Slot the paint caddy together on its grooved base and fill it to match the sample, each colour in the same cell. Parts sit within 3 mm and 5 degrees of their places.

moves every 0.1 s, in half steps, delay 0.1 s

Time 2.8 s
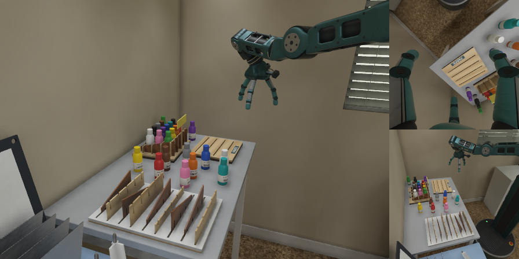C519 R562564507500600500400500497148t500416653i573542653m427542653e579507450

hold
R500494500
R500482500e500484500
R500466500e500468500
R500454500e500460500
R501454498e500462500
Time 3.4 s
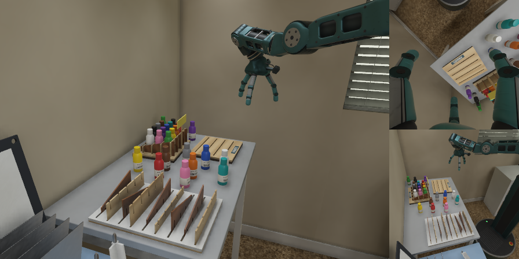C519 R562559507500600500400500497148t500416653i573542653m427542653e579503450

R501456498e500462500
R500458500e500460500
R500464500e500462500
R500464500e500462500
R500464500e500462500
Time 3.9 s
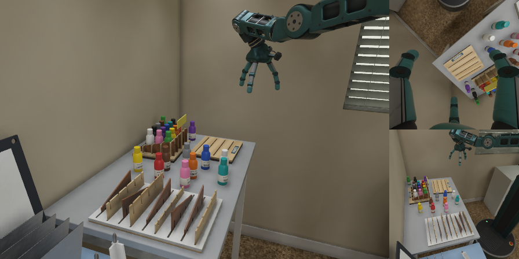C519 R562548507500600500400500497148t500416653i573542653m427542653e579493450

R500464500e500464500
R501472498e500466500
Re501474498
R500498500
hold
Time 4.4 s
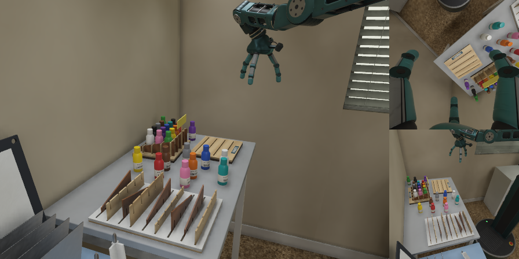C519 R562541507500600500400500497148t500416653i573542653m427542653e579484450

hold
hold
R486500492500496500500t500503500i498499500m502499500
R467504480500490500500t500508500i493496500m507496500
R440510463500484500500t500512500i490494500m510494500
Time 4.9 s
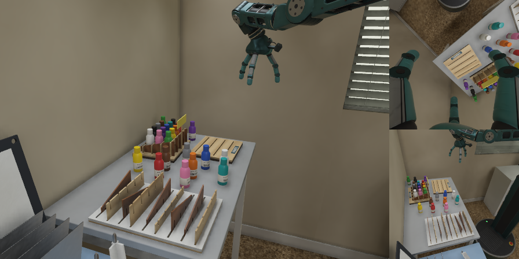C519 R560541506500600500400500495148t500418653i571541653m429541653e578483450

R418514447500476500500t500510500i491495500m509495500
R401518434500470500500t500508500i491495500m509495500
R395520423497466501500t500505500i491495500m509495500
R394520416496462500500t500505500i491495500m509495500
R400520412494460500500t500506500i491495500m509495500
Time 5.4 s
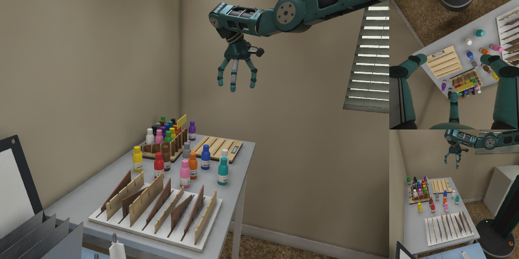C519 R536546490500600499405499469115t500432653i556532653m444532653e567489439

R406520408491458501500t500507500i491495500m509495500
R410522403492456503500t500508500i490494500m510494500
R415522396492456503500t500508500i490494500m510494500
R420522392492456503500t500508500i490494500m510494500
R426520388491456505500t500508500i490494500m510494500
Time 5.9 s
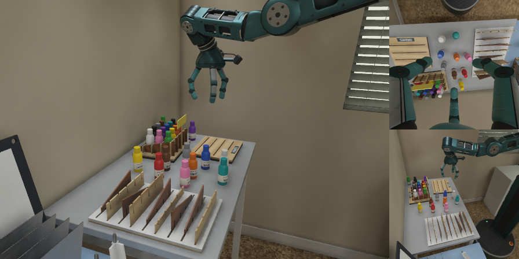C519 R512551464501600492424496435085t500444653i542524653m458524653e555492424

R434520385491454505500t500508500i489494500m511494500
R443518380491454505500t500510500i489494500m511494500
R449518376493454508500t500512500i489494500m511494500
R457518372493454508500t500512500i489493500m511493500
R465516372494456509500t500513499i488493499m511493499
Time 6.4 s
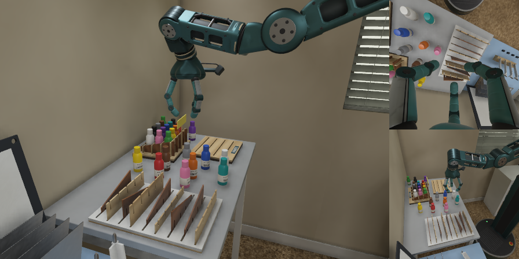C519 R496557432501599485458487410051t500459653i526515653m474515653e550501405

R475514369494456509500t500513499i494497499m506497499
R484514368494456509500t500513500i495497500m505497500
R492512365496458509500t500512500m503498500
R500510366498460510500t500502499i494497498m506497498
R511510366498460510500t500512494i481489490m519489490
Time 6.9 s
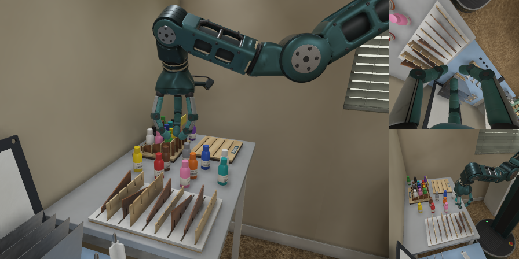C519 R491560396500598482498482402023t500479652i517510653m483510653e554513386

R520510366499462508500t500502500i497498499m502499499
R530508368501464507500t500511496i490494494m510494494
R537506370501464507500t500495503i509505504m491505504
R546506374501466507500t500497503
R554506377504470506500t500495503
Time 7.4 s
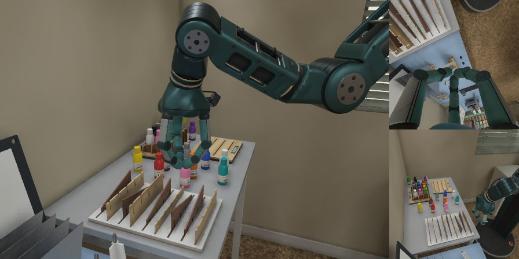C519 R498563360498599483534485407009t500484650i510506650m490506649e564524369

R563506381505472504500
R571506384507472505500
R577506389507474503500
R584508394508476501500
R592512401509476499500
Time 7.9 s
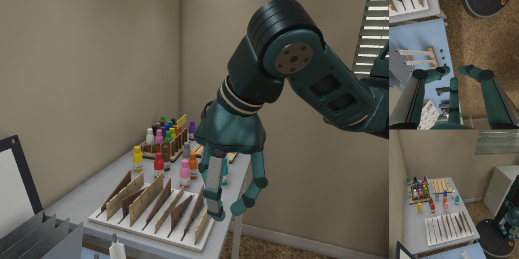C519 R516564329498599490557493418020t500481652i515509652m484509652e578530355

R598514408507478499500
R603520416507478499500
R607526422507478499500
R604532434507478499500
R598538445505478498500
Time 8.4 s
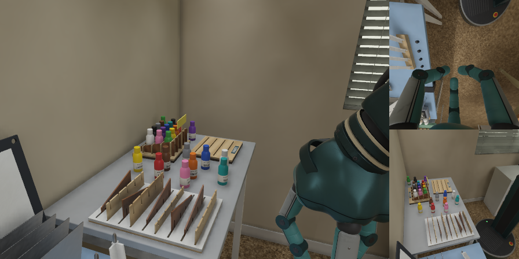C519 R544569307499600497572499431020t500481652i515509652m484509652e593534345

R578540461503480497500
R558538474503484499500
R534530486500490500500
R517522494
R504512500499498497500
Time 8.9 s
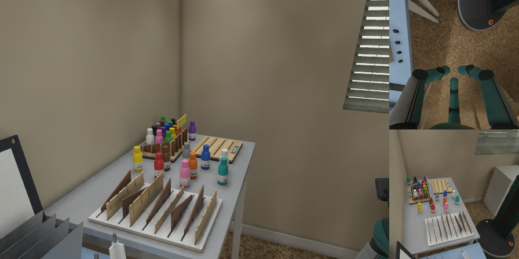C519 R560579299499600500581501442020t500481652i516509652m484509652e604537345

hold
hold
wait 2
B500500499
B500500492
B500500478
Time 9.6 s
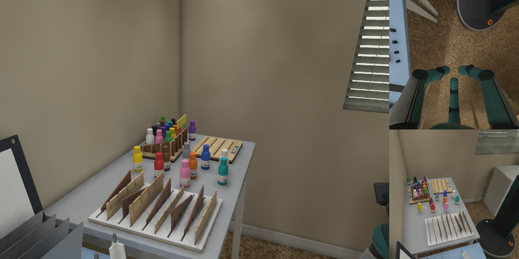C519 R560580299500600500582500442020t500481652i516509652m484509652e604538346

B500500462
B500500449
B500500439
R499500502 B500500431
R499500502 B500500427
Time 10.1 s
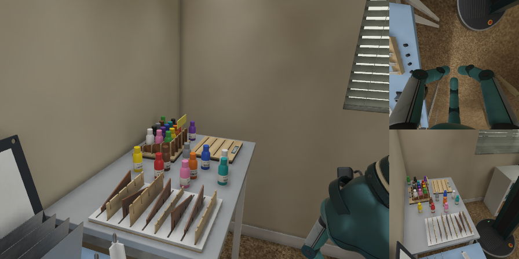C519 R549580311500600500573500431020t500481652i516509652m484509652e599538351

R499500502 B500500427
B500500432
B500500440
B500500450
B500500463
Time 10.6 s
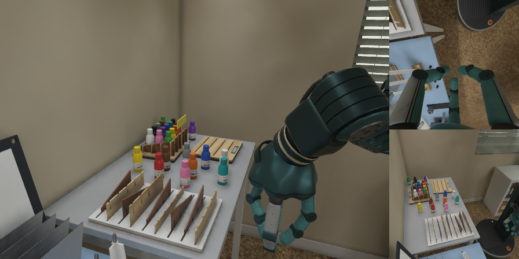C519 R535580337500600500553499415020t500481652i516509652m484509652e593538363

R501500498 B500500478
B502500492
R501500496 B509500495
B521500489
R495500502500500500500 B534499480
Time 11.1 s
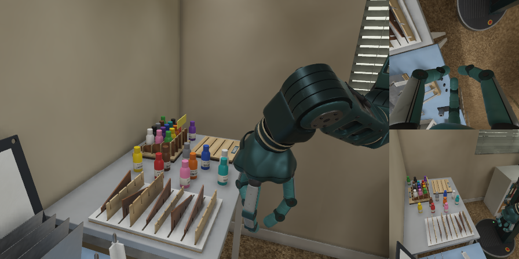C519 R531580346500600500546500411020t500481652i516509652m484509652e591538368

B545499472
B554498468
B560498464
B564498462
R502500501 B565498461
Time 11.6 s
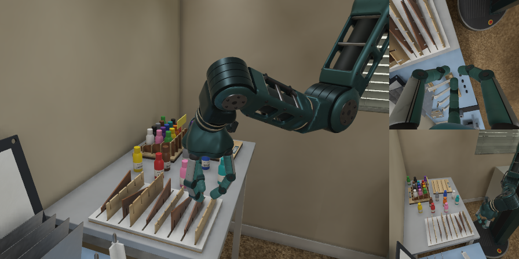C519 R505580370500600500536500407020t500481652i516509652m484509652e568538385

B564498461
B559498464
B553498468
B543499474
B532499482
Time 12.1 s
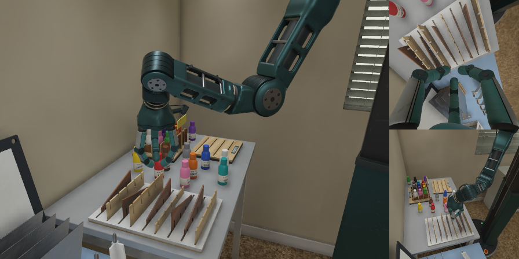C519 R477580405500600499523499403020t500481652i516509652m484509652e541538411

R507496494 B520499489
R507496492
hold
hold
hold
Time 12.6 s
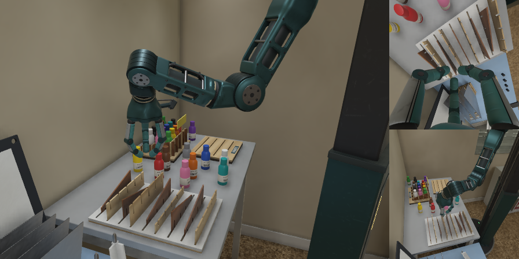C519 R470580415500600499520499402020t500481652i516509652m484509652e534538419

hold
hold
hold
hold
hold
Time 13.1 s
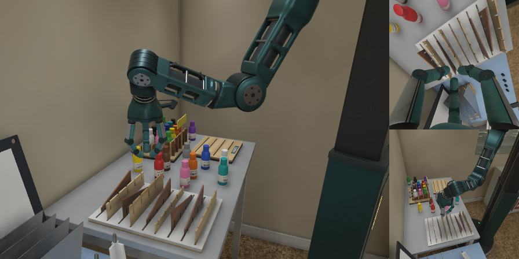C519 R470580415500600500520500402020t500481652i516509652m484509652e534538419

R503492497499492502500
R504490495501482503500
R507504494500466506500
R508522490500450511500
R512534487501442513500
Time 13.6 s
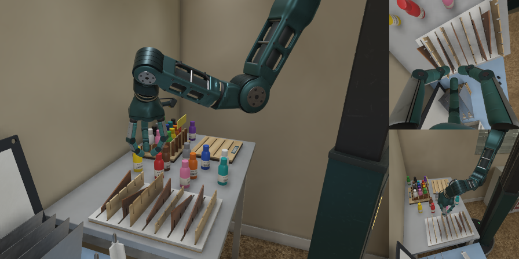C519 R471579414498600499533500406020t500481652i516509652m484509652e538539419

R514538486503440514500
R514540486504440512500
R513542484504440510500
R521546474506442507500
R534548464507446499500
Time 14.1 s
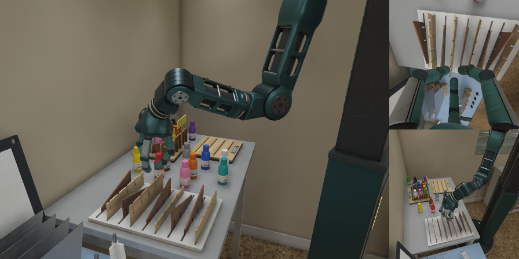C519 R474589410488599498577508437020t500481652i516509652m484509652e554545424

R544542455505460487500
R545536451504476480500
R532532463502486484500
R517528479502490490500
R508516490500494496500
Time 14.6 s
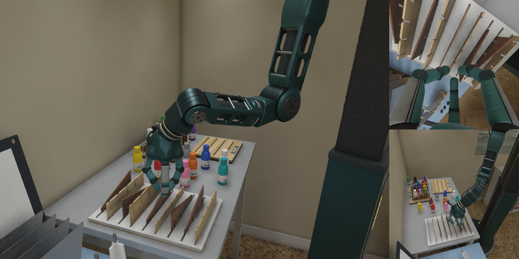C519 R484600399498600500594502465020t500481652i516509652m484509652e559546425

hold
R502500501
hold
hold
hold
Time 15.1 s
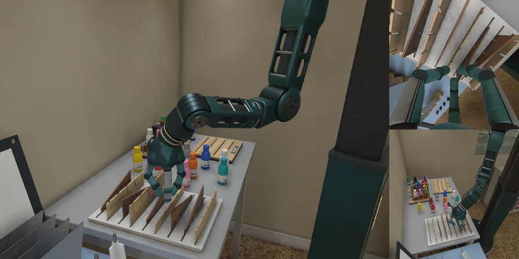C519 R485602398500600500595500468020t500481652i516509652m484509652e559546425

hold
hold
hold
R499524502
R499548504
R499556504
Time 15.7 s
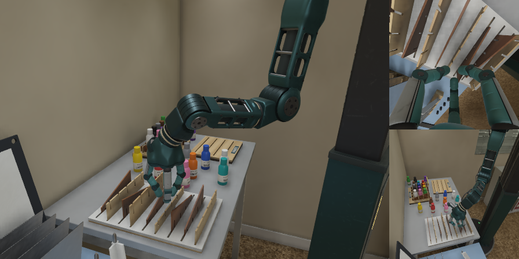C519 R485604398500600500595500468020t500481652i516509652m484509652e559546425

R499550502500498500500
R499544502
R500534500
R500520500
hold
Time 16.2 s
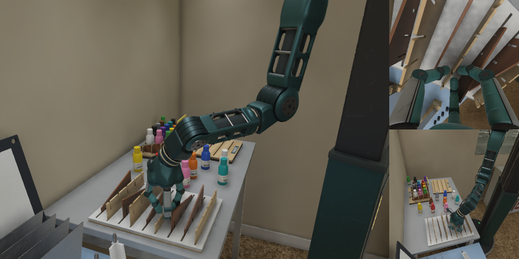C519 R485617399501600500595500469020t500481652i516509652m484509652e558545424

hold
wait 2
Rt500504500i496498500m503498500
hold
Rt500505500m503498500
Rt500505500i496498500m503498500
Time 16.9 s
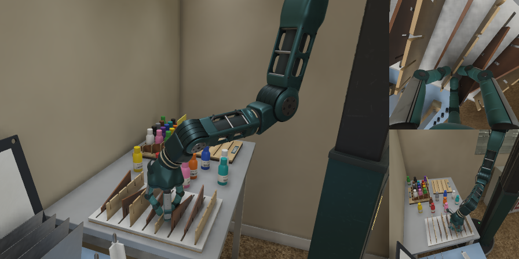C519 R485618399500600500595500469015t500484652i513508652m486508652e558545424

Rt500504500i496498500m503498500
Rt500505500i496498500m504498500
Rt500499500i495497500m504498500
Rm499500500
Ri494497499
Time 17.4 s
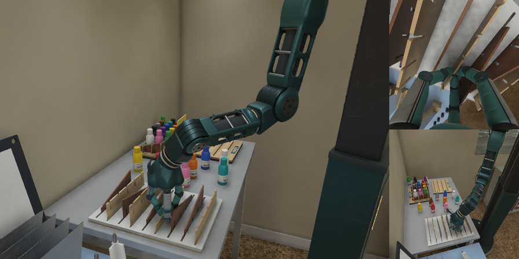C519 R485617399500600500595500469007t500488653i510506653m490506653e558545424

Rt500509496i491495494m508495495
Rt500521489i478487482m523487484
Rt500531480i468481468m533481471
R500490500t500532478i466480465m533481469
R502472501i466481466
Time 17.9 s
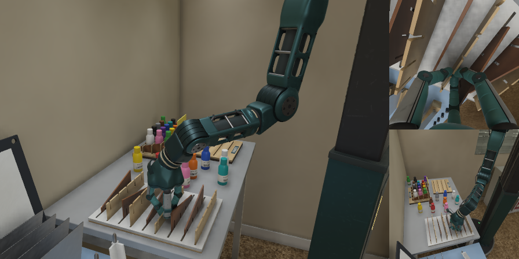C519 R485618399500600500595500469000t500489652i505503651m494503650e558545424

R502446501500502500500
R501420503500504500500
R504408510499516502500
R510410523499536504500
R514428534499552508500
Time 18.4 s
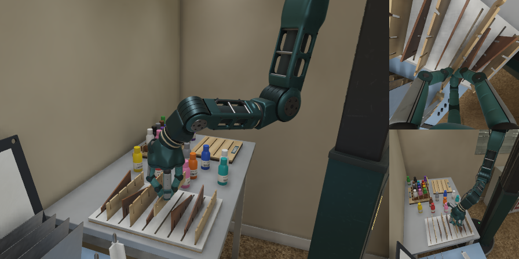C519 R485602400499600500593501464000t500489652i505503651m495503650e560546425

R517458539496562509500
R518482542494564509500
R517494544494566509500
R518498542494564510500
R518500542491564511500
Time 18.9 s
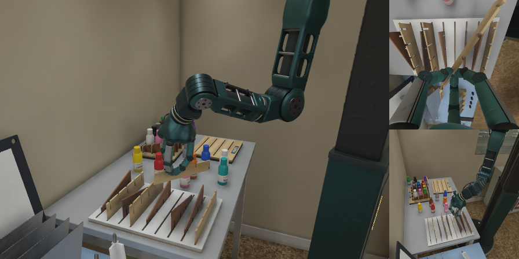C519 R489591410490599498561504421000t500489652i505503651m495503650e563546427

R519498544488562513500
R519498544486562514500
R519496544481562514500
R517496544479560515500
R517496544479560515500
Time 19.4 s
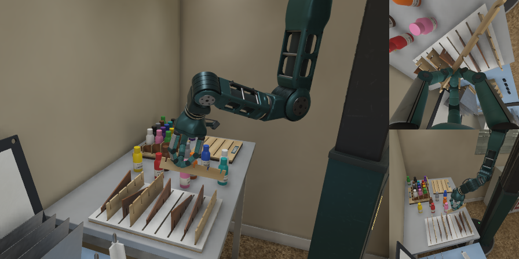C519 R494590421476597495506496400000t500489652i505503651m495503650e569547430

R519496544479560515500
R517496544477558514500
R515496543475556514500
R517496544475558514500
R514498545475558514500
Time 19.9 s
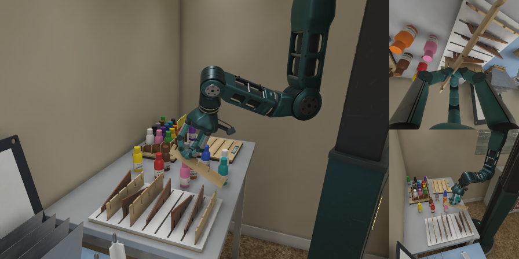C519 R498589433459591492456473414000t500489652i505503651m495503650e578546432

R514500545477556514500
R513500542477556514500
R512502539478556513500
R511502541478556511500
R512502539478556511500
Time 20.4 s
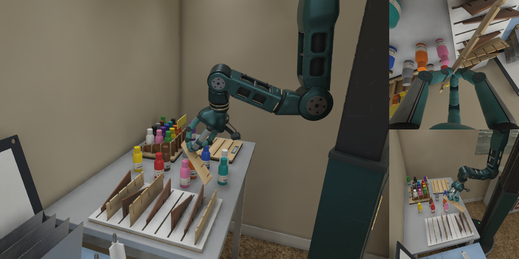C519 R501589445445583499426450456000t500489652i505503651m495503650e584545429

R510502539481556510500
R509502536482556508500
R512502535482554508500
R513502533484554508500
R513500533484556508500
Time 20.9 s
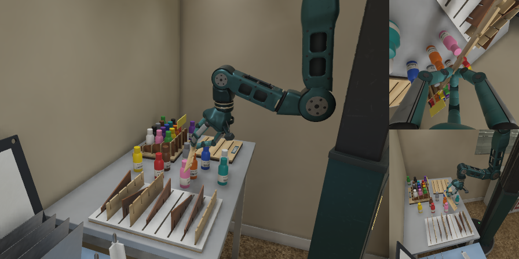C519 R504589455441579514421439507000t500489652i505503651m495503650e585545426

R513498531484556508500
R515498532482556508500
R515496532482554508500
R515494532482554508500
R517494533482556508500
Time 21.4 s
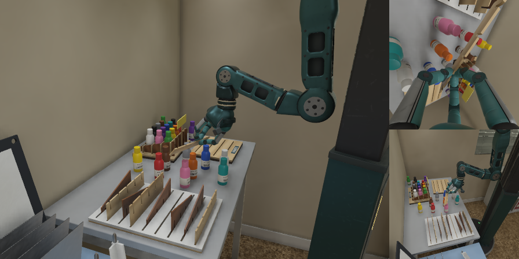C519 R508589464447579531442439554000t500489652i505503651m495503650e584545423

R521494534479556509500
R523494535478556511500
R523494533478556511500
R523494533477556510500
R524492536475556509500
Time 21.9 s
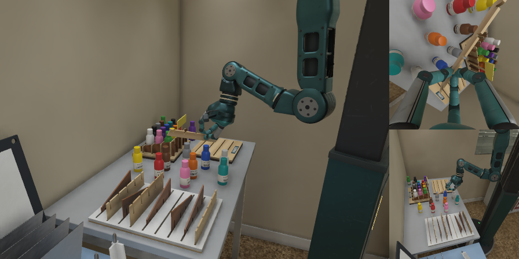C519 R514587474459582540484450585000t500489652i505503651m495503650e581545421

R526494536475556509500
R526496536475556509500
R526496538475556509500
R526496538475556507500
R527498539475558507500
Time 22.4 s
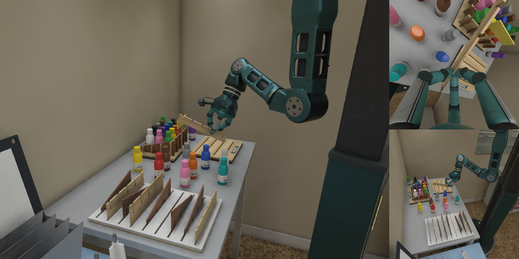C519 R521586483473588538534472590000t500489652i505503651m495503650e576546422

R527500539475558507500
R527500539474560505500
R527500541476560505500
R527502541479560504500
R525502540479562504500
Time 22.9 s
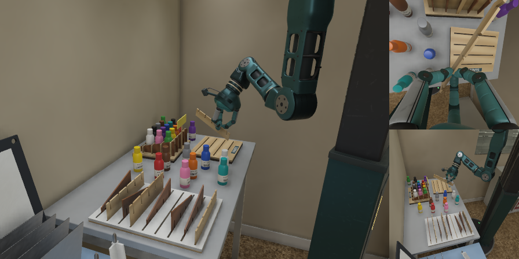C519 R529586494485595527578494562000t500489652i505503651m495503650e571547428

R525502540480562503500
R524504542482562501500
R522506541487562501500
R522510541488564502500
R523524539488562502500
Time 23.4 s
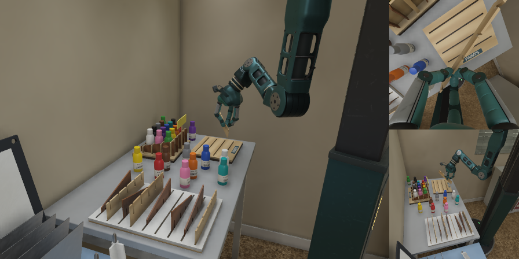C519 R535587504495599515599503509000t500489652i505503651m495503650e570547435

R520544536491558501500
R515566528494544500500
R507582514498522499500
R503580503501508498500
R501566498
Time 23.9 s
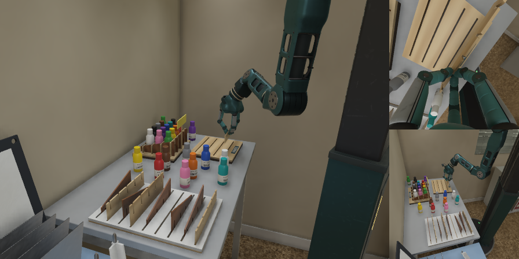C519 R540601513500600508594503466000t500489652i505503651m495503650e569546437

R501542498
R501518498502498501500
hold
hold
hold
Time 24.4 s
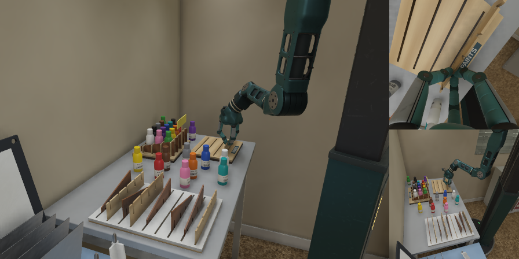C519 R540611512500600509594503465000t500489652i505503651m495503650e569546437

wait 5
R498508499501500498500
R498516499501498496500
R498516499501498496500
R497510501
R497506501
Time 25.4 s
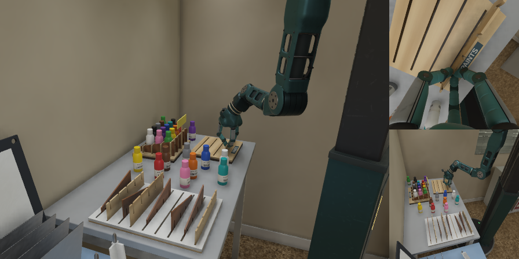C519 R540613512502600509594501466000t500489652i505503651m495503650e569546437

R495502502
R495500502
R495500502
R498502499
R501504496
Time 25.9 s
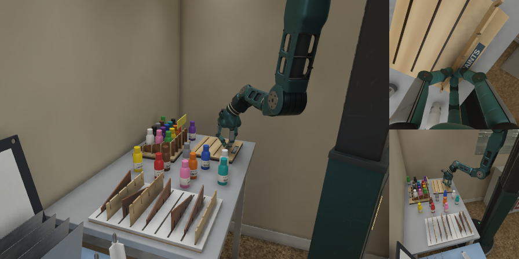C519 R539614513502600509594501466000t500489652i505503651m495503650e569546438

R501508492
R499508493498500499500
R497506497496500500500
R500504500495500502500
R502504501494500504500
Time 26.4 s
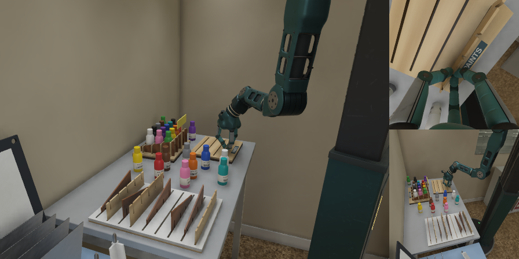C519 R539615511502600508594501466000t500489652i505503651m495503650e569546437

R501504503494500504500
R501502503493500501500
R501502503493500501500
hold
hold
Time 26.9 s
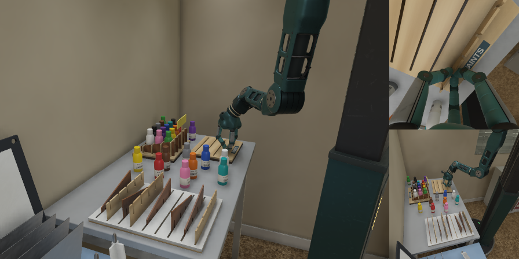C519 R539616512499600502594501466000t500489652i505503651m495503649e569546441

Rt500524485i473484477m525486479
Rt500509495i490494493m509495494
Rt500499500i501500500m499500500
Rt500499500
Rt500499500i501501500m499501500
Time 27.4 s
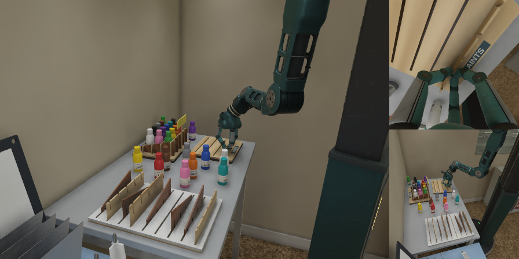C519 R539616512499600502594501466001t500487652i506503652m494504650e569546441

R500502500t500499499i501501499m499501499
Rt500495499i506504499m495503500
Rt500494499i509505500m494503501
Rm494503502
Rt500500501m496502502
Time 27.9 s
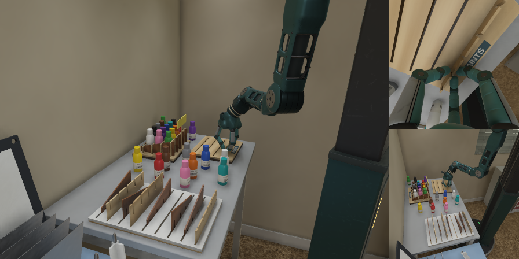C519 R539616512499600501594501466015t500481652i513508651m488507650e569546441

Ri501501501m497502502
Rm498501501
hold
hold
R500476500
R500452496
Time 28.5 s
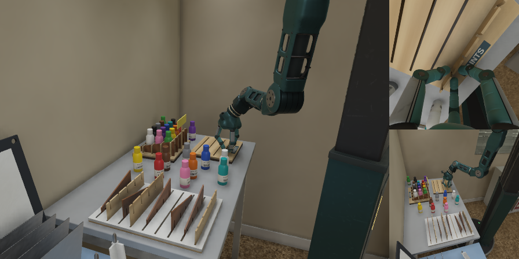C519 R539616512499600501594501466019t500482653i516509652m485509652e569546441

R495426481501494498500
R488414461500488494500
R478426433498480488500
R468446407497472486500
R464470391495466485500
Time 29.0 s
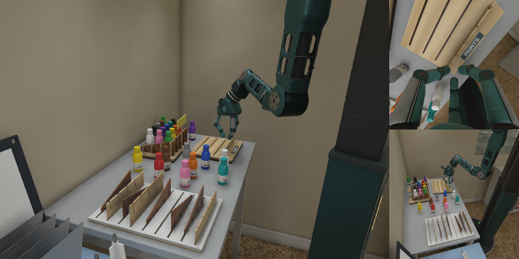C519 R537598504503600502597497474019t500482653i516509652m484509652e570547434

R461488383495464485500
R462498379493464486500
R464500380493464486500
R464502380492464488500
R464502380492464493500
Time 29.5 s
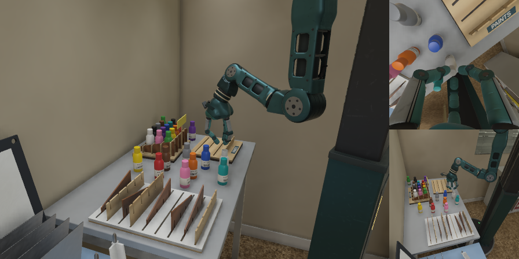C519 R527594473516599502598483506019t500482653i516509652m484509652e577546423

R467502379491466496500
R470504378489468500500
R470504376491468507500
R475504376491468511500
R478506377492470514500
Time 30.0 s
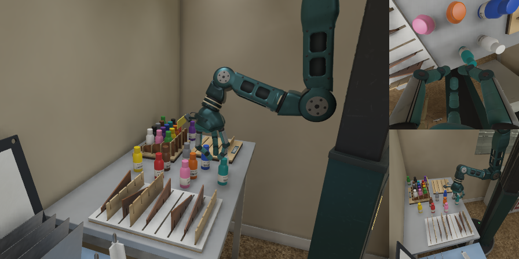C519 R519594441519598502591482537019t500482653i516509652m484509652e586545426

R478508377491470516500
R481518380493472517500
R481528391494474515500
R484546412495480513500
R488562433496484511500
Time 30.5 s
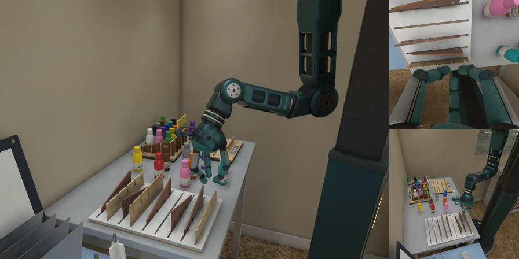C519 R513598410505600502579495560019t500482653i516509652m484509652e588545435

R495562464
R497552486
R499542497
R500532500
R500520500499500502500
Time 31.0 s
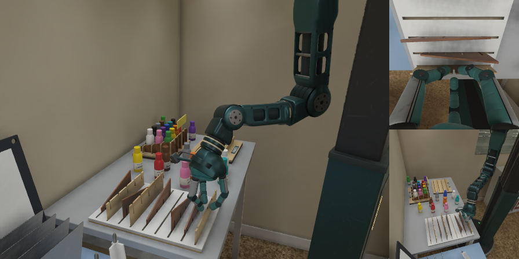C519 R512612401501600500575499566019t500482653i516509652m484509652e585545437

hold
hold
hold
hold
Rt500506500i496498500m504498500
hold
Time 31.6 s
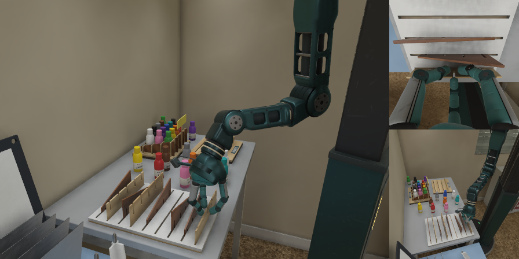C519 R512615401500600500575500566019t500482653i516509652m484509652e585545437

Rt500506500i496498500m504498500
Rt500506500i496497500m504497500
Rt500506500i496498500m504497500
Rt500501500i496497500m501500500
Ri495497500
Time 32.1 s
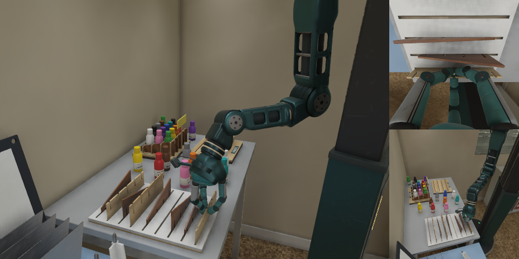C519 R512614401500600500575500566006t500491654i510506653m489506653e585545437

Rt500499499i495497500
Rt500507497i493496496m509495496
Rt500519489i479488483m524486484
Rt500529481i468482469m535480470
Rt500530477i466480464m537478464
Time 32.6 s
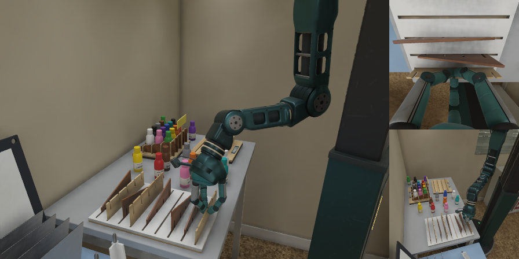C519 R512615401500600500575500566000t500493652i506503652m490506653e585545437

R500490500t500529478i466481465m537479465
R500474500i466481466m536479466
R499448502
R500422504
R503410525501502498500
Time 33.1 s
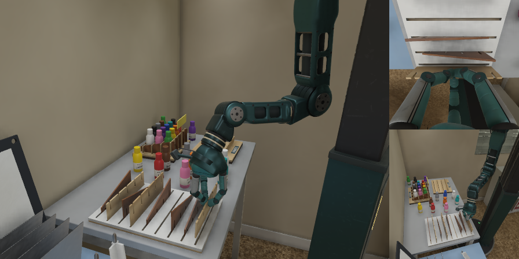C519 R512607401500600500575500566000t500494651i505503651m490506652e586545437

R506412554501506496500
R509428584501508492500
R512448604502510490500
R513468617502512490500
R513482624501512492500
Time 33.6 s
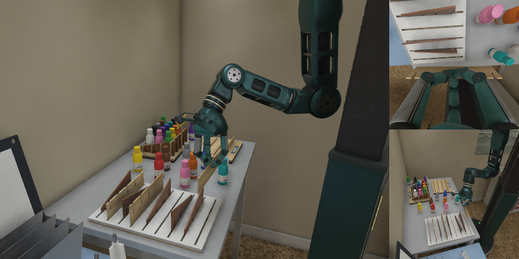C519 R514588420505600500579496561000t500494651i505503651m490505652e590544432

R511492627503512493500
R512496630505514493500
R512498630505518493500
R512500630507518494500
R512500630506518496500
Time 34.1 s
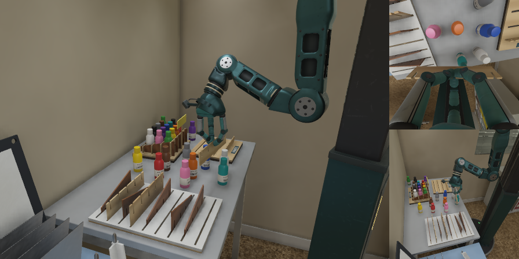C519 R518585454510600500587491549000t500494651i505503651m490505652e580546425

R514498631505516498500
R515496629506516500500
R515494629507516503500
R517496630509516506500
R519498629510514506500
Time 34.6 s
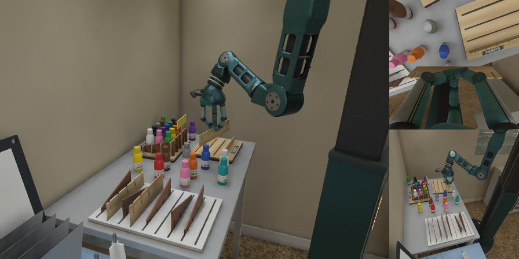C519 R521584488509600503593490535000t500494651i505503651m490505652e566546437

R522500627511508504500
R524502622509498504500
R527510610504480500500
R529522594499460497500
R528536565495452496500
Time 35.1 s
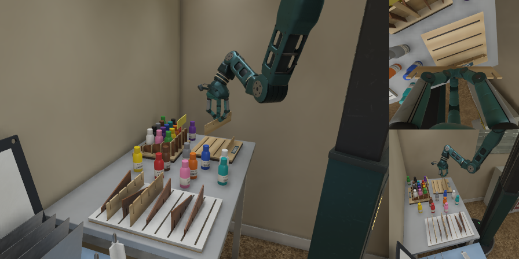C519 R528586520506599509592491539000t500494651i505503651m490505652e561542458

R521550534493458497500
R510556513494472498500
R503552503
R501536498501496498500
R499516497
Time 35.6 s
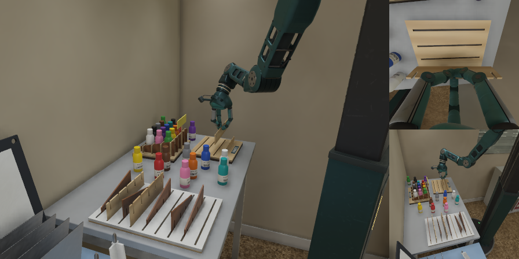C519 R532599526506600505578492562000t500494651i505503651m490505652e560536471

hold
hold
hold
hold
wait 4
R500520500
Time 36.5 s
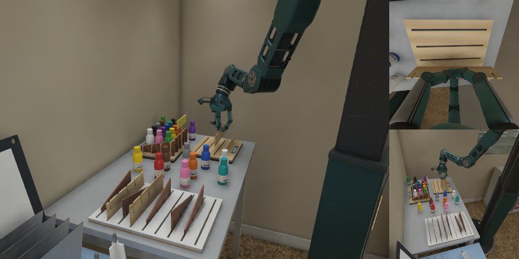C519 R532600526506600506578492563000t500494651i505503651m490505652e559536471

R500540500501500503500
R500542500
R500534500
R499522502
R500514500
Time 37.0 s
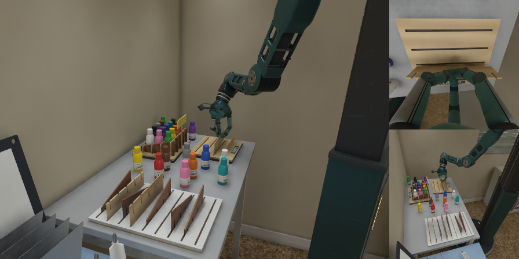C519 R531608526505600506578492563000t500494651i505503651m490505652e559536471

R497506501
R497502501
R495500502
R495500502
R498502499
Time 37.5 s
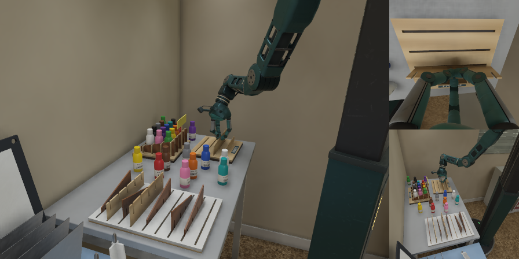C519 R531610527505600506578492563000t500494651i505503651m490505652e559535472

R502504494
R501506492
R499506493497500501500
R499508497
R499508502495500502500
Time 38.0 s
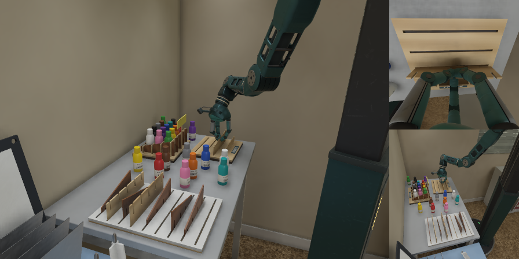C519 R531611525505600506578493563000t500494651i505503651m490505652e559535472

R501506503492500503500
R501504503492500503500
R501504503495500502500
R501504503495500502500
hold
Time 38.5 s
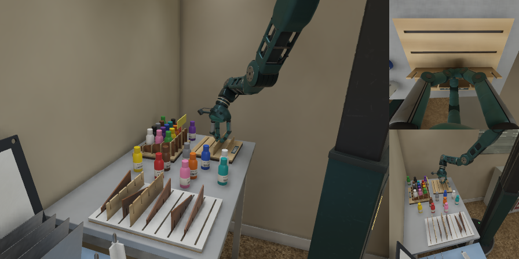C519 R531613526502600500578498563000t500494651i505503651m490505652e559532477

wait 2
Rt500515491i481489486m521488486
Rt500499500i499500500m501500500
Ri501500500m499500500
Rt500499500i501501500m499500500
Rt500499499i501501499m499500499
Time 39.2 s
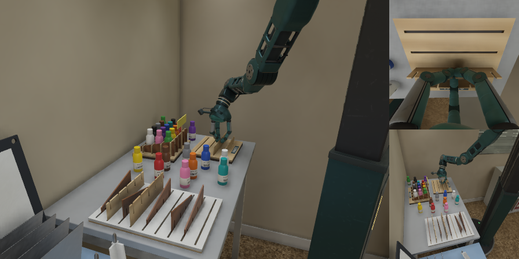C519 R531613526502600499578499563003t500492652i507504652m488507653e559531478

Rt500498499i502501499m499501499
Rt500492500i507504500m494503499
Rt500492501i508504501m494504500
Rt500493501m496502500
Rm500500501
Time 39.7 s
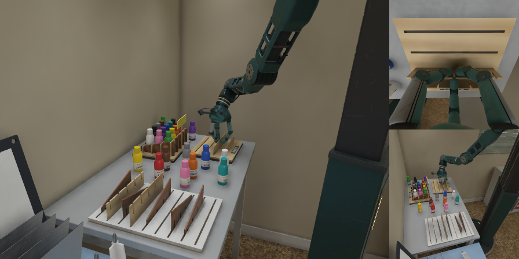C519 R531613526502600499578499563015t500485652i513507652m484509652e559531478

Rm502499500
hold
hold
R499476497
R494450493
R479430472
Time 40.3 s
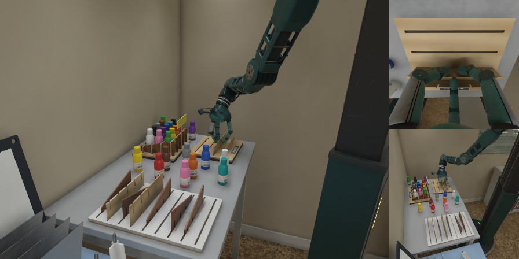C519 R531611526502600499578499563020t500482652i516509652m484509652e559532477

R460422445
R442438420500498500500
R429462404
R423484396
R420496394
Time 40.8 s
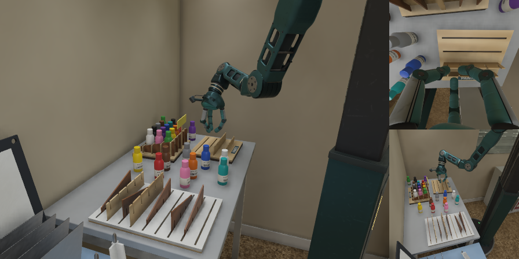C519 R519595510502600500577499564020t500482652i516509652m484509652e558540461

R422500395499498502500
R422502395
R420502394
R420502394
R420502392499498502500
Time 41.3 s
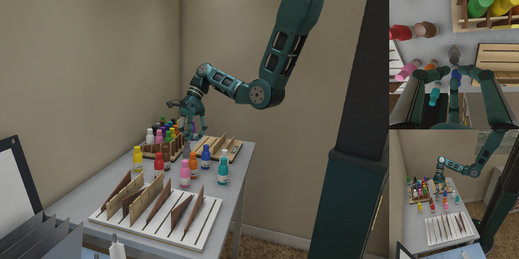C519 R498595482502600500576499564020t500482652i516509652m484509652e556544446

R420502394
R419502396
R420502394499500504500
R420502394
R421502397499498502500
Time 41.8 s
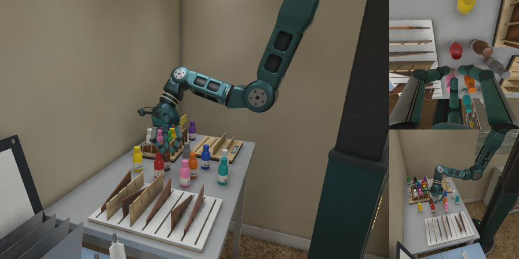C519 R477596454502600500576499565020t500482652i516509652m484509652e550544440

R422506399
R423514402
R433528410500500504500
R442542425
R463550453
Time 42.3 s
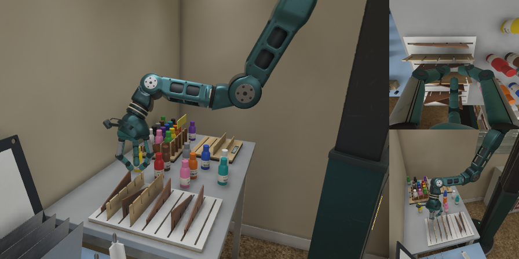C519 R457599427501600500575499566020t500482652i516509652m484509652e536539434

R482548480
R495542496499498502500
R497532501
R499518502
hold
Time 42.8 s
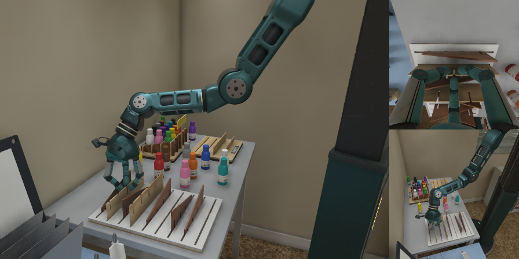C519 R452611421500600500575500567020t500482652i516509652m484509652e529536432

hold
R500500500
hold
hold
Rt500502500i498499500m502499500
Rt500504500i496498500m504498500
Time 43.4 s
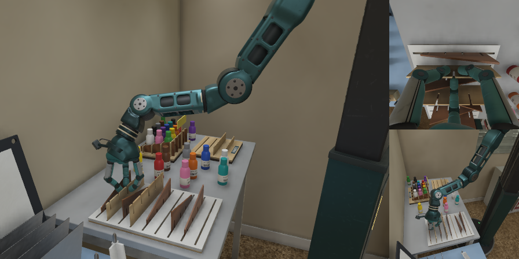C519 R452611421500600500575500566020t500482652i516509652m484509652e529536432

Ri496497500m504498500
Rt500504500i495497500m504498500
Rt500504500i495497500m504498500
Rt500504500i495497500m504498500
Rt500504501i495497500m501500500
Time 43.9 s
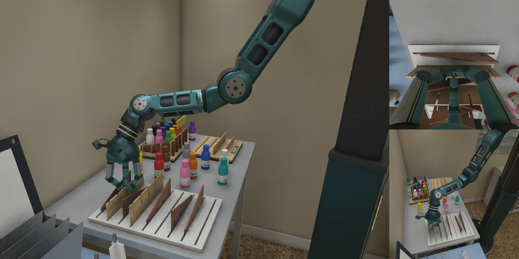C519 R452611421500600500575500566007t500488652i510506653m489507653e529536432

Rt500504500i500500499
Rt500505500
Rt500506497i491495495m509495495
Rt500517489i476486484m524486484
Rt500526480i465480470m535480470
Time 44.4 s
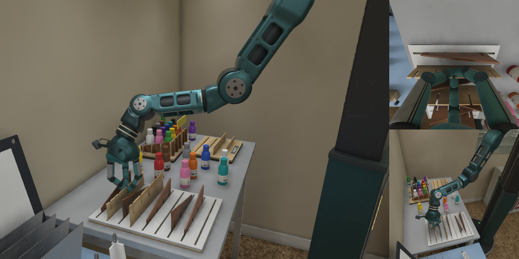C519 R452611421500600500575500566002t500493653i507504652m489506653e529536432

R500498500t500529478i464479465m537478465
R500482500
R500462500
R500436500
R501414503
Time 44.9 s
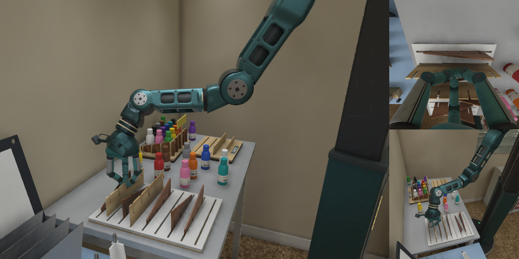C519 R452606421500600500575500567000t500494651i505503651m490506652e530536432

R507402514501502498500
R518400529501506498500
R533418558503510499500
R546442583503512499500
R557468600504514500500
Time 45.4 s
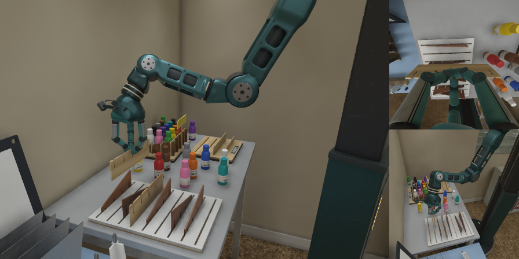C519 R457583430499600501578500563000t500494651i505503651m490505652e534539434

R561484606504516500500
R562498609505516498500
R562504609505516498500
R564506610504514500500
R564506610504514500500
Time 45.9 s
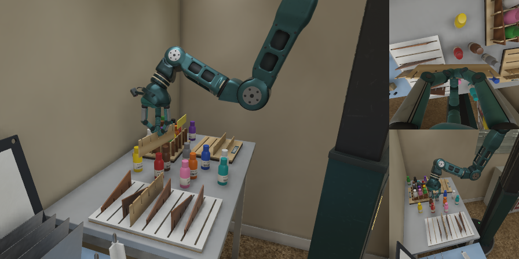C519 R473580458499600505586498551000t500494651i505503651m490505652e546542440

R564504610504512500500
R566504609504510500500
R567504607
R568502605503502497500
R569502606501498496500
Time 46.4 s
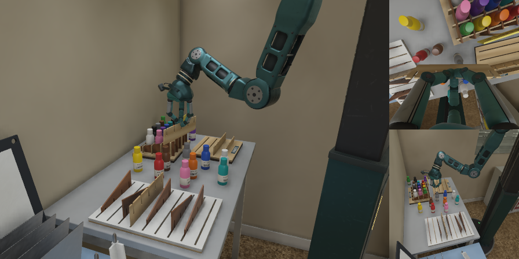C519 R491581487499600507590498544000t500494651i505503651m490505652e553543447

R570502604501494496500
R571500602500490496500
R572502600500486494500
R571508598499484493500
R567518590499480493500
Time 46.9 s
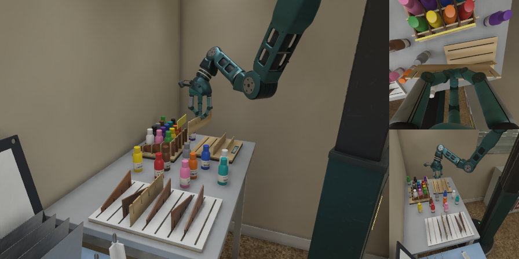C519 R510582514502600507586495551000t500494651i505503651m490505652e554540461

R558534575499480493500
R546548557499482493500
R525550534500488496500
R509542515
R501526503
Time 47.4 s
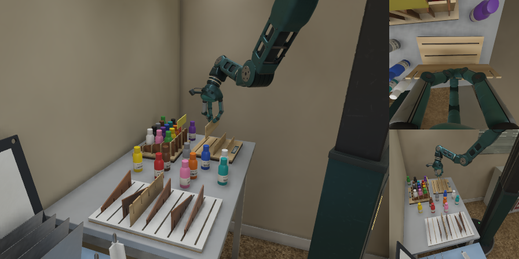C519 R522592530506600505577492563000t500494651i505503651m490505652e554532475

hold
hold
hold
hold
hold
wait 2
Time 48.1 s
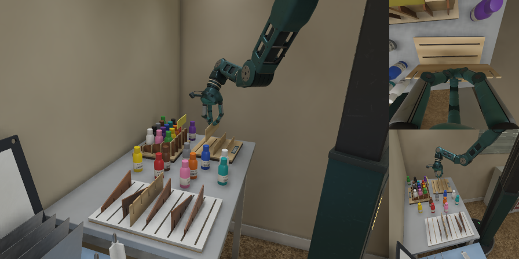C519 R522594530506600506577492563000t500494651i505503651m490505652e554532475

hold
R500526500502500501500
R500552500
R501556498502500501500
R500544500
R500530500502500501500
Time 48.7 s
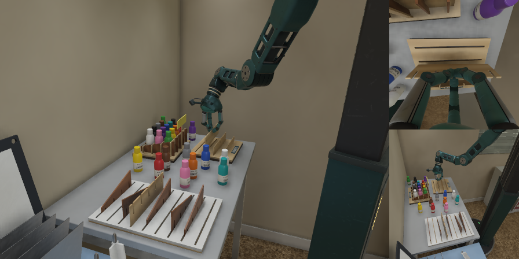C519 R522604530505600507577491563000t500494651i505503651m490505652e554532476

R499514502
R499506502
R497502501
R496500500
R493500501
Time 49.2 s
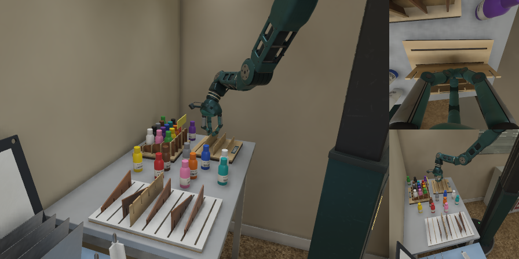C519 R521607530505600508577491563000t500494651i505503651m490505652e554531477

R498502499
R502504494
R503508493
R500508494
R499506497497500501500
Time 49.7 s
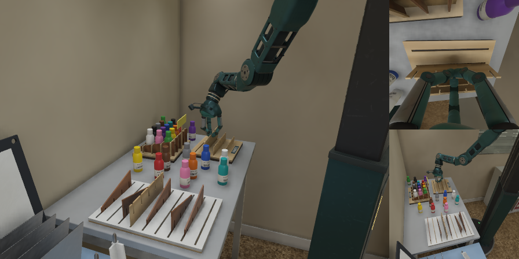C519 R521608529505600508577491563000t500494651i505503651m490505652e554532476

R500506500495500502500
R501508503492500503500
R501506503492500503500
R501504503495500502500
R501504503495500502500
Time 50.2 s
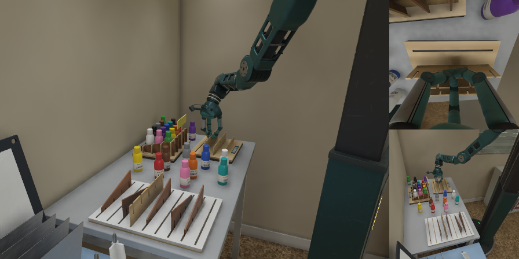C519 R521610529503600503577496563000t500494651i505503651m490505652e553529480

R501502503
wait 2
Rt500527480i465480466m536479467
Rt500519486i474485477m528484477
Rt500502496i493496493m510494492
Rt500489501i509505501m496503500
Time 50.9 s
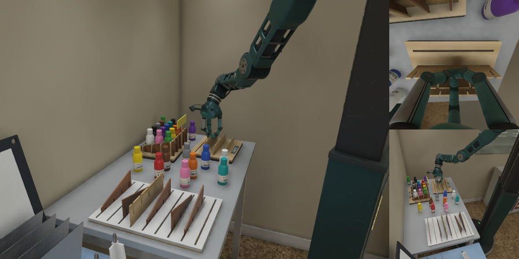C519 R521610530502600501577498563000t500494651i505503651m490506652e553527483

Rt500489502i511506502m494504501
Ri512507502m493504501
Rt500496501m496503501
Ri502501500m499501500
hold
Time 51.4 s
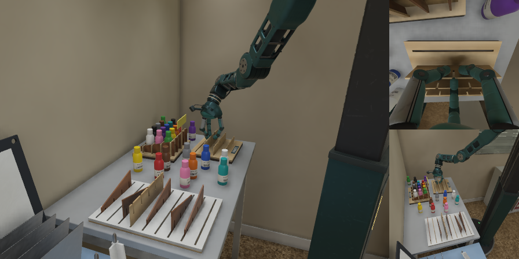C519 R521610530502600501577498563021t500482652i517510652m483510652e553527483

hold
hold
hold
hold
R497476497
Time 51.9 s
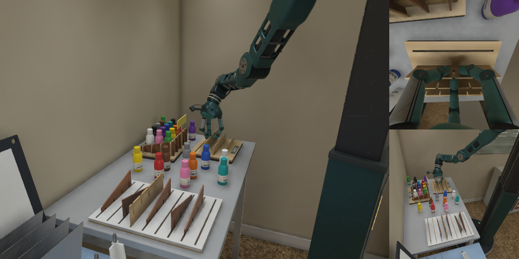C519 R521610530502600501577498563021t500482652i517510652m484510652e553527483

R494450487
R483438461
R469438432
R459454404
R451472387
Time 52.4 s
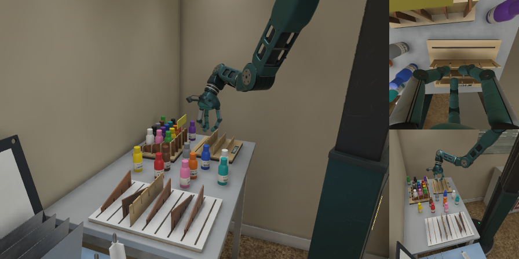C519 R516597520502600501577498563021t500482652i517510652m484510652e554535472

R447490380497498501500
R447498380
R448502378
R446502377
R445502379499498502500
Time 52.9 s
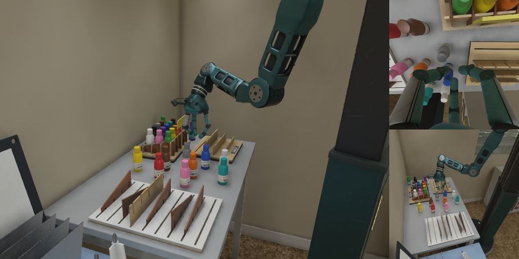C519 R503595488502600501577498564021t500482652i517510652m484510652e556543450

R445502379
R447502380
R447502380
R447502380
R445502379497498503500
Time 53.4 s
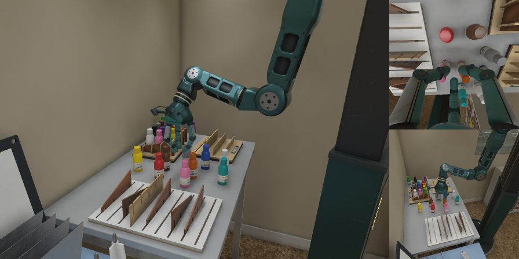C519 R488595456502600501576498565021t500482652i517510652m484510652e559546437

R445502379
R445502381
R444504382
R447508386499498502500
R451518392
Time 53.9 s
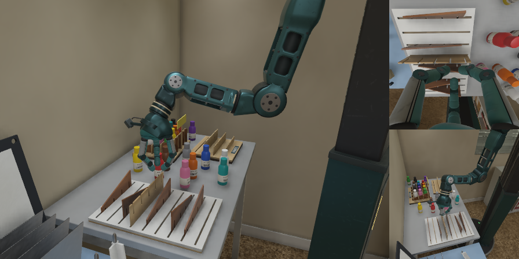C519 R474596424501600500575499566021t500482652i517510652m484510652e554545432

R455528402
R469536433
R484542465
R492542488
R496534499
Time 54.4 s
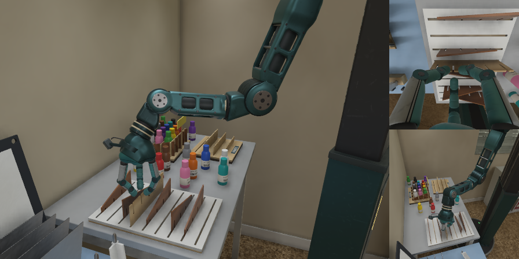C519 R466605405501600500575499566021t500482652i516510652m484509652e544542427

R499520502
R501508503499500502500
hold
hold
hold
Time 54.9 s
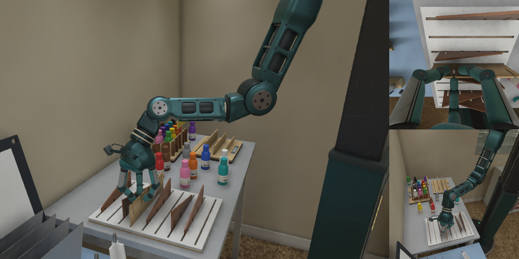C519 R466609405500600500575500566021t500482652i516510652m484509652e544542427

Rt500505500i496498500m504498500
hold
Rt500505500i496498500m504498500
Rt500505500i496498500m504497500
Rt500505500i496498500m504498500
Rt500505500i496498500m504497500
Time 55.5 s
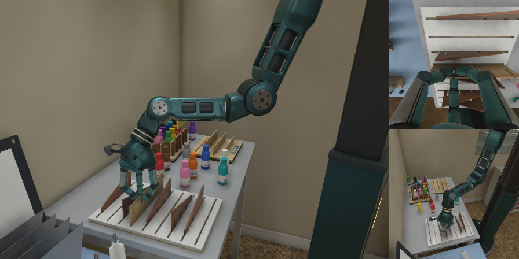C519 R466609405500600500575500566009t500489653i512507652m488507653e544542427

Rt500500499i496498500m501500500
Rt500499499i496498500
R500500500i495497500
Ri497498500m502499499
Rt500511495i486492491m516491491
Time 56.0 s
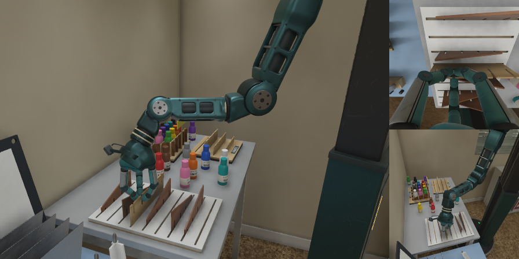C519 R466609405500600500575500566005t500489652i507504653m488507653e544542427

Rt500522487i473485477m530483478
R500492500t500529479i465480463m538478464
R500476500i466480465
R500452500
R500424500
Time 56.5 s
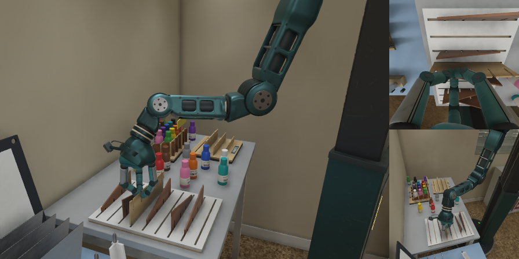C519 R466605405500600500575500566000t500494650i505503652m491505652e544542427

R504406512t500526481
R512404535
R522416563501502498500
R531440590503504497500
R538464610503506497500
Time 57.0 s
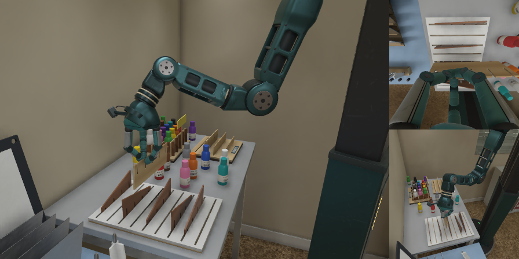C519 R469582414499600500576500565000t500494650i505503652m491505652e546543429

R543484619503506497500
R542496620503504497500
R542502620503504497500
R542502620503504497500
R543502623
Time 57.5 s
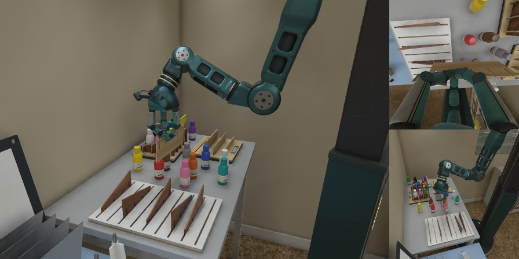C519 R480579446501600502579498562000t500494650i505503652m491505652e552544436

R543500623505502498500
R544500621
R542500620503502497500
R542500620
R544498621501500496500
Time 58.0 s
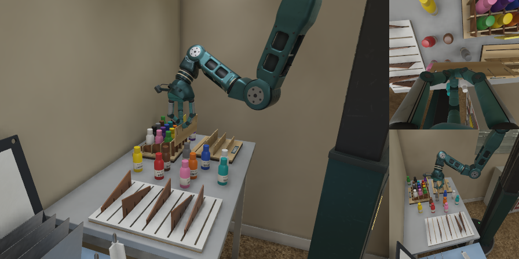C519 R492579478502600504580496560000t500494650i505503652m491505652e552543445

R544498621501498496500
R543500619502498494500
R542504616
R538514608501498496500
R535528596501496496500
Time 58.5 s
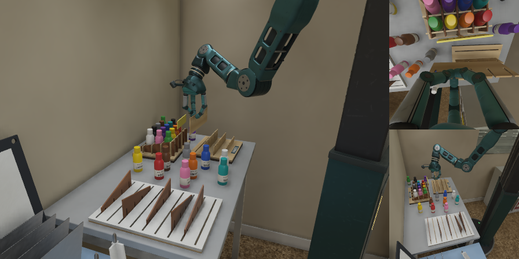C519 R503580510505600504579494561000t500494650i505503652m491505652e549538462

R526538575
R515542543
R506534517
R503518503
hold
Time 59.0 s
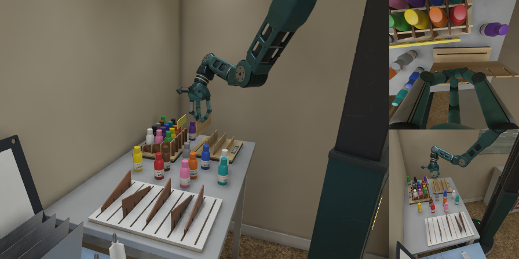C519 R508589523506600505578492563000t500494650i505503652m491505652e549532473

hold
hold
hold
hold
hold
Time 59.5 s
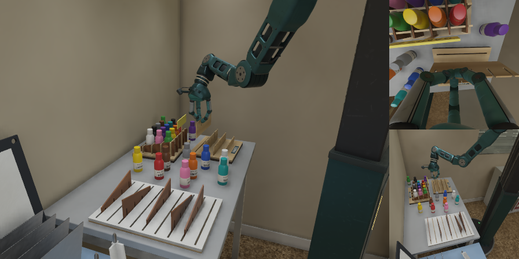C519 R508589523506600505578492562000t500494650i505503652m491505652e549533473

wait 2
R499516502503500499500
R499536502504500500500
R498554499505500498500
R500558500507500499500
R500548500
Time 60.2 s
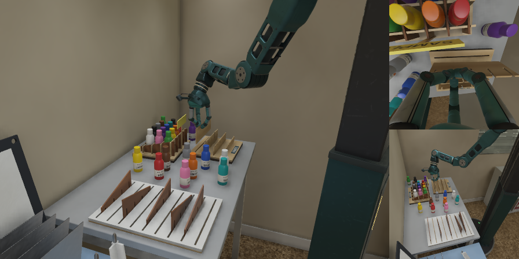C519 R508598524507599508578489562000t500494650i505503652m491505652e549533472

R501534498
R500520500
R500512500
R497504501
R495500502
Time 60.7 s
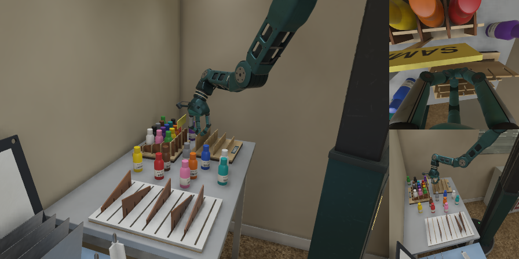C519 R508605524507599510578489562000t500494650i505503652m491505652e549533472

R493500501
hold
R498502499
R501504496
R502506494
R500510494
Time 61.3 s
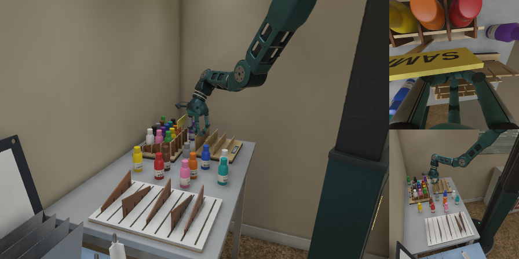C519 R507605524507599510578489562000t500494650i505503652m491505652e548532472

R499506497497500501500
R500504500495500502500
R501502503493500501500
R500504504493500501500
R502502505494500504500
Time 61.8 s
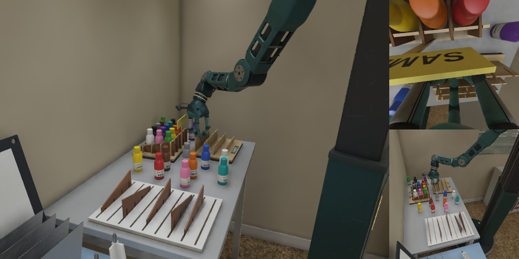C519 R507607523506600506578491562000t500494650i505503652m491505652e548531474

R503502503495500502500
hold
hold
R500500500
hold
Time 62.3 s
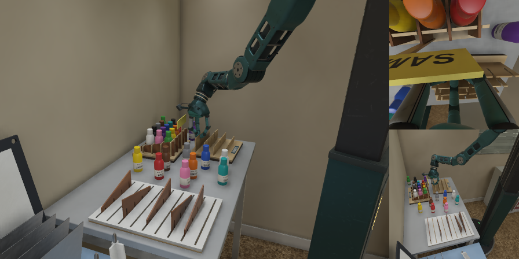C519 R508607524505600503578495563000t500494650i505503652m490506652e547529477

Rt500520487i472484476m530483476
Rt500507496i490494493m511493493
Rt500499500i501500500m499500500
Rt500499500
Rt500499500i501501500m499500500
Rt500498499i501501499m499500499
Rt500494500i506503500m496502499
Rt500493501i508505500m495503499
Rt500493502
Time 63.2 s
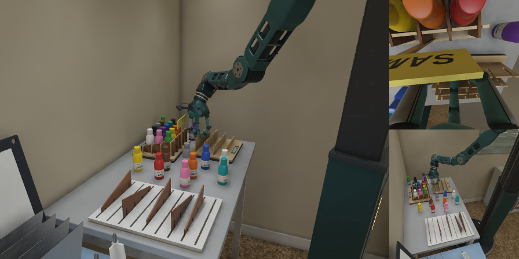C519 R508607524505600503578495563010t500488650i510506652m486508652e547529477

Rm499501500
Rt500497501
hold
hold
R500476500
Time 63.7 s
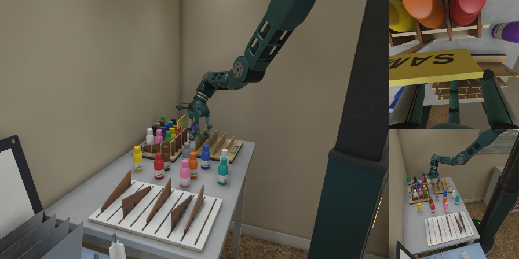C519 R508607524505600503578495563020t500482652i516509652m484509652e547529477

R499448497
R500420485502498501500
R499406465502494501500
R499424428506490500500
R495456395509486499500
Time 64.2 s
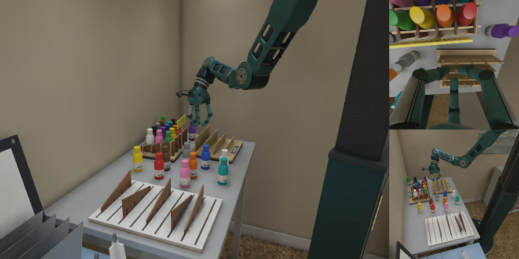C519 R507590519504600505576494565020t500482652i516509652m484509652e549534471

R495488373511480500500
R495508369511478500500
R496518367510476497500
R497518367509474495500
R497518367507470494500
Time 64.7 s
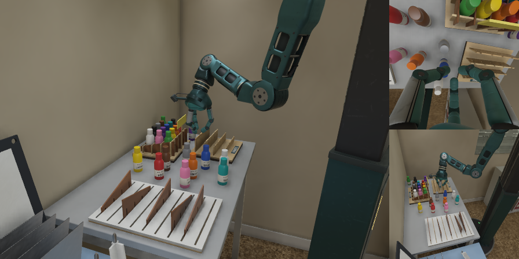C519 R506589486503599516562486577020t500482652i516509652m484509652e558544445

R497516369505468493500
R497514369503466493500
R497514369502462490500
R497512369501460487500
R499512370501460487500
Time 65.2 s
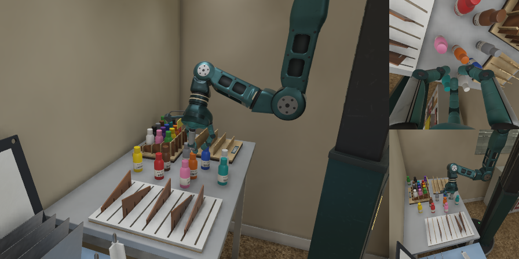C519 R505592451504597523533477591020t500482652i516509652m484509652e569547432

R499510370499460487500
R497512367497458486500
R498518372497460486500
R496530382496462488500
R497548400496468488500
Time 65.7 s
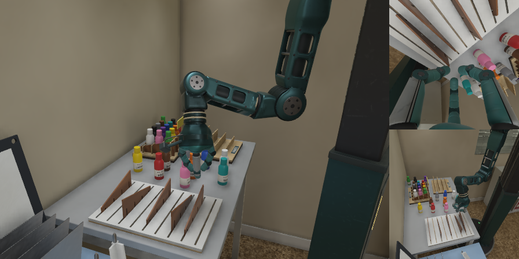C519 R505596417507596526495474596020t500482652i516509652m484509652e566546430

R498562424497476490500
R498562456498486495500
R499554482
R497544497
R498534499
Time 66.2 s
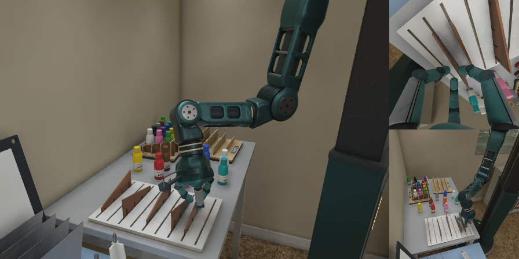C519 R505611403509596527479475595020t500482652i516509652m484509652e558546427

R497520501
hold
R500500500
hold
hold
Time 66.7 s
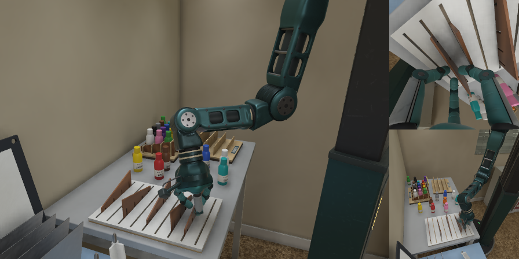C519 R505614403509596526479476595020t500482652i516509652m484509652e558546426

hold
Rt500504500i496498500m503498500
hold
Rt500505500i496498500m503498500
Rt500504500i496498500m503498500
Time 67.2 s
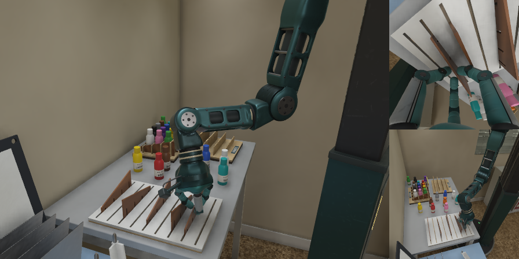C519 R505614403509596526479476595014t500485652i513507652m486508652e558546426

Rt500504500i496498500m503498500
Rt500505500i496498500m504498500
Rt500499500i500500499m504498500
Ri500500499m504498500
Rm504497500
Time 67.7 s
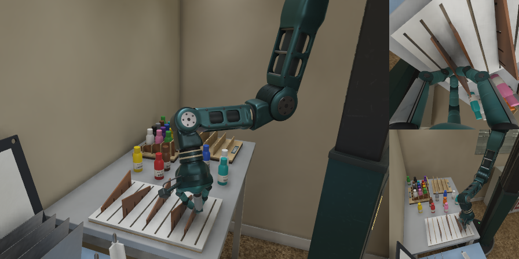C519 R505614403509596526479476595007t500488653i511507653m490506653e558546426

Rt500501499m501499499
Rt500513494i484491491m515492490
Rt500524486i471483478m527484477
Rt500529480i463479466m534480466
Rt500526481m533481468
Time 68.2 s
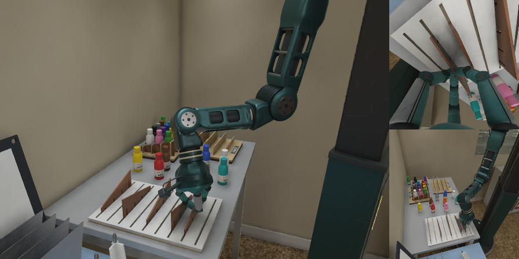C519 R505614403509596526479476595000t500493650i510506652m494503651e558546426

R500490500
R500474500
R500452500
R500426500
R502410512500498504500
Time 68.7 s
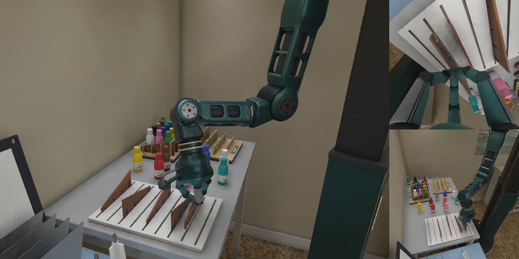C519 R505607403509596526479476595000t500494650i510506652m495503650e558546427

R504406532502494516500
R509422562504488527500
R511448591506480539500
R510474610510472539500
R506492613513468533500
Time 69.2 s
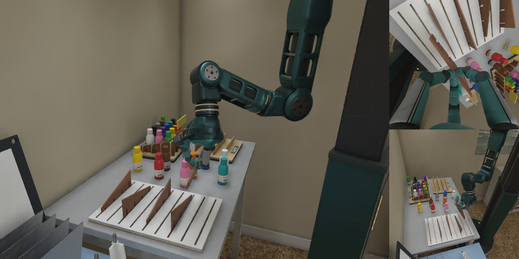C519 R506588418483595527475469592000t500494650i510506652m495503650e570547431

R501500610516466526500
R498502607518468520500
R496500606522468515500
R497496604526468515500
R501490604530468512500
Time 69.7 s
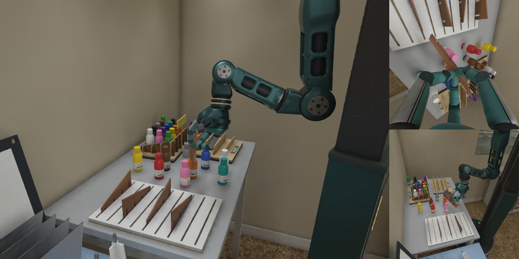C519 R505586446456584530457450576000t500494650i510506652m495503650e585545428

R508486603532466506500
R516484599535462499500
R523484593537460493500
R530484592540458486500
R535486590539458479500
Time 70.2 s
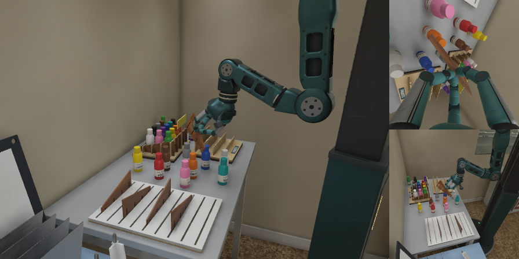C519 R508582472442574535438432540000t500494650i510506652m495503650e583545423

R539492591533458472500
R543500597526458467500
R543506606517462464500
R543514612504466458500
R538518619493470458500
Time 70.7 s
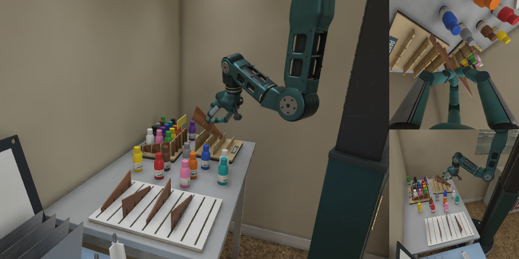C519 R519581498449580531415447498000t500494650i510506652m495503650e573547428

R534520619486474464500
R527522610484480470500
R522528595483486474500
R515532569485490479500
R510536539492494488500
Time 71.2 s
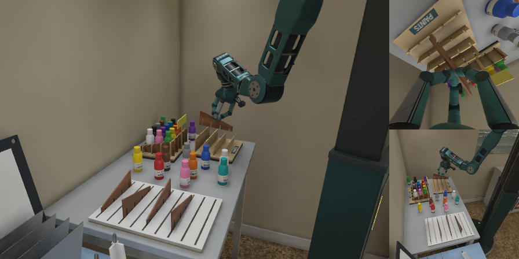C519 R527588525470595510405471485000t500494650i510506652m495503650e558542456

R506528517498496495500
R502514505
hold
hold
hold
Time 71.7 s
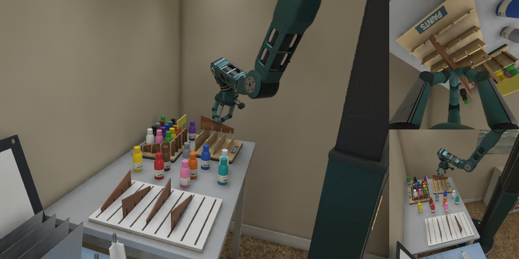C519 R528593528473596507405474484000t500494650i510506652m495503650e555539462

hold
hold
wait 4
R496504499501502498500
R496508499
R496510499
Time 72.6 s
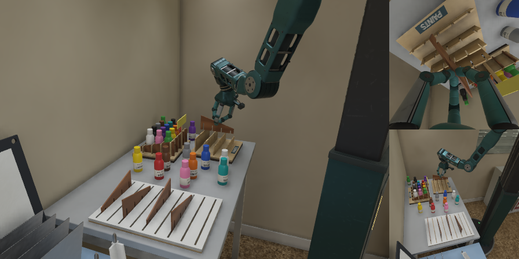C519 R528593528473596508405475484000t500494650i510506652m495503650e555539462

R498510499
R501510498
R501510498
R500510500
R500510500
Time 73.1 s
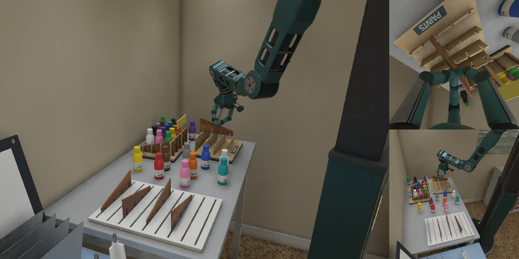C519 R527596528474596508404475484000t500494650i510506652m495503650e555539462

R500510500
R500512500
R500512500
R500510500
R500510500
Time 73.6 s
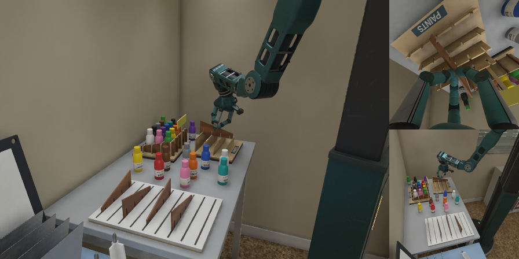C519 R527599528474596508404475484000t500494650i510506652m495503650e555539462

R500510500
R500510500
R500510500
R500510500
R500510500
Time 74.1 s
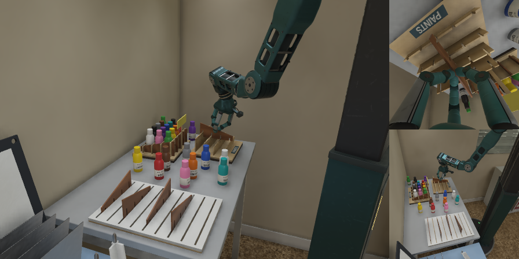C519 R527602528474596508404475484000t500494650i510506652m495503650e555539462

R500512500
R500512500
R500510500
R500510500
R500510500
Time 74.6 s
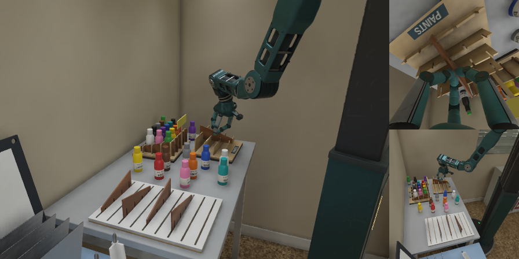C519 R527605528474596508404475484000t500494650i510506652m495503650e555539462

R500510500
R500512500
R500512500
R500510500
R500510500
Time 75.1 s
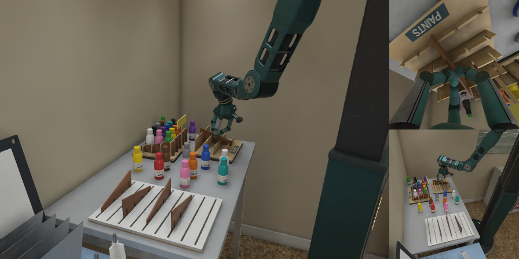C519 R527608528474596508404475484000t500494650i510506652m495503650e555539462

R500510500
R501508498
hold
hold
hold
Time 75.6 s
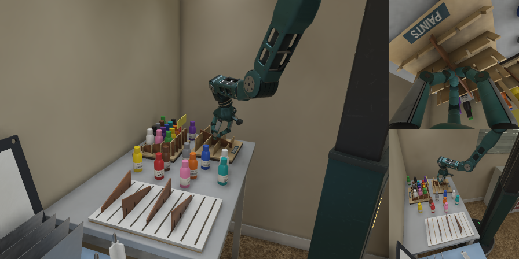C519 R527610528474596508404475484000t500494650i510506652m495503650e555539462

Rt500496503i496498495m496502502
Ri508505499
Rt500496503i508505499
Rt500495502i509505498m496502502
R498500499i506504501m496502503
Rt500497501i502501502
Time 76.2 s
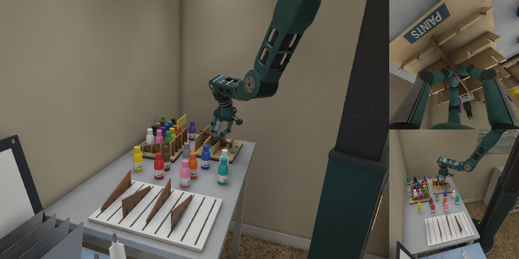C519 R528610528474596508404475484010t500489653i517510650m491505652e555539462

Rt500498500i499499502
Rt500500499
Rt500501499i498499500m497502500
Rt500502499
Rt500503500m498501499
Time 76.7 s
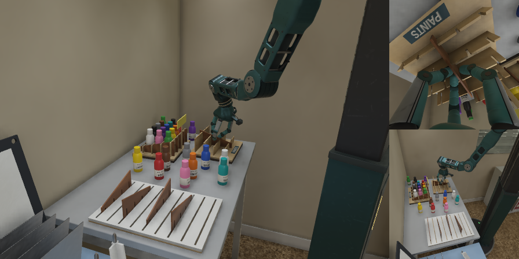C519 R528610528474596508404475484012t500489652i518511652m491505653e555539462

Rt500504500m498501499
Rm499500499
Rm501500500
Rt500501500m501499501
Rt500499499
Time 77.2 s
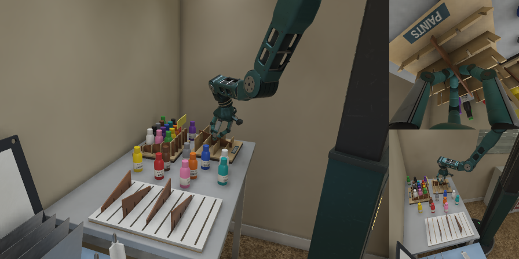C519 R528610528474596508404475484010t500491653i518510652m490506652e555539463

Rt500498499
R500496500t500497498
R502490501m501500500
R501478503t500499500
R500464500t500501501
R500468500
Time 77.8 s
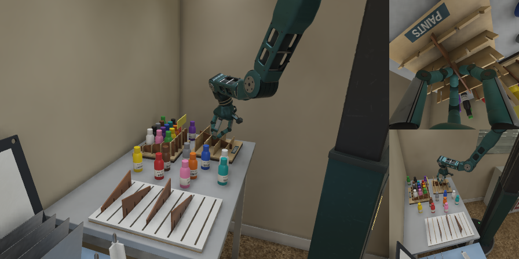C519 R527608528474596508404475484012t500488651i518510652m491505652e555539462

Ri499500501
R500498500
hold
Rt500498500i497498500m498501500
R499486497501498498500t500492500i498499500m493504500
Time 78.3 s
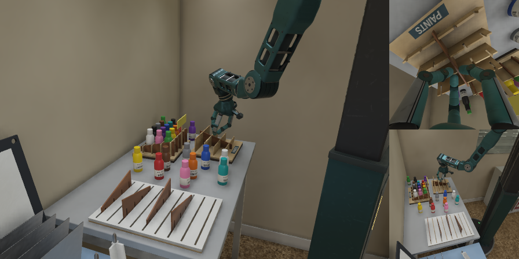C519 R527604528474596508404475484010t500489652i517510653m491505652e555539462

R496466490503496499500
R484456465504486495500
R469460433508472490500
R456472407510462487500
R448486388510454485500
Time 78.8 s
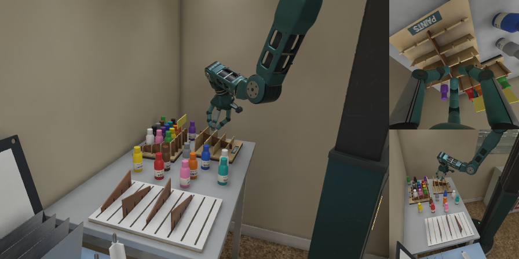C519 R523595519478597509407481470019t500481652i516509652m485509652e555542455

R444496382511450483500
R444502382509448482500
R444504382509446484500
R444504382506446485500
R445504381506446485500
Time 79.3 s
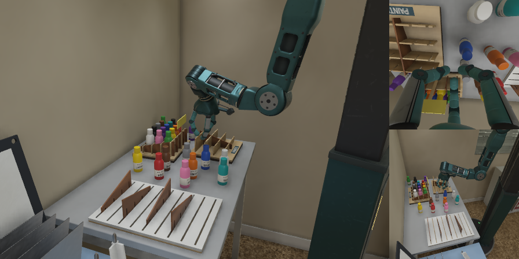C519 R509594488489599511429500429020t500481652i516509652m484509652e559546438

R444504382506446485500
R447504381506446485500
R447502380506448485500
R447502380506450485500
R447500380506452485500
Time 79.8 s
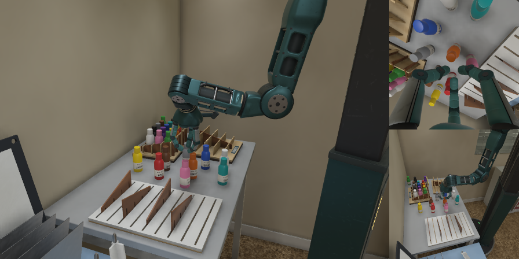C519 R495595456497599515472513405020t500481652i516509652m484509652e558546431

R450498378506456485500
R451498377506462485500
R454504380507466483500
R455514387507470483500
R462536407505476487500
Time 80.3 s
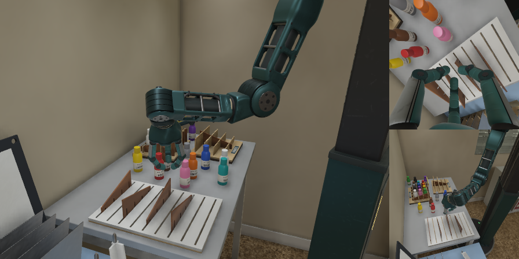C519 R482595424505597523510523403020t500481652i516509652m484509652e544542421

R473560433504484491500
R485570462500492494500
R494560487
R501548498
R502538501
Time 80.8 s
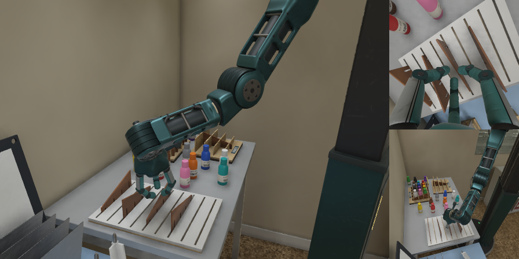C519 R477610412509596527521524405020t500481652i516509652m484509652e530533409

R500524500
R500510500
hold
hold
hold
Rt500503500i497498500m503498500
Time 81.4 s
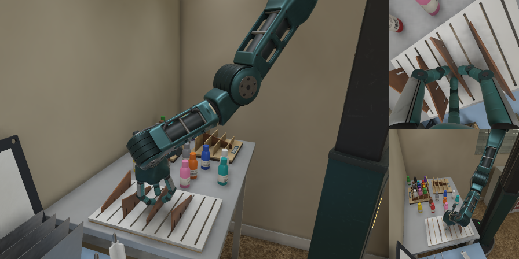C519 R478614412509596526521524405020t500481652i516509652m484509652e527531408

R500500500t500504500i496498500m504498500
Rt500504500i496497500m504498500
Rt500504500i495497500m504497500
Rt500504500i495497500m504497500
Rt500504501i495497500m505497500
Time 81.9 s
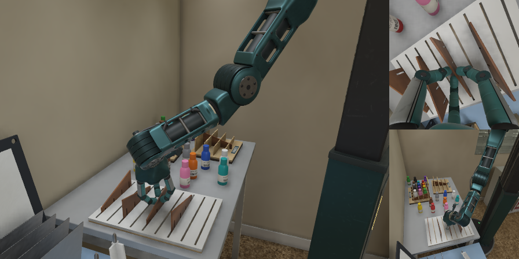C519 R478614412509596526521524405010t500486652i511507653m488507653e527531408

Rt500499500i500500499m505497499
Rm506496499
Rt500508496i487493493m511494493
Rt500521489i472484481m524486481
Rt500529481i462478467m534481467
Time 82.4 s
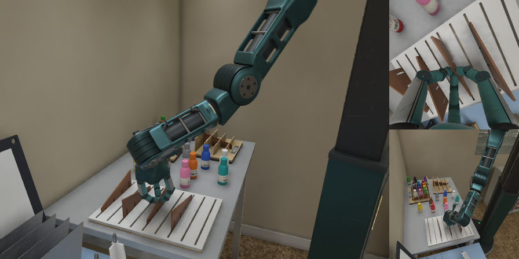C519 R478614412509596526521524405005t500488652i511506653m493504653e527531408

Rt500527481i460477462m535480464
R500496500t500525482m534480465
R498480499
R498460499i461478463
R500432500
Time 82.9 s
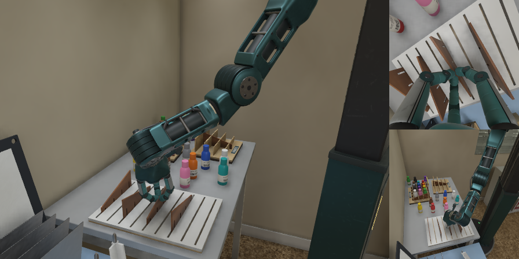C519 R477613412509596526521524405000t500494650i510505653m494503651e528532408

R501410503501498503500
R500396511500494504500
R501396524502492512500
R505418558503498529500
R510450588505508547500
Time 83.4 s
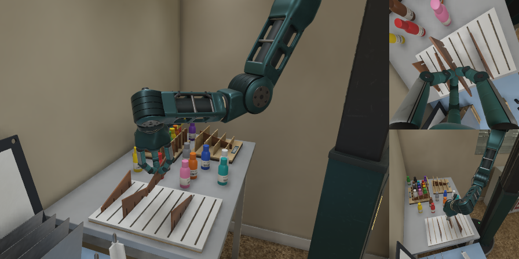C519 R477589414503596526523525406000t500494650i510505653m495503651e538538413

R515480603502522555500
R517498602499534556500
R517504591496542552500
R515500580493546549500
R514494568488548545500
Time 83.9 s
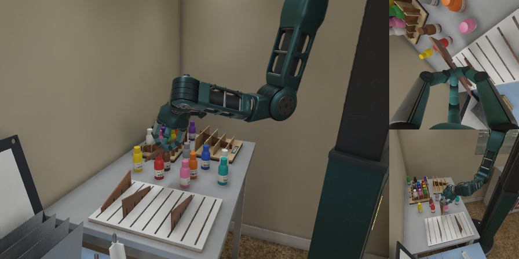C519 R480583439466589530489528405000t500494650i510505653m495503651e559546427

R516490562485548543500
R517488559482548540500
R518486557478548539500
R517486554474548537500
R518486551473546534500
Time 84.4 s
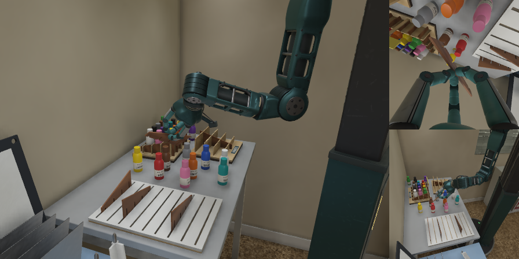C519 R483580456448577537442499418000t500494650i510505653m495503651e567547430

R518486546471546534500
R518488546471546534500
R521492545469546533500
R521492543468544530500
R520494542468544530500
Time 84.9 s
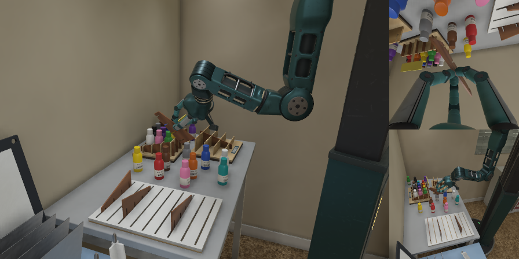C519 R488577469441569541421459455000t500494650i510506653m495503651e572547431

R520496542466544530500
R520500541466544530500
R523502539467544528500
R524506538466544525500
R524506538466544525500
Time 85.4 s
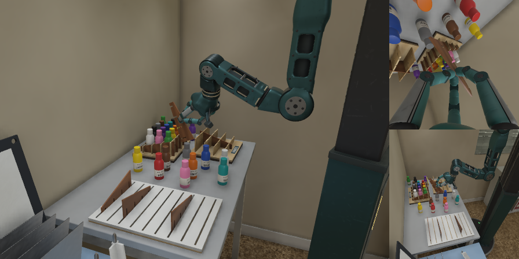C519 R494576480440566545428431505000t500494650i510506653m495503651e573547430

R524508538466544525500
R524510538464546524500
R524512538465546523500
R526512538465544523500
R526510538464544520500
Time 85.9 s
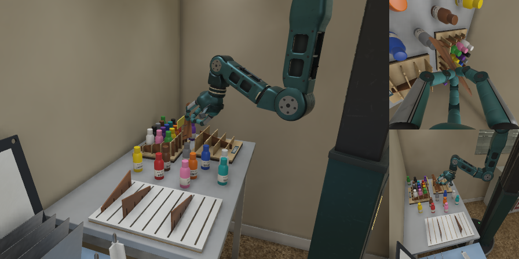C519 R500579490444568548457427553000t500494650i510506653m495503651e572547430

R527510539464546520500
R527510541465548518500
R528510542463548517500
R528508544463548517500
R528506544462548515500
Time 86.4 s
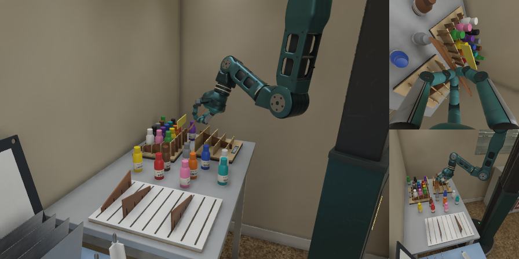C519 R508581501452574546500447585000t500494650i510506653m495503651e568547434

R530502544461548512500
R531500547461548510500
R530496549461550510500
R532494549462552508500
R532492549462552508500
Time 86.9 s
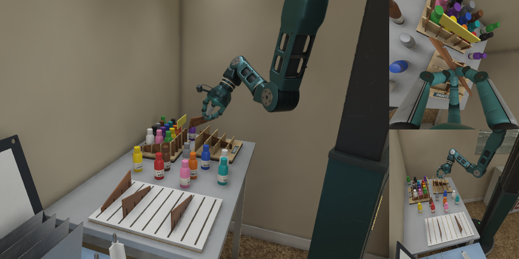C519 R516582513462585537545482588000t500494650i510506653m495503651e566545446

R531490551463552507500
R530488553463554507500
R530490553464554505500
R530498553465556505500
R529508551470554505500
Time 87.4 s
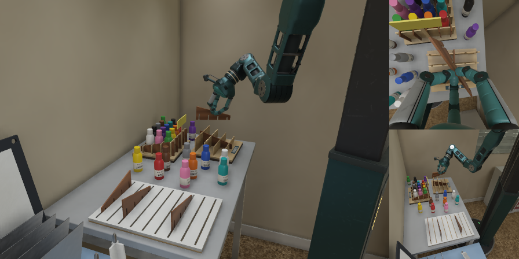C519 R524580526471593522582512557000t500494650i510506653m495503651e566542460

R526530543475548503500
R520546532482536501500
R510550517491520501500
R504542506498508499500
R501526503
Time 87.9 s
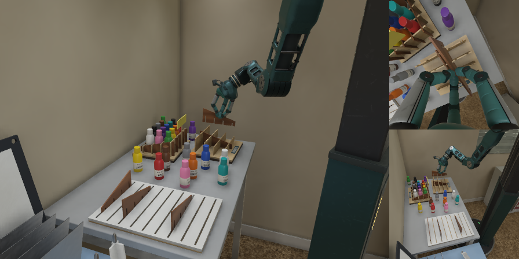C519 R530588536474596512595523519000t500494650i510506653m495503651e568539467

R500508500
hold
hold
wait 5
R500500500500502500500
R500504500500504500500
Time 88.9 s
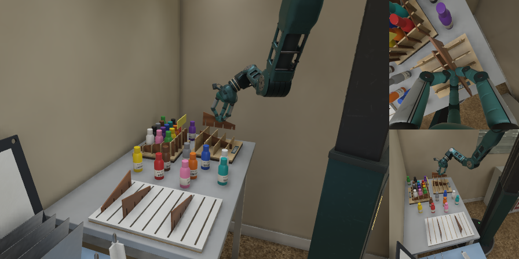C519 R530592536475596512596523518000t500494650i510506653m495503651e567539466

R502506501499506497500
R503508499
R500510500
R500512500
R500510500
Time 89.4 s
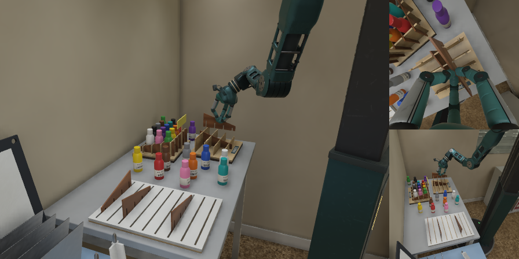C519 R531593536476596512596522515000t500494650i510506653m495503651e567539466

R500510500
R500512500
R500512500
R500510500
R500510500
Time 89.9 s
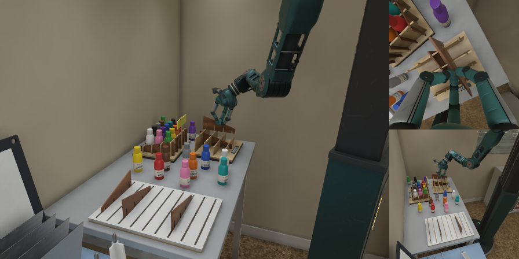C519 R531596536476596513596522515000t500494650i510506653m495503651e567539466

R500510500
R500510500
R500510500
R500512500
R500512500
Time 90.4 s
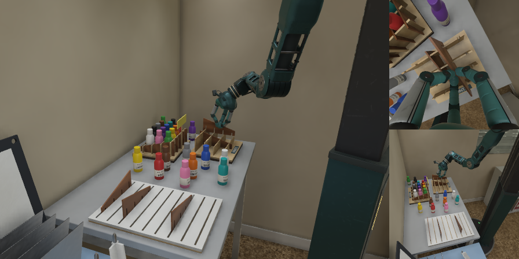C519 R531599536476596513596522515000t500494650i510506653m495503651e567539466

R500510500
R500510500
R500510500500502500500
R500510500
R501512498
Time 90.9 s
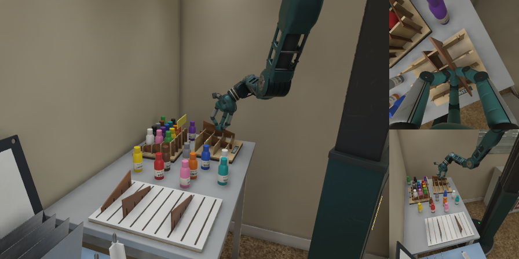C519 R531602536476596513597522515000t500494650i510506653m495503651e567539467

R500512500
R500510500
R500510500
R500512500
R500510500
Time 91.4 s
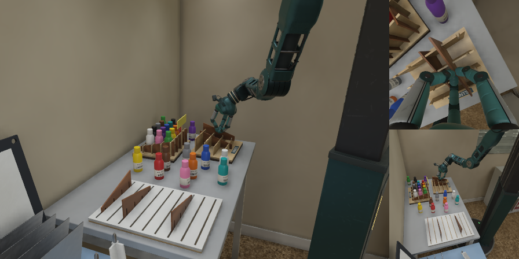C519 R531605536476596513597522514000t500494650i510506653m495503651e567538467

R500510500
R500512500
R500512500
R500510500
R500510500
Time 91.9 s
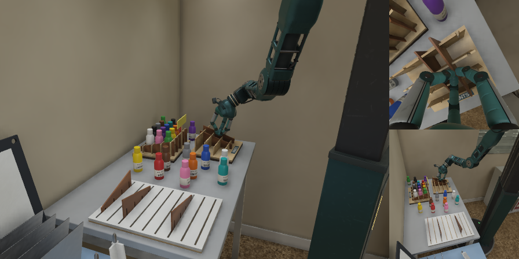C519 R531608536477596513597522514000t500494650i510506653m495503651e567538468

R500510500
hold
hold
R500500500t500521485i464479467m531482470
Rt500491505i496498495m497502501
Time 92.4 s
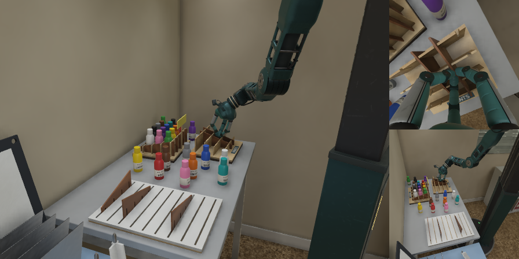C519 R531610536476596513597522515000t500494650i510506653m495503651e567538469

Rt500487507i508505499
Rt500484508i508505499m496502501
Rt500488505i509505499m495503501
Rt500492503i505503501m493504502
Rt500496500i500500501m492505503
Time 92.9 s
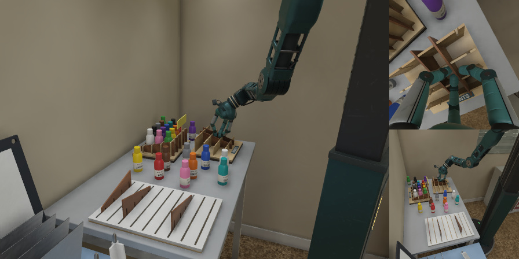C519 R531610536477596513597522514012t500486655i518510651m493504651e567538469

Rt500500498i497498502m491505505
Rt500503495m490506506
Rt500505494m491505505
Rt500506495m492505505
Rt500506498m494503503
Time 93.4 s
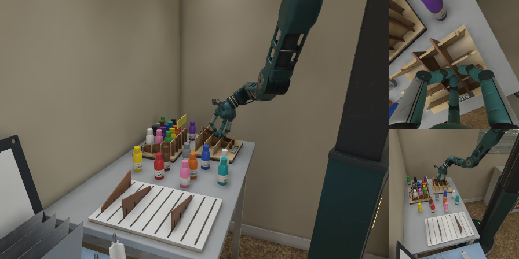C519 R531610536477596513597522515011t500490650i516509653m489506654e567538469

Rt500505502m496502502
Rt500505503m498501500
R501498498t500504503m500500498
R501490498t500499504m501499497
R503474499t500494504m503498497
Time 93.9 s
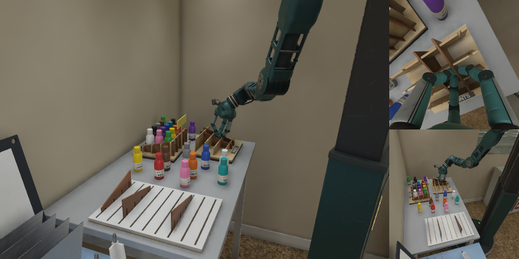C519 R530609536477596513597522515008t500494653i516509653m489506653e567538469

R503464499t500491501m502499499
R501474498t500492498m501500501
R498490499t500499497i501500500
Rt500503498
hold
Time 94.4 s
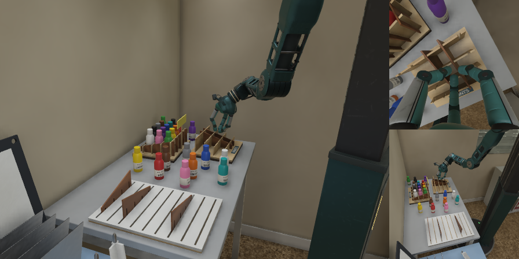C519 R531604536477596513597522514012t500486654i516509653m491505652e567539466

Rt500503499i501500499
hold
R500488496500498500500t500493500i499499500m493504500
R497470490500496500500t500492500i499500500
R491458468501488498500
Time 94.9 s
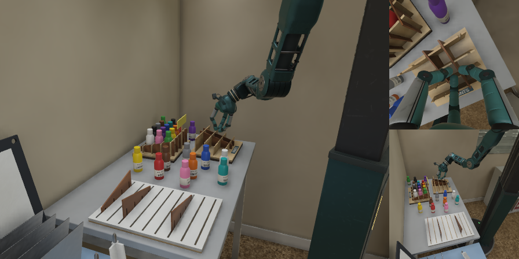C519 R531602535476596513596522515014t500486653i516509653m489507652e567539466

R482458437500478496500
R475468408500468494500
R469482390499462493500
R468494381499460493500
R467500379498458495500
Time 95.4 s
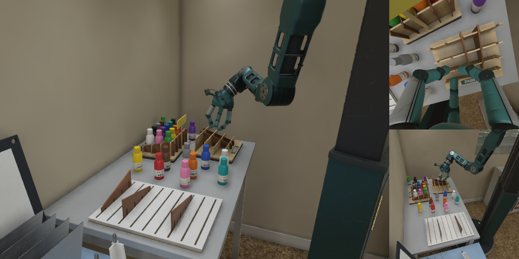C519 R525594514479597507590517539020t500482653i516509652m484509653e566543454

R467500379498456495500
R467500379497456497500
R467502379497458497500
R467502379494458498500
R467500379494456498500
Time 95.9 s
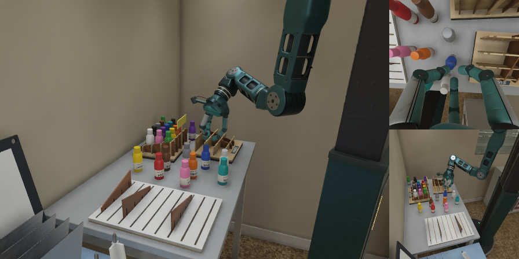C519 R516594482482598499570513571020t500482653i516509652m484509653e568546437

R467500379496454500500
R467500379496454500500
R467500379494454500500
R466498381493454501500
R467498379490454503500
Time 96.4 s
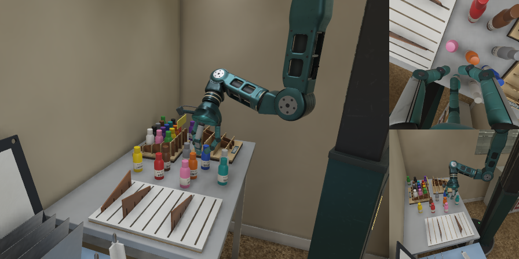C519 R508594449486598489535515592020t500482653i516509652m484509653e572547430

R467500379490452504500
R466502381491452505500
R468510386491456505500
R471522391491460505500
R476542410491466505500
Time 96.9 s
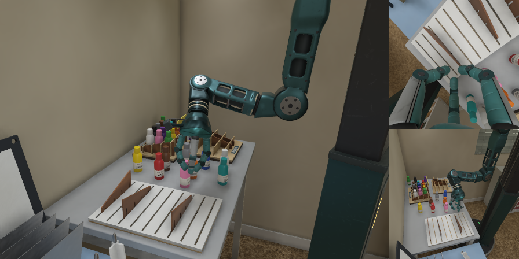C519 R500595418490597479494521598020t500482653i516509652m484509653e569547431

R482564439494476504500
R487572467495488502500
R494562487497496503500
R499546497
R500536500
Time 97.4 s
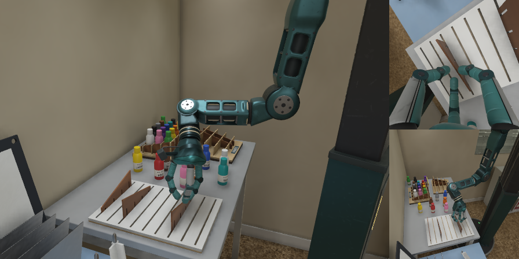C519 R497610406491596474479524595020t500482653i516509652m484509653e563546432

R499526502
hold
R500502500
hold
hold
hold
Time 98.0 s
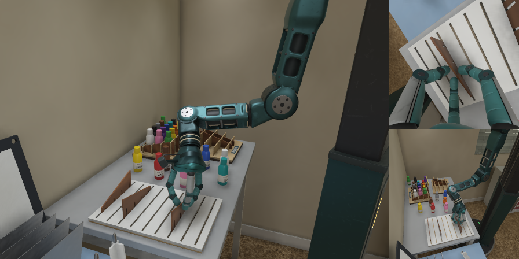C519 R497614406491596474479524595020t500482653i516509652m484509653e562546432

Rt500505500i496498500m504497500
hold
Rt500505500i496498500m505497500
Rt500505500i495497500m505497500
Rt500505500m505497500
Rt500505500i498499500m505497500
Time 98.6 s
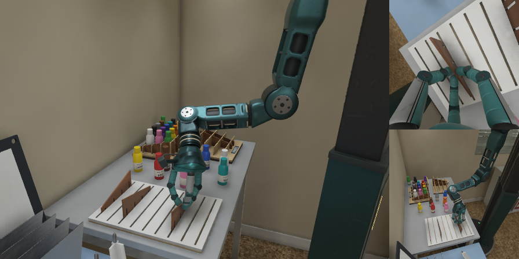C519 R497614406491596474479524595007t500488653i511507653m490506653e562546432

Rt500506499i500500499m501500499
Rt500506497i491495495m508495495
Rt500517489i475486483m522487483
Rt500526481i464479469m533481470
R500490500t500528478i462478464m535480465
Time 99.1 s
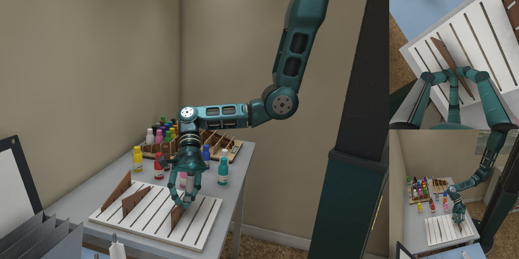C519 R497614406491596474479524595000t500493652i510506652m494503651e562546432

R500476500i463479465
R500452500m534480466
R500428500
R503410510501504498500
R505402524501510496500
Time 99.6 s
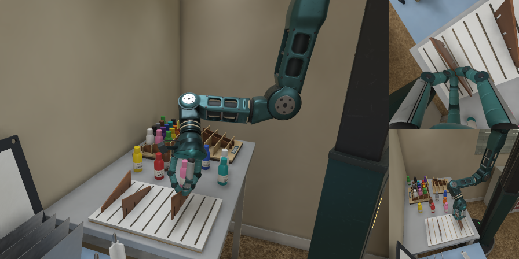C519 R497602406491596474479524595000t500494651i510506652m495503651e564546432

R512414550501522496500
R519436581504536495500
R525460603507548494500
R528482613507554494500
R528494617507556494500
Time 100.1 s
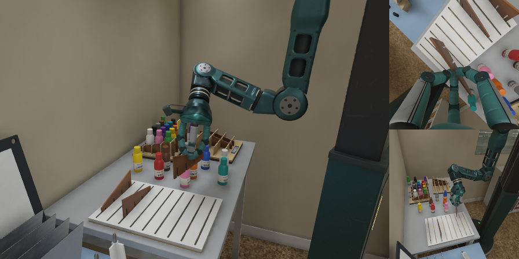C519 R501585425487597481509521597000t500494651i510506652m495503651e569547431

R527500619506556496500
R527502621507556499500
R527502621507556499500
R527500621506556500500
R529500622506556502500
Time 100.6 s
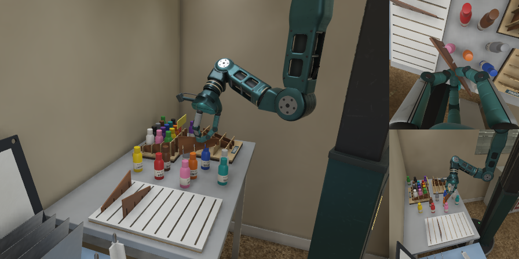C519 R508584457482598492556517581000t500494651i510506652m495503651e572547429

R529502622506558502500
R529502622505558504500
R527502619504556506500
R527506614503554508500
R523512602501548507500
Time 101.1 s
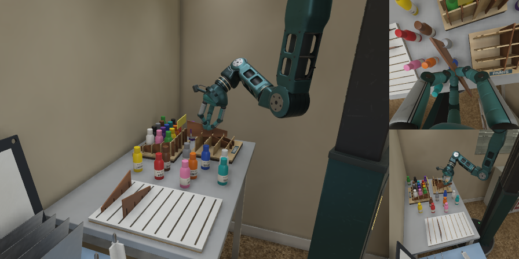C519 R515584489477597505588519544000t500494651i510506652m495503651e569547434

R521522588502540505500
R515530564503530503500
R508536538503518503500
R504530517
hold
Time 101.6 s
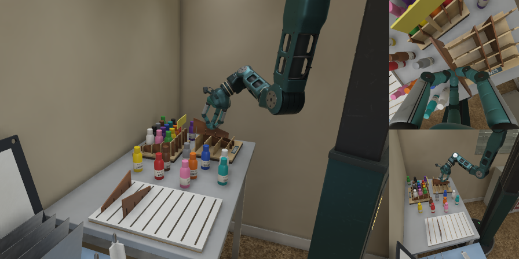C519 R519591506475596512596523518000t500494651i510506652m495503651e568546439

hold
R500500500
R500500500500502500500
hold
R500500500
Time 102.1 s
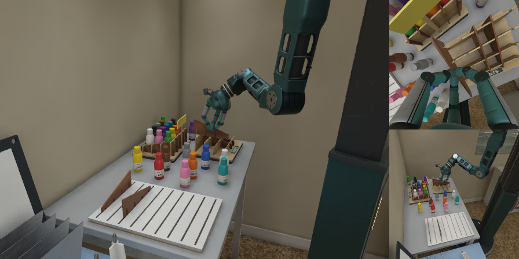C519 R519592506475596512596523517000t500494651i510506652m495503651e568546439

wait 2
R500502500
R499504502497502497500
R499508502
R499510502
R500512500
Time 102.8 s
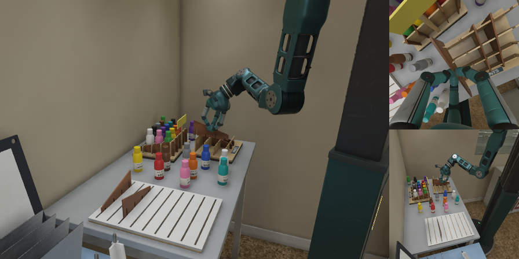C519 R519593507477597511596522516000t500494651i510506652m495503651e568546440

R500510500
R500510500
R500512500
R500512500
R500510500
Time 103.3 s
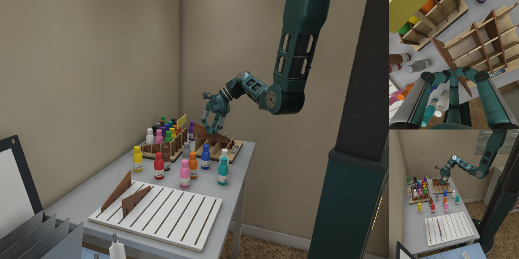C519 R519596507476597511596522516000t500494651i510506652m495503651e568546440

R501512498
R501512498
R500512500
R500510500
R500510500
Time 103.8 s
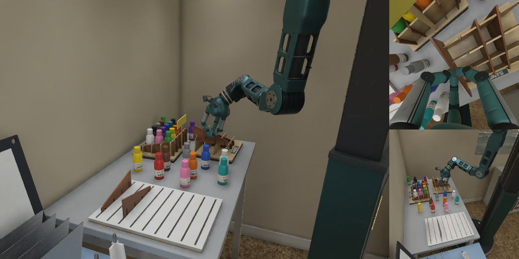C519 R519600507476597511596522516000t500494651i510506652m495503651e568546440

R500512500
R500512500
R500510500
R500510500
R500512500
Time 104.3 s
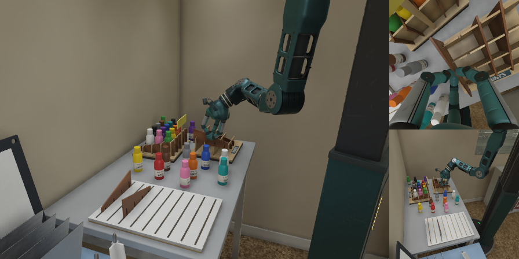C519 R519603507476597511596522516000t500494651i510506652m495503651e568546440

R500512500
R500512500
R499510502
R500510500
R500512500
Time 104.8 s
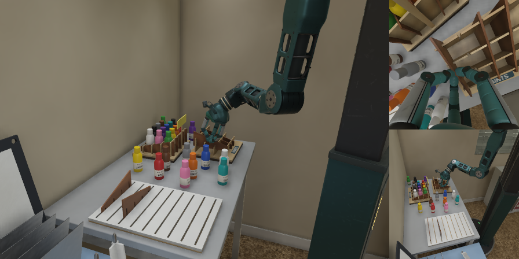C519 R519606507476597511596522516000t500494651i510506652m495503651e568546440

R500512500
R500510500
R500510500
R500512500
R500512500
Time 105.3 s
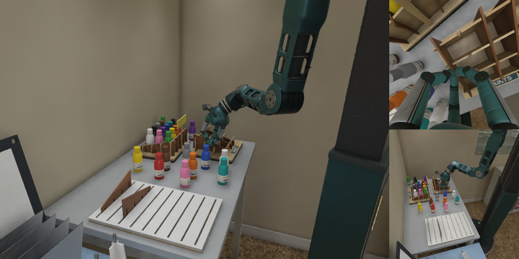C519 R519609507476597511596522516000t500494651i510506652m495503651e568546440

R500508500
hold
hold
hold
Rt500495502i494497495m498501501
Ri508505500m497502502
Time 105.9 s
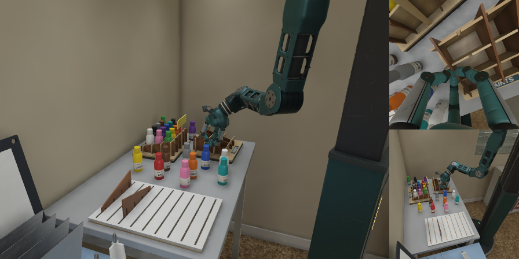C519 R519610507476597511596522516000t500494651i510506652m495503651e568546441

Ri508505499m496502501
Rt500497501i509505499m495503502
Ri505503500m495503501
Rt500498501i500500501m495503502
Ri497499501
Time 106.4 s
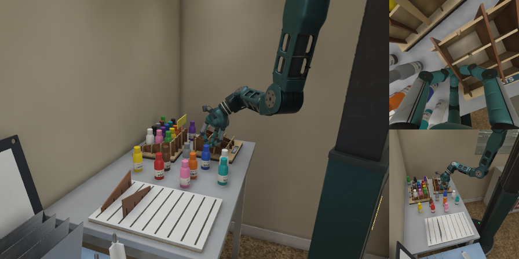C519 R519610507476597511596522516012t500490652i519511651m491505652e568546441

R500502500
Rm496502503
hold
Rt500499500m497502503
hold
R500502500t500500499
R498496499t500501500m497502501
R499490497m498501499
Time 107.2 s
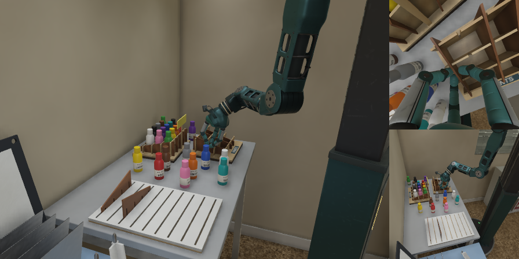C519 R519610507476597511596522516010t500489652i516509652m491505654e568546441

R499474497t500501501m499500498
R501462498m501499498
R500472500t500499500m502499500
hold
Ri501500501
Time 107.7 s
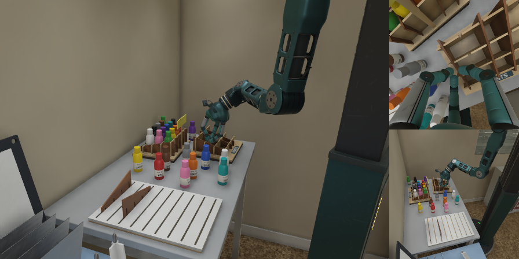C519 R519604506476597511596522516010t500490653i516509652m490506652e568546439

hold
R500500500
hold
R501488498
R500468500
R500446500
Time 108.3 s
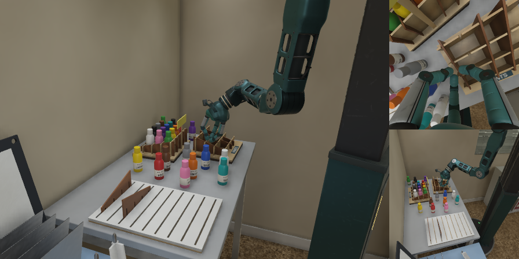C519 R519603506476596511596522516011t500489653i517510653m491505653e568546439

R500428500
R500418500
R500416500
R500426500
R499444502
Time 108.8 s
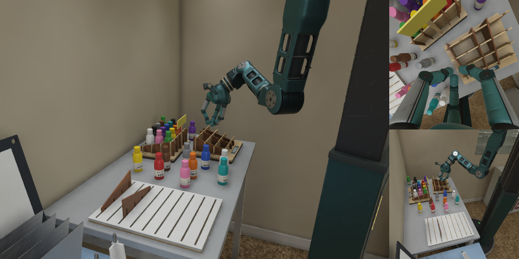C519 R519584506476596512596522516011t500489653i517510653m491505653e568546440

R499466502
R498486499
hold
R500500500
hold
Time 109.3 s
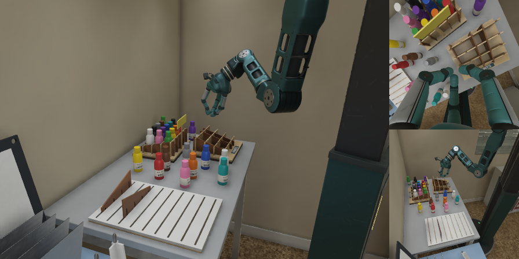C519 R519576506476597511596522516011t500489653i517510653m491505653e567546443

hold
B501500500
B502500500
B504500501
B505500502
B506500502
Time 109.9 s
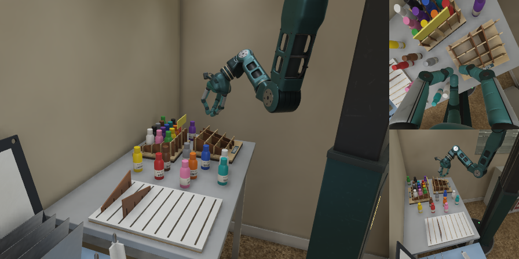C519 R519576507476596511596522516011t500489653i517510653m491505653e567546443

B506500502
B507500502
B508500503
B509500503
B509500503
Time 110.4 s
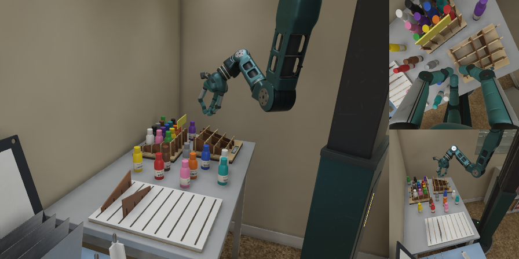C519 R516576509476597511596522516011t500489653i517510653m491505653e564546446

B510500502
B510500502
B511500502
B511500502
B511500502
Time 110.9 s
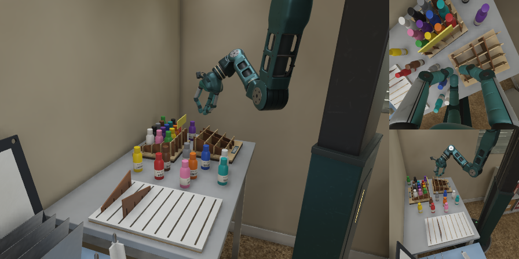C519 R511576513476597511596522517011t500489653i517510653m491505653e560546449

B511500503
B511500503
B510500503
B509500502
B509500501
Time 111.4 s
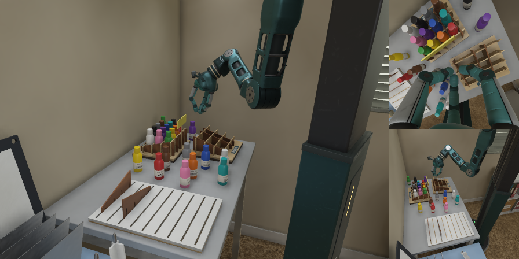C519 R506576516476597511596522517011t500489653i517510653m491505653e555546453

B509500501
B509500501
B507500501
B506500501
B505500500
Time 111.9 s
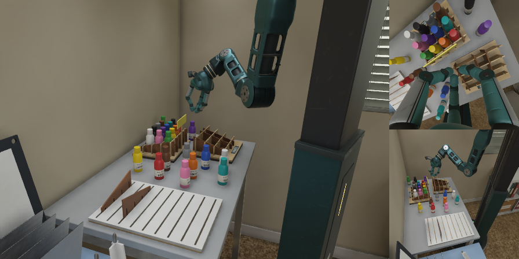C519 R503576519476597511596522518011t500489653i517510653m491505653e552546456

B505500500
B504500499
hold
hold
hold
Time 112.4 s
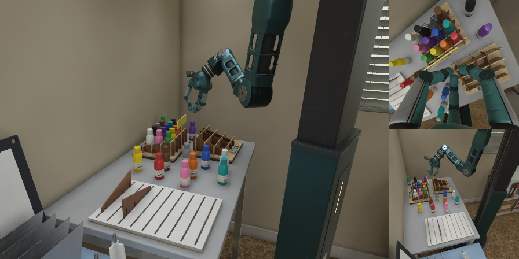C519 R501576520476597511596522518011t500489653i517510653m491505653e550546457

B500500500
hold
hold
hold
hold
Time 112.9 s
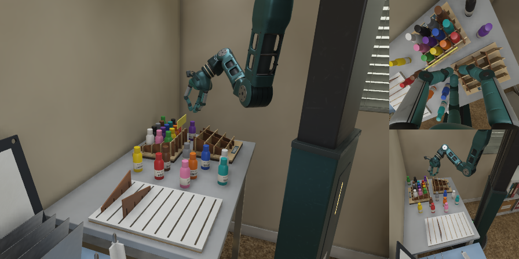C519 R501576520476597511596522518011t500489653i517510653m491505653e550546457

hold
hold
hold
hold
hold
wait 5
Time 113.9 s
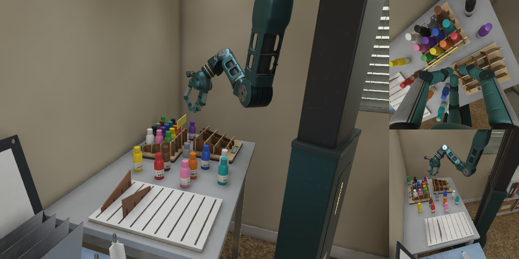C519 R501576520476597511596522518011t500489653i517510653m491505653e550546457

R493492484498498499500t500497500i495497500m497502500
R485488464497494497500t500492500i499499500m493504500
R473496433497488497500t500493500
R462510407493484495500
R455522391491482494500m498501500
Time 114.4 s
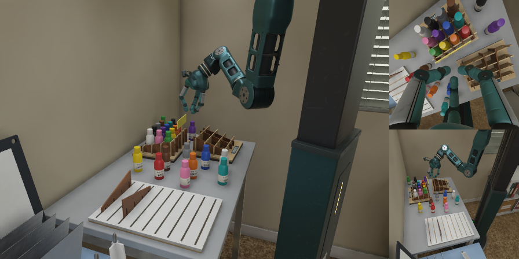C519 R497575510478597507595520523018t500482653i516509653m485508653e550546454

R452526388491482494500
R455528387491482496500
R455528387490480498500
R453530386490480498500
R452530384490480498500
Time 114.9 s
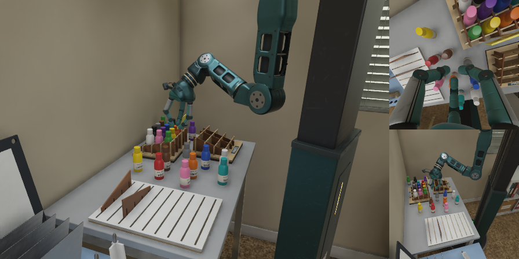C519 R485582479483598497591517538020t500482653i516509653m484509653e555547444

R451528385490482498500
R451528385488482497500
R453530386488480497500
R453530386487480499500
R452530388488482502500
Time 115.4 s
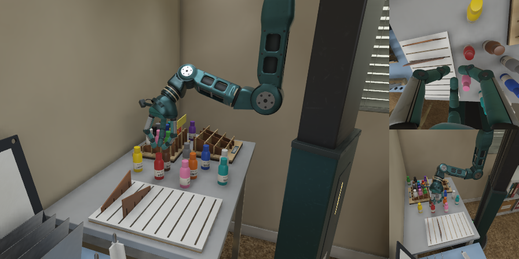C519 R473590448488598486583518552020t500482653i516509653m484509653e557547444

R454530391488482502500
R457532398489484500500
R462536411489486500500
R473536438491490501500
R482532465495494502500
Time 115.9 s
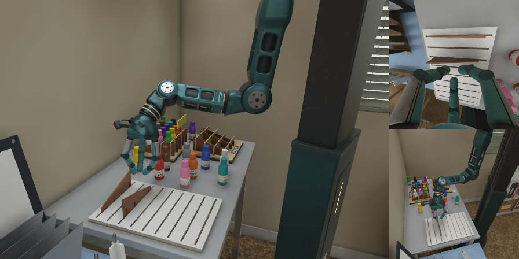C519 R462599421492597476575522562020t500482653i516509653m484509653e547546446

R491518485
R498506495
hold
hold
hold
R499520502
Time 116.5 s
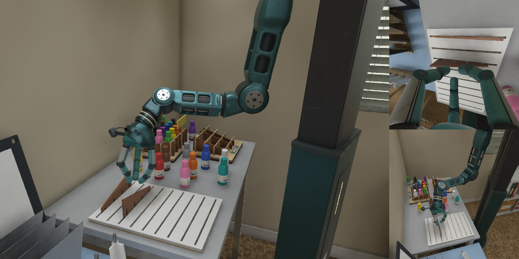C519 R461602418491596474574524563020t500482653i516509653m484509653e545546445

R499538502
R499542502
R500536500
R500532500
R500528500500500500500
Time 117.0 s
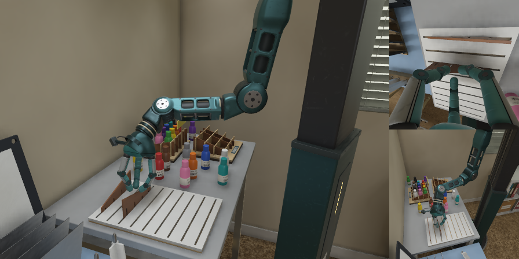C519 R461611418491596474574524563020t500482653i516509653m484509653e543546445

R500518500
hold
hold
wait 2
Rt500505500i495497500m505497500
hold
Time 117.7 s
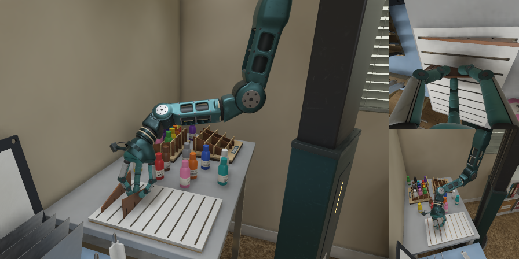C519 R460614418491596474574524563020t500482653i516509653m484509653e542546445

Rt500505500i495497500m505497500
Rt500505500i494497500m505497500
Rt500505500i494497500m505497500
Rt500506500i498499499m501499499
Rt500506499
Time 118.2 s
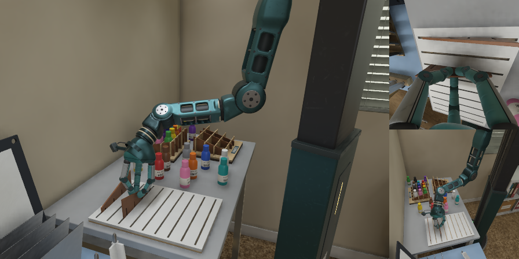C519 R460614418491596474574524563006t500489653i510505654m489506654e542546445

Rt500507496i490494494m511493494
Rt500517489i475486483m527484482
Rt500526480i465480469m538478467
R500490500t500529478i464480465m540477461
R500474500i465480466
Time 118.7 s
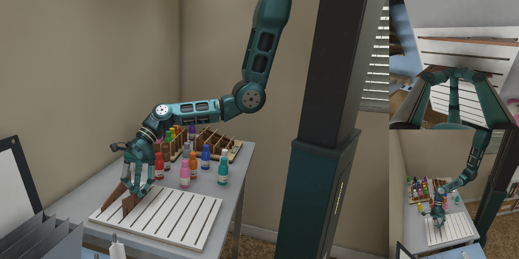C519 R461615418491596474574524563000t500494651i506503651m490506653e542546445

R500450500i465480465m539477463
R500426500
R507408509500504500500
R520402525499508497500
R536414549500516494500
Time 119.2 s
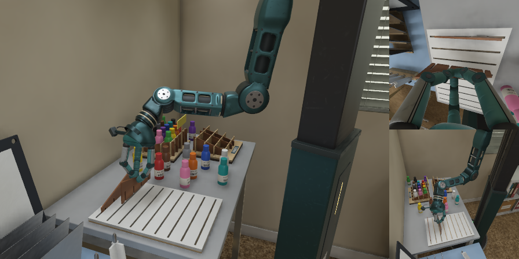C519 R461599419491596474574524562000t500494651i505503651m490506653e546546445

R555438572501524492500
R568464588501530492500
R573484596501534492500
R574496601502536490500
R573502603502536490500
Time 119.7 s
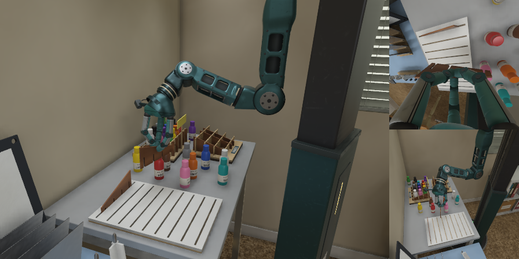C519 R475584438490597477588520544000t500494651i505503651m490506653e559546444

R571504602502536490500
R570504604503536493500
R569502606505536493500
R567502607505538493500
R567504607504538495500
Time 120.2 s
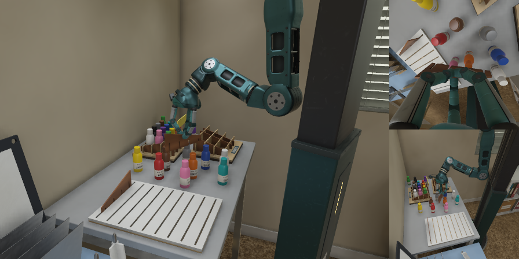C519 R494584466489598481598513512000t500494651i505503651m490506653e565545435

R565506611505540498500
R563506612507540499500
R561504611506540500500
R559504610506542502500
R558504614506544502500
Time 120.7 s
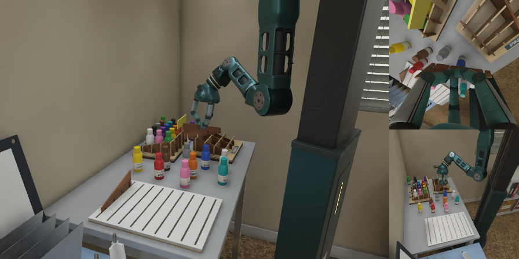C519 R511585494484598489596513477000t500494651i505503651m490506653e557546436

R555506615506542502500
R554506617505542504500
R552506618504542506500
R549506615503542508500
R545510607502538505500
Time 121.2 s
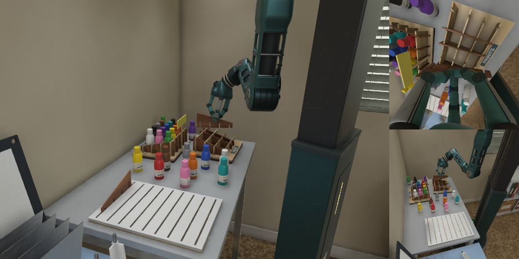C519 R525586525477597499580518442000t500494651i505503651m490506653e554546450

R539514596502532505500
R530520575502524505500
R519524549501518503500
R509522525502510501500
hold
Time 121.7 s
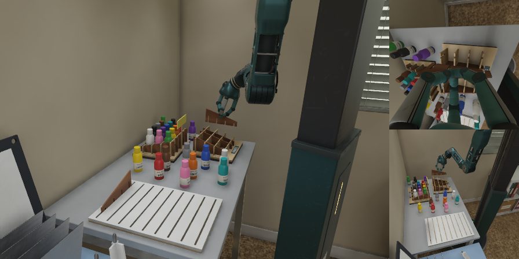C519 R534590547473596506561522424000t500494651i505503651m490506653e555544464

hold
R500500500
hold
hold
hold
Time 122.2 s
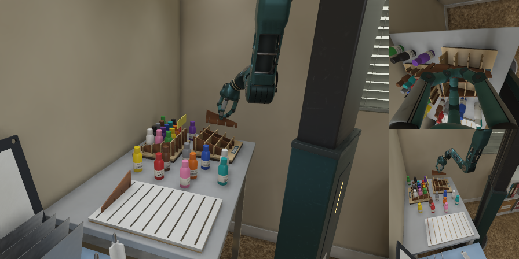C519 R535592548473596507560522423000t500494651i505503651m490506653e555544465

hold
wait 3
R502504501498498499500
R502508501
R502510501498498499500
R500510500
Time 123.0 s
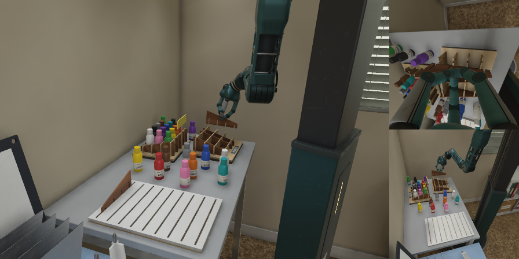C519 R535593548473596506561521423000t500494651i505503651m490506653e555544465

R500510500
R500510500
R500510500
R500510500
R500510500
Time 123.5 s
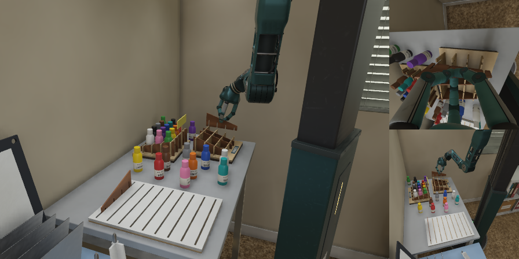C519 R535596548473596505561521424000t500494651i505503651m490506653e556544466

R500512500
R500512500
R500510500
R500510500
R500510500
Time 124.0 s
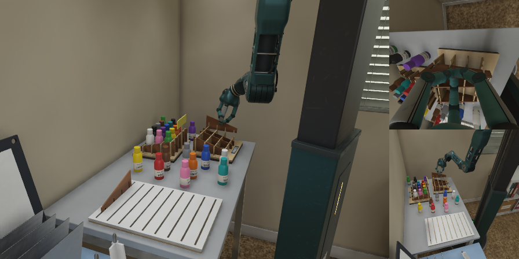C519 R535599548474596505561521424000t500494651i505503651m490506653e556544466

R500510500
R500510500
R500510500
R500510500
R500510500
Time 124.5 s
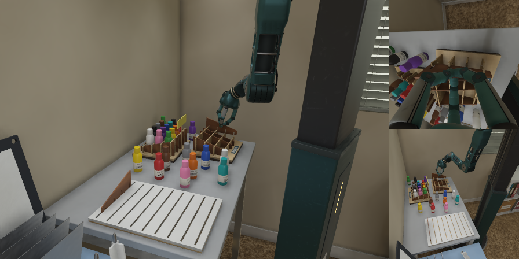C519 R535602548473596505561521424000t500494651i505503651m490506653e556544466

R500512500
R500512500
R500510500
R500510500
R500510500
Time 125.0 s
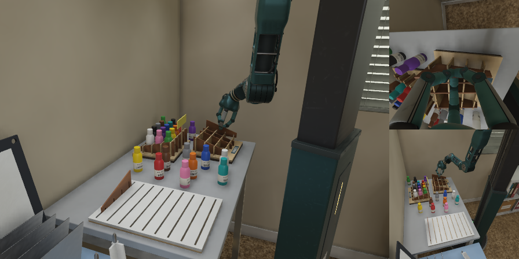C519 R535605548474596505561521424000t500494651i505503651m490506653e556544466

R500510500
R500510500
R500512500t500527479
R500512500
R500510500
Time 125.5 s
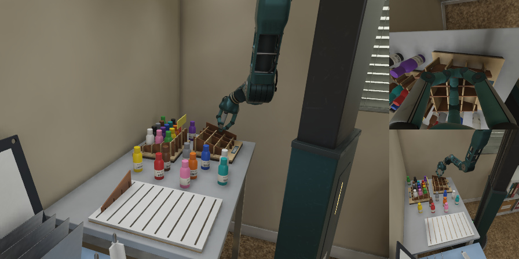C519 R535608548473596505561521424000t500494651i505503651m490506653e556544467

R500510500
R500510500
R500508500
R500504500
hold
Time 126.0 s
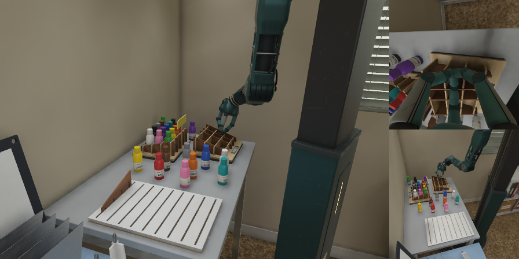C519 R535610548474596505561521424000t500494651i505503651m490506653e556544467

hold
Rt500496502i499500499m508495493
Ri504502501m492505499
Rm492505499
Rt500498500i505503501m491505499
Ri505503502m494503501
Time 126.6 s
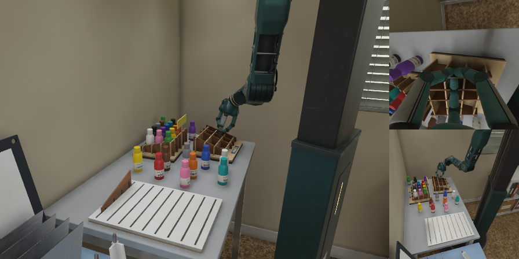C519 R535610548473596505561521424008t500490653i508505652m484509652e556544467

Rm500500501
Ri504502503
Rm503498501
Rt500499501i502501502
Rt500499502i502501502
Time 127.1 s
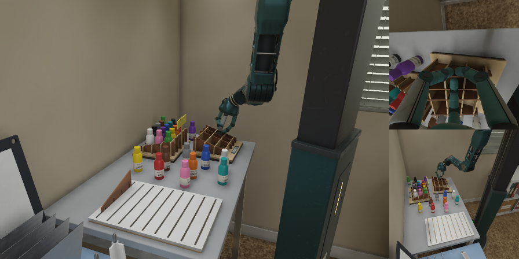C519 R535610548474596505561521424011t500490652i510505653m483510653e556544467

Ri501501501
Ri501501500
Rt500499500i501501499
R500496500t500500499i501501499
R499488502t500500498i502501499
R499472502i501500500
R500462500
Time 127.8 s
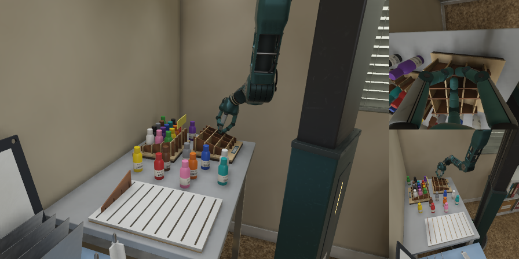C519 R535608548474596505561521424010t500490652i510506652m484510653e556544467

R500472500t500500501i499499500m500500499
R500490500t500500501i499499500
hold
hold
R500482500
R500466500m499500500
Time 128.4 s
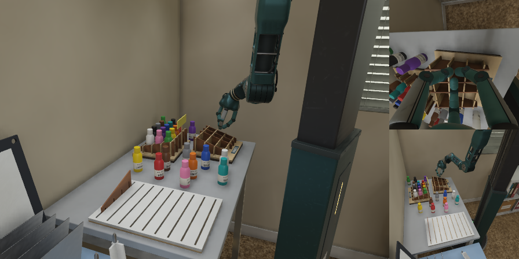C519 R535604548474596505561521424010t500490653i509505652m484509652e556544466

R500462500
R500466500
R500480500
hold
hold
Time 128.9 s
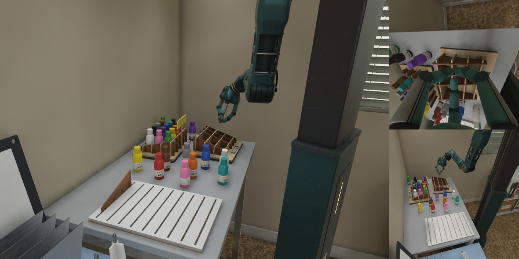C519 R535596548474596505561521424010t500490653i509505652m483510653e556544466

hold
B500500497
R500498500 B500500492
B500500488
B500500487
B500500489
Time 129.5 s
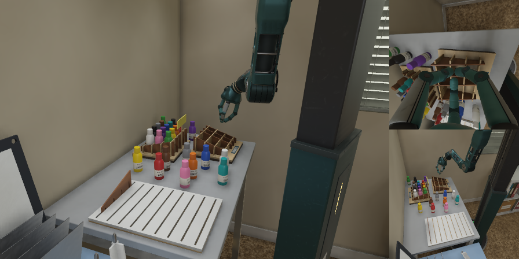C519 R537595549474596506560521422010t500490653i509505652m483510653e556544466

B500500493
hold
hold
hold
hold
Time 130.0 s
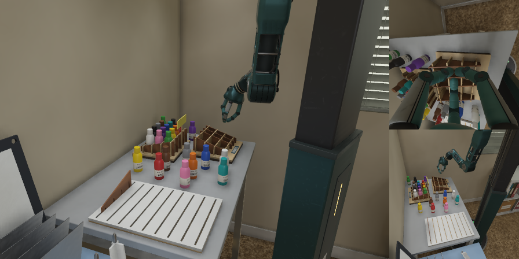C519 R540595550474596506558521421010t500490653i509505652m483510653e557544467

hold
hold
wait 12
B495500505
B482500519
B466499535
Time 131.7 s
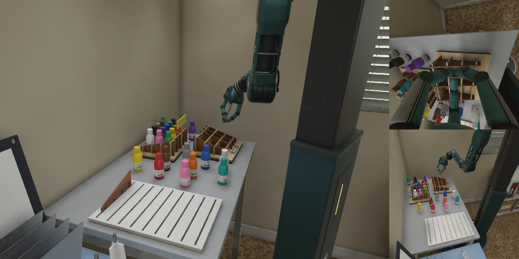C519 R540596549474596506559521422010t500490653i509505652m483510653e557544466

R505496493 B458498544
R506494490 B459498542
B470499529
hold
R493506512 B498500490
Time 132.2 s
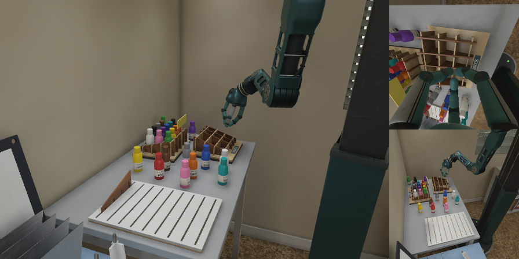C519 R540594530473596503568522430010t500490653i509505652m483510653e567544452

R490508513 B502500470
B501500453
B501500442
R511494494 B500500437
B499500438
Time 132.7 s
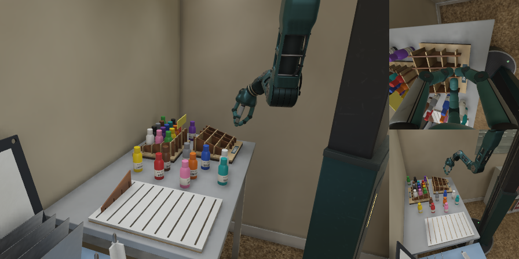C519 R556596538474596506558521421010t500490653i509505652m483510653e571544454

B499500445
B500500459
R496502500 B501500477
R496500499 B504500495
B515500507
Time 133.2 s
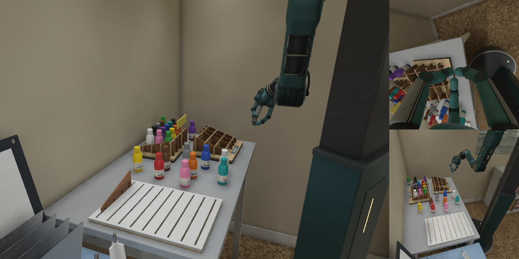C519 R574596541475596510545521413010t500490653i509505652m483510653e578544456

B530500515
B544501520
B553501524
R490506509 B557501525
B555501523
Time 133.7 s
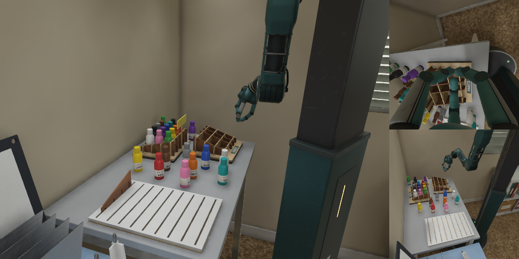C519 R554596555474596509550521416010t500490653i509505652m483510653e565544469

B547501521
B533501515
R507496494 B517500507
hold
hold
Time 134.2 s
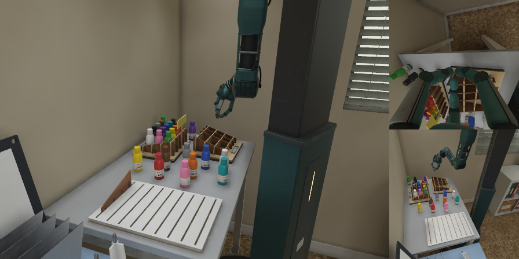C519 R534596568475596507555520419010t500490653i509505652m483510653e548544484

hold
hold
hold
hold
R500500500
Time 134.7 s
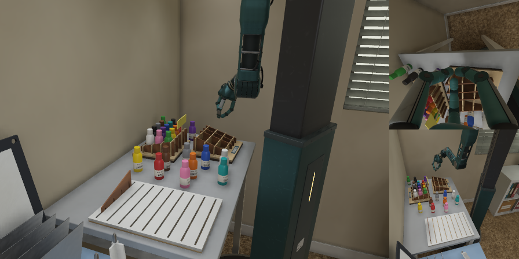C519 R535596567474596507555521419010t500490653i509505652m483510653e548544484

hold
hold
R499496497t500498500i502501500m502499500
R495484491501496498500t500492500i507504500m501499500
R489470480503490497500
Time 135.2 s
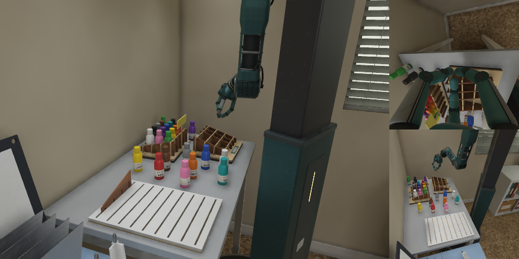C519 R535595567474596507555521419011t500488653i510506652m484509653e548544484

R478468452505476493500
R467476422507462488500
R456488400510452485500
R448496388509444484500
R443500384507440481500
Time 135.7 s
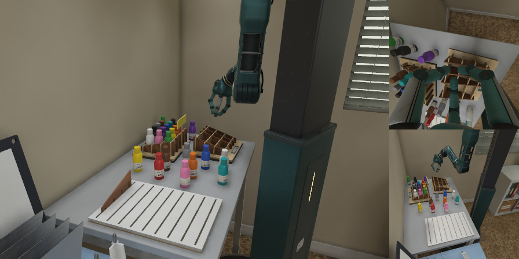C519 R527589549482598508579519441020t500482653i516509652m484509653e546546471

R442500386504438480500
R442502386501438481500
R444502389499438482500
R441502390496436483500
R439500389495436485500
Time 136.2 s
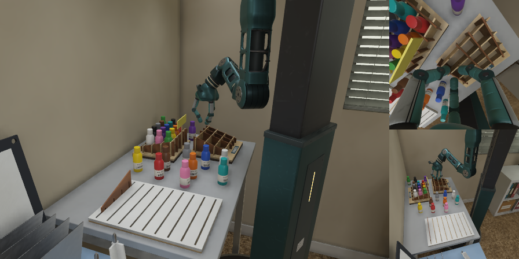C519 R512589518497600505600504494020t500482653i516509652m484509653e547546453

R436502390496438488500
R435502389496438490500
R433502389495438491500
R430504390497440492500
R428504391500442496500
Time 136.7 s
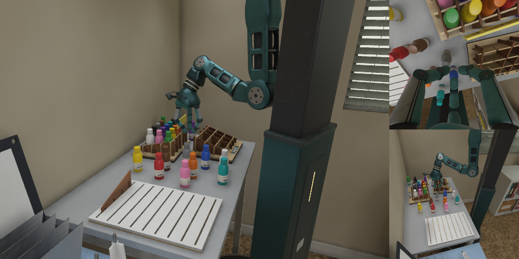C519 R496589489506600504586492550020t500482653i516509652m484509653e556545453

R425504392501444496500
R424504394503446497500
R420504392503446497500
R420504394504446495500
R418504394505446493500
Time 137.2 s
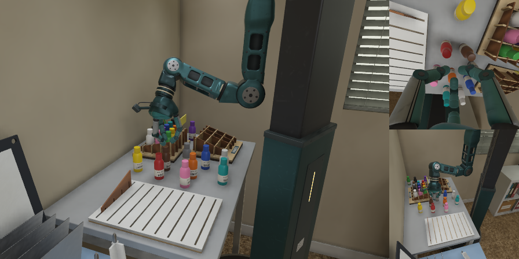C519 R476590461507599513550485585020t500482653i516509652m484509653e547547463

R417504395506446491500
R415504396506446490500
R416508399504446489500
R420514403503450488500
R433526419503458488500
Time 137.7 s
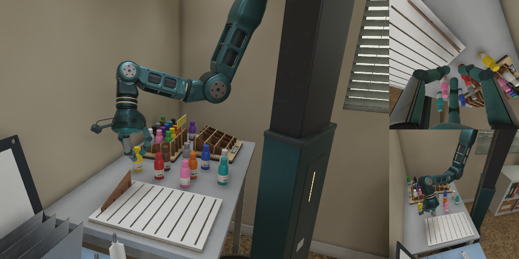C519 R455592434508597523502476597020t500482653i516509652m484509653e517542456

R447538438502466490500
R468544461500478494500
R486542481
R495526496497498501500
hold
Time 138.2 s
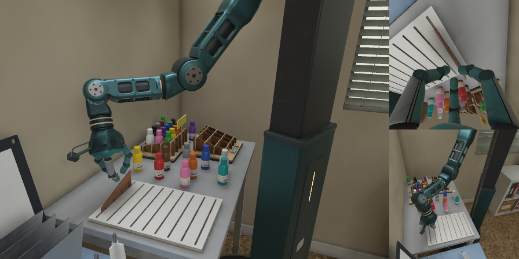C519 R445602422510596527479475595020t500482653i516509652m484509653e497530446

hold
hold
hold
R500518500
R503538499
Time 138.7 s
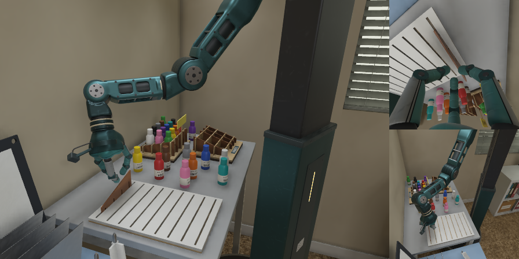C519 R445603423509596527479476595020t500482653i516509652m484509653e497530446

R503542499
R500538500
R500532500
R500528500
R500516500
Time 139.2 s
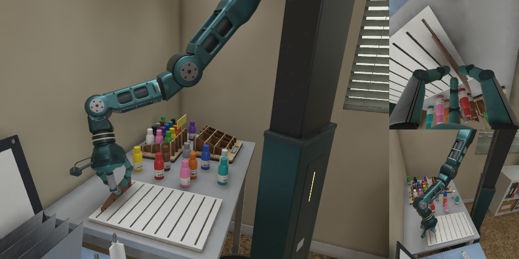C519 R446613423509596527479476595020t500482653i516509652m484509653e494527445

R500506500
hold
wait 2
Rt500506500i496498500m504497500
hold
Rt500506500i496498500m505497500
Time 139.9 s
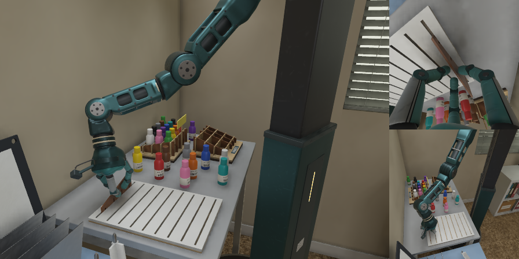C519 R446615422509596527479476595018t500483653i515509652m485509653e493526444

Rt500506500i496498500m505497500
Rt500506500i496498500m505497500
Rt500506500i498499500m505497500
Rt500500499i500500499m505497499
Rt500507496i490494495m508495495
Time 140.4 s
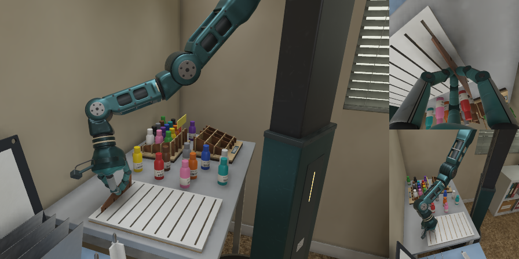C519 R446615422509596526479476595004t500492654i512507653m491505653e493526444

Rt500519488i475486483m522487482
Rt500529480i465480470m533481469
R500490500t500530477i463479465m535480465
R500472500i464479466
R500446500500498500500
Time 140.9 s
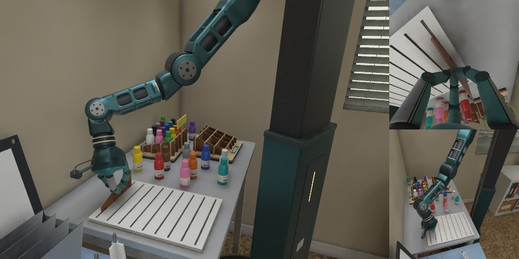C519 R445614422509596527479476595000t500494651i510506652m495503651e493527445

R502418501
R510408506499494504500
R526412517498484510500
R544428531498472516500
R560450544500460526500
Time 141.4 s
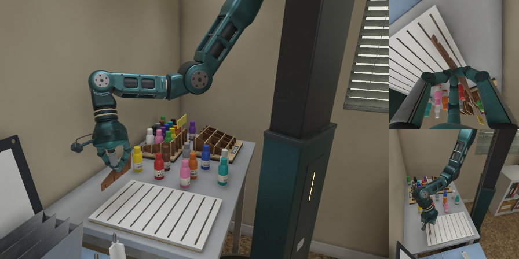C519 R448594424503597525474476594000t500494651i510506652m495503651e503534448

R572472553504454534500
R581490556508454538500
R578500557511456541500
R571502559514460545500
R560500559519462544500
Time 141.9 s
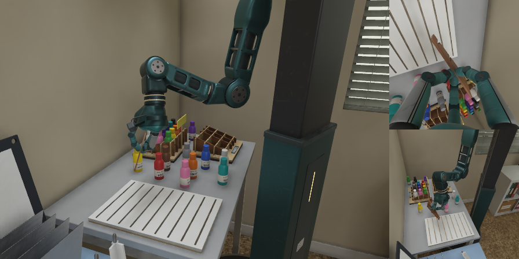C519 R465587437464590522450461577000t500494651i510506652m495503651e536546460

R550498557524462542500
R541494558528460537500
R533488557536460529500
R523482555541458521500
R516480552546458510500
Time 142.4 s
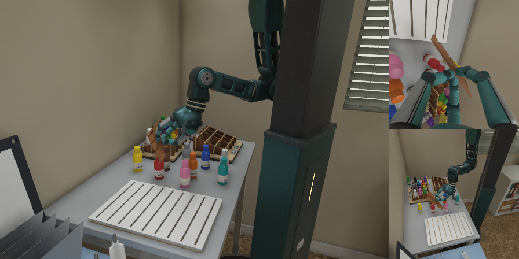C519 R477585453427566519447428545000t500494651i510506652m495503651e570542473

R513478548549460501500
R512476546552462493500
R510476545551462486500
R508476544551464482500
R509476542550464477500
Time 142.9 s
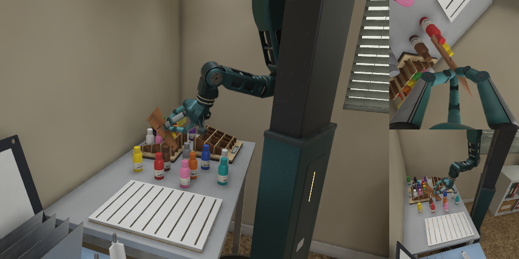C519 R480578466421559516439421488000t500494651i510506652m495503651e578539474

R511478543548462472500
R512480544545462469500
R513484542543464463500
R515486543538464459500
R521490545532464457500
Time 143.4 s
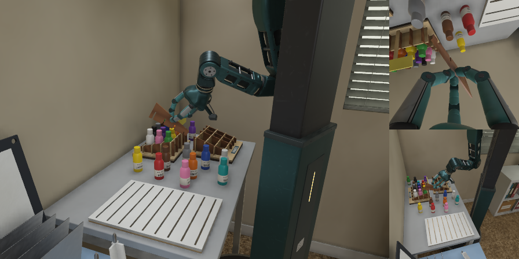C519 R484573477432571517437455437000t500494651i510506652m495503651e574541469

R526496547528464453500
R534502550522468451500
R546512557513476447500
R563524569504490443500
R576534574497510449500
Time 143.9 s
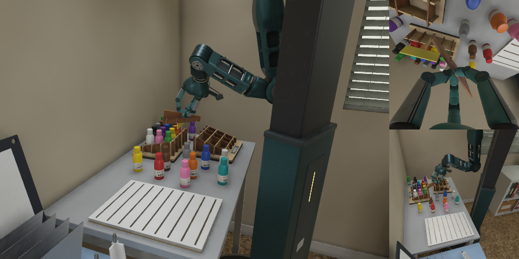C519 R493573491463591518449496414000t500494651i510506652m495503651e567544462

R579540571489534468500
R579538566486552486500
R571532563486560503500
R560528554487562516500
R548524541487562523500
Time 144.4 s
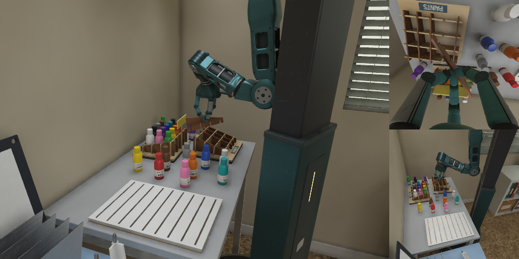C519 R514583509490599512425501433000t500494651i510506652m495503651e558545453

R537520530487560523500
R530520523487556523500
R521524517488544519500
R514528514493524512500
R507526509498510506500
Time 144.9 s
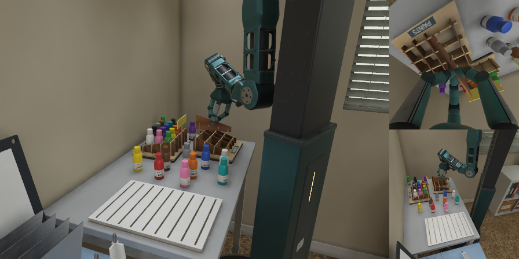C519 R524589517475596508405477479000t500494651i510506652m495503651e551546452

hold
R500504500500500500500
hold
R500500500
hold
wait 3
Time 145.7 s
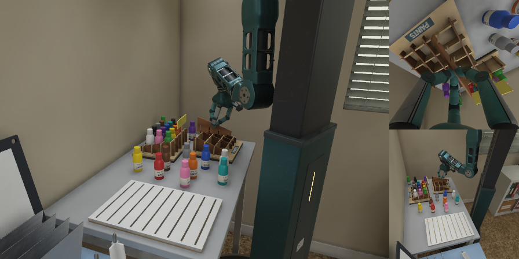C519 R525592518473596508405474484000t500494651i510506652m495503651e550546452

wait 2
R498504499503500497500
R496508499503498497500
R499510497
R500510500
R500510500
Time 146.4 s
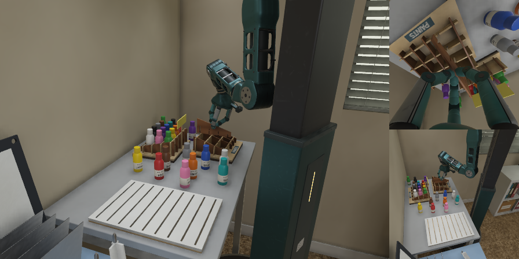C519 R524594518474596509405476482000t500494651i510506652m495503651e551546451

R499510502
R500510500
R500510500
R500510500
R500510500
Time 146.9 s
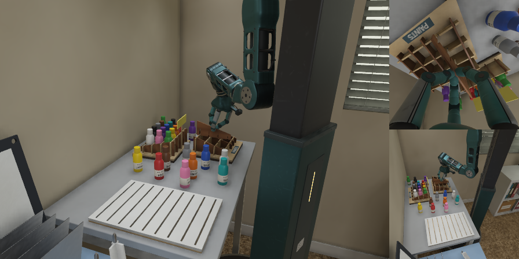C519 R524597518474596509405476482000t500494651i510506652m495503651e551545451

R500512500
R500512500
R500510500
R500510500
R500510500
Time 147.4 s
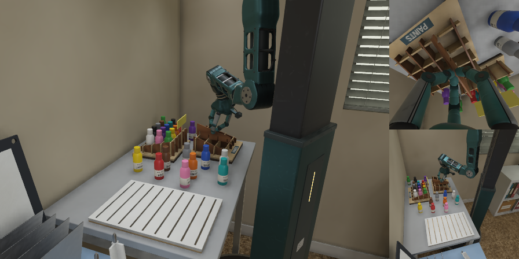C519 R524600518474596509405476482000t500494651i510506652m495503651e551545450

R500510500
R500510500
R500512500
R500512500
R500510500
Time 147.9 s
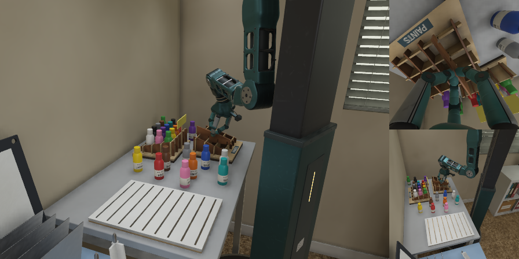C519 R524603518474596509405476482000t500494651i510506652m495503651e551545450

R500510500
R500510500
R500510500
R500510500
R500510500
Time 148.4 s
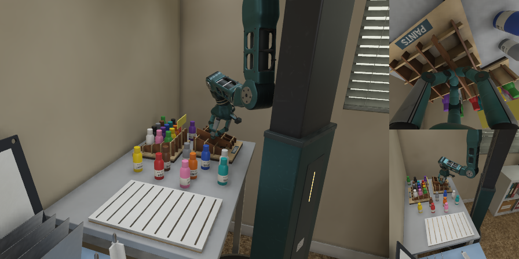C519 R524606518474596509405476482000t500494651i510506652m495503651e551545450

R500512500
R500512500
R500510500
R500510500
R500510500
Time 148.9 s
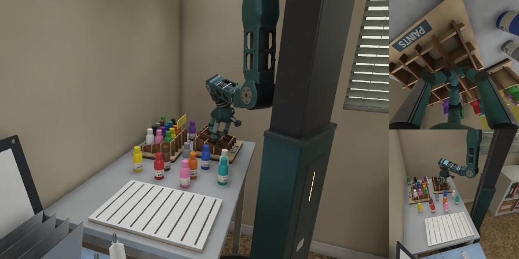C519 R524609518474596509405476482000t500494651i510506652m495503651e551545450

R500510500
R500508500
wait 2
R500500500
hold
Rt500495501i492496493m501499498
Ri508505499m496502501
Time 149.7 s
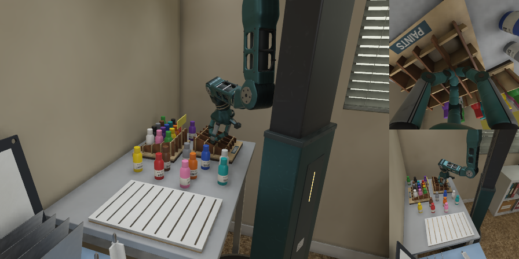C519 R524611518474596509405476482000t500494651i510506652m495503651e551545450

hold
Ri509505499m495503503
Rt500499501i505503501m495503503
Ri500500502m495503503
Rt500498502
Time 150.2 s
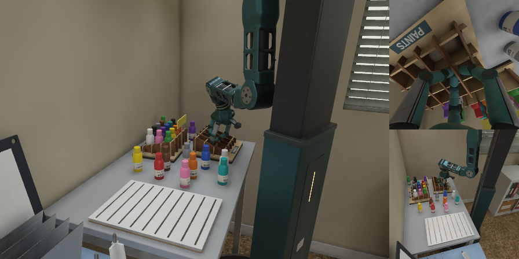C519 R524610518474596509405476482011t500490652i519511650m491505653e551545450

Ri497498501
R498502499t500497502m497502501
Rm498501500
Rt500496501m499501499
Rt500496500m500500499
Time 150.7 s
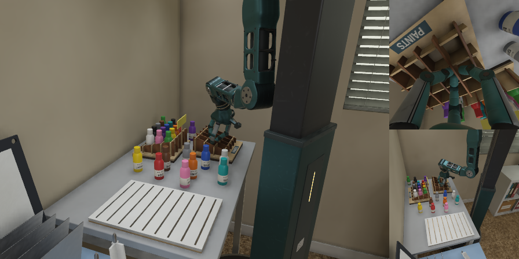C519 R524610518474596510405476482010t500490653i516509652m490506653e551545450

Rt500496499
R500500500
R502494501m500500501
R502482501t500498502m500500502
R500466500t500501502
R500466500t500503501
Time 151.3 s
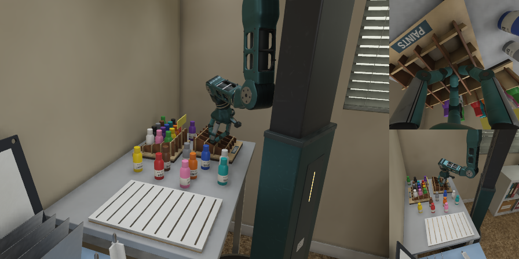C519 R524609518474596509405476482012t500486652i516509652m491505653e551545450

R500480500t500503499i501500500m500500499
Rm500500499
hold
hold
R497480497501498498500t500492500i499499500m494504500
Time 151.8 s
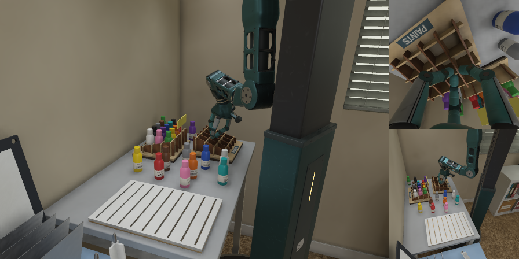C519 R524604518474596509405476482010t500490652i517510652m491505653e551545450

R493460491500492496500t500487500i503502500m489506500
R480456475498476488500t500483500i508505500m485509500
R467464459496460483500t500485500i511506500m486508500
R460478445494448483500
R456492439494442483500
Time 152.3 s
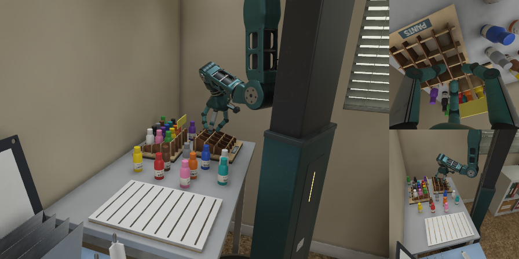C519 R519595512482598503409485462041t500470652i525514652m476514652e553545451

R454500438493440484500
R451502439492440488500
R450502437495438491500
R449502434498438495500
R447502433499438497500
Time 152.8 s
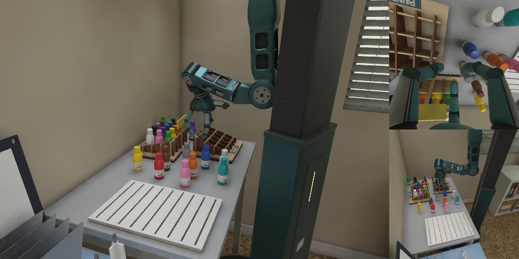C519 R507595494496600493441493419047t500468652i528516652m473516652e558545456

R443500432500436500500
R443500434503436503500
R441500437504436506500
R439502443504436506500
R438502445505438504500
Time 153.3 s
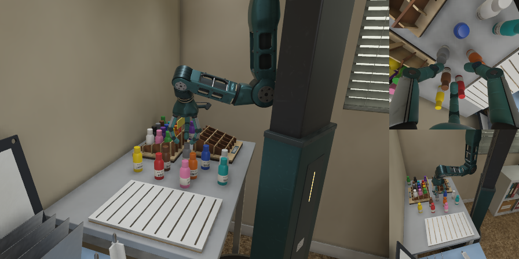C519 R492595477500600496496496400047t500468652i528516652m473516652e558546463

R436502446503438503500
R436502450501438503500
R439504458502444501500
R447506466502452501500
R461510474502464501500
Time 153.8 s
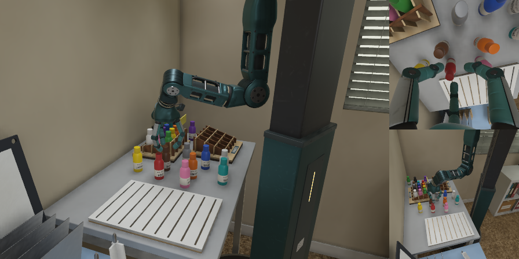C519 R476596464500600500549500413047t500468652i528516652m473516652e549546464

R474510483500476500500
R488506493
R496502499499498502500
R500500500499500502500
R500500500
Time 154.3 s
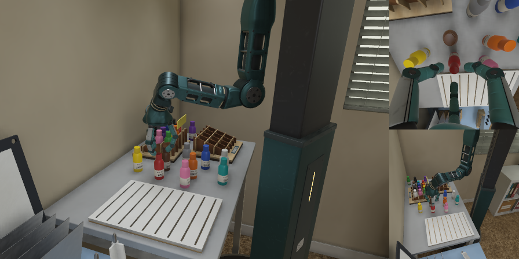C519 R471598461500600500561500421047t500468652i528516652m473516652e546547464

hold
hold
R500514500t500505500i496498500m504498500
R500528500
R502530501t500505500i496498500m504498500
R502524501t500505500i496498500m504498500
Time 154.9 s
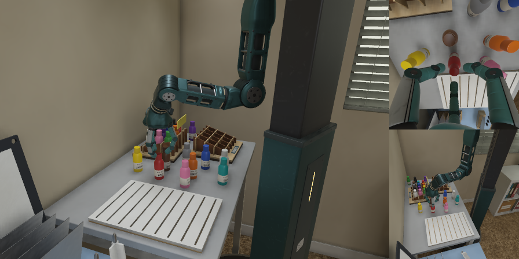C519 R471601461500600500561500421041t500472652i525515652m475514652e546547464

R500514500t500505500i496498500m504498500
Rt500505500i496498500m504498500
Rt500505500i496498500m504498500
Rt500505500i496498500m504498500
Rt500505500i496498500m504498500
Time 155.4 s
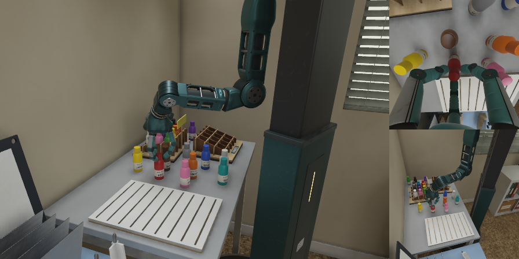C519 R471604461500600500561500421028t500479652i520511652m480511652e546547464

Rt500505500i496498500m504497500
Rt500505500i496498500m504497500
Rt500505498i493496497m507496497
R500498500t500517490i478487486m522488486
R500478500t500527482i466481473m533481473
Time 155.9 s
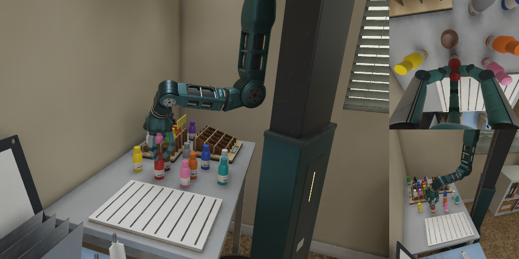C519 R471604461500600500561500421018t500484653i516509653m484509653e546547464

R500450500t500530479i463479468m536479468
R500420500t500528481i464479469
R501398503500502500500
R511390515500508500500m536480470
R525398534500518500500
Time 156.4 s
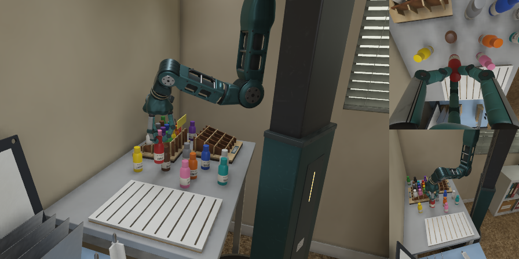C519 R472585462499600500560501420015t500486651i515509652m485508651e545547463

R544424561501532498500
R561452585499546497500
R572480600499554497500
R575496603501556498500
R577504604503556499500
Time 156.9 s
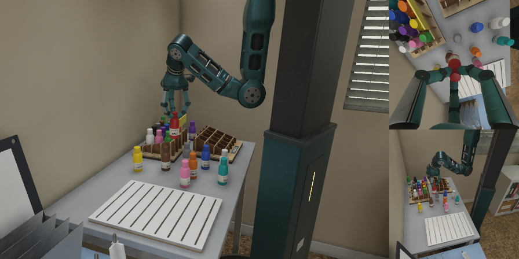C519 R486571481499600499528499404015t500486651i515509652m485508652e547547463

R577506604503558499500
R575510603503558499500
R571512598503554499500
R563522586501546496500
R550530570501538496500
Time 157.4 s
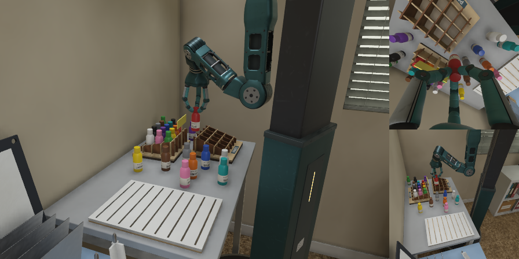C519 R505573508499600499478499402015t500486651i515509651m485508652e551546460

R533536546503524499500
R518536525503514499500
R507524509
hold
hold
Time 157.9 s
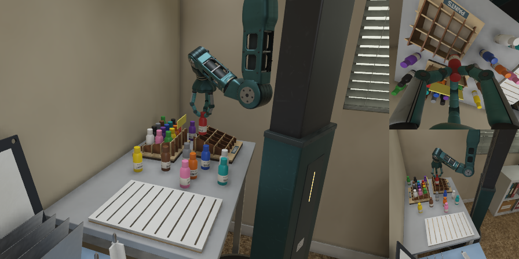C519 R511580516500600500463500407015t500486651i515509651m485508652e550546458

hold
hold
R501520503499500502500
R503540503499500504500
R503554503
R501560503
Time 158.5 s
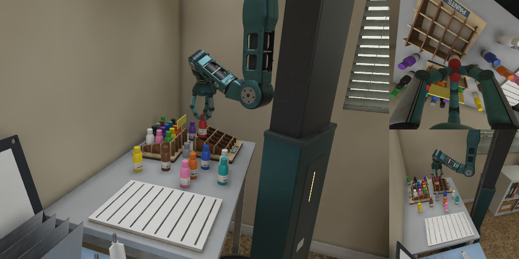C519 R512585517499600499463499407015t500486651i515509651m485508652e551546457

R500558500
R501550498
R500534500i464480470m536481470
R500522500m536481470
R500510500m536481470
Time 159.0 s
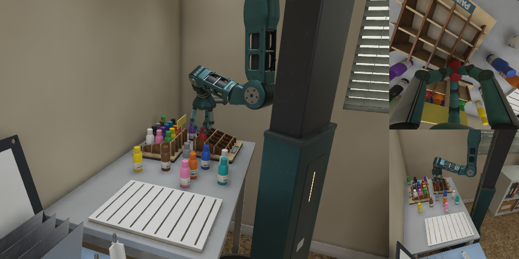C519 R512598517499600499463499407015t500486651i515509651m485508652e553546455

Rm536481470
Rt500527482i464480470m536481470
Ri464480470m536481470
Ri464480470m536481470
Ri464480470m536481470
Ri464480470m536481470
Ri464480470m536481470
Rt500521487i471484479m529485479
Rt500508497i489494495m511494495
Rt500499500i500500501m500500501
Rt500499500i501500500m499500500
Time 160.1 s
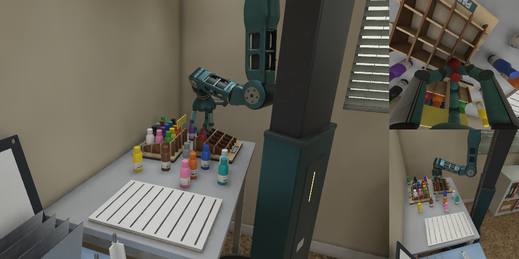C519 R512599517498600499463499407017t500485652i516509652m485509652e553546455

Rt500499499i501501499m499501499
Rt500499499i501501499m499501499
Rt500498499i502501499m498501499
Rt500498500i502501500
Ri501500500
Rt500498501m500500501
Rt500497501i500500501m500500501
Rt500497501m500500501
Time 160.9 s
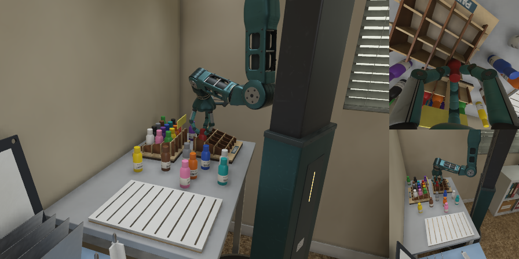C519 R512600517499600499463499407025t500480652i519511652m481511652e553546455

hold
R500496500t500496500i503502500m497502500
R499480497t500491500i508504500m492504500
R497460492501496498500t500490500i508505500m492505500
R492444473502488494500
R484442448506478490500
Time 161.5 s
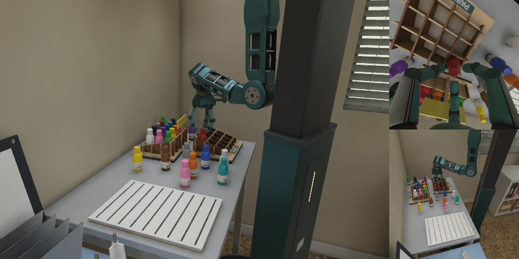C519 R511594516499600500465500406043t500470652i526515652m475515652e553546455

R477462417509464484500
R474488399507454481500
R476508393502446484500
R479518397498442488500
R484522407491442496500
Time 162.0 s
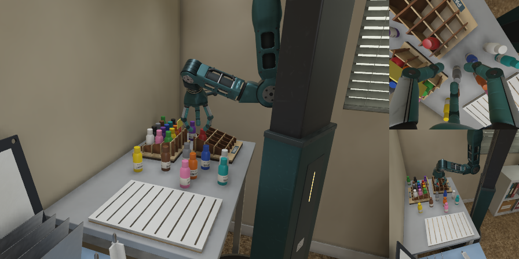C519 R505588492511599509503508400047t500468652i527516652m473516652e563545459

R488522418486442503500
R492522423484442507500
R493522426486444507500
R494522435488450508500
R495522448490458509500
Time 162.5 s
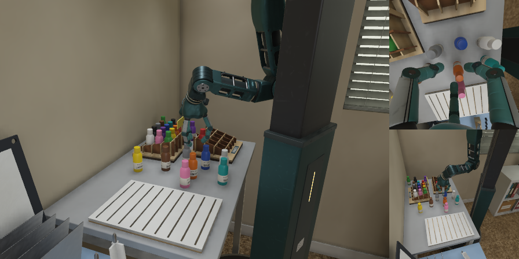C519 R502594471505600504553501415047t500468652i527516652m473516652e572542469

R498520462493468508500
R500516474493480506500
R499510487497490503500
R500504496
hold
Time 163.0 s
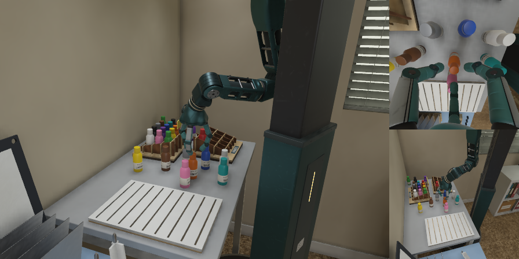C519 R502597464500600500569500428047t500468652i527516652m473516652e575540476

hold
hold
R500514500t500504500i496498500m504497500
R500528500
R500532500t500504500i496498500m504497500
R498524499t500504500i496498500m504497500
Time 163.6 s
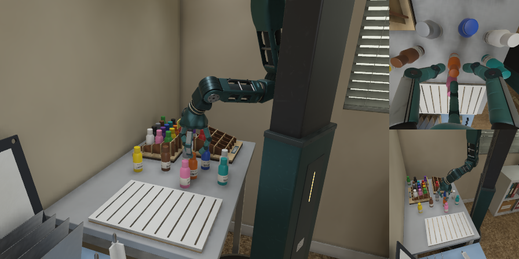C519 R502601464500600500569500428040t500471652i524514652m476514652e575540476

R498514499t500504500i496498500m504497500
R500504500t500504500i496498500m504497500
Rt500504500i496498500m504497500
Rt500504500i496498500m504497500
Rt500504500i496498500m505497500
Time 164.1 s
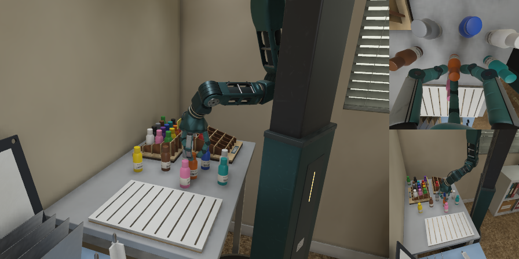C519 R502604464500600500569500428027t500477652i519511652m482510653e575540476

Rt500504500i496498500m505497500
Rt500504500i496498500m505497500
Rt500502501i499500500m500500499
R500498500t500511495i485491492m516491491
R500480500t500522487i471483479m529483478
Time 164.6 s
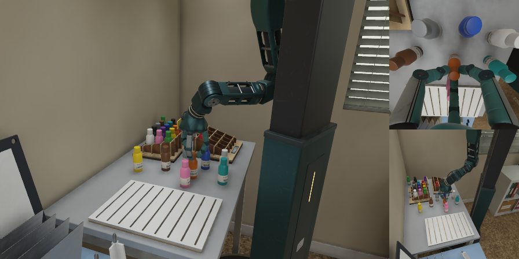C519 R502604464500600500569500428020t500481653i516509653m485509653e575540476

R500456500t500530479i463478467m538478466
R500426500i463479468m536479467
R499406502t500528482i464479469m536479469
R500400511503510497500t500528482
R501408524507520492500
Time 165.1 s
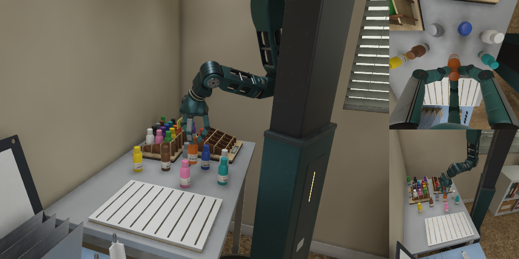C519 R502586464500600500569500427015t500484651i515509652m487507652e575540475

R502434544513536490500
R502460564517550490500
R506480580516556492500
R513488590514560497500
R522490600509560504500
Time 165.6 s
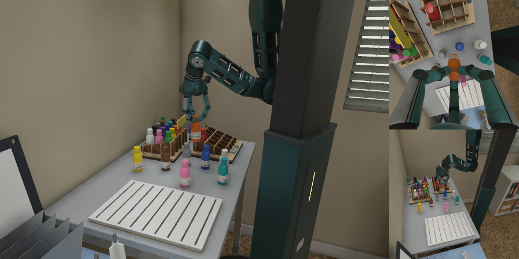C519 R503573479509599509536506407015t500484651i515509652m487507652e565544467

R527488604503560508500
R528490606500560511500
R529492604497560512500
R527496604496560509500
R527498599497556507500
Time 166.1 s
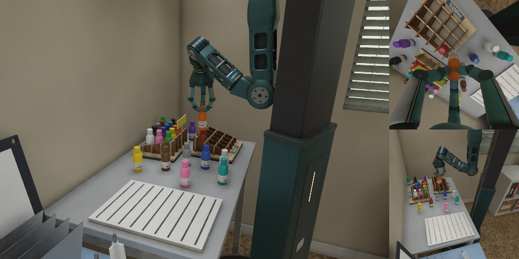C519 R510571506504600504481505402015t500484651i515509652m487507652e556546458

R525502588498550506500
R520506573498542506500
R513510553499530504500
R510510534500520500500
R504506517
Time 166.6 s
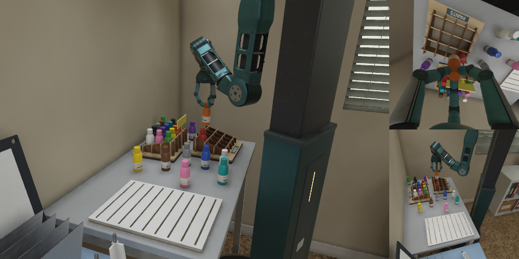C519 R515572525499600499446499416015t500483651i515509652m487507652e543547465

hold
R500500500
hold
hold
Rm536480470
hold
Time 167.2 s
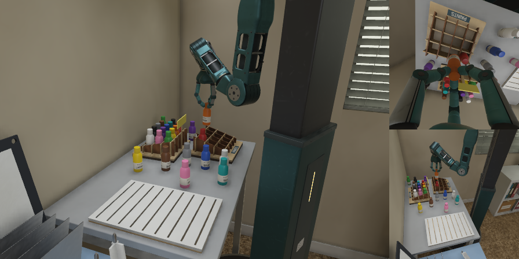C519 R516573526500600500444500417015t500483651i515509652m487507652e542547466

hold
R498520499
R497542501
R500556500
R500562500
R500564500500502500500m536481470
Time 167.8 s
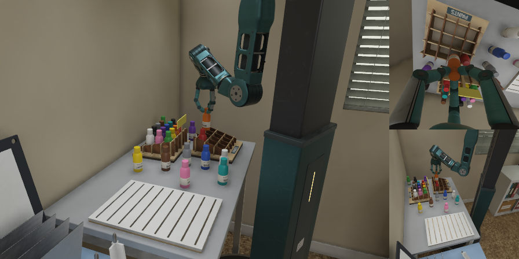C519 R515580526500600500444500417015t500483651i515509652m487507652e544547464

R500562500
R500556500500500500500
R500550500
R500538500
R500524500i463479468m536481470
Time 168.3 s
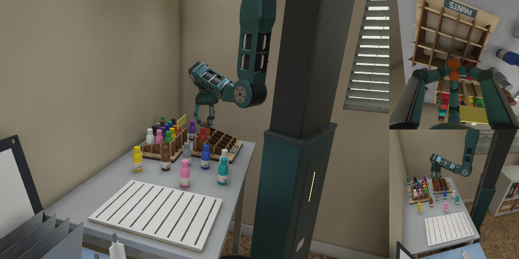C519 R515596526501600499444500417015t500484651i515509652m487507652e546547461

R500510500m536481470
Rm536481470
Rm536481470
Rm536481470
Rm536481470
Rm536481470
Rm536481470
Rm536481470
Rt500522487i471483478m529485479
Rt500508497i489494495m511494495
Rt500499500i500500501m500500501
Rt500499500i501500500m499500500
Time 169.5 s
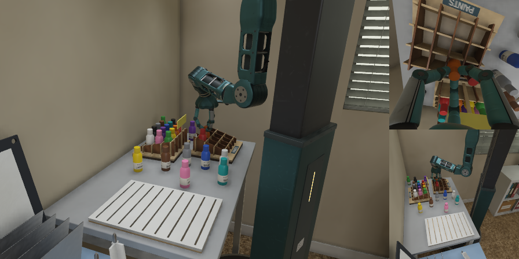C519 R515599526501600500444500417017t500482652i515509652m487508652e547547461

Rt500499499i501501499m499501499
Rt500499499i501501499m499501499
hold
Rt500499500
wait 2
R500476500t500494500i505503500m493504500
R498450499t500489501i510506500m489507500
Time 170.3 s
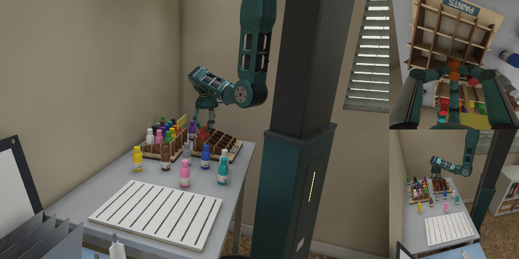C519 R515599526501600499444500417023t500479651i518510652m484509652e547547461

R491422494500496500500
R479408483500490500500
R454418464500478500500
R429440446498468499500
R410468429498460499500
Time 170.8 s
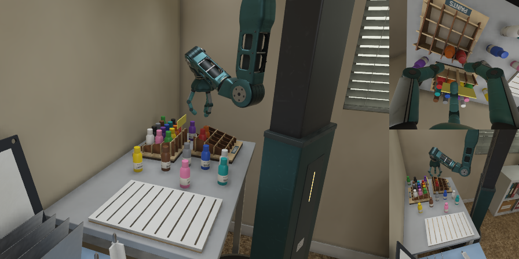C519 R508579521500600500453501411046t500469652i527516652m473515652e545547463

R401492424497456501500
R400506421497454501500m499500500
R400510421499454502500
R398510420499454502500
R398510422497454501500
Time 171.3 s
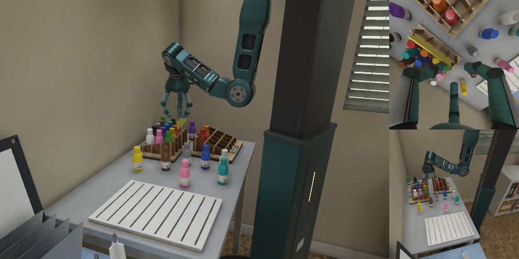C519 R483577501501600501492501400046t500469652i528516652m473516652e540546465

R398512422497454501500
R400516421497454501500
R407524426499456502500
R416538431499460502500
R437558449499470504500
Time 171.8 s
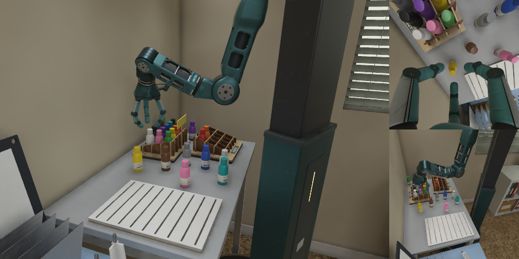C519 R457582481501600501532500405047t500469652i528516652m473516652e526545464

R458572466497480503500
R479568483
R493552495499496502500
R500528500
hold
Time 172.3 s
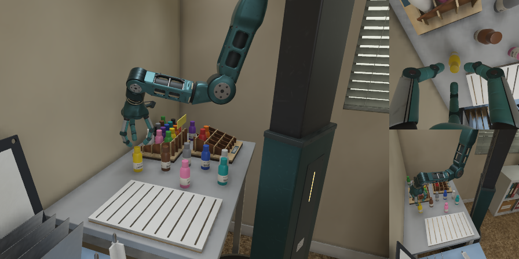C519 R449597474500600500544500410047t500469652i528516652m473516652e523544462

R500502500
hold
hold
hold
R501514498t500504500i497498500m504498500
R501528498
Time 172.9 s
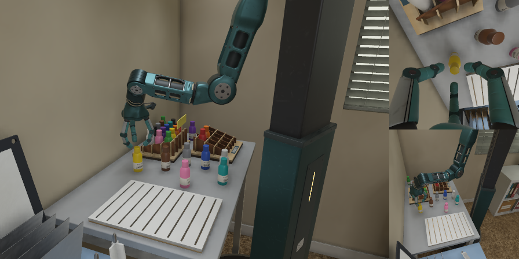C519 R449598474500600500544500410046t500469652i528516652m473516652e523544462

R501530498t500504500i497498500
R500524500t500504500i497498500m504498500
R500514500t500504500i497498500
Rt500504500i497498500m504498500
Rt500504500i497498500m504498500
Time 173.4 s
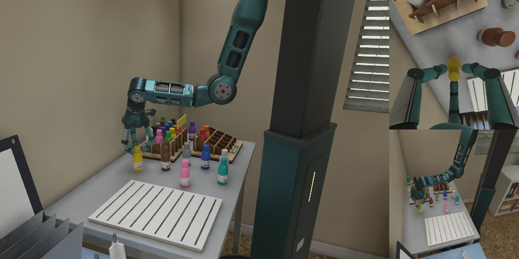C519 R449604474500600500544500410034t500476652i523513652m478513652e523544462

Rt500504500i497498500m504498500
Rt500504500i497498500m504498500
Rt500504500i497498500m504498500
Rt500504500i497498500m504498500
Rt500504500i497498500m504498500
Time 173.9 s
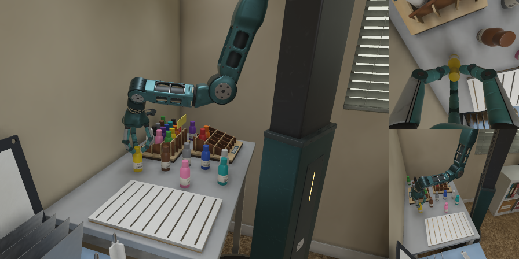C519 R449604474500600500544500410022t500482652i518511652m483510652e523544462

Rt500499500i497498500m499500500
Ri496498501
Rt500512494i487492493m515491492
Rt500523488i476486483m527484482
Rt500521490i478487484m526485484
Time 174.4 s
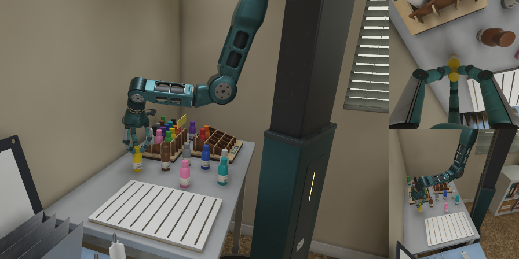C519 R450604474500600500544500410017t500483652i514508652m485509652e523544462

Rt500523488i475486482m528484481
hold
R500496500m528484480
R500476500
R500450500
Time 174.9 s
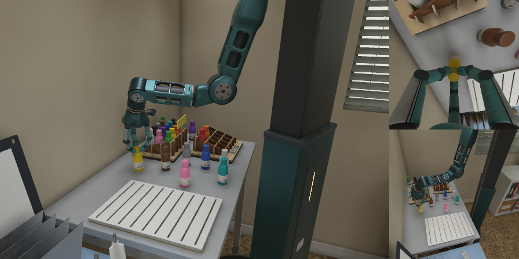C519 R450603474500600500544500410016t500484652i514508651m485509652e523544462

R502422501500502500500
R507402503t500524486i474485481m530483479
R529398508500508500500t500527483i471483477m533481474
R555408514499516502500t500529481i468482473m536480470
R584430521500524504500t500531480i467481472m537479469
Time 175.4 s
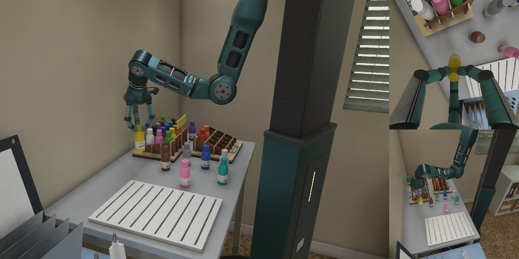C519 R454581475499600500540500408016t500484652i514508651m485508652e523544462

R605452529500530504500
R616474538499534504500m537479468
R618488545499536504500
R616494555497538501500
R610496564498542499500
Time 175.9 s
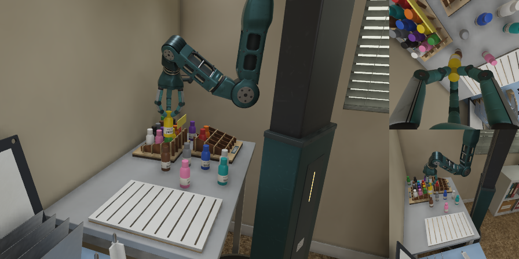C519 R481571485493600500512501401016t500484652i514508651m485508652e542547463

R601496575499546497500
R591494584499548497500
R580494597498548495500
R571494606499548493500
R561496611499548491500
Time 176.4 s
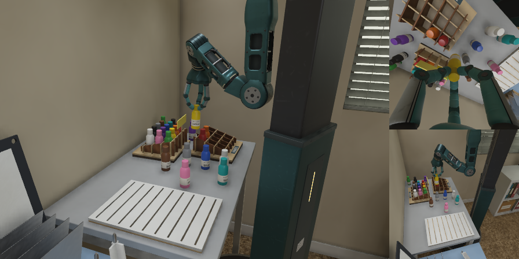C519 R506569507495600499471498404016t500484652i514508651m485508652e552546459

R553498610501546492500
R543502602502538494500
R535508590502532494500
R524516564501524496500
R514520540501516496500
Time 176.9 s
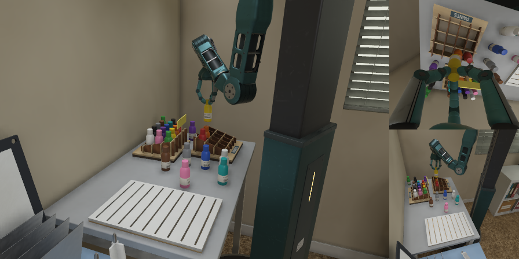C519 R518570532499600499439499421016t500484652i514508651m485508652e540546470

R508516518
R502506505
hold
hold
Ri467482473
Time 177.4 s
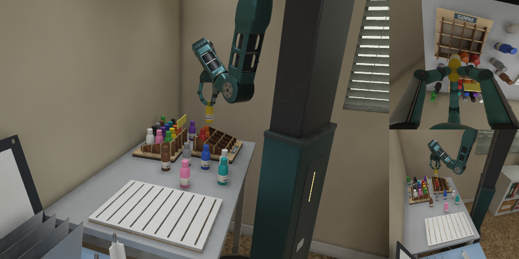C519 R519573536500600500436500423016t500484652i514508651m485508652e539546473

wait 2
R501518498506500502500
R503538499509500504500
R503554499
R501562498504500501500
R500566500
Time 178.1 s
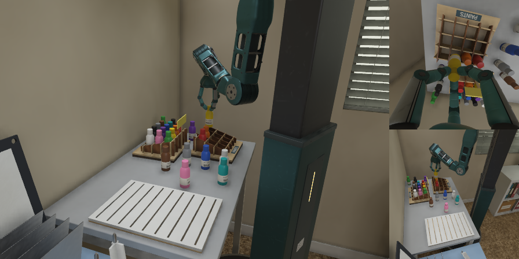C519 R519580536499600504436502423016t500484652i514508651m485508652e542546468

R500564500
R500560500
R500552500t500531479i468482474m538479468
R500536500
R500522500
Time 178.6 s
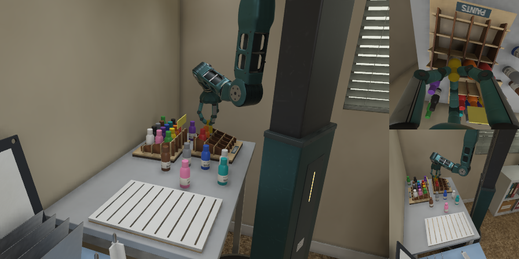C519 R519596536498600504436502423016t500484652i514508651m485508652e544547464

R500510500
hold
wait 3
Rt500517491i482490489m522488487
Rt500499500i499500500m501500500
Ri501500500m499500500
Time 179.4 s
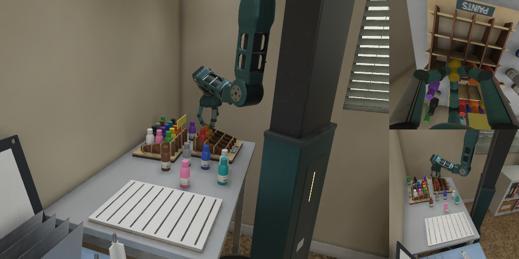C519 R519599536498600505436503423016t500484652i514508651m485509652e544547464

Rt500499500i501501500m499501500
Rt500499499i501501499m499501499
Rt500498500i502501500
R500502500t500499500m499501500
Rt500499500
hold
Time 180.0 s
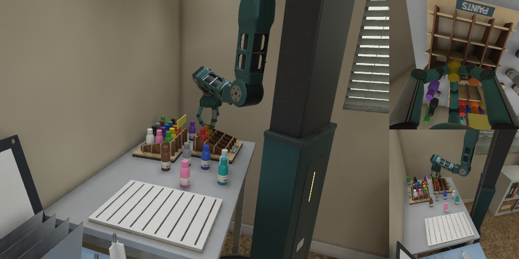C519 R519600536498600505436503423023t500480652i517510651m482510652e544547464

hold
R499478502t500494500i505503500m495503500
R494454504500498500500t500489501i510506501m491505500
R476434516500490500500
R455430531501480503500
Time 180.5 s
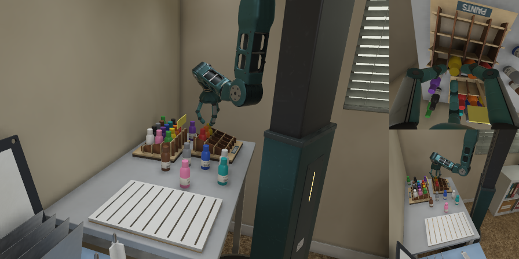C519 R518593536498600505437503423038t500472652i523513652m476514652e544547465

R430452550503472503500t500498500
R412482564503464503500m499501500
R403506569506460502500
R401518568506458502500
R402524566507460505500
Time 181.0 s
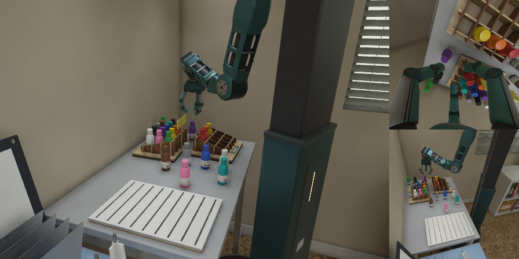C519 R497586551495600507463504407046t500469653i527516652m473516652e534545478

R404524567507460505500
R406524568509460504500
R407524566509460504500
R416526559507464505500
R429524549507470505500
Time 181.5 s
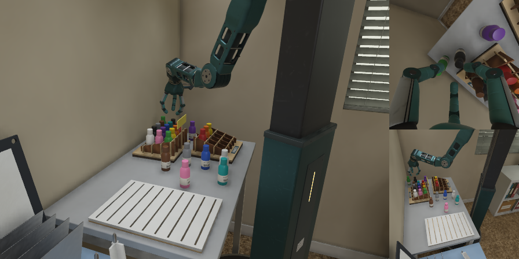C519 R472593569490599509499509400046t500469653i527516652m473516652e521537493

R449522535507480503500
R467518523506486502500
R485512511
hold
hold
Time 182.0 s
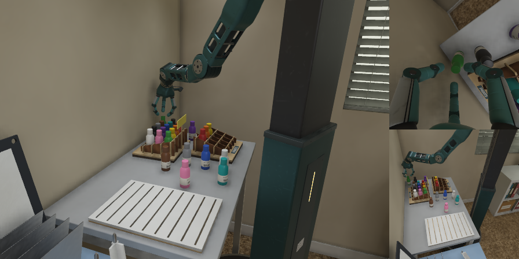C519 R462597576487599511513513402046t500469653i527516652m473516652e513530502

hold
hold
R500516500t500503500i498499500m502499500
R498532499t500505500i496498500m504498500
R498534499t500505500i496498500
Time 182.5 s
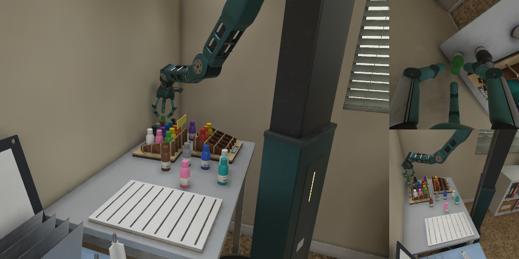C519 R462599576487598511512513402044t500470652i526515652m474515652e513530502

R500526500t500505500i496498500m504498500
R500514500t500505500i496498500m504498500
Rt500505500i496498500m504498500
Rt500505500i496498500m504498500
Rt500505500i496497500m504498500
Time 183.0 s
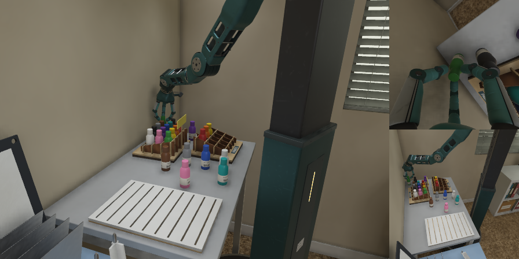C519 R462604576486598511512513402029t500478652i520512652m479512652e511529504

Rt500505500i496497500m504498500
Rt500505500i496497500m504498500
Rt500505500i495497500m504498500
Rt500505498i493496497m506496497
R501498498t500517490i478487486m521488487
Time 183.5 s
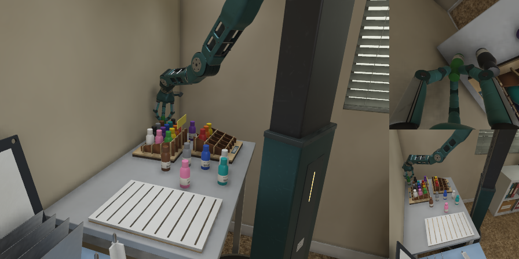C519 R462604576486598511512513402020t500484653i516509653m483510653e511529504

R500480500t500528481i466481472m533481473
R499452502t500530479i463479467m536479469
R500420500i464479468
R503400497t500528481m535480471
R511392494500502500500
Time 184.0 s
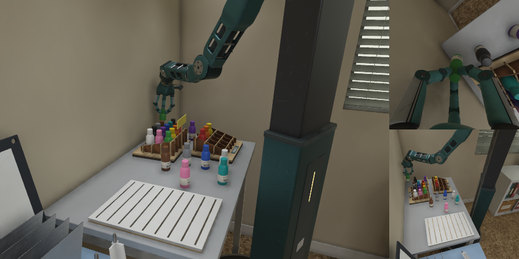C519 R462592576486598511512513402015t500486651i515508652m485509651e513531502

R524394488498506499500
R551414475496512499500
R578438461496518499500
R600468450497524497500
R610486445497526497500
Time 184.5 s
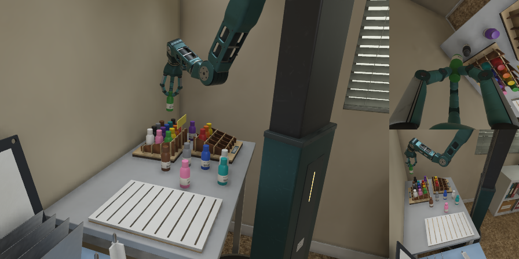C519 R474569570488598512502512401015t500486651i515508652m485509651e519535497

R613498444495528496500
R613506444494528498500
R610510445496528499500
R608510446497528497500
R600510450497526497500
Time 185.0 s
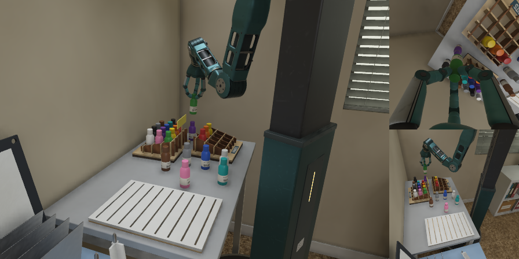C519 R504570555491599512478510403015t500486651i515508652m485509651e534544482

R592510455499522497500
R567512467499516497500
R543514479499512497500
R521510491
hold
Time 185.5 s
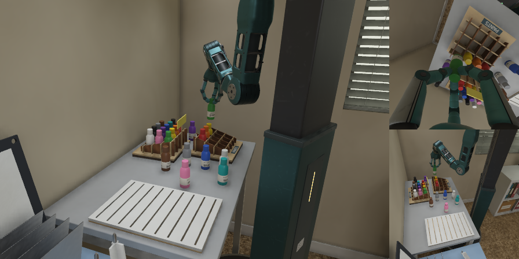C519 R522573545495599512462509408015t500486651i515508652m485509651e542546469

R500500500
hold
hold
R504520501496500499500
R502540505
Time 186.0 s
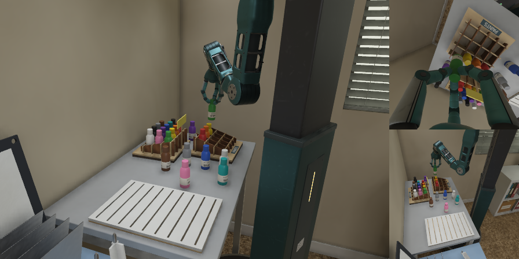C519 R523573545495599512463509408015t500486651i515508652m485509651e543546468

R500556504496502500500
R499562502t500527482i463480468m536481471
R501566498500500500500
R501564498
R501558498i463480468m536481471
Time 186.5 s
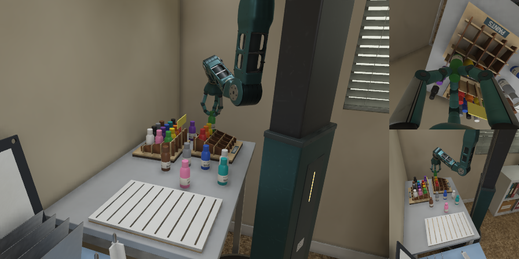C519 R523589546496600509462507408015t500486651i515508652m485509651e544547465

R500552500i463480468m536481471
R500538500i463480468m536481471
R500524500i463480468m536481471
Ri463480468m536481471
R501502498i463480468m536481471
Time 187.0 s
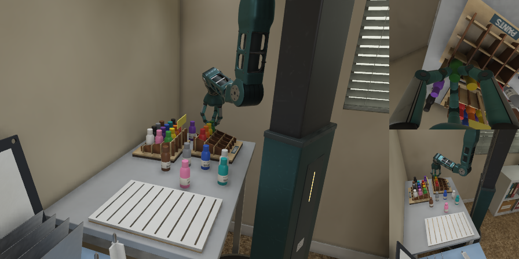C519 R523600546496599509462507408015t500486651i515508652m485509651e545547464

Ri463480468m536481471
R500502500i463480468m536481471
Ri463480468m536481471
Ri463481468m536481471
Ri463481468m536481471
Ri463481468m536481471
Rt500521488i470484478m529485480
Rt500508496i489494494m511494495
Rt500499500i501500500m500500501
Rt500499500m499500500
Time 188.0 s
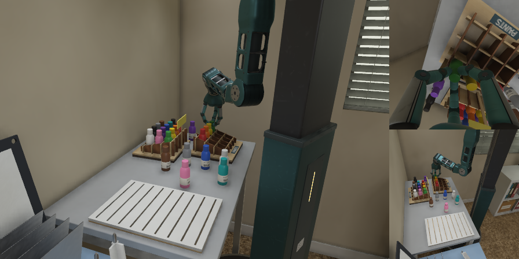C519 R523600546496599510462507408017t500485651i515509652m484509652e545547463

Rt500499500i501501500m499501500
Rt500498499m499501499
Rt500495500i503502500m497502500
Rt500493500i504502500m495503500
Rt500495501
Rm499501500
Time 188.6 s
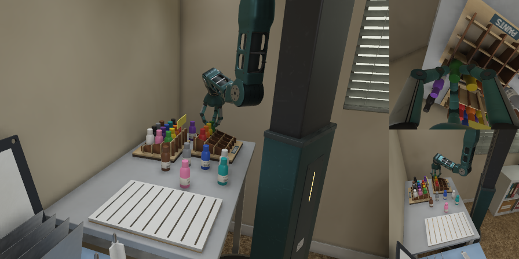C519 R523600546496599509462507408027t500479652i519511652m480512652e545547463

hold
hold
R497478501t500493500i506503500m495503500
R492458503500496500500t500491500i507504500m494504500
R472452517497484497500t500493500
R448458528493472495500
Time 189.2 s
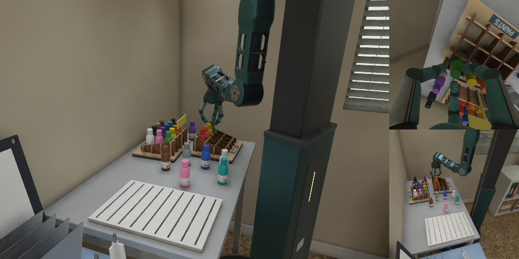C519 R522595546496599510463507407041t500471652i525514652m475514652e544547464

R423474542491462494500
R412494547490456494500
R423512542491460494500
R442526531494470498500
R468534515498484499500
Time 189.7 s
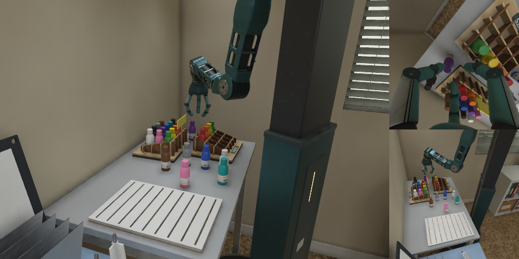C519 R504591556500600501496501400047t500468652i528516652m472516652e535544481

R487534506500494500500
R497522501
hold
R503502499
hold
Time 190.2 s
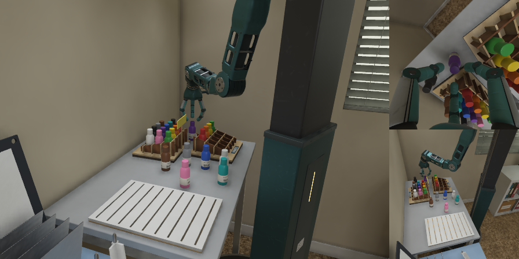C519 R500597558500600500503500400047t500468652i528516652m472516652e533543484

hold
hold
R500514500t500504500i496498500m503498500
R500528500
R500530500t500504500i496498500
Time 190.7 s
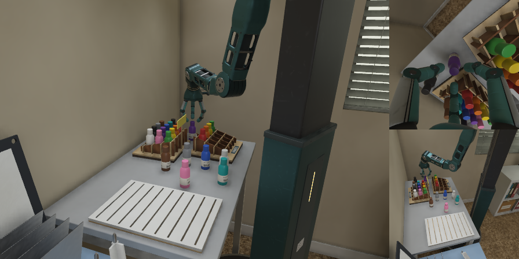C519 R500600558500600500503500400043t500470652i526515652m474515652e533543483

R500524500t500504500i496498500m503498500
R500514500t500504500i496498500
Rt500504500i496498500m503498500
Rt500504500i496498500m503498500
Rt500504500i496498500m503498500
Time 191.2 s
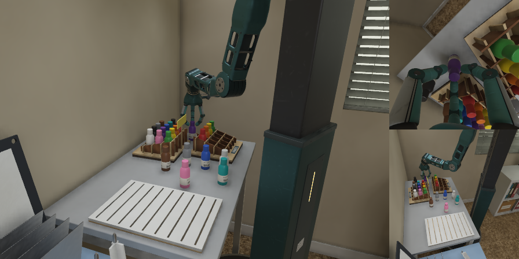C519 R500604558500600500503500400032t500477652i520512652m478513652e533543483

Rt500504500i496498500m503498500
Rt500504500i496497500m503498500
Rt500504500i496497500m503498500
Rt500504500i495497500m503498500
Rt500499500i500500499m503498500
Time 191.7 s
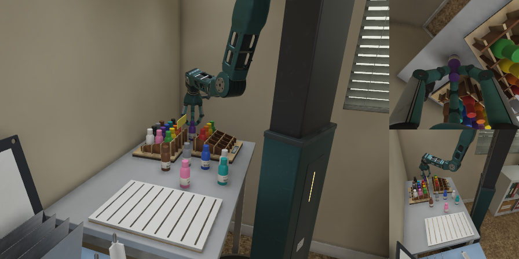C519 R500604558500600500503500400020t500483653i515509653m482510652e533543483

Rt500505498i492495496m506496497
Rt500518490i477487485m521488487
Rt500524486i471483479m527485481
Rt500522487i473484480m526485482
Rt500521488
hold
R500496500
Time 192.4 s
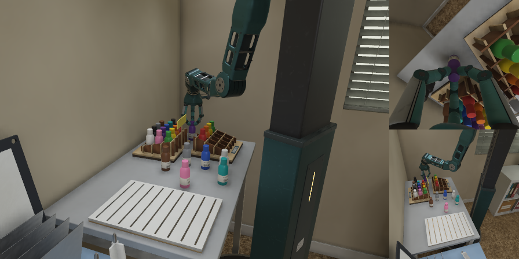C519 R500604558500600500503500400016t500484651i513508652m484509651e533543483

R500478500
R500456500
R498430499
R501410498t500523487i472483479m527484481
R507398492t500525484i469482475m530482477
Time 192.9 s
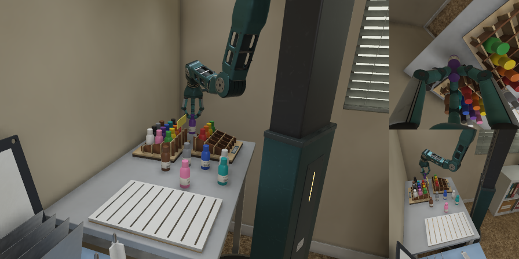C519 R500593558500600500503500400016t500484651i513508652m484509651e533543483

R519400484500504500500t500528482i466480471m533481473
R540416464498508499500t500529481i465479469m535480472
R561438445498512499500
R577464432498516499500m534480472
R584488426498518499500
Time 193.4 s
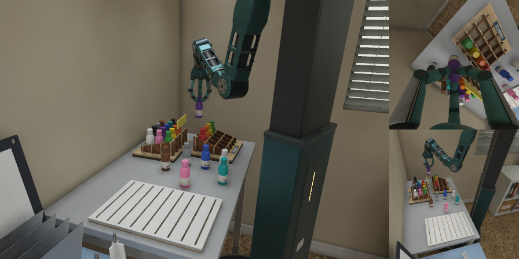C519 R510571549500600501496501400015t500485651i513507651m484509651e535544481

R580502429498516499500
R570506438498514499500
R551510454498512499500
R534512470498508499500
R517510485
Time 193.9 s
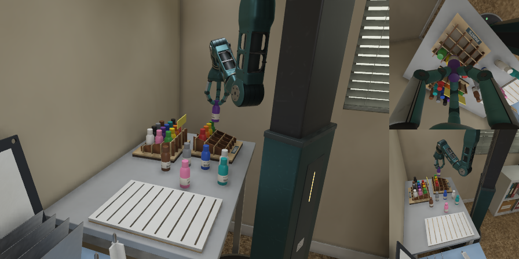C519 R528572533499600500483500401015t500485651i513507651m484509651e545547463

hold
R500500500
hold
hold
R502520501501500498500
R502542501
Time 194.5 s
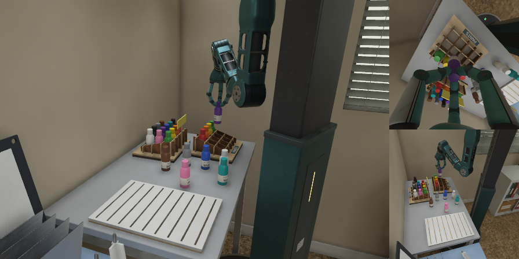C519 R529573532500600500483500402015t500485651i513507651m484509651e546547460

R503556499501500498500
R501562498
R500564500
R500564500
R500558500
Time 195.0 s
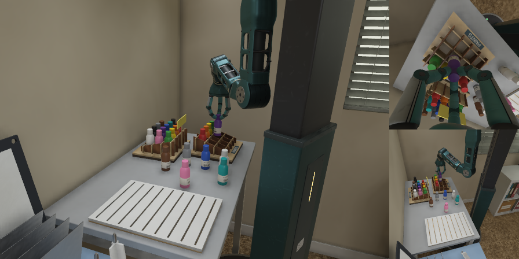C519 R529589532501600500483500401015t500485651i513507651m484509651e548546455

R501552498
R500536500
R500522500
R500510500
hold
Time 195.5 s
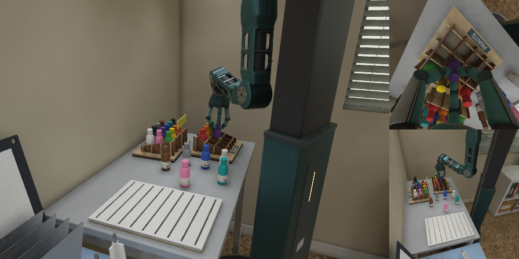C519 R529599532501600500483500402015t500485651i513507651m484509651e549546453

hold
hold
hold
Rt500516492i480488488m519488489
Rt500499500i499500500m501500500
Ri501500500m499500500
Rt500499500i501501500m499501500
Rt500499499i501501499m499501499
hold
Rt500499500
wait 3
R499478497t500494500i507504501m494503501
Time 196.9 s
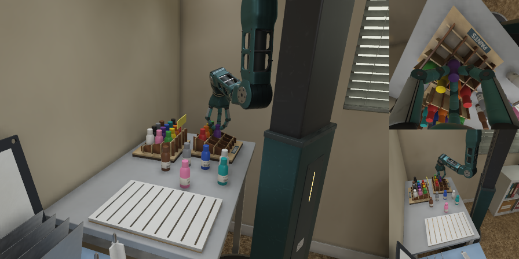C519 R529599532501600500483500402022t500481652i516509651m482511651e549546453

R496456494501496498500t500489501i511507501m490506502
R483440474499488491500t500489501
R468438451496478483500m496502500
R455456424495466476500i503502500m499501500
R446480405492456471500
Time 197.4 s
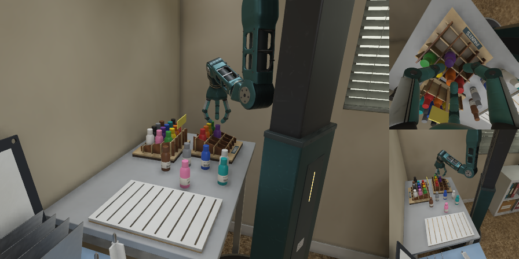C519 R526588527507600500491501400045t500469653i526515652m473516652e551546452

R441500394490452470500
R440510392491450475500
R446516388490446483500
R452516388489444491500
R461516394486442498500
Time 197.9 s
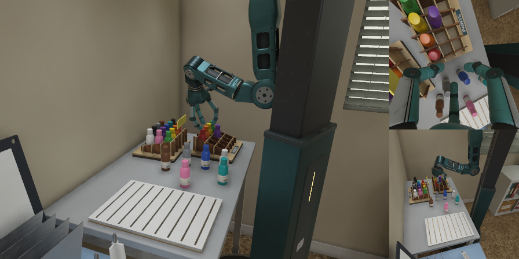C519 R512587500530595504535493406046t500469653i527516652m473516652e561545457

R467516400485442505500
R473516407485442511500
R476516415483442515500
R479514423482444517500
R482514426482444519500
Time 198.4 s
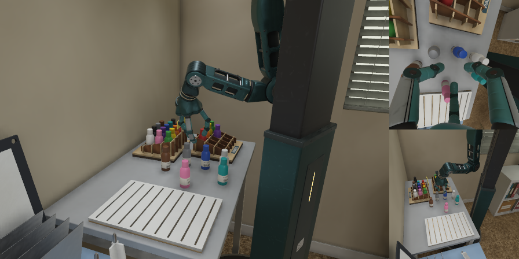C519 R503591474522597508578487439046t500469653i527516652m473516652e569543466

R481514425482444519500
R479516425485444516500
R480516432488448514500
R483516441490456513500
R489516459494468510500
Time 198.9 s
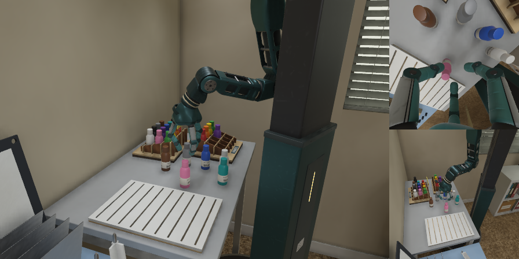C519 R497594455505600503599495486046t500469653i527516652m473516652e573541474

R493516474495480507500
R497510486497490503500
hold
hold
hold
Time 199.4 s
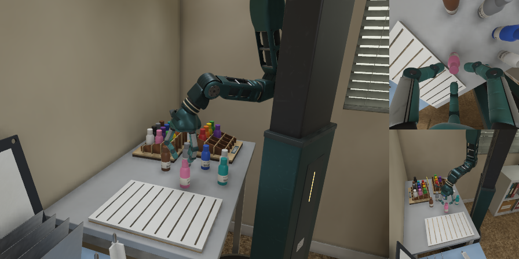C519 R495597448500600500600500503046t500469653i527516652m473516652e573541476

hold
R500516500t500505500i496498500m504498500
R499530497
R499530497t500505500i496498500m504498500
R500524500t500505500i496498500m504498500
Rt500505500i496498500m504498500
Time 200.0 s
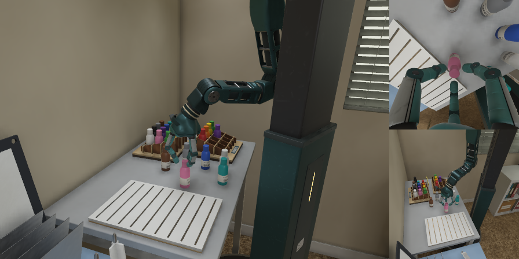C519 R495602448500600500600500503038t500473653i524514652m476514652e573541476

R500504500t500505500i496498500m504498500
Rt500505500i496498500m504498500
Rt500505500i496498500m504498500
Rt500505500i496498500m504498500
Rt500505500i496497500m504498500
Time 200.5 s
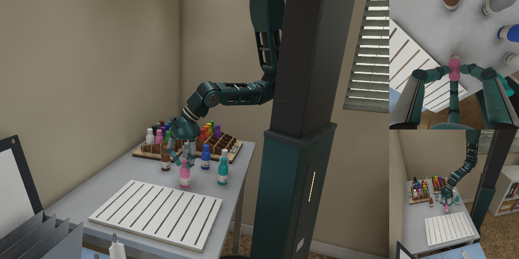C519 R495604448500600500600500503024t500481653i519511652m482511652e573541476

Rt500503500i496497500m504498500
Rt500506497i492496496m508496496
R502496501t500518490i478487486m522487486
R502476501t500529481i466480472m534480472
R500450500t500530479i464479469m536479469
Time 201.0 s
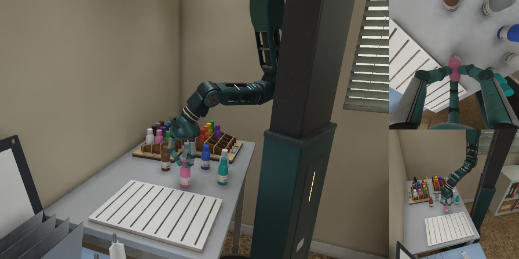C519 R495603448500600500600500503017t500485652i516509652m484509652e573541476

R498422499
R499400504501500498500t500529481
R500398515506508491500
R500412532511518483500t500528481
R500444558519530475500
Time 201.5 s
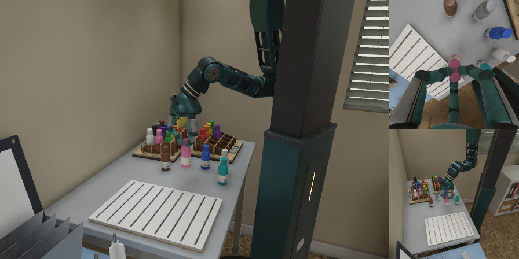C519 R496583450502600501600498501015t500487651i515509652m485509651e570542475

R501476582523542469500
R509496601527550470500
R520500611529554477500
R530494618527556487500
R540488620523560496500
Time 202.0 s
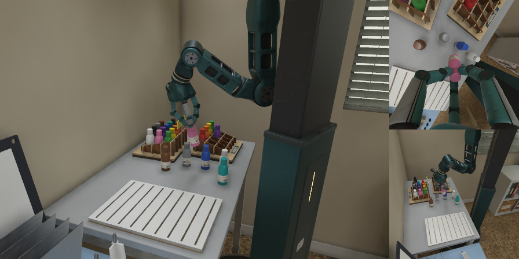C519 R498575472528595515590480461015t500486651i515509652m485509651e557546465

R546484616520560508500
R551482613517560516500
R555484609513560522500
R557488605509558525500
R558492601507556526500
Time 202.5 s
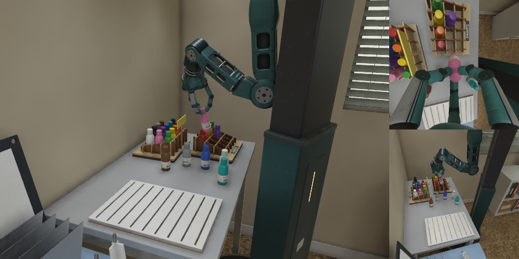C519 R511571502527596511556493418015t500486651i515509652m485509651e559545457

R558494601502556527500
R559496604501556524500
R559500606503556520500
R552504594500550517500
R545506581498544514500
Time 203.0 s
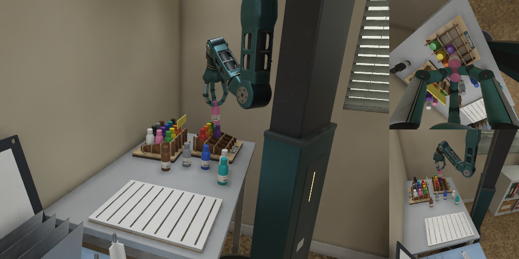C519 R525570528508600503509502400015t500486651i515509652m485509651e547546458

R533508558499532508500
R521510539500520504500
R510506519501510503500
R503502508
R499500502
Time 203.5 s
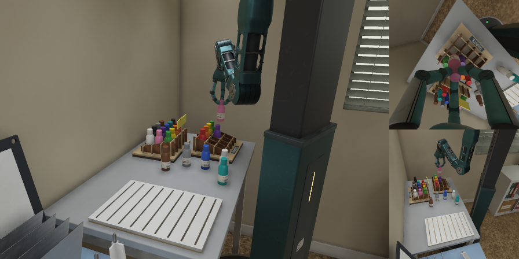C519 R533572542499600500483500401015t500486651i515509652m485509651e544546468

R500500500501500498500
hold
hold
R499520502
R500542504497500501500t500528482i464480469m536480470
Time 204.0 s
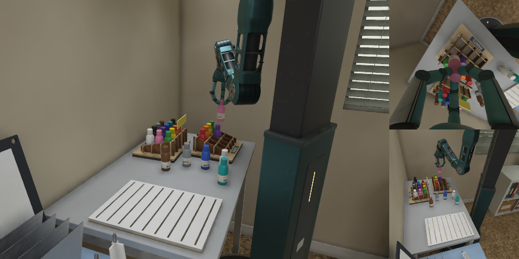C519 R533573542500600500483500401015t500486651i515509652m485509651e544546468

R501556503
R501562503
R500566500
R500562500
R499558497
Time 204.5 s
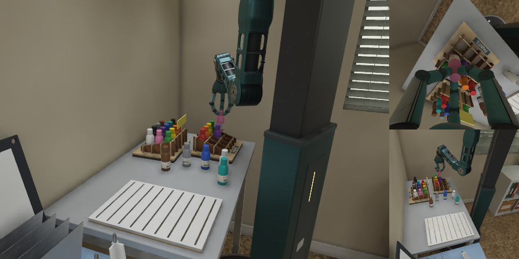C519 R533587543499600499483498402015t500486651i515509652m485509651e545547464

R501552498
R500538500
R500522500
R500510500i463480469m536480470
Ri463480469m536480470
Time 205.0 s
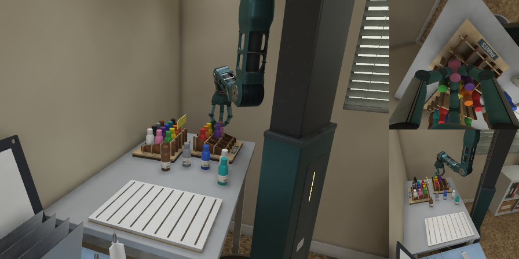C519 R533599543499600499483499402015t500486651i515509652m485509651e545547462

Ri463480469m536480469
Ri463481469m536480469
Ri463481469m536480469
Ri463481469m536481470
Ri463481469m536481470
Ri463481469m536481470
Rt500521487i470484478m529484479
Rt500508497i489494495m511494495
Rt500499500i500500501m500500501
R500502500t500499500i501500500m499500500
Rt500499499i501501499m499501499
Rt500499499i501501499m499501499
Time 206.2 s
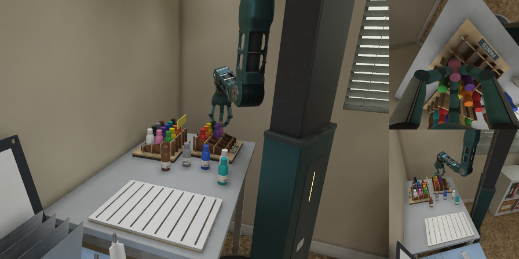C519 R533599543499600499483499402020t500484652i517510653m483510653e545547462

Rt500498499i502501499m498501499
Rt500498500i502501500
Ri501501500
Rt500498501m500500501
Rt500497501i500500501
Rt500497501m500500501
hold
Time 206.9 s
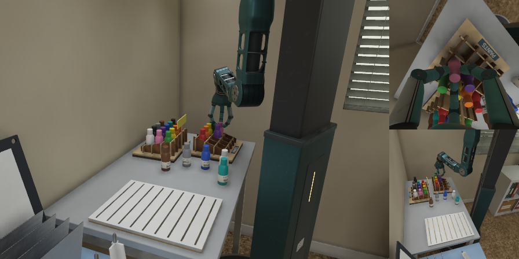C519 R533600542499600499483499402026t500479652i519511652m481511652e545547462

R500496500t500496500i502501500m497501500
R497476501t500491500i507504500m493504500
R490452503500498500500t500490500i508505500m492505500
R466432514500492500500
R438428527500484500500
R409450539500476500500
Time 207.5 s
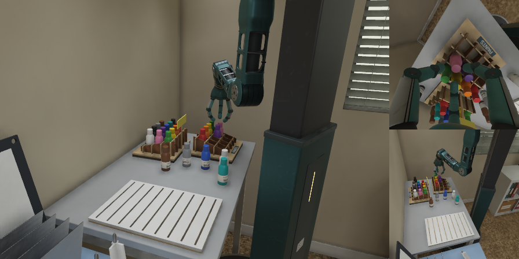C519 R530591544499600499485499401044t500469652i526515652m474515652e544547464

R391480546500472500500
R383502550500470500500
R380514551499468502500
R381520549501468503500
R386524547502470501500
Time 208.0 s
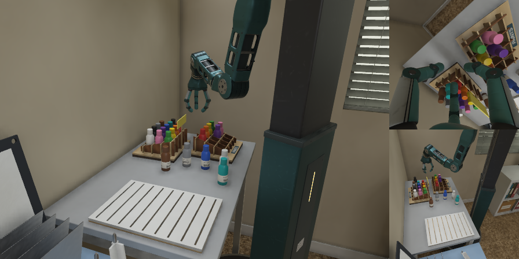C519 R502586555500600499511499401047t500468652i527516652m473516652e534544482

R397532541502474501500
R414540537501478503500
R443542524501484503500
R469538513501492503500
R490526504
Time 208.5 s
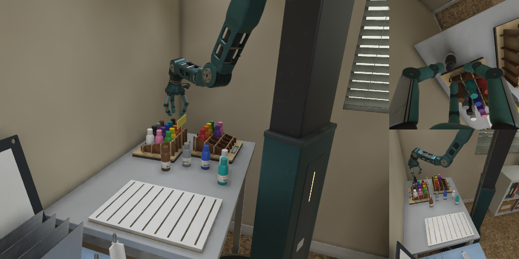C519 R477594566501600499533499405047t500468652i527516652m473516652e521537496

hold
R503502499502500501500
hold
hold
hold
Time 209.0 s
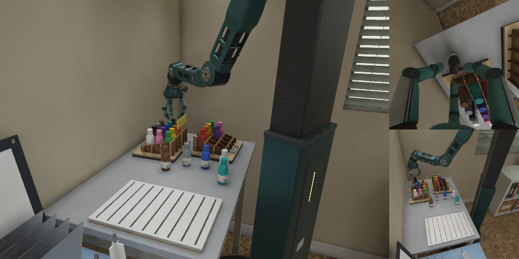C519 R475598566500600500534500406047t500468652i527516652m473516652e520536496

R500514500t500505500i496497500m504498500
R502528501
R502530501t500505500i496497500m504498500
R500524500t500505500i496497500m504498500
Rt500505500i496497500m504498500
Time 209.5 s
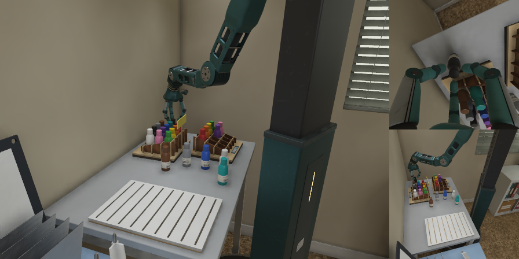C519 R476602566500600500534500406038t500473652i523514652m476514652e520536497

R500504500t500505500i496497500m504498500
Rt500505500i495497500m504498500
Rt500505500i496497500m504498500
Rt500505500i495497500m504498500
Rt500505500i495497500m504498500
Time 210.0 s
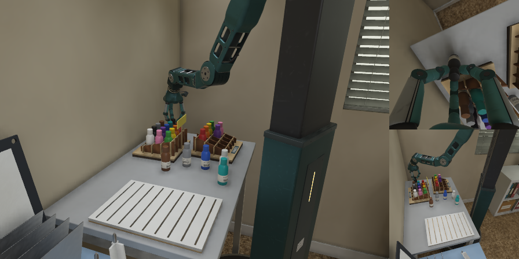C519 R475604566500600500534500406023t500481652i517510653m481511652e520536497

Rt500499500i499500500m504497500
Rt500511494i485491491m514492492
R501498498t500523487i471484479m528484480
R500476500t500525485i469482476m530483477
R500448500t500521488i473484480m526485481
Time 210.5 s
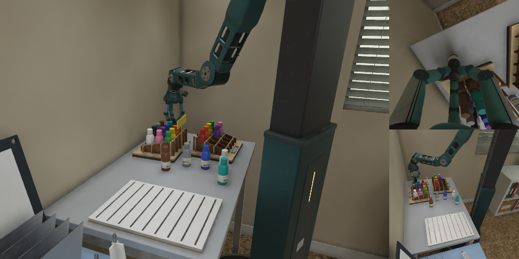C519 R476604566500600500534500406017t500484652i514508652m485509652e520536497

R500418500
R503398497t500522487i471483478m528484479
R518390488500504500500t500525485i468481475m531482476
R539398477498508499500t500528482i465480470m534480472
R568422460498516499500t500529481i464479468m535480470
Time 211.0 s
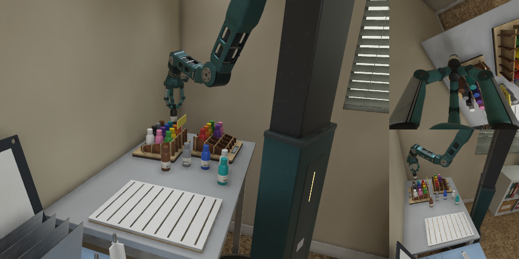C519 R477582565500600501533501405016t500485651i514508652m485509652e521537495

R590446448498522499500
R605470439498524499500
R611484435498526499500
R614494432499528497500
R611496433499528497500
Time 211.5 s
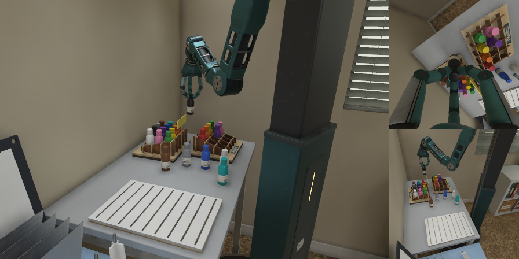C519 R500569551499600501514501401015t500485651i514508652m485509652e533543484

R611498435498526499500
R610500436498526499500
R602506440499524497500
R589512445499522497500
R563518461498516499500
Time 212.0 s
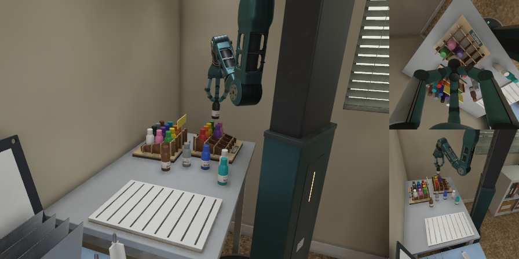C519 R529568534499600501491501400015t500485651i514508652m485509652e545547463

R539522477498510499500
R519516490
hold
hold
hold
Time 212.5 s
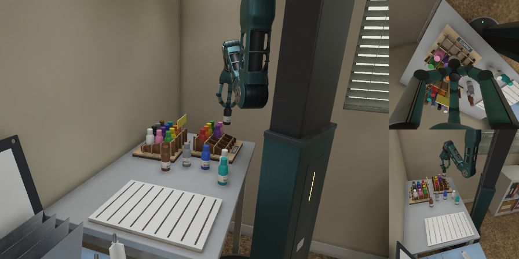C519 R539572528499600500482500402015t500485651i514508652m485509652e546546454

hold
R500522500
R501544503
R502556501
R500560500500500500500
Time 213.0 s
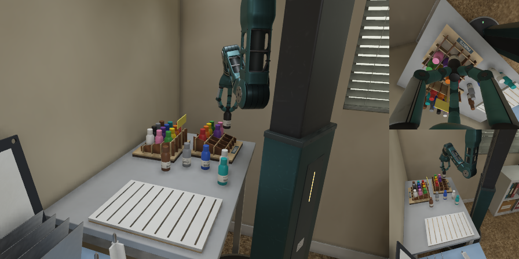C519 R539578529500600500483500402015t500485651i514508652m485509652e547546452

R500564500
R500564500
R500558500
R501552498
R500538500
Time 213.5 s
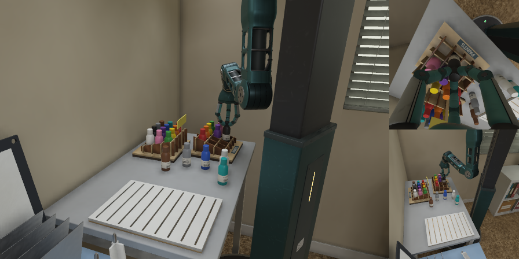C519 R539595529500600499483499402015t500485651i514508652m485509652e548545447

R500522500
R500510500
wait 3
R500500500
hold
hold
Rt500515492i480488487m520489487
Rt500499500i499500500m501500500
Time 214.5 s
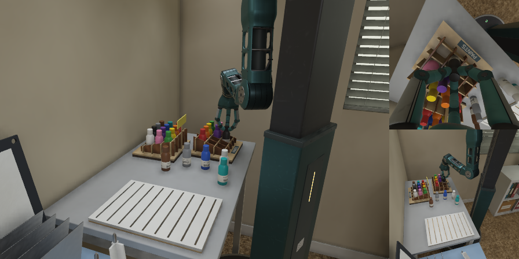C519 R539599529500600500483500402016t500485651i514508652m485509652e548545446

Ri501500500m499500500
Rt500499500i501501500m499500500
Rt500499500i501501500m499501500
Rt500498500
Rt500498499i501501499m499501499
hold
Rt500500499
Rt500499501i502501501m500500501
Rt500498501m499500501
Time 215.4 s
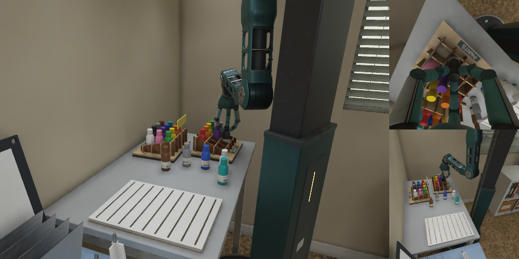C519 R539599529500600500483500402025t500480651i518510652m482511652e548545446

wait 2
R500476500t500499501
R500454500
R500448500
R500456500
R500472500
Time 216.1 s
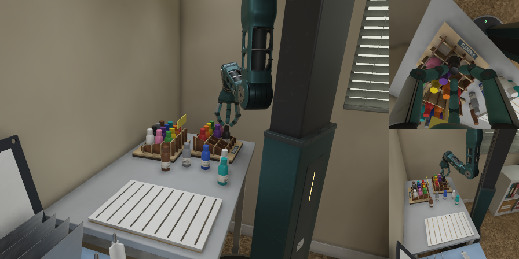C519 R539592529500600500483500402027t500478653i519511652m481511652e548545447

hold
hold
hold
R500500500 B498500503
B491500512
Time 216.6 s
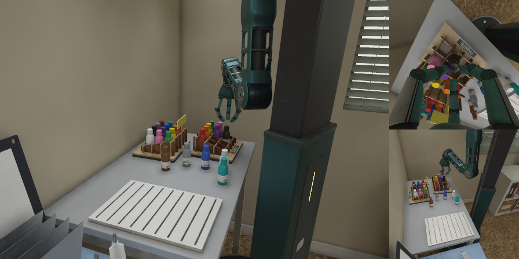C519 R539588529500600500483500402027t500478653i519511652m481511652e548545448

B481500525
B471499537
B462499547
R504498495 B455498556
B449497566
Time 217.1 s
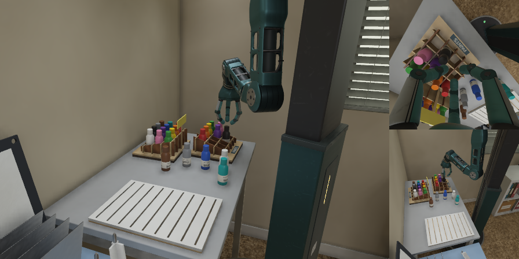C519 R538589518500600500493500400027t500478653i519511652m481511652e556545439

R500500500 B445497572
B442496575
B441496577
B443496575
B446496571
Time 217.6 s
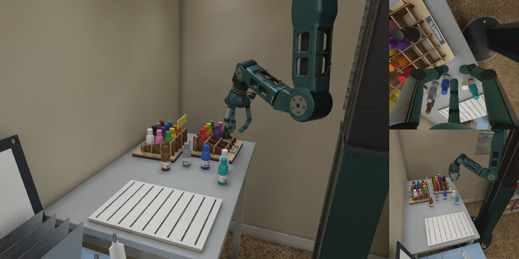C519 R544588492500600500520500402027t500478653i519511652m481511652e582545420

B450497565
B457498555
B465498546
B474499536
B483499521
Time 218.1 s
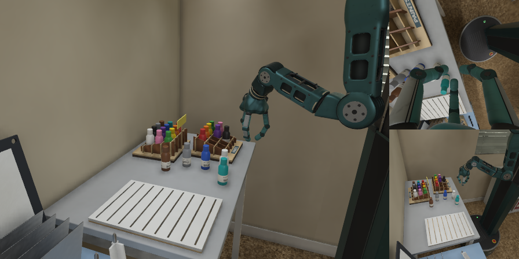C519 R555588472500600500542500409027t500478653i519511652m481511652e608545411

R497500503
hold
hold
R497502501
hold
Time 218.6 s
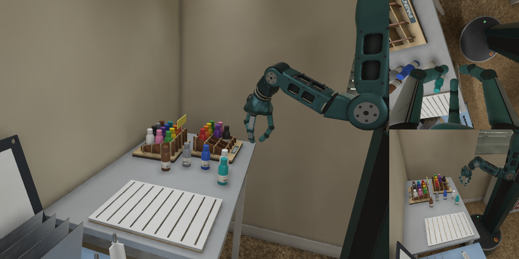C519 R557588469500600500545500411027t500478653i519511652m481511652e612545410

hold
hold
hold
hold
R483492506500498500500t500498500i503502500m497502500
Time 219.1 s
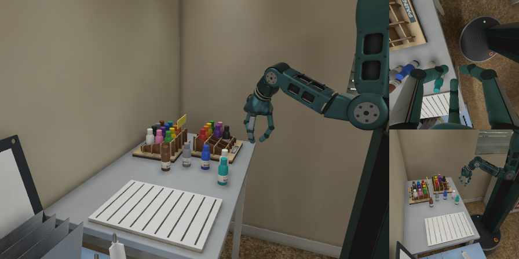C519 R557588469500600500545500411027t500478653i519511652m481511652e612545410

R462488513500496500500t500492500i508504500m493504500
R431498522500492500500t500491500i508505500m492505500
R404512530500488500500
R388522537500484500500
R385528538500484500500
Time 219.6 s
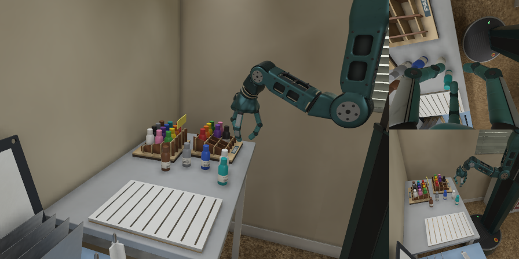C519 R543588473500600500550500414044t500469653i526515652m474515652e602547419

R391530534502486501500
R404528530501488503500
R429526521501492503500
R454522514501494503500
R477514508
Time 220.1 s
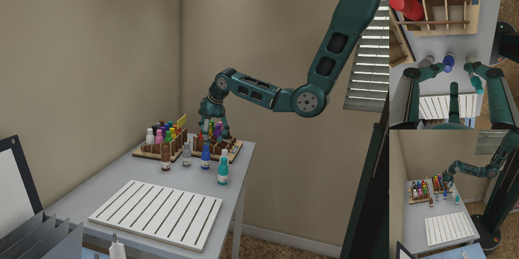C519 R517596482501600500560500420046t500469653i527516653m473516652e582544432

hold
hold
hold
hold
hold
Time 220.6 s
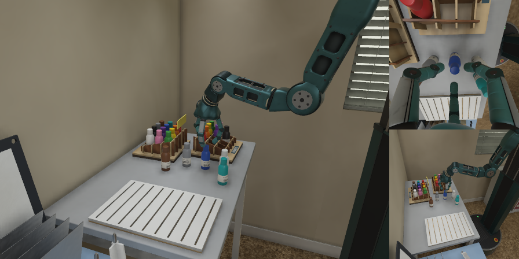C519 R514598483500600500562500421046t500469653i527516653m473516652e580543433

R501514498t500503500i497499500m502499500
R501528498t500505500i496497500m504498500
R501530498t500505500
R500524500t500505500i496497500m504498500
R500514500t500505500i496497500m504498500
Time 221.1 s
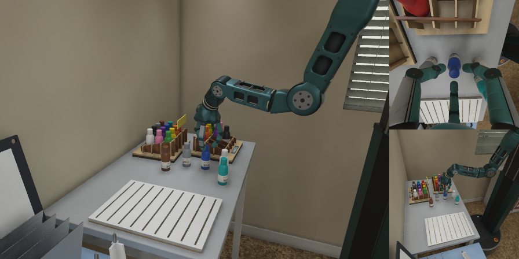C519 R514602482500600500561500421039t500473653i524514653m476514652e581543433

Rt500505500i496497500m504498500
Rt500505500i495497500m504498500
Rt500505500i495497500m504498500
Rt500505500i495497500m504498500
Rt500505500i495497500m504498500
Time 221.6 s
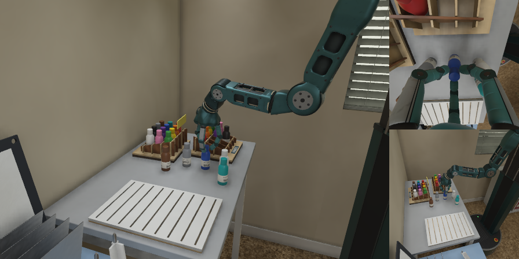C519 R514604482500600500561501421024t500481653i518510653m481511652e581543433

Rt500501500i499500500m504498500
Rt500502499i498499499m501499500
R498496499t500514493i483490490m515491491
R498478499t500525486i470483479m528484481
R500454500i471483479m528484480
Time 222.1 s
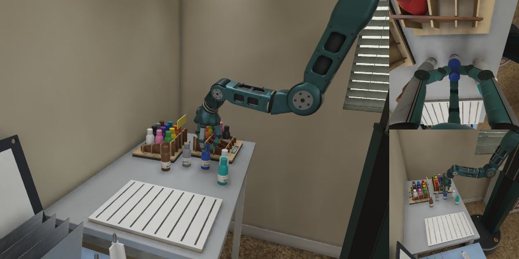C519 R514603482500600500561500421017t500484652i515509652m484509652e581543433

R500426500m527485481
R501406503t500523486i470483478m528484480
R503396514500502500500t500526484i467481474m531482476
R509400532499506497500t500529481i464479469m534480472
R515418560499514497500t500530480i463478467m536480470
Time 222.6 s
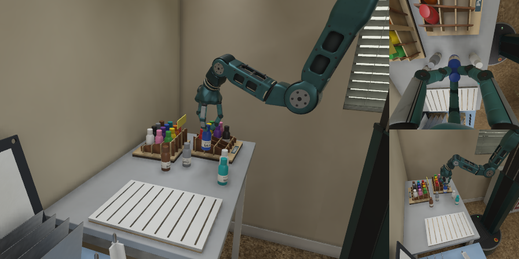C519 R515581484499600501561501420016t500485652i514508652m485509652e579543434

R523442587498520499500
R528470606498524499500
R530490612500526500500
R529500604501524498500
R526504590503520499500
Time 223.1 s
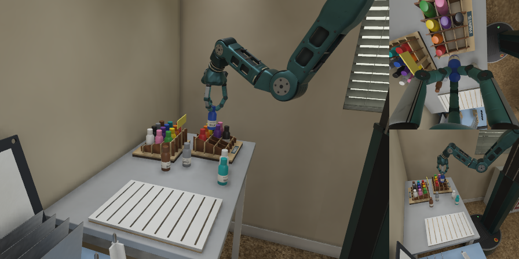C519 R521571509500600500544500410015t500486652i514508652m485509651e572537448

R520508568502516501500
R512510544502510501500
R504506521
R502502505
hold
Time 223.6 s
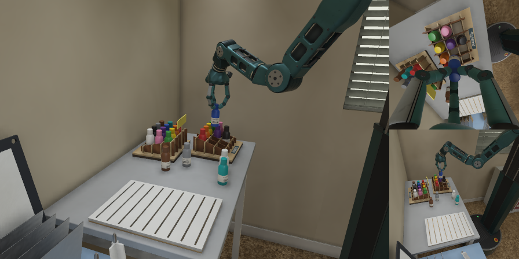C519 R525573523500600500535500406015t500486652i514508652m485509651e571533457

hold
hold
hold
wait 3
R500520500
R499542502501502498500
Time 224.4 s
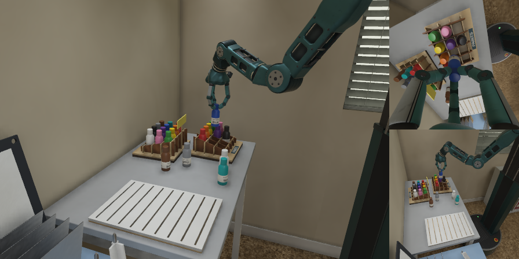C519 R525573522500600500535500406015t500486652i514508652m485509651e571533456

R502558501
R500562500500500500500
R500564500
R500562500
R500558500
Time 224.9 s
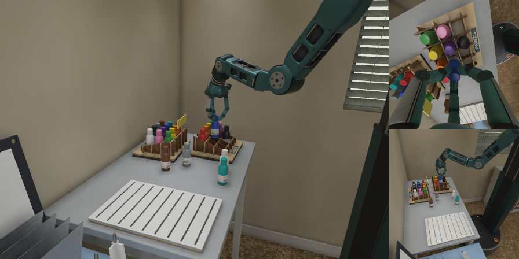C519 R525587523501600500534500406015t500486652i514508652m485509651e572534455

R500552500
R500538500
R500524500
R500510500
hold
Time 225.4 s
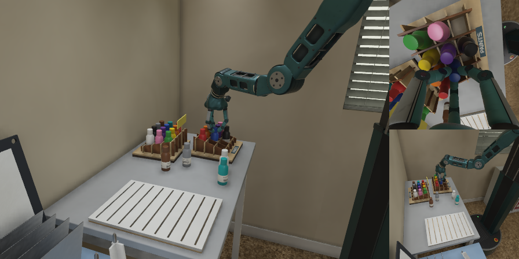C519 R525599523501600500534500406015t500486652i514508652m485509651e572534455

Rt500529481m536481470
Rm536481470
Rm536481470
Rm536481470
Rm536481470
Rm536481470
Rt500523487i470483478m529485480
Rt500508496i489494494m511494494
Rt500499500i500500501m500500501
Rt500499500i501500500m499500500
Rt500499500i501501500m499501500
Rt500498499i501501499m499501499
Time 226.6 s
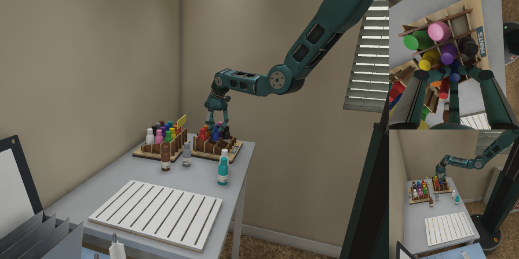C519 R525599523501600501534500406020t500483652i516509653m483510652e572534455

Rt500497499i502501499m498501499
Ri502501499
Rt500499500
Rt500498501i501501501m500500501
hold
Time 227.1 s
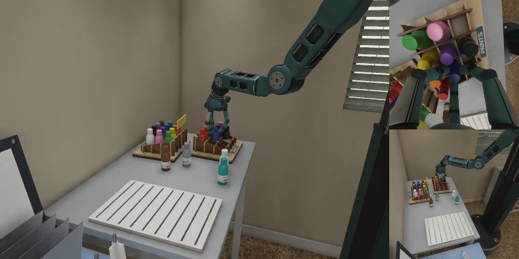C519 R525600523501600500534500406025t500480652i518511652m481511651e572534455

Rt500498501m500500501
hold
R500496500t500497500i502501500m498501500
R501474498t500491500i507504500m493504500
R500450489500498500500t500491500i508505500m492505500
R501434460500490500500t500493500
R505434424500484500500
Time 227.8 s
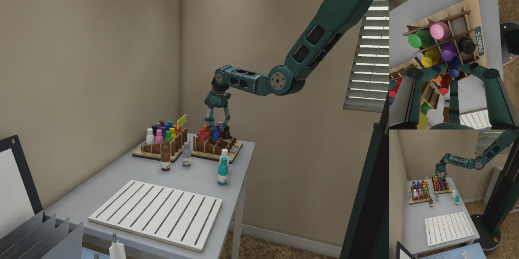C519 R525594522501600501535500406040t500471652i524514653m476514652e573535454

R507460393500476500500
R505494375498472499500
R506516367498472499500
R506526369498472499500
R506530369498470499500
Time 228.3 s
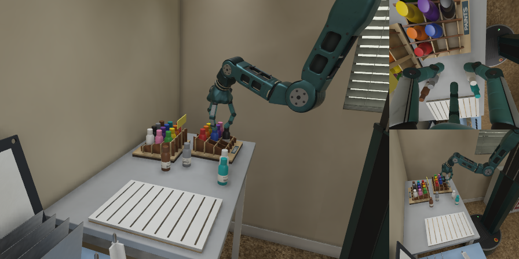C519 R526587494500600501553501415046t500468652i527516653m473516652e584543436

R507530371498470499500
R507530380497474501500
R506530395497476501500
R504528420498482499500
R502524447498488499500
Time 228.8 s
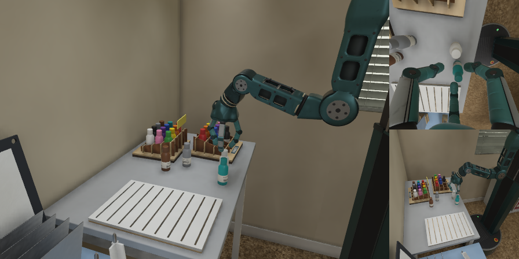C519 R528594462500600501573501432047t500468652i527516653m473516652e600547421

R500514474
hold
hold
hold
hold
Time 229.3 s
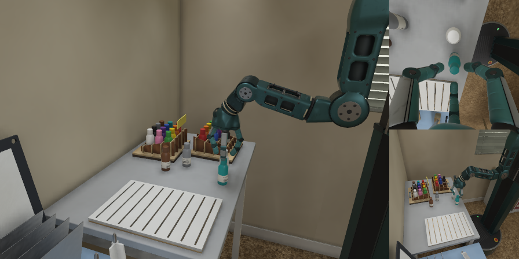C519 R528598455500600501576500436047t500468652i527516653m473516652e603547419

R500514500t500505500i495497500m504498500
R499528497
R499532497t500505500i495497500m504498500
R500524500t500505500i495497500m504498500
R502514501t500505500i495497500m504498500
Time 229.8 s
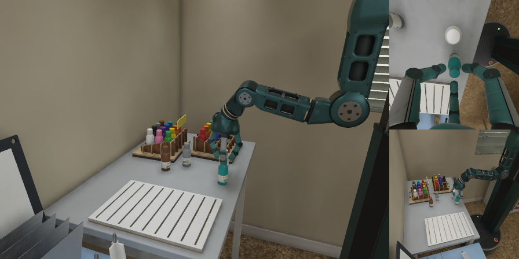C519 R528602454500600501576500436037t500473652i523513653m476514652e603547419

R500504500t500505500i495497500m504498500
Rt500505500i495497499m504498500
Rt500505500i495497499m504498500
Rt500505500i495497500m504498500
Rt500505500m504498500
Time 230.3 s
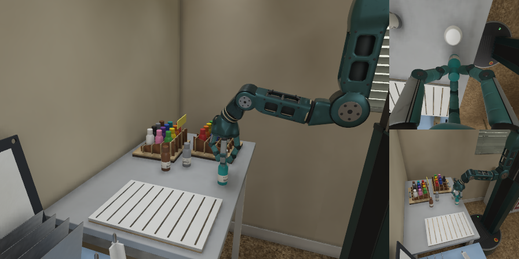C519 R528604454500600501576500435023t500481652i516509652m481511652e603547419

Rt500499500i501500500m502499500
Rt500512494i484491491m515491492
R500498500t500523487i471483479m528484481
R500476500t500523487i471483479m527484481
R500450500
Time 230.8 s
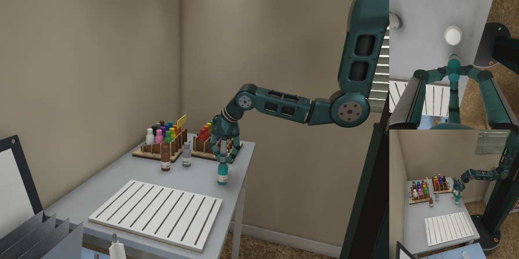C519 R528603454500600500576500435016t500484652i513508652m484509652e603547419

R500420500i473484480
R499400504t500523487i471483478m529484479
R498392521500504500500t500526484i468481474m532482475
R495400543498510499500t500528482i465480470m535480472
R489420575498518499500t500530480i464479467m536479469
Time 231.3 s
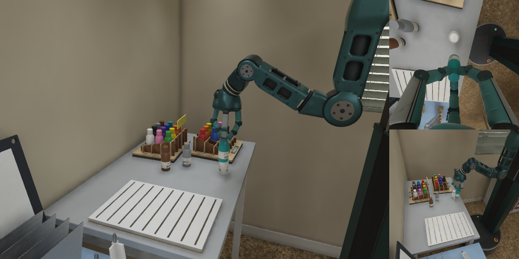C519 R528580457499600501575501434016t500484652i513508652m485509652e599547421

R485444602500524500500t500529481i464479468
R485466617501526498500
R487482624501526498500
R487492624500526500500
R486496621502524501500
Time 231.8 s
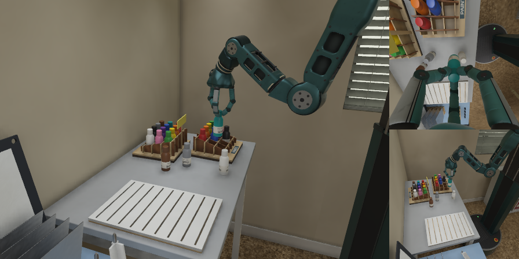C519 R524569486500600500559500419016t500485651i513508652m484509652e582543434

R487502613503522499500
R487510601503518499500
R490518572502514501500
R494522543502508501500
R497516518
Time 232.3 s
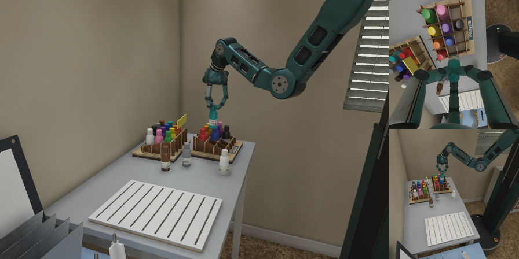C519 R522571511500600499544499410016t500485651i513508652m484509652e572536450

hold
hold
hold
R500500500
hold
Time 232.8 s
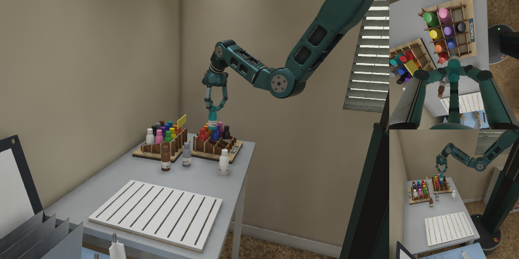C519 R521573512500600500544500410016t500485651i513508652m484509652e572536451

hold
hold
R502520501499500502500
R502542501
R502556501
R499560502
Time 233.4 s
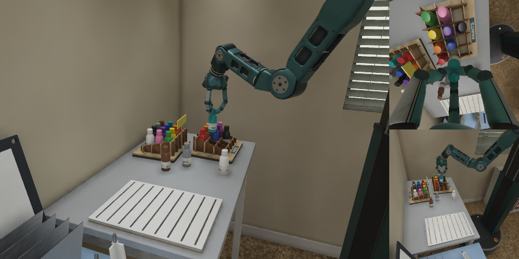C519 R522577513500600500544500410016t500485651i513508652m484509652e573536450

R502564501
R501564498
R501560498
R500552500
R500536500
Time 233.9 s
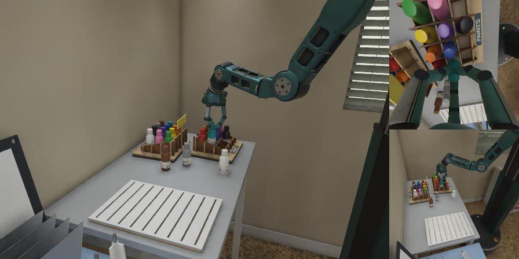C519 R522594513500600499544499410016t500485651i513508652m484509652e574537449

R500522500
R500510500
hold
hold
hold
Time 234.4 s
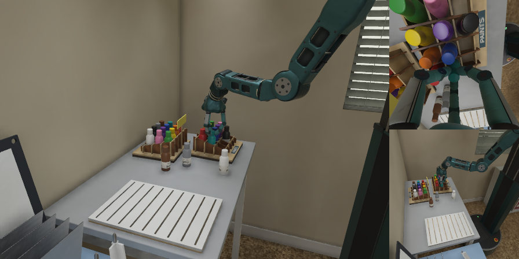C519 R522599513499600500544500410016t500485651i513508652m485509652e574537449

hold
Rt500515492i479488487m521488487
Rt500501500i499500500m501500500
Rt500499500i501500500m499500500
Rt500499500i501501500m499501500
R500504500t500499499i501501499m499501499
Rt500498499i502501499m498501499
hold
Rt500498500m499501500
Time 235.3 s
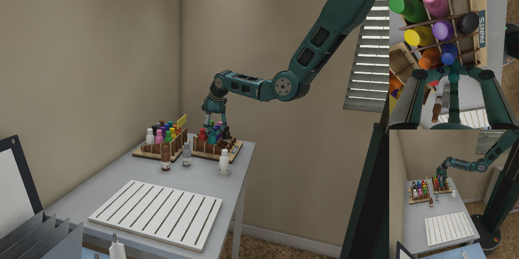C519 R522600513500600500544500410022t500481651i516509652m482511652e574537449

Ri502501501m500500501
Rt500499501i502501501
Rt500499501
Rt500499501
Ri501501500
R500488500t500494500i506503500m495503500
R499470497t500490500i509505500m491505500
R495458481500496500500
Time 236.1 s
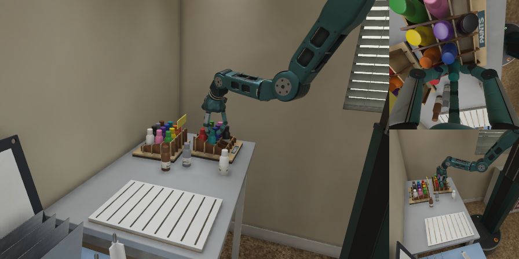C519 R522598513499600500544500410032t500475652i521512652m479512652e574537449

R487454452500490500500
R474464425500484500500
R456482411500478500500
R435496415501474498500
R417500434499474497500
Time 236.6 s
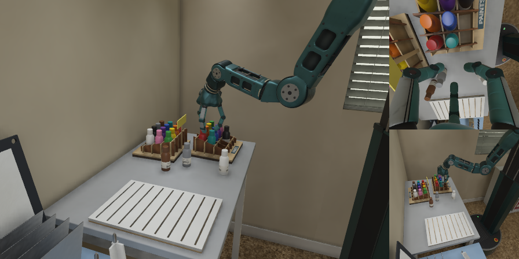C519 R514589496499600501556501417047t500468652i527516652m472516652e576540441

R412510456498476499500
R422524475499482502500
R447534487499488502500
R474536494
R493528497
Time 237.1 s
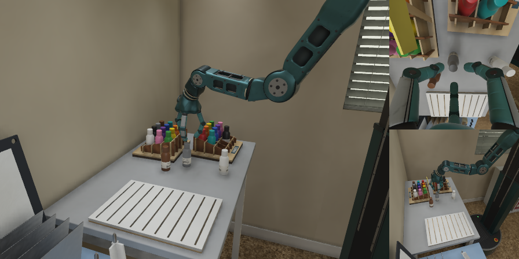C519 R496595487500600500569500428047t500468652i527516652m472516652e565536441

hold
R500502500500500500500
hold
hold
hold
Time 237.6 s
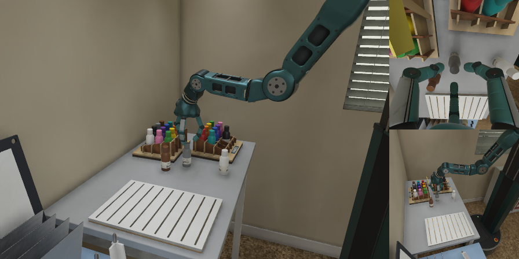C519 R495598487500600500569500428047t500468652i527516652m472516652e564536441

R502514501t500505500i496497500m504498500
R503528499
R501530498t500505500i496497500m504498500
R500524500t500505500i496497500m504498500
R500514500t500505500i496497500m504498500
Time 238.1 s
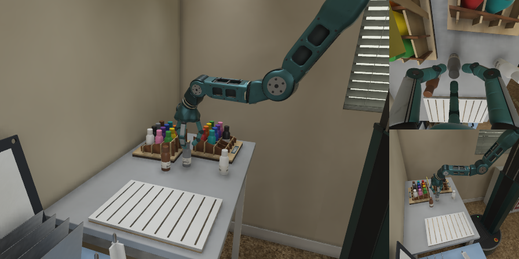C519 R495603487500600500569500428037t500474652i523513653m476514652e564536441

Rt500505500i496497500m504498500
R500500500t500505500i495497500m504498500
Rt500505500i495497500m504498500
Rt500505500i495497500m504498500
Rt500505500i495497500m504497500
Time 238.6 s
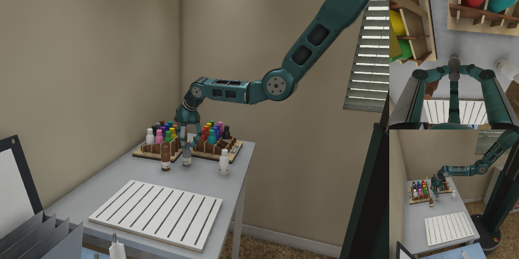C519 R495604487500600500569500428022t500482653i516510653m482511652e564535442

Rt500500499i499500500m504497500
Rt500506497i492495496m507496497
R500496500t500519490i477487485m521488486
R500474500t500525486i470483478m528484479
R500446500t500523487m527484481
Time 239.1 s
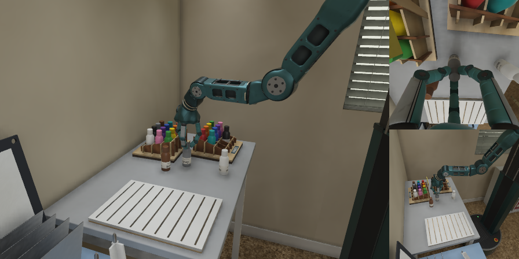C519 R496603487500600500569500428017t500484652i515508653m485509652e564535442

R500416500
R503394503t500523487i470482478m528484480
R521388517500506500500t500526484i467481474m531482476
R542400534500514500500t500529481i464479469m534480472
R569428554498520499500t500530480i463478467m535480470
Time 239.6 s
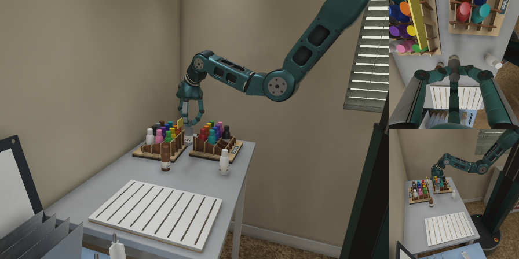C519 R498579489499600501567501426016t500485652i514508652m485509652e565536442

R588454570498526499500
R601480582499530497500
R601494582501532498500
R595502575501530498500
R583506566501526498500
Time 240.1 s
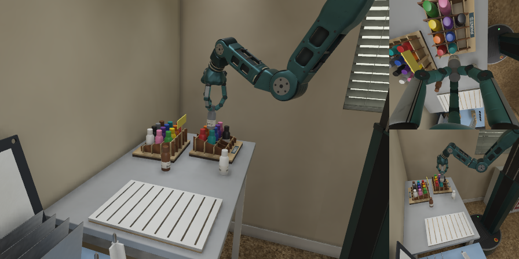C519 R522570509499600500546500411015t500485651i514508652m485509652e572537448

R564510550501520498500
R542512534500512500500
R521508517500506500500
hold
hold
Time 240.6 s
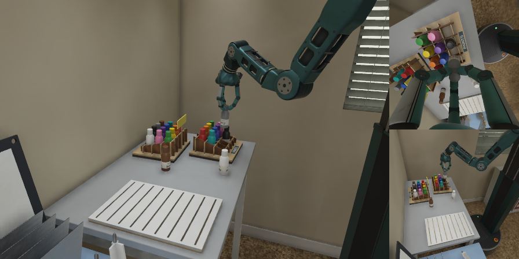C519 R535573519499600500534500406015t500485651i514508652m485509652e578537452

hold
hold
hold
R500520500501500498500
R499542502501500496500
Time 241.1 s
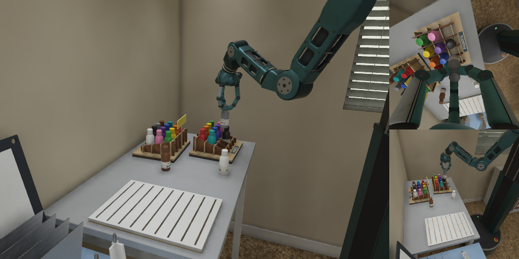C519 R535573519500600500534500406015t500485651i514508652m485509652e578537452

R499556502
R499560502
R502564501500500500500
R503564499
R501560498
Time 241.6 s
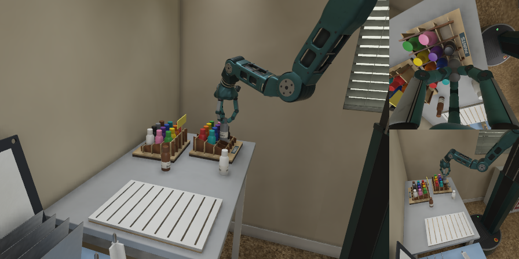C519 R535589519502600500534499406015t500485651i514508652m485509652e579538450

R498552499
R500536500
R500522500
R500510500
hold
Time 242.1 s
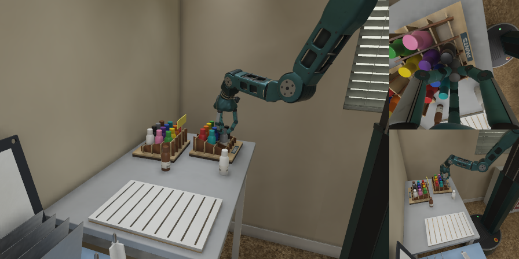C519 R535599519502600500534500406015t500485651i514508652m485509651e579539449

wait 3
Rt500516492i479487487m520489488
R501502498t500499500i499500500m501500500
Ri501500500m499500500
Rt500499500i501501500m499501500
Rt500499499i501501499m499501499
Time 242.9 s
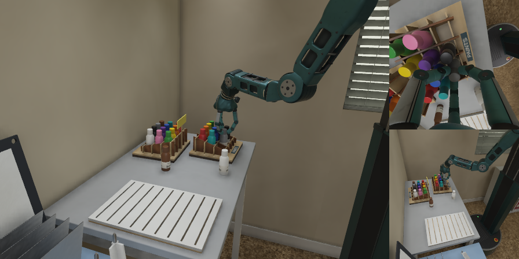C519 R535599519501600500534500406020t500483652i516509653m483510652e579539449

Rt500498500i502501500m498501500
Rt500498500i502501500m498501500
Rt500498500
Rt500499500m501500500
Rt500499500i501501500m501500500
Rt500498501m500500501
hold
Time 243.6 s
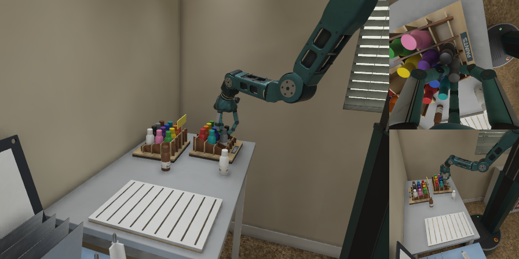C519 R535600519502600500534500406026t500479652i519511653m481511652e579539449

hold
R498476499t500494500i505503500m495503500
R494450493500498500500t500490500i509505500m491505500
R479432472500492500500
R461428448500484500500
R439448426497476501500
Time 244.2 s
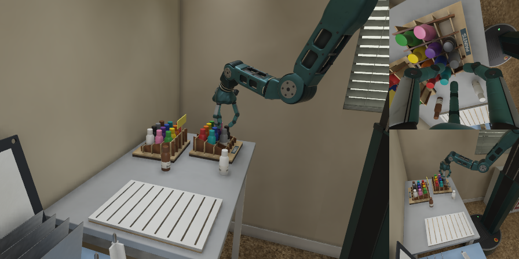C519 R532589515501600501538500407045t500469653i527515653m474515653e579539448

R425476414497472501500
R413498411498470499500
R405510414498470499500
R397514424499468502500
R393516433499468502500
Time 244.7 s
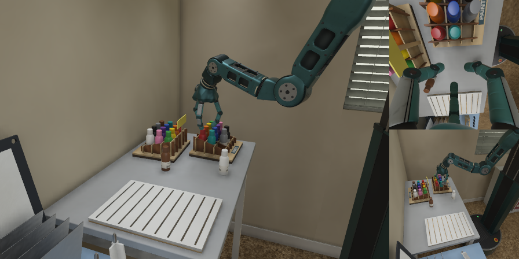C519 R510585493501600500561499421047t500469653i528516653m472516653e574540441

R391518443499470502500
R390522451499470502500
R398528463499474502500
R412536471499478502500
R440538482499486502500
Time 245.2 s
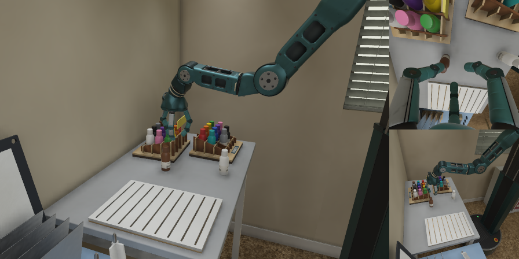C519 R482591479501600500580499439047t500469653i528516653m472516653e557532441

R469536492499492502500
R488524497
hold
R501500503501500503500
hold
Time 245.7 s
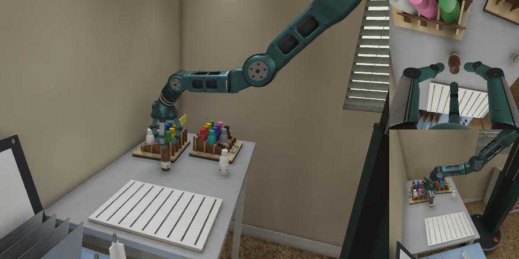C519 R475598477501600500583499444047t500469653i528516653m472516653e549526442

R500500500
hold
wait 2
R500514500t500505500i495497500m505497500
R500528500
R500530500t500505500m505497500
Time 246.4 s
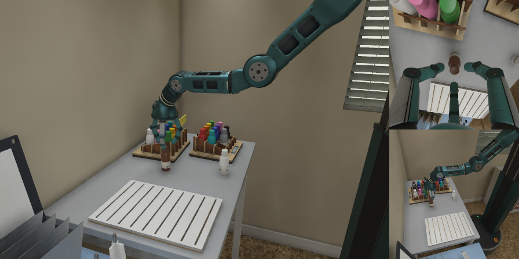C519 R475599477500600500583500444045t500470653i527516653m473516653e549526442

R498524499t500505500i495497500m505497500
R500514500t500505500i495497500m505497500
R500504500t500505500i495497500m505497500
Rt500505500i495497500m505497500
Rt500505500i495497500m505497500
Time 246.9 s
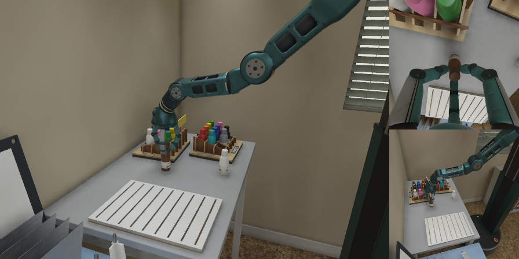C519 R475604477500600500583500444027t500478653i519511653m481511653e547524443

Rt500505500i495497500m505497500
Rt500505500i499499499m501499499
Rt500506497i491495495m510494495
Rt500518490i476486484m525486484
R500496500t500528481i464479471m536479470
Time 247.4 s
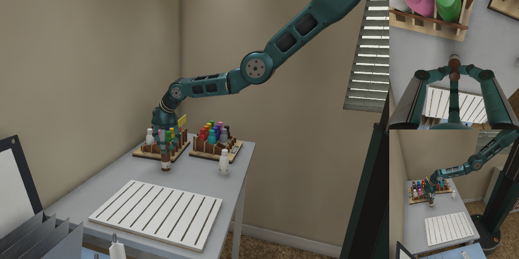C519 R475604477500600500583500444018t500483653i516509653m485509653e547524443

R502478501t500530480i462478468m538478467
R510456502500502500500
R533440505500508500500t500528481
R555430509500514500500
R576432514500522500500
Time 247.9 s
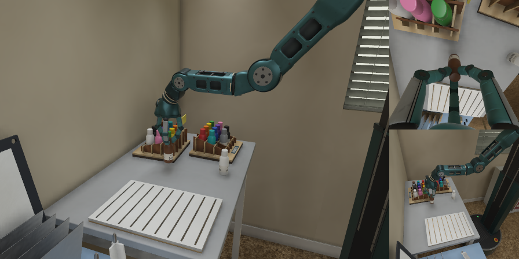C519 R480594478500600501581501441015t500485651i515509652m486508652e553529441

R591438521498526499500
R600446530498528499500
R603452539499530497500
R601454549499532497500
R597456559499532497500
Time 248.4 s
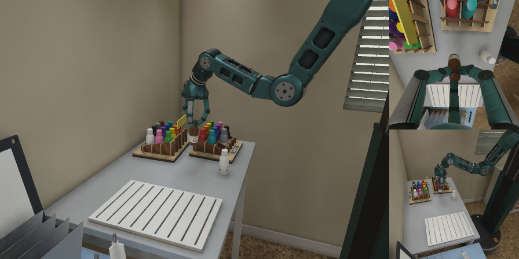C519 R505579486499600500564501423015t500485651i515509652m486508652e569539439

R592458567501532498500
R583464572501530498500
R572476572499528497500
R561488568499524497500
R543506550501518498500
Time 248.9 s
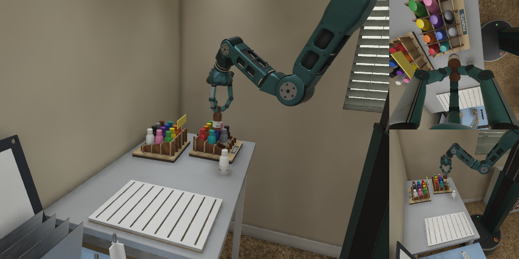C519 R527570503499600500540500409015t500485651i515509652m486508652e576540444

R524522527501510498500
R511520511i463480468m538479467
hold
Rt500527482i463480469m538479467
Ri462480469m538480467
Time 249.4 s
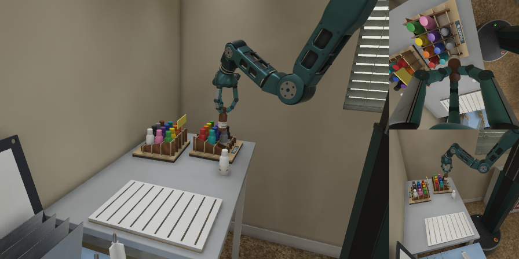C519 R531573509500600500535500406015t500485651i515509652m486508652e578539446

Ri462480469m538480467
Ri462480469m538480467
Ri462480468m538480467
Ri462480468m538480467
R500500500i462480468m538480467
R500518500497502501500i462480469m538480467
R499538502496502500500i462480468m538480466
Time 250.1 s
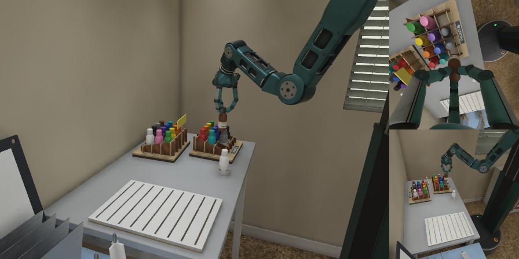C519 R531573509500600500535500406015t500485651i515509652m486508652e578539446

R499554502496500500500i462480468m538480466
R499560502i462480468m538480467
R500564500i462480468m538480467
R500564500i462480468m538480467
R501560498i462480468m538480467
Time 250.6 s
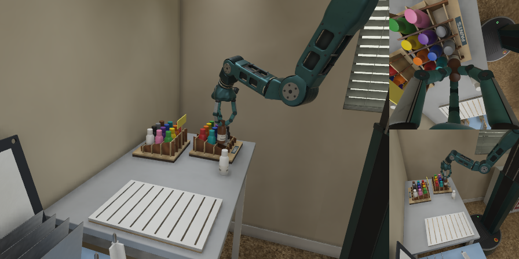C519 R531589509500600497534497406015t500485651i515509652m486508652e579540445

R501554498i462480468m538480467
R500538500i462481468m539480467
R500524500i462481468m539480467
R500510500i462481468m539480466
Ri462481468m539480466
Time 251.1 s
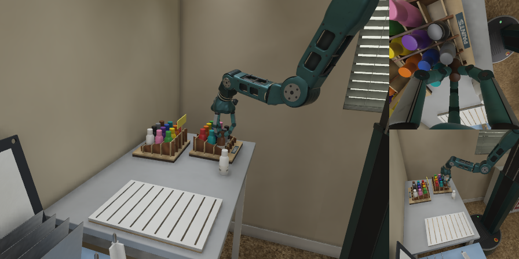C519 R531600509500600497534497406015t500485651i515509652m486508652e580541444

Ri462481468m539481466
Ri462481468m539481466
Ri462481468m539481466
Ri462481468m539481466
Ri462481468m539481466
Ri462481468m539481466
R500502500t500522486i468484476m533484475
Rt500509496i486493493m514493493
Rt500499500i500500501m500500501
Rt500499500i501500500m499500500
Rt500499500i501501500m499501500
Rt500499499i501501499m499501499
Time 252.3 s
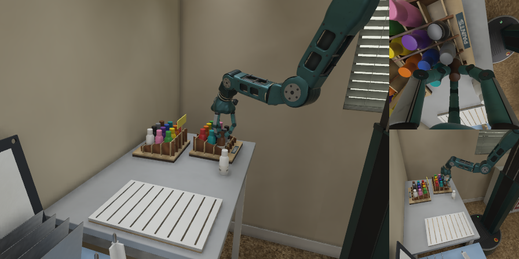C519 R531599509500600497534498406020t500483652i517510653m484509653e580541444

Rt500498499i502501499m498501499
Rt500498499
Rt500498500
Rt500499501m498501500
Rt500498501
Rt500498501i501500501
hold
R500496500t500496501i503502501m498501501
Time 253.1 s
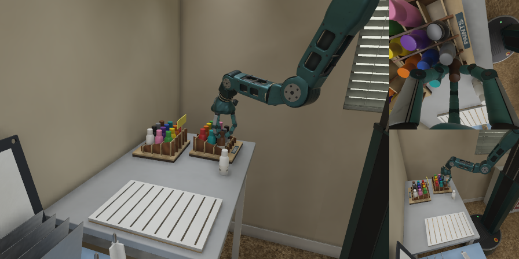C519 R531600509500600497534498406027t500479652i519511652m481511652e580541444

R501480498t500491500i507504500m493504500
R499460491t500491500i508504500m492505500
R499446465502498501500
R500448431502494501500
R500476403501492498500
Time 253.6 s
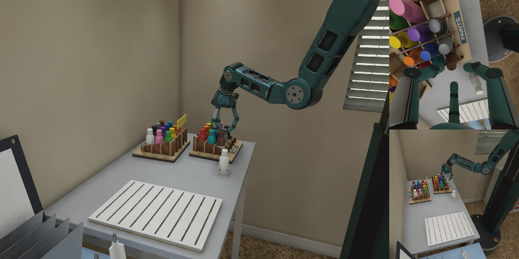C519 R531591504499600498535499406045t500469652i527515653m473516652e581542442

R500510388501490498500
R500530388501490498500
R501534401500492500500
R499532426500494500500
R500528452500496500500
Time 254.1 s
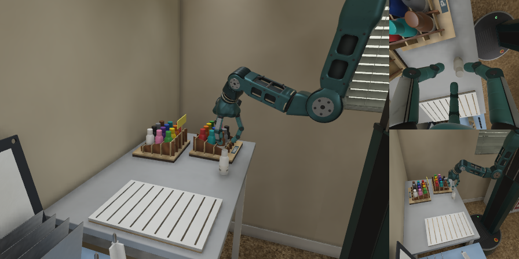C519 R531594477500600500543500410047t500469652i527516653m472516652e592546426

R501518477
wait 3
R500500500
hold
hold
R500514500t500504500i495497500m504498500
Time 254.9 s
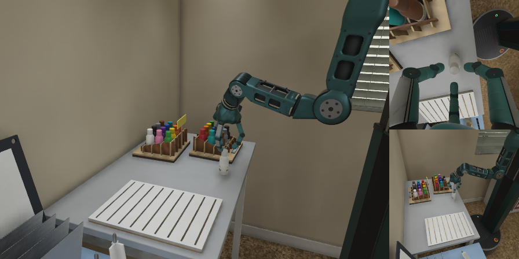C519 R531598473500600500544500410047t500469652i527516653m472516652e595546423

R498528499
R501530498t500504500m504498500
R501524498t500504500i495497500m504498500
R500514500t500504500i495497500m504498500
Rt500504500i495497500m504498500
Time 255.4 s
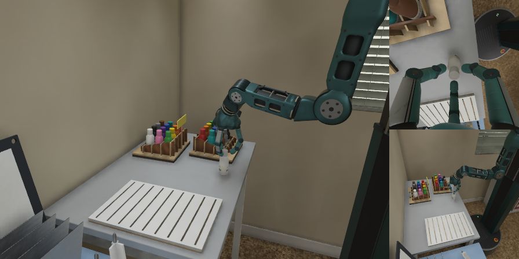C519 R531603472500600500544500410036t500474652i522513653m476514652e596546423

R500500500t500504500i495497500m504498500
Rt500504500i495497500m504498500
Rt500504500i495497500m504498500
Rt500504500i495497499m504498500
Rt500504500i497498499m504497500
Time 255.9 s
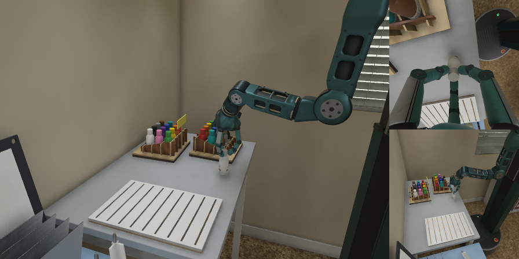C519 R531604472500600500544500410022t500480652i515509653m482510653e596546423

Rt500505497i491495495m508495496
R500498500t500517491i477487484m523487485
R500480500t500526483i466480472m533481473
R500454500t500521489i472484480m527484481
R499426502t500520489
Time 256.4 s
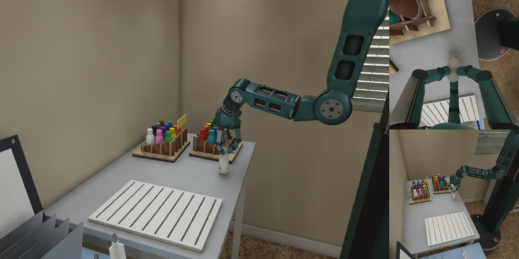C519 R531601472500600500544500410016t500483651i512507652m484509652e596546423

R498406506t500521488i472484479m528484480
R495398522500504500500t500524486i469482475m532482476
R493404545500510500500t500527483i466480471m534480472
R493424575498514499500t500528482i465480469m536479470
R493446597498518499500
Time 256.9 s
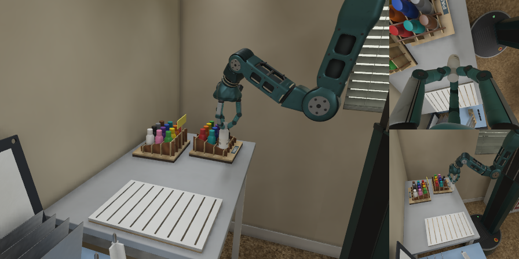C519 R530577479499600501539501408016t500483651i512507651m485509652e590546427

R501466610501520498500
R507480615501522498500
R515486618500522500500
R522490617502522501500
R530492613503520499500
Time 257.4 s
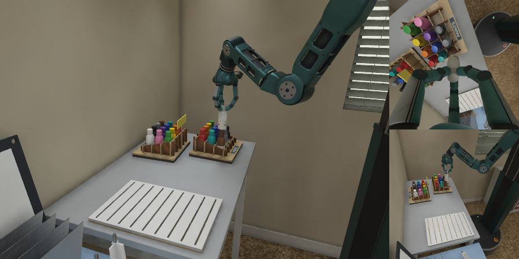C519 R532570509500600499521499402016t500483651i512507651m485509652e577539445

R535496607503518499500
R536500599502518501500
R535506585502516501500
R527514561502510501500
R518520535502506501500
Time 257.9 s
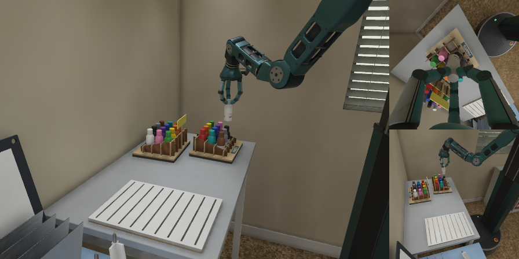C519 R541570535500600499505499400016t500483651i512507651m485509652e574531462

R507514514
R501504503
hold
hold
R500500500
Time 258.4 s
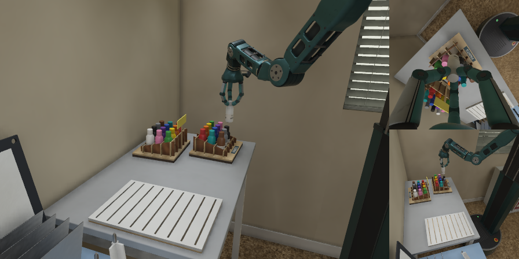C519 R542573538500600500503500400016t500483651i512507651m485509652e575530465

hold
hold
hold
R503520499499500502500
R503542497500500504500
R503558497
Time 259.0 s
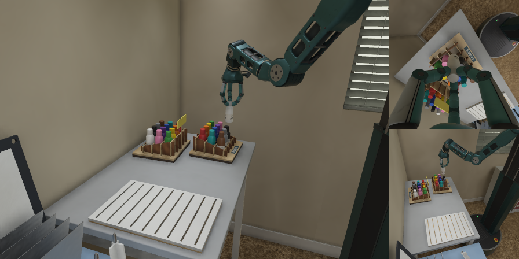C519 R542574538499600500504500400016t500483651i512507651m485509652e575530464

R500562500
R500564500i465480470m536479469
R500564500500500500500
R501560498
R500552500
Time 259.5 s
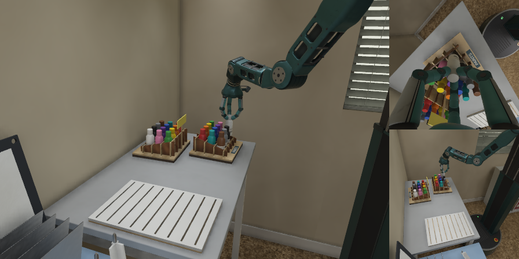C519 R543591538498600499503499400016t500483651i512507651m485509652e577531463

R500536500
R500522500
R500510500
hold
hold
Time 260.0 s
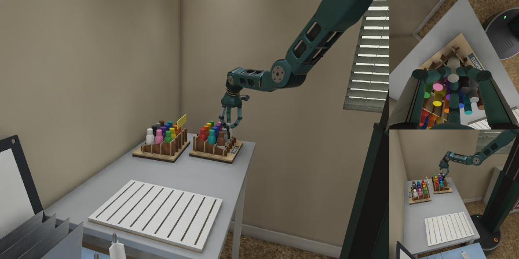C519 R543600538498600500503500400015t500483651i512507651m485509652e576531464

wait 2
Rt500515492i480489487m521488487
Rt500499500i499500500m501500500
Ri501500500m499500500
Rt500499500i501501500m499501500
Rt500499500i501501500m499501500
hold
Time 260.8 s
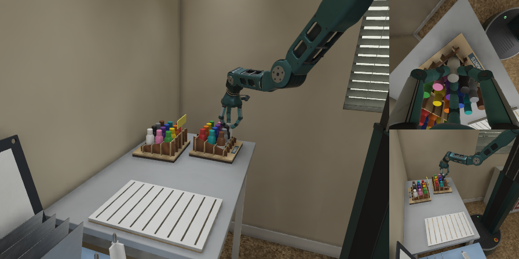C519 R543600538498600500503500400021t500481651i514508652m482510652e576531464

hold
Rt500500499
hold
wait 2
R500478500t500494501i507504500m496503500
R500452500t500488502i512507500m491505500
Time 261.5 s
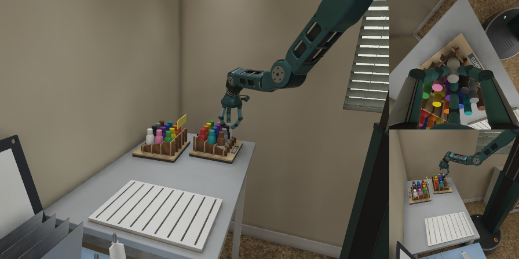C519 R543600538498600500503500400022t500480651i515509652m482511652e576531464

R500428500
R501416498t500494501i507504500
R500412500i504502500
R500414500
R500430500
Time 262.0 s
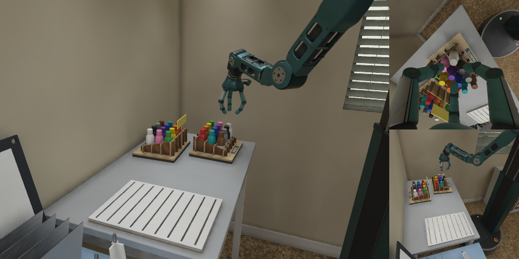C519 R543579538498600500503500400046t500468652i527516652m473516652e577531463

R500450500
R500474500
hold
R500500500
hold
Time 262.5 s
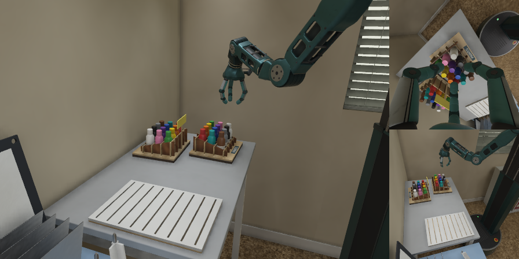C519 R543570538498600500503500400047t500468652i528516652m473516652e576530465

hold
hold
hold
hold
hold
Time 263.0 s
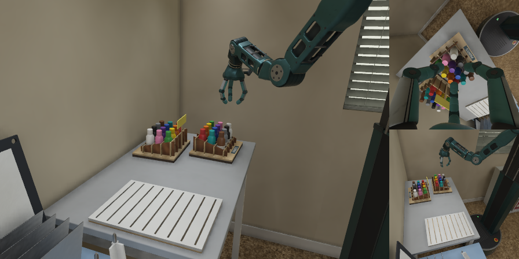C519 R543570538498600500503500400047t500468652i528516652m473516652e576530465

hold
hold
hold
hold
hold
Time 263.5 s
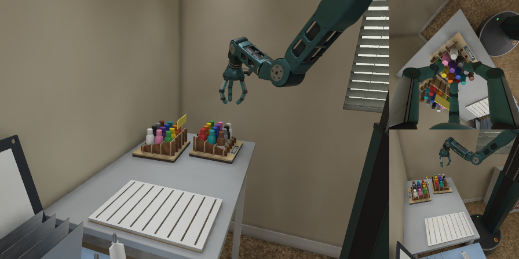C519 R543570538498600500503500400047t500468652i528516652m473516652e576530465

done
